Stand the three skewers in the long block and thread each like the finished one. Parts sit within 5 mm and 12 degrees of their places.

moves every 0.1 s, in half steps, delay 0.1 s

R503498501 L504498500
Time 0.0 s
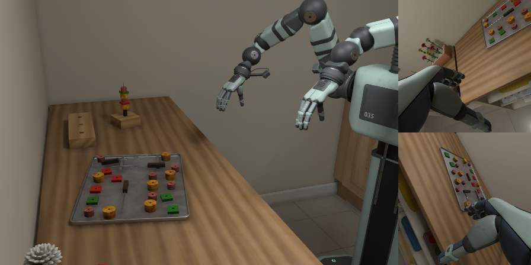C521 R532609597500600500421500439081t513490603i518589604m503590605r489590602e597521590 L579588501500600499579500561081t513510603i518411604m503411605r489410602e665519509

Rm500499500
Ri498500500m500484499r500491501
Ri496500500m500463488r500464495
R503498498i496500500m501453468r502446473
Ri497500500m502464463r502457456
Rm501484473r502480460
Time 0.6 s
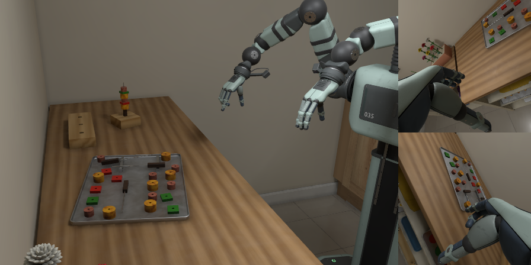C521 R532609597500600500421500439065t513490603i514589604m504545585r490543588e597521590 L579588501501600499579500561081t513510603i518411604m503411605r489410602e666519509

Rm501496488
Rm500499494
Rm500500496r500500498
R503494501m500500497r500500499 L502494499
R503482501e497484499 L502484499e497486499
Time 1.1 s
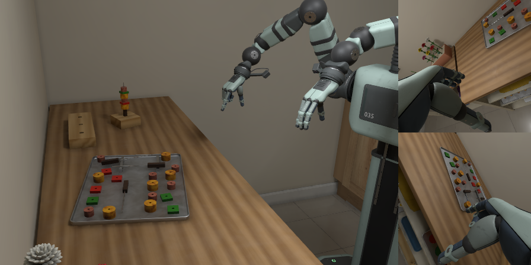C521 R532609597500600500421500439061t513489603i513589604m505537563r491534556e597521590 L579588501501600499579500561081t513510603i518411604m503411605r489410602e666519509

R504466500e497468499 L504468500e497468499
R504452500e499458498 L504454500e497458499
R504444500e504456500 L504446500e501458502
R502450499e503458501 L503450501e498460501
R502456499e497460499 L503456501e497460499
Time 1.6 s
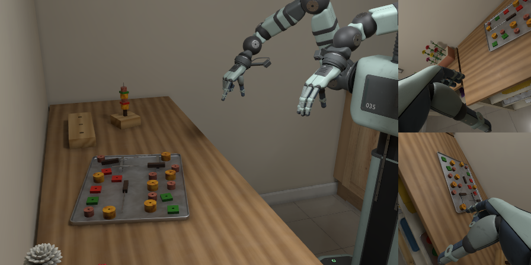C521 R532597597500600500421500439061t513489603i513589604m505537562r491534556e598512590 L579577501500600499579500561081t513510603i518411604m503411605r489410602e666510509

R503458501e497460499 L503460501e497460499
R503460501e497462499 L503462501e497460499
R504460500e497462499 L504460500e497462499
R504462500e495462499 L504462500e496462498
R504470500e490466499 L504472500e493462497
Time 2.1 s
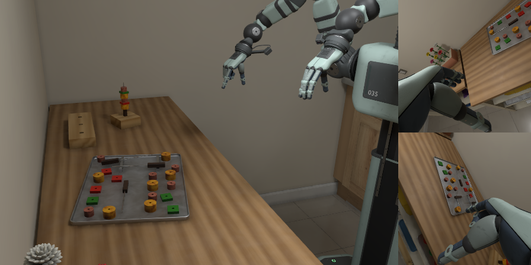C521 R532586597500600500421500439061t513489603i513589604m505537562r491534556e598501590 L579566501500600499579500561081t513510603i518411604m503411605r489410602e666499510

Re490480499
R502498499 L502498499
hold
hold
hold
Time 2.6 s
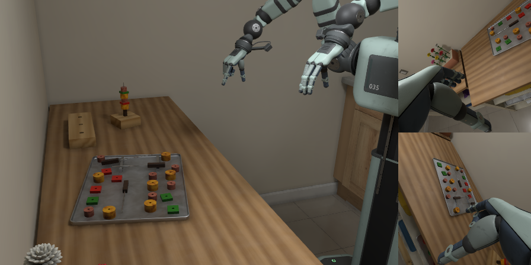C521 R532584597500600500421500439061t513489603i513589604m505537562r491534556e597497590 L579564501501600499579500561081t513510603i518411604m503411605r489410602e665494509

R504494500t500502500i500499500 L521496476500494500500
Rt500505501i500496501 L537498452500488500500
Rt500508501i500493501 L551498430501484502500
Rt500510501i500490501 L563498418500482500500
Rt500511500i500489500 L572498417500480500500
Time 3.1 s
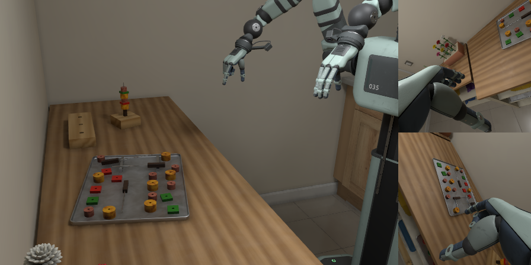C521 R532584597500600500421500439051t513496604i513583605m505537562r491534556e597496590 L587564490500600499573500568081t513510603i518411604m503411605r489410602e670493505

Rt500511500i500489500 L573498423500480500500
Rt500511500i500490500 L565500438500482500500e540500466
Rt500511500i500489500 L552500455500486500500e532508460
R503498501t500511500i500489500 L531500474e516508472
Rt500510500i500489500 Le503504489
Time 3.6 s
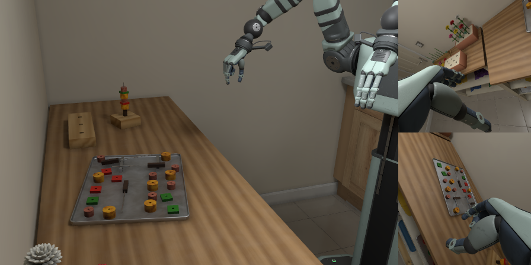C521 R532584597500600500421500439026t513512605i513566605m505537562r491534556e597497590 L603564473500600500562500579081t513510603i518411604m503411605r489410602e682492495

Rt500508500i500496500
Rt500502500i500496500
Rt500503500i500497500
Rt500503499i500495499
R504496500t501514496i501486496m500500498r500500498 L504496500
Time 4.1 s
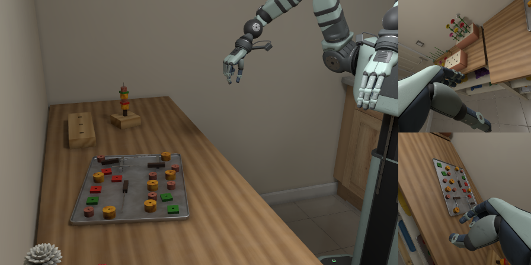C521 R532584597500600500421500439013t513521605i513557605m505537562r491534556e597497590 L603564472500600500562500579081t513510603i518411604m503411605r489410602e683493494

R506496499t500501500i500499500m500500501r500500499 L506496499
Rt500506499i500496499m500500499
Rt499495502i499506502m500500501r500500501
R503498501
hold
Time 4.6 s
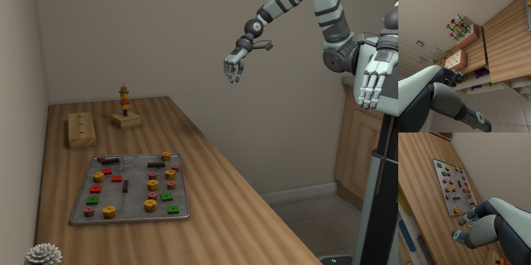C521 R533583597500600500421500439006t513526604i513553605m505537562r491534555e597496590 L603564472500600500562500579081t513510603i518411604m503411605r489410602e684493494

B500499501
Rt500499500 B500494504
B501486509
R500500504 B502478515
L496498509 B502471520
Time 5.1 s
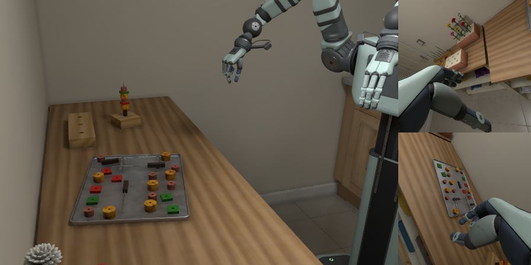C521 R531583597499600500422500437010t512523605i513555605m505537562r491534555e595496591 L603564473500600500560500580081t513510603i518411604m503411605r489410602e683493496

B502465524
B503459529
B504454532
B505448536
B505444538
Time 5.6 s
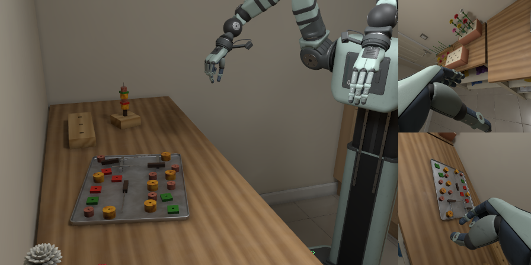C521 R513583598500600500429500429010t512523605i513555605m505537562r491534555e580496597 L599564482500600500552500586081t513510603i518411604m503411605r489410602e677493512

B505441541
B505439542
B506439542
B506438543
B506438543
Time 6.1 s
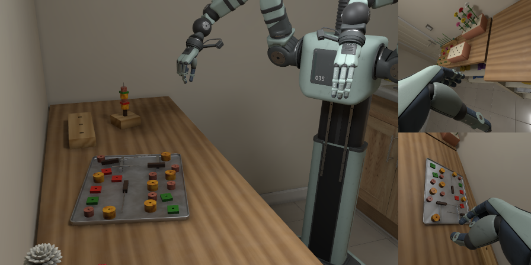C521 R488583595500600500441500419010t512523605i513555605m505537562r491534555e555496605 L590564494500600500538500593081t513510603i518411604m503411605r489410602e663493535

B505440542
B505443540
B505446537
B504451534
B504456531
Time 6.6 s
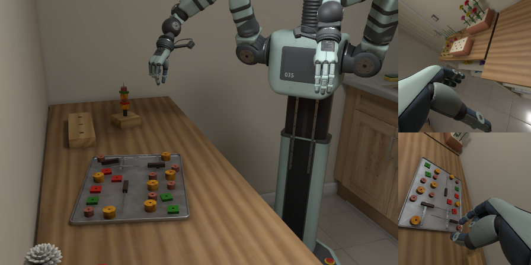C521 R464584588500600500454500411010t512523605i513555605m505537562r491534555e529496608 L581564504501600500523500597081t513510603i518411604m503411605r489410602e647493556

B503462527
B502468522
B502474518
B501482512
B501489507
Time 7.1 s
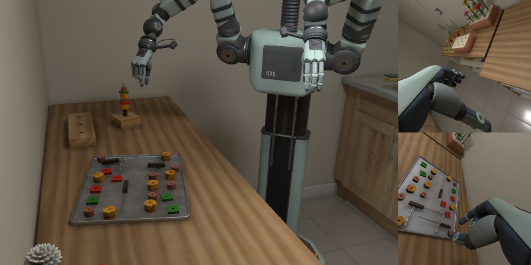C521 R452584583500600500462500408010t512523605i513555605m505537562r491534555e513496608 L575564509501600500514500599081t513510603i518411604m503411605r489410602e635493567

hold
hold
hold
hold
hold
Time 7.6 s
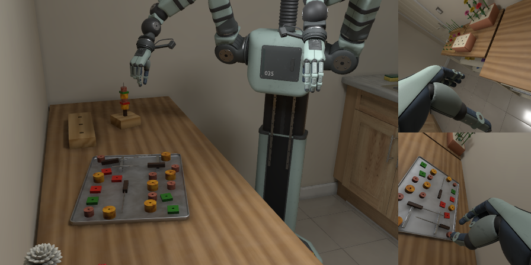C521 R451583582500600500463500407010t512523605i513555605m505537562r491534555e511496608 L575564509500600500514500599081t513510603i518411604m503411605r489410602e634493569

R498514492497496495500
R499528479496492489500
R499542468495486484500
R498554457495482480500
R496568446493478474500
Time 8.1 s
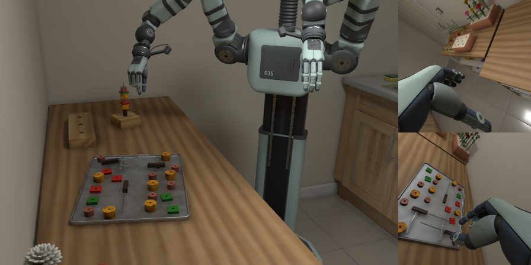C521 R451591576509600497470500405010t512523605i513555605m505537562r491534555e503500608 L575564509500600500514500599081t513510603i518411604m503411605r489410602e633493569

R495580438493476469500
R495588433494474466500
R498590431494472466500
R501586439495474468500
R505580446499478471500
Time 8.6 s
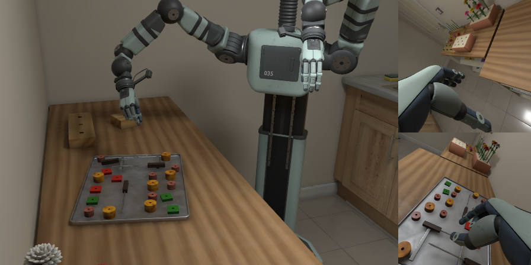C521 R450614558540592498494500400010t512523605i513555605m505537562r491534555e476524607 L574564509501600500514500599081t513510603i518411604m503411605r489410602e633493569

R508566458500482477500
R508550474500486484500
R509538483499488487500
R513536483498490489500
R509536488499494491500
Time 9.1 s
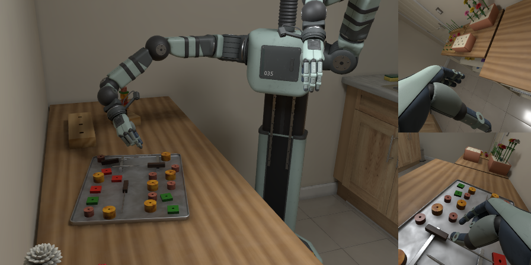C521 R451629550556583505509501400010t512523605i513555605m505537562r491534555e464557609 L575564509500600500514500599081t513510603i518411604m503411605r489410602e634493569

R512536493
R512530497
R512512497
R507502500
hold
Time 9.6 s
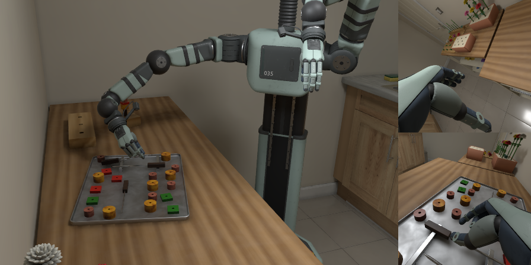C521 R453636549558581506510500401010t512523605i513555605m505537562r491534555e464570610 L574564509501600500514500599081t513510603i518411604m503411605r489410602e633493569

hold
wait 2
R505496501
hold
hold
R523506503
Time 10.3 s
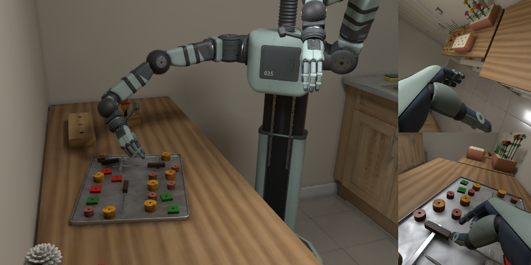C521 R453636548558581506510500401010t512523605i513555605m505537562r491534555e464570610 L574564509501600500514500599081t513510603i518411604m503411605r489410602e633493569

R536516506
R536524509500502500500
R527530507
R516528504
R509524504
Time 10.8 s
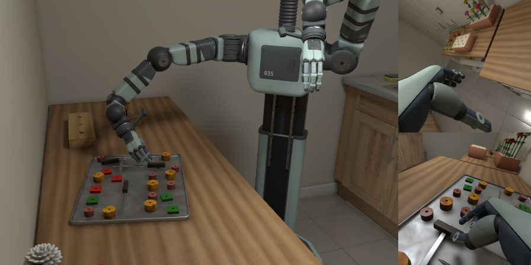C521 R460643549558581506509500400010t512523605i513555605m505537562r491534555e465566606 L575564509500600500514500599081t513510603i518411604m503411605r489410602e633493569

R504512502
hold
R504498502
hold
Rt500502500i500499500
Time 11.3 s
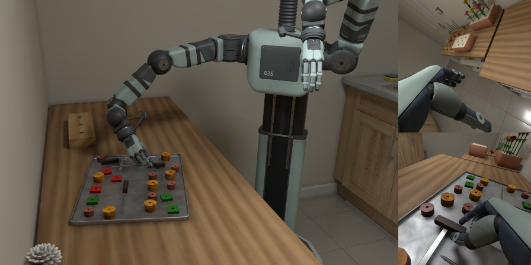C521 R460645549558581506509500400010t512523605i513555605m505537562r491534555e466569606 L574564509501600500514500599081t513510603i518411604m503411605r489410602e633493569

Rt500505500i500496500
Rt500505500
Rt500505500i500495500
Rt500505500i500495500
Rt500503499i500497499
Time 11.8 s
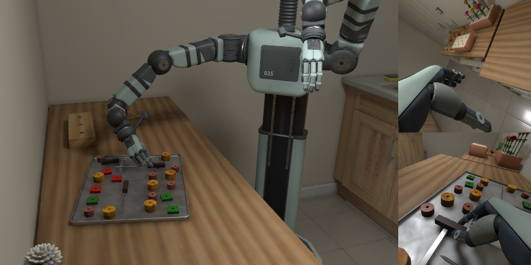C521 R460645549559581506509500400004t512527605i513552606m505537562r491534555e466569606 L574564509501600500514500599081t513510603i518411604m503411605r489410602e633493569

Rt501507497i501493497m500500498r500500498
Rt501511496i502489496m500500497
Rr500500497
Rt501511497m500500497
Rr500500498
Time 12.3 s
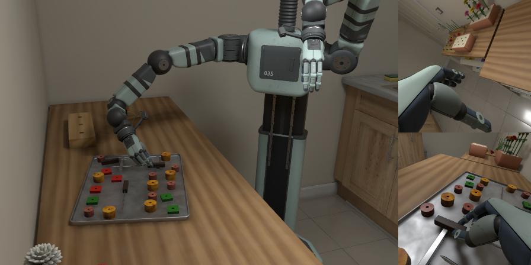C521 R460645549559581506509500400002t512528604i513550605m505537560r491534553e466569606 L574564509501600500514500599081t513510603i518411604m503411605r489410602e633493569

Rm500500497r500500498
hold
R504494502m500500497r500500498
R504478502
R500460504499502503500m500500498r500501498
R487442513498506508500
R467436527499512514500m500501498r500501498
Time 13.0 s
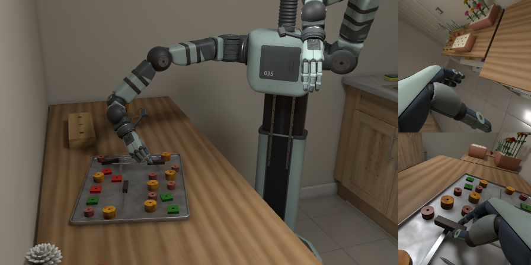C521 R459642549558581505509500400002t513529604i513550605m505537555r491534549e466564605 L574564509501600500514500599081t513510603i518411604m503411605r489410602e633493569

R443446546501522525500
R422462561501530532500
R412470567502532538500
R409474566505532539500r500501499
R413474564507532538500
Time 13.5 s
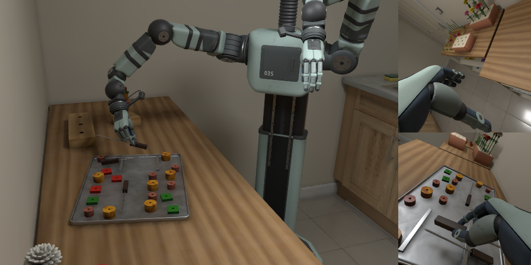C521 R442630562537593495487500401003t513529604i513550605m505538553r491535548e467541608 L575564509501600500514500599081t513510603i518411604m503411605r489410602e633493569

R414476566510532536500 L504500500
R416476567513532537500
R418476570514532536500
R420476573516532535500
R422476575519532535500
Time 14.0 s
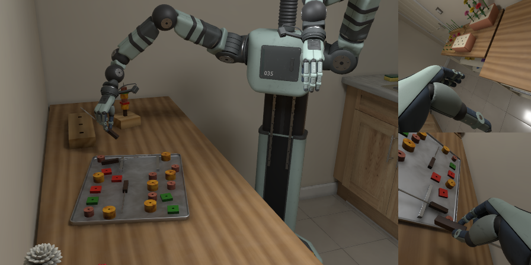C521 R417624580502600499458500409003t513529604i513550605m505538553r491536547e471529609 L575564509501600500514500599081t513510603i518411604m503411605r489410602e633493569

R426478579520532533500
R430480582521532532500
R433482587526532531500
R439482588526532528500
R442484593528534527500
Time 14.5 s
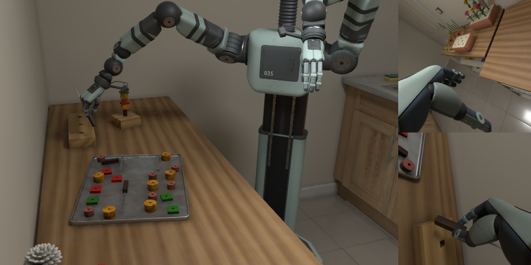C521 R395619603476594522433500426003t513529604i513550605m505538553r491536547e474527606 L575564509501600500514500599081t513510603i518411604m503411605r489410602e633493569

R443484595529532525500
R445488594531532524500
R448494596532532523500
R454502598533532520500
R459512599533532515500
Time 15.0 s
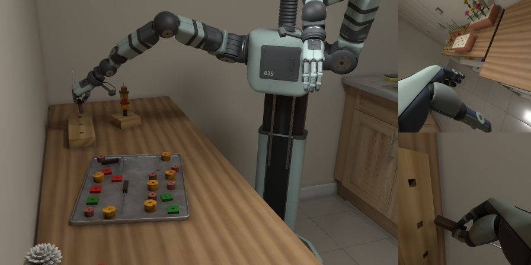C521 R379615630468577555414500449003t513529604i513550605m505538553r491536547e472537602 L575564509500600500514500599081t513510603i518411604m503411605r489410602e633493569

R466520591529526513500
R470526579522518510500
R478526560512510504500
R488520542
R497510523
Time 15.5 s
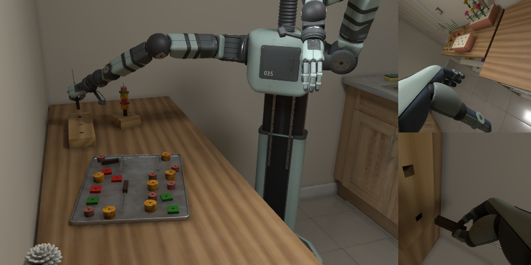C521 R369620653475559577405501469003t513529604i513550605m505538553r491536547e465555607 L574564509501600500514500599081t513510603i518411604m503411605r489410602e634493569

hold
hold
hold
hold
hold
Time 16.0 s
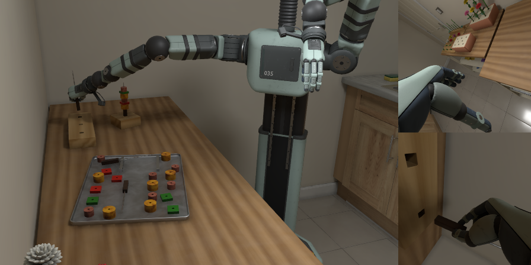C521 R369622655475559577405500469003t513529604i513550605m505538553r491536547e464557609 L575564509500600500514500599081t513510603i518411604m503411605r489410602e634493569

R501500502
hold
hold
Rt502511496
hold
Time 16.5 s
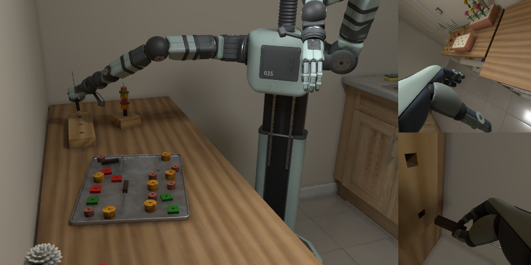C521 R368622655475559577405500469003t513529604i513550605m505538553r491536547e464558609 L575564509501600500514500599081t513510603i518411604m503411605r489410602e634493569

hold
R507510503499496505500
R510520505496492509500
R511522507495492508500
R510516505497494507500
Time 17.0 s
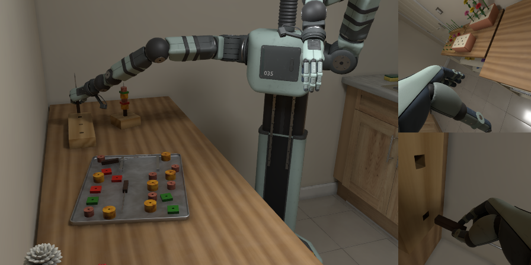C521 R369625656470559575406496465003t513529604i513550605m505538553r491536547e464559609 L575564509501600500514500599081t513510603i518411604m503411605r489410602e634493569

R508508505
hold
hold
R503498501500498500500
R504500502501494497500
R507504503502490496500
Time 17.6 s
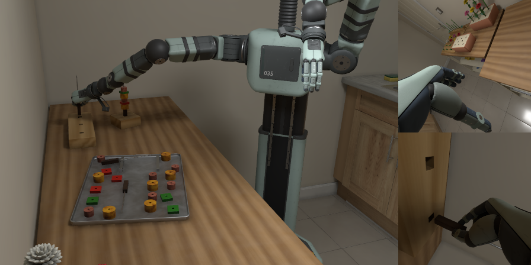C521 R370628656466559573408494462003t513529604i513550605m505538553r491536547e464560609 L575564509501600500514500599081t513510603i518411604m503411605r489410602e634493569

R505506501
R503508501
R503510501
R503508501
R503508501
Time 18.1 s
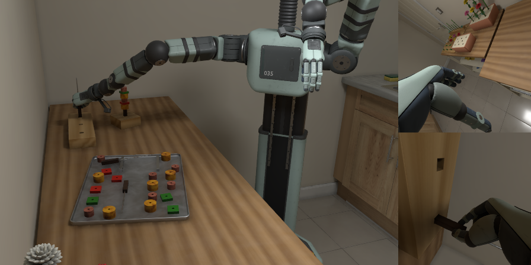C521 R370630656465559573409496459003t513529604i513550605m505538553r491536547e464561609 L575564509501600500514500599081t513510603i518411604m503411605r489410602e634493569

R503508501
R503510501
R503510501
R503508501
R503508501t501510497i502489496
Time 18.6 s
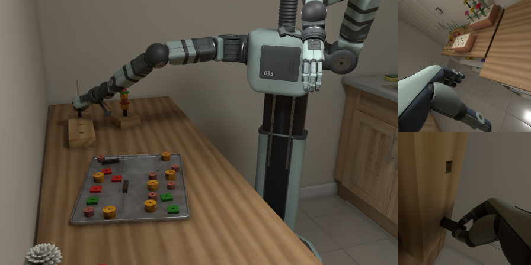C521 R370633656465559573409496459003t513529604i513551605m505538553r491536547e463564610 L575564509501600500514500599081t513510603i518411604m503411605r489410602e634493569

R503508501
R504508502
R504508502
R503508501
R503510501
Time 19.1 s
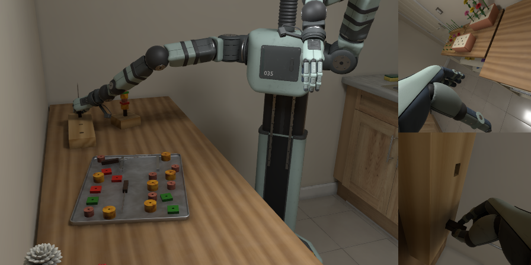C521 R370636656465559573409496459003t513529604i514551605m505538553r491536547e463566611 L575564509501600500514500599081t513510603i518411604m503411605r489410602e634493569

R504510502
R503496501
R503494501
hold
hold
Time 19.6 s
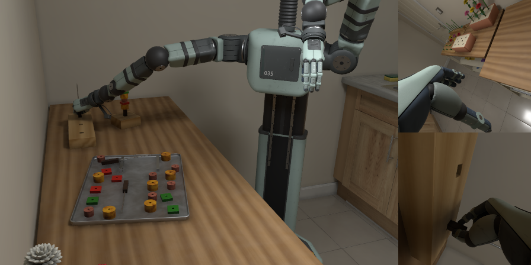C521 R370637656465559573409496459003t513529604i514551605m505538553r491536547e463567611 L574564509501600500514500599081t513510603i518411604m503411605r489410602e633493569

hold
hold
R505496501t501507498i501492497
Rt500502499i500498499
R503496501t500499500i500501500
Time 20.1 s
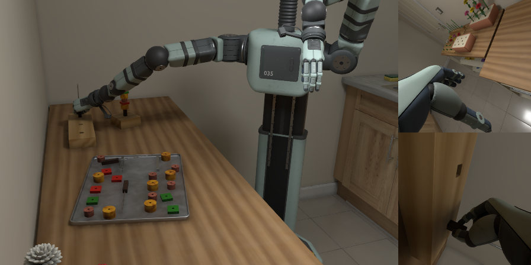C521 R370636656465559573409496459003t513529604i514551605m505538553r491536547e463567611 L574564509501600500514500599081t513510603i518411604m503411605r489410602e634493569

hold
Rt500499500
R504496502t500499500i500501500
R503492501t500496500i500503500
R503488501i500503500
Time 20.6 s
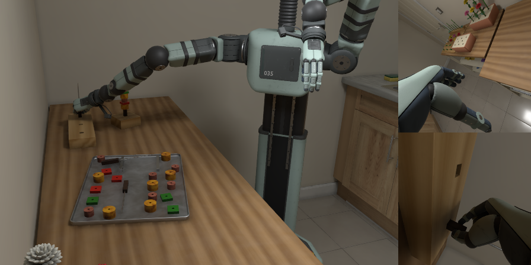C521 R370636657465559573409496459006t513527604i514553606m505538553r491536547e463566611 L575564509500600500514500599081t513510603i518411604m503411605r489410602e634493569

R504478500m500499502r500499502
R503464498t500498500i499501500m500499505r500499504
R505442497m500498506r500499504
R507422496m500499506r500499505
R508400493m500500504r500499505
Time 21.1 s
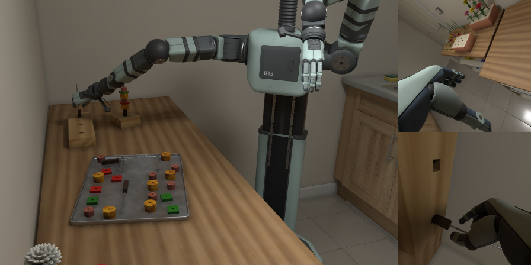C521 R371626656465559572409496459010t513523604i513556605m505536558r491535551e464560609 L574564509501600500514500599081t513510603i518411604m503411605r489410602e634493569

R508386490m500501503
R512384486
R519396477500498500500r500500501
R533422454496490498500
R548454429492480495500
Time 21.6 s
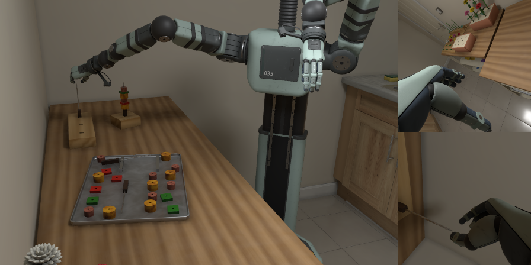C521 R374599650463559572410496457011t513523604i513556605m505537562r491534555e470539603 L575564509501600500514500599081t513510603i518411604m503411605r489410602e634493569

R560482413491470493500
R565500403490464492500
R565514403489462490500e542472473
R563522404488460488500e535480477
R563528406488460488500e527486484
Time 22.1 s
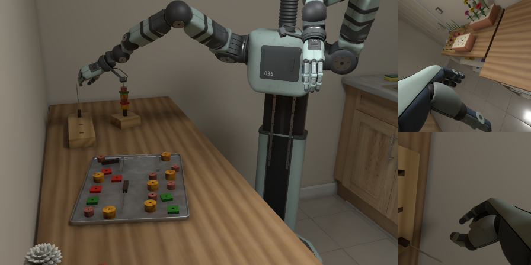C521 R389598624449568552427497432011t513523604i513556605m505537562r491534555e483526594 L575564509501600500514500599081t513510603i518411604m503411605r489410602e633493569

R563532406490462487500e522488487
R562534405493462488500
R562536405495460487500
R563538406493460485500
R561538407493460485500
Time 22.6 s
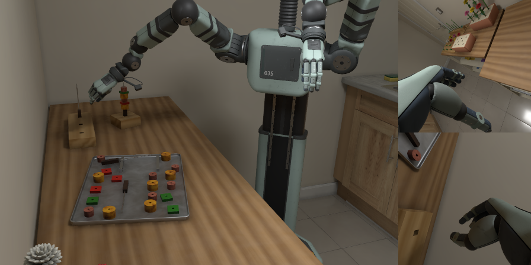C521 R405607597443577527456499410011t513523604i513556605m505537562r491534555e489523590 L575564509501600500514500599081t513510603i518411604m503411605r489410602e633493569

R560540406496460486500
R560542406498460485500
R558544407498460485500
R555548413498462485500
R547554427501466486500
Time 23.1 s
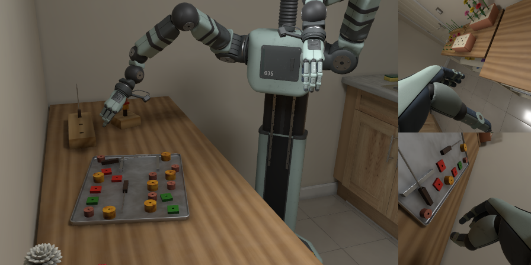C521 R421619570448585504492500400011t513523604i513556605m505537562r491534555e489527587 L575564509500600500514500599081t513510603i518411604m503411605r489410602e633493569

R537556445501470490500
R524552467500482493500
R513544483
R506524494
R503506501
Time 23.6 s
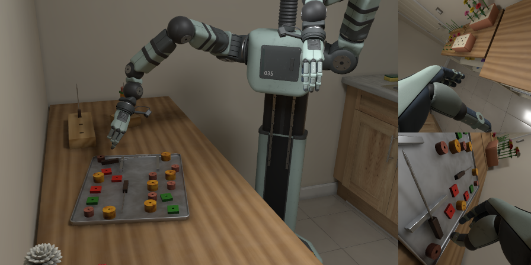C521 R428634559455589496509500400011t513523604i513556605m505537562r491534555e486538584 L574564509501600500514500599081t513510603i518411604m503411605r489410602e633493569

R504498502
hold
R504500502500498500500
R505518501
R507536503
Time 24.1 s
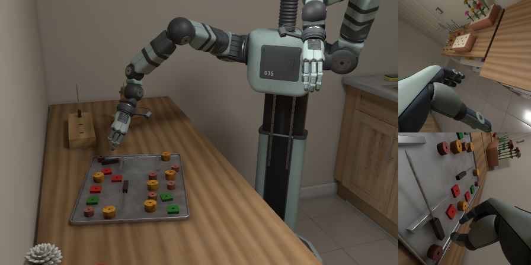C521 R428634559455589496510500400011t513523604i513556605m505537562r491534555e486539584 L575564509500600500514500599081t513510603i518411604m503411605r489410602e633493569

R507544503
R508544502
R505536501
R504526502
R502512503
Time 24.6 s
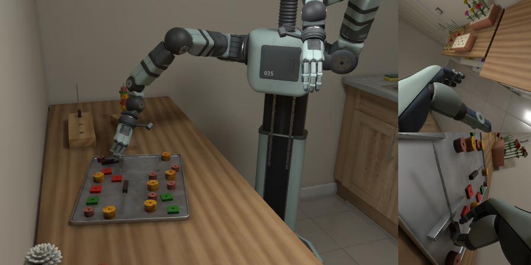C521 R429646559455589496510500400011t513523604i513556605m505537562r491534555e484547584 L575564509501600500514500599081t513510603i518411604m503411605r489410602e633493569

R503502501
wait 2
Rt500501500i500498500
Rt500504500i500494500
hold
Rt500504500i501494500
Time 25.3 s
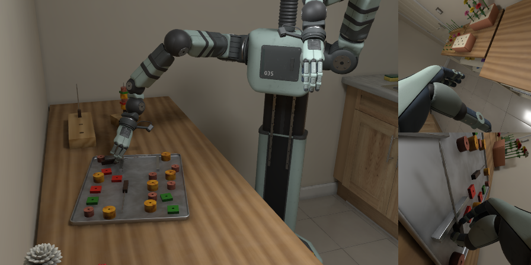C521 R429647559455589496510500400009t513524604i513554606m505537562r491534555e483548584 L575564509501600500514500599081t513510603i518411604m503411605r489410602e633493569

Rt500503500i501494500
Rt500501500i500497499
Rt501505498i501493497m500500499r500500499
Rt501510497i502490496m500500497r500500497
Rt501512496i502490496
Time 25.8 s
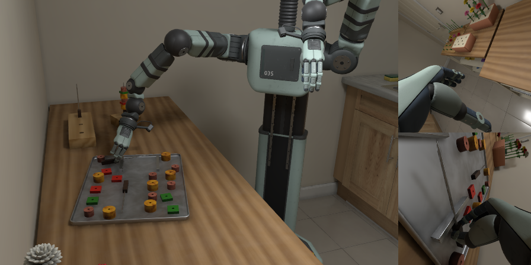C521 R429647559455589496510500400005t513526604i513549605m505537562r491534555e483548584 L575564509501600500514500599081t513510603i518411604m503411605r489410602e633493569

Rm500500497
Rm500500497r500500498
Ri501490496r500500498
Rt501510497m500500497r500500498
R501494502
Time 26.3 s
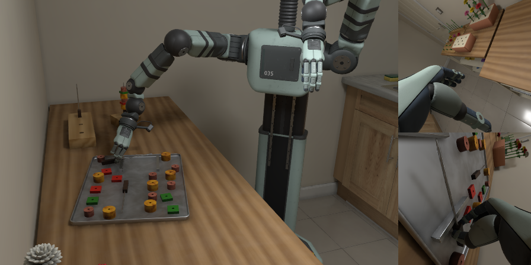C521 R429647559455589496510500400003t513527604i514549605m505537557r491534551e483548584 L575564509501600500514500599081t513510603i518411604m503411605r489410602e633493569

R501478502m500500498r500501498e509492495
R499460503500502500500m500500498
R492448507500510496500
R482444513501522490500m500501498r500501498
R471454518500534484500
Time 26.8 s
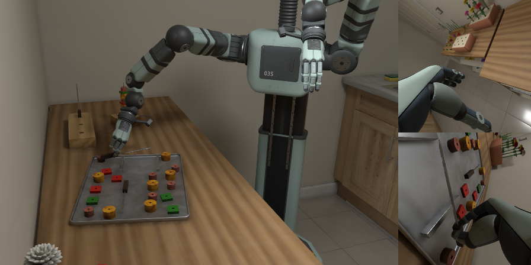C521 R428640560456590497507500400003t513527604i513549605m506537554r491535549e485543584 L575564509501600500514500599081t513510603i518411604m503411605r489410602e633493569

R465466519498540480500
R461474521498544480500
R458478523495546480500
R459482525493546481500
R459482525493544481500
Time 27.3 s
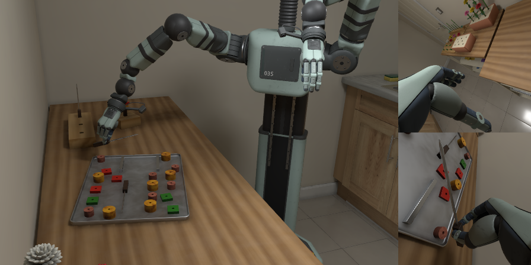C521 R418632565474596508470500405004t513527604i513549605m506538553r491535547e483536589 L575564509501600500514500599081t513510603i518411604m503411605r489410602e633493569

R459480525491544482500
R460480526490544483500
R463482527485544483500
R461482528484546484500
R462482530485544486500
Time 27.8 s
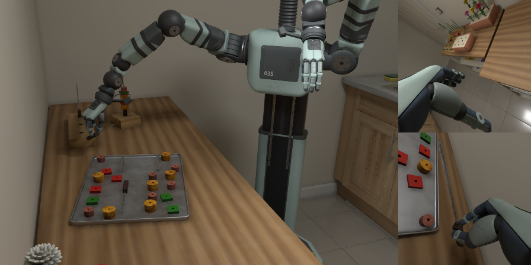C521 R407627572495600505434500425004t513527604i513549605m506538553r491535547e476533598 L575564509501600500514500599081t513510603i518411604m503411605r489410602e634493569

R463482532484544489500
R467482534482544490500
R468482533480544491500
R469482537481544492500
R470484539480544493500
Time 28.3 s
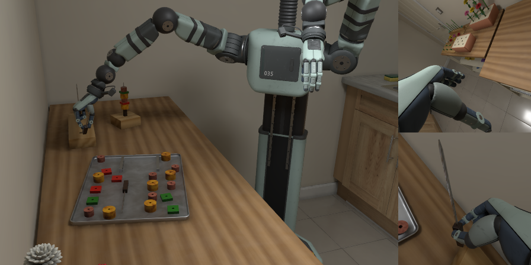C521 R397623580505599487409500459004t513527604i513549605m506538553r491535547e471532607 L575564509501600500514500599081t513510603i518411604m503411605r489410602e634493569

R473484540479544496500
R475484540480544498500
R478484541478546499500
R480486545479546501500
R481486546480544502500
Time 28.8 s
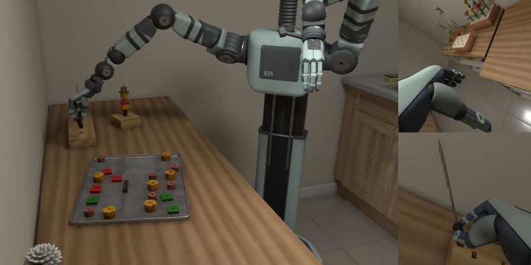C521 R389619590500594467400500501004t513527604i513549605m506538553r491535547e469529616 L575564509501600500514500599081t513510603i518411604m503411605r489410602e634493569

R484488547479544503500
R487490548478544506500
R489492548480544510500
R491494547481544511500
R494496548481546511500
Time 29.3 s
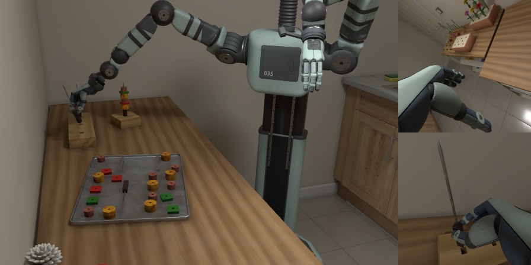C521 R383616602479585453409500541004t513527604i513549605m506538553r491535547e468527622 L575564509501600500514500599081t513510603i518411604m503411605r489410602e634493569

R495498550482546513500t502511497i502490497r500501500
R497500549485544514500
R498504548486544515500
R499506549487546517500
R500508547488546519500
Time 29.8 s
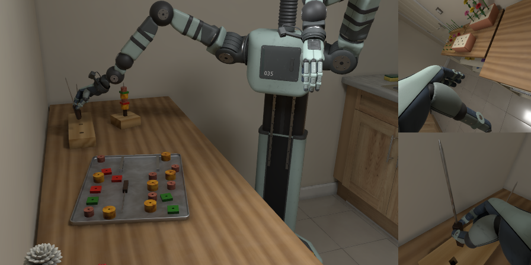C521 R380616616449573455434500575003t513528604i514550605m506538553r491536547e467528625 L575564509500600500514500599081t513510603i518411604m503411605r489410602e634493569

R499510545488544519500
R498516548491538517500
R498520550495532515500
R497520546496520509500
R498520539
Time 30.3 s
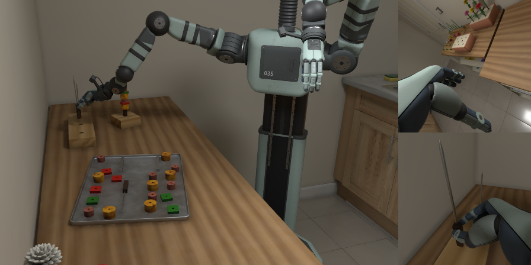C521 R379620629424560473466500594003t513528604i514550606m506538553r491536547e463538624 L575564509501600500514500599081t513510603i518411604m503411605r489410602e633493569

R500510523
hold
R504498502
hold
hold
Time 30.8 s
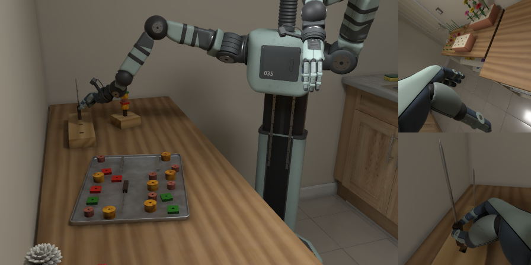C521 R378623634423558475469500595003t513528604i514550606m506538553r491536547e461541626 L575564509501600500514500599081t513510603i518411604m503411605r489410602e634493569

R502504503499502498500
R503512505499504498500
R503514505499506498500
R504510502
R504504502
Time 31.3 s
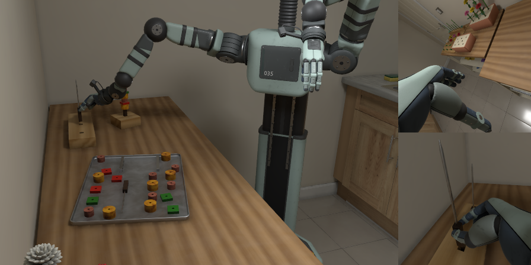C521 R378626635423559477472501596003t513528604i514550606m506538553r491536547e461543626 L575564509501600500514500599081t513510603i518411604m503411605r489410602e634493569

hold
hold
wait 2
R502496499
hold
hold
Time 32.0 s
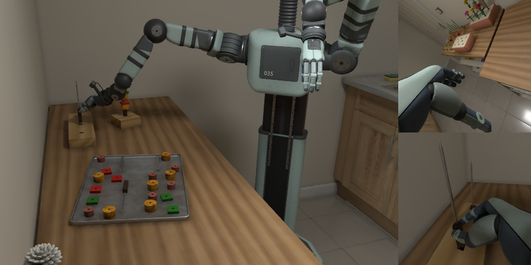C521 R378626635423559477472501596003t513528604i514550606m506538553r491536547e461544626 L575564509501600500514500599081t513510603i518411604m503411605r489410602e634493569

hold
R504498502
R504502502499500503500
R503506501
R503508501
R503508501
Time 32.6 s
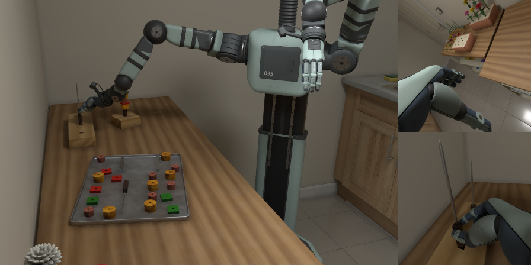C521 R378628635422558477472501596003t513528604i514550606m506538553r491536547e461545626 L575564509501600500514500599081t513510603i518411604m503411605r489410602e634493569

R503508501
R504508502
R504508502
R503508501
R503508501
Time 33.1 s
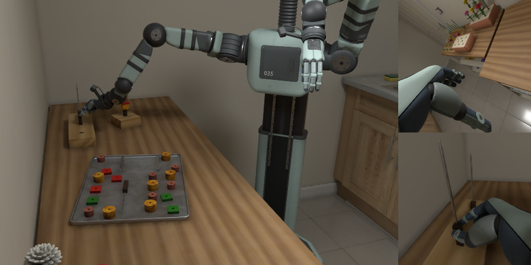C521 R378631635422558477472501596003t513528604i514550606m506538553r491536547e460547625 L575564509501600500514500599081t513510603i518411604m503411605r489410602e634493569

R503508501
R503508501
R504508500
R505508501t503510497i501489496
R503508501
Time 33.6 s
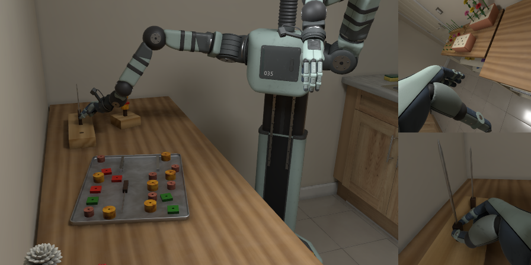C521 R378633635422558477472501596003t513528604i514550606m506538553r491536547e460550625 L575564509501600500514500599081t513510603i518411604m503411605r489410602e634493569

R503508501
R503508501
R503508501
R504506500
R503496501
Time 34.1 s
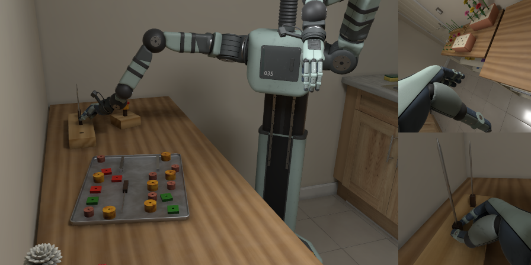C521 R378636635422558477472500596003t515528604i513549605m506538553r491536547e459553624 L575564509500600500514500599081t513510603i518411604m503411605r489410602e634493569

hold
Rt500510497
hold
R504496500
hold
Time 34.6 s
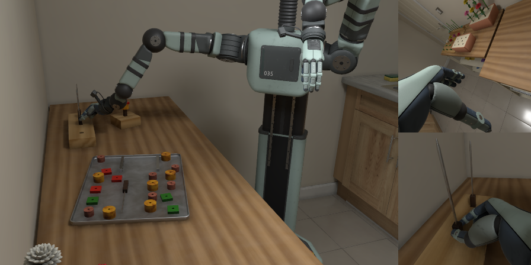C521 R378635635422558477472501596003t514528604i513549605m506538553r491536547e459552624 L575564509501600500514500599081t513510603i518411604m503411605r489410602e633493569

Rt500506498i501493498
R503496501t500501500i500499500
Rt501500500i500501500
R503496501t501499500
hold
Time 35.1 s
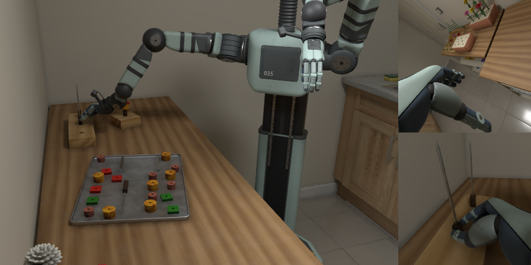C521 R378635635422558477472501596005t514527604i513551606m506538553r491536547e460552624 L575564509501600500514500599081t513510603i518411604m503411605r489410602e634493569

Rt500499500i500501500
R503496501t500496500i499503500
R503492501i499504500
R504486502t500498500i500504500m500500502r500499502
R504478502t499500500m500498503r500499504
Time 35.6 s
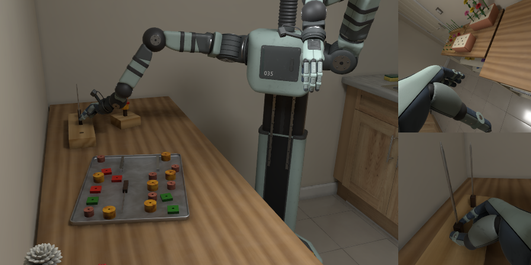C521 R378634635422558477472501596011t514523604i513554606m506538553r491536547e460551624 L575564509501600500514500599081t513510603i518411604m503411605r489410602e634493569

R507466503t499500500m500499506r500499504
R508446505m500500503r500499505
R508428505t499500500m500500502r500499504
R509414504m500500502r500499503
R512406504r500499502
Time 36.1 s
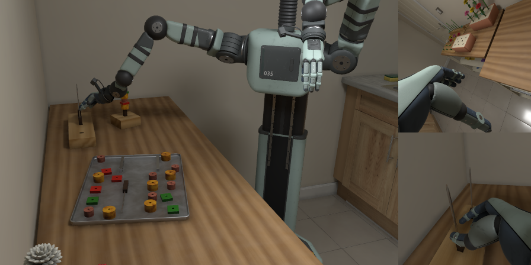C521 R379621635422558477472501596011t513523604i513556606m506537558r491534554e461541627 L575564509501600500514500599081t513510603i518411604m503411605r489410602e634493569

R510404505
R510408505m500500502
R509418504
R508430505
R507448503m500500502
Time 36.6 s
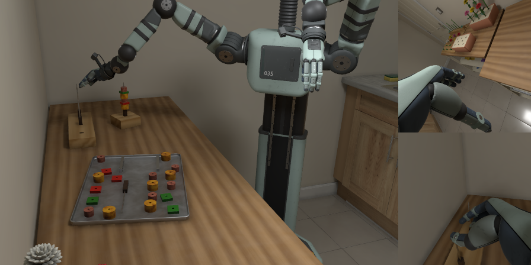C521 R381598636422558476472501596011t513523604i513556606m506537561r491534555e469522631 L575564509501600500514500599081t513510603i518411604m503411605r489410602e633493569

R505462501
hold
hold
R501498502
hold
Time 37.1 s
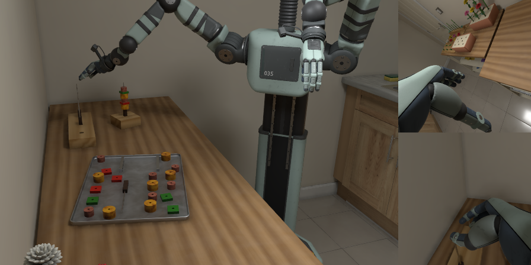C521 R382592636422559477472501596011t513523604i513556606m506536562r491534555e473516632 L575564509501600500514500599081t513510603i518411604m503411605r489410602e633493569

B502502500
B509508500
B520517500
B531526500
R508494486501500502500 B539533500
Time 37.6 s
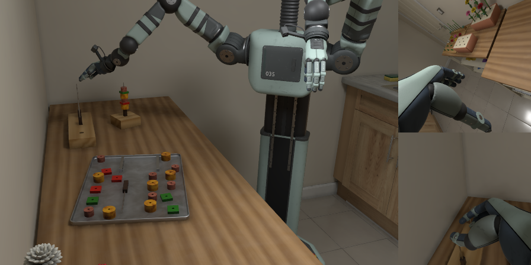C521 R383592631422558476472502596011t513523604i513556606m506536562r491534555e474516627 L576563504501600499514501599081t513510603i518411604m503411605r489410602e635493563

B544537501
B545537501
B541534500
B533528500
B523520500
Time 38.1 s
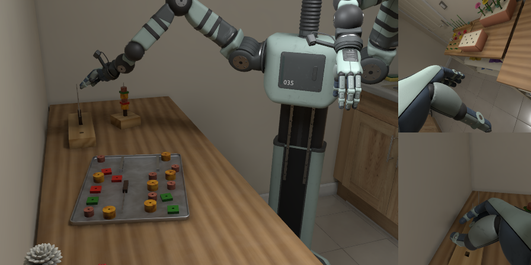C521 R393591599422558477472500596011t513523604i513556606m506536562r491534555e483516599 L587564472500600500514500599081t513510603i518411604m503411605r489410602e644493536

R501500513 B512510500
hold
hold
hold
hold
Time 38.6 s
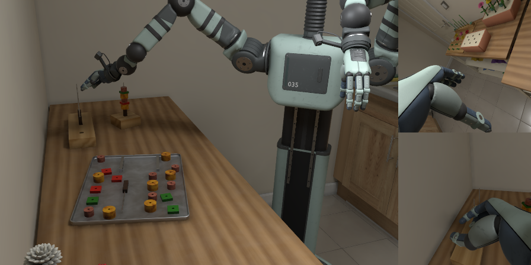C521 R395592596422558476472501596011t513523604i513556606m506536562r491534555e486516592 L588563469500600499514501599081t513510603i518411604m503411605r489410602e647493528

hold
hold
hold
hold
hold
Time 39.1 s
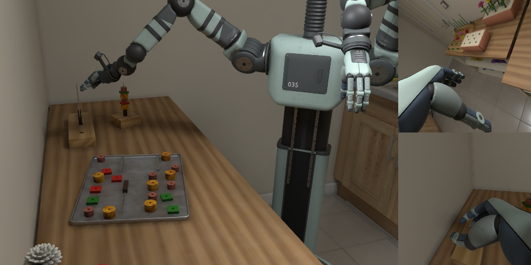C521 R395592594422558476472501596011t513523604i513556606m506536562r491534555e486516591 L588564468500600500514500599081t513510603i518411604m503411605r489410602e647493528

R502498499i500499499
R505498481503494493500
R507498461505486485500i500499500
R510498443510478478500
R511500428511472472500
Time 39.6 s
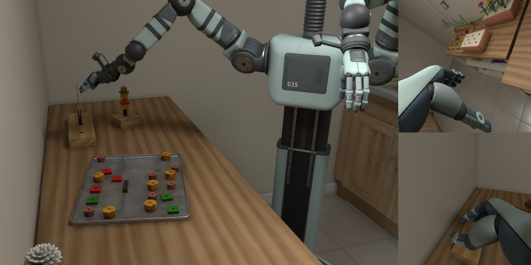C521 R396592589428564473465501594011t513523604i513556605m506537562r491534555e487516590 L588564468501600500514500599081t513510603i518411604m503411605r489410602e647493528

R513502420515470470500
R512506416518468468500
R515508412521466469500
R518510414522468470500
R521512415523468472500
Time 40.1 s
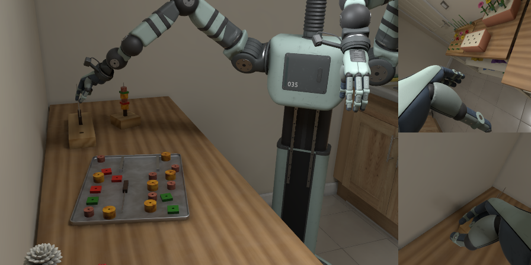C521 R399595566459586469439500580011t513523604i513555605m506537562r491534555e489515581 L588564468501600500514500599081t513510603i518411604m503411605r489410602e647493528

R525516417524468474500
R531522420525468476500
R535526423528468476500
R541530429529468478500
R548534432530466480500
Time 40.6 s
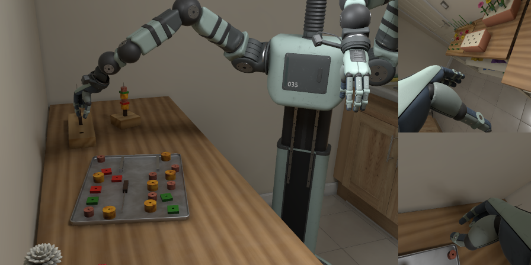C521 R408602544489598485419500558010t513523604i513555605m506537562r491534555e492521565 L588564468501600500514500599081t513510603i518411604m503411605r489410602e647493528

R554536435532466483500
R557534440533468485500
R562536444534468487500
R564536447533468489500
R567536448534468491500
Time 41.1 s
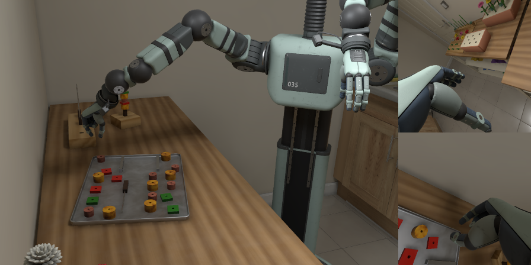C521 R423612528505599515405500530010t513523604i513555605m506537562r491534555e500530547 L588564468501600500514500599081t513510603i518411604m503411605r489410602e647493528

R568538450535468493500
R567544453535468496500
R565548454536468497500
R559554458537468499500
R549558466532472502500
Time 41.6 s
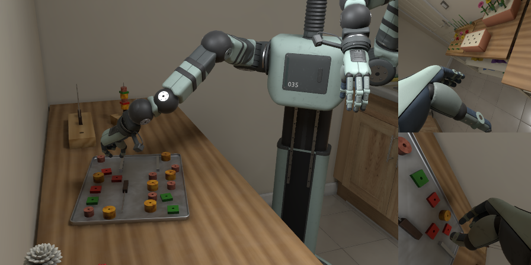C521 R440625515500588548400500500010t513523604i513555605m506537562r491534555e514543532 L588564468501600500514500599081t513510603i518411604m503411605r489410602e647493528

R534556479520482502500
R518546491
R506526499
hold
hold
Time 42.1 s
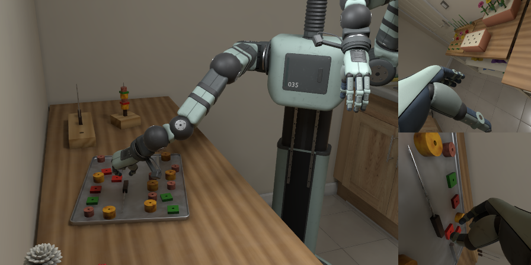C521 R446636511493581558401500489010t513523604i513555605m506537562r491534555e521558527 L588564468500600500514500599081t513510603i518411604m503411605r489410602e647493528

hold
R501516502
R498538501500502500500
R497548502
R497544502500502500500
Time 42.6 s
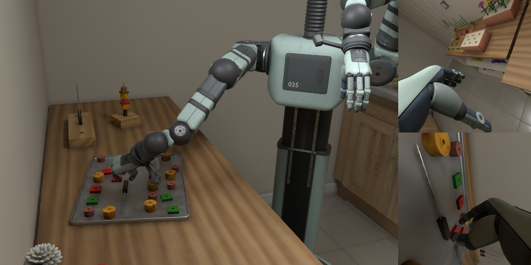C521 R446642511494581559401500490010t513523604i513555605m506537562r491534555e520562528 L588564468500600500514500599081t513510603i518411604m503411605r489410602e647493528

R499536503
R502526503
R502512503
hold
hold
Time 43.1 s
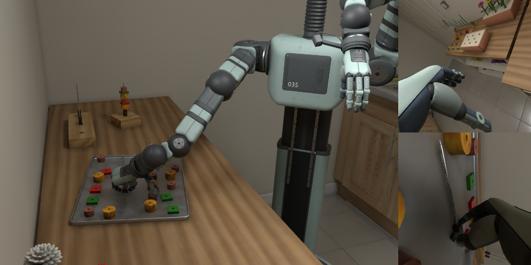C521 R445649511494581559400500491010t513523604i513555605m506537562r491534555e518571529 L588564468500600500514500599081t513510603i518411604m503411605r489410602e647493528

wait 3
R502498503
hold
hold
Rt500503500i500496500
Rt500504500i500495500
Rt500504500i500495500
Rt500504500i501494500
Rt500502500
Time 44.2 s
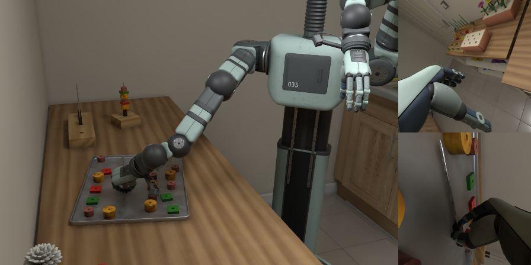C521 R445649511495581559400500491005t513526604i513551606m506537562r491534555e518571529 L588564468500600500514500599081t513510603i518411604m503411605r489410602e647493528

Rt500503499i501495498
Rt500508497i501492496m500500498r500500498
Rt501512496i501490495m500500497
Rt501508498i501494498r500500497
Rt501504499i501497499m500500497
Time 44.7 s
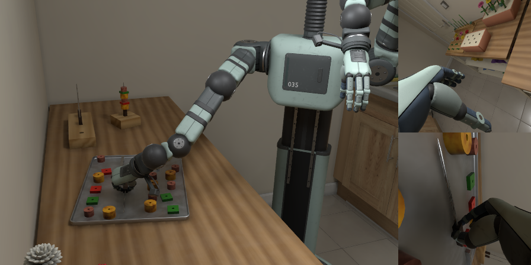C521 R445649511495581559400500491003t513527604i513549605m506537561r491534554e518571529 L588564468500600500514500599081t513510603i518411604m503411605r489410602e647493528

Rr500500498
Ri500496499m500500497r500501498
hold
R502488503
R500470504
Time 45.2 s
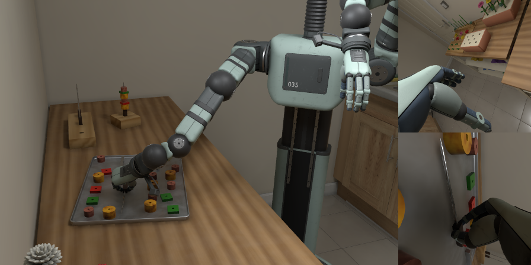C521 R445649511495581559400500491004t513527604i513550605m506537557r491534551e518571529 L588564468500600500514500599081t513510603i518411604m503411605r489410602e647493528

R496450512496504500500
R486436527488512500500
R472438550478520499500
R461452570469526500500
R456466582464530503500
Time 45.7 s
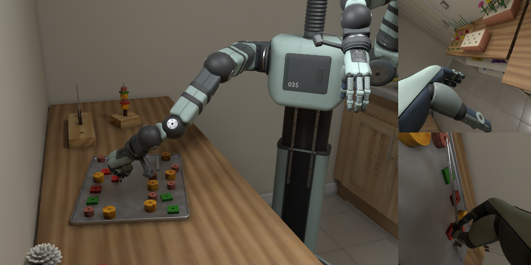C521 R442637516499586552400500499004t513527604i513550605m506537556r491535551e515555530 L588564468500600500514500599081t513510603i518411604m503411605r489410602e647493528

R454472583463532504500
R456472582464532506500e446438558
R456472582465532507500e449446563
R459472583464532510500e451452567
R459472583464532514500e454456572
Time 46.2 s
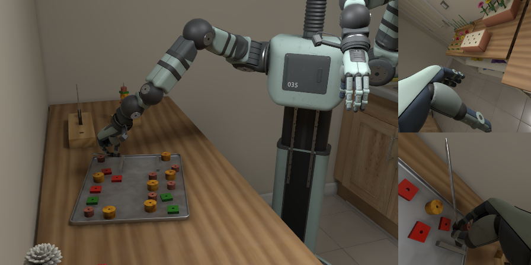C521 R429629537506598519404500528004t513527604i513550605m506537556r491535551e499534545 L588564468501600500514500599081t513510603i518411604m503411605r489410602e647493528

R459472583467532515500
R459474583468532517500
R458474581467532520500
R460474580468532521500
R460476580472532524500
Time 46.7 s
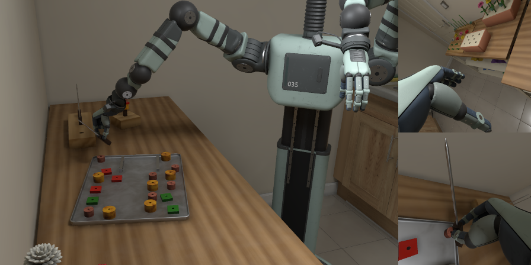C521 R417623558491599487417500555004t513527604i513550605m506537556r491535551e489524566 L588564469501600500514500599081t513510603i518411604m503411605r489410602e647493528

R461478579473532525500
R461478579473532525500
R460480580474532527500
R459482579478530530500
R460486580479532531500
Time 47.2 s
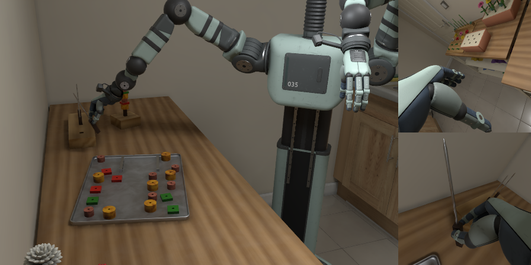C521 R404617579463588469437500578004t513527604i513550605m506537556r491535551e483522584 L588564468500600500514500599081t513510603i518411604m503411605r489410602e647493528

R459494579480532533500
R459504576483532534500
R461514575486530532500
R462524569490524527500
R470526558492516519500
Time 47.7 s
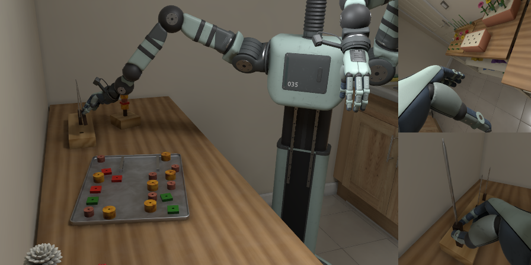C521 R392616600430566472462500593004t513527604i513550605m506537556r491535551e477531593 L588564468500600500514500599081t513510603i518411604m503411605r489410602e647493528

R478522546
R487514529499502503500
hold
R503500501
hold
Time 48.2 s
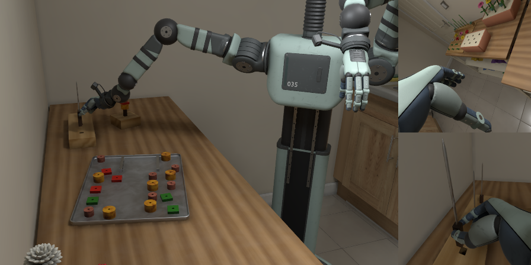C521 R385622611423559475470500595004t513527604i513550605m506537556r491535551e474541598 L588564469501600500514500599081t513510603i518411604m503411605r489410602e647493528

hold
hold
R502508503
R505516504503498501500
R505518504
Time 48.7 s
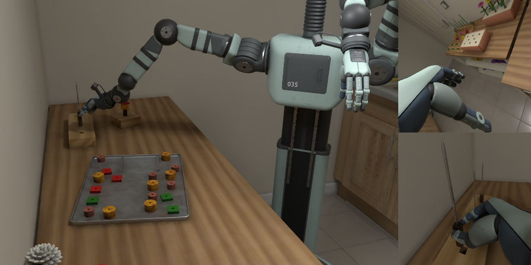C521 R385623611423559475469500595004t513527604i513550605m506537556r491535551e473542598 L588564468501600500514500599081t513510603i518411604m503411605r489410602e647493528

R504514502
R504508502
R504500502
hold
hold
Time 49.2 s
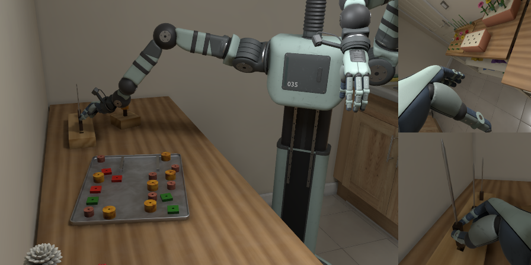C521 R386626612423559476469499595004t513527604i513550605m506537556r491535551e473545599 L588564468501600500514500599081t513510603i518411604m503411605r489410602e647493528

hold
hold
hold
R503496498
hold
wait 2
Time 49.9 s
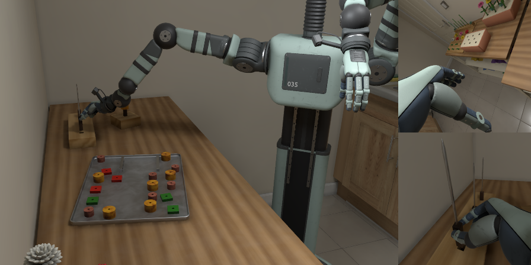C521 R386626611423559476469499595004t513527604i513550605m506537556r491535551e473545598 L588564468501600500514500599081t513510603i518411604m503411605r489410602e647493528

R504500502501498502500
R504504502
R504506502
R501506502
R501508502
R504510502
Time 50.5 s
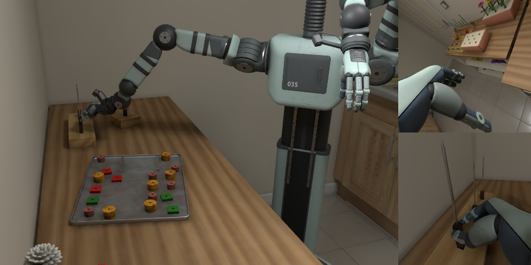C521 R386628611423559475468498595004t513527604i513550605m506537556r491535551e473546599 L588564468501600500514500599081t513510603i518411604m503411605r489410602e647493528

R504508500
R503508501
R503508501
R504508502
R503508501
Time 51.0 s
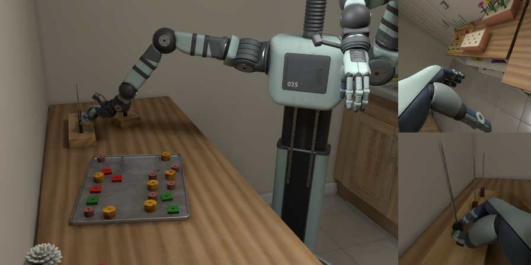C521 R386631611423559475468498595004t513527604i513550605m506537556r491535551e472549599 L588564468501600500514500599081t513510603i518411604m503411605r489410602e647493528

R503508501
R503508501
R503508501
R503508501
R503510501
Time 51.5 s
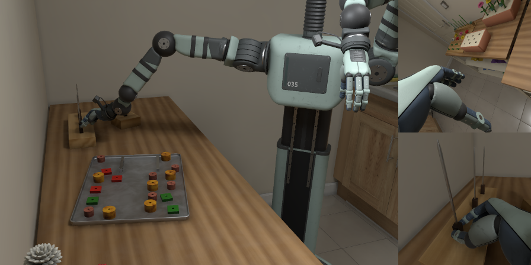C521 R386634611423559475468498595004t513527604i513550605m506537556r491535551e472552600 L588564468501600500514500599081t513510603i518411604m503411605r489410602e647493528

R504508500
R504508500
R503498501t499504499i501495499
Rt499505499i501493498m500500499r500501499
Rr500501498
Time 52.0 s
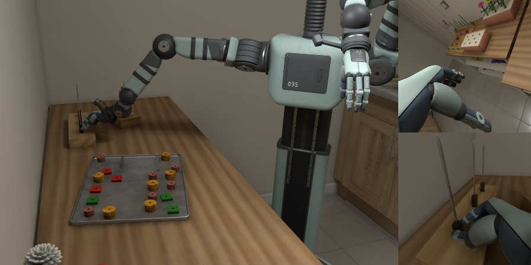C521 R386636612423559476468498595004t513527604i513550605m506537556r491535551e471554600 L588564469500600500514500599081t513510603i518411604m503411605r489410602e647493528

Rt500506499i501493498m500501499
hold
hold
Rt500506498m500500499
R504494500t500503499i501497499
Rt500499500i500500499m500500501
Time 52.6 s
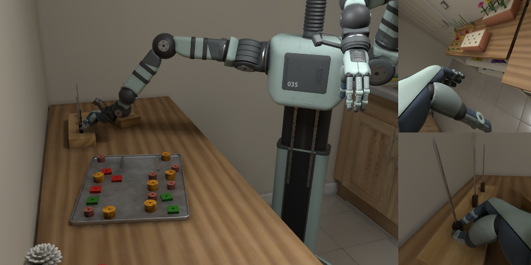C521 R386636611423559475468498595004t513527604i513550606m506538555r491535549e471554600 L588564468501600500514500599081t513510603i518411604m503411605r489410602e647493528

R503494501i500501500m500500501
Rt500499500
Rt500499500i500501500
Rt500498500i500501500
R503494501t500495500i499506500r500500501
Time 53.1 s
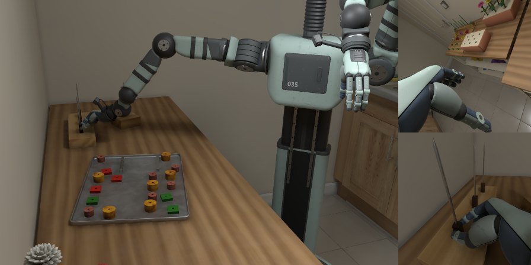C521 R386635611423559475468498595007t513525604i513552606m506538556r491535549e472553600 L588564468500600500514500599081t513510603i518411604m503411605r489410602e647493528

R503488501t500492500i499509500m500500502r500499503
R505478501t500489500i500511500m499501503r500499504
R508464505t500491500i500509500m499499505r500499504
R508440505r500499504
R510418505m500499503
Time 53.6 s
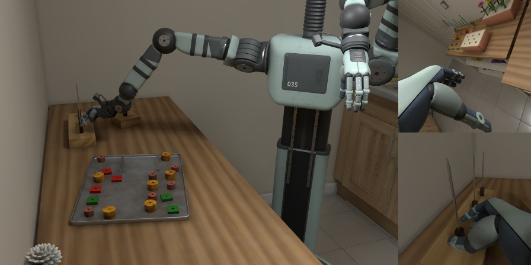C521 R386630611423559475468498595024t512514605i513564606m505537560r492534553e472549600 L588564468501600500514500599081t513510603i518411604m503411605r489410602e647493528

R513396506m500500502
R513382506
R514384496
R514396480
R510428447502492496500
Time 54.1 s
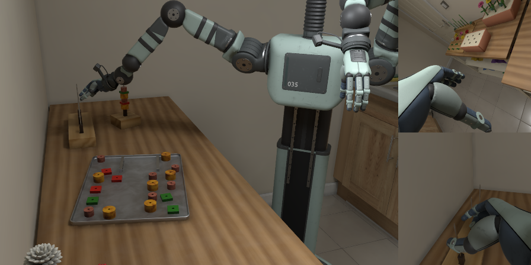C521 R389601610423559475467498595026t512512604i513566606m505537562r492534555e480526596 L588564468501600500514500599081t513510603i518411604m503411605r489410602e647493528

R507460414503480493500
R507484391504472491500
R511500382505470490500
R516510379505468490500
R519514381505466490500
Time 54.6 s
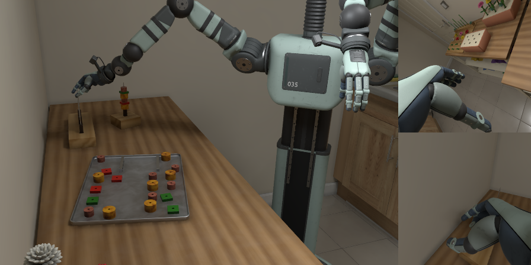C521 R391595584434565462448498586026t512512604i513566606m505537562r492534555e486517588 L588564468501600500514500599081t513510603i518411604m503411605r489410602e647493528

R526518384507466491500
R530522386507468491500e506510452
R532528387507468491500e507514449
R538532388507468491500
R543532393508468493500
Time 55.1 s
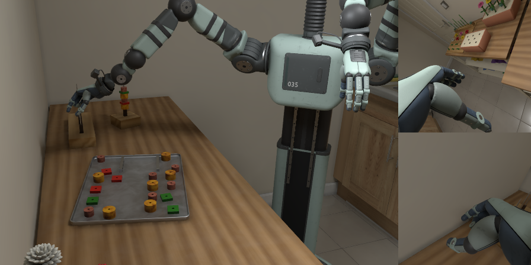C521 R398602551454573449425499566026t512512604i513566606m505537562r492534555e488519577 L588564468500600500514500599081t513510603i518411604m503411605r489410602e647493528

R548532394508466493500
R556534399510468494500
R561534403510468494500
R566536404509468495500
R569536405509468495500
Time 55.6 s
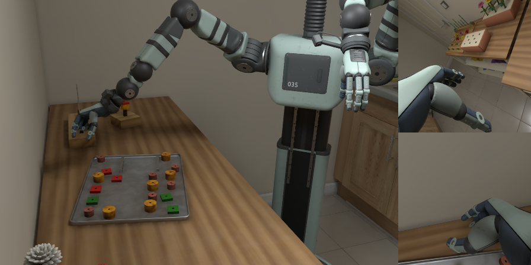C521 R413612523475580445408499540026t512512604i513566606m505537562r492534555e491523564 L588564468501600500514500599081t513510603i518411604m503411605r489410602e647493528

R571538408510468497500
R572538410510468497500
R573542412511468498500
R568546415511468498500
R557552424511472498500e521552450
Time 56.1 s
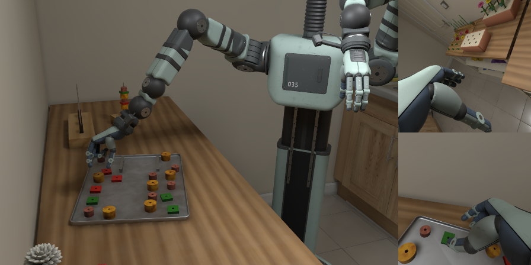C521 R432624497494586449401499511026t512512604i513566606m505537562r492534555e496530551 L588564468501600500514500599081t513510603i518411604m503411605r489410602e647493528

R542554438509476499500e520556455
R527550456504484500500
R514540473
R507522489
hold
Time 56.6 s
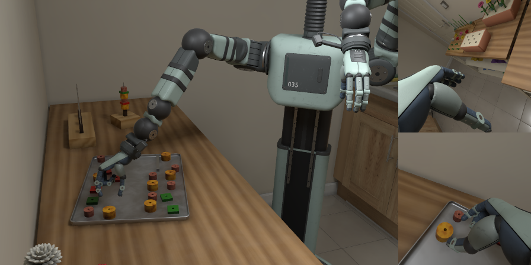C521 R440637484502588453400500496026t512512604i513566606m505537562r492534555e500543541 L588564468501600500514500599081t513510603i518411604m503411605r489410602e647493528

hold
hold
hold
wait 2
R499498503
hold
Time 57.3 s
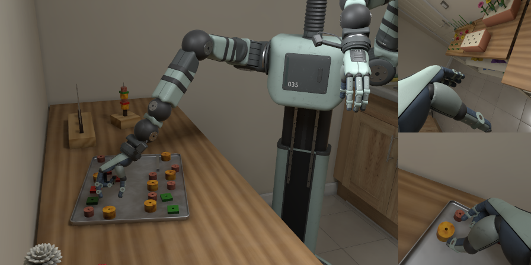C521 R440637484502588453400500496026t512512604i513566606m505537562r492534555e500544541 L588564468500600500514500599081t513510603i518411604m503411605r489410602e647493528

hold
hold
R503508486
R502518473
R502528473
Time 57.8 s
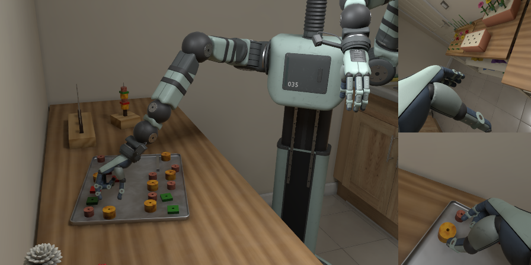C521 R440639482502588453400500496026t512512604i513566606m505537562r492534555e500545541 L588564469500600500514500599081t513510603i518411604m503411605r489410602e647493528

R501532483
R502530492
R503522498
R503510501
hold
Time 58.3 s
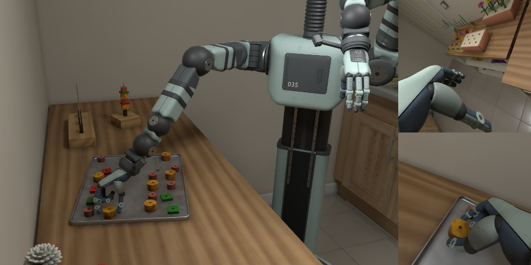C521 R440647478502588453400500496026t512512604i513566606m505537562r492534555e501555538 L588564468501600500514500599081t513510603i518411604m503411605r489410602e647493528

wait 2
Rt500504500i500496500
Rt500505500i500494500
Rt500505500
Rt500505500i500494500
Rt500504500i500495500
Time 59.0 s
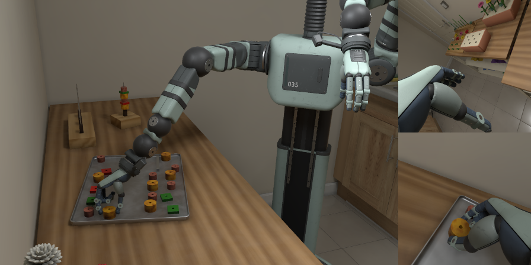C521 R440647478502588453400500496020t513516605i513561606m505537562r492534555e501555538 L588564468500600500514500599081t513510603i518411604m503411605r489410602e647493528

Rt500503499i500495499
Rt501507499i501492498m500500498r500500498
Rm500500497
Rt501509498i501492498r500500497
Rm500500497
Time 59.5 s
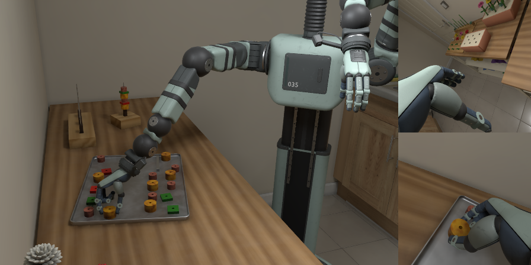C521 R440647478502588453400500497018t513517605i513559605m505537560r492534554e501555538 L588564468500600500514500599081t513510603i518411604m503411605r489410602e647493528

Rr500500498
Rt500508499m500500497r500500498
hold
R502488503m500500497r500501498
R502468503
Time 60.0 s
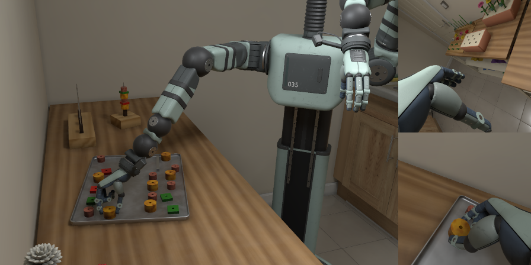C521 R440647478502588453400500496018t512518604i513559605m505537556r492534551e501555538 L588564468500600500514500599081t513510603i518411604m503411605r489410602e647493528

R498448513500502500500
R493436527500508500500
R485434553500516500500t501508499r500501499
R475440583500524500500
R467448601500528500500
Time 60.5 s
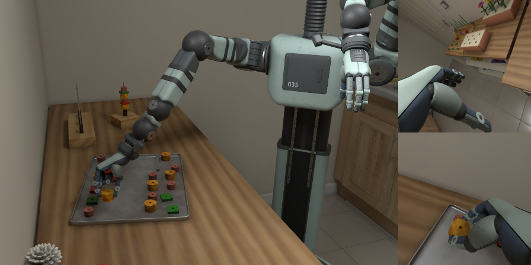C521 R438634484499588453400500503018t512518605i513559605m505537554r492535549e500542542 L588564468500600500514500599081t513510603i518411604m503411605r489410602e647493528

R464452608500530500500
R463454609502530499500
R463454609502530499500e491456540
R464454608501532502500
R467452608501532502500
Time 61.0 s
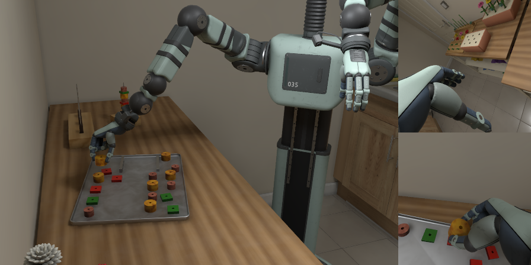C521 R427621512487588455404501529018t512518605i513559605m505537554r491536548e496526554 L588564468501600500514500599081t513510603i518411604m503411605r489410602e647493528

R467452608500530500500
R464454608500530500500
R463454609500532500500
R464452608500532500500
R464452608501532502500
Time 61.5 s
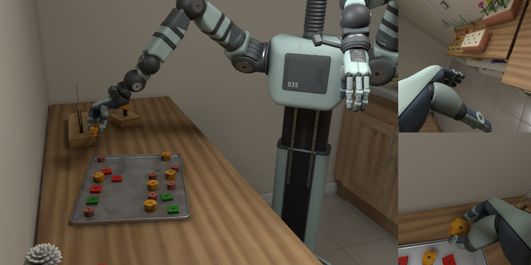C521 R417609542474588461417500556018t512518605i513559605m505537554r491536548e495516567 L588564469501600500514500599081t513510603i518411604m503411605r489410602e647493528

R464454608501530502500
R464456608500530500500
R464456608500530500500
R464460610500532500500
R464464610500532500500
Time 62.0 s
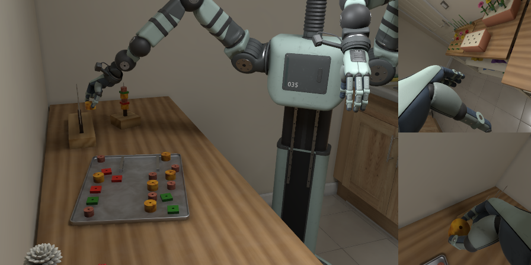C521 R406598572464588470436500577018t512518605i513559605m505537554r491536548e493511580 L588564468501600500514500599081t513510603i518411604m503411605r489410602e647493528

R464472610501530502500
R463484609501530502500
R466498602500526500500
R471510587500520500500
R477516570501512502500
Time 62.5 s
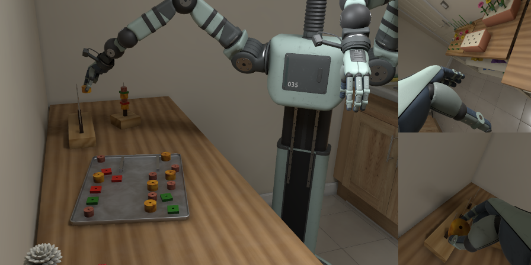C521 R396593601457588481460501592018t512518605i513559605m505537554r491536548e488515589 L588564468500600500514500599081t513510603i518411604m503411605r489410602e647493528

R484516551501506502500
R492510533
hold
R504498502
hold
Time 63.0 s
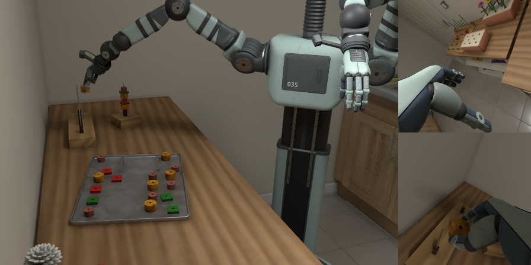C521 R391596614456588484466500594018t512518605i513559605m505537554r491536548e484520593 L588564469501600500514500599081t513510603i518411604m503411605r489410602e647493528

hold
hold
hold
R504500502
hold
R505498501
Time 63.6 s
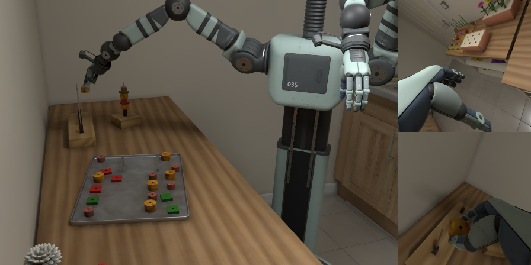C521 R391596614456588484466500594018t512518605i513559605m505537554r491536548e484520593 L588564468501600500514500599081t513510603i518411604m503411605r489410602e647493528

hold
hold
R491498496499500498500
R478498490
R472500489498500497500
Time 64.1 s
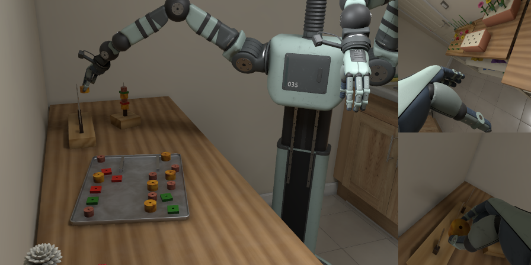C521 R390596613457589484466501594018t512518605i513559605m505537554r491536548e483520593 L588564468500600500514500599081t513510603i518411604m503411605r489410602e647493528

R473500490
R483500494499500498500
R493502497
R502506499
R503510501t502508499
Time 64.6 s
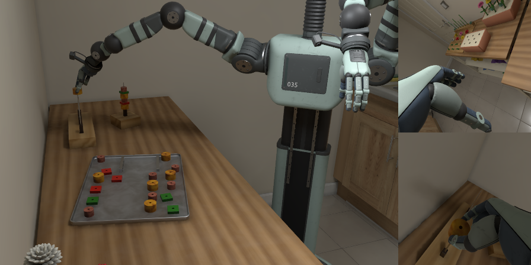C521 R384598611458589483466502594018t512518605i513559605m505537554r491536548e480527591 L588564468501600500514500599081t513510603i518411604m503411605r489410602e647493528

R504514502
R504520502
R503534501
R503548501
R503558501
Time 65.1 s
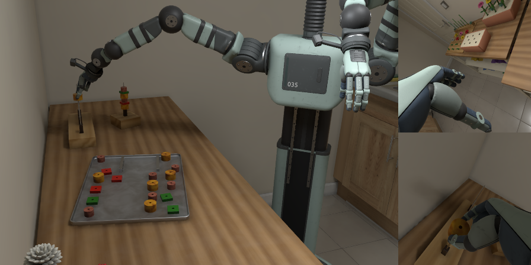C521 R384605611458589483466502594018t513518605i513559605m505537554r491536548e478530591 L588564468500600500514500599081t513510603i518411604m503411605r489410602e647493528

R503562501
R504564502
R503560501
R504550500500498500500
R504542500
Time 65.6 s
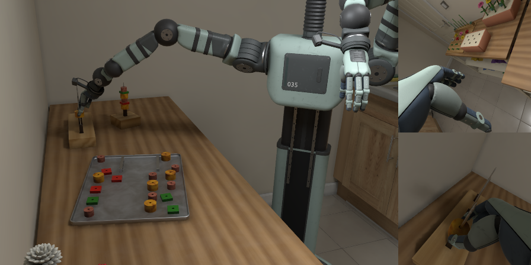C521 R384622611458589483466502594018t513518605i513559605m505537554r491536548e474541591 L588564468501600500514500599081t513510603i518411604m503411605r489410602e647493528

R504532500t500509498
R504522502
R503510501
hold
hold
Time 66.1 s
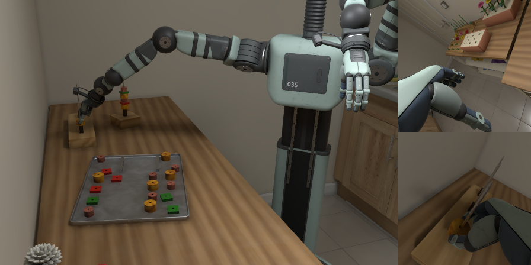C521 R384629611458589483465502594017t513518605i513559605m505537554r491536548e473547591 L588564468501600500514500599081t513510603i518411604m503411605r489410602e647493528

hold
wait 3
R504496500
hold
hold
R504496502
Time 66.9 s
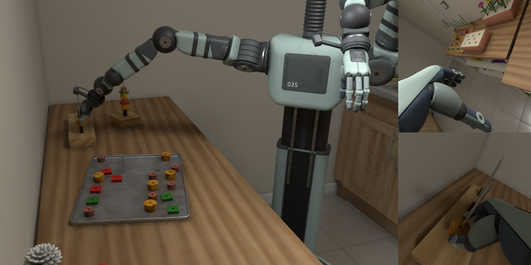C521 R384629611458589483466502594017t513518604i513559605m505537554r491536548e473547591 L588564468501600500514500599081t513510603i518411604m503411605r489410602e647493528

Rt500506499i501494499
R504500502t500502500i500498500
Rt500499500i500501500
R503500501
Rt500499500i500501500
R503494501t500499500i500501500
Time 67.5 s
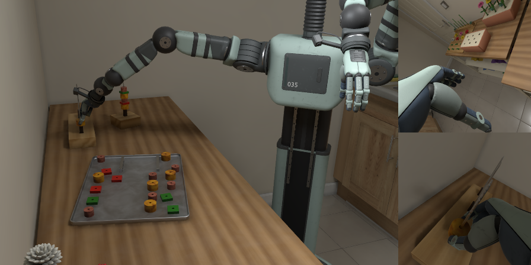C521 R384629611458589483465502594020t513516605i512561605m505537554r491536548e473547591 L588564468501600500514500599081t513510603i518411604m503411605r489410602e647493528

R504488502t500497500i500503500
R507474503t500497500i500503500
R509458504i500503500m500500503r500499502
R509436504t500499500m500500505r500499504
R512416504m500500505r500499505
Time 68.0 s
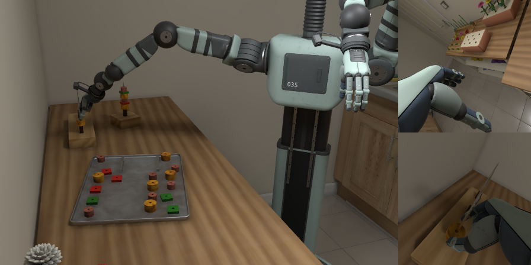C521 R385623611458589483465502594024t513514605i512564605m505537556r492535549e474542591 L588564468501600500514500599081t513510603i518411604m503411605r489410602e647493528

R514396503m500500505r500499504e526430496
R513386499r500499503
R510402478500498500500
R505428450500490500500
R498460415500476500500r500500501
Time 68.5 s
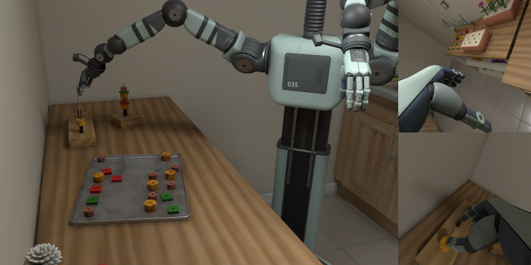C521 R387597608458589482464502593025t513513605i512565605m505537562r492533555e481525591 L588564469500600500514500599081t513510603i518411604m503411605r489410602e647493528

R494486389500464500500
R496504381501458502500
R501510378501454502500
R513520382498454501500
R523530386498456501500
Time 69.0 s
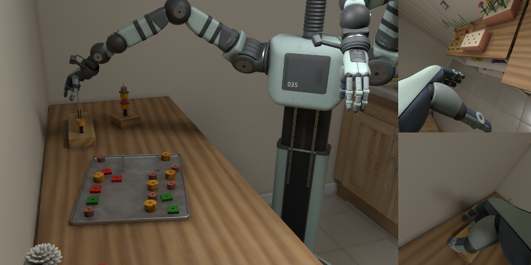C521 R386596577467589469433501574025t513513605i512565605m505537562r492533555e484522583 L588564468501600500514500599081t513510603i518411604m503411605r489410602e647493528

R533540392498456501500
R542548395498456501500
R553554403498456501500
R561554412500456500500e503512470
R569552417498456501500
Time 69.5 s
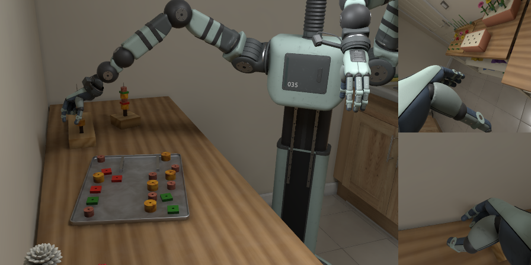C521 R397609548482589458409501541025t513513605i512565605m505537562r492533556e484524576 L588564468501600500514500599081t513510603i518411604m503411605r489410602e647493528

R574554418498456501500
R574560421498456501500
R570562426498458501500
R559564434500460500500
R544562445499466498500
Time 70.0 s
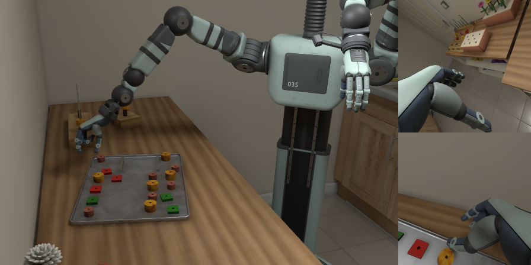C521 R416625525499588453400500502025t513513605i512565605m505537562r492533556e484529569 L588564468501600500514500599081t513510603i518411604m503411605r489410602e647493528

R528556462497480499500
R516544476498492501500
R509522488
R505504497500500500500
hold
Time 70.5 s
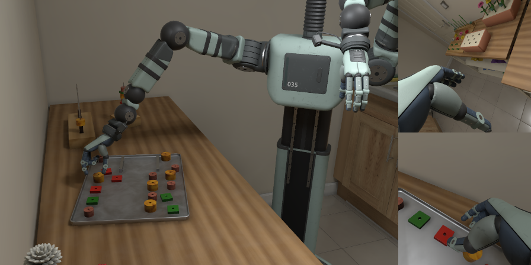C521 R421637517505588453401500489025t513513605i512565605m505537562r492533556e483540564 L588564468501600500514500599081t513510603i518411604m503411605r489410602e647493528

hold
hold
hold
R501498502
hold
hold
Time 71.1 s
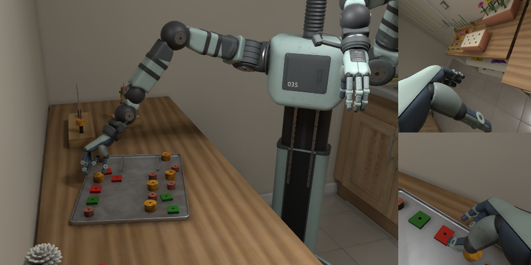C521 R421637517505588453401500489025t513513605i512565605m505537562r492533556e483540564 L588564468501600500514500599081t513510603i518411604m503411605r489410602e647493528

R504510491
R507522480
R505530478
R505532481500502500500
R504528491
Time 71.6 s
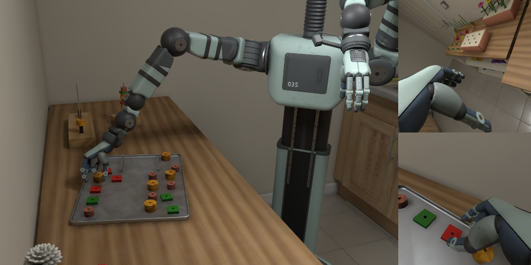C521 R421642513505588453401500489025t513513605i512565605m505537562r492533556e483544561 L588564468501600500514500599081t513510603i518411604m503411605r489410602e647493528

R503522498
hold
R504500502
hold
hold
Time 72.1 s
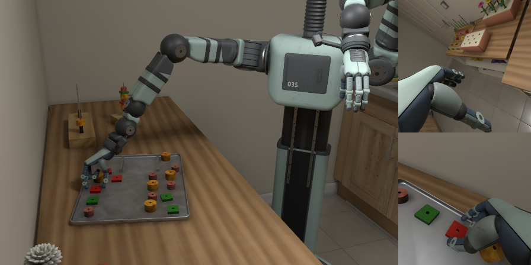C521 R422647513505588453400500490025t513513605i512565605m505537562r492533556e482549560 L588564469501600500514500599081t513510603i518411604m503411605r489410602e647493528

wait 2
R501500502
R503502501
R503504501
R503504501
R503504501
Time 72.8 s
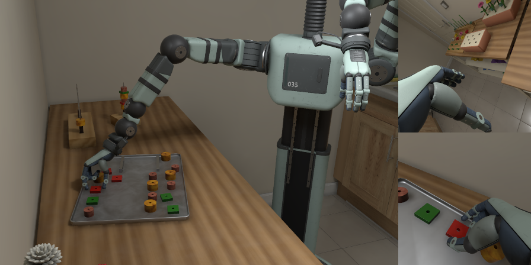C521 R422647512505588453400500490025t513513605i512565605m505537562r492533556e482550559 L588564468501600500514500599081t513510603i518411604m503411605r489410602e647493528

R503504501
R503504501
R503496501
R504496502
hold
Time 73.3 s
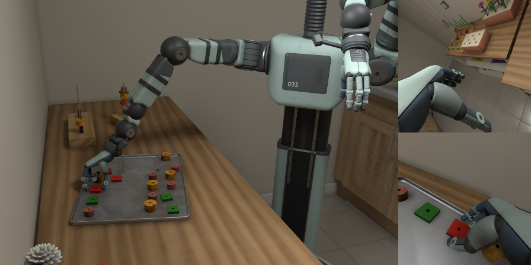C521 R422648512505588453400500490025t513513605i513565605m505537562r492533556e482551559 L588564469500600500514500599081t513510603i518411604m503411605r489410602e647493528

hold
hold
hold
Rt500502500i500498500
Rt500506500i500495500
Rt500509500i500495500
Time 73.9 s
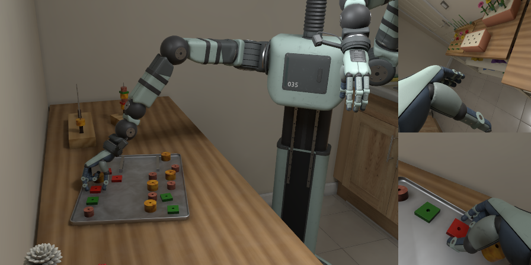C521 R422648513505588453400500490024t513514605i513565605m505537562r492533556e482551559 L588564468501600500514500599081t513510603i518411604m503411605r489410602e647493528

Rt500505500i500494500
Rt500502500i500497500
Rt500503499i500494499r500500499
Rt501507498i501492498m500500497r500500498
Rr500500497
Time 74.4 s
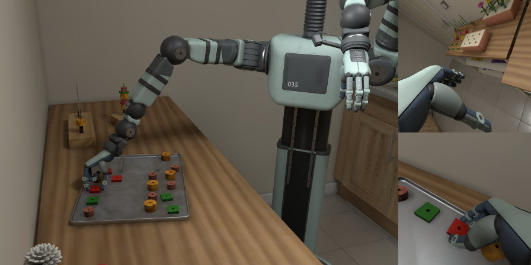C521 R422648513505588453400500490017t513519605i512560606m505537562r492534555e482551559 L588564468501600500514500599081t513510603i518411604m503411605r489410602e647493528

Rt500509498i501492498
Rm500500497r500500498
Rr500500498
Rt501508499i501493499m500500497r500500498
hold
R501494502m500500498r500501498
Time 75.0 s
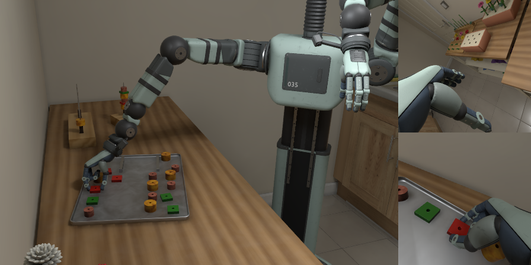C521 R422648513505588453400500490016t512520604i513559605m505537557r492534551e482551559 L588564468501600500514500599081t513510603i518411604m503411605r489410602e647493528

R501478502
R500458504
R494438513500506500500
R483428529500516500500i501492498m500501499r500501499
R465428551501526502500
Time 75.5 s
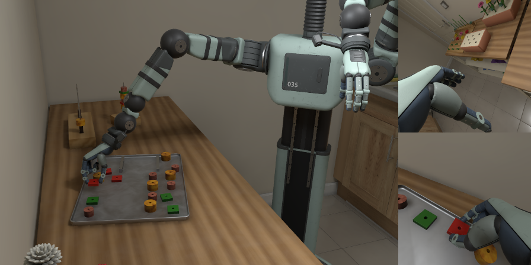C521 R421641513504588453400500492015t513520604i513559605m505537555r492535549e483544561 L588564468501600500514500599081t513510603i518411604m503411605r489410602e647493528

R450430568501536502500
R441432577500540500500
R441434580500540500500
R441434584500542500500
R444434585501542502500
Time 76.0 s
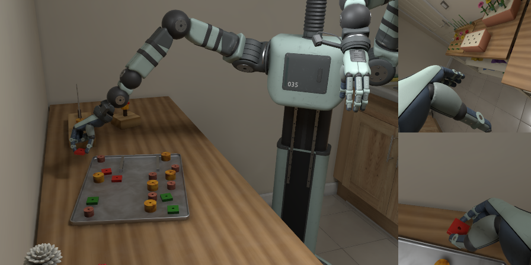C521 R407622531489588454403500523016t513520605i513559605m505538554r492535548e483531570 L588564468501600500514500599081t513510603i518411604m503411605r489410602e647493528

R449434586501540502500
R454434591500540500500
R462436595500542500500
R468440598501542502500
R476444603501542502500
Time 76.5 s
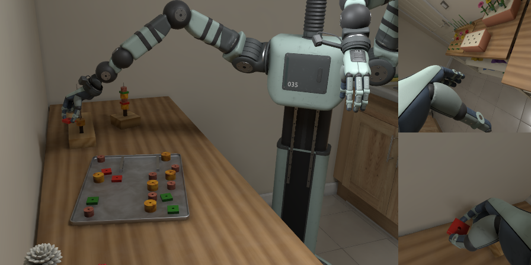C521 R392605556473588461419501559016t513520605i513559605m505538554r492535548e484524578 L588564468501600500514500599081t513510603i518411604m503411605r489410602e647493528

R486450609502540499500
R494460614502540499500
R502474616501540502500
R509488616501540502500
R513498611500538500500
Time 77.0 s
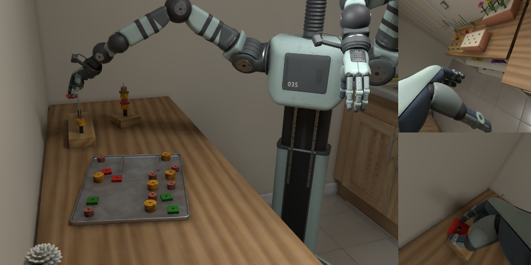C521 R388594586460588475447500585016t513520605i513559605m505538554r492535548e484521586 L588564468501600500514500599081t513510603i518411604m503411605r489410602e647493528

R514508597500530500500
R512514579501520502500
R511516561501512502500
R509514541
R506508522
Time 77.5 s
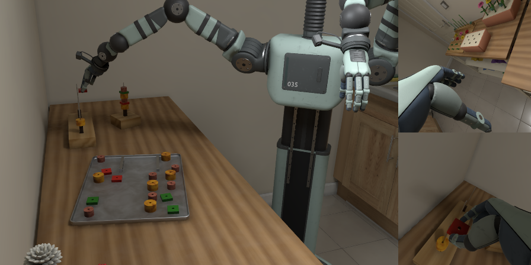C521 R390597610455588485469500595016t513520605i513559605m505538554r492535548e482522593 L588564469501600500514500599081t513510603i518411604m503411605r489410602e647493528

hold
hold
hold
hold
R492496498501500497500
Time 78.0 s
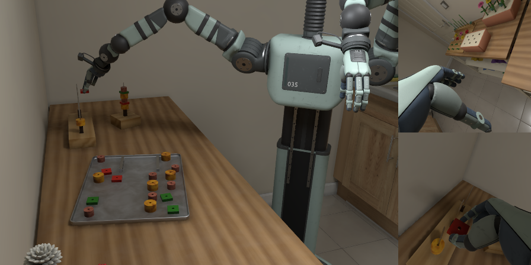C521 R391598613455588486469500595016t513520605i513559605m505538554r492535548e482522595 L588564468501600500514500599081t513510603i518411604m503411605r489410602e647493528

R481496492
R478500490502502496500
R478502490502502496500
R487502494
R495502499
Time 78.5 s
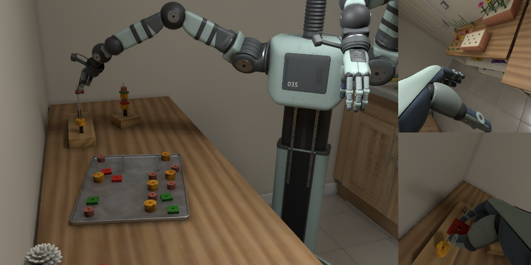C521 R386598611458590487470499595016t513520605i513559605m505538554r492535548e479528591 L588564468501600500514500599081t513510603i518411604m503411605r489410602e647493528

R500506500
R504510502
R504514502500500500500
R503518501
R503528501
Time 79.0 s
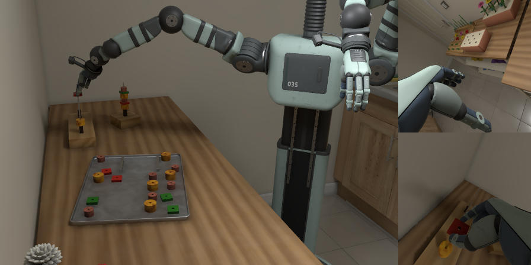C521 R385601611458590487470499595016t513520605i513559605m505538554r492535548e478530591 L588564469500600500514500599081t513510603i518411604m503411605r489410602e647493528

R503540501
R503550501
R504552500
R505550501
R503546501
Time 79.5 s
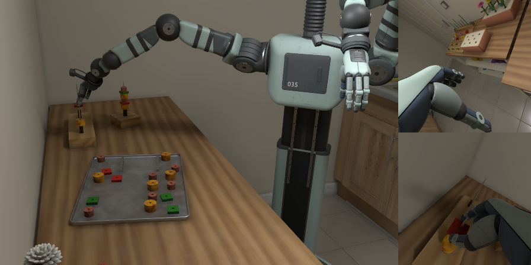C521 R385613611458590488470499596016t513520605i513559605m505538554r492535548e475537590 L588564468501600500514500599081t513510603i518411604m503411605r489410602e647493528

R503538501
R505532501
R505524501
R504516502
R503506501
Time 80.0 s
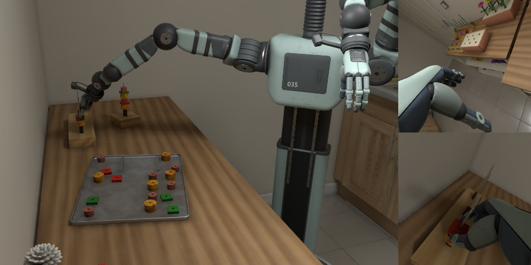C521 R385623611458590488470499596016t513520605i513559605m505538554r492535548e473544590 L588564468501600500514500599081t513510603i518411604m503411605r489410602e647493528

R503500501
hold
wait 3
R504496500
hold
hold
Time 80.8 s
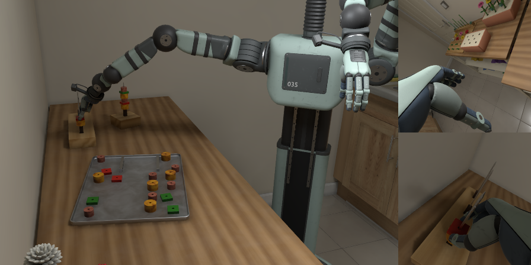C521 R385625611458590487470499596016t513520605i513559605m505538554r492535548e473545590 L588564468501600500514500599081t513510603i518411604m503411605r489410602e647493528

hold
R504500502t500504499i500496499
Rt501500500i500499500
Rt500499500i500501500
hold
R504494500t499499500i500501500
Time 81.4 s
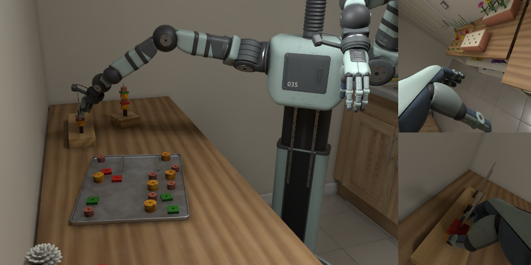C521 R385625611458590488470499596018t513518605i513560605m505538554r492535548e473545590 L588564468501600500514500599081t513510603i518411604m503411605r489410602e647493528

R504488500t500499500i500501500
R505476501t500497500i500503500
R508460505
R510440505i500501500m500499502r500499502
R512422504m500499505r500499504e518446499
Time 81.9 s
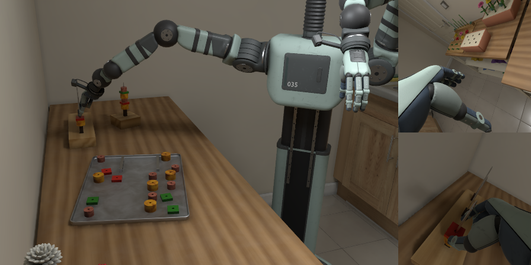C521 R385619611458590487470499596022t513516605i513563605m505538554r492535548e474541590 L588564468501600500514500599081t513510603i518411604m503411605r489410602e647493528

R514402501m500500505r500499505
R515396491m500500505r500499504
R511414461500494500500m500500504r500499503
R504444430500486500500r500500502
R498474403500476500500
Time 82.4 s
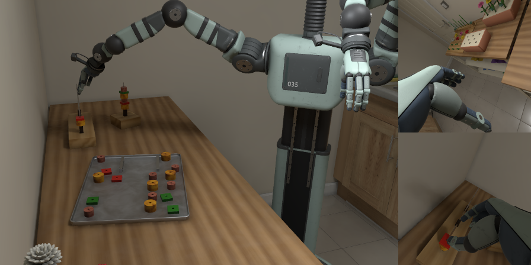C521 R388596605458590486467500594022t513515605i513563605m505537561r492533554e481525589 L588564469500600500514500599081t513510603i518411604m503411605r489410602e647493528

R496494388500468500500m500500501
R499506382500466500500
R506512382498466501500
R512518383498466501500
R517522385498466501500
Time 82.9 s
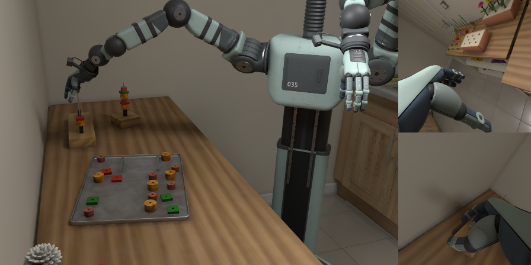C521 R387596573464590474441500581022t513515605i513563605m505537562r492534555e483524579 L588564468501600500514500599081t513510603i518411604m503411605r489410602e647493528

R521526387498466501500
R526532389498466501500
R533534392498466501500
R539536395498466501500
R546536398500466500500
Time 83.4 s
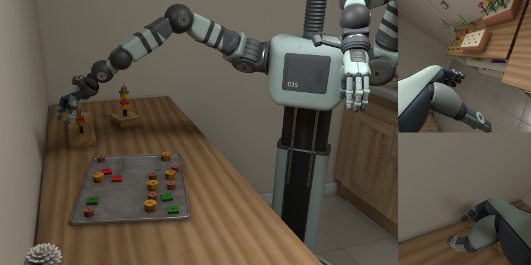C521 R394605542473589463419500558022t513515605i513563605m505537562r492534555e485527569 L588564468501600500514500599081t513510603i518411604m503411605r489410602e647493528

R552536401500466500500
R558536402497466499500e516518457
R559538404497468499500e516522457
R563540406498468501500
R564540408498466501500
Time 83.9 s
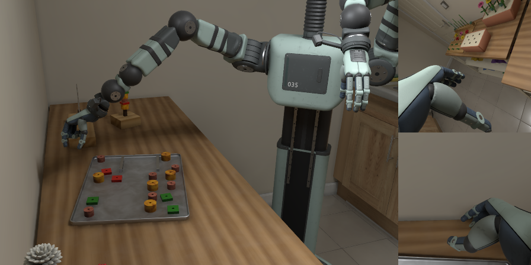C521 R408616514486589456405500530022t513515605i513563605m505537562r492534555e489532559 L588564468500600500514500599081t513510603i518411604m503411605r489410602e647493528

R563542411499466498500
R560548413499466498500
R548552425498470501500
R536554436498474501500
R524548455
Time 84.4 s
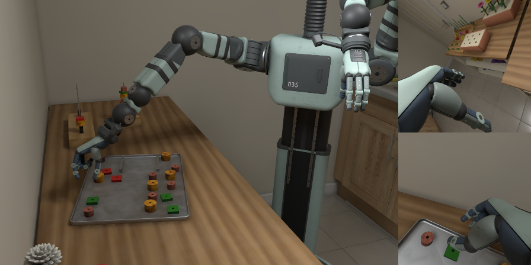C521 R423629491499589454400500501022t513515605i513563605m505537562r492534555e492541549 L588564468500600500514500599081t513510603i518411604m503411605r489410602e647493528

R514540473500494500500
R507522489
R504504500
hold
hold
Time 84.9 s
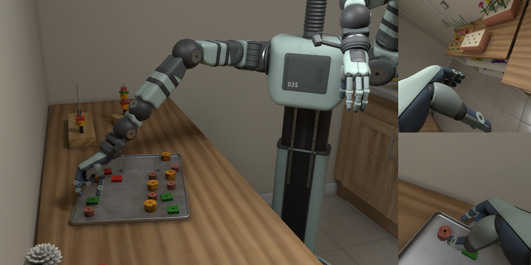C521 R425637485502589454400500496022t513515605i513563605m505537562r492534555e493551546 L588564468501600500514500599081t513510603i518411604m503411605r489410602e647493528

hold
hold
R501498502
hold
R502498503
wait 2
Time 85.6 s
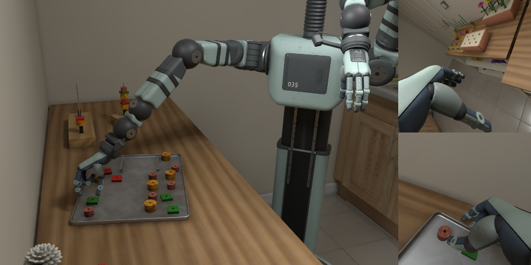C521 R425637485502589454400500496022t513515605i513563605m505537562r492534555e493551546 L588564468501600500514500599081t513510603i518411604m503411605r489410602e647493528

hold
R503510486t500503500i500498500
R505522474t500507499i500494499m500500498r500500499
R505532474t500502500i500498500m499500500r500500501
R505534481t500499500i500501500m500500501
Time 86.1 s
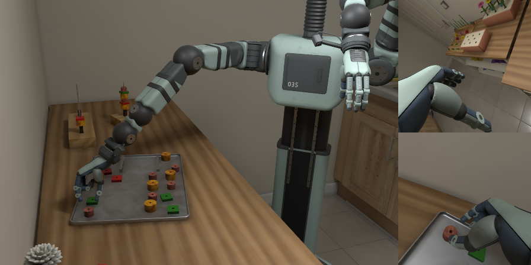C521 R425640482502589454400500496017t513519604i513560605m505537561r492534555e493555545 L588564468500600500514500599081t513510603i518411604m503411605r489410602e647493528

R505532490m500500501r500500501
R503522498
R501510502
hold
R504498502
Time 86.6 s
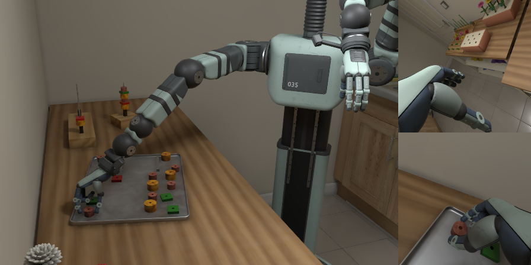C521 R425647479502588453400500496020t513517605i513562605m505537562r492534556e494565544 L588564468501600500514500599081t513510603i518411604m503411605r489410602e647493528

hold
Rt500503500i500499500
Rt500506500i500495500
Ri500492500
Rt500505500i500496500
Rt500505500i500498500
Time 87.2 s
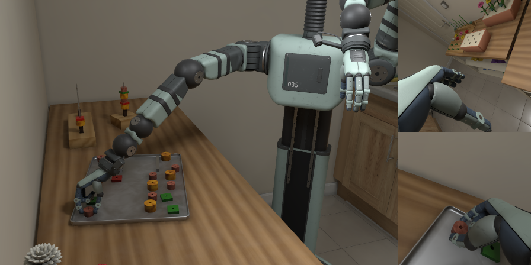C521 R425647480502589453400500496013t513521605i513557605m505536562r492534556e494566544 L588564468501600500514500599081t513510603i518411604m503411605r489410602e647493528

Rt500504499i500497499r500500499
Ri500495499m500500498r500500497
Rt500504499i500494499m500500497
Ri501494499
Rt500505499i501495499m500500497r500500498
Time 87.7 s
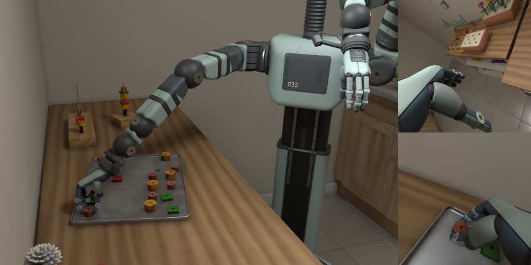C521 R425647480502589453400500496011t513522605i512556605m505537560r492534553e494566544 L588564468501600500514500599081t513510603i518411604m503411605r489410602e647493528

hold
R504494502
R502478503
R501460506
R499442517500506500500
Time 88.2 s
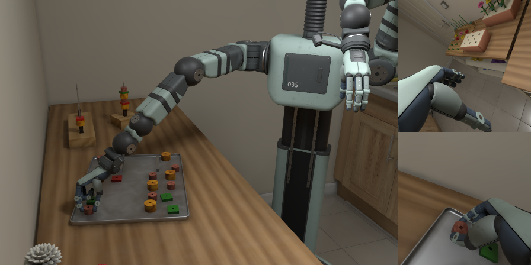C521 R425644480502588453400500496011t513522605i513556605m505537558r492534552e494564544 L588564468501600500514500599081t513510603i518411604m503411605r489410602e647493528

R494432536500512500500
R487434564500518500500
R481444589500526500500m500500499r500501499
R476448603500530500500e494430532
R475450606500530500500t501506499e495438534
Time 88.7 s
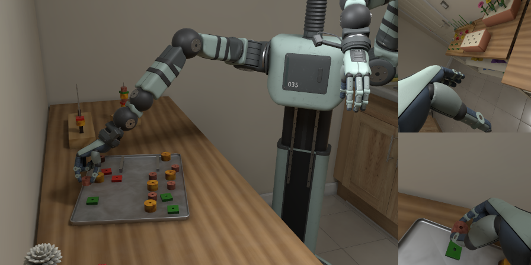C521 R421629495494588454401500512011t512523605i513556605m505537557r492535551e492543549 L588564468501600500514500599081t513510603i518411604m503411605r489410602e647493528

R474450609500532500500i501494499r500500499
R475452606500530500500t501507499m500501499
R475452606501530502500r500500499
R476450608501532502500i500493498m500500499
R477450605500532500500m500500499r500501499
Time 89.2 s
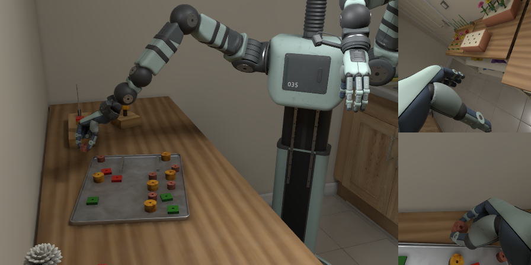C521 R413616524481588457408500540011t513523605i513556605m505537556r492535550e490527561 L588564468501600500514500599081t513510603i518411604m503411605r489410602e647493528

R475450606502530499500t501507498r500501499
R475452606502530499500m500500499
R475452606500532500500r500500499
R475454606500532500500
R474454609501532502500
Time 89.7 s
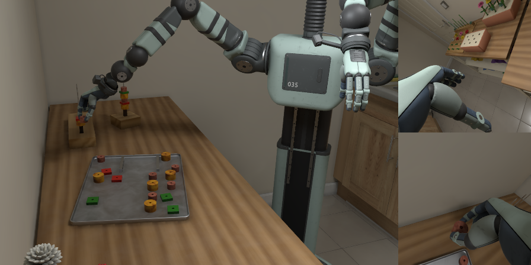C521 R406604553470588464424500565011t513523604i512556605m505537555r492536549e490517574 L588564468501600500514500599081t513510603i518411604m503411605r489410602e647493528

R474456609501530502500
R476460608500530500500
R474464609500530500500
R473472610500532500500
R473484610500532500500
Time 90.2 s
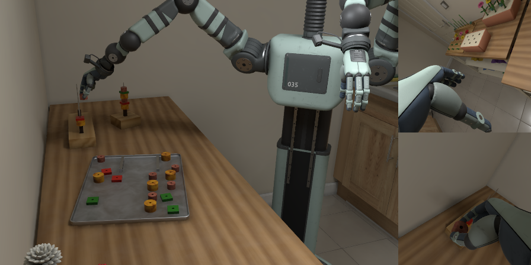C521 R398594583461588474446500584010t513523604i512556605m505537555r492536548e489513585 L588564468500600500514500599081t513510603i518411604m503411605r489410602e647493528

R475496606501528502500
R477506593501522502500t499507498
R481514577500516500500
R487516559
R492514542
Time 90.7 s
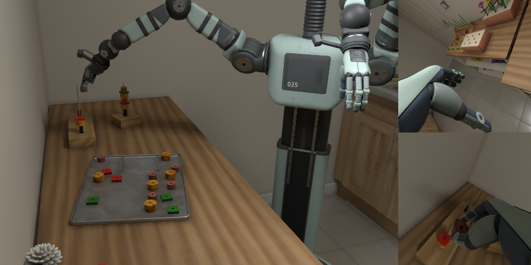C521 R391595609457589483465501594010t512523604i512556605m505537555r492536548e484519593 L588564469501600500514500599081t513510603i518411604m503411605r489410602e647493528

R499506522501500502500
R502500508
hold
hold
R493498497
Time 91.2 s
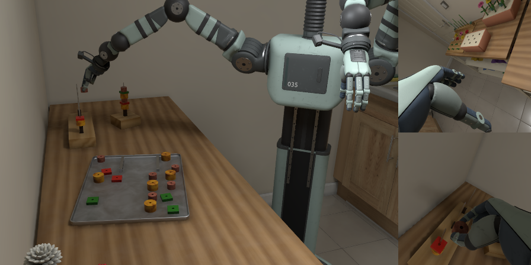C521 R390597613456588484465500594010t512523604i512556605m505537555r492536548e483521595 L588564468500600500514500599081t513510603i518411604m503411605r489410602e647493528

R481500492
R478500490
R480500491502500499500
R488502496
R496504498
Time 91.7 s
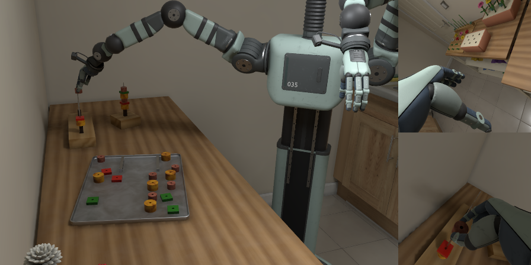C521 R385597611457589485465499594010t512523604i512556605m505537555r492536548e480526593 L588564468501600500514500599081t513510603i518411604m503411605r489410602e647493528

R502506499
R503510501
R503514501
R503520501
R503534501
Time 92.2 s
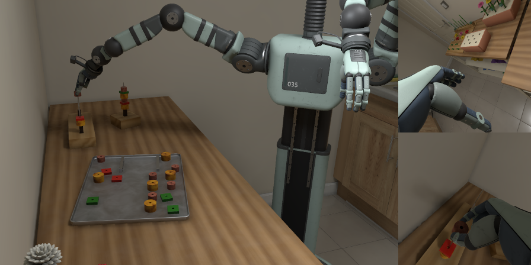C521 R384601610457589484465499594010t512523604i512556605m505537555r492536548e479528592 L588564469500600500514500599081t513510603i518411604m503411605r489410602e647493528

R503546501
R504556502
R504556502
R504550502
R503542501
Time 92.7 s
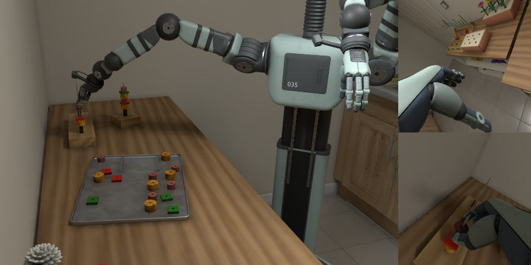C521 R384615610457589485465499594010t512523604i512556605m505537555r492536548e475536592 L588564468501600500514500599081t513510603i518411604m503411605r489410602e647493528

R504532500
R504520500t501507499
R504508502
hold
R503498501
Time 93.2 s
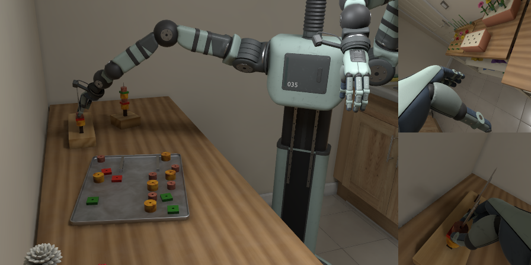C521 R384621611457589485465499594011t512523605i512556605m505537555r492536548e474542592 L588564468501600500514500599081t513510603i518411604m503411605r489410602e647493528

hold
hold
R504500502t501505499i501495499
Rt500502500i500498500
R503500501t500499500i500501500
R504498500
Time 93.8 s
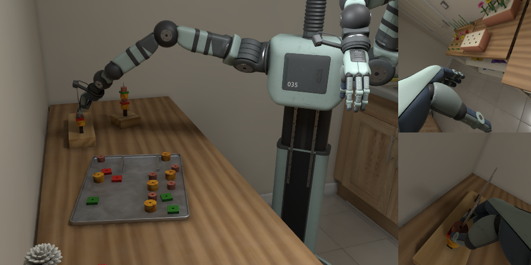C521 R384622611456589485465499594012t513523605i512557605m505537555r492536548e474542592 L588564468500600500514500599081t513510603i518411604m503411605r489410602e647493528

R504494500t500499500i500501500
R503488501t500499500i500501500
R505474504t500497500i500503500
R509458504t500493500i500506500m500500502r500499502
R512436504t500492500i500508500m500500505r500499504
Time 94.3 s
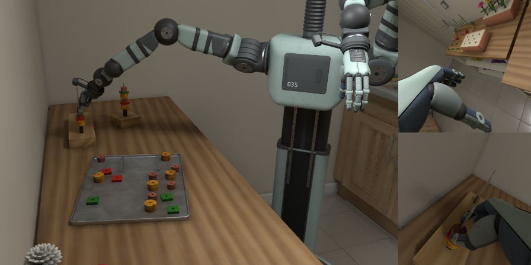C521 R384618611457589485465499594015t512520605i512559605m505537555r492536548e474540592 L588564468501600500514500599081t513510603i518411604m503411605r489410602e647493528

R515418505i500505500m500500505r500499505
R520408495i500503500m500500505r500499504
R523408477500498500500r500499503e532438483
R526430442500486500500m500500502
R528462411500472500500
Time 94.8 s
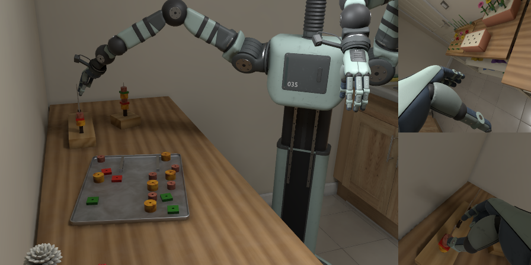C521 R388597607457589484463499593025t512513605i512566605m505537561r492534554e481524592 L588564469501600500514500599081t513510603i518411604m503411605r489410602e647493528

R531486393500464500500r500500501
R536500385500460500500
R540510385498458501500
R544514387498458501500
R548520390500458500500
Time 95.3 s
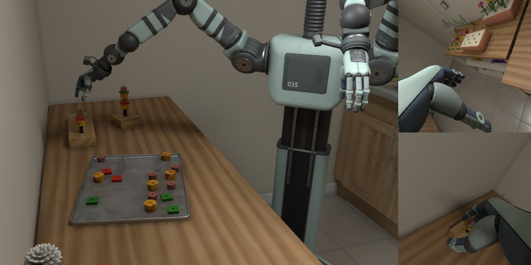C521 R397596576465589470433499574026t512513605i512566605m505537562r492533555e488514586 L588564468501600500514500599081t513510603i518411604m503411605r489410602e647493528

R552524392499458498500
R557528396499458498500
R559530397498458501500
R565532403498458501500
R572532406499458498500
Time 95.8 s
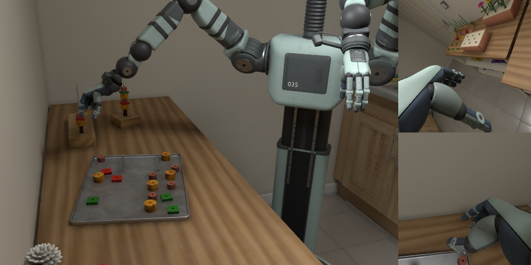C521 R412603546479588458410499543026t512513605i512566605m505537562r492534555e491513579 L588564468501600500514500599081t513510603i518411604m503411605r489410602e647493528

R576534410499458498500
R578534413500458500500
R582536416500458500500
R586536418499460498500
R587536424497460499500
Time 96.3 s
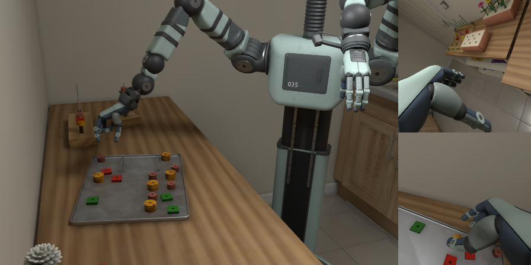C521 R433613521497589454400500505026t512513605i512566605m505537562r492534555e493515571 L588564468501600500514500599081t513510603i518411604m503411605r489410602e647493528

R590536425498458501500
R587540424500458500500
R584546426499460498500e506536448
R571550436499462498500
R557552447500468500500
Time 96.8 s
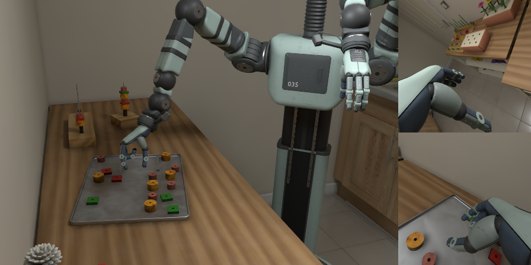C521 R457625500515588456405500467026t512513605i512566605m505537562r492534555e494521560 L588564468500600500514500599081t513510603i518411604m503411605r489410602e647493528

R539550460500480500500
R523542477
R511522491
R504504500
hold
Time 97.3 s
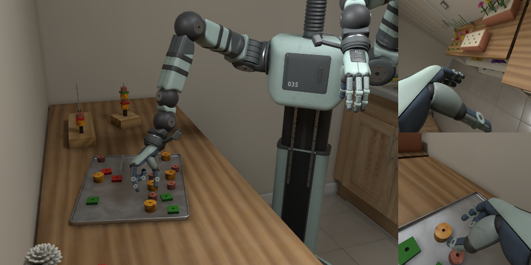C521 R464636493521588458410500456026t512513605i512566605m505537562r492534555e494532552 L588564468501600500514500599081t513510603i518411604m503411605r489410602e647493528

hold
R508512486
R514526473
R516536472
R514538480
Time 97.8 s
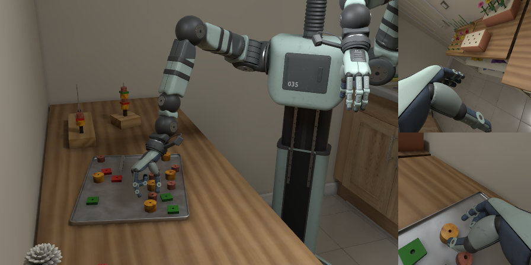C521 R466640489521588458410500456026t512513605i512566605m505537562r492534555e495534549 L588564468500600500514500599081t513510603i518411604m503411605r489410602e647493528

R509532492
R504524500
R501512502
hold
hold
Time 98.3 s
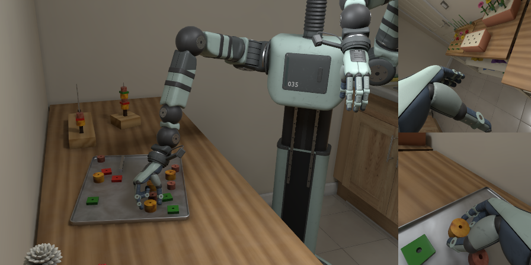C521 R467647487521588458410500456026t512513605i512566605m505537562r492534555e495542546 L588564469501600500514500599081t513510603i518411604m503411605r489410602e647493528

hold
Rt500504500i500496500
Rt500506500i500495500
Ri500495500
Rt500505500i500495500
Rt500502500i500498500
Rt501505499i501495499m500500499r500500499
Rm500500497r500500498
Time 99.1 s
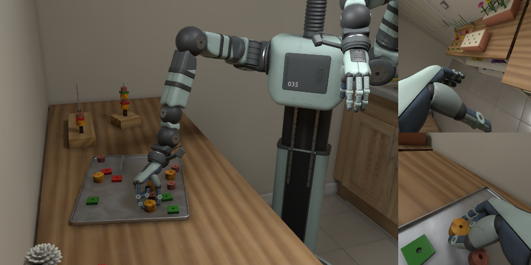C521 R467647487521588458410500456019t512518605i512562606m505537562r492534555e495542546 L588564468500600500514500599081t513510603i518411604m503411605r489410602e647493528

Rt501506499i501494499r500500497
Rt500506499m500500497
Rr500501498
Ri500494499
R501490502t500506499m500500499r500501498
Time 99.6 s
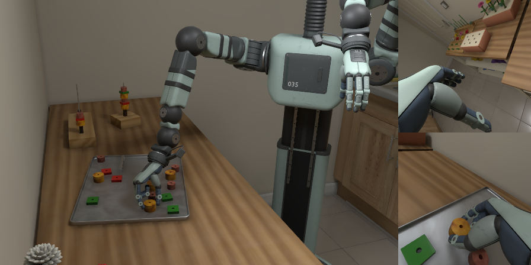C521 R467647487521588458410500456018t513518605i513561605m505537558r492534552e495542546 L588564468501600500514500599081t513510603i518411604m503411605r489410602e647493528

R501472502
R496452509500502500500m500500499
R486436520500508500500
R468436536500516500500t500507499i501493499m500500499
R447442555500528500500
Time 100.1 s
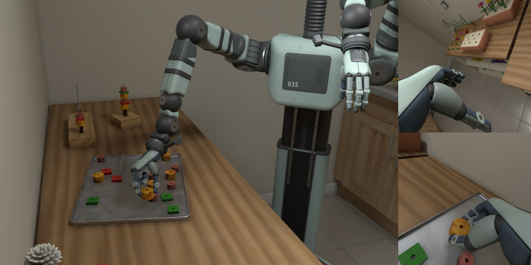C521 R464636489519588457408500460018t512518605i512561605m505537557r492535550e495534549 L588564468500600500514500599081t513510603i518411604m503411605r489410602e647493528

R433450571500534500500r500500499
R427454577500536500500
R424454579500538500500
R424452579501538502500
R426452579501538502500
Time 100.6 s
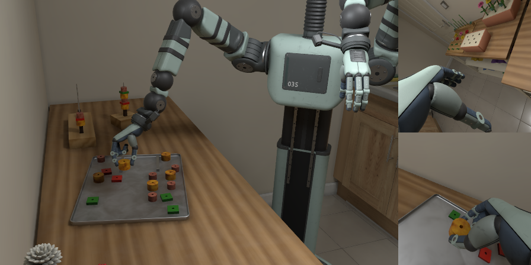C521 R444623509504588453400501492018t512518605i513561605m505537556r492535549e492522562 L588564468501600500514500599081t513510603i518411604m503411605r489410602e647493528

R429452580501538502500
R432454581500538500500
R432454585500538500500
R436454588501538502500
R439456588501538502500
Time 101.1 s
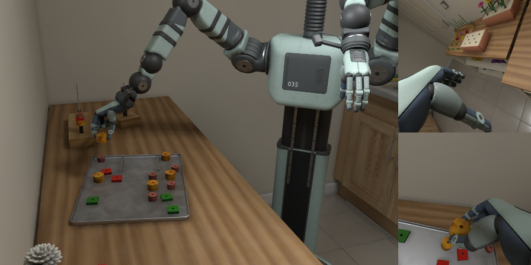C521 R424611531488588455404501527018t512518605i513561605m505537556r492535549e491515573 L588564468501600500514500599081t513510603i518411604m503411605r489410602e647493528

R442456591500538500500
R446456596500538500500
R452458599501538502500
R454460602501538502500
R457462603500538500500
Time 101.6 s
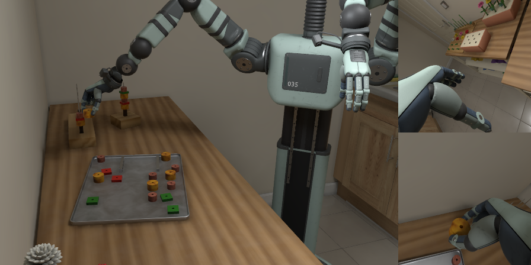C521 R408600557473588462419500559018t512518605i513561605m505537556r492535549e491512582 L588564468501600500514500599081t513510603i518411604m503411605r489410602e647493528

R460464604500538500500
R463468606501538502500
R467474608501538502500
R470484609500538500500
R474494609500536500500
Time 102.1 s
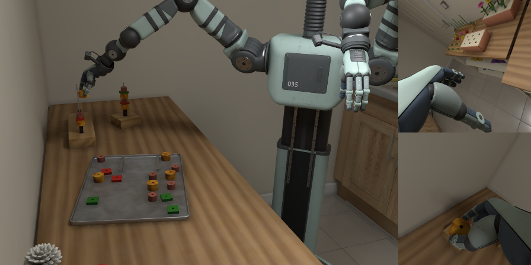C521 R397592587461588474445500584018t512518605i513561605m505537556r492535549e489512589 L588564468500600500514500599081t513510603i518411604m503411605r489410602e647493528

R479504601501530502500
R485512588501524502500
R490514569500516500500
R492514554
R496510533t502507499m500500499
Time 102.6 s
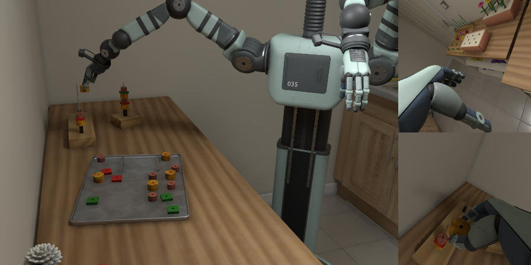C521 R392595611456588483466501594018t512518605i513561605m505537556r492535549e484519595 L588564469501600500514500599081t513510603i518411604m503411605r489410602e647493528

R501504513
hold
hold
hold
R491498496502500499500
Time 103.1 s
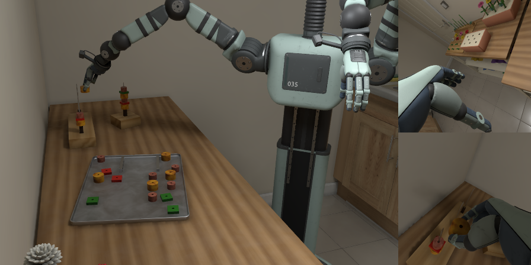C521 R391596613456588484465500594018t513518605i513561605m505537555r492535549e483520597 L588564468500600500514500599081t513510603i518411604m503411605r489410602e647493528

R479498489
R474500488502500499500t500507499
R477502488503500498500
R486502492
R495502496
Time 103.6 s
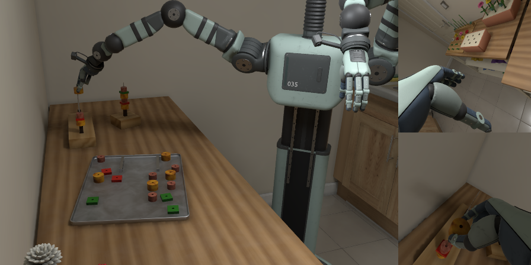C521 R385597611458590486466499594018t513519605i513561605m505537555r492535549e480526593 L588564468501600500514500599081t513510603i518411604m503411605r489410602e647493528

R500506500
R504510502
R504514502
R503518501
R502528499t499505499i501495499m500500501
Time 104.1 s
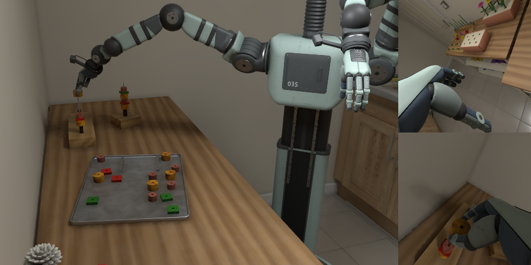C521 R385600611458589486466499594017t513519605i513560605m505537555r492535549e479528592 L588564469500600500514500599081t513510603i518411604m503411605r489410602e647493528

R503538501r500500501
R504542502
R503542501m500500501
R503538501499500498500
R505530501
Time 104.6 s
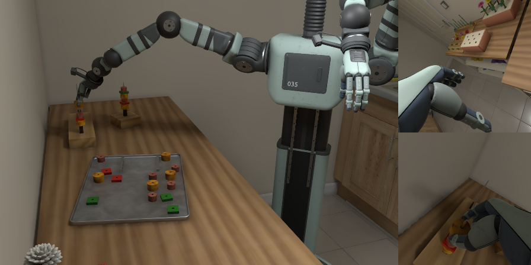C521 R384611610458589486466499594017t512519605i513560605m505537557r492535550e476534592 L588564468501600500514500599081t513510603i518411604m503411605r489410602e647493528

R505522501
R504516502
R503508501
hold
hold
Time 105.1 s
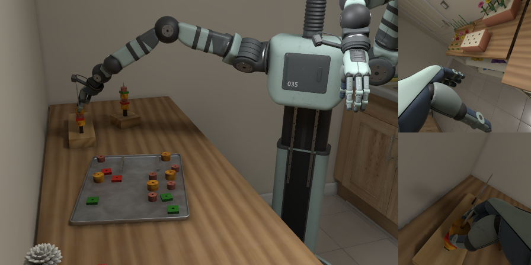C521 R384617610458590485466499594017t512519605i513560605m505537557r492535550e475538592 L588564468501600500514500599081t513510603i518411604m503411605r489410602e647493528

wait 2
R504498502t501504499i500496499
R503500501t500501500i500499500
Rt500499500i500501500
hold
R505494501t500499500i500501500
R505488501t500499500i500501500
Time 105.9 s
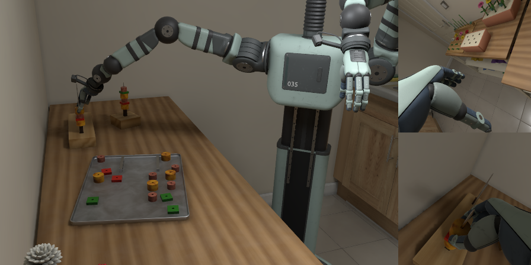C521 R384617610458590485466499594019t512518605i513562605m505537557r492535550e475539592 L588564468500600500514500599081t513510603i518411604m503411605r489410602e647493528

R507474503t500497500i500503500
R509458504t500496500m500500502r500500502
R512436504m500500503r500499503
R514420501m500500504r500499504
R513420478500496500500m500500503
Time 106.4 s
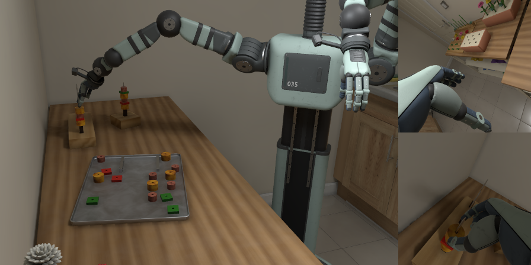C521 R385608611458590485466499594024t512514605i513564605m505537559r492534552e477532593 L588564468501600500514500599081t513510603i518411604m503411605r489410602e647493528

R509432453500492500500m500500502r500500502
R503456419501480502500
R496484393498468501500m500500501
R497502378498462501500
R502508380500460500500
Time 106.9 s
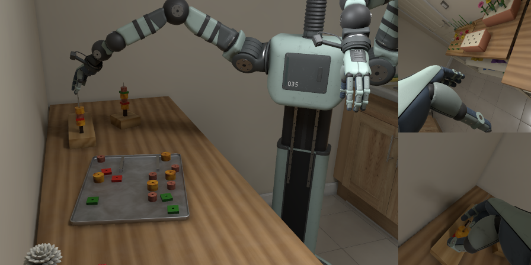C521 R386594594461589479452499588025t512513605i513565605m505537562r492534555e482523588 L588564468500600500514500599081t513510603i518411604m503411605r489410602e647493528

R510518380500460500500
R516524383498460501500
R524534385498460501500e504514460
R532540387498460501500
R543544393497462499500
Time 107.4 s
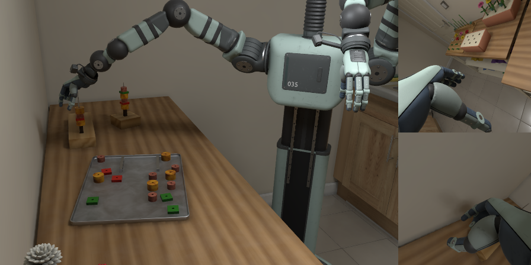C521 R389600560470589466424499565025t512513605i513565605m505537562r492534555e483524578 L588564469501600500514500599081t513510603i518411604m503411605r489410602e647493528

R549544396497460499500
R556546403498460501500
R561546407498462501500
R566546409497462499500
R570546411499460498500
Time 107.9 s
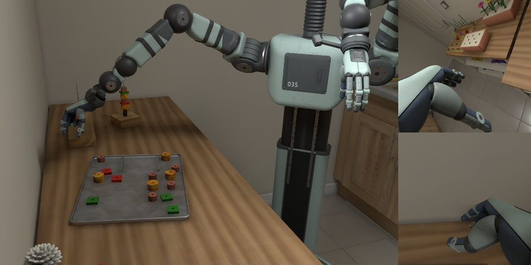C521 R402613532485589457405499533025t512513605i513565605m505537562r492534555e485528570 L588564468501600500514500599081t513510603i518411604m503411605r489410602e647493528

R570550414500460500500
R566556416498462501500
R554558428497466499500
R543560439499470498500
R528552457500482500500
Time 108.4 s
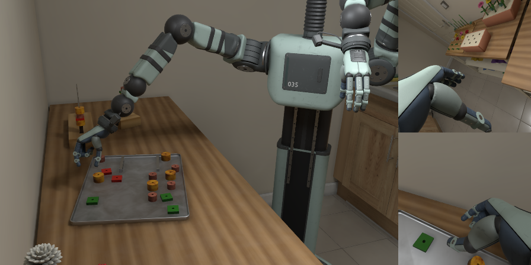C521 R420628508501589453400500498025t512513605i513565605m505537562r492534555e486536561 L588564468500600500514500599081t513510603i518411604m503411605r489410602e647493528

R517542474
R507520489498498501500
R503504498
hold
hold
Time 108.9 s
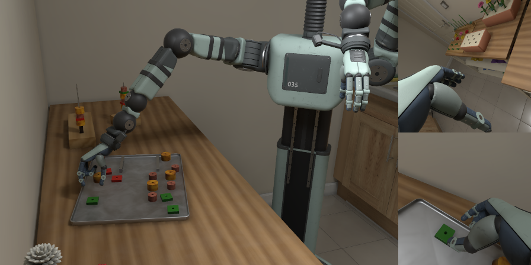C521 R423638501505588454401500489025t512513605i513565605m505537562r492534555e485545556 L588564468501600500514500599081t513510603i518411604m503411605r489410602e647493528

R504510491
R505522478500502500500
R504530476
R504532484
R504528491
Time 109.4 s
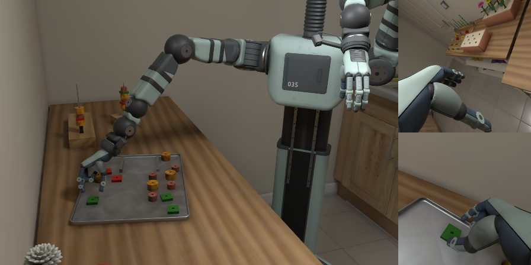C521 R423642498505588453401500490025t512513605i513565605m505537562r492534555e486550554 L588564468501600500514500599081t513510603i518411604m503411605r489410602e647493528

R503520498
R504510500
hold
hold
hold
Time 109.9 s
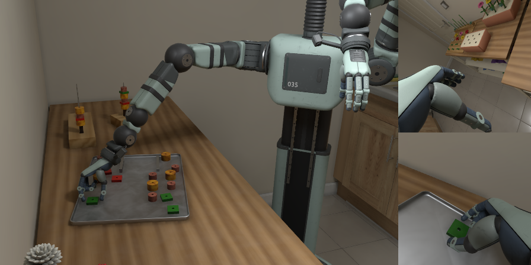C521 R424647496505588453401500490025t512513605i513565605m505537562r492534555e486555552 L588564468501600500514500599081t513510603i518411604m503411605r489410602e647493528

R502498503
R502502503
R502504503
R503504501
R503504501
R503496501
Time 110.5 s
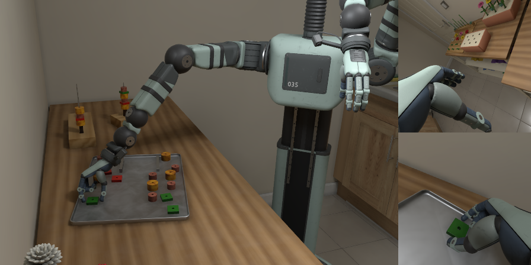C521 R424648496504588453401500490025t512513605i513565605m505537562r492534555e486556552 L588564468500600500514500599081t513510603i518411604m503411605r489410602e647493528

R503496501t500501500
hold
hold
hold
hold
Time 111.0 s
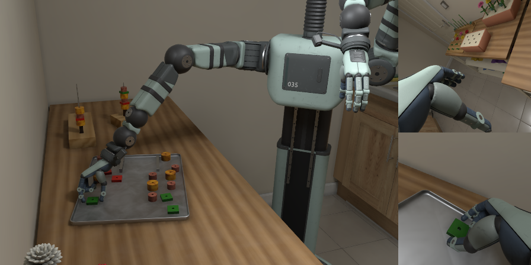C521 R424648496505588453401500490024t513514605i513565605m505537562r492534555e486556552 L588564468501600500514500599081t513510603i518411604m503411605r489410602e647493528

Rt500504500i500497500
R503498501t500505500i500493500
Rt500505500
Rt500505500
Rt500502500i500499500
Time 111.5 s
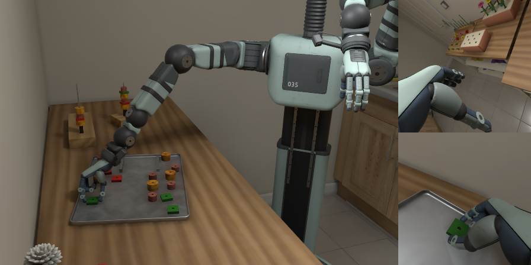C521 R424648496505588453401500490019t513517605i513560605m505537562r492534555e486556552 L588564468501600500514500599081t513510603i518411604m503411605r489410602e647493528

Rt500506499i500495499m500500499r500500499
Rt500505499m500500497r500500497
Rt500505499i500494499
Rt500505499m500500497
Rm500500498r500501498
Ri501495499m500500498
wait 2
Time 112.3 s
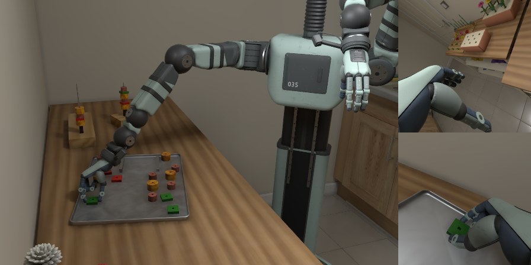C521 R424648496505588453401500490017t513519605i512559605m506537558r492535551e486556552 L588564468501600500514500599081t513510603i518411604m503411605r489410602e647493528

R504478502
R500458504500502500500
R493440516500506500500
R485432530500512500500
R468430552500522500500
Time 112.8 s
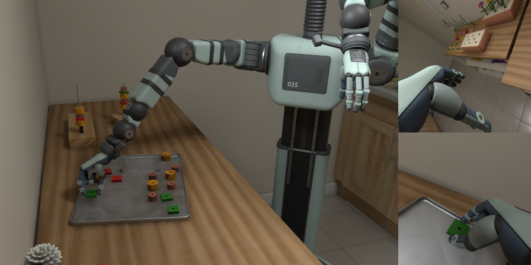C521 R423641497504588453400500492016t513519605i513559605m506537557r492535551e486549554 L588564468501600500514500599081t513510603i518411604m503411605r489410602e647493528

R453436573500532500500
R447440586500536500500
R444440590500536500500
R444442590501536502500
R447442590501538502500
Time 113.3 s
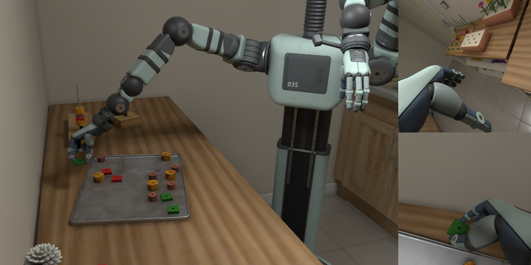C521 R410624516491588454402500520016t513519605i513559605m506537557r492535551e484535564 L588564468501600500514500599081t513510603i518411604m503411605r489410602e647493528

R451442593500538500500
R453442596500538500500
R458444597501536502500
R464444603501536502500
R471448604500536500500
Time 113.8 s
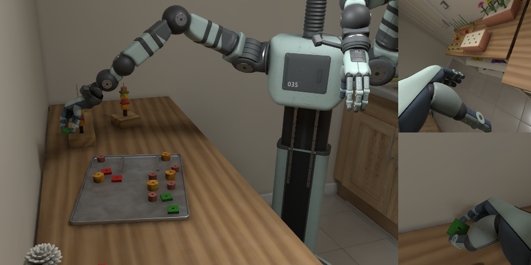C521 R395609542475588460415500552016t513519605i513559605m506537557r492535551e483528574 L588564468501600500514500599081t513510603i518411604m503411605r489410602e647493528

R478448607502538499500
R484452610502538499500
R488456612501538502500
R495466615501536502500
R500474617500536500500
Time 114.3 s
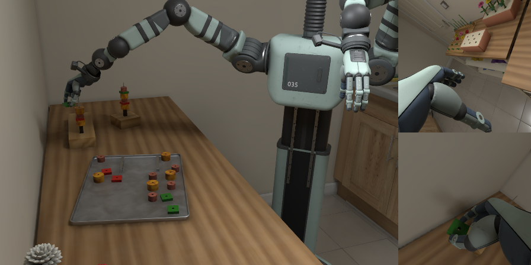C521 R389597572464588471438500578016t513519605i513559605m506537557r492535551e483523583 L588564468501600500514500599081t513510603i518411604m503411605r489410602e647493528

R508488614500536500500
R512498614501536502500
R513508599500528500500
R513512583500520500500
R510516564
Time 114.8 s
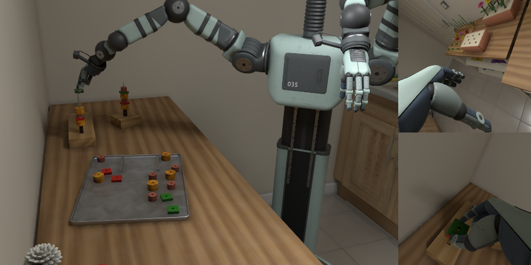C521 R390595602456588483465500594016t513519605i513559605m506537557r492535551e482522593 L588564469500600500514500599081t513510603i518411604m503411605r489410602e647493528

R508514544
R506508525
R505500509502502499500
hold
hold
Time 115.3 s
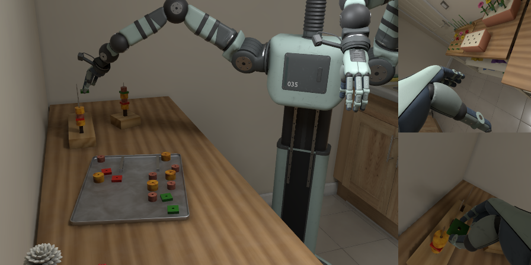C521 R391598613456589486469500595016t513519605i513559605m506537557r492535551e482523598 L588564469501600500514500599081t513510603i518411604m503411605r489410602e647493528

R491498496
R480498493502500499500
R477500493502502499500
R477500493502502499500
R485502495
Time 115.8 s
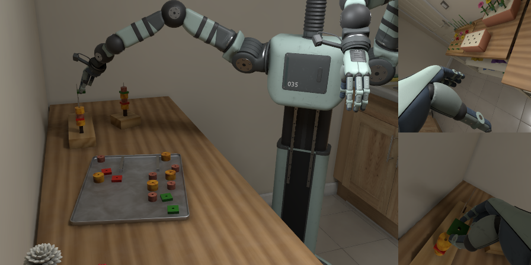C521 R387598611456589487471499596016t513519605i513559605m506537557r492535551e479527595 L588564469500600500514500599081t513510603i518411604m503411605r489410602e647493528

R495504499
R503506501
R504508502
R504514502
R503518501
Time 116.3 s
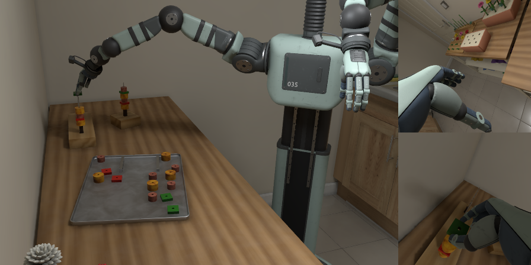C521 R385600611457589488471499596016t513519605i513559605m506537557r492535551e478530593 L588564469500600500514500599081t513510603i518411604m503411605r489410602e647493528

R502526499
R503534501
R504534502
R505530501
R505524501
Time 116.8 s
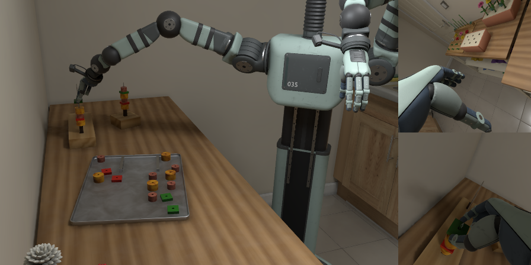C521 R385608611457589488471499596016t513519605i513559605m506537557r492535551e476535593 L588564468501600500514500599081t513510603i518411604m503411605r489410602e647493528

R504516500
R503506501
hold
hold
hold
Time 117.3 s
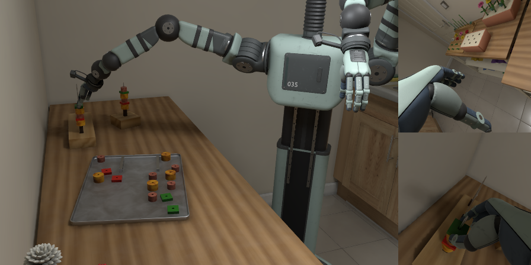C521 R385612611457589488471499596016t513519605i513559605m506537557r492535551e475537593 L588564468500600500514500599081t513510603i518411604m503411605r489410602e647493528

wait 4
R504498500t500503500i500497500
R505500501t500501500i500499500
Rt500499500i500501500
hold
R503494501t500499500i500501500
R503488501t500499500i500501500
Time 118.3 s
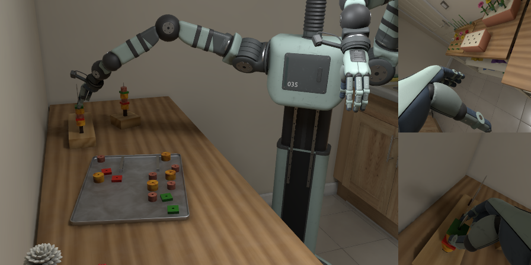C521 R385613611457589488471499596019t512517605i513560605m506537557r492535551e475537593 L588564468501600500514500599081t513510603i518411604m503411605r489410602e647493528

R507474503t500497500i500503500
R511460503
R515440498m500500502r500500502
R520426490m500500503r500499503
R528430465500496500500m500500504r500499503
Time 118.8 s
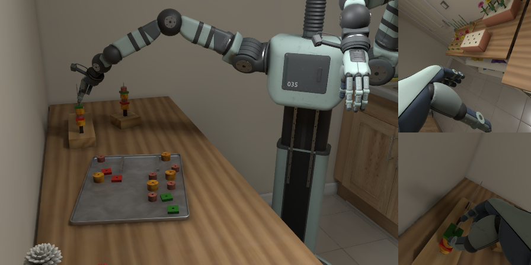C521 R386605610457589488471499596023t512515605i513563606m506537558r492535551e477531594 L588564468501600500514500599081t513510603i518411604m503411605r489410602e647493528

R535450437500492500500t500501500r500499503
R540474411500490500500m500500502e526464458
R544494394500486500500
R549506387500482500500
R555512390500482500500
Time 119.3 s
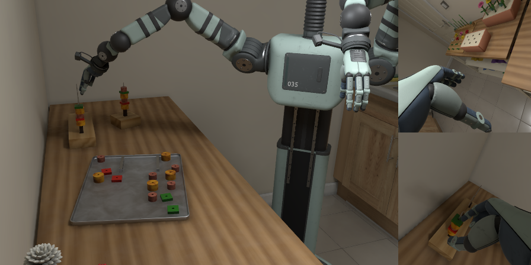C521 R395594591458589484463499593022t512515605i513564606m506537562r492534555e485519586 L588564468501600500514500599081t513510603i518411604m503411605r489410602e647493528

R561518396500482500500
R565522398498482501500
R567526402498482501500
R570530402500482500500
R574534406499484498500
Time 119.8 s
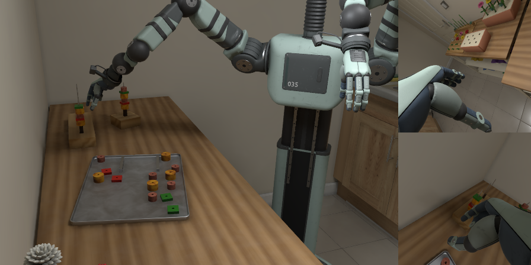C521 R411600561460589477448499585022t512515605i513564606m506537562r492534555e491515575 L588564469501600500514500599081t513510603i518411604m503411605r489410602e647493528

R578534413499484498500
R584534419498482501500
R589536423498482501500
R592536428500482500500
R596538431500482500500
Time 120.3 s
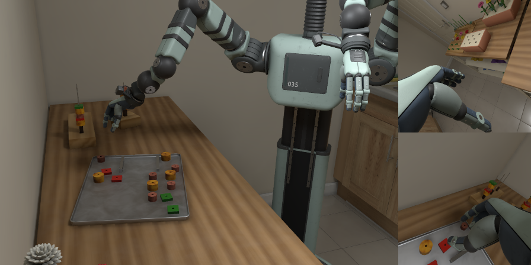C521 R432610537465589470435499576022t512515605i513564606m506537562r492534555e498516561 L588564468501600500514500599081t513510603i518411604m503411605r489410602e647493528

R598538434500482500500
R599538436500482500500
R595542436498482501500
R588548438497484499500
R574554444499484498500
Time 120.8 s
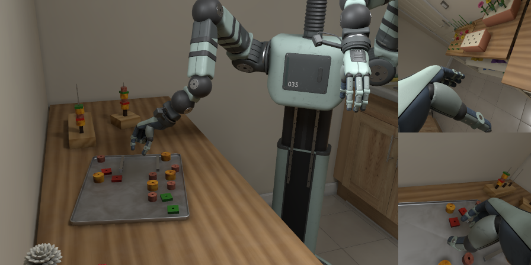C521 R458621518470588464423499563022t512515605i513564606m506537562r492534555e509522546 L588564468501600500514500599081t513510603i518411604m503411605r489410602e647493528

R553556452500486500500
R530554465
R512544477
R501524490
R500506500
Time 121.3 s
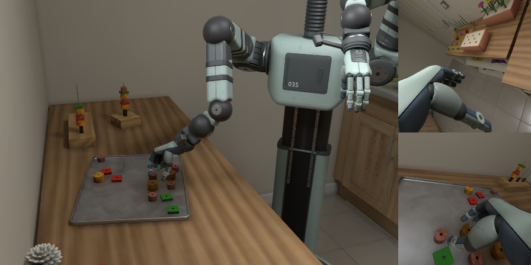C521 R471635505473588462417500556022t512515605i513564606m506537562r492534555e515534535 L588564468500600500514500599081t513510603i518411604m503411605r489410602e647493528

hold
R502498503500498500500
hold
hold
hold
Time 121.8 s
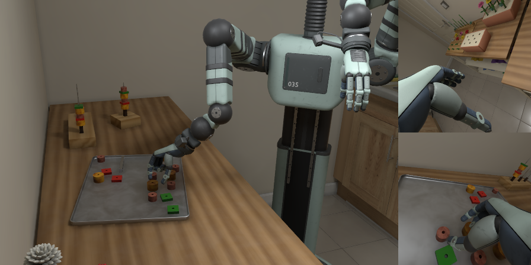C521 R471636505474588461417500556022t512515605i513564606m506537562r492534555e515535534 L588564468500600500514500599081t513510603i518411604m503411605r489410602e647493528

hold
R499498503
R498498504
hold
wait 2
R495512487t500501500i500498500
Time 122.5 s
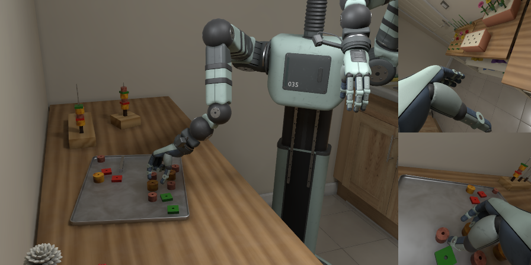C521 R470636505474588461417500556022t512515605i513564606m506537562r492534555e515535535 L588564468500600500514500599081t513510603i518411604m503411605r489410602e647493528

R489528474
R489538474
R493540481
R499534491
R502526499
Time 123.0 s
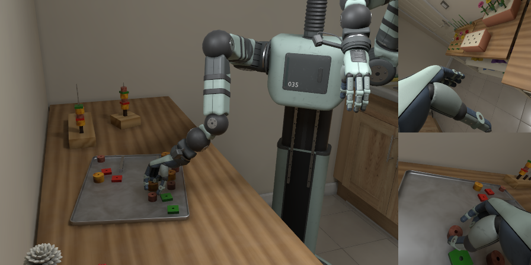C521 R468644500474589462417500556021t512516605i513562606m506537562r492534555e515544532 L588564468500600500514500599081t513510603i518411604m503411605r489410602e647493528

R501512502
hold
hold
Rt500503500i500498500
Rt500506500i500494500
hold
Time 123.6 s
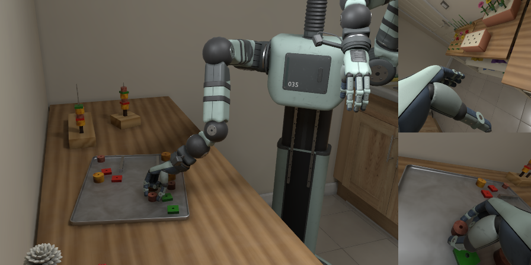C521 R468648500474588462417500556020t512517605i513561606m506537562r492534555e515547531 L588564468500600500514500599081t513510603i518411604m503411605r489410602e647493528

Rt500506500i500494500
Rt500506500i500494500
Rt500504499i500496499
Rt501506498i501493498m500500498r500500498
Rm500500497
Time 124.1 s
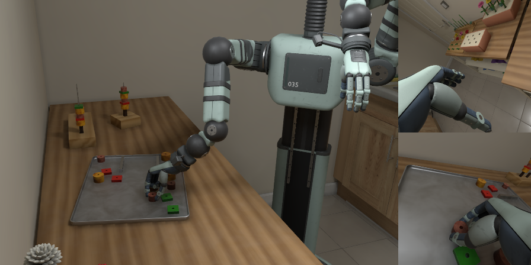C521 R468647500474588462417500556012t512522605i512556606m506537562r492534555e515547531 L588564468500600500514500599081t513510603i518411604m503411605r489410602e647493528

Rt500509498i501491498r500500497
Rm500500497
Rr500500498
R501496502
R501480502t501508498m500500497r500500498
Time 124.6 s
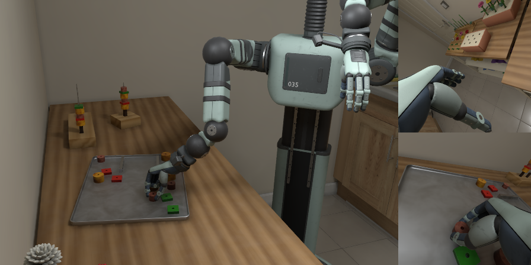C521 R468648500474588462417500556010t512523605i513554605m506537558r492534552e515547531 L588564468500600500514500599081t513510603i518411604m503411605r489410602e647493528

R498462504
R489444513500502500500r500501498
R475434524500506500500
R451434543500510500500t501509498i501491498
R428442559500514500500
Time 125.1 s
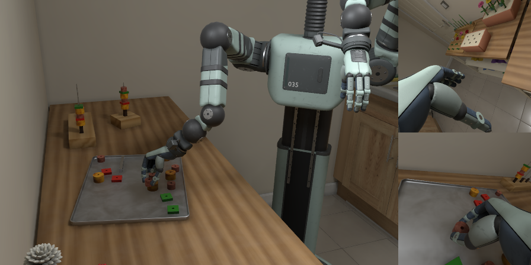C521 R464635503473588462419500558009t512524604i513554606m506537555r492535549e513537534 L588564468500600500514500599081t513510603i518411604m503411605r489410602e647493528

R417448568500516500500m500501499r500501499
R415448572500516500500
R418448573500514500500
R419448572500514500500
R420448573500516500500
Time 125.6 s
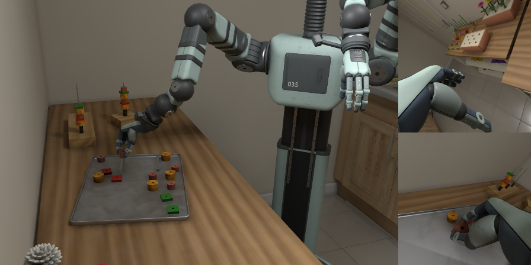C521 R441621522468589466427500569010t512524605i513554606m506538554r492536548e502525549 L588564468500600500514500599081t513510603i518411604m503411605r489410602e647493528

R423448577498516501500
R426450579498516501500
R429450584500516500500
R434450589501516502500
R436452592501516502500
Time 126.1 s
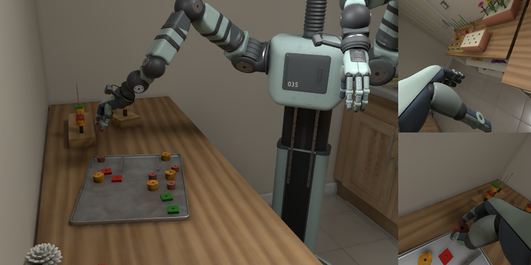C521 R420608544463589471438500579010t512524605i513554606m506538554r492536548e493519564 L588564468500600500514500599081t513510603i518411604m503411605r489410602e647493528

R442454593500514500500
R445456598500516500500
R451458602501516502500
R455462604501516502500
R457468607500516500500
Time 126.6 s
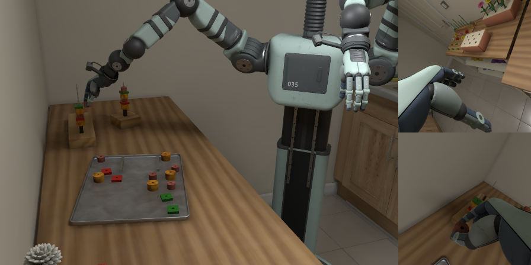C521 R404596571459589477451500587010t512524605i513554606m506538554r492536548e489516579 L588564469501600500514500599081t513510603i518411604m503411605r489410602e647493528

R459476611500514500500
R465486612500514500500
R472496608498514501500
R477506598499512503500
R482514583501510502500
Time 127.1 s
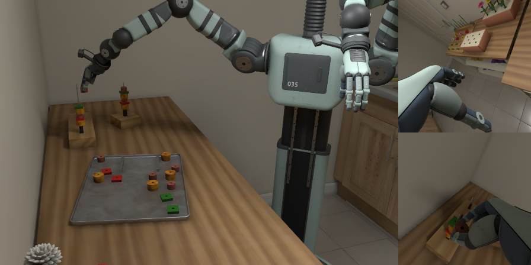C521 R393593601457589482463501593010t512524605i513554606m506538554r492536548e485517593 L588564469501600500514500599081t513510603i518411604m503411605r489410602e647493528

R488516561
R492514542
R499506522
R502500508
hold
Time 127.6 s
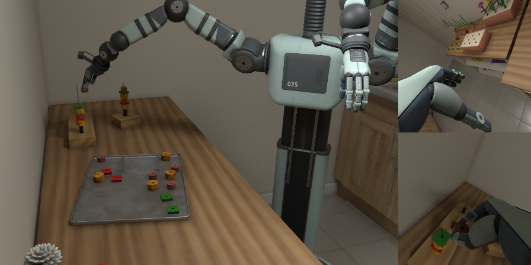C521 R390597613456588484466500594010t512524605i513554606m506538554r492536548e482522599 L588564468501600500514500599081t513510603i518411604m503411605r489410602e647493528

hold
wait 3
R505496501
hold
R504496500
hold
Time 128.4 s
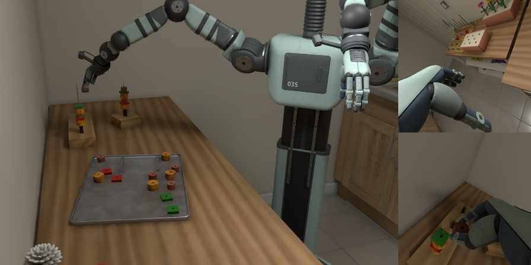C521 R391597613456588484466500594010t512524605i513554606m506538554r492536548e482521599 L588564468501600500514500599081t513510603i518411604m503411605r489410602e647493528

R503498501
R497498499502500499500
R485500495506500499500
R478502490509500499500
R474502488510500501500
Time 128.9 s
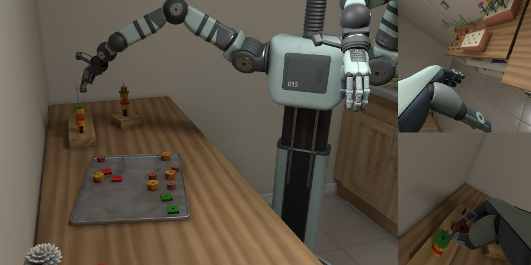C521 R388597612457589487466497594010t512524605i513554606m506538554r492536548e481523597 L588564469500600500514500599081t513510603i518411604m503411605r489410602e647493528

R479502489510498501500
R490504495
R497504499
R502506503
R504512502
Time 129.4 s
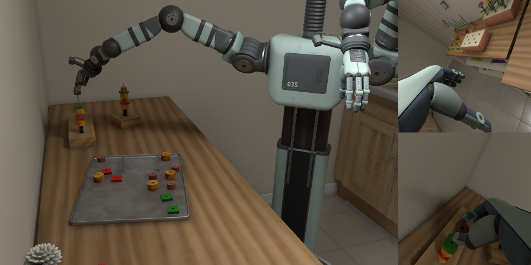C521 R384599610457590491465492593010t512524605i513554606m506538554r492536548e478529592 L588564468501600500514500599081t513510603i518411604m503411605r489410602e647493528

R503516501
R503522501
R503526501
R504526500
R504522502
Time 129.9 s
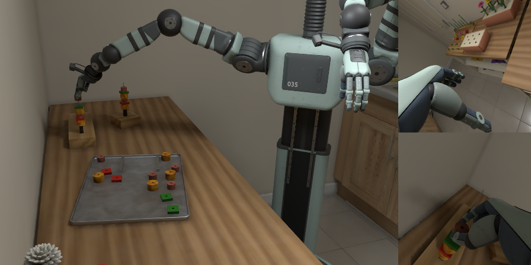C521 R384605610457590491465492593010t512524605i513554606m506538554r492536548e477533592 L588564468501600500514500599081t513510603i518411604m503411605r489410602e647493528

R504518502
R504514502
R503508501
hold
hold
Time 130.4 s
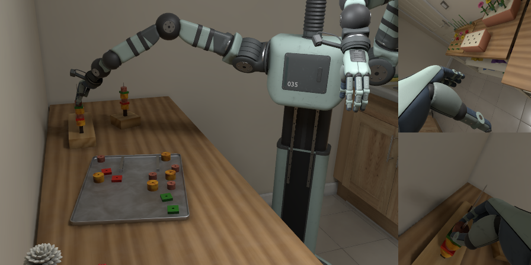C521 R384609610457590491465492593010t512524605i513554606m506538554r492536548e476536591 L588564468501600500514500599081t513510603i518411604m503411605r489410602e647493528

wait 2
R505500501t500506499i501493498
Rt500502500i500498500
R503500501t500499500i500501500
hold
R504496502t500499500i500501500
R504488502
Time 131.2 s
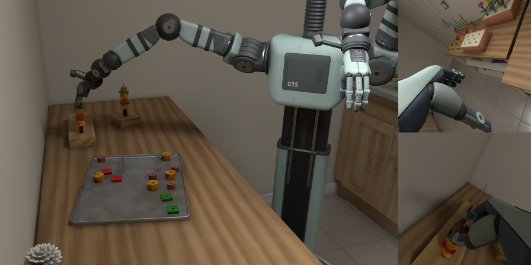C521 R384610610457590491465492593012t512522605i512556606m506538554r492536548e475536591 L588564468500600500514500599081t513510603i518411604m503411605r489410602e647493528

R507474503t500497500i500503500
R511460503t500495499i500506499m500500502r500499502
R513442502t500496499i500505499r500499504
R514432503t500498500m500499506r500499505
R512436504m500499506r500499504
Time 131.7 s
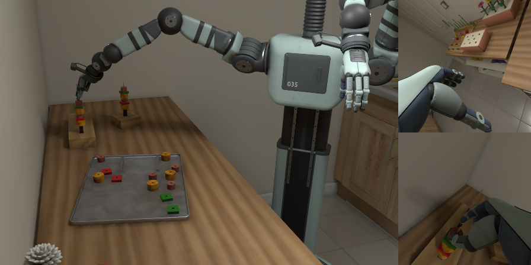C521 R385602610457590491465492593019t512518604i512561605m506538556r492535550e478530592 L588564468501600500514500599081t513510603i518411604m503411605r489410602e647493528

R510448505i500499500r500499503
R507472503502502499500i500499500m499500503
hold
R503500501500500500500
hold
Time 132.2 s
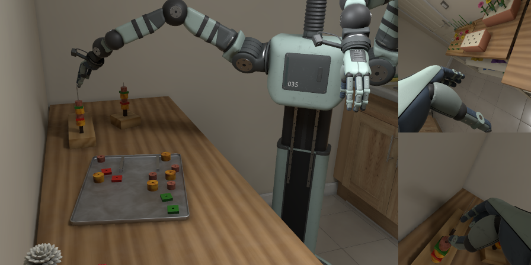C521 R387591611457590492466492594019t512517605i512561605m505537562r492533555e481524592 L588564468500600500514500599081t513510603i518411604m503411605r489410602e647493528

hold
Rr500500501
hold
B497498500
B489491500
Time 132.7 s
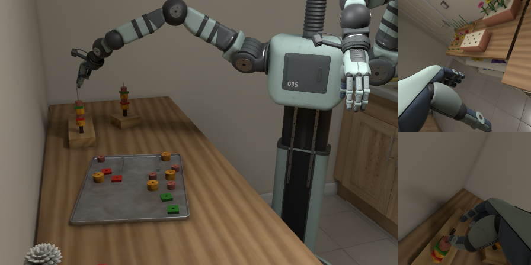C521 R387592611457590492466492594019t512517605i513561605m505537562r492533556e481524593 L588564469500600500514500599081t513510603i518411604m503411605r489410602e647493528

B478481501
B468472501
B460466501
B455463500
B455463501
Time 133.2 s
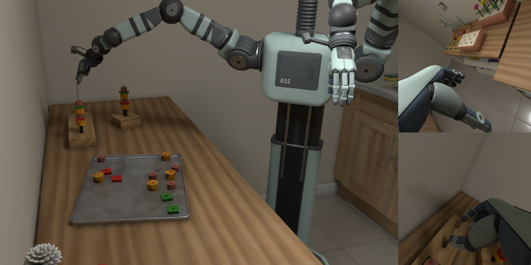C521 R381591626457590492465492593019t512517605i513561605m505537562r492533556e476524609 L583564484500600500513500599081t513510603i518411604m503411605r489410602e642492545

B460466501
B467471501
B476479500
B487489500
hold
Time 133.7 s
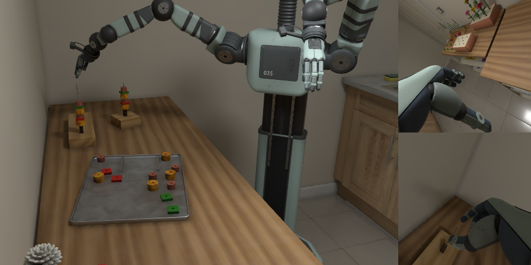C521 R372592652457590491465492593019t512517605i513561605m505537562r492533556e467524633 L575563510501600499513500599081t513510603i518411604m503411605r489410602e634493569

hold
hold
hold
hold
hold
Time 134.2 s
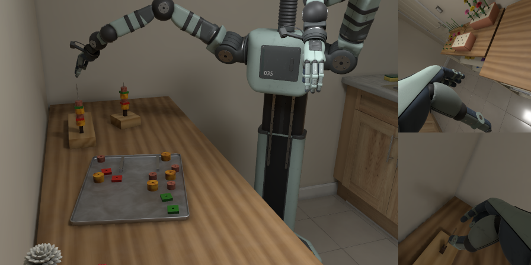C521 R373591651457590492465491593019t512517605i513561605m505537562r492533556e467524634 L575564509500600500513500599081t513510603i518411604m503411605r489410602e633493570

hold
hold
hold
hold
R505500485500494500500t500497500i500504500
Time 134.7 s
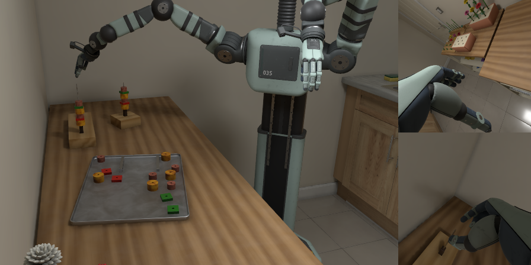C521 R372592652457590492465492593019t512517605i513561605m505537562r492533556e467524634 L575564511501600500513500599081t513510603i518411604m503411605r489410602e633493570

R507500465500488500500t500495500i500505500
R512500442498484501500
R516498422498478501500t501497500
R520500402498472501500
R522500389497468499500
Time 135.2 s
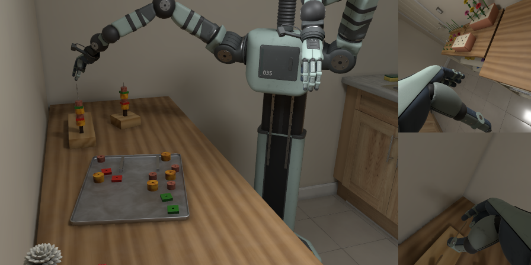C521 R374592640458590486454492588026t512513605i513566605m505537562r492533556e469521632 L574564511501600500513500599081t513510603i518411604m503411605r489410602e633493570

R520502383497466499500
R522502382497466499500
R527506381497466499500
R532508383497466499500
R540510387499464498500
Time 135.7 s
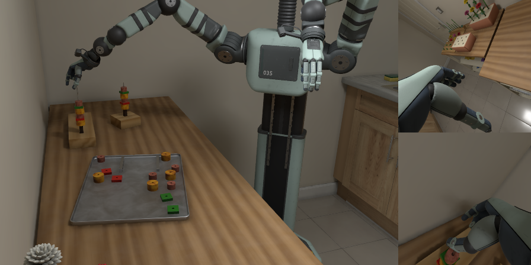C521 R380593607465589472429494570026t513513605i513566605m505537562r492533556e472518624 L575564511501600500513500599081t513510603i518411604m503411605r489410602e633493570

R549512391499464498500
R558518395497466499500
R564522401497466499500
R572526406497466499500
R578530413499466498500
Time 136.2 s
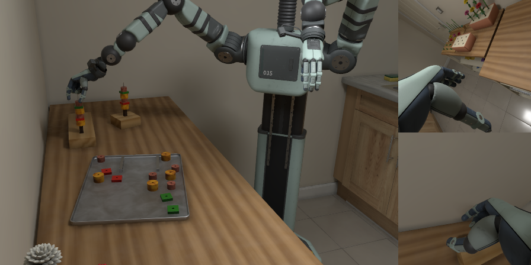C521 R393598577477589461410495544026t513513605i513566605m505537562r492533556e476517616 L575564511501600500513500599081t513510603i518411604m503411605r489410602e633493570

R585532421499466498500
R591534427499466498500
R597536432499464498500
R599538436498464497500
R599538436496466498500
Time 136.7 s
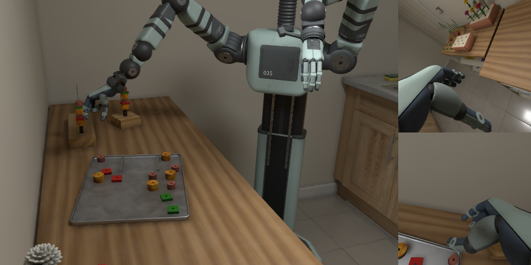C521 R416608554491589456401497513026t513513605i513566605m505537562r492533556e480516609 L575564511501600500513500599081t513510603i518411604m503411605r489410602e633493570

R596538438499466498500
R597538437499466498500
R598540439499466498500
R596544438499466498500
R591548438499464498500
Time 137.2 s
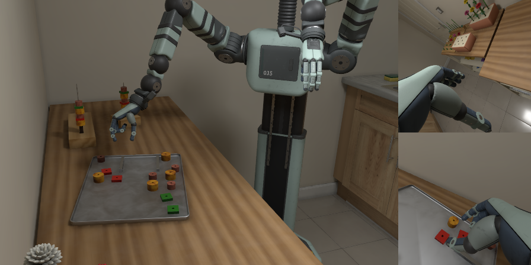C521 R443619536508589454402498481026t513513605i513566605m505537562r492533556e484520600 L575564511501600500513500599081t513510603i518411604m503411605r489410602e633493570

R576552445501468497500
R561554454501474497500
R541550468499484498500
R524540478
R511522491
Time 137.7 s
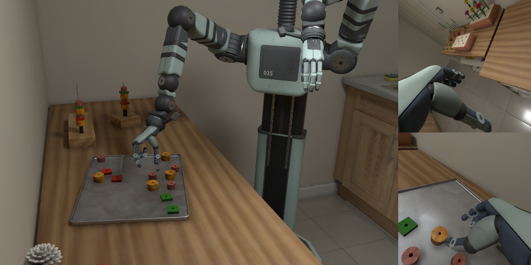C521 R462633522521589458410500456026t513513605i513566605m505537562r492533556e486531589 L575564510500600500513500599081t513510603i518411604m503411605r489410602e633493570

hold
hold
hold
hold
hold
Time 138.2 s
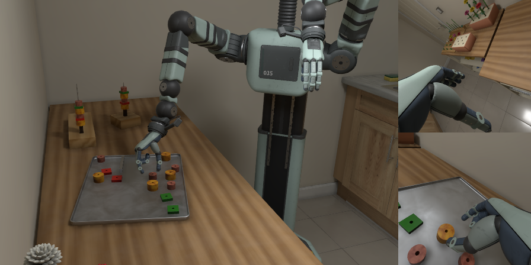C521 R463636521521588458410500456026t513513605i513566605m505537562r492533556e486533587 L575564511500600500513500599081t513510603i518411604m503411605r489410602e633493570

R498498501
hold
hold
hold
R508512490
R513526478
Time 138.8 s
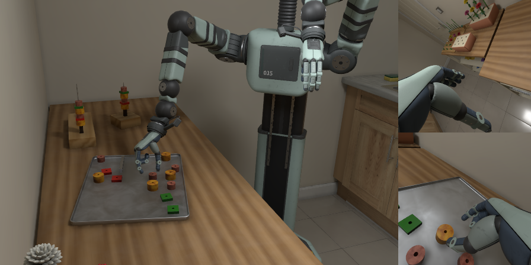C521 R463636521521588458410500456026t513513605i513566605m505537562r492533556e486533587 L575564511500600500513500599081t513510603i518411604m503411605r489410602e633493570

R513534478
R510536485
R508532493
R504524500
R501510502
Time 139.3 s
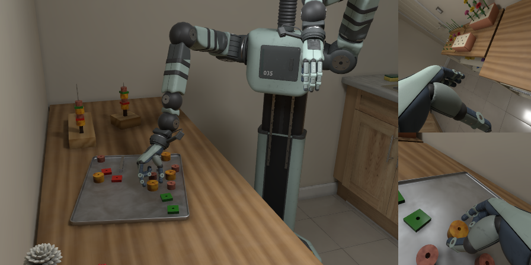C521 R465646516521588458410500456026t513513605i513566605m505537562r492533556e488542582 L575564510501600500513500599081t513510603i518411604m503411605r489410602e633493570

R502502503 L502498503
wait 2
Rt500503500i500498500
Rt500506500i500495500
Ri500494500
R501498502t500505500
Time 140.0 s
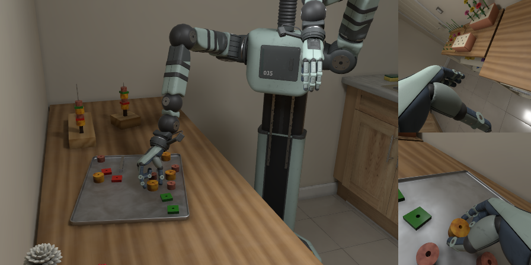C521 R465647516521588458410500456023t513515605i513564605m505537562r492533556e488544582 L575564511500600500513500599081t513510603i518411604m503411605r489410602e633493571

Rt500505500i500496500
Rt499500500i500499500
Rt500504499i501495499m500500499r500500499
Rt500506498i501492498m500500497r500500497
Ri501493499
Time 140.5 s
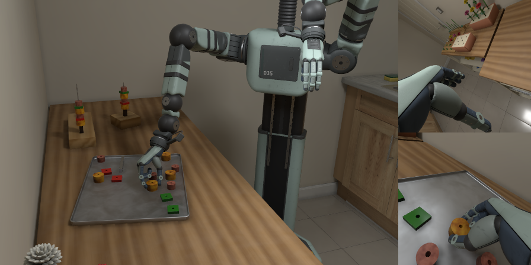C521 R465647516521588458410500456018t513518605i513561605m505537562r492533556e488544582 L575564511500600500513500599081t513510603i518411604m503411605r489410602e633493571

Rt500507499i500493499m501500497
Rt501507499m501500497r500500498
Rr500500498
Rm500500497r500500498
R501496502
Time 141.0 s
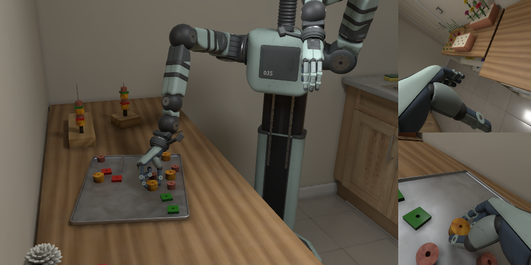C521 R465647516521588458410500456017t513519604i512560605m506537557r492533552e488544582 L575564511500600500513500599081t513510603i518411604m503411605r489410602e633493571

R501480502m500500498r500501498
R499462505
R491444512500504500500
R479434524500512500500
R460434545500522500500m500501499r500501499e497444530
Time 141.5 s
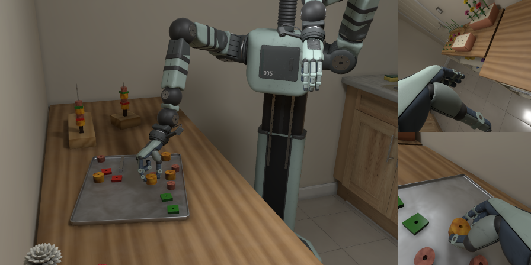C521 R464640517520588458410500457017t513519604i512560605m506537555r492534549e488537584 L575564511500600500513500599081t513510603i518411604m503411605r489410602e633493571

R443440565500530500500
R432444573500532500500
R429448576500534500500
R429448576500536500500
R428446578501536502500
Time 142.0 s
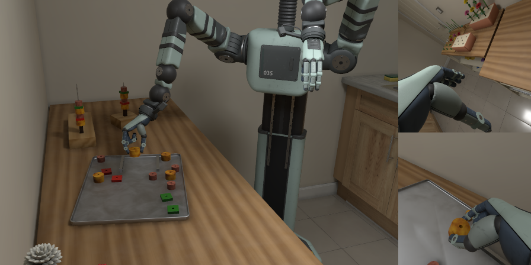C521 R448624533509588454402501482017t513519604i512560605m506538554r492535548e484523596 L575564511500600500513500599081t513510603i518411604m503411605r489410602e633493570

R428446578501536502500
R430446577501536502500
R429446576500534500500
R430446577500534500500
R429448580501536502500
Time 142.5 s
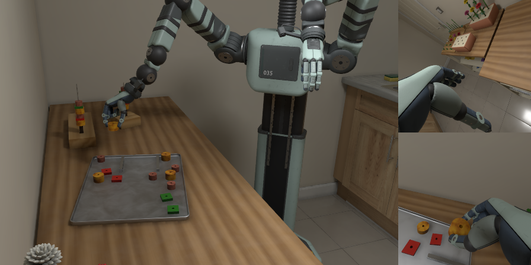C521 R428610554493588453401500515017t513519604i512560605m506538554r492535548e482514609 L575564511500600500513500599081t513510603i518411604m503411605r489410602e633493570

R432452581501536502500
R434454584500536500500
R436456588500536500500
R440462594501536502500
R443468600501534502500
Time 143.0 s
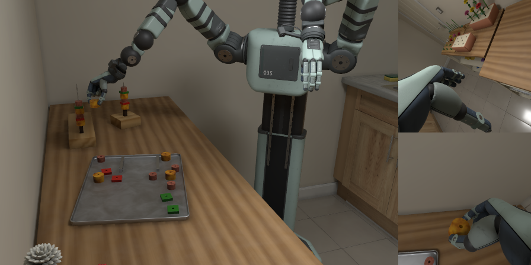C521 R408597577478588458412501547017t513519604i512560605m506538554r492535548e481509620 L575564511501600500513500599081t513510603i518411604m503411605r489410602e633493570

R449474601500534500500
R452480603500536500500
R459488606501536502500
R464494610501536502500
R467498608500534500500
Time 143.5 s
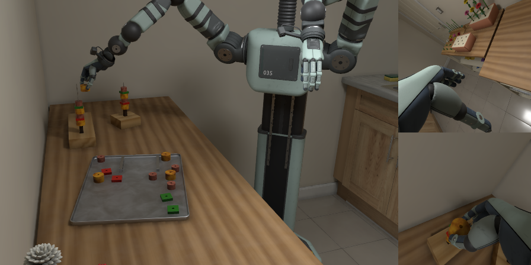C521 R393592605466588468432500573017t513519604i512560605m506538554r492535548e478510628 L575564511501600500513500599081t513510603i518411604m503411605r489410602e633493570

R470502605500532500500
R474508593501526502500
R478514576501518502500
R486516558
R491514543500504500500
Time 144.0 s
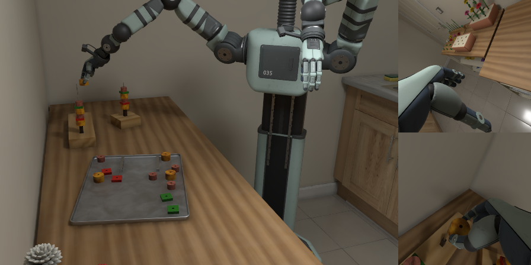C521 R385594632459588478453500588017t513519604i512560605m506538554r492535548e473514634 L574564511501600500513500599081t513510603i518411604m503411605r489410602e633493570

R496506521e495508499
R501500506
hold
hold
hold
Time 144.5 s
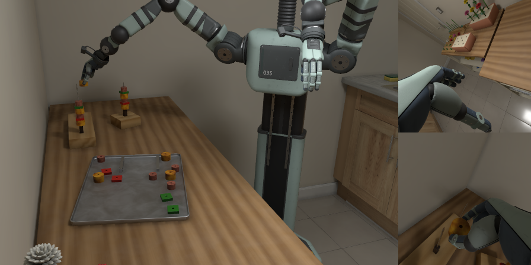C521 R383596637458588479455500589017t513519604i512560605m506538554r492535548e472516636 L575564511501600500513500599081t513510603i518411604m503411605r489410602e633493570

Rt499507499
R504498502
hold
R505496501
hold
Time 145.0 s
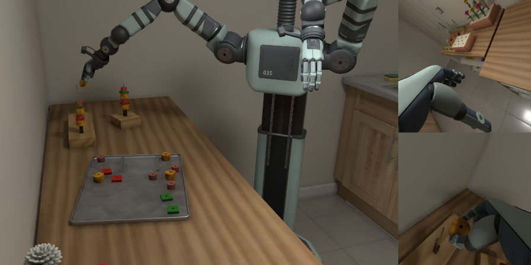C521 R383596637458588479455500589017t512519604i512560605m506538554r492535548e472516636 L574564511501600500513500599081t513510603i518411604m503411605r489410602e633493570

hold
hold
R491498496
R479500492
R475502489499498498500
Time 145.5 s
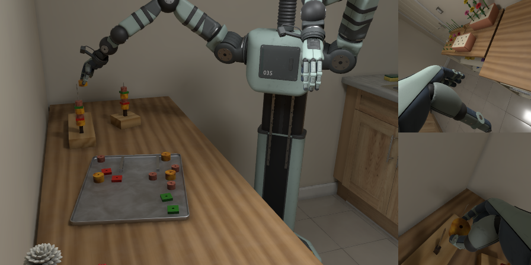C521 R382596637458588479455500589017t512519604i512560605m506538554r492535548e472516635 L575564511500600500513500599081t513510603i518411604m503411605r489410602e633493570

R477500488t501507499
R484500493
R493502497
R500506500
R504510502
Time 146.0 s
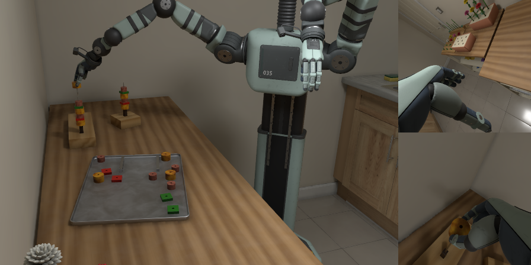C521 R377598634459589478454501589017t512519605i512560605m506538554r492535548e469521633 L574564511501600500513500599081t513510603i518411604m503411605r489410602e633493570

R504514502
R503520501
R503534501
R504548500
R504558500
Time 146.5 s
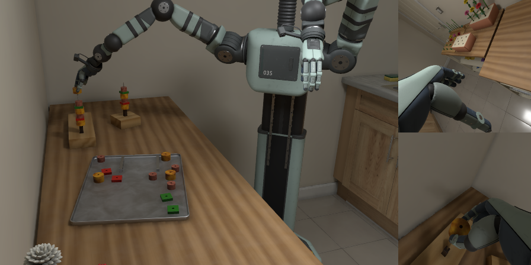C521 R377605634459589478454501589017t512519605i512560605m506538554r492535548e467524632 L575564511500600500513500599081t513510603i518411604m503411605r489410602e633493570

R503562501
R504564502
R503560501
R503552501
R503540501t502507499
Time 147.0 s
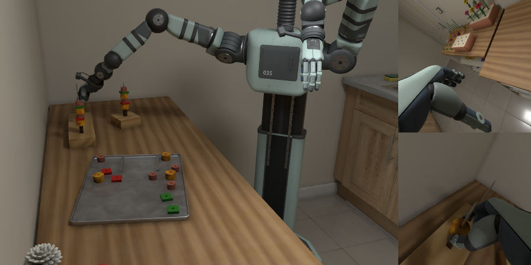C521 R377622634459589478454501589017t512519605i512560605m506538554r492535548e462535631 L574564511501600500513500599081t513510603i518411604m503411605r489410602e633493570

R505532501
R504522502
R504510502
hold
hold
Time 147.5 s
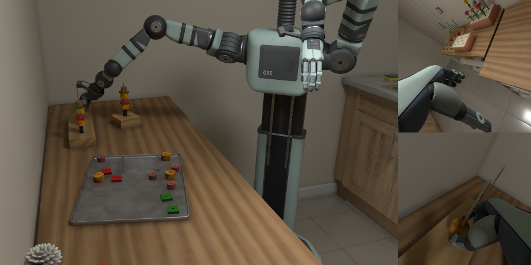C521 R377629635459589478454501589017t513519605i512560605m506538554r492535548e460541630 L575564511501600500513500599081t513510603i518411604m503411605r489410602e633493570

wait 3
R502496499
hold
R504496500
hold
hold
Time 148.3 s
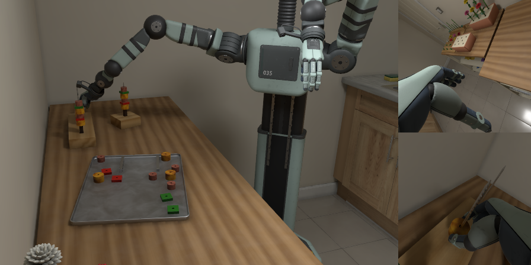C521 R377629634459589478454501589017t513519605i512560605m506538554r492535548e460541630 L574564511501600500513500599081t513510603i518411604m503411605r489410602e633493570

R503500501t500505499i501495499
Rt500502500i500498500
Rt500499500i500501500
hold
R504496502t500499500i500501500
R504490502t500499500i500501500
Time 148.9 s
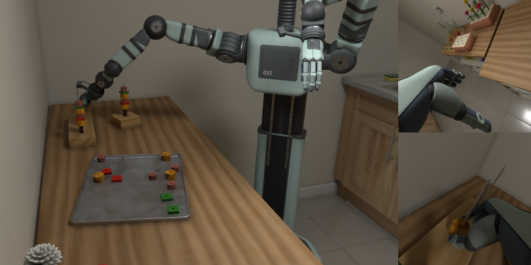C521 R377629634459589478454501589019t513518605i512561605m506538554r492535548e460541630 L575564511501600500513500599081t513510603i518411604m503411605r489410602e633493570

R505474504t500497500i500503500
R507458503t500496500i500503500
R508440505m500499503r500499502
R510420505m500500505r500499504
R513400506m500500505r500499505
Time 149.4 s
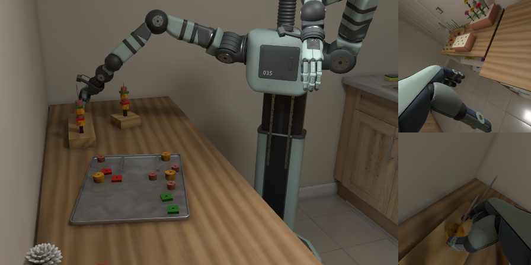C521 R377621635459589478454501589024t513514605i512564605m506537555r492535549e462534631 L574564511501600500513500599081t513510603i518411604m503411605r489410602e633493570

R512390504m500500505r500499504
R508402486r500500503
R500422461500494500500r500500502
R489454427500480500500m499500501
R481480399500466500500
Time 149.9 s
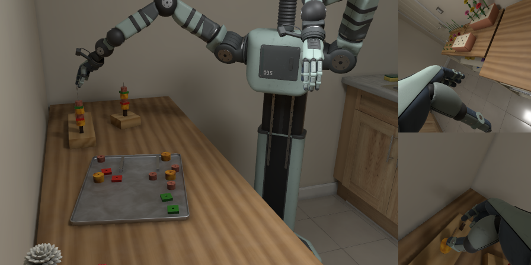C521 R379596631460589477453501588025t513513605i512565605m506537561r492534555e470519632 L575564511500600500513500599081t513510603i518411604m503411605r489410602e633493570

R479494387500460500500
R481500383500458500500m500500501
R490504382500456500500
R501510385498458501500
R518520386498458501500
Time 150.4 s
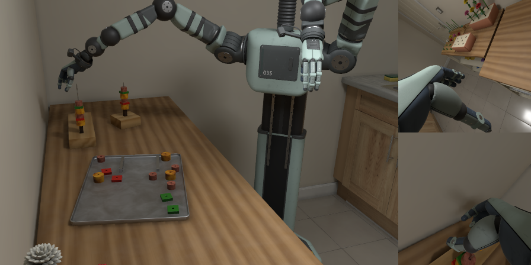C521 R374594601471589465425501566025t513513605i512565605m505537562r492534555e469523622 L574564511501600500513500599081t513510603i518411604m503411605r489410602e633493570

R537530394498456501500
R555540406498456501500
R570546418498458501500
R580552431498458501500e509498483
R588556440500458500500e507500484
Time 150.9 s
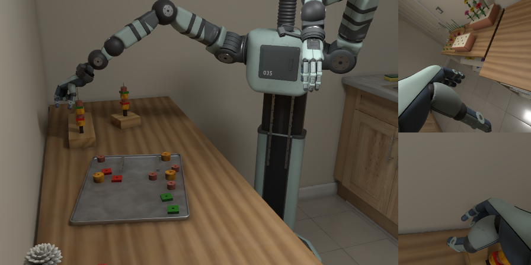C521 R384604572486589456405500531025t513513605i512565605m505537562r492534555e470526616 L575564511501600500513500599081t513510603i518411604m503411605r489410602e633493570

R591556450500458500500e503504489
R593558449497456499500
R591562453499458498500
R584564454500460500500
R569564456500462500500
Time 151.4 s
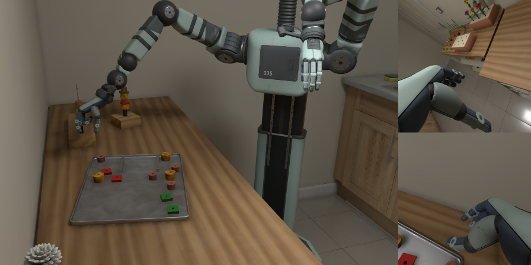C521 R409620557504588454400500491025t513513605i512565605m505537562r492534555e471527612 L575564511501600500513500599081t513510603i518411604m503411605r489410602e633493570

R555564463499468498500
R536556474499480498500
R520542483
R511522491
hold
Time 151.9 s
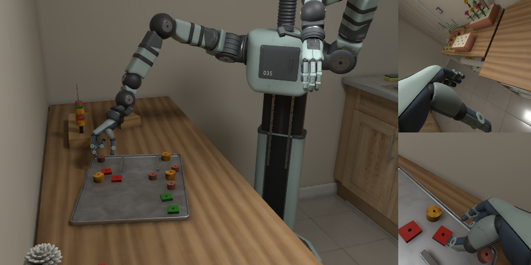C521 R421637547515588456405501469025t513513605i512565605m505537562r492534555e469538606 L574564511501600500513500599081t513510603i518411604m503411605r489410602e633493570

hold
hold
hold
hold
R501498502
R501498502
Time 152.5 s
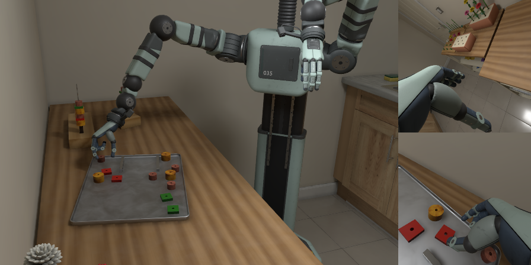C521 R422637547515588456405501469025t513513605i512565605m505537562r492534555e469539606 L575564511501600500513500599081t513510603i518411604m503411605r489410602e633493570

hold
hold
R507512491
R511526479
R511532479498502501500
R510532485
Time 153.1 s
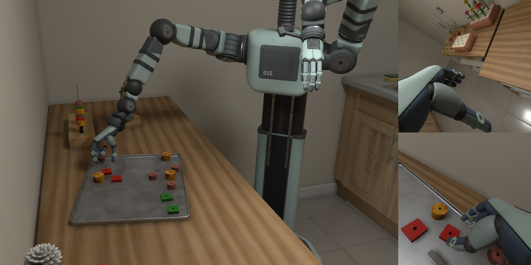C521 R422641544515588456405501469025t513513605i512565605m505537562r492534555e469542604 L575564511501600500513500599081t513510603i518411604m503411605r489410602e633493570

R507528491
R503522498
R501512502
hold
R503496501
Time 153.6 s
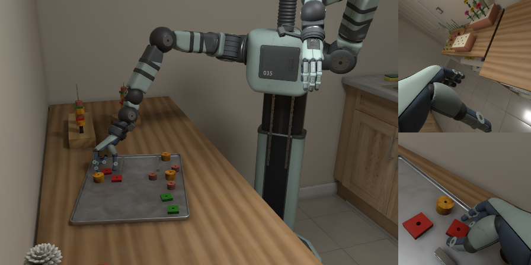C521 R423648543515588455405500470025t513513605i512565605m505537562r492534555e469548601 L574564511501600500513500599081t513510603i518411604m503411605r489410602e633493571

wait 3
R503498501
R503502501
R503504501
R503504501
R504504502
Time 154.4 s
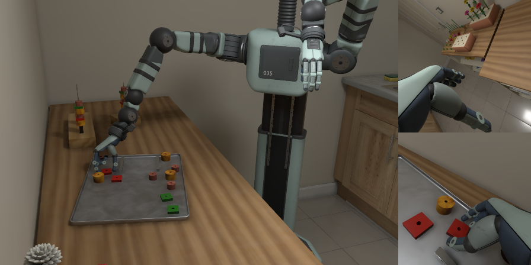C521 R423648542514588455405500470025t513513605i512565605m505537562r492534555e469549600 L575564511501600500513500599081t513510603i518411604m503411605r489410602e633493570

R504498502
Rt499500500
hold
hold
hold
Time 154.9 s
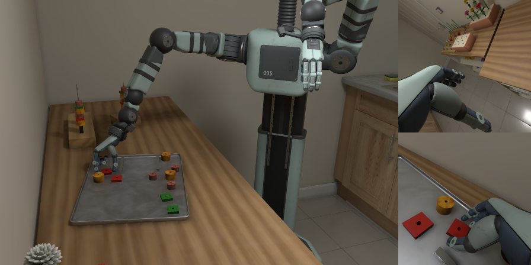C521 R423648543514588455405500470025t512514605i512565605m505537562r492534555e469549600 L575564511501600500513500599081t513510603i518411604m503411605r489410602e633493570

hold
Rt500503500i500498500
Rt500506500i500494500
Ri500491500
Rt500505500i500495500
Rt500502500i500497500
Rt500505499i500496499m500500499
Rt500508498i501492498m500500497r500500497
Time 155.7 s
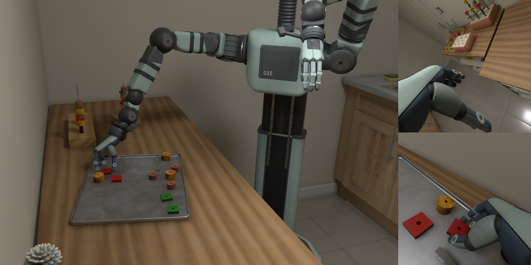C521 R423648543514588455405500470018t513518605i512560606m505537562r492534555e469549600 L575564511500600500513500599081t513510603i518411604m503411605r489410602e633493570

hold
Rm500500497
Rt500505499i500495499m500500497r500500498
hold
Rr500501498
hold
R501492502
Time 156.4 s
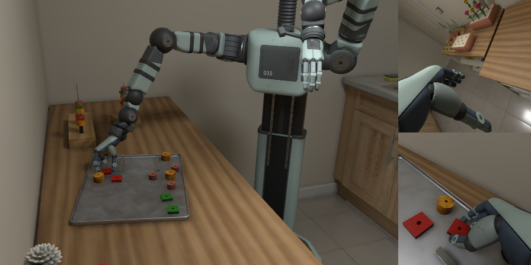C521 R423648543514588455405500470016t513519604i512559605m505537557r492534551e469549600 L575564511501600500513500599081t513510603i518411604m503411605r489410602e633493570

R502476503
R500456504500502500500
R493436511501510502500
R481422523501520502500
R467416538500530500500
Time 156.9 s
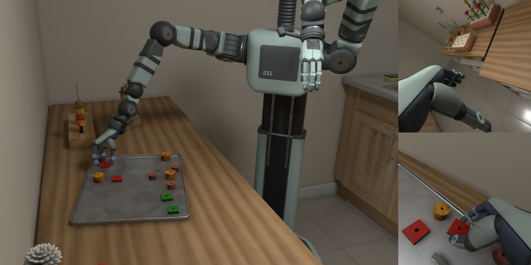C521 R422640544513588455404500473016t512519604i512559605m505537557r492535550e470541603 L574564511501600500513500599081t513510603i518411604m503411605r489410602e633493570

R453416554500540500500
R447416562500546500500
R443418565500548500500
R442418567501548502500
R445420568501548502500t500506499i501494499
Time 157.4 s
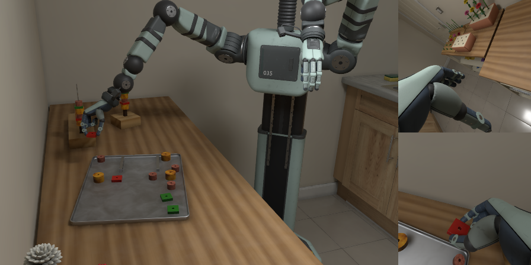C521 R409618558496588453400501510016t512519604i512559605m505537557r492535550e472525612 L575564511501600500513500599081t513510603i518411604m503411605r489410602e633493570

R447424574501548502500t500507499m500500499
R449428582501548502500t501508499i501493499r500500499
R456438590500546500500t501506499i501495499
R461448598500546500500t501505499
R466462607500548500500r500500501
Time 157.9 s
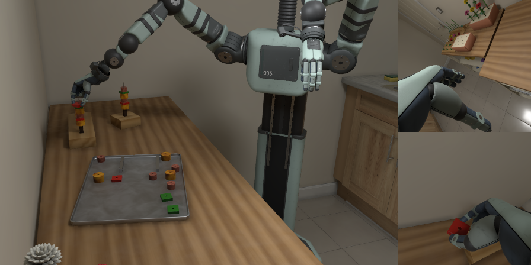C521 R394599579476588459414500552016t513520605i512559605m505537556r492535550e475517618 L575564511501600500513500599081t513510603i518411604m503411605r489410602e633493570

R474474611501548502500
R483486615503548501500t500505499m500500501
R488492617503548501500
R490498616500546500500
R492504607500542500500
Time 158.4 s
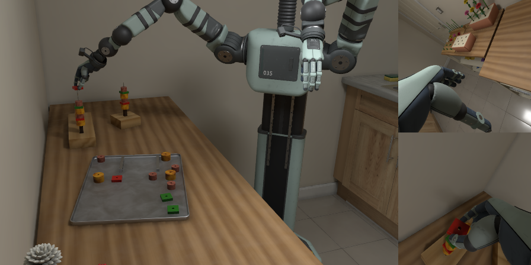C521 R386593610460588474446500584016t513519604i513559605m505537557r492535550e474516624 L575564511501600500513500599081t513510603i518411604m503411605r489410602e633493570

R492510596501534502500
R494514579501522502500
R497516558500510500500
R499514538
R502506520
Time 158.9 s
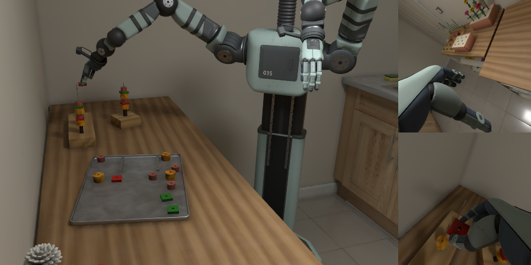C521 R383597634455588485469500595016t513519604i513559605m505537557r492535550e470519630 L574564511501600500513500599081t513510603i518411604m503411605r489410602e633493570

hold
hold
R503498501
R498498501
R490498499500502500500
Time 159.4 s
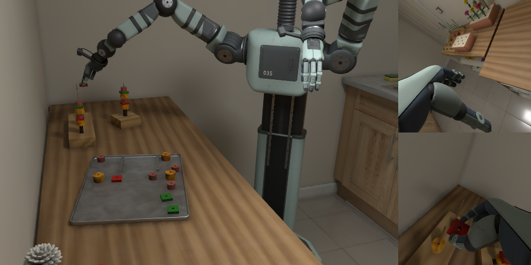C521 R383598636455588485469500595016t513519604i513559605m505537557r492535550e470520632 L575564511500600500513500599081t513510603i518411604m503411605r489410602e633493570

R481500495501502497500
R476500491
R479500492
R488502496500500500500
R497504499
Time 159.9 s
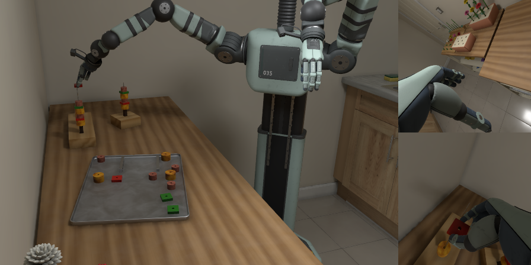C521 R378598635456589486470500595016t513519604i513559605m505537557r492535550e467525628 L574564511501600500513500599081t513510603i518411604m503411605r489410602e633493570

R501506502
R504510502
R504514502
R503522501
R503532501
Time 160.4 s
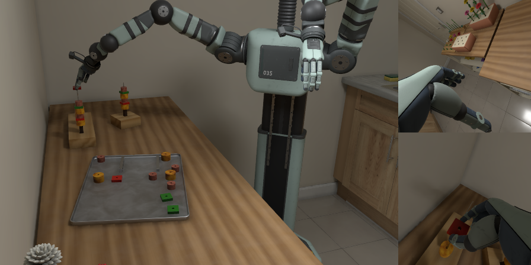C521 R377601634456589486470500595016t513519604i513559605m505537557r492535550e466527627 L575564511500600500513500599081t513510603i518411604m503411605r489410602e633493570

R503542501500500500500
R503550501
R503552501
R504548502
R504544502
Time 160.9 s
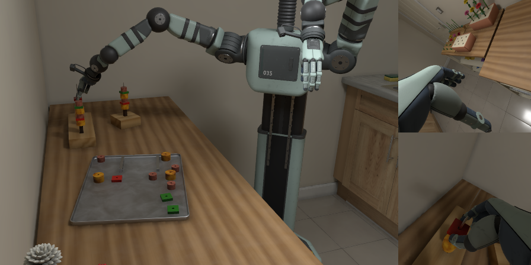C521 R377614634457589487470500596016t513519604i513559605m505537557r492535550e463534626 L574564511501600500513500599081t513510603i518411604m503411605r489410602e633493570

R504536500
R504530500
R503524501
R504516502
hold
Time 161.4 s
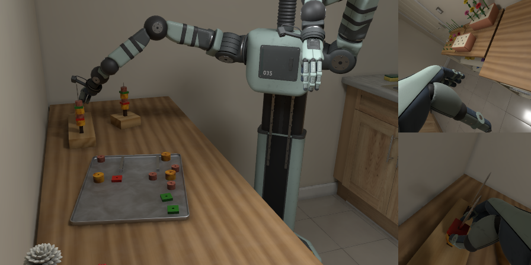C521 R377624634456589487471500596016t513519604i513559605m505537557r492535550e461541625 L575564511501600500513500599081t513510603i518411604m503411605r489410602e633493570

hold
hold
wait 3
R504496500
hold
hold
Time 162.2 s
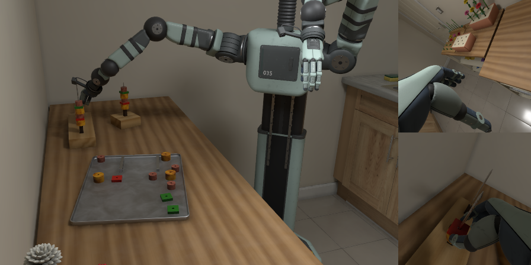C521 R377625634456589486470500596016t513519604i513559605m505537557r492535550e461542624 L574564511501600500513500599081t513510603i518411604m503411605r489410602e633493570

R504500502t501505499i500496499
R504502502t501502500i500498500
Rt500499500i501500500
Ri500501500
R503494501
R503488501t500499500i500501500
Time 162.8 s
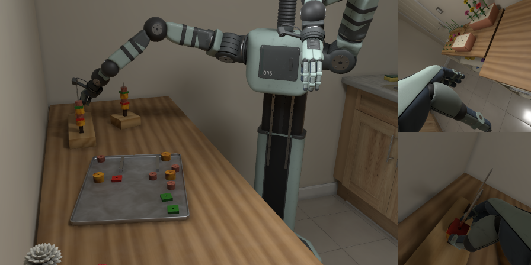C521 R377625634456589487470500596018t513518605i513560605m505537557r492535550e461542624 L575564511501600500513500599081t513510603i518411604m503411605r489410602e633493570

R504474502t500498500i500502500
R509458504
R512436504t500498500m500500501r500500501
R513416506i500501500m500500503r500499503
R516400500m500500504r500499504
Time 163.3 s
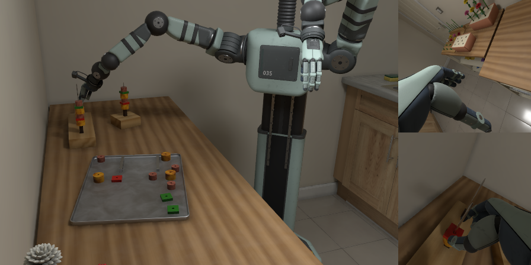C521 R378617634456589486470500595021t513516605i513563605m505537557r492535551e463535626 L574564511501600500513500599081t513510603i518411604m503411605r489410602e633493570

R519396489
R521418457500496500500m500500502r500500502
R521448422500490500500
R522476396500482500500m500500501r500500501
R523494383500478500500
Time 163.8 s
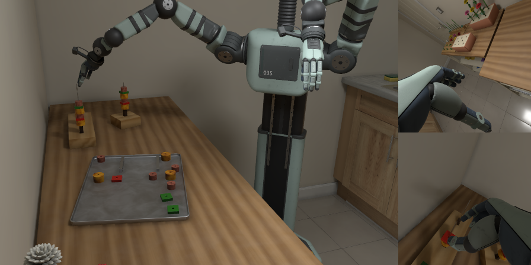C521 R382594625457589484467500594022t513515605i513563605m505537562r492534555e470521625 L575564511500600500513500599081t513510603i518411604m503411605r489410602e633493570

R527500381500478500500
R531502381500478500500
R544508387500478500500
R557514393498476501500
R570520402498476501500
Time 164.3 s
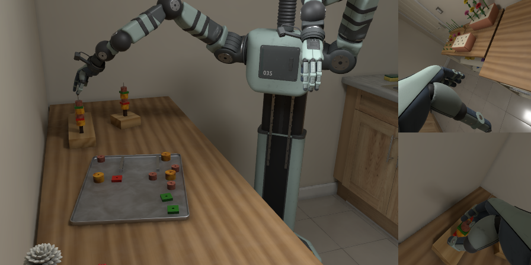C521 R390595593461589476448500586022t513515605i513563605m505537562r492534555e476521610 L574564511501600500513500599081t513510603i518411604m503411605r489410602e633493570

R580526412500478500500
R591532422500478500500
R596536431500478500500
R600540442500478500500
R605542449500476500500e536498462
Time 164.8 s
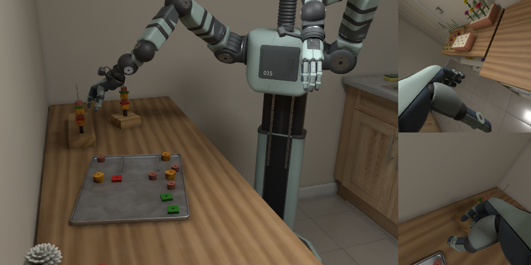C521 R412603568467589468431500572022t513515605i513563605m505537562r492534555e483518601 L575564511501600500513500599081t513510603i518411604m503411605r489410602e633493571

R605542453498478501500
R608542454498478501500
R607542457500478500500
R604544456500476500500
R603550454500476500500
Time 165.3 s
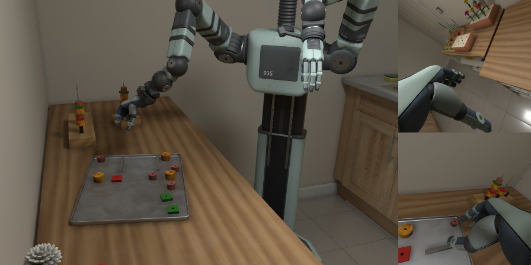C521 R440615554473588461417500556022t513515605i513563605m505537562r492534555e494519591 L575564511501600500513500599081t513510603i518411604m503411605r489410602e633493571

R597552456500478500500
R579556457499480498500
R561560461499484498500
R535556469500490500500
R514544480
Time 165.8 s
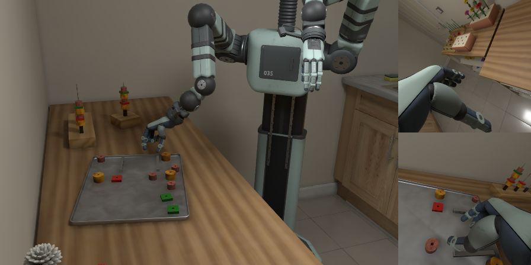C521 R464630541482588457408500539022t513515605i513563605m505537562r492534555e504529578 L575564511500600500513500599081t513510603i518411604m503411605r489410602e633493571

R504524491
hold
hold
hold
hold
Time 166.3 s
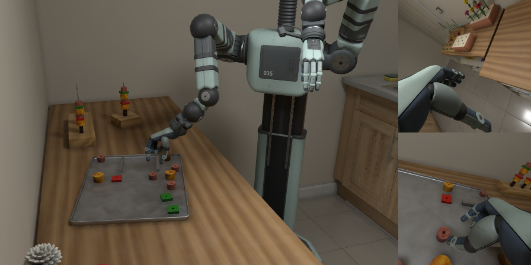C521 R466637538482588457407500537022t513515605i513563605m505537562r492534555e505535575 L575564511500600500513500599081t513510603i518411604m503411605r489410602e633493571

hold
R498500501
R497500502
hold
hold
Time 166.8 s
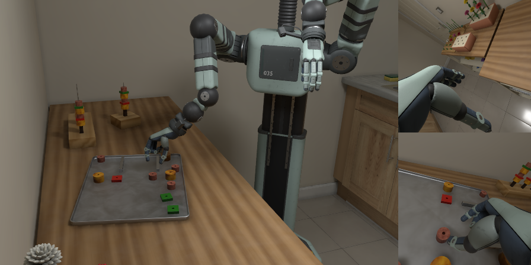C521 R465637538482588457407500537022t513515605i513563605m505537562r492534555e505535575 L575564511500600500513500599081t513510603i518411604m503411605r489410602e633493571

hold
R500512488t500503500i500498500
R496526474t500507499i500494499m500500499r500500498
R496534474t500502500i500499500m500500501r500499500
R496536481t500499500m500500501r500500501
R499534491m500500501r500500501
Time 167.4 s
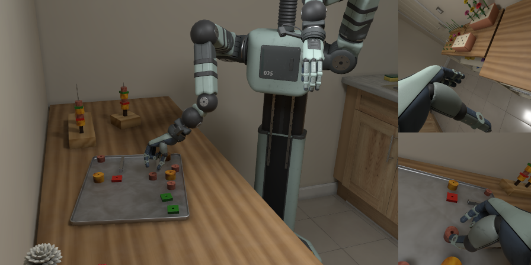C521 R465642534482588457407500538016t513519604i513560605m505537562r492534554e506540573 L575564511500600500513500599081t513510603i518411604m503411605r489410602e633493570

R502526499
R501512502
R501502502
hold
hold
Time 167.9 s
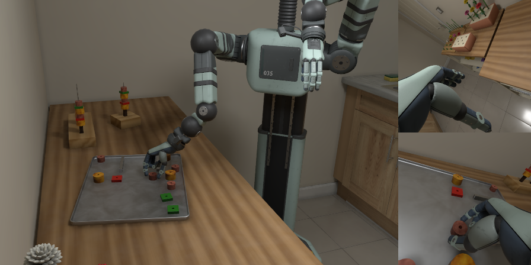C521 R464647533482588457407500538020t513517604i513562605m505537563r492534556e506546571 L575564511500600500513500599081t513510603i518411604m503411605r489410602e633493571

Rt500502500i500499500
Rt500505500i500495500
Rt500505500i500492500
Rt500505500i500495500
Rt500504500i500495500
Rt500502499i500498499
Rt500505498i501493498m500500498r500500498
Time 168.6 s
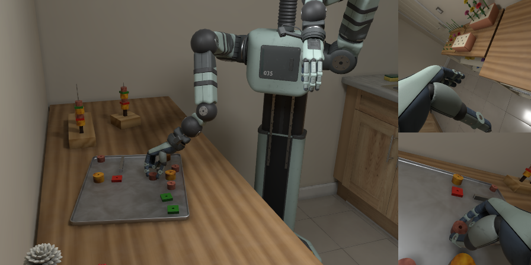C521 R464647533482588457407500538012t513522605i513557606m505537563r492534556e506546571 L575564511500600500513500599081t513510603i518411604m503411605r489410602e633493571

Rt500506498i501493498m500500497
Rr500500497
Rt501507499m500500497
Rm500500497r500500498
Rr500500498
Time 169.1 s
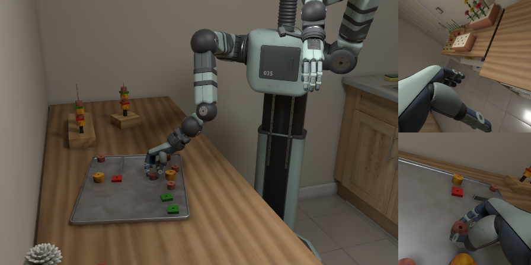C521 R464647533482588457407500538011t513522604i513555605m505537559r492534553e506546571 L575564511500600500513500599081t513510603i518411604m503411605r489410602e633493571

Rt500506499m500500497r500500498
R499496503
R499480503m500500498r500501498
R498462504
R491444512500502500500
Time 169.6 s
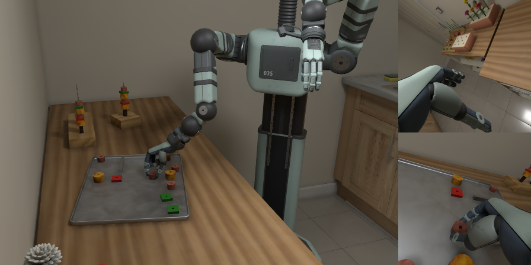C521 R464646533482588457407500538011t513522604i513555605m505537555r492534550e506545571 L575564511500600500513500599081t513510603i518411604m503411605r489410602e633493571

R478432522500506500500
R455430538500510500500
R435434555500514500500
R424440564500518500500
R421440566500518500500
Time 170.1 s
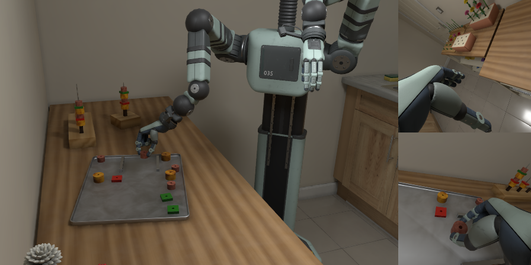C521 R455629540479588458410500544011t513522604i513555605m505537555r492535549e500530580 L575564511500600500513500599081t513510603i518411604m503411605r489410602e633493571

R421440566500518500500
R421440566500518500500
R424440567500518500500
R424440567500518500500
R423440570500518500500
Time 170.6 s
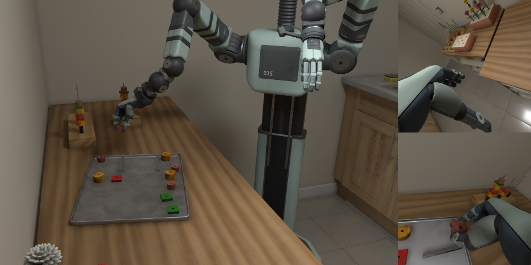C521 R433613558473588462419500558011t513522604i513555605m505537555r492535549e490518595 L575564511500600500513500599081t513510603i518411604m503411605r489410602e633493571

R424444571500518500500
R424448576501518502500
R429452580501518502500
R432456585498518501500
R434460589498518501500
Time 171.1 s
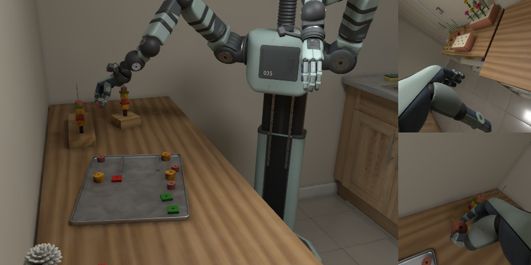C521 R411599579467589468430500571011t513522604i513555605m505537555r492535549e483512610 L575564511500600500513500599081t513510603i518411604m503411605r489410602e633493570

R438468595500518500500
R444476601500518500500
R451486604501518502500
R457494607501518502500
R460498608500518500500
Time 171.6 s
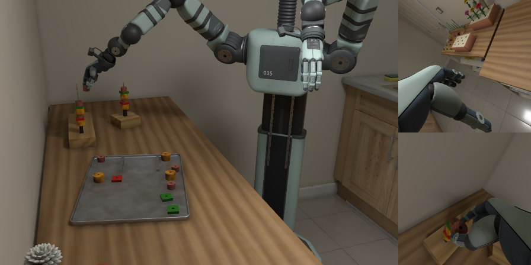C521 R394592605462589473443500582011t513522604i513555605m505537555r492535549e478512624 L574564511501600500513500599081t513510603i518411604m503411605r489410602e633493570

R464502603500516500500
R469508591501512502500
R473514575501510502500
R480516556
R487514540
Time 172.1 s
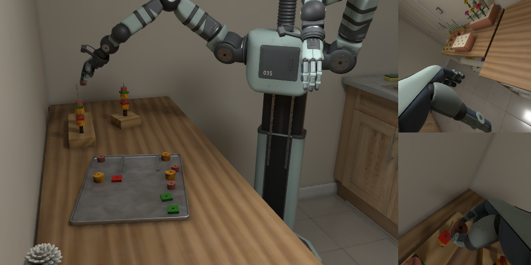C521 R384594632459589479454500589011t513522604i513555605m505537555r492535549e472516635 L575564511501600500513500599081t513510603i518411604m503411605r489410602e633493570

R495506522
hold
hold
hold
hold
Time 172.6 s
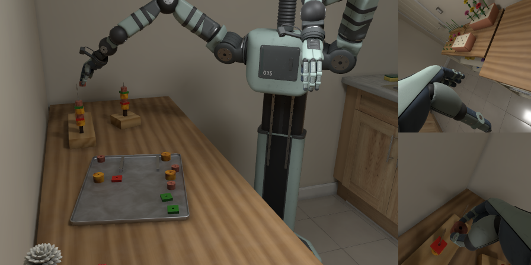C521 R382597637458589479455500589011t513522604i513555605m505537555r492535549e471518637 L575564511501600500513500599081t513510603i518411604m503411605r489410602e633493570

hold
R504498502
R505498501
R505496501t502506499m500501499r500501499
hold
hold
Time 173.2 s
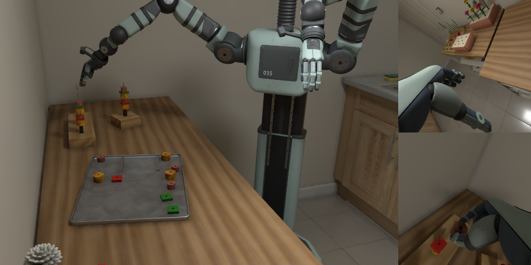C521 R382597637458589479455500589011t513522604i513555605m505537554r492535548e471517637 L575564511501600500513500599081t513510603i518411604m503411605r489410602e633493570

hold
R492498495503500498500
R482498490507500496500
R478498487509500495500
R479498489511500496500
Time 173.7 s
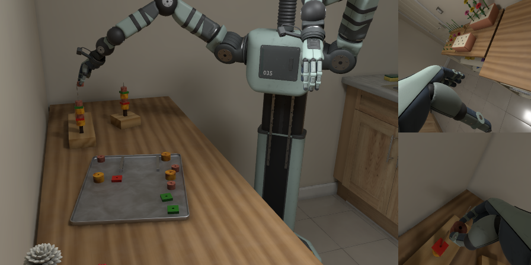C521 R380597636460590482455498589011t514522604i513555605m505538554r492536548e470519634 L575564511500600500513500599081t513510603i518411604m503411605r489410602e633493570

R489500493
R495504496503500498500t499506499
R501506502
R504508502
R503514501
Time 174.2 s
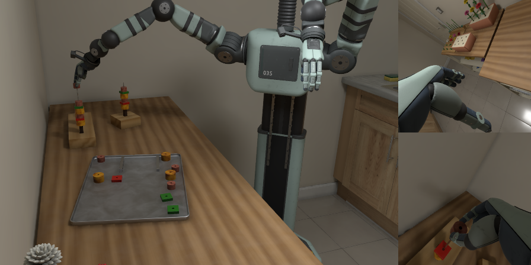C521 R377598634463592487455494589011t513522605i513555605m505538554r492536548e468524629 L575564511501600500513500599081t513510603i518411604m503411605r489410602e633493570

R503522501
R503534501
R503546501
R504554502
R504556502
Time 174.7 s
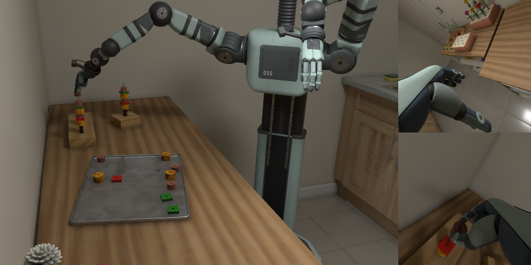C521 R376608634463592487455494589011t513522605i513555605m505538554r492536548e465528628 L575564511501600500513500599081t513510603i518411604m503411605r489410602e633493570

R504552502
R504542500
R504532500
R503520501
R503510501
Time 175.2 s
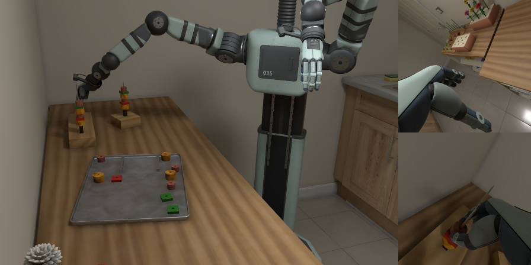C521 R377620634462592487455494589011t513522605i513555605m505538554r492536548e462536627 L574564511501600500513500599081t513510603i518411604m503411605r489410602e633493570

hold
R504498502
hold
Rt501505499i501496499
R504498502t500502500i500499500
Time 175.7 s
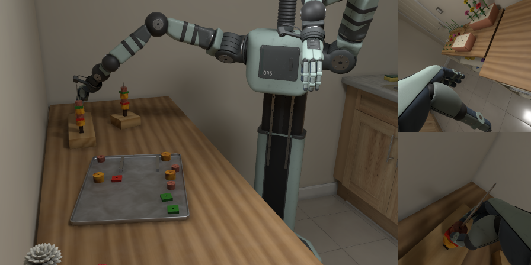C521 R377621634462592487455494589011t513522605i513555605m505538554r492536548e462538626 L575564511500600500513500599081t513510603i518411604m503411605r489410602e633493570

R503500501t500499500i500501500
R503500501
Rt500499500i500501500
R504494502t500499500
R504488502t500497500i500503500
R507474503t500493500i500507500m500499502r500499502
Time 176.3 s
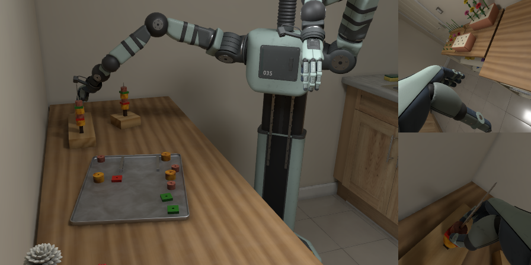C521 R377621634462592487455494589014t513521605i513557605m505538554r492536548e462538626 L575564511501600500513500599081t513510603i518411604m503411605r489410602e633493570

R509460504t500492500i500508500m500499505r500499504
R512438504m500500505r500498505
R514420503t500497500m500500505r500499505
R520406495m500500504
R529406482500498500500r500500502
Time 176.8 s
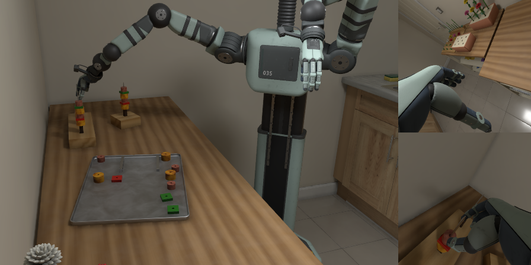C521 R378609635462592487455494589026t512513605i513565605m505537559r492534553e465528629 L574564511501600500513500599081t513510603i518411604m503411605r489410602e633493570

R544432453498492501500
R555462425498484501500
R562484405498480501500
R565496398498478501500
R567504399498478501500
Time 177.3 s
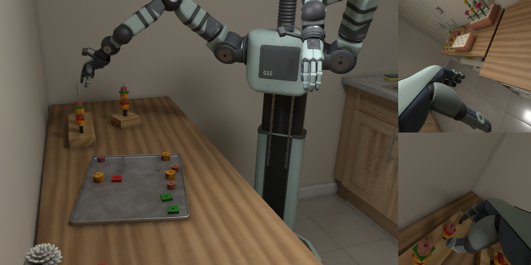C521 R390594619463591482446495584026t512512605i513566605m505537562r492534555e475514627 L575564511501600500513500599081t513510603i518411604m503411605r489410602e633493570

R572506403498478501500
R577512407497476499500
R581518414497476499500
R587522420497476499500
R590526425497478499500
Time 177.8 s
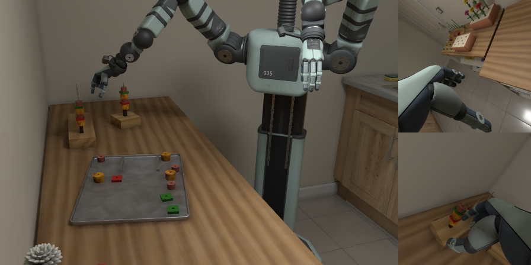C521 R409597592468591473429496570026t512512605i513566605m505537562r492534555e483509618 L575564511501600500513500599081t513510603i518411604m503411605r489410602e633493570

R594532427497478499500
R594536432497476499500
R596538438497476499500
R598540441497476499500
R599540443497478499500
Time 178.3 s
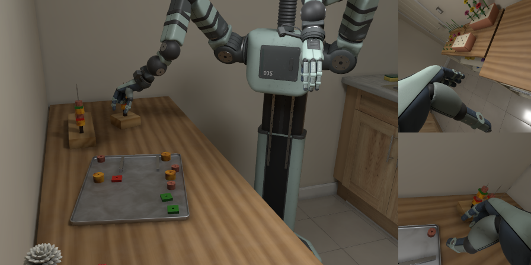C521 R435606571475590464415498553026t512512605i513566605m505537562r492534555e490509607 L575564511501600500513500599081t513510603i518411604m503411605r489410602e633493570

R599542443497478499500
R599542443497476499500
R596544442497476499500
R593548442497476499500
R588552445497478499500
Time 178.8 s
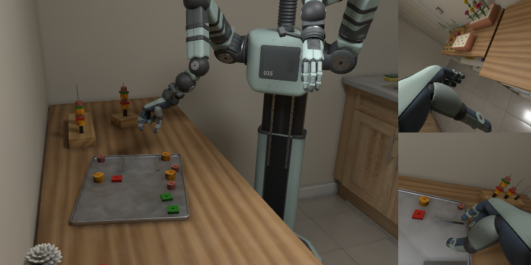C521 R461618555484589458406499534026t512512605i513566605m505537562r492534555e500515590 L575564511501600500513500599081t513510603i518411604m503411605r489410602e633493570

R574556448497480499500
R555556455497482499500
R532552467
R514544477500496500500
R504524491500498500500
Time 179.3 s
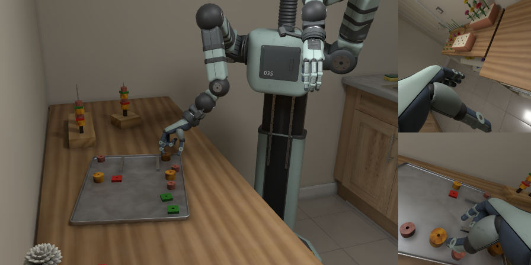C521 R479633541492588454402500518026t512512605i513566605m505537562r492534555e510528576 L575564510500600500513500599081t513510603i518411604m503411605r489410602e633493571

R500506500
hold
hold
hold
hold
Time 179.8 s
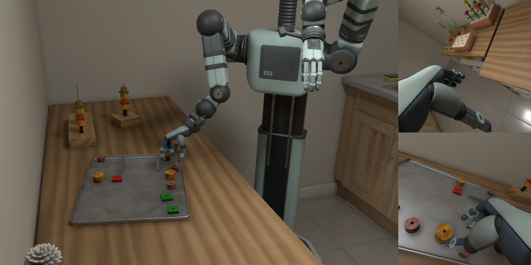C521 R480636540492588454401500517026t512512605i513566605m505537562r492534555e510531574 L575564511500600500513500599081t513510603i518411604m503411605r489410602e633493571

R498498501
hold
hold
hold
R499512487
R498526473
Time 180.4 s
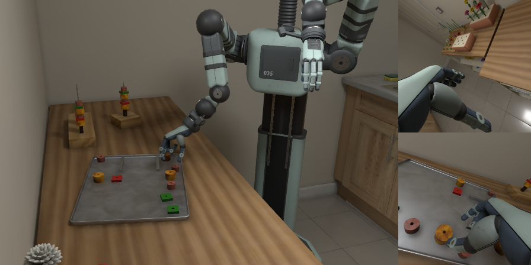C521 R479636540492588454401500517026t512512605i513566605m505537562r492534555e510531575 L575564511500600500513500599081t513510603i518411604m503411605r489410602e633493570

R498536473
R500538481
R500532493
R500524500
R501514502
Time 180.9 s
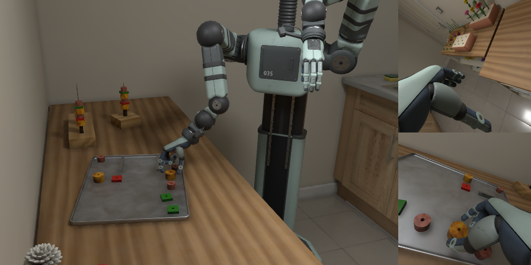C521 R479645534492589454401500517026t512512605i513566605m505537562r492534555e511540571 L575564510500600500513500599081t513510603i518411604m503411605r489410602e633493570

hold
hold
hold
Rt500504500i500497500
Rt500507500i500493500
Rt500506500i500495500
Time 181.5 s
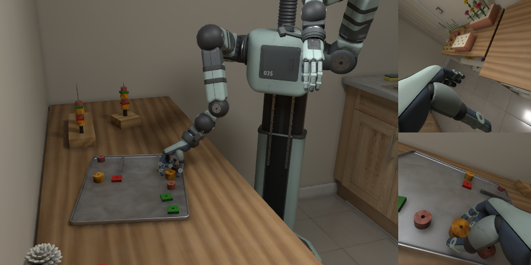C521 R479647534492588454401500517024t513514605i513564605m505537562r492534555e511542570 L575564511500600500513500599081t513510603i518411604m503411605r489410602e633493571

Rt500505500i500495500
Rt500501500i500499500
Rt500505499i500495499m500500499
Rt501507498i501493498m500500497r500500497
hold
Rt501508499i501493499m500500497
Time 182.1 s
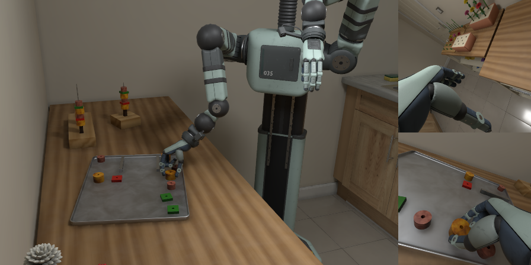C521 R479647534492588454401500517017t513518605i513560605m505537561r492534554e511542571 L575564511500600500513500599081t513510603i518411604m503411605r489410602e633493571

Rm500500497r500500498
Rt500507499r500500498
Ri500492499m500500497r500500498
hold
R499488503m500500498r500501498
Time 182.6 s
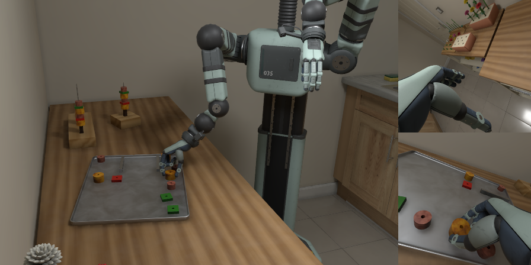C521 R479647534492588454401500517017t512519605i513560605m505537557r492534551e511542571 L575564511500600500513500599081t513510603i518411604m503411605r489410602e633493571

R499470503
R493450509500502500500
R481434519500506500500
R461430533500512500500
R437434550500518500500
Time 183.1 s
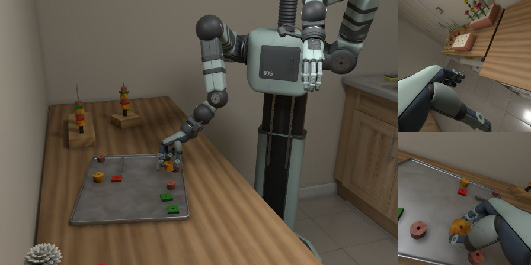C521 R477637535491588454402500519017t512518605i512559605m506537555r492535549e509533574 L575564510500600500513500599081t513510603i518411604m503411605r489410602e633493571

R419442560500520500500
R414444566500522500500
R412444567500524500500
R412442567500524500500
R415442568500522500500
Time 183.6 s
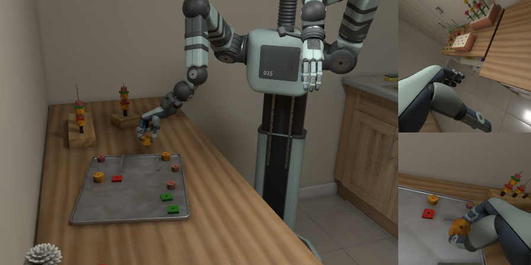C521 R455621551482588457407500537017t512519605i512559605m506537555r492535549e497519588 L575564511500600500513500599081t513510603i518411604m503411605r489410602e633493570

R415442568500522500500
R415442568500522500500
R415444568500524500500
R416446569501524502500
R417450571499522503500
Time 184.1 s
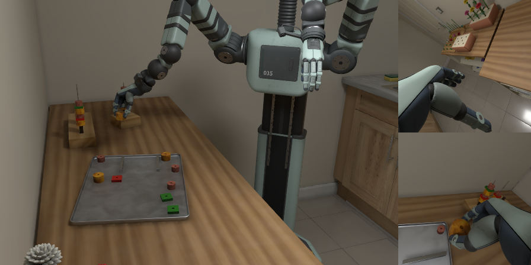C521 R431606570474589461417501556017t512519605i512559605m506537555r492535549e488510606 L575564511500600500513500599081t513510603i518411604m503411605r489410602e633493570

R418452577498522501500
R421456582500522500500
R425462589500522500500
R428470594501524502500
R436480599501524502500
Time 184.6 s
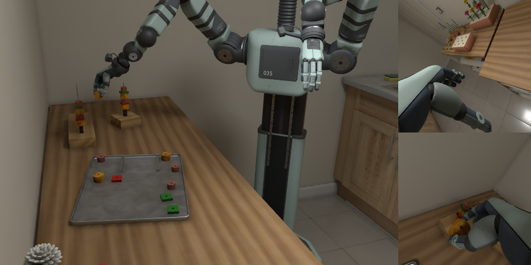C521 R408594592467589467431501572017t512519605i512559605m506537555r492535549e483508621 L575564511500600500513500599081t513510603i518411604m503411605r489410602e633493570

R442488605501522502500
R446494607498522501500
R448498608498522501500
R453504601500520500500
R461510586501516502500
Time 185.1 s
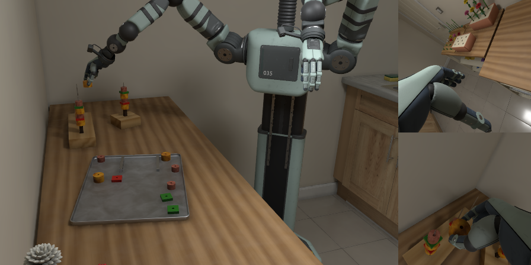C521 R391592620460588475448501585017t512519605i512559605m506537555r492535549e477511632 L575564511500600500513500599081t513510603i518411604m503411605r489410602e633493570

R470514567501510502500
R479516550e484518505
R489510532e492510495
R498504513
R504498502
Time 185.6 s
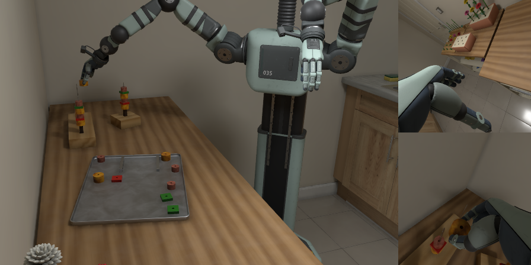C521 R383596637458588479455500589017t512519605i512559605m506537555r492535549e472516635 L574564511501600500513500599081t513510603i518411604m503411605r489410602e633493570

hold
hold
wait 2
R505498501
hold
hold
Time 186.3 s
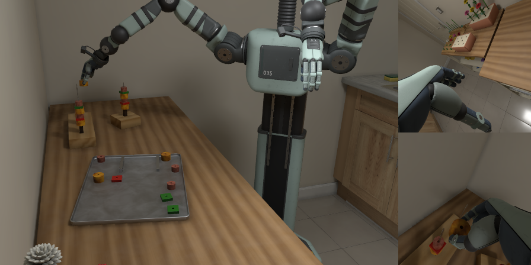C521 R383596637458588479455500589017t512519605i512559605m506537555r492535549e472516635 L574564511501600500513500599081t513510603i518411604m503411605r489410602e633493570

hold
R492498495502500499500
R479498489
R475500485504500500500t499507498i502493498m500501499r500501499
R477500486
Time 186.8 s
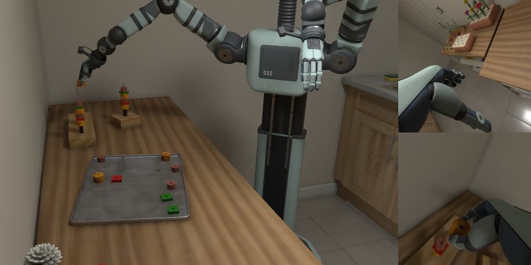C521 R380596636459589480455499589017t512519605i512559605m506537555r492535549e471518633 L575564511500600500513500599081t513510603i518411604m503411605r489410602e633493570

R486500492503500501500
R493502497
R500506500
R504510502t502507499i500493499
R504514502
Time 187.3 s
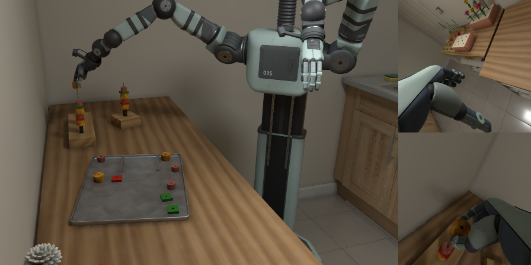C521 R376598634459589482455497589017t511518604i514559605m505538554r492536548e469522630 L575564511500600500513500599081t513510603i518411604m503411605r489410602e633493570

R503518501
R503528501
R503538501
R503542501
R503542501
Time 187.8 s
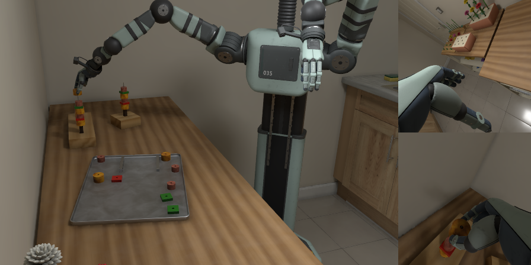C521 R376606634459589482455497589017t512518604i513559605m505538554r492536548e466526629 L575564511501600500513500599081t513510603i518411604m503411605r489410602e633493570

R503538501
R504532502
R505522501
R505514501
R503508501
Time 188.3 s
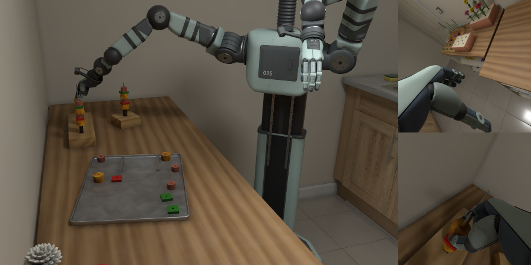C521 R376615634459589482455497589017t512518604i513559605m505538554r492536548e464532629 L574564511501600500513500599081t513510603i518411604m503411605r489410602e633493570

hold
hold
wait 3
R504494502
hold
hold
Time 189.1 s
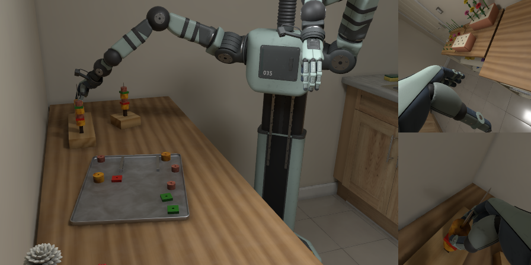C521 R376616634459589482455497589017t512518604i513559605m505538554r492536548e463533628 L575564511501600500513500599081t513510603i518411604m503411605r489410602e633493570

hold
R503500501t501504500i500496500
R503502501t499500500i500499500
Rt500499500i500501500
hold
R505492501t500499500i500501500
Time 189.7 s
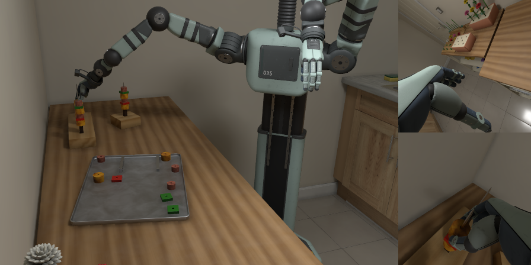C521 R376617634459589482455497589020t511517604i513560606m505538554r492536548e463533628 L574564511501600500513500599081t513510603i518411604m503411605r489410602e633493570

R505486501t500499500i500501500
R505476501t500497500i500503500
R508462505i500503500
R512442504t501498500i500503500m500499504r500499504
R515426502m500499506r500498505
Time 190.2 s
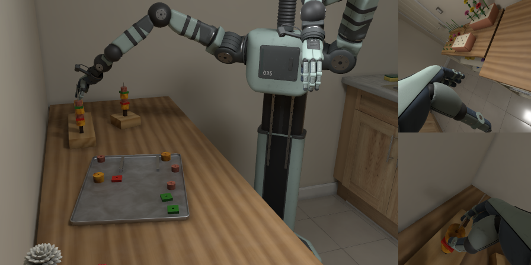C521 R377610635459589482455497589024t511514604i513563606m505538554r492536548e465529629 L574564511501600500513500599081t513510603i518411604m503411605r489410602e633493570

R522422487m500499506r500498505
R529428466500496500500m500500505r500499504
R538452435500490500500
R543478409500482500500r500500502
R545492396500478500500
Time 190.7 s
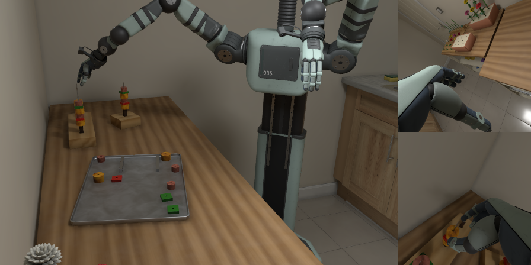C521 R384594624460589479450498587024t512514604i513565606m505537562r492534555e473516628 L575564511500600500513500599081t513510603i518411604m503411605r489410602e633493570

R546498393500478500500
R547500392500478500500
R550502393499476498500
R552504396497476499500
R554508395498476501500
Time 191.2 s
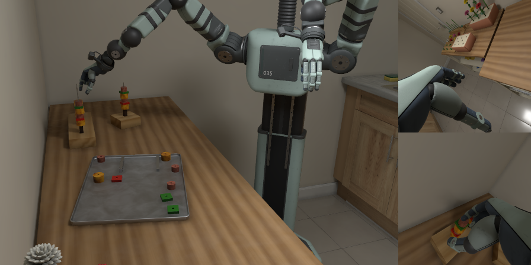C521 R397594593466589471432498574024t512514604i513565606m505537562r492534555e479512617 L575564511501600500513500599081t513510603i518411604m503411605r489410602e633493570

R555512397500476500500
R559516397500476500500
R561520403497478499500
R564522405497478499500
R568524408500476500500
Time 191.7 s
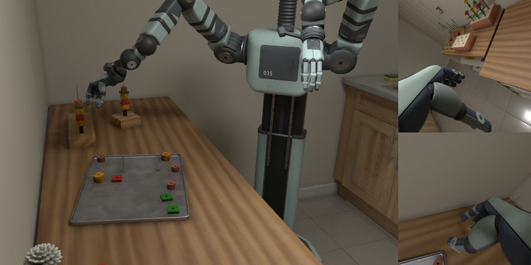C521 R412599565473589463418499557024t512514604i513565606m505537562r492534555e485513605 L575564511501600500513500599081t513510603i518411604m503411605r489410602e633493570

R570528411500476500500
R575530411500476500500
R577530414500478500500
R579530418497478499500
R580530419497476499500
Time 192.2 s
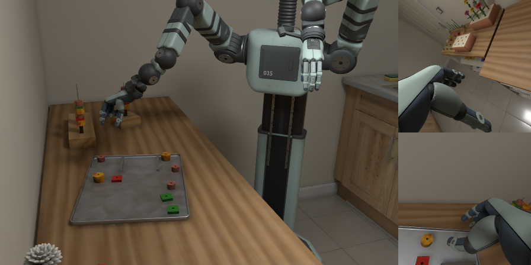C521 R432607540481589458408499538024t512514604i513565606m505537562r492534555e493518592 L575564511501600500513500599081t513510603i518411604m503411605r489410602e633493571

R584530422500476500500
R585532423500476500500
R586532425499476498500
R588534426499476498500
R588532429498478501500
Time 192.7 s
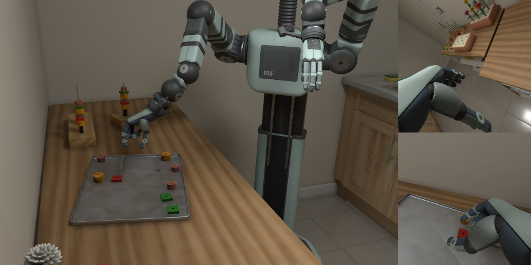C521 R455616518492589455401500517024t512514604i513565606m505537562r492534555e502525581 L575564511500600500513500599081t513510603i518411604m503411605r489410602e633493571

R586534430498478501500
R583538429499476498500
R582542430499476498500
R567548436500480500500
R551552449500482500500
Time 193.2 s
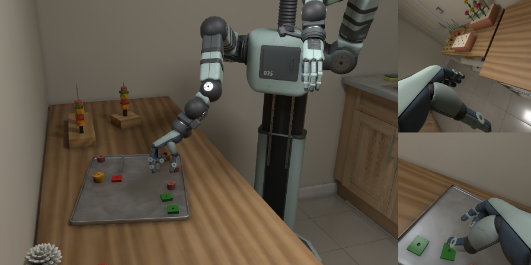C521 R477627498502589454400500496024t512514604i513565606m505537562r492534555e513536572 L575564511500600500513500599081t513510603i518411604m503411605r489410602e633493571

R530546465
R515538479497496499500
R505522490
hold
hold
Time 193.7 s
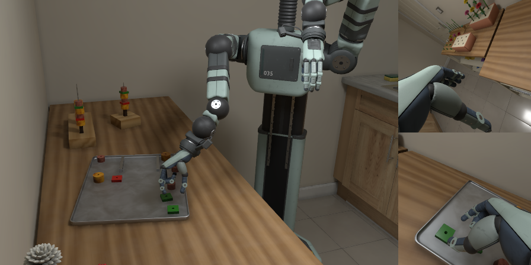C521 R483638490505588453401500489024t512514604i513565606m505537562r492534555e518550567 L575564511500600500513500599081t513510603i518411604m503411605r489410602e633493571

hold
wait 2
R498498504
R496500505
hold
hold
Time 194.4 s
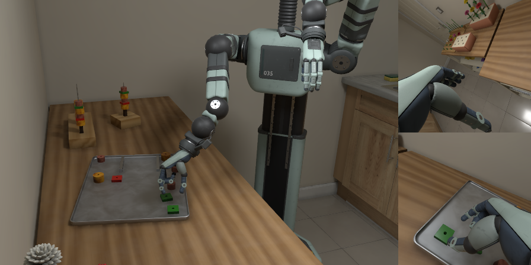C521 R483638490505588453401500489024t512514604i513565606m505537562r492534555e517550567 L575564511500600500513500599081t513510603i518411604m503411605r489410602e633493571

hold
R501510490
R502524476
R503532477500502500500
R503534482
R502530492
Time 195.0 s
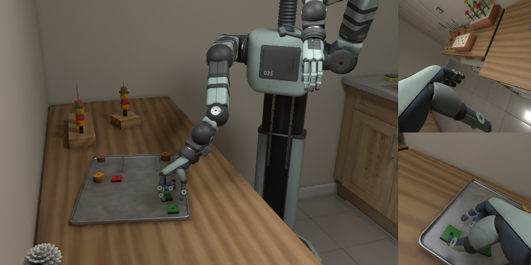C521 R483642487505588453400500490024t512514604i513565606m505537562r492534555e519559566 L575564511500600500513500599081t513510603i518411604m503411605r489410602e633493571

R502522499
R502510503
hold
hold
hold
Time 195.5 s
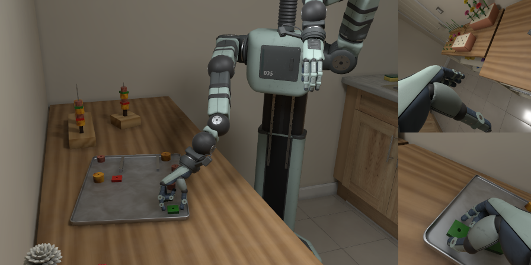C521 R483648485504588453400500490024t512514604i513565606m505537562r492534555e520566566 L575564511500600500513500599081t513510603i518411604m503411605r489410602e633493571

R499500503
R499502503
R499504503
R500504504
R500506504
R500498504
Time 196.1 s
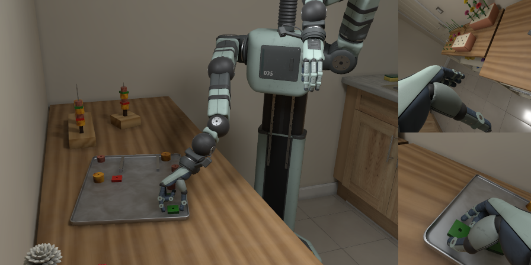C521 R483648485504588453400500490024t513514604i513565606m505537562r492534555e520567566 L575564511500600500513500599081t513510603i518411604m503411605r489410602e633493571

hold
hold
hold
hold
hold
Rt500503500i500496500
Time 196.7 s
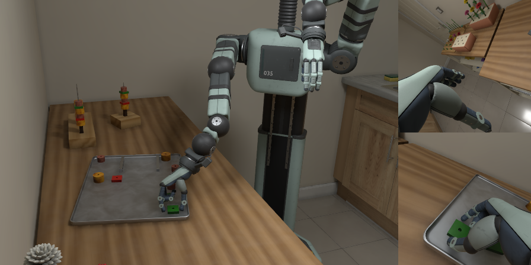C521 R483648485504588453400500490024t513514604i513565606m505537562r492534555e520567566 L575564511500600500513500599081t513510603i518411604m503411605r489410602e633493571

Rt500506500i500494500
Rt500510500i500494500
Rt500504500i500494500
Rt499500500i500497499
Rt500503499i501492498m500500499r500500499
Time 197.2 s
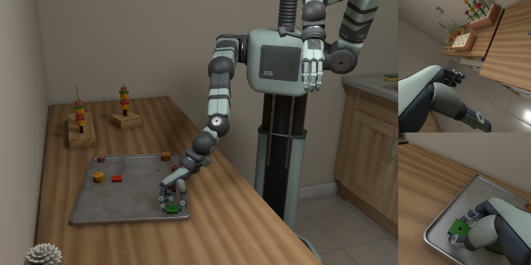C521 R483648485504588453400500491017t513519605i513560606m506537562r492534555e520567566 L575564511500600500513500599081t513510603i518411604m503411605r489410602e633493571

Rt500506499i501492498m500500497r500500497
hold
Rt500504499i500496499m500500497
Rm500500497r500501498
Rt500505499
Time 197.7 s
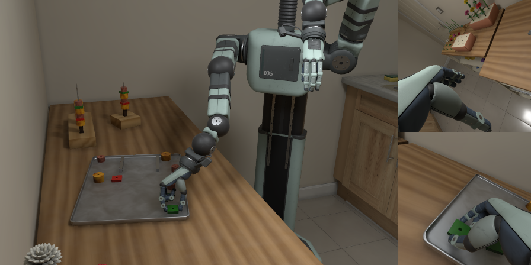C521 R483648485504588453400500490017t513518604i513558605m506537558r492534552e520567566 L575564511500600500513500599081t513510603i518411604m503411605r489410602e633493571

R500490504m500500499
R500472504
R493450509500502500500
R482436520500506500500
R463434539500512500500
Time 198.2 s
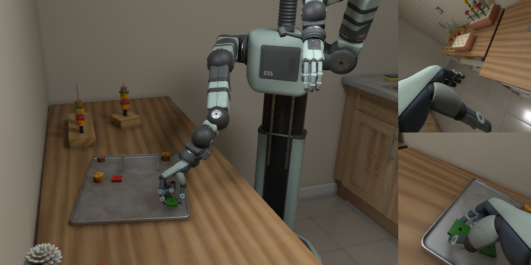C521 R482641486504588453400500492017t513518604i512558605m506537557r492535551e519561566 L575564510500600500513500599081t513510603i518411604m503411605r489410602e633493571

R440442559500518500500
R423452574500524500500
R417454580500526500500
R417454583500526500500
R418454582500526500500
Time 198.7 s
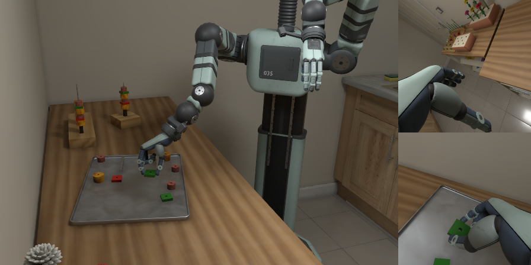C521 R464627503495588453401500511017t513518604i512558605m506537557r492535551e509541571 L575564511500600500513500599081t513510603i518411604m503411605r489410602e633493571

R418456582500528500500
R418456582500528500500
R421456582500526500500
R423456586503526501500
R426458586503526501500
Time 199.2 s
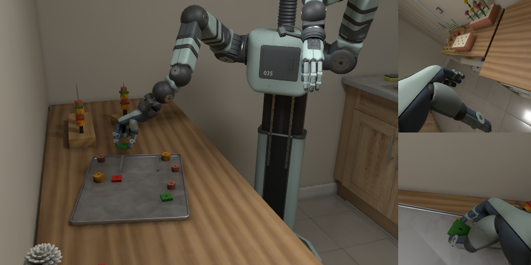C521 R441615525484588456406500535017t513518604i512558605m506537557r492535551e497529582 L575564511500600500513500599081t513510603i518411604m503411605r489410602e633493571

R427458588500526500500
R431458591500526500500
R433458594500526500500
R434460596501526502500
R439462597501526502500
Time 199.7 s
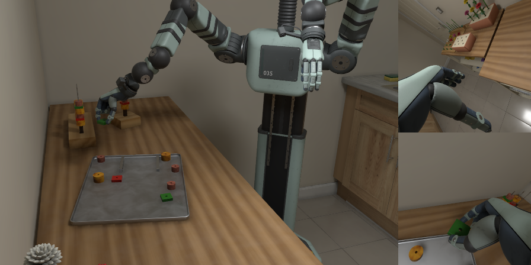C521 R421605550474588461418500557017t513518604i512558605m506537557r492535551e488520594 L575564511500600500513500599081t513510603i518411604m503411605r489410602e633493571

R443464600500526500500
R444466601500526500500
R445470603500526500500
R449472605500526500500e483492538
R451476609501526502500
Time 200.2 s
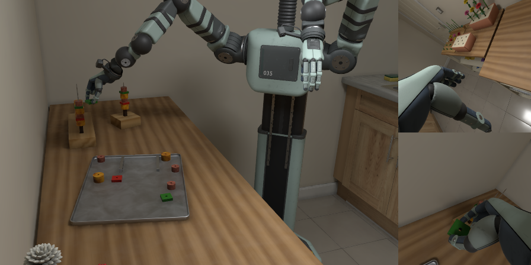C521 R405596578465589469434500575017t513518604i512558605m506537557r492535551e481515608 L575564511500600500513500599081t513510603i518411604m503411605r489410602e633493570

R454482609501526502500
R456488613500526500500
R460492613500526500500
R461496614501526502500
R464500610499526503500
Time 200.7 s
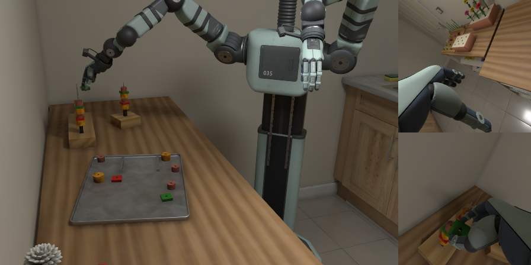C521 R392593608459589479454500589017t513518604i512558605m506537557r492535551e476515620 L574564511501600500513500599081t513510603i518411604m503411605r489410602e633493570

R467504604498524501500
R472510589500518500500
R479514571501510502500
R485514553501504502500
R491510536
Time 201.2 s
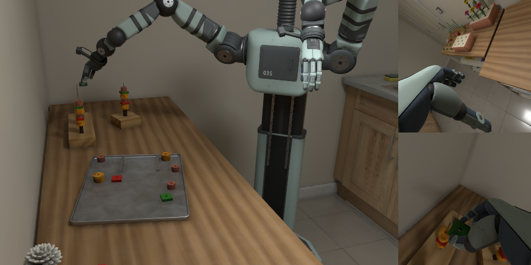C521 R383597633455588485469500595017t513518604i512558605m506537557r492535551e470519630 L574564511501600500513500599081t513510603i518411604m503411605r489410602e633493570

R499504517
R503500505
hold
hold
hold
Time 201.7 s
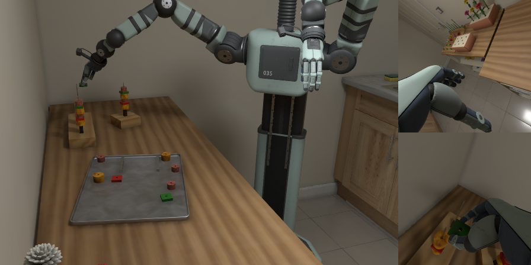C521 R382598636455588486469500595017t513518604i512558605m506537557r492535551e469521632 L575564511500600500513500599081t513510603i518411604m503411605r489410602e633493570

hold
R505496501
R507496500
hold
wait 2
R492498498499500498500
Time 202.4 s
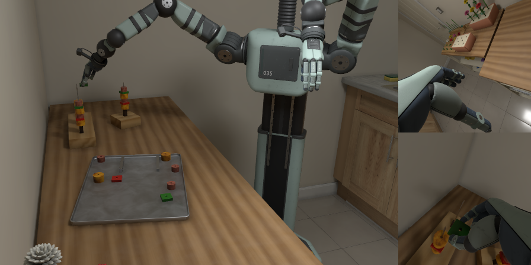C521 R383598636455588486469500595017t513518604i512558605m506537557r492535551e469520632 L575564511501600500513500599081t513510603i518411604m503411605r489410602e633493570

R481498495
R475500494499498498500
R477500493498498497500
R485502495499498498500
R495504499
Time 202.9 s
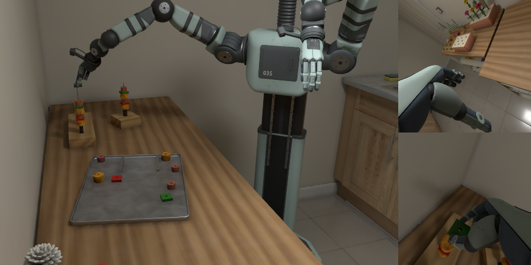C521 R377598634457589484468502595017t513518604i512558605m506537557r492535551e467525630 L574564511501600500513500599081t513510603i518411604m503411605r489410602e633493570

R500506500
R503508501
R504514502
R504520502
R503528501
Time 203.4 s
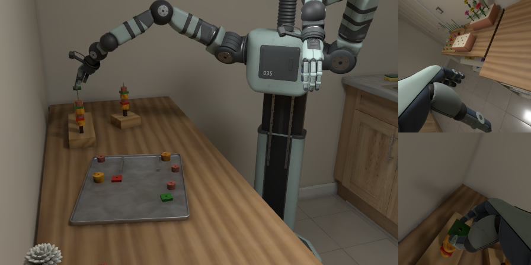C521 R377601634457589484468501595017t513518604i512558605m506537557r492535551e466527629 L575564511500600500513500599081t513510603i518411604m503411605r489410602e633493570

R503534501
R503534501
R503528501
R504522502
R504516502
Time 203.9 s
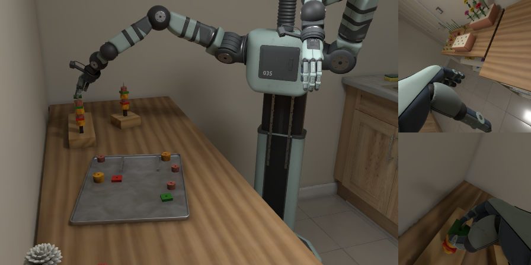C521 R376610634457589485468501595017t513518604i512558605m506537557r492535551e464532628 L574564511501600500513500599081t513510603i518411604m503411605r489410602e633493570

hold
R503500501
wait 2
R504498502t500504500i501497500
R504500502t500501500i500499500
Rt500499500i500501500
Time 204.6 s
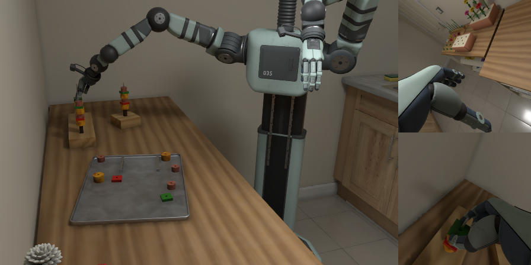C521 R376612634457589484468501595017t513518604i513559605m506537557r492535551e463533628 L575564511500600500513500599081t513510603i518411604m503411605r489410602e633493570

R503498501
R503494501t500499500i500501500
R503488501t500499500i500501500
R507474503t500498500i500502500
R511460503
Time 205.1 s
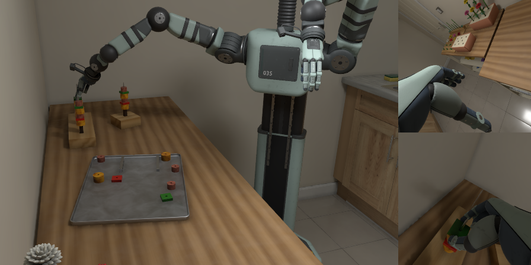C521 R376611634457589485468501595020t512516604i512561605m506537557r492535551e463533628 L574564511501600500513500599081t513510603i518411604m503411605r489410602e633493570

R517440501t500499500i500502500m500500502r500500502
R527426498m500500504r500499503
R549432480i500501500m500500504r500499503
R571452462500498500500m500500503r500500502
R588472445500496500500r500500502
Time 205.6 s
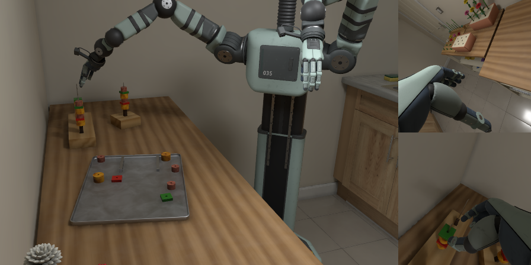C521 R384596631457589484468501595022t512515604i512563605m506537561r492534554e469521630 L575564511501600500513500599081t513510603i518411604m503411605r489410602e633493570

R599490431500494500500
R601502428500494500500m500500501
R603506427500494500500
R600512430502496499500
R600520430502496499500
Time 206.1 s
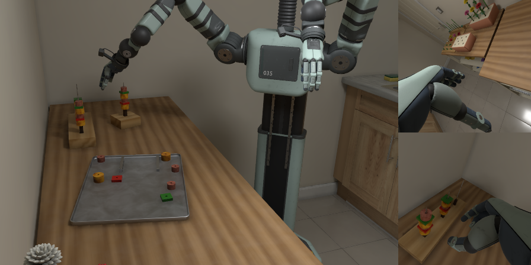C521 R410595611458589482462501593022t512515604i512563605m506537562r492534556e479509626 L575564511501600500513500599081t513510603i518411604m503411605r489410602e633493570

R600524430500494500500
R599528431500494500500
R597532432500494500500
R599534431500494500500
R596538431500494500500
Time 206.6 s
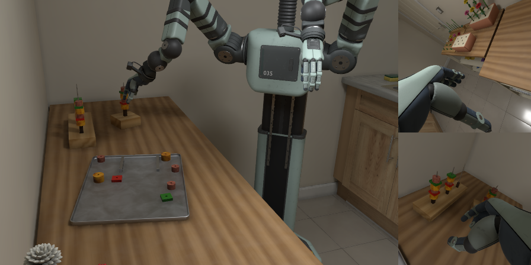C521 R437603592458589480457501590022t512515604i512563605m506537562r492534556e487508611 L575564511501600500513500599081t513510603i518411604m503411605r489410602e633493570

R596540431500494500500
R597540432500494500500
R595542433500494500500
R594542432500494500500
R594542432500494500500
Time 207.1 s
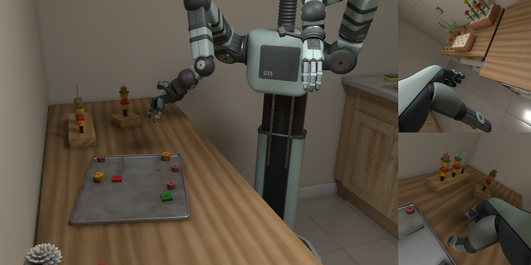C521 R463614572459589478452500588022t512515604i512563605m506537562r492534556e499515590 L575564511501600500513500599081t513510603i518411604m503411605r489410602e633493570

R592546431500492500500
R585550432498492501500
R569556440498494501500
R548560452500496500500
R526556466
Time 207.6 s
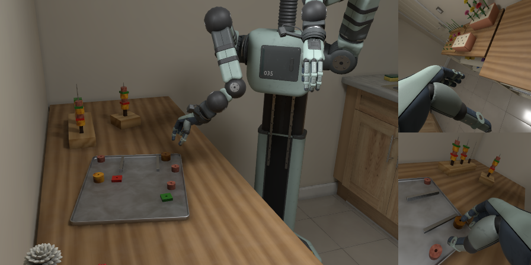C521 R485628554460588476448500585022t512515604i512563605m506537562r492534556e516529574 L575564510500600500513500599081t513510603i518411604m503411605r489410602e633493571

R507546480
R498524492
R497508502
hold
hold
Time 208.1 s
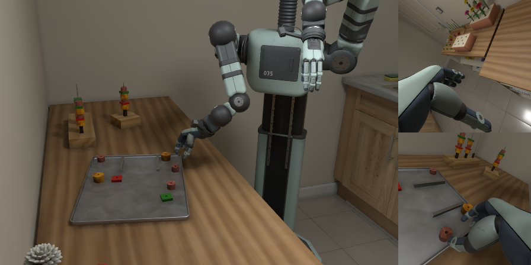C521 R487637550460588475447500585022t512515604i512563605m506537562r492534556e520539569 L575564511500600500513500599081t513510603i518411604m503411605r489410602e633493571

hold
hold
R498498501
R497498502
hold
R499500503
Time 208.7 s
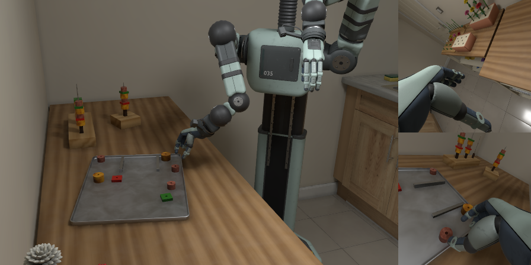C521 R486636550460588475447500585022t512515604i512563605m506537562r492534556e520539569 L575564511500600500513500599081t513510603i518411604m503411605r489410602e633493571

hold
hold
R491514496t500502500i500498500
R482530490t501507499i501494499m500500498r500500498
R482538490t500502500i500498500m499500500r499500500
R486538492i500501500
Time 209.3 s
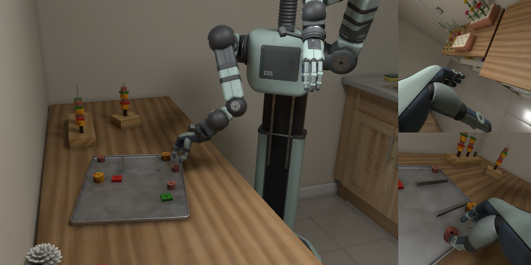C521 R484641548460588476447500585017t513518604i513560605m506537561r492534555e519543568 L575564511500600500513500599081t513510603i518411604m503411605r489410602e633493571

R493534497500498500500t500498500m500500501r500500501
R498526501
R502512503t500499500
R502502503
hold
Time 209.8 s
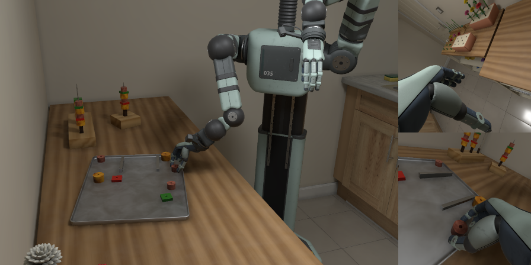C521 R482648548460588475447500585020t513517604i513562605m505537562r492534555e519550567 L575564511500600500513500599081t513510603i518411604m503411605r489410602e633493571

hold
Rt500503500i500497500
Rt500507500i500494500
Rt500507500i500491500
Rt500504500i500496500
Rt500501500i500499500
Rt501505499i501495499m500500498r500500498
Rm500500497
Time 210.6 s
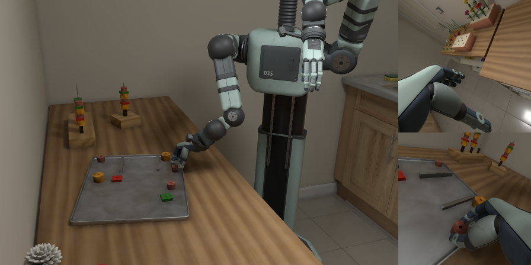C521 R482648548460588475447500585013t513521605i513557606m505537562r492534555e519550567 L575564511500600500513500599081t513510603i518411604m503411605r489410602e633493571

Rt500507498i501493498r500500497
Rt500507498i501493498m500500497
Rr500500498
Rm500500497r500500498
R499490503t500507499r500500498
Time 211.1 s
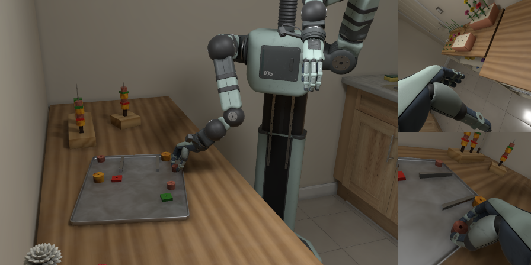C521 R482648548460588475447500585011t513522604i513556605m506537558r492534552e519550567 L575564511500600500513500599081t513510603i518411604m503411605r489410602e633493571

R499472503m500500497r500500498
R492452507t501507499r500501498
R480438514
R460432526500502500500
R436434541
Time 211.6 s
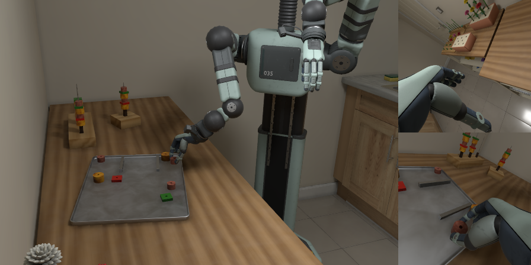C521 R480639549460588475446500584011t513522604i513556605m506537555r492535549e517542569 L575564510500600500513500599081t513510603i518411604m503411605r489410602e633493571

R418438549500504500500
R411442554
R409444555500502500500
R410442556500502500500
R410442556500504500500
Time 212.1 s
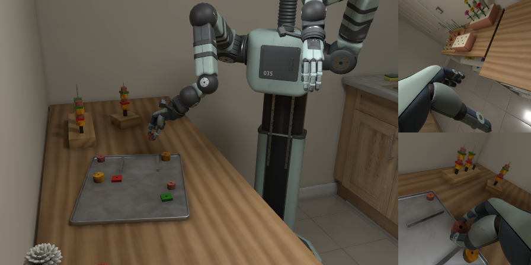C521 R459622561460588476448500586011t513523604i513556605m506537554r492535549e503525581 L575564511500600500513500599081t513510603i518411604m503411605r489410602e633493571

R409442555
R412444555500502500500
R411444558
R412446560500502500500
R413448561
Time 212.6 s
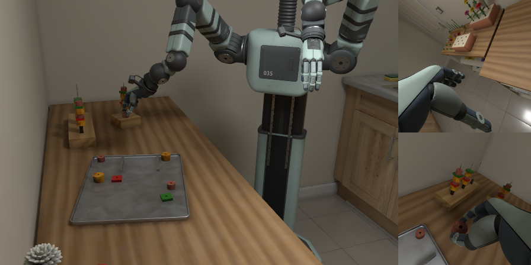C521 R434607576460589477450500587011t513523604i513556605m506537554r492535549e492514597 L575564511500600500513500599081t513510603i518411604m503411605r489410602e633493571

R414452566498502501500
R417456571499504503500
R420462576
R424468583500502500500
R429478592
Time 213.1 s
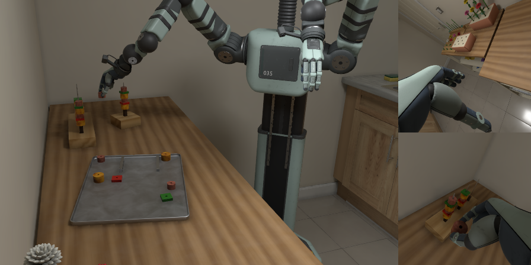C521 R410595595459588478452500588011t513523604i513556605m506537554r492535549e484510613 L575564511500600500513500599081t513510603i518411604m503411605r489410602e633493570

R435488597500502500500
R439494600
R444498597499502503500
R449504589
R458510577498502501500
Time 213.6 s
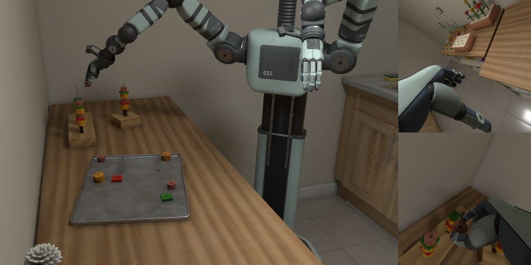C521 R391593621459589479454500589011t513523604i513556605m506537554r492535549e476512629 L574564511501600500513500599081t513510603i518411604m503411605r489410602e633493570

R467514562500502500500
R477516547
R487512529
hold
R502496503
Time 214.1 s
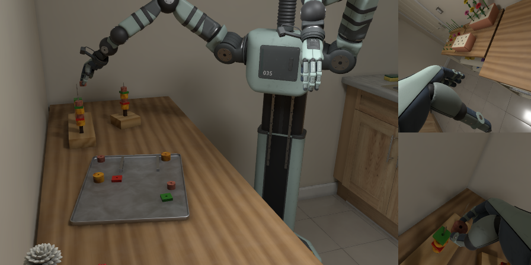C521 R382597636459589479455500589011t513523604i513556605m506537554r492535549e471517636 L574564511501600500513500599081t513510603i518411604m503411605r489410602e633493570

hold
hold
hold
hold
R505498501
hold
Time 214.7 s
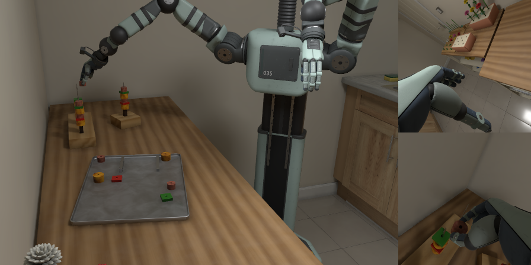C521 R382597637458589479455500589011t513523604i513556605m506537554r492535549e471517636 L574564511501600500513500599081t513510603i518411604m503411605r489410602e633493570

hold
hold
R493498497
R483500491
R479502489
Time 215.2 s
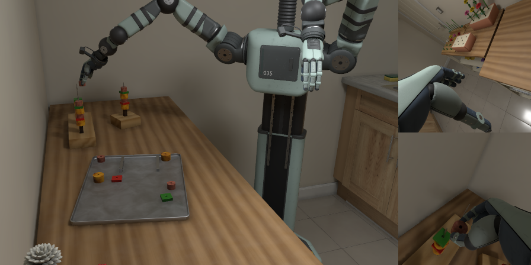C521 R381597636458588479455500589011t513523604i513556605m506537554r492535549e471517636 L575564511500600500513500599081t513510603i518411604m503411605r489410602e633493570

R480502491
R487502494
R495502499t502507499i500494499m500501500r500501499
R500504500
R503510501
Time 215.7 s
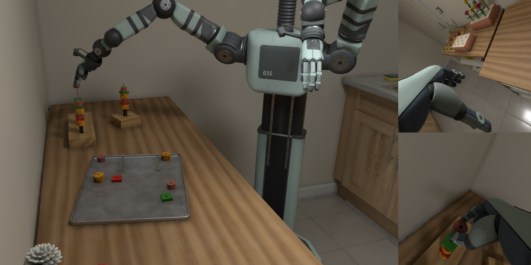C521 R377598634458589479455500589011t513523605i513556605m506537554r492535548e468522633 L574564511501600500513500599081t513510603i518411604m503411605r489410602e633493570

R504514502
R504520502
R503524501
R503526501
R503524501t499506498i501492498
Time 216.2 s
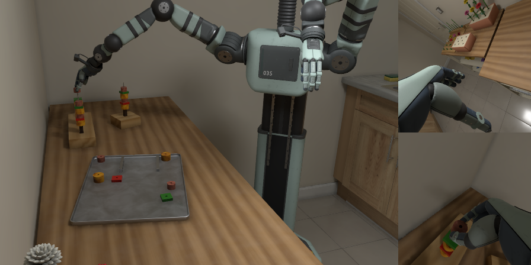C521 R377604634458589479455500589011t514523605i512557605m506538554r492536548e467524632 L574564511501600500513500599081t513510603i518411604m503411605r489410602e633493570

R503520501
R504516502
R504512502
hold
R503500501
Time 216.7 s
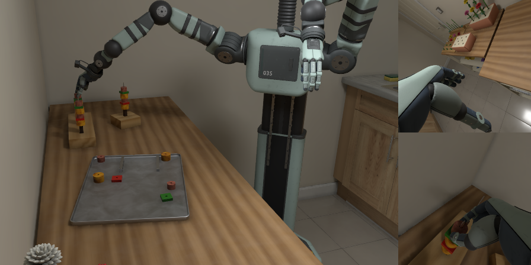C521 R377609634458588479455500589012t513523604i512556605m506538554r492536548e465528632 L575564511501600500513500599081t513510603i518411604m503411605r489410602e633493570

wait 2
R504500502t500505499i501495499
Rt500502500i500498500
R503500501t500499500i500501500
R503498501
R503494501t500499500i500501500
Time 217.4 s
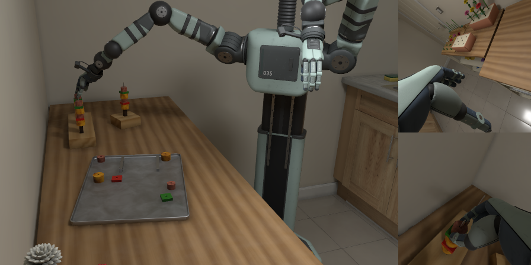C521 R377610634458588479455500589013t513522605i512557606m506538554r492536548e465528632 L575564511500600500513500599081t513510603i518411604m503411605r489410602e633493570

R504488502t500499500i500501500
R507474503t500497500i500503500
R511460503t500494500i500506500m500499502r500499502
R519442496t500493500i500507500m500499504r500499504
R531434486m500499506r500498505
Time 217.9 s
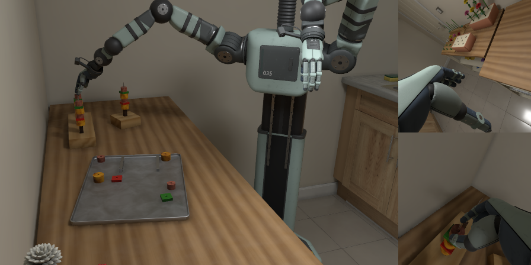C521 R377605634458588479455500589018t513518604i512561605m506537555r492535548e467525633 L574564511501600500513500599081t513510603i518411604m503411605r489410602e633493570

R552444459r500499505
R569464433500502500500m500500504
R578484416501504502500t500499500r500500502
R581496409
R584504410500504500500
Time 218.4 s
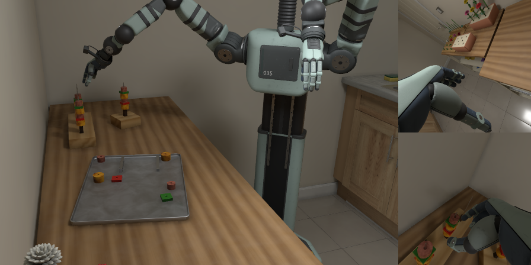C521 R391594620457588479456500590025t513513604i512566605m506536562r492534555e476513627 L575564511501600500513500599081t513510603i518411604m503411605r489410602e633493570

R589508416499504498500
R596514423499504498500
R600520430500504500500
R604526435
R605532442502504499500
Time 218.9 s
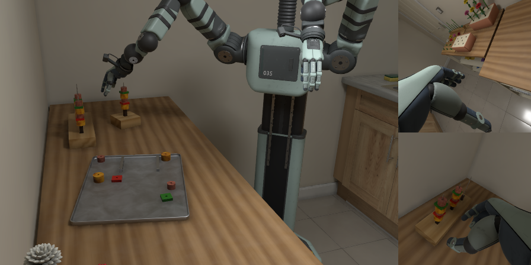C521 R416597597457588481459500591026t513513604i512566605m506536562r492534555e484510613 L575564511501600500513500599081t513510603i518411604m503411605r489410602e633493570

R605538449
R607542452500504500500
R606544459
R608546463500504500500
R608548466
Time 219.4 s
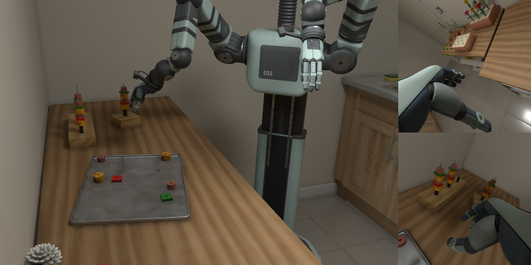C521 R444608583456588482461499592026t513513604i512566605m506536562r492534555e493513597 L575564511501600500513500599081t513510603i518411604m503411605r489410602e633493570

R608550466500504500500
R606552467
R599556466499502498500
R582564469499502498500
R559566474
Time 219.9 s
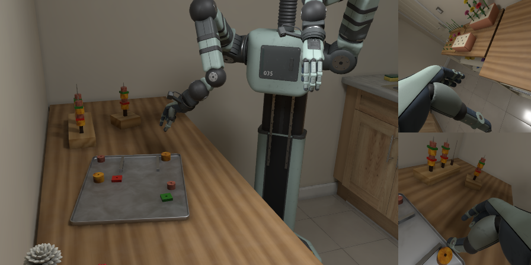C521 R473622573456588483464500593026t513513604i512566605m506536562r492534555e506523581 L575564511500600500513500599081t513510603i518411604m503411605r489410602e633493571

R531560481500502500500
R507548489
R498526497
hold
hold
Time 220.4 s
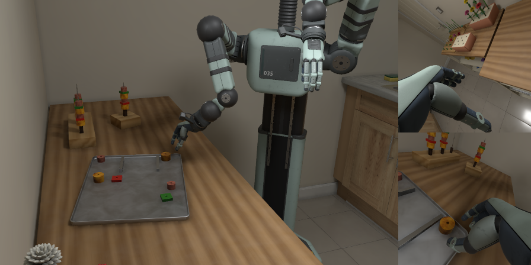C521 R481636568456588485466499594026t513513604i512566605m506536562r492534555e511536573 L575564510500600500513500599081t513510603i518411604m503411605r489410602e633493571

R501498502
R498500501497498499500
R489500497491494496500
R477502493483492494500
R475508494479490492500
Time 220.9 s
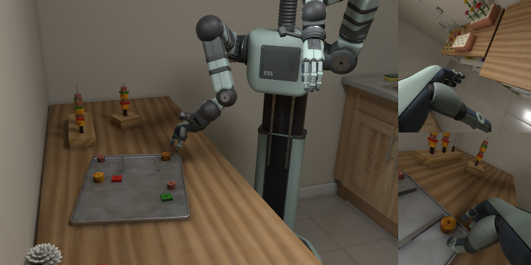C521 R480637567457588481464503593026t513513604i512566605m506536562r492534555e509535573 L575564510500600500513500599081t513510603i518411604m503411605r489410602e633493571

R478512495479488492500
R486516499484490493500
R494516501488492496500
R501510502492496498500
R501502502
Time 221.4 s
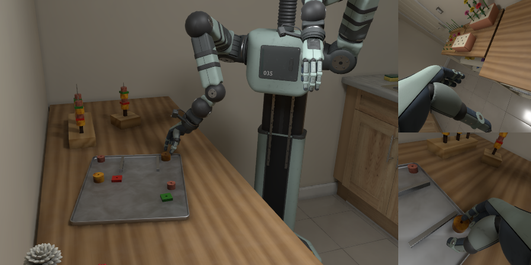C521 R475640565465586463456520588026t513513604i512566605m506536562r492534555e501533578 L575564511500600500513500599081t513510603i518411604m503411605r489410602e633493571

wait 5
R499500503
hold
hold
hold
hold
R501502502
R501506502
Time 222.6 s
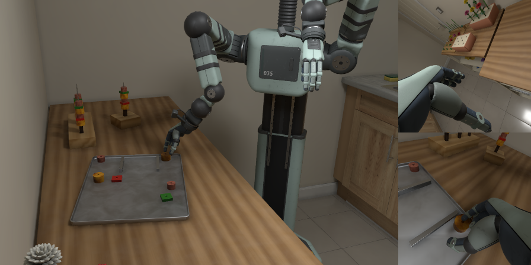C521 R475641565465586462456521587026t513513604i512566605m506536562r492534555e500533578 L575564511500600500513500599081t513510603i518411604m503411605r489410602e633493571

R501506502
R501504502
R501504502
R501504502
R501498502
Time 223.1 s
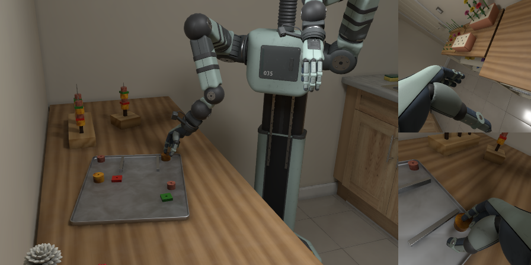C521 R475642565465586462456521587025t513513604i512566605m506536562r492534555e500535577 L575564511500600500513500599081t513510603i518411604m503411605r489410602e633493571

hold
hold
hold
hold
hold
R503500501
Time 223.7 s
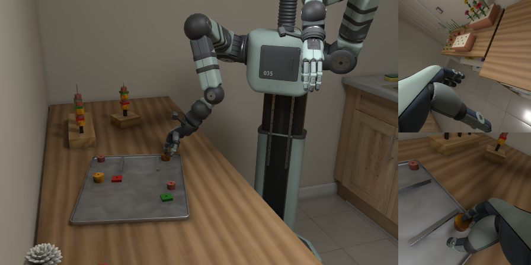C521 R475642565465586462456521587026t513513604i512566605m506536562r492534555e500535577 L575564511500600500513500599081t513510603i518411604m503411605r489410602e633493570

R505502497
R508500493
R510500489
R512500488
R513500487
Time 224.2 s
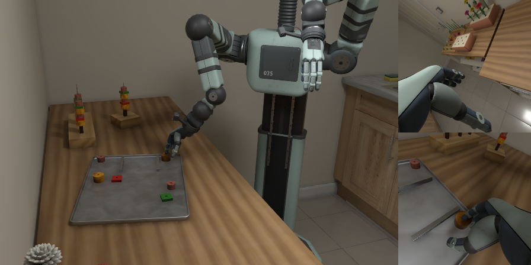C521 R476642563465586462456521587026t513513604i512566605m506536562r492534555e501535576 L575564511500600500513500599081t513510603i518411604m503411605r489410602e633493571

R511500491
R506498494502500499500
R503488498508504502500
R499476503516510507500
R491476517525514511500
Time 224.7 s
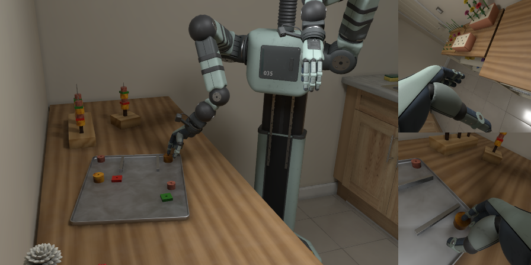C521 R478641561463587466458517589026t513513604i512566605m506536562r492534555e504536575 L575564511500600500513500599081t513510603i518411604m503411605r489410602e633493571

R485482530528516511500
R488490523519510508500
R495496510507504503500
hold
hold
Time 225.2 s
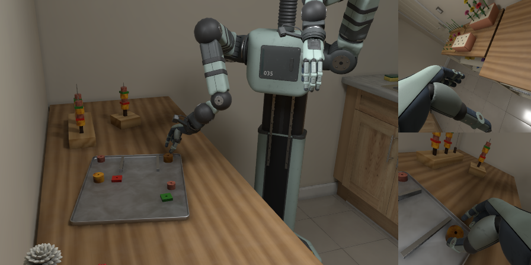C521 R476638566456588484465500594026t513513604i512566605m506536562r492534555e508538573 L575564511500600500513500599081t513510603i518411604m503411605r489410602e633493571

R497514507
R495528510
R493534509
R497532507
R500526504
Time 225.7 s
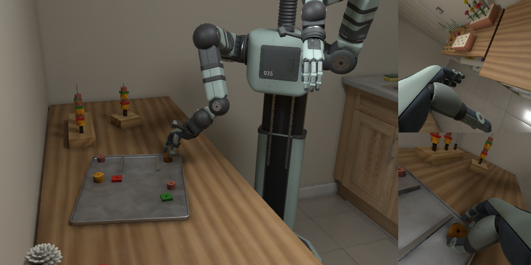C521 R474644567456588484466500594026t513513604i512566605m506536562r492534555e507542572 L575564511500600500513500599081t513510603i518411604m503411605r489410602e633493571

R501518502
R501510502
hold
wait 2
Rt500504500i500496500
Rt500505500i500495500
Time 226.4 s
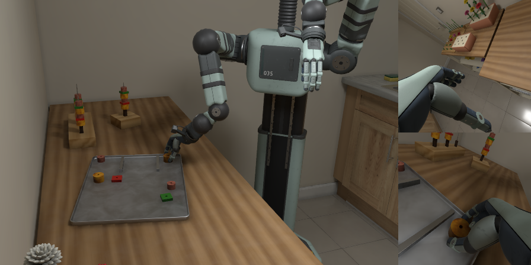C521 R474648568456588484466500594026t513513604i512566605m506536562r492534555e507546571 L575564511500600500513500599081t513510603i518411604m503411605r489410602e633493571

Rt500505500i500495500
Rt500504500i500494500
Rt500504500i500494500
Rt500502499i500497499
Rt500507499i501494499m500500498r500500499
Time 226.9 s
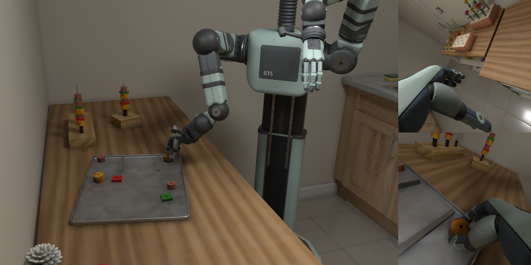C521 R474648568456588484466500594018t513517605i512560606m506536562r492534555e507546571 L575564511500600500513500599081t513510603i518411604m503411605r489410602e633493571

Ri501494498m500500497r500500497
Rt501508499i501493499
Ri501492499m500500497
Rm500500497r500500498
Rr500500498
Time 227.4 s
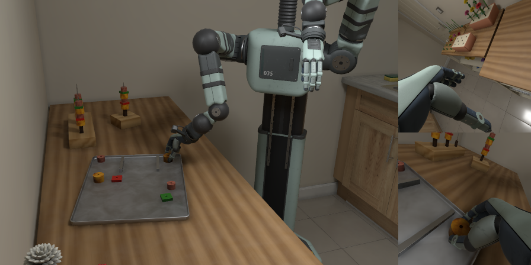C521 R474648568456588484466500594017t512518605i513560605m506536559r492534552e507546571 L575564511500600500513500599081t513510603i518411604m503411605r489410602e633493571

Rm500500497r500500498
R501488502
R499472503r500501498
R492452507
R482434513
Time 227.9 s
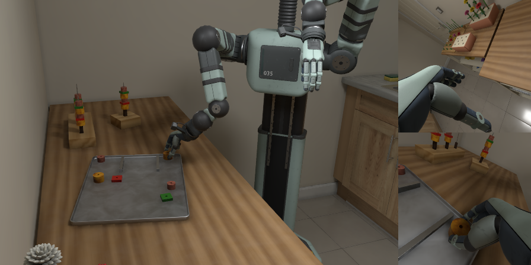C521 R474644568456588484465500594017t513518605i513559606m506537555r492534549e507543571 L575564510500600500513500599081t513510603i518411604m503411605r489410602e633493571

R462426523
R437426535
R420430546500502500500
R412432548
R412432548
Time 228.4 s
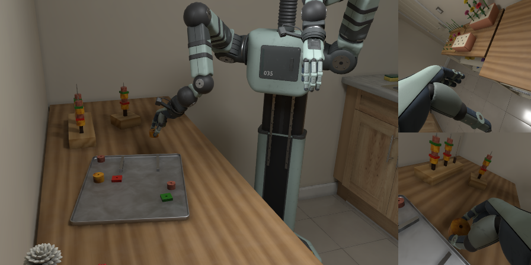C521 R459625576456588484466500594017t513518605i513559606m506537555r492535549e499526582 L575564511500600500513500599081t513510603i518411604m503411605r489410602e633493571

R412430548
R414432552500502500500
R414434554
R413436557
R413442561
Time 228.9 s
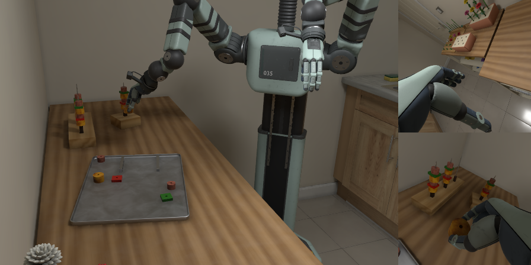C521 R434607590456588484467500594017t513518605i513559606m506537555r492535549e490513600 L575564511500600500513500599081t513510603i518411604m503411605r489410602e633493571

R415448568
R416454574
R420460581
R423468586500502500500
R428476590
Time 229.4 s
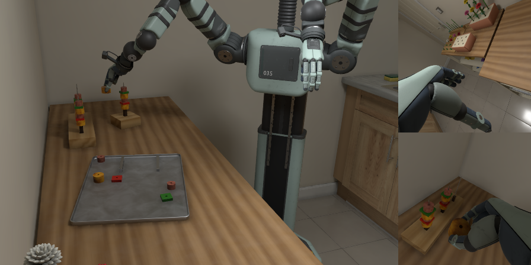C521 R411594610456588485467500594017t513518605i513559606m506537555r492535549e484508617 L575564511500600500513500599081t513510603i518411604m503411605r489410602e633493570

R429484596498500501500
R431490600
R434494600
R437498601e475522529
R440500599501502502500e475526524
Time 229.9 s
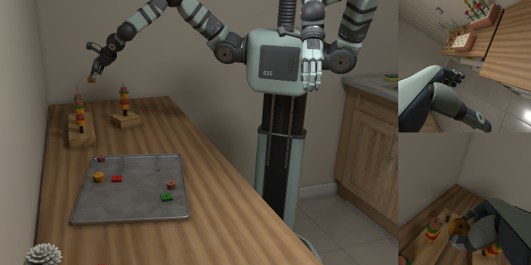C521 R391592636456588484467500595017t513518605i513559606m506537555r492535549e477511632 L574564511500600500513500599081t513510603i518411604m503411605r489410602e633493570

R446502589e471532529
R453510577e471536529
R463516562
R473516549
R485510530
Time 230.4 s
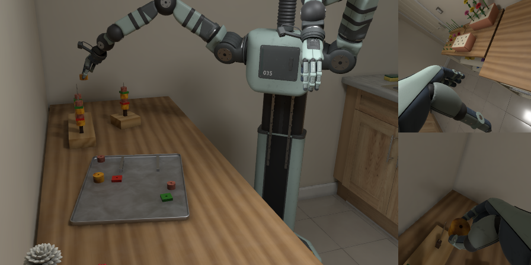C521 R377595658456588485468500595017t513518605i513559606m506537555r492535549e470519640 L574564511501600500513500599081t513510603i518411604m503411605r489410602e633493570

hold
R504498502
hold
hold
hold
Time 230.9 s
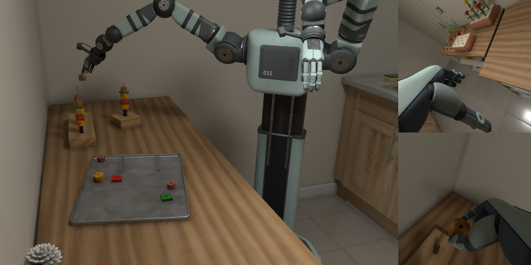C521 R376596660455588485468499595017t513518605i513559606m506537555r492535549e468522641 L575564511500600500513500599081t513510603i518411604m503411605r489410602e633493570

hold
hold
R504498500
hold
hold
hold
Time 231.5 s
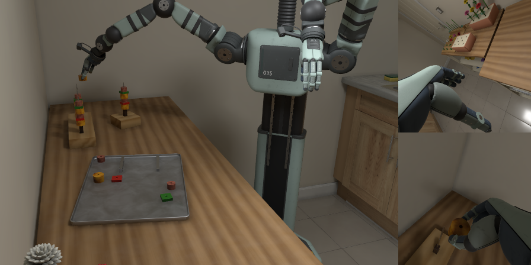C521 R376596660455588485468500595017t513518605i513559606m506537555r492535549e468522641 L575564511501600500513500599081t513510603i518411604m503411605r489410602e633493570

R492498498
R480498493502500499500
R474500492
R475500494501500497500
R484500496
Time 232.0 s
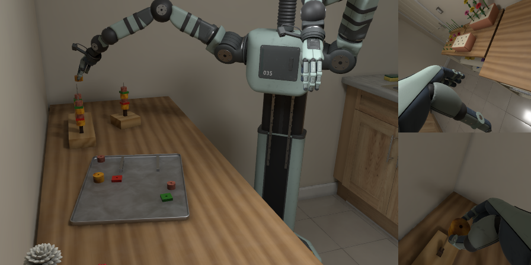C521 R371597659456589486468499595017t513518605i513559606m506537555r492535549e466525639 L574564511501600500513500599081t513510603i518411604m503411605r489410602e633493570

R495504499
R500506500
R503508501
R503514501
R503522501
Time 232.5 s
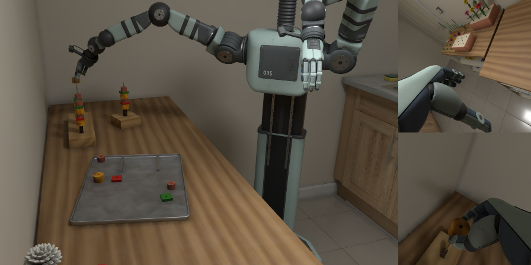C521 R369599658457589486468499595017t513518605i513559606m506537555r492535549e464529638 L575564511500600500513500599081t513510603i518411604m503411605r489410602e633493570

R503534501
R504548502
R504558502
R503562501
R504562500
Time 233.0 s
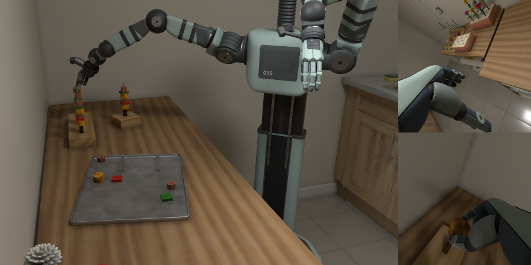C521 R369612658457589486469499595017t513518605i513559606m506537555r492535549e461536638 L575564511501600500513500599081t513510603i518411604m503411605r489410602e633493570

R504560500t502508498m500501499r500501499
R504552500
R503542501
R504532502500498500500
R504522502
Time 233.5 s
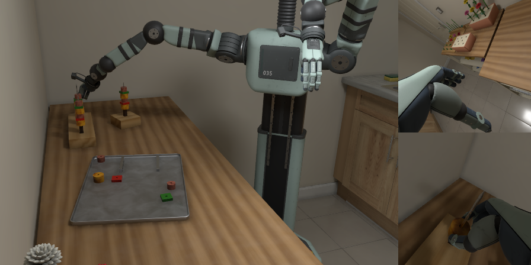C521 R369626658457589486469499595017t514518604i513559606m506538554r492536548e458546637 L574564511501600500513500599081t513510603i518411604m503411605r489410602e633493570

R505510501
hold
hold
R503496501
Rt500507499i501492498
hold
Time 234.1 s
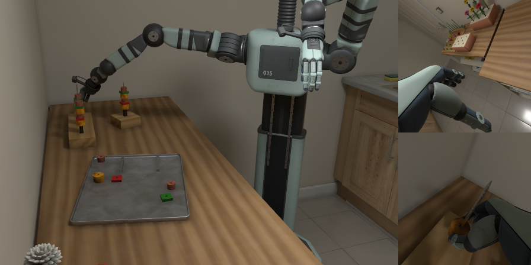C521 R369629658457589486468499595017t514518604i513559606m506538554r492536548e458549637 L575564511500600500513500599081t513510603i518411604m503411605r489410602e633493570

hold
hold
hold
R504496500
hold
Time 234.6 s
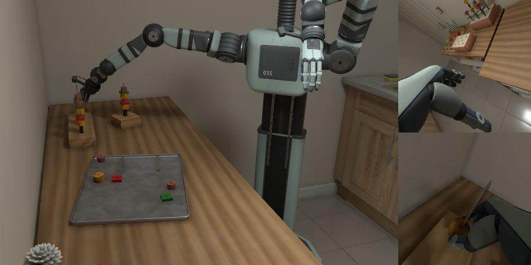C521 R369629658457589486468499595018t513518604i513559605m506538554r492536548e458549637 L575564511501600500513500599081t513510603i518411604m503411605r489410602e633493570

hold
R504498500t500506499i500494499
R504500500t500502500i500498500
Rt500499500i500501500
hold
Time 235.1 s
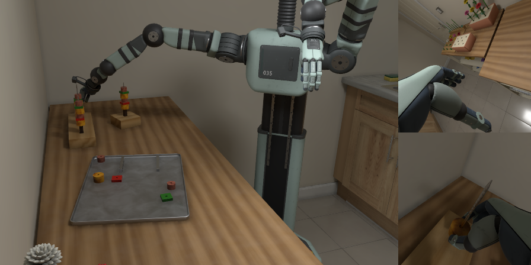C521 R369629658457589486468499595018t513518604i512560606m506538554r492536548e458549636 L575564511501600500513500599081t513510603i518411604m503411605r489410602e633493570

R504494502t500499500
R504488502t500499500i500501500
R507474503t500497500i500503500
R507458503t500496500
R509436504t500497500i500503500m500499503r500499503
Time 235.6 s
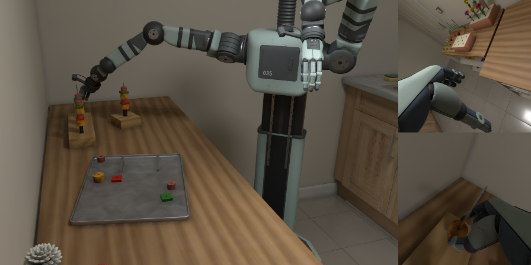C521 R370626658457589486468499595022t513515604i512563606m506538554r492536548e458547637 L574564511501600500513500599081t513510603i518411604m503411605r489410602e633493570

R512418504t500499500m500500505r500499504
R515400505m500499506r500498505
R516388500m500500505r500499504
R520402479500498500500r500499504
R522424452501494502500
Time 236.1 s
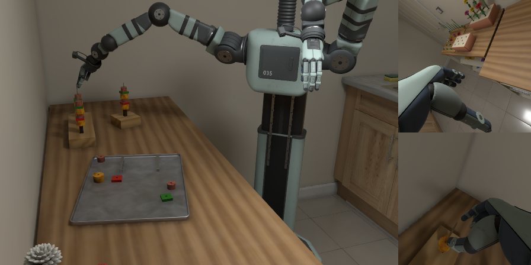C521 R372601657457589486467499595025t513513604i512565606m506537561r492534553e464530639 L575564511501600500513500599081t513510603i518411604m503411605r489410602e633493570

R522458419500484500500m500500501
R522482393500472500500
R523496383500468500500
R525498382500468500500
R527498381500466500500
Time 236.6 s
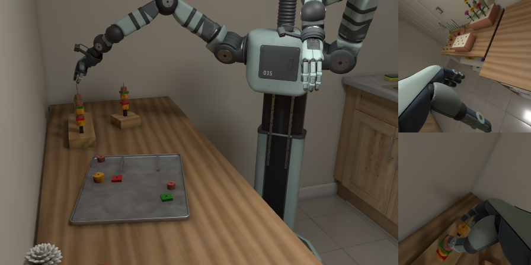C521 R378594631460589477448499586025t513513604i512565606m506537562r492533555e471518632 L574564511501600500513500599081t513510603i518411604m503411605r489410602e633493570

R529498382498466501500e517488459
R533498384498468501500
R539498386499468498500
R546500391499468498500
R552504392498468501500
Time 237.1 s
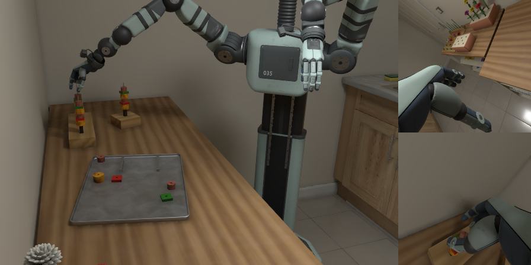C521 R386594599470589466425499566025t513513604i512565606m506537562r492533555e476515622 L575564511501600500513500599081t513510603i518411604m503411605r489410602e633493570

R561514400498468501500
R569528405500466500500
R571540413499466498500
R572548417497468499500
R572554422498468501500
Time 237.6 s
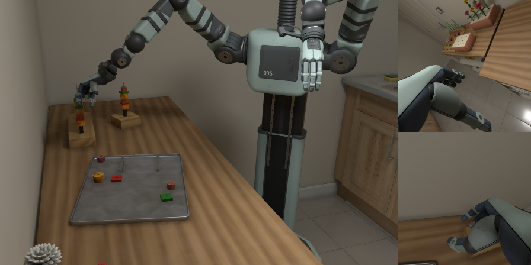C521 R403601572481589458408500540025t513513604i512565606m506537562r492533555e480513614 L575564511500600500513500599081t513510603i518411604m503411605r489410602e633493570

R575558422500466500500
R575562427499468498500
R576564429499468498500
R570566430500468500500
R565568433498468501500
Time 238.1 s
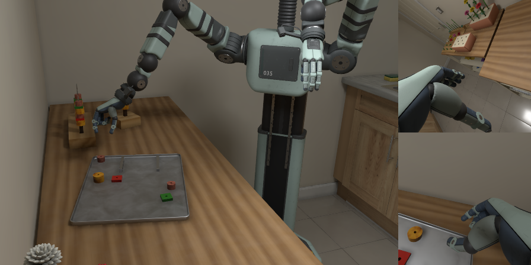C521 R423619550495589454401500510025t513513604i512565606m506537562r492533555e481520603 L575564511501600500513500599081t513510603i518411604m503411605r489410602e633493570

R554568439497470499500
R542566449499476498500
R526554466500486500500
R514542477500494500500
R507522489
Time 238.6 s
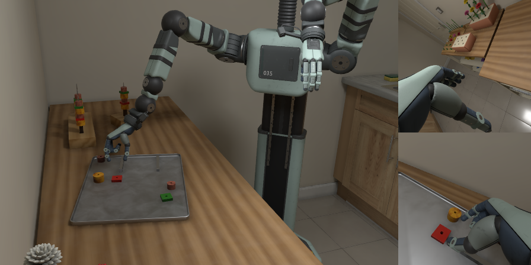C521 R435636536505588454401500490025t513513604i512565606m506537562r492533555e481533592 L574564511501600500513500599081t513510603i518411604m503411605r489410602e633493571

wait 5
R501498502
hold
R501498502
hold
hold
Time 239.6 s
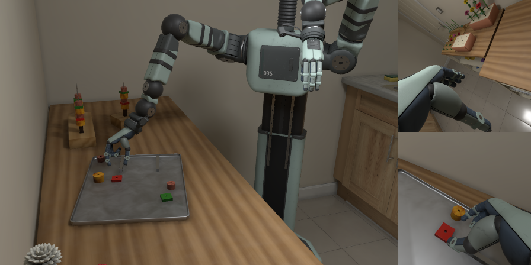C521 R435638535505588454401500489025t513513604i512565606m506537562r492533555e481536591 L575564511500600500513500599081t513510603i518411604m503411605r489410602e633493571

R503510489
R502522476
R502528476
R503530482500502500500
R503528489
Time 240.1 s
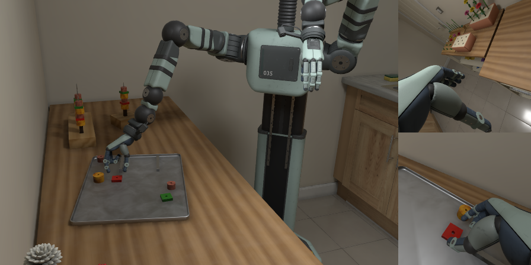C521 R435643531505588454401500490025t513513604i512565606m506537562r492533555e481542588 L575564511501600500513500599081t513510603i518411604m503411605r489410602e633493571

R502522496
R503510501
hold
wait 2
R501498502
R501502502
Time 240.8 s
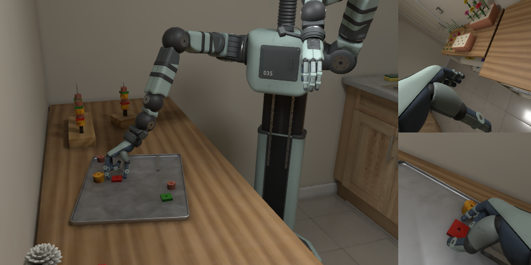C521 R435648530505588454400500490025t513513604i512565606m506537562r492533555e481547586 L575564511500600500513500599081t513510603i518411604m503411605r489410602e633493571

R502504503
R503504501
R503504501
R504498502
hold
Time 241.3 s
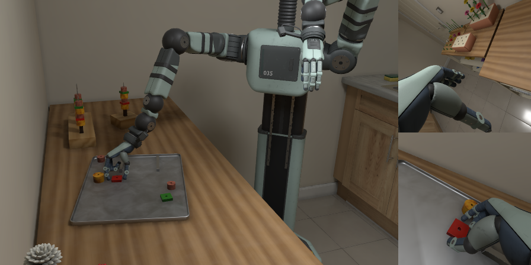C521 R435648530505588453400500491025t513513604i513565606m506537562r492533555e481548586 L575564511500600500513500599081t513510603i518411604m503411605r489410602e633493571

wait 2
R501498502
hold
Rt500503500i500497500
Rt500506500i500494500
Rt500509500
R503498501t500504500i500494500
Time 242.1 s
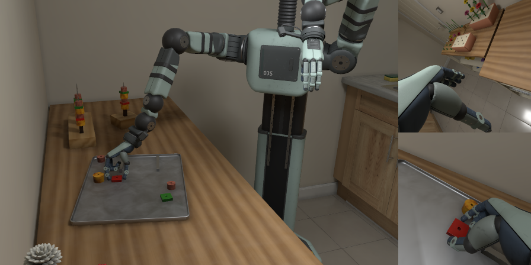C521 R435648530505588454400500490021t513516604i513562606m506537562r492533555e481547586 L575564511501600500513500599081t513510603i518411604m503411605r489410602e633493571

Rt500499500i500498500
Rt500503499i501493498m500500499r500501499
Rt501507499i501492498m500500497r500500498
Rt501507499i501494499r500500497
Rt500506499i500497500m500500497
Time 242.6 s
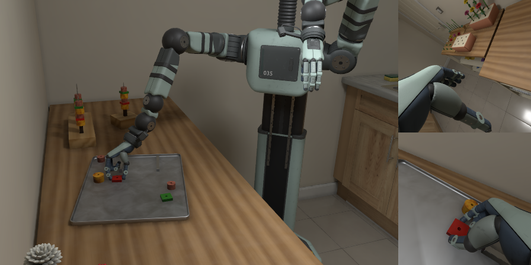C521 R435648530505588454400500490017t513518604i513558605m506537561r492534554e481547586 L575564511500600500513500599081t513510603i518411604m503411605r489410602e633493571

Rt500505499m500500497r500500498
Ri500496499r500501498
R501492502t500504499
R501476502
R499458505
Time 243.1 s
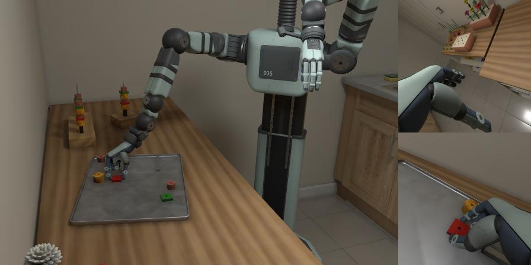C521 R435648530505588454400501490017t513519604i512559605m506537557r492534551e481547586 L575564511500600500513500599081t513510603i518411604m503411605r489410602e633493571

R492440514498504501500
R481428527498512501500
R465426547500520500500
R453428561502526499500
R443430572501530502500
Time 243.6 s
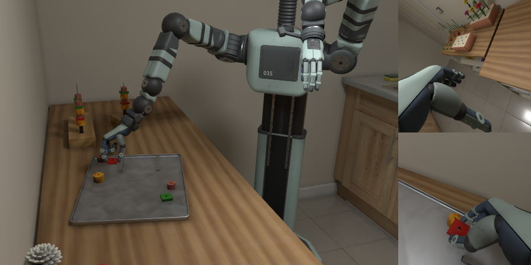C521 R430632536501588453400500499017t513519604i512559605m506537557r492535551e481534592 L575564511500600500513500599081t513510603i518411604m503411605r489410602e633493571

R442432574501532502500
R440430576500532500500
R441430577500530500500
R442434579500530500500
R444436582501532502500
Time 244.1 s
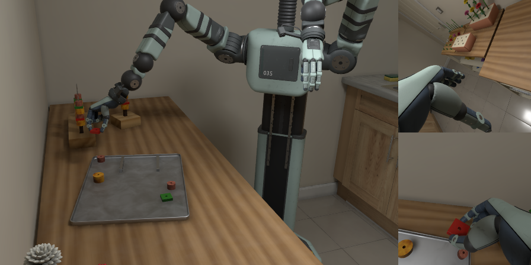C521 R413614555488588455404500527017t513519604i512559605m506537557r492535551e478521605 L575564511501600500513500599081t513510603i518411604m503411605r489410602e633493571

R447442586501532502500
R448448592500530500500
R451454597500530500500
R456460601500532500500
R460466604501532502500
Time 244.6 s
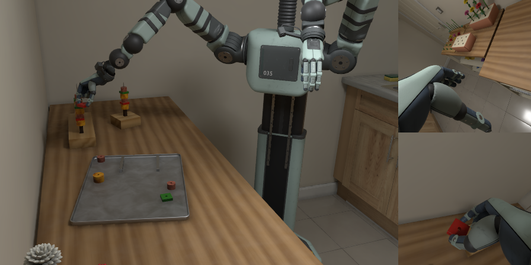C521 R398600580475588460415501553017t513519604i512559605m506537557r492535551e477515617 L575564511501600500513500599081t513510603i518411604m503411605r489410602e633493570

R463472609501530502500
R468480610500530500500
R472486613500532500500
R473492614501532502500
R475496613501530502500
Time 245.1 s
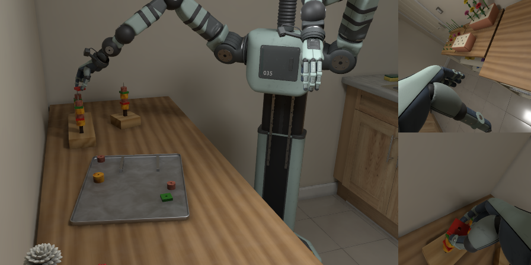C521 R387594610465588469435501576017t513519604i512559605m506537557r492535551e475513628 L575564511501600500513500599081t513510603i518411604m503411605r489410602e633493570

R476496612500530500500
R479498613500530500500
R478502611500530500500
R480504606500528500500
R482508590501522502500
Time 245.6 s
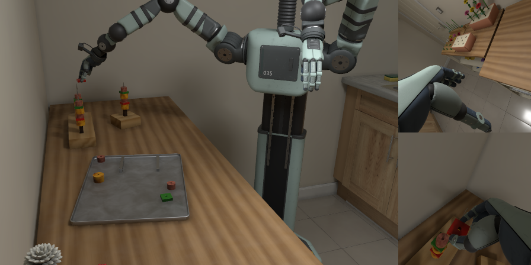C521 R380594641458588480459501591017t513519604i512559605m506537557r492535551e471517637 L575564511500600500513500599081t513510603i518411604m503411605r489410602e633493570

R486514574501514502500
R490516557
R495512538
R500504519
hold
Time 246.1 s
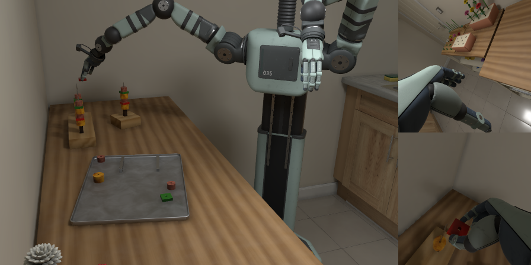C521 R376598659456588485469500595017t513519604i512559605m506537557r492535551e467523643 L574564511501600500513500599081t513510603i518411604m503411605r489410602e633493570

hold
hold
hold
hold
hold
R505498501
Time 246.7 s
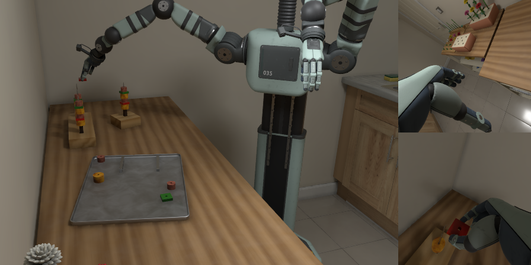C521 R376598660455588485469500595017t513519604i512559605m506537557r492535551e467523643 L574564511501600500513500599081t513510603i518411604m503411605r489410602e633493570

hold
hold
R491498496502502499500
R478498495
R474500495501500497500
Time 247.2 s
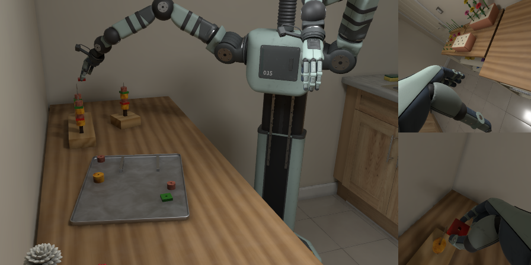C521 R374598659456589486470500595017t513519604i512559605m506537557r492535551e467524642 L575564511500600500513500599081t513510603i518411604m503411605r489410602e633493570

R476500496
R486502497
R496504500500500500500
R500504500
R503508501
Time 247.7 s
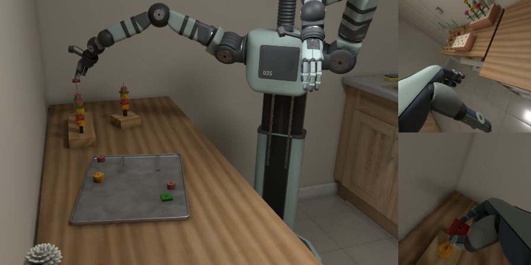C521 R369599658457589486470500595017t513519604i512559605m506537557r492535551e463530639 L574564511501600500513500599081t513510603i518411604m503411605r489410602e633493570

R504514500
R503520501
R504530502
R504540502
R503548501500500500500
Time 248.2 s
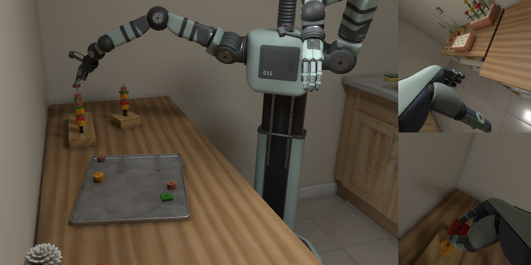C521 R369606658457589487470500595017t513519604i512559605m506537557r492535551e462533639 L575564511501600500513500599081t513510603i518411604m503411605r489410602e633493570

R504554500
R504550500
R504546502
R503538501
R503532501
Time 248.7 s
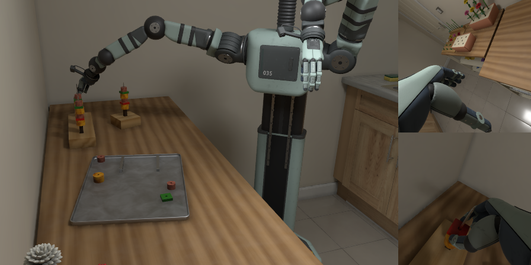C521 R369619658457589487470500595017t513519604i512559605m506537557r492535551e459542638 L574564511501600500513500599081t513510603i518411604m503411605r489410602e633493570

R503524501
R505516501
R505508501
hold
hold
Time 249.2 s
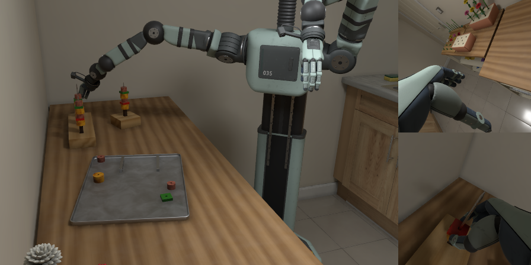C521 R369625658457589487470500595017t513519604i512559605m506537557r492535551e458547638 L575564511501600500513500599081t513510603i518411604m503411605r489410602e633493570

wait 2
R503498501t500503500i500497500
R503500501t500501500i500499500
Rt500499500i500501500
hold
R504494502t500499500i500501500
R504488502t500499500i500501500
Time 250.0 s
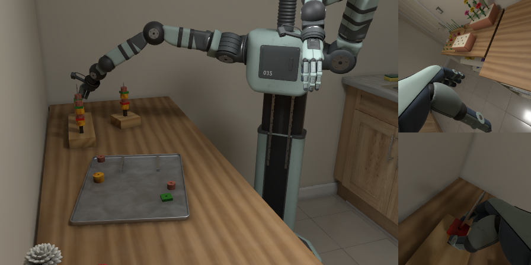C521 R369625658457589487470500595019t512517604i512560605m506537557r492535551e458547638 L575564511500600500513500599081t513510603i518411604m503411605r489410602e633493570

R505474501t500498500i500502500
R509458504
R512436504i500502500m500500502r500500502
R514416503m500500504r500499503
R519402500r500499504
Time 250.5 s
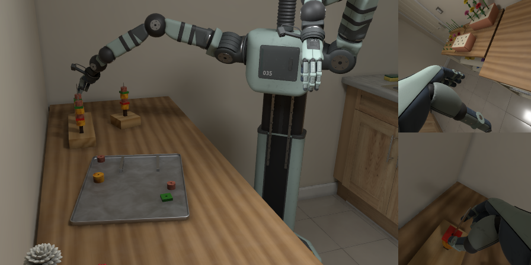C521 R370614659457589486470500595022t512515604i512563605m506537558r492534552e460540639 L574564511501600500513500599081t513510603i518411604m503411605r489410602e633493570

R525398492m500500503
R535418465500496500500
R545448435500490500500m499500502
R555474413500484500500
R560492398500482500500
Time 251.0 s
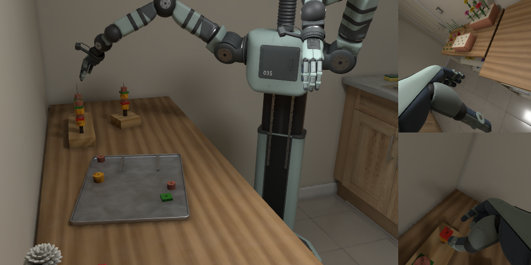C521 R379594648458589484465500594022t512515604i512563605m505536562r492534555e469521639 L575564511501600500513500599081t513510603i518411604m503411605r489410602e633493570

R562498393500480500500e530464461
R561500391500478500500
R562500393500478500500
R563504395498478501500
R560508394498478501500
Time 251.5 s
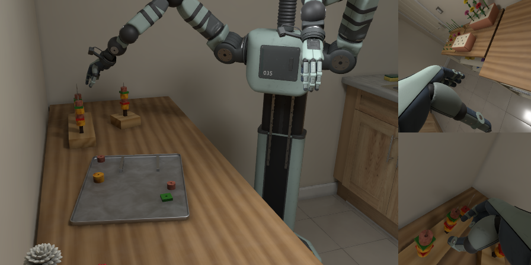C521 R395594618461589476447499585022t512515604i512564605m505536562r492534555e477511630 L575564511501600500513500599081t513510603i518411604m503411605r489410602e633493570

R558514395500480500500
R558526395500480500500
R558538398498478501500
R551556411497478499500
R546574421499478498500
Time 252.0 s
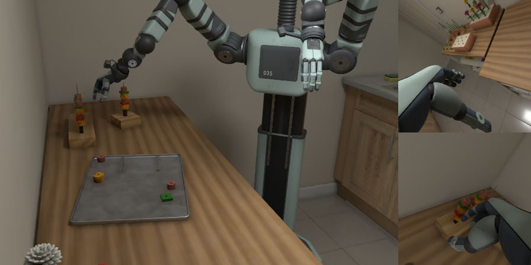C521 R410602589466588468431499572022t512515604i512564605m505536562r492534555e482511616 L575564511501600500513500599081t513510603i518411604m503411605r489410602e633493570

R537592433500478500500
R525600445498480501500
R515598456498482501500
R509586464498484501500
R503568475500488500500
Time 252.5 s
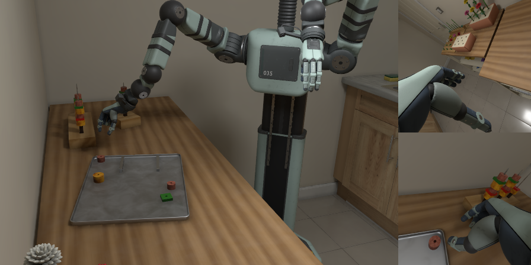C521 R417628572472588462419500559022t512515604i512564605m505536562r492534555e478526601 L574564511501600500513500599081t513510603i518411604m503411605r489410602e633493570

R500548484
R500524493
R502504499
hold
hold
hold
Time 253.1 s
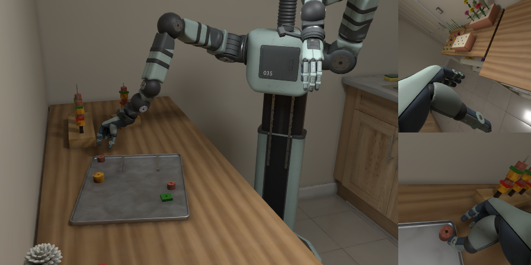C521 R417637569474588461417500556022t512515604i512564605m505536562r492534555e477536595 L575564511500600500513500599081t513510603i518411604m503411605r489410602e633493571

R495510491t500502500i500498500
R489524481i500497500
R489534481t501506499i501493499m500500498r500500499
R493536485t500502500i500498500m501500500r500500501
R499532494t500503500i500496500r500501500
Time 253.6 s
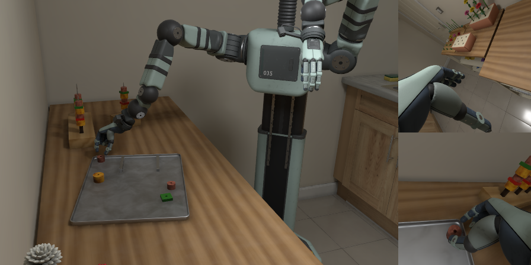C521 R414643566474589462417500556016t513519604i513559605m505536561r492534555e476541593 L575564511501600500513500599081t513510603i518411604m503411605r489410602e633493570

R502524499t500499500i500501500m500500501r500500501
Rt500499500i500501500
R503500501
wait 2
Rt500502500i500497500
Rt500504500i500495500
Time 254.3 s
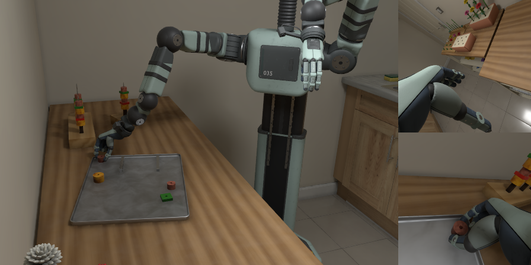C521 R414647565474588461417500556017t513518604i513560605m505536562r492534556e476547591 L575564511500600500513500599081t513510603i518411604m503411605r489410602e633493571

R502498503
Rt500504500i500495500
Rt500501500i500498499
Rt500503500i500496499m500500498r500500498
Rt500503499
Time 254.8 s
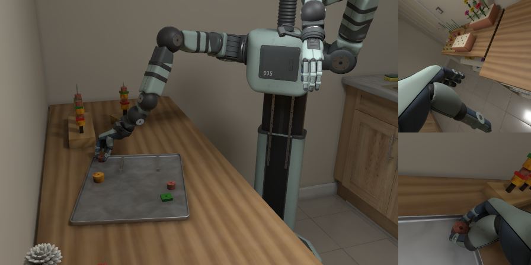C521 R414647565474588461417500556013t513521604i513556605m505536562r492534556e476547591 L575564511501600500513500599081t513510603i518411604m503411605r489410602e633493571

Rt500505499i500495499m500500497r500500497
hold
Rm500500498r500501498
Rm500500498
R503486501r500501499
R503468501
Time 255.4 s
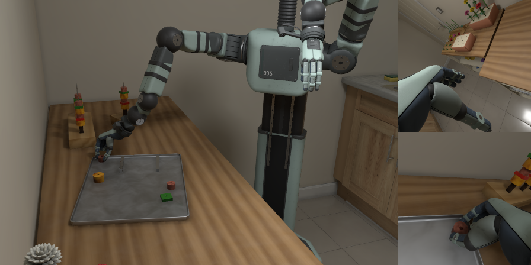C521 R414647565474589462417500556012t513522604i512555605m505537558r492534552e476547591 L575564511501600500513500599081t513510603i518411604m503411605r489410602e633493570

R500446504498502501500
R498428513500506500500
R495412522500510500500
R488398535500514500500r500500499
R485388544500518500500t500505499i501495499
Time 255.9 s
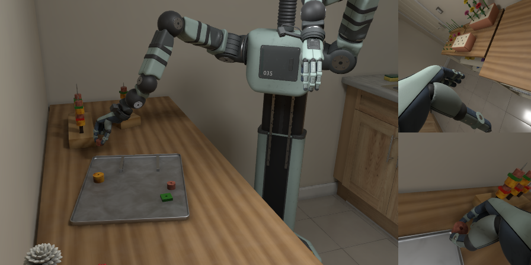C521 R413629568472588463420500560012t513522604i512555605m505536558r492535551e477534596 L575564511501600500513500599081t513510603i518411604m503411605r489410602e633493571

R482388551500520500500m500500499
R478394560500520500500
R474404574500520500500
R468422587500520500500
R463438597501520502500t500506499r500500499
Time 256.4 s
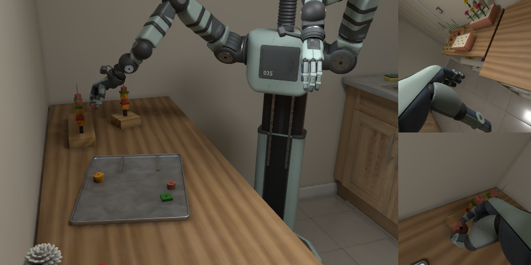C521 R406602585466588468432501574011t512522604i513555605m505536557r492535550e480515611 L575564511500600500513500599081t513510603i518411604m503411605r489410602e633493570

R458454605501520502500
R457466610500520500500i501495499m500501499
R456480613500520500500i501494499
R458488612500520500500t501506499
R456494613500520500500
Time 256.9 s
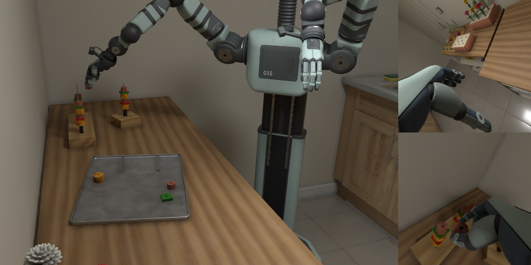C521 R394593615461588475447500585011t512522604i513555605m505537556r492535550e478511627 L574564511501600500513500599081t513510603i518411604m503411605r489410602e633493570

R454496614501520502500
R457498615501520502500m500500499r500501499e481520519
R458500612500520500500i500493498e480524510
R462504600500516500500
R467510590500512500500
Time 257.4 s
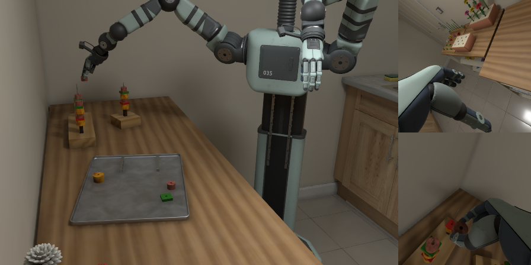C521 R381593645457589483464500593011t513522604i513555605m505537555r492536549e472515635 L575564511500600500513500599081t513510603i518411604m503411605r489410602e633493570

R473514572501508502500t501507498
R482516551501504502500
R491512531
R499502514m500500499
R504498502
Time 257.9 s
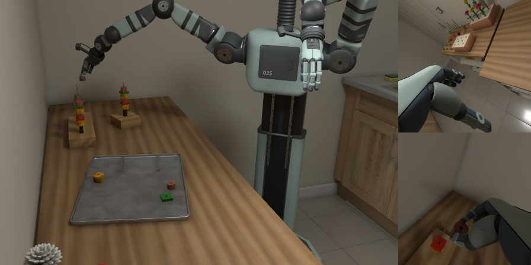C521 R375597660456589485468500595011t513522604i513555605m505537555r492536549e467523641 L574564511501600500513500599081t513510603i518411604m503411605r489410602e633493570

hold
R503498501
R496498500
R485498495504500502500
R479498492507500503500
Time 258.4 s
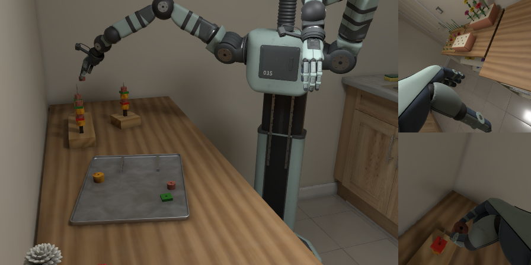C521 R374597660456588486468500595011t513522604i513555605m505537554r492536549e467523641 L575564511500600500513500599081t513510603i518411604m503411605r489410602e633493570

R476498491507500500500
R481500492505500501500
R491502496
R498504501501500502500
R502506503
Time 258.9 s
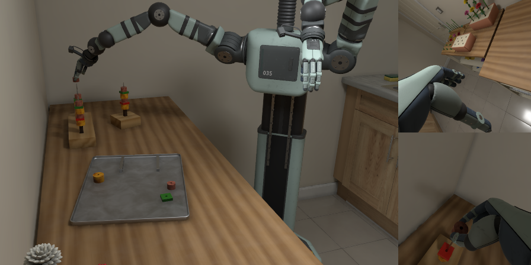C521 R369598658455589490469495595011t513522604i513555605m505537554r492536549e464529636 L574564511501600500513500599081t513510603i518411604m503411605r489410602e633493570

R503512501
R504516500
R504528500
R503542501
R503552501
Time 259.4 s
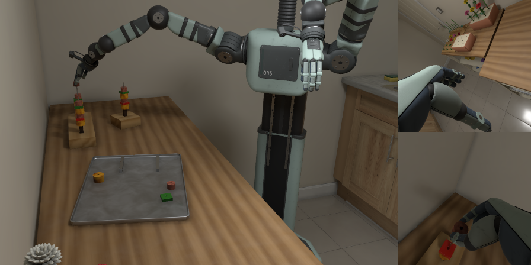C521 R369604658455589490469494595011t513522604i513555605m505537554r492536549e463532636 L575564511500600500513500599081t513510603i518411604m503411605r489410602e633493570

R503556501
R503552501
R504546502
R505536501
R505528501
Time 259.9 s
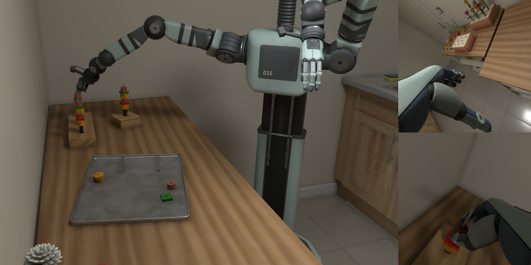C521 R368618658454588490469494595011t513522604i513555605m505537554r492536549e460541636 L574564511501600500513500599081t513510603i518411604m503411605r489410602e633493570

R504516500
hold
R503498501
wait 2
R504500502t500503499i501497499
Rt500499500i500499500
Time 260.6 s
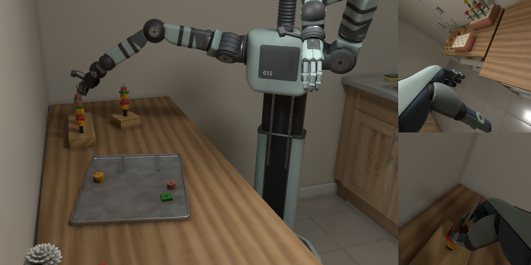C521 R369621658454588490469494595011t513522604i513555605m505537554r492536549e459545635 L575564511500600500513500599081t513510603i518411604m503411605r489410602e633493570

R503500501i500501500
hold
R504494500t500499500i500501500
R505486501i500501500
R507474503t500495500i500505500
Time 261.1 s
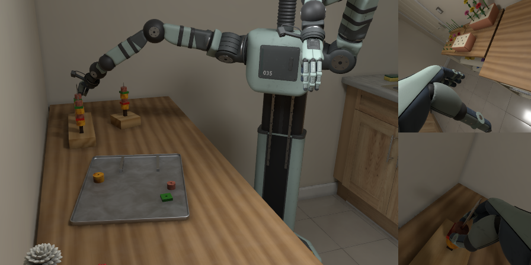C521 R369621658454588490469494595014t513521604i513556605m505537554r492536549e459545635 L574564511501600500513500599081t513510603i518411604m503411605r489410602e633493570

R509460504t500492500i500509500m500499504r500499503
R511438503m500499506r500499504
R514418503m500499506r500499505
R516406492i500502500m500500505r500499504
R521406476
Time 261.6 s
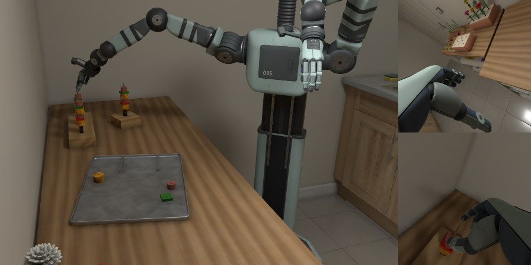C521 R371606658454588490469494595025t513513604i513565605m505536560r492534553e462534637 L574564511501600500513500599081t513510603i518411604m503411605r489410602e633493570

R519434442500492500500
R515464409500482500500r500500501
R512484388499476498500
R512494381499474498500
R515498381499472498500
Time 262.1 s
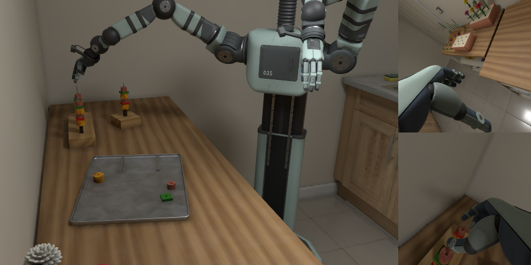C521 R374594636457589484456495590026t513513604i513566605m505536562r492534555e468522631 L575564511501600500513500599081t513510603i518411604m503411605r489410602e633493570

R519498381497472499500
R522498382497474499500
R526498380498472501500
R532498383498472501500
R540500387499474498500
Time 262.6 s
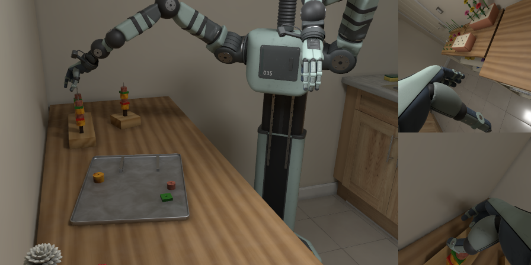C521 R379594602463588472434496575026t513513604i513566605m505536562r492534555e472520619 L575564511501600500513500599081t513510603i518411604m503411605r489410602e633493570

R547508392499474498500
R557518396497472499500e524498458
R563532404497474499500
R566542409499474498500
R567550413499472498500
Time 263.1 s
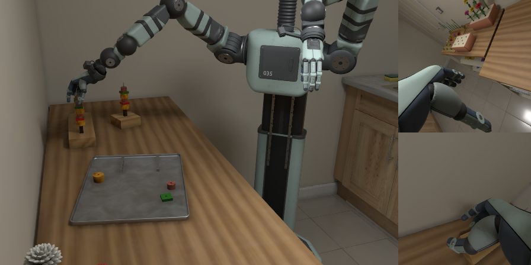C521 R393600573472588463418498557026t513513604i513566605m505536562r492534555e478519608 L575564511501600500513500599081t513510603i518411604m503411605r489410602e633493571

R568556419499472498500
R569562421499472498500
R569564424497474499500
R568566422497474499500
R562568425499474498500
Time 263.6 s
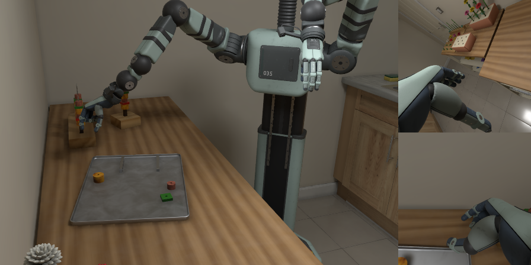C521 R411617550483588456406499534026t513513604i513566605m505536562r492534555e481525598 L574564511501600500513500599081t513510603i518411604m503411605r489410602e633493571

R551570434499474498500
R536568448499480498500
R522558463500488500500
R510544478
R505522490
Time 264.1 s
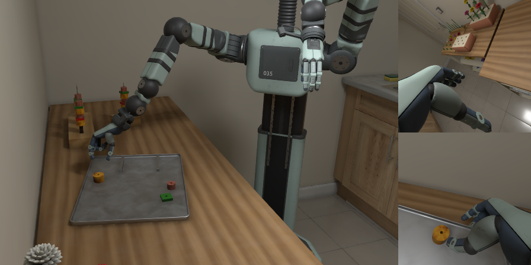C521 R422634535492589454402500517026t513513604i513566605m505536562r492534555e483539588 L575564511501600500513500599081t513510603i518411604m503411605r489410602e633493571

hold
hold
R501496502
R501498502
hold
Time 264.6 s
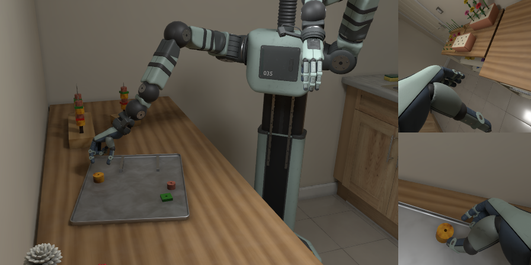C521 R422636534492588454402500518026t513513604i513566605m505536562r492534555e483542586 L575564511500600500513500599081t513510603i518411604m503411605r489410602e633493571

hold
R497510488
R496524474
R498534473500498500500
R499536482
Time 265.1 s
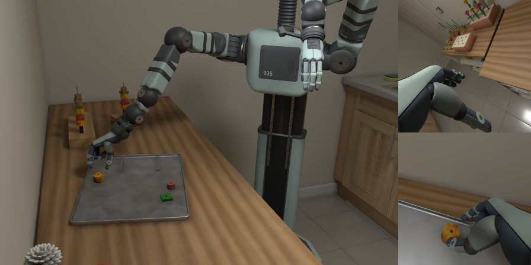C521 R421640530492588454402500517026t513513604i513566605m505536562r492534555e483546584 L575564511500600500513500599081t513510603i518411604m503411605r489410602e633493571

R499532491
R502524499
hold
hold
R503498501
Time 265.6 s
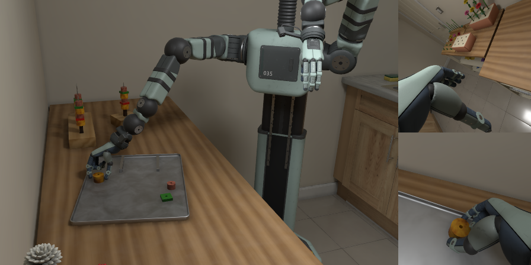C521 R420647529492588454401500517026t513513604i513566605m505536562r492534555e484555583 L575564511501600500513500599081t513510603i518411604m503411605r489410602e633493571

hold
Rt500502501i500498500
Rt500505501i500495500
Rt500505500i500495500
Rt500505500i500494500
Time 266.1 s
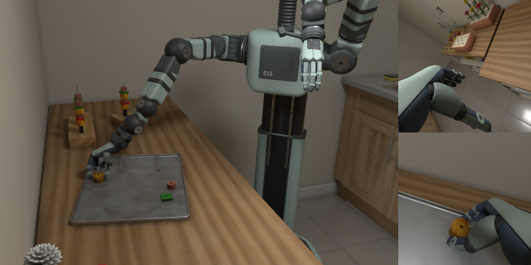C521 R420647528492588454401500517022t513515605i513563605m505536562r492534555e484555583 L575564511500600500513500599081t513510603i518411604m503411605r489410602e633493571

Rt500505500i500494500
Rt499500500i500499500
Rt500504499i501495499r500500499
Rt500507498i501493498m500500497r500500497
hold
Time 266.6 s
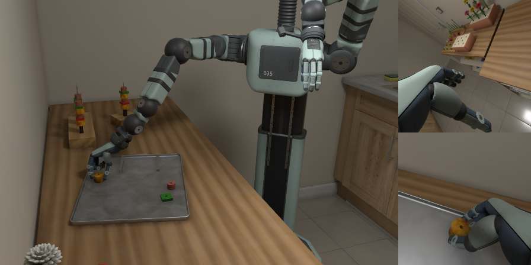C521 R420647528492588454401500517018t512518605i513560606m505536562r492534555e484555583 L575564511500600500513500599081t513510603i518411604m503411605r489410602e633493571

Rt501508499i501492499
Rm500500497r500500498
Rr500500498
Rm500500497r500500498
R501494502
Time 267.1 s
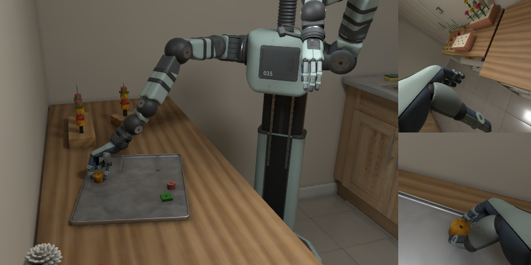C521 R420647528492588454401500517017t513518605i513559606m505536557r492534551e484555583 L575564511501600500513500599081t513510603i518411604m503411605r489410602e633493571

R502478503m500500498r500501498
R501458506
R498438515500504500500
R492426530500510500500
R485420556500518500500
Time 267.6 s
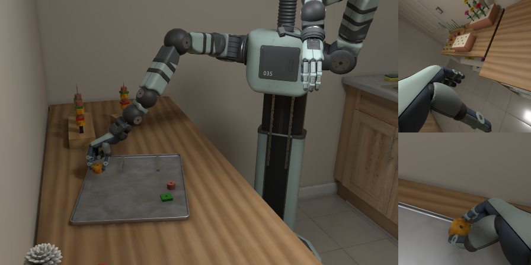C521 R420637530491588454402500519017t513518605i513559606m505536555r492535549e483548584 L575564511501600500513500599081t513510603i518411604m503411605r489410602e633493571

R476420577500524500500
R472420589500526500500
R471422595500526500500e496434544
R472424596500526500500
R472426594500526500500
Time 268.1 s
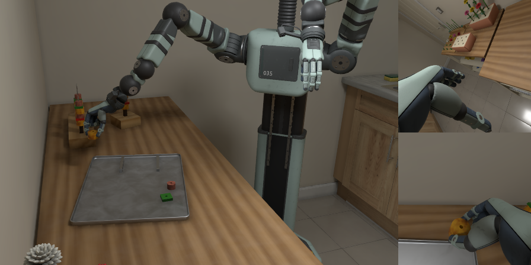C521 R412616552481588457408500540017t513518605i513559606m505536555r492535549e481527596 L574564511501600500513500599081t513510603i518411604m503411605r489410602e633493571

R472430596500526500500
R470436602501528502500
R468442606501528502500
R466450607502526499500
R465458609502526499500
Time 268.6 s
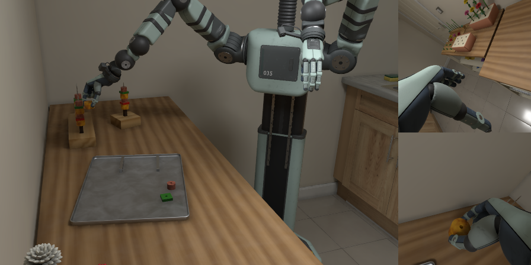C521 R403599580471588463421500562017t513518605i513559606m505536555r492535549e481514611 L575564511501600500513500599081t513510603i518411604m503411605r489410602e633493570

R465466612500526500500t502508498m500501499r500501499
R464472615500526500500
R466478614501526502500
R466486614501528502500
R464494615500528500500
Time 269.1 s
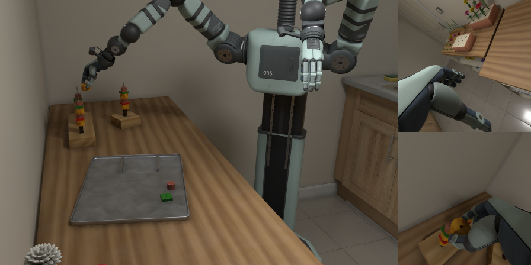C521 R393592611463588471439500579017t514518604i513559606m505537554r492536548e479510625 L575564511501600500513500599081t513510603i518411604m503411605r489410602e633493570

R463496613500526500500
R462498616500526500500
R463498613501526502500
R466502611501524502500
R472508596500520500500
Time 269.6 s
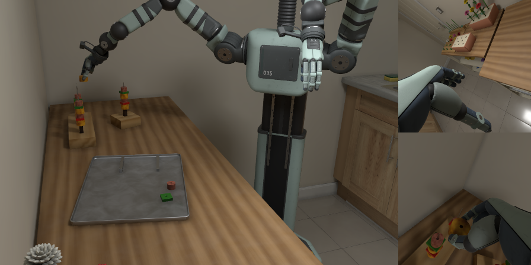C521 R382592642457589481460500592017t514518604i513559606m505537554r492536548e473514635 L574564511500600500513500599081t513510603i518411604m503411605r489410602e633493570

R477514579500514500500
R483516561501508502500
R489514544
R496506524
hold
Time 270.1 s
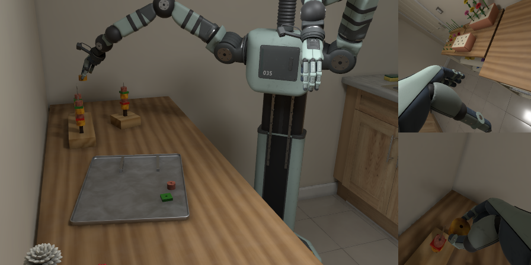C521 R376597660456589485468500595017t514518604i513559606m505537554r492536548e468522642 L574564511501600500513500599081t513510603i518411604m503411605r489410602e633493570

hold
hold
R491498496502500499500t500507499i500492498
R477500493505500497500
R472502491505500497500
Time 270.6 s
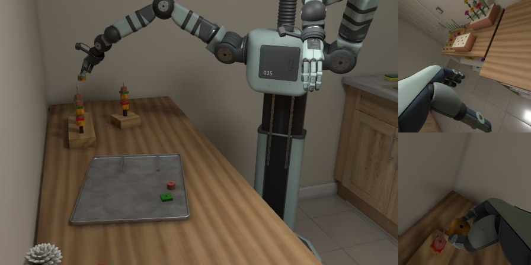C521 R374596660456589486468499595017t514518604i513559606m505537554r492536548e467523641 L575564511500600500513500599081t513510603i518411604m503411605r489410602e633493570

R476500491505500497500
R485500495
R493502497
R500506500501500502500
R504510502
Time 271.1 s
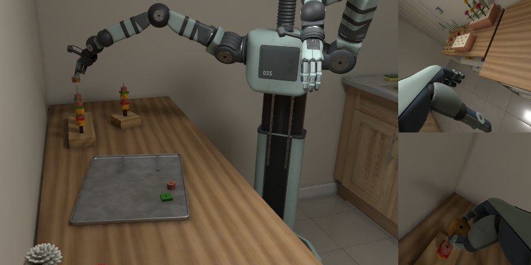C521 R369598658458590489469497595017t514518604i512558605m505537554r492536548e464530637 L574564511501600500513500599081t513510603i518411604m503411605r489410602e633493570

R504514502
R503520501
R503528501
R503536501
R504542500
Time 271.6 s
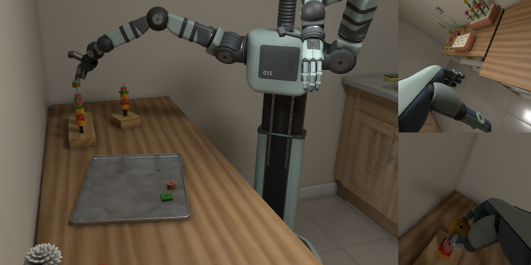C521 R369604658458590490469496595017t514518604i512558605m505537554r492536548e462533636 L574564511501600500513500599081t513510603i518411604m503411605r489410602e633493570

R505542501t499508499
R503536501
R503532501
R503524501
R505516501
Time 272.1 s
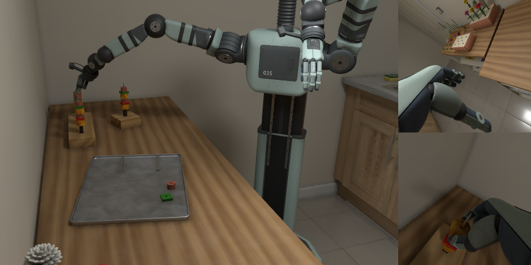C521 R369615658458590490469496595017t512518605i512558605m505537554r492536548e460540636 L574564511501600500513500599081t513510603i518411604m503411605r489410602e633493570

R505506501
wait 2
R504498502
Rt500506499i501494499
R503500501t500502500i500498500
R503500501t500499500i500501500
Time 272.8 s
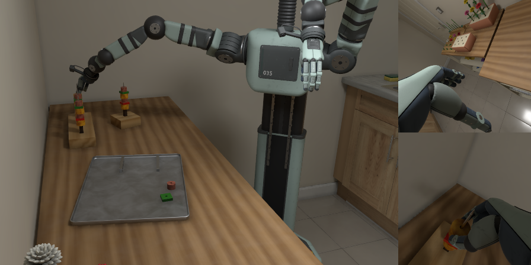C521 R369617658458590490469496595018t512518605i512559605m505537554r492536548e459542636 L575564511500600500513500599081t513510603i518411604m503411605r489410602e633493570

hold
Rt500499500i500501500
R504494502t500499500i500501500
R504488502t500497500i500503500
R507474503t500496500i500505500m500499502r500499502
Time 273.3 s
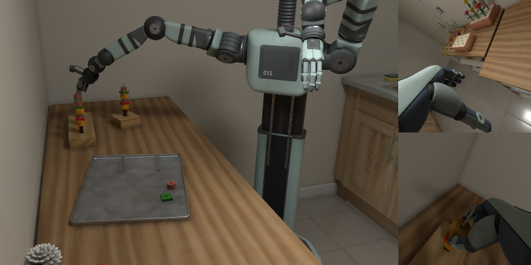C521 R369617658458590490469496595020t512516605i512561606m505537554r492536548e459542636 L575564511501600500513500599081t513510603i518411604m503411605r489410602e633493570

R510460501t500497500m500500505r500499504
R513440502t501499500m500499506r500499505
R516422500i501500500m500500505r500499504
R526418485500498500500m500500504r500499503
R534428463500494500500t500501500r500499502
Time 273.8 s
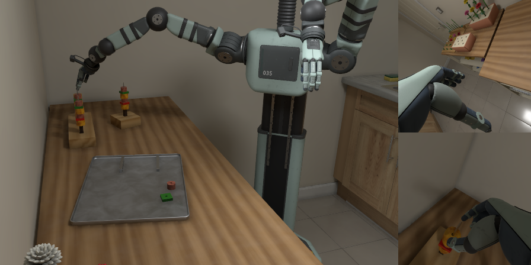C521 R371605658458590490469496595025t513513605i512565606m505536560r492534553e463532637 L574564511501600500513500599081t513510603i518411604m503411605r489410602e633493570

R540454434500486500500
R545478408500478500500r500500501
R548492394499472498500
R550496388497470499500
R551500390498470501500
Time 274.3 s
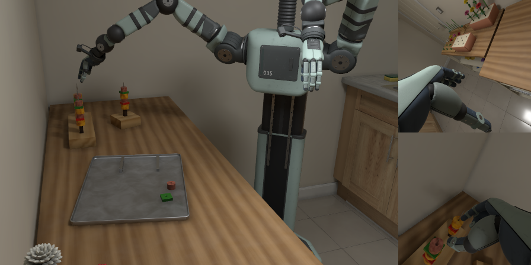C521 R381594638460590483454496589024t513514605i513565606m505537562r492534555e472517633 L575564511501600500513500599081t513510603i518411604m503411605r489410602e633493570

R552500392498470501500
R552500392499470498500
R554502393499470498500
R555508394498470501500
R561512396498470501500
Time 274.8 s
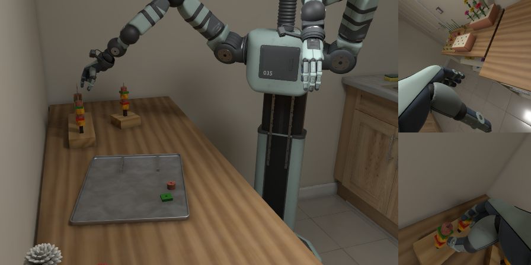C521 R394595607467590472431497572024t513514605i513565606m505537562r492534555e478510626 L575564511501600500513500599081t513510603i518411604m503411605r489410602e633493570

R563514399497470499500
R567516402499470498500
R571520404499470498500
R572522406498470501500
R575526411498470501500
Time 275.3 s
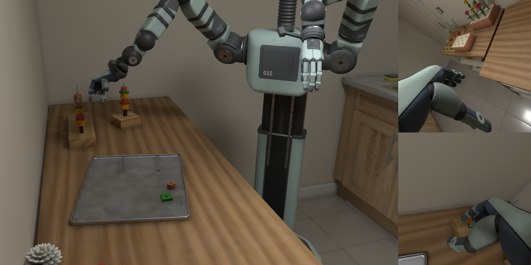C521 R412599578476590462413498550024t513514605i513565606m505537562r492534555e484509616 L575564511501600500513500599081t513510603i518411604m503411605r489410602e633493570

R577530414499470498500
R580532415499470498500
R582534418497470499500
R580536419497470499500
R580536419499470498500
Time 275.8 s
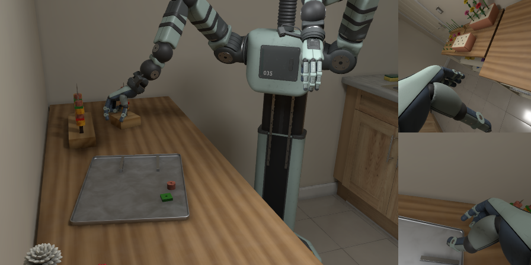C521 R433608554488589456403499524024t513514605i513565606m505537562r492534555e488512604 L575564511501600500513500599081t513510603i518411604m503411605r489410602e633493570

R583536420500470500500
R583538420498468501500
R582538418497468499500
R580538419499470498500
R580540419499470498500e534542447
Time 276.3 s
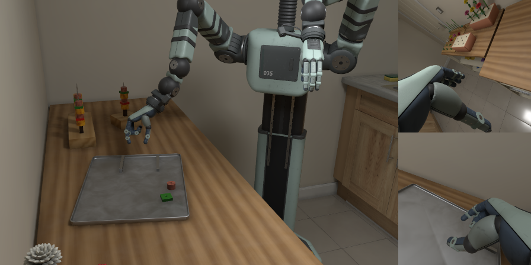C521 R455619531501589454400499495024t513514605i513565606m505537562r492534555e494519590 L575564511500600500513500599081t513510603i518411604m503411605r489410602e633493571

R576546421499470498500
R564550431499474498500
R550554444497478499500
R532550460498486501500
R518540475500494500500
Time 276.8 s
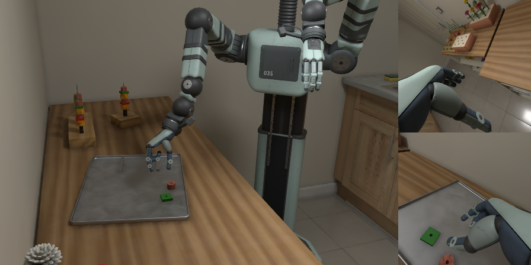C521 R473632511514588455404500471024t513514605i513565606m505537562r492534555e501532578 L575564510500600500513500599081t513510603i518411604m503411605r489410602e633493571

R508522490
hold
hold
hold
hold
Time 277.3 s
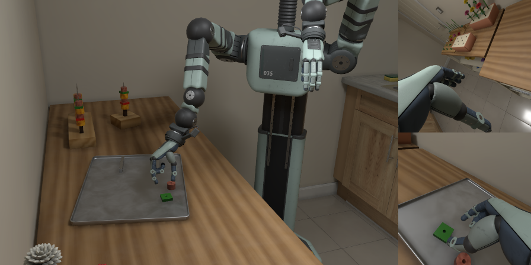C521 R476638507515588456405500468024t513514605i513565606m505537562r492534555e502538575 L575564511500600500513500599081t513510603i518411604m503411605r489410602e633493571

hold
R498498501
R497498502
hold
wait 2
R507510489
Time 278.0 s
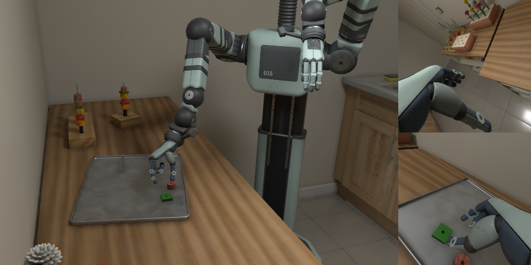C521 R475638507515588456405500468024t513514605i513565606m505537562r492534555e502538575 L575564511500600500513500599081t513510603i518411604m503411605r489410602e633493571

R511522475
R512530474
R509534480500502500500
R507530489
R503522498
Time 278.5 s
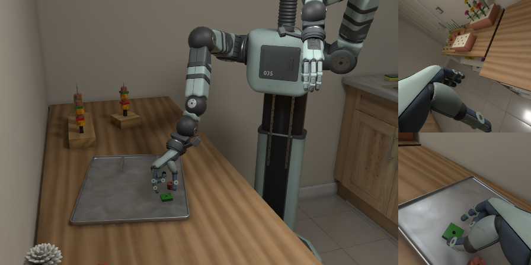C521 R477644502515589456405500469024t513514605i513565606m505537562r492534555e504546572 L575564510500600500513500599081t513510603i518411604m503411605r489410602e633493571

R501512502
hold
hold
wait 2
R501502502
R502504503
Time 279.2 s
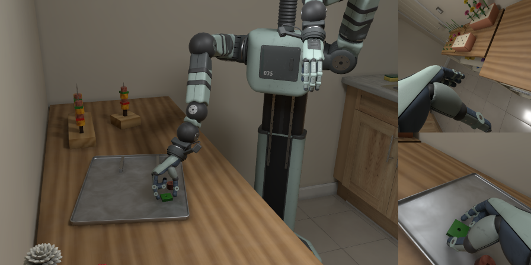C521 R477648501515588456405500469024t513514605i513565606m505537562r492534555e504549571 L575564511500600500513500599081t513510603i518411604m503411605r489410602e633493571

R502506503
R499506503
R501498502
hold
hold
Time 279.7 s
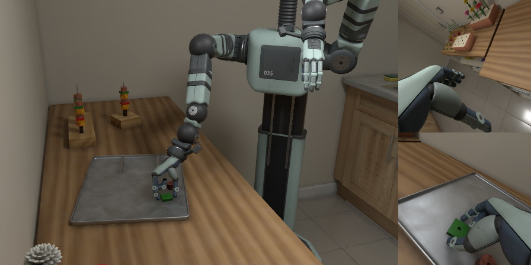C521 R477648502515588456405500469024t513514605i513565606m505537562r492534555e504550571 L575564511500600500513500599081t513510603i518411604m503411605r489410602e633493571

hold
hold
hold
Rt500502500i500497500
Rt500505500i500494500
Rt500505500
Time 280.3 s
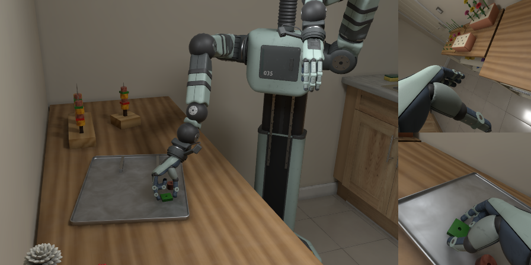C521 R477648502515588456405500469023t513515605i513563606m505537562r492534555e504550571 L575564511500600500513500599081t513510603i518411604m503411605r489410602e633493571

Rt500505500i500494500
Rt500501500i500498500
Rt500504499i500494499m500500499r500500499
Rt500506499i500492498m500500497r500500497
Rt500508498i500491498
Ri501492498m500500497
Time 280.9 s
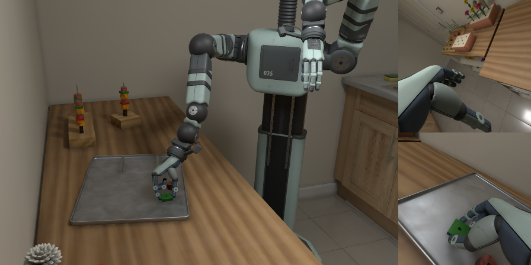C521 R477648501515588456405500469017t513518605i513559606m506537561r492534554e504550571 L575564511500600500513500599081t513510603i518411604m503411605r489410602e633493571

Rt500506499i501495499m500500497r500500498
Rt500505499
R499494503r500501499
R499478503
R497460507
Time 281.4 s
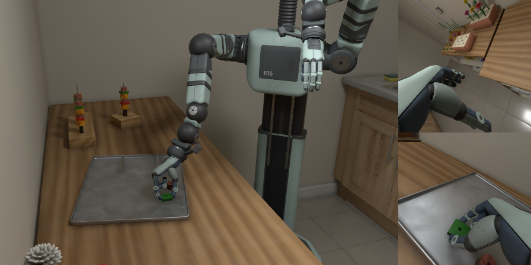C521 R477648502515589456405500469017t512518604i513558605m506537557r492534551e504549571 L575564511500600500513500599081t513510603i518411604m503411605r489410602e633493571

R489444516500504500500
R476436531500510500500
R458438554500518500500
R440448571500524500500
R432452581500528500500
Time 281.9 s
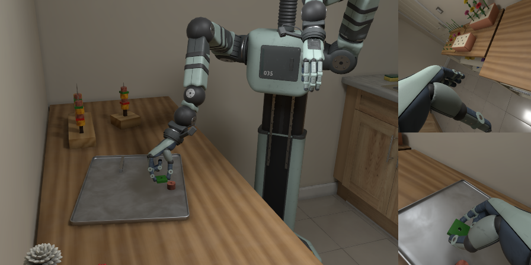C521 R472634508511588455403500476017t512518604i513558605m506537557r492535551e502536576 L575564511500600500513500599081t513510603i518411604m503411605r489410602e633493571

R428454583500528500500
R428454583500528500500
R429454584500528500500
R428454585501530502500
R429454584501530502500
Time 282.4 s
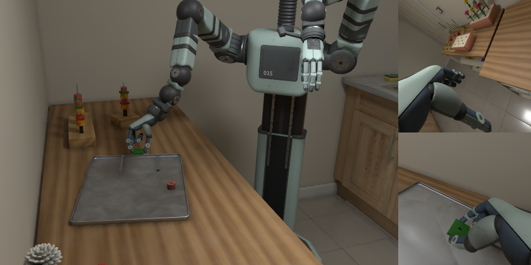C521 R452622530500588453400501502017t512518604i513558605m506537557r492535551e493523588 L575564511500600500513500599081t513510603i518411604m503411605r489410602e633493571

R429454584500528500500
R429454584500528500500
R429454584500528500500
R430454582501528502500
R431458583501528502500
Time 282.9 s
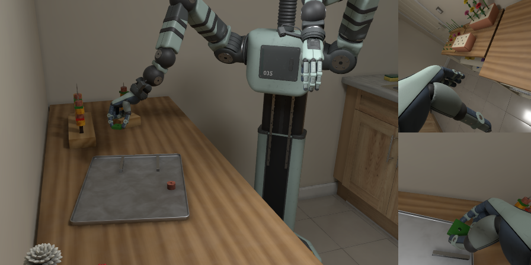C521 R432610553487588455404501529017t512518604i513558605m506537557r492535551e486514603 L575564511500600500513500599081t513510603i518411604m503411605r489410602e633493570

R433458587500528500500
R435462590500528500500
R436464592501530502500
R440468594501530502500
R442472598500528500500
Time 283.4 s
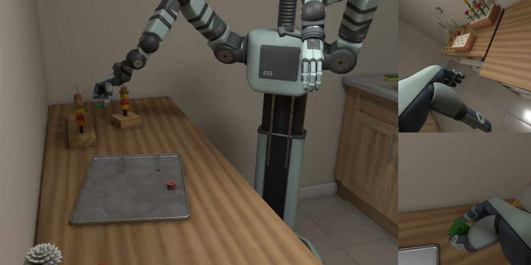C521 R413600577475588460415500553017t512518604i513558605m506537557r492535551e482509617 L575564511500600500513500599081t513510603i518411604m503411605r489410602e633493570

R444476601500528500500
R448478604500528500500
R452484606500528500500
R454488607501528502500
R457492607501528502500
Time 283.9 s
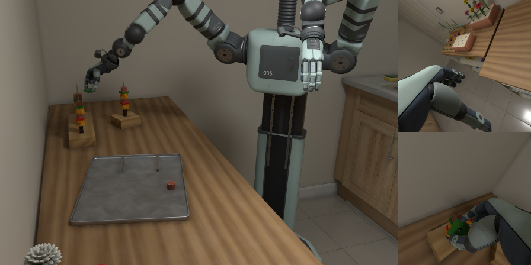C521 R397594605466589468432501574017t512518604i513558605m506537557r492535551e479509628 L575564511500600500513500599081t513510603i518411604m503411605r489410602e633493570

R460494608500530500500
R461498610500530500500e484518508
R461498610501528502500e483520503
R462498607501528502500e477528512
R465502601500526500500
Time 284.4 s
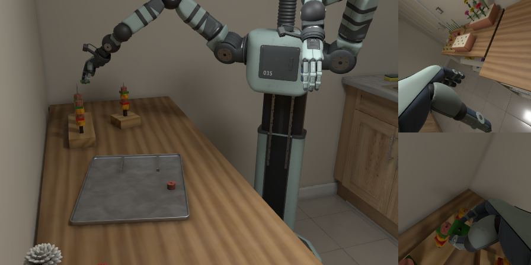C521 R385594635459589479454500589017t512518604i513558605m506537557r492535551e474514634 L575564511501600500513500599081t513510603i518411604m503411605r489410602e633493570

R469510591500520500500
R475514575501514502500
R483516557
R489512539
R495506519
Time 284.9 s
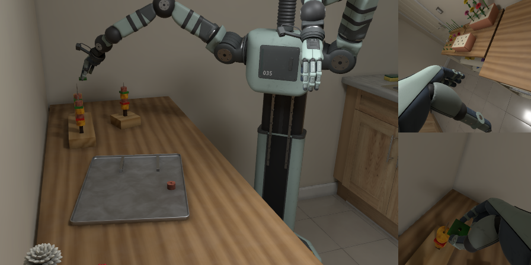C521 R376597658456589486469500595017t512518604i513558605m506537557r492535551e468522640 L574564511501600500513500599081t513510603i518411604m503411605r489410602e633493570

hold
hold
hold
hold
hold
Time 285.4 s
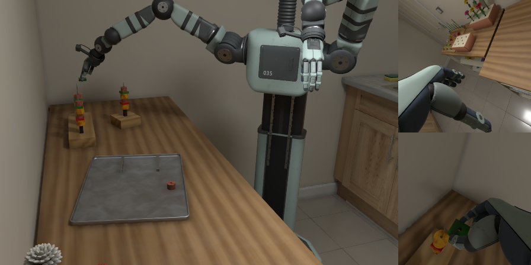C521 R375598660456589486469500595017t512518604i513558605m506537557r492535551e467523641 L575564511501600500513500599081t513510603i518411604m503411605r489410602e633493570

R505496501
R508496502
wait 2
R503498501
hold
R495498499499500498500
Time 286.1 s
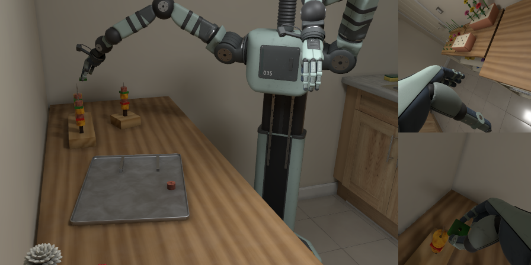C521 R376598660456589486469500595017t512518604i513558605m506537557r492535551e467523641 L575564511501600500513500599081t513510603i518411604m503411605r489410602e633493570

R484498496
R477500493499502498500
R474500492501502497500
R480500493
R489502497
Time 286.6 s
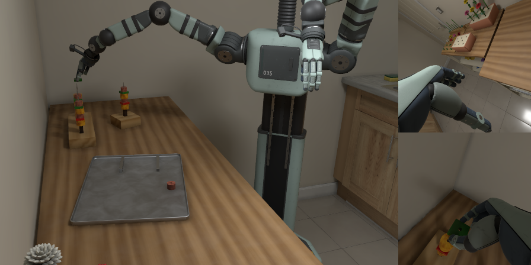C521 R370598659458590487470500596017t512518604i513558605m506537557r492535551e464528638 L574564511501600500513500599081t513510603i518411604m503411605r489410602e633493570

R497506499
R504508502
R504510502
R503516501
R503524501
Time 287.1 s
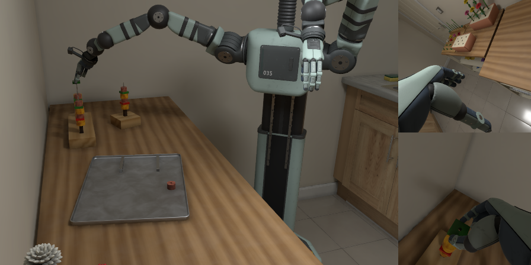C521 R369601658457589486470500596017t512518604i513558605m506537557r492535551e463532637 L575564511500600500513500599081t513510603i518411604m503411605r489410602e633493570

R503532501
R504534502
R503530501
R504526500
R505520501t501505499
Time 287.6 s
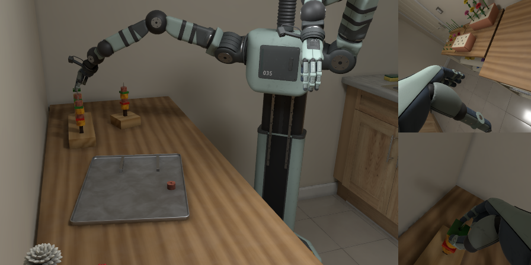C521 R369610658457589487470500596017t512518604i513558605m506537557r492535551e461537637 L574564511501600500513500599081t513510603i518411604m503411605r489410602e633493570

R504512502
R503502501
hold
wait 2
R504500502t500502500i500498500
Rt500499500i500501500
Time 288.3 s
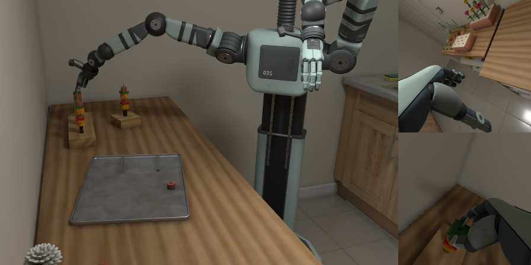C521 R369612658457589487470500596017t513518604i513558605m506537557r492535551e460539637 L575564511500600500513500599081t513510603i518411604m503411605r489410602e633493570

R503500501
Rt500499500
R505494501t500499500i500501500
R505488501t500498500i500502500
R507474503t500497500i500503500
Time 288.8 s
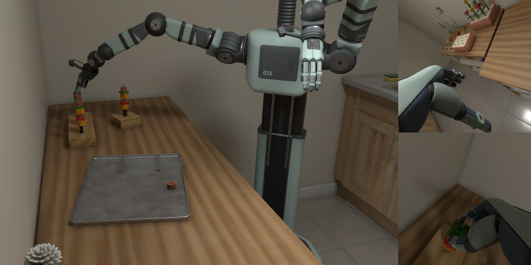C521 R369612658457589487470500596020t513516604i513560606m506537557r492535551e460539637 L574564511501600500513500599081t513510603i518411604m503411605r489410602e633493570

R509460504t500498500i500503500m500500501r500500501
R514440501t501500500m500500503r500499502
R521428492t500501500m500500504r500499503
R533432469500494500500m500500504r500499503
R544448441500488500500
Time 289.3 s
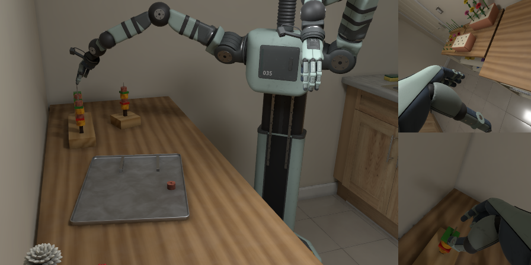C521 R372599657457589486470500595023t513515604i513563606m506537560r492534554e464529638 L575564511501600500513500599081t513510603i518411604m503411605r489410602e633493570

R551470418500480500500
R555488402500472500500
R557498396500470500500
R557500393498470501500
R557500393498470501500
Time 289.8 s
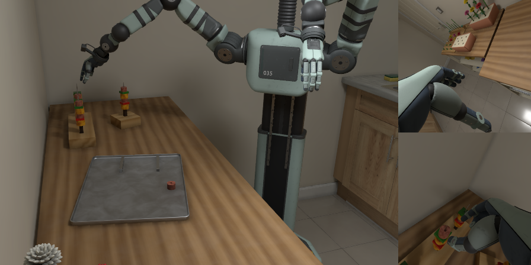C521 R385594631461589477449500586022t513515604i513563606m506537562r492533555e474514634 L575564511501600500513500599081t513510603i518411604m503411605r489410602e633493570

R560500394499470498500
R561502396499470498500
R563506399500470500500
R567510402500468500500
R570512402500470500500
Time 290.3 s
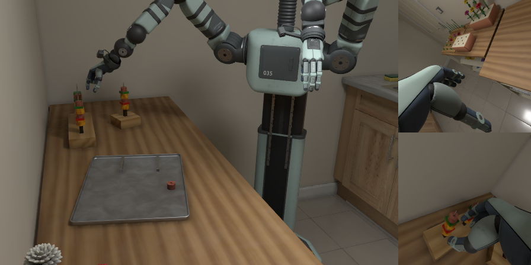C521 R401595602469589467427500568022t513515604i513563606m506537562r492533555e481508627 L575564511501600500513500599081t513510603i518411604m503411605r489410602e633493570

R572516406498470501500
R576520410498470501500
R578524413500470500500
R581528417500470500500
R583532420499470498500
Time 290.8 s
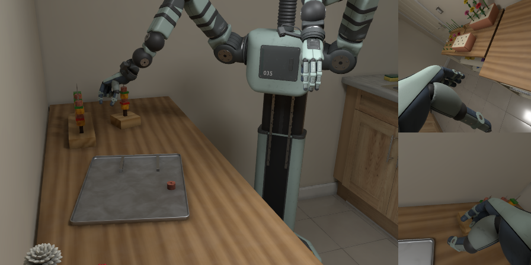C521 R421601576479589459411500545022t513515604i513563606m506537562r492533555e486506617 L575564511501600500513500599081t513510603i518411604m503411605r489410602e633493570

R584534422499468498500
R586536425498470501500
R587538427498470501500
R588538429500470500500
R588538429500468500500
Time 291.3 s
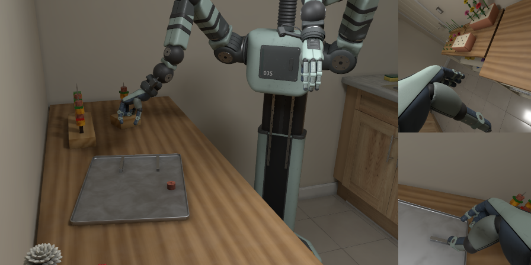C521 R445611554492589455402500518022t513515604i513563606m506537562r492533555e491509603 L575564511501600500513500599081t513510603i518411604m503411605r489410602e633493570

R588540429500470500500
R586542430499470498500
R585546428497470499500
R580548431498470501500
R566552439500472500500
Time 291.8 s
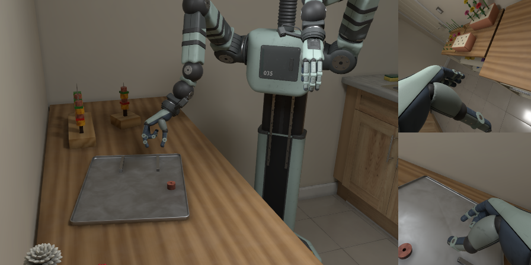C521 R468623534505588454401500489022t513515604i513563606m506537562r492533555e498518588 L575564511500600500513500599081t513510603i518411604m503411605r489410602e633493571

R551554449499476498500
R532550464
R519542477500496500500
R508522490
hold
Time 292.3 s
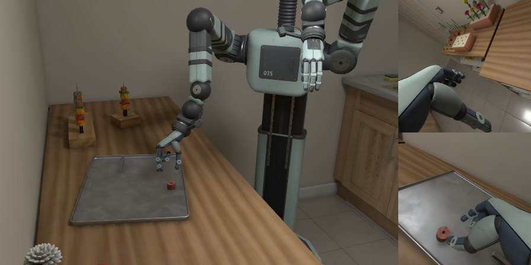C521 R479637523512589455403500476022t513515604i513563606m506537562r492533555e502530578 L575564511500600500513500599081t513510603i518411604m503411605r489410602e633493571

hold
hold
hold
hold
R498498501
hold
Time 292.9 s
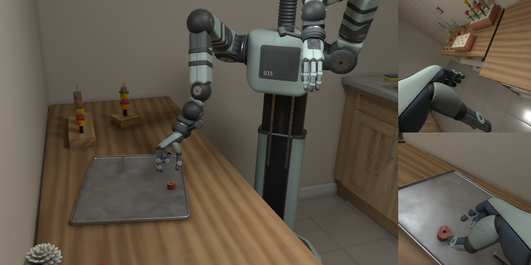C521 R479637523511589455403500476022t513515604i513563606m506537562r492533555e502531578 L575564511500600500513500599081t513510603i518411604m503411605r489410602e633493571

hold
hold
R504512488t500502500i500497500
R509526476t500506499i500493499m500500499r500501499
R511534475t500501500i500498500m500500501r500500501
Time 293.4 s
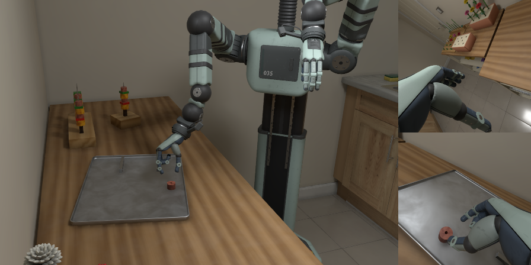C521 R479639521511589455403500476021t513516604i513562606m506537562r492533555e503532577 L575564511500600500513500599081t513510603i518411604m503411605r489410602e633493571

R509536483498498501500i500501500
R505532492
R502524499500500500500
R501512502i500501500
hold
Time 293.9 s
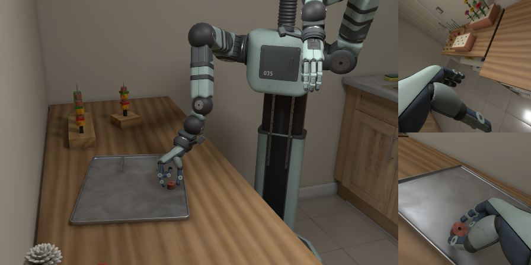C521 R480647518511588455403500476020t513517604i513562605m506537563r492533556e504541573 L575564511500600500513500599081t513510603i518411604m503411605r489410602e633493571

hold
Rt500502500i500498500
Rt500505500i500495500
Rt500508500i500495500
Rt500504500i500495500
Rt500504500i500494500
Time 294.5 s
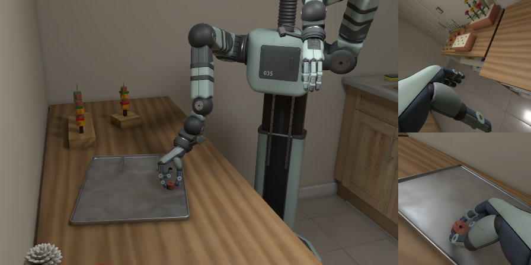C521 R480647518511588455403500476013t513522604i513558606m506537563r492533556e504542573 L575564511500600500513500599081t513510603i518411604m503411605r489410602e633493571

Rt500502499i500496499m500500499r500500499
Rt500506498i501493498m500500497r500500498
Rr500500497
Rt501508498i501493498m500500497
Rm500500497r500500498
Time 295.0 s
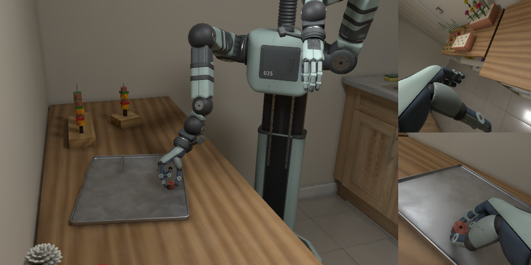C521 R480647518511588455403500476011t513522604i513556605m506537560r492533553e504542573 L575564511500600500513500599081t513510603i518411604m503411605r489410602e633493571

Rr500500498
Rm500500497r500500498
hold
R501496502m500500497r500500498
R499480503
R496460505
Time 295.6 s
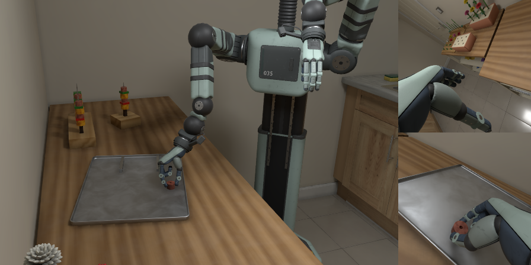C521 R480647518511588455403500476011t513522604i513555605m506537556r492533551e504542573 L575564511500600500513500599081t513510603i518411604m503411605r489410602e633493571

R487442513500506500500r500501499e500452516
R471432525500512500500e496444524
R443436541500518500500e480448533
R422444556500524500500
R410448564500528500500t500507499r499501499
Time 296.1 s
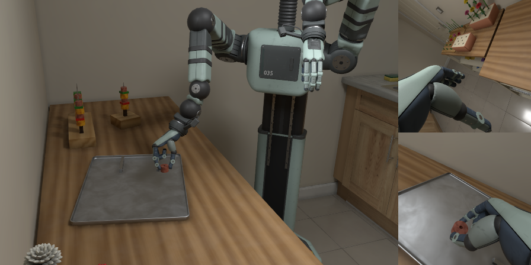C521 R473633522508588454401500483011t513522604i513555605m506537554r492534549e502529579 L575564511500600500513500599081t513510603i518411604m503411605r489410602e633493570

R407450567500528500500
R407452567500528500500
R409450566500528500500
R410450564500528500500
R408450565501530502500
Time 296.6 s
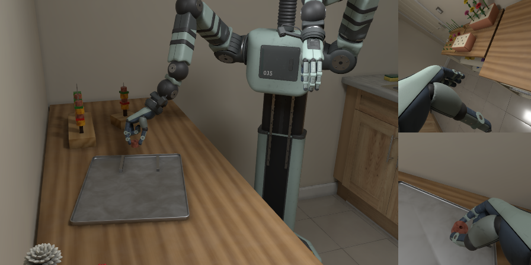C521 R447619540496588454400500509011t513522604i513555605m506537554r491535548e492519592 L575564511500600500513500599081t513510603i518411604m503411605r489410602e633493570

R408450565501530502500
R408450565500528500500
R410450568500528500500
R414452570499530503500
R415454577499530503500
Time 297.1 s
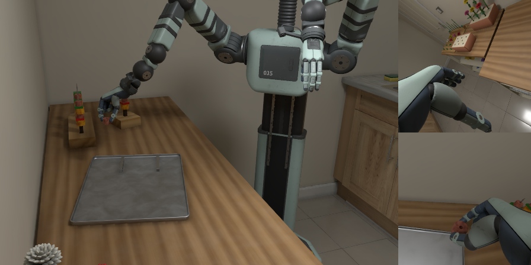C521 R421607558484589457407501536011t513523604i513555605m506537554r491535548e485513605 L575564511500600500513500599081t513510603i518411604m503411605r489410602e633493570

R420458581501528502500
R424462588500528500500
R432466592500528500500
R440472602501528502500
R446476607501530502500
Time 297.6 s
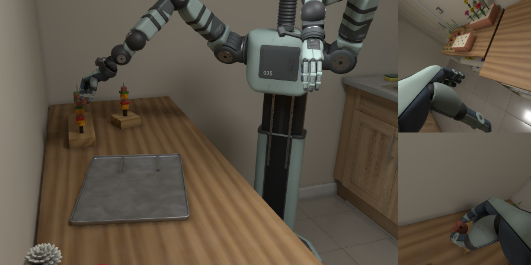C521 R399596581473589463420500560011t513523604i513555605m506537554r491535548e480513615 L574564511501600500513500599081t513510603i518411604m503411605r489410602e633493570

R452480610500530500500
R459486614500528500500
R468492617501528502500
R473494619501528502500
R474494620498528501500
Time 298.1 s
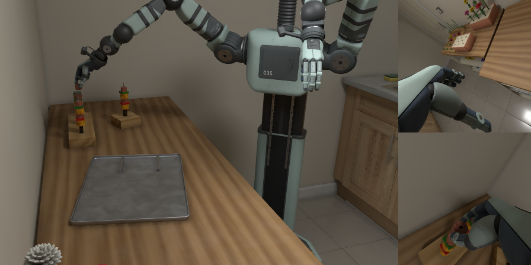C521 R386593612464589472438500579011t513523604i513555605m506537554r491535548e475514626 L575564511501600500513500599081t513510603i518411604m503411605r489410602e633493570

R476498619500530500500
R476500619500530500500
R477502614501526502500
R481508600501522502500
R483512585500516500500
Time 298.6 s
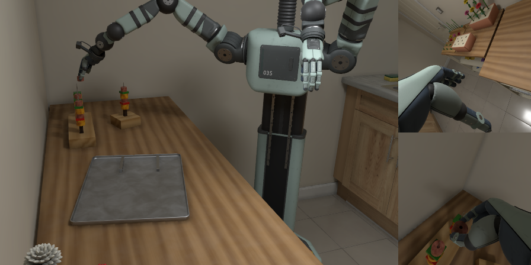C521 R378593644457589482461500592011t513523604i513555605m506537554r491535548e470518637 L575564511500600500513500599081t513510603i518411604m503411605r489410602e633493570

R488514566500508500500
R493514546
R500508523
hold
hold
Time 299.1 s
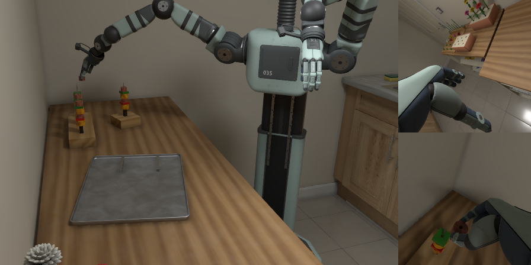C521 R375597660456589485468500595011t513523604i513555605m506537554r491535548e467523642 L574564511501600500513500599081t513510603i518411604m503411605r489410602e633493570

hold
R503498501
hold
R504498502
hold
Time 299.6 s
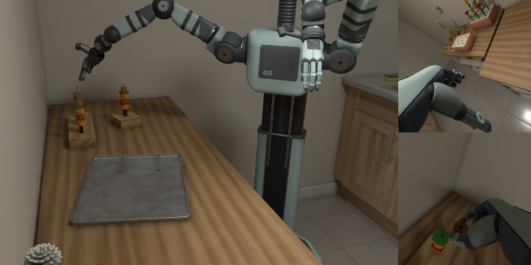C521 R375597660456589486468500595011t513523604i513555605m506537554r491535548e467523642 L575564511500600500513500599081t513510603i518411604m503411605r489410602e633493570

hold
R493498497
R483498494
R478500495
R481502495
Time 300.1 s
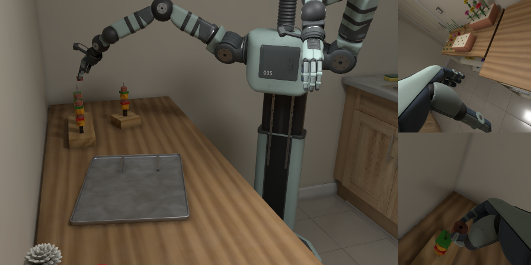C521 R372597659456589486468500595011t513523604i513555605m506537554r491535548e466525641 L575564511500600500513500599081t513510603i518411604m503411605r489410602e633493570

R486502497
R496502500
R501506502
R504510502
R503514501
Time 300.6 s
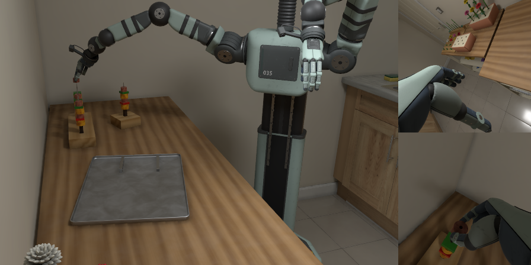C521 R369599658456589486468500595011t513523604i513555605m506537554r491535548e464529640 L575564511500600500513500599081t513510603i518411604m503411605r489410602e633493570

R503518501
R503524501
R505526501
R505524501
R503522501
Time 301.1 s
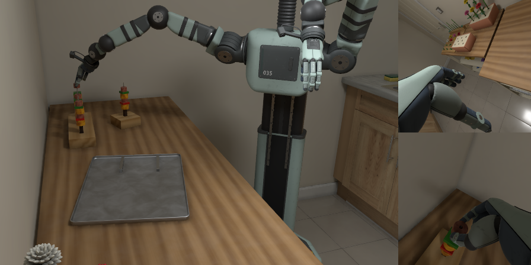C521 R369605658456589486468500595011t513523604i513555605m506537554r491535548e462532640 L574564511501600500513500599081t513510603i518411604m503411605r489410602e633493570

R503518501
R504512502
hold
R504500500
hold
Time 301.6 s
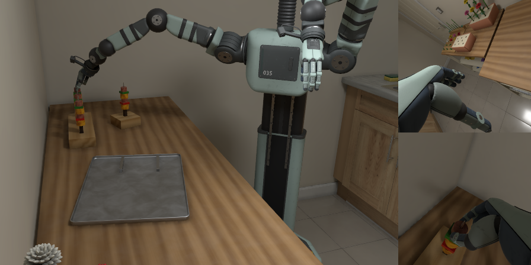C521 R369609658456589486469500595011t513523604i513555605m506537554r491535548e461535640 L574564511501600500513500599081t513510603i518411604m503411605r489410602e633493570

hold
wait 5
Rt500504499i500497499
R503500501t500501500i500499500
Rt500499500i500501500
R504498502t500499500
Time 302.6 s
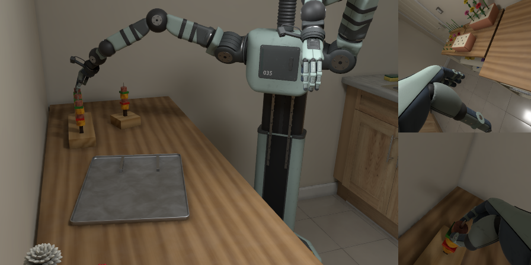C521 R369610658456589486468500595012t513522604i512557605m506537554r491535548e461535639 L575564511501600500513500599081t513510603i518411604m503411605r489410602e633493570

R504492502t500499500i500501500
R505488501t500499500i500501500
R508476502t500495500i500505500
R509462504t500492500i500508500m500500504r500499503
R514442503t500489500i500511500m500500505r500498505
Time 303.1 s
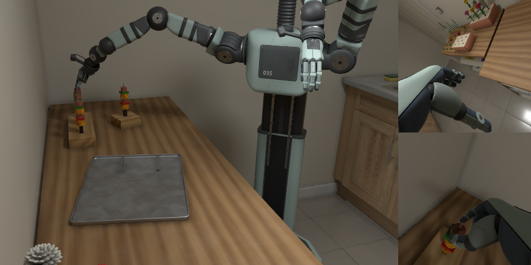C521 R370606658456589485468500595017t512518604i512560605m506537555r491535548e462533640 L574564511501600500513500599081t513510603i518411604m503411605r489410602e633493570

R520428498t500488500i500511500m500500505r501498505
R534426479t500489500i500510500m499500504r500500504
R548432459r500500503
R560448441m500500502
R563466427
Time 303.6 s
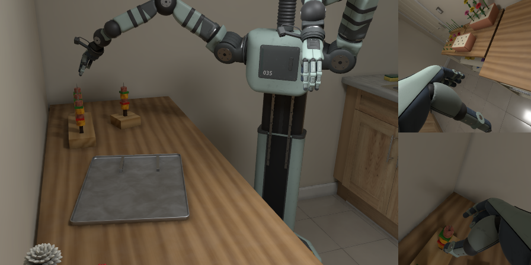C521 R378589652456588485468500595039t512504605i512575605m505537561r491534555e470519639 L575564511501600500513500599081t513510603i518411604m503411605r489410602e633493570

R558478430
R553482440
R542486454
R530488468
R517492482
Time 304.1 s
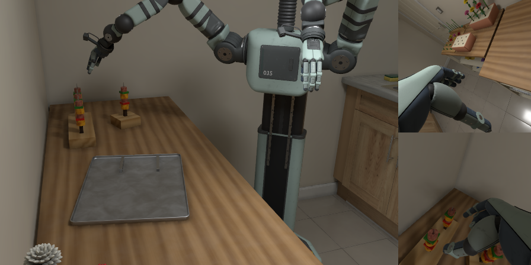C521 R391584635456588485468500595040t512503605i512575605m506537562r491533555e478509633 L575564511501600500513500599081t513510603i518411604m503411605r489410602e633493570

hold
hold
hold
hold
hold
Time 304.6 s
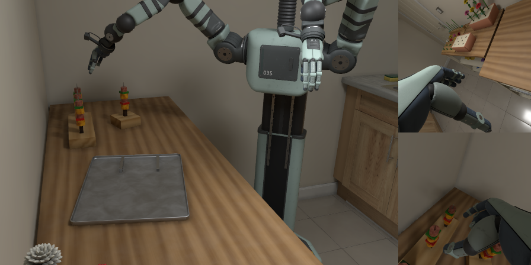C521 R392583633456589485468500595040t512503605i512575605m506537562r491533555e479508632 L574564511501600500513500599081t513510603i518411604m503411605r489410602e633493570

hold
hold
hold
hold
hold
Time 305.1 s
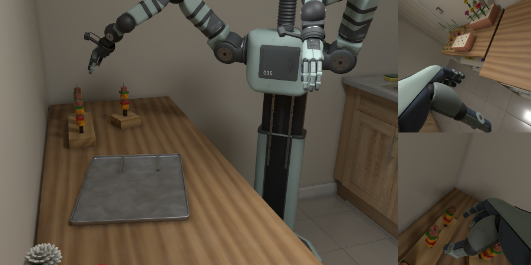C521 R392583633456589485468500595040t512503605i512575605m506537562r491533555e479508632 L575564511501600500513500599081t513510603i518411604m503411605r489410602e633493570

done
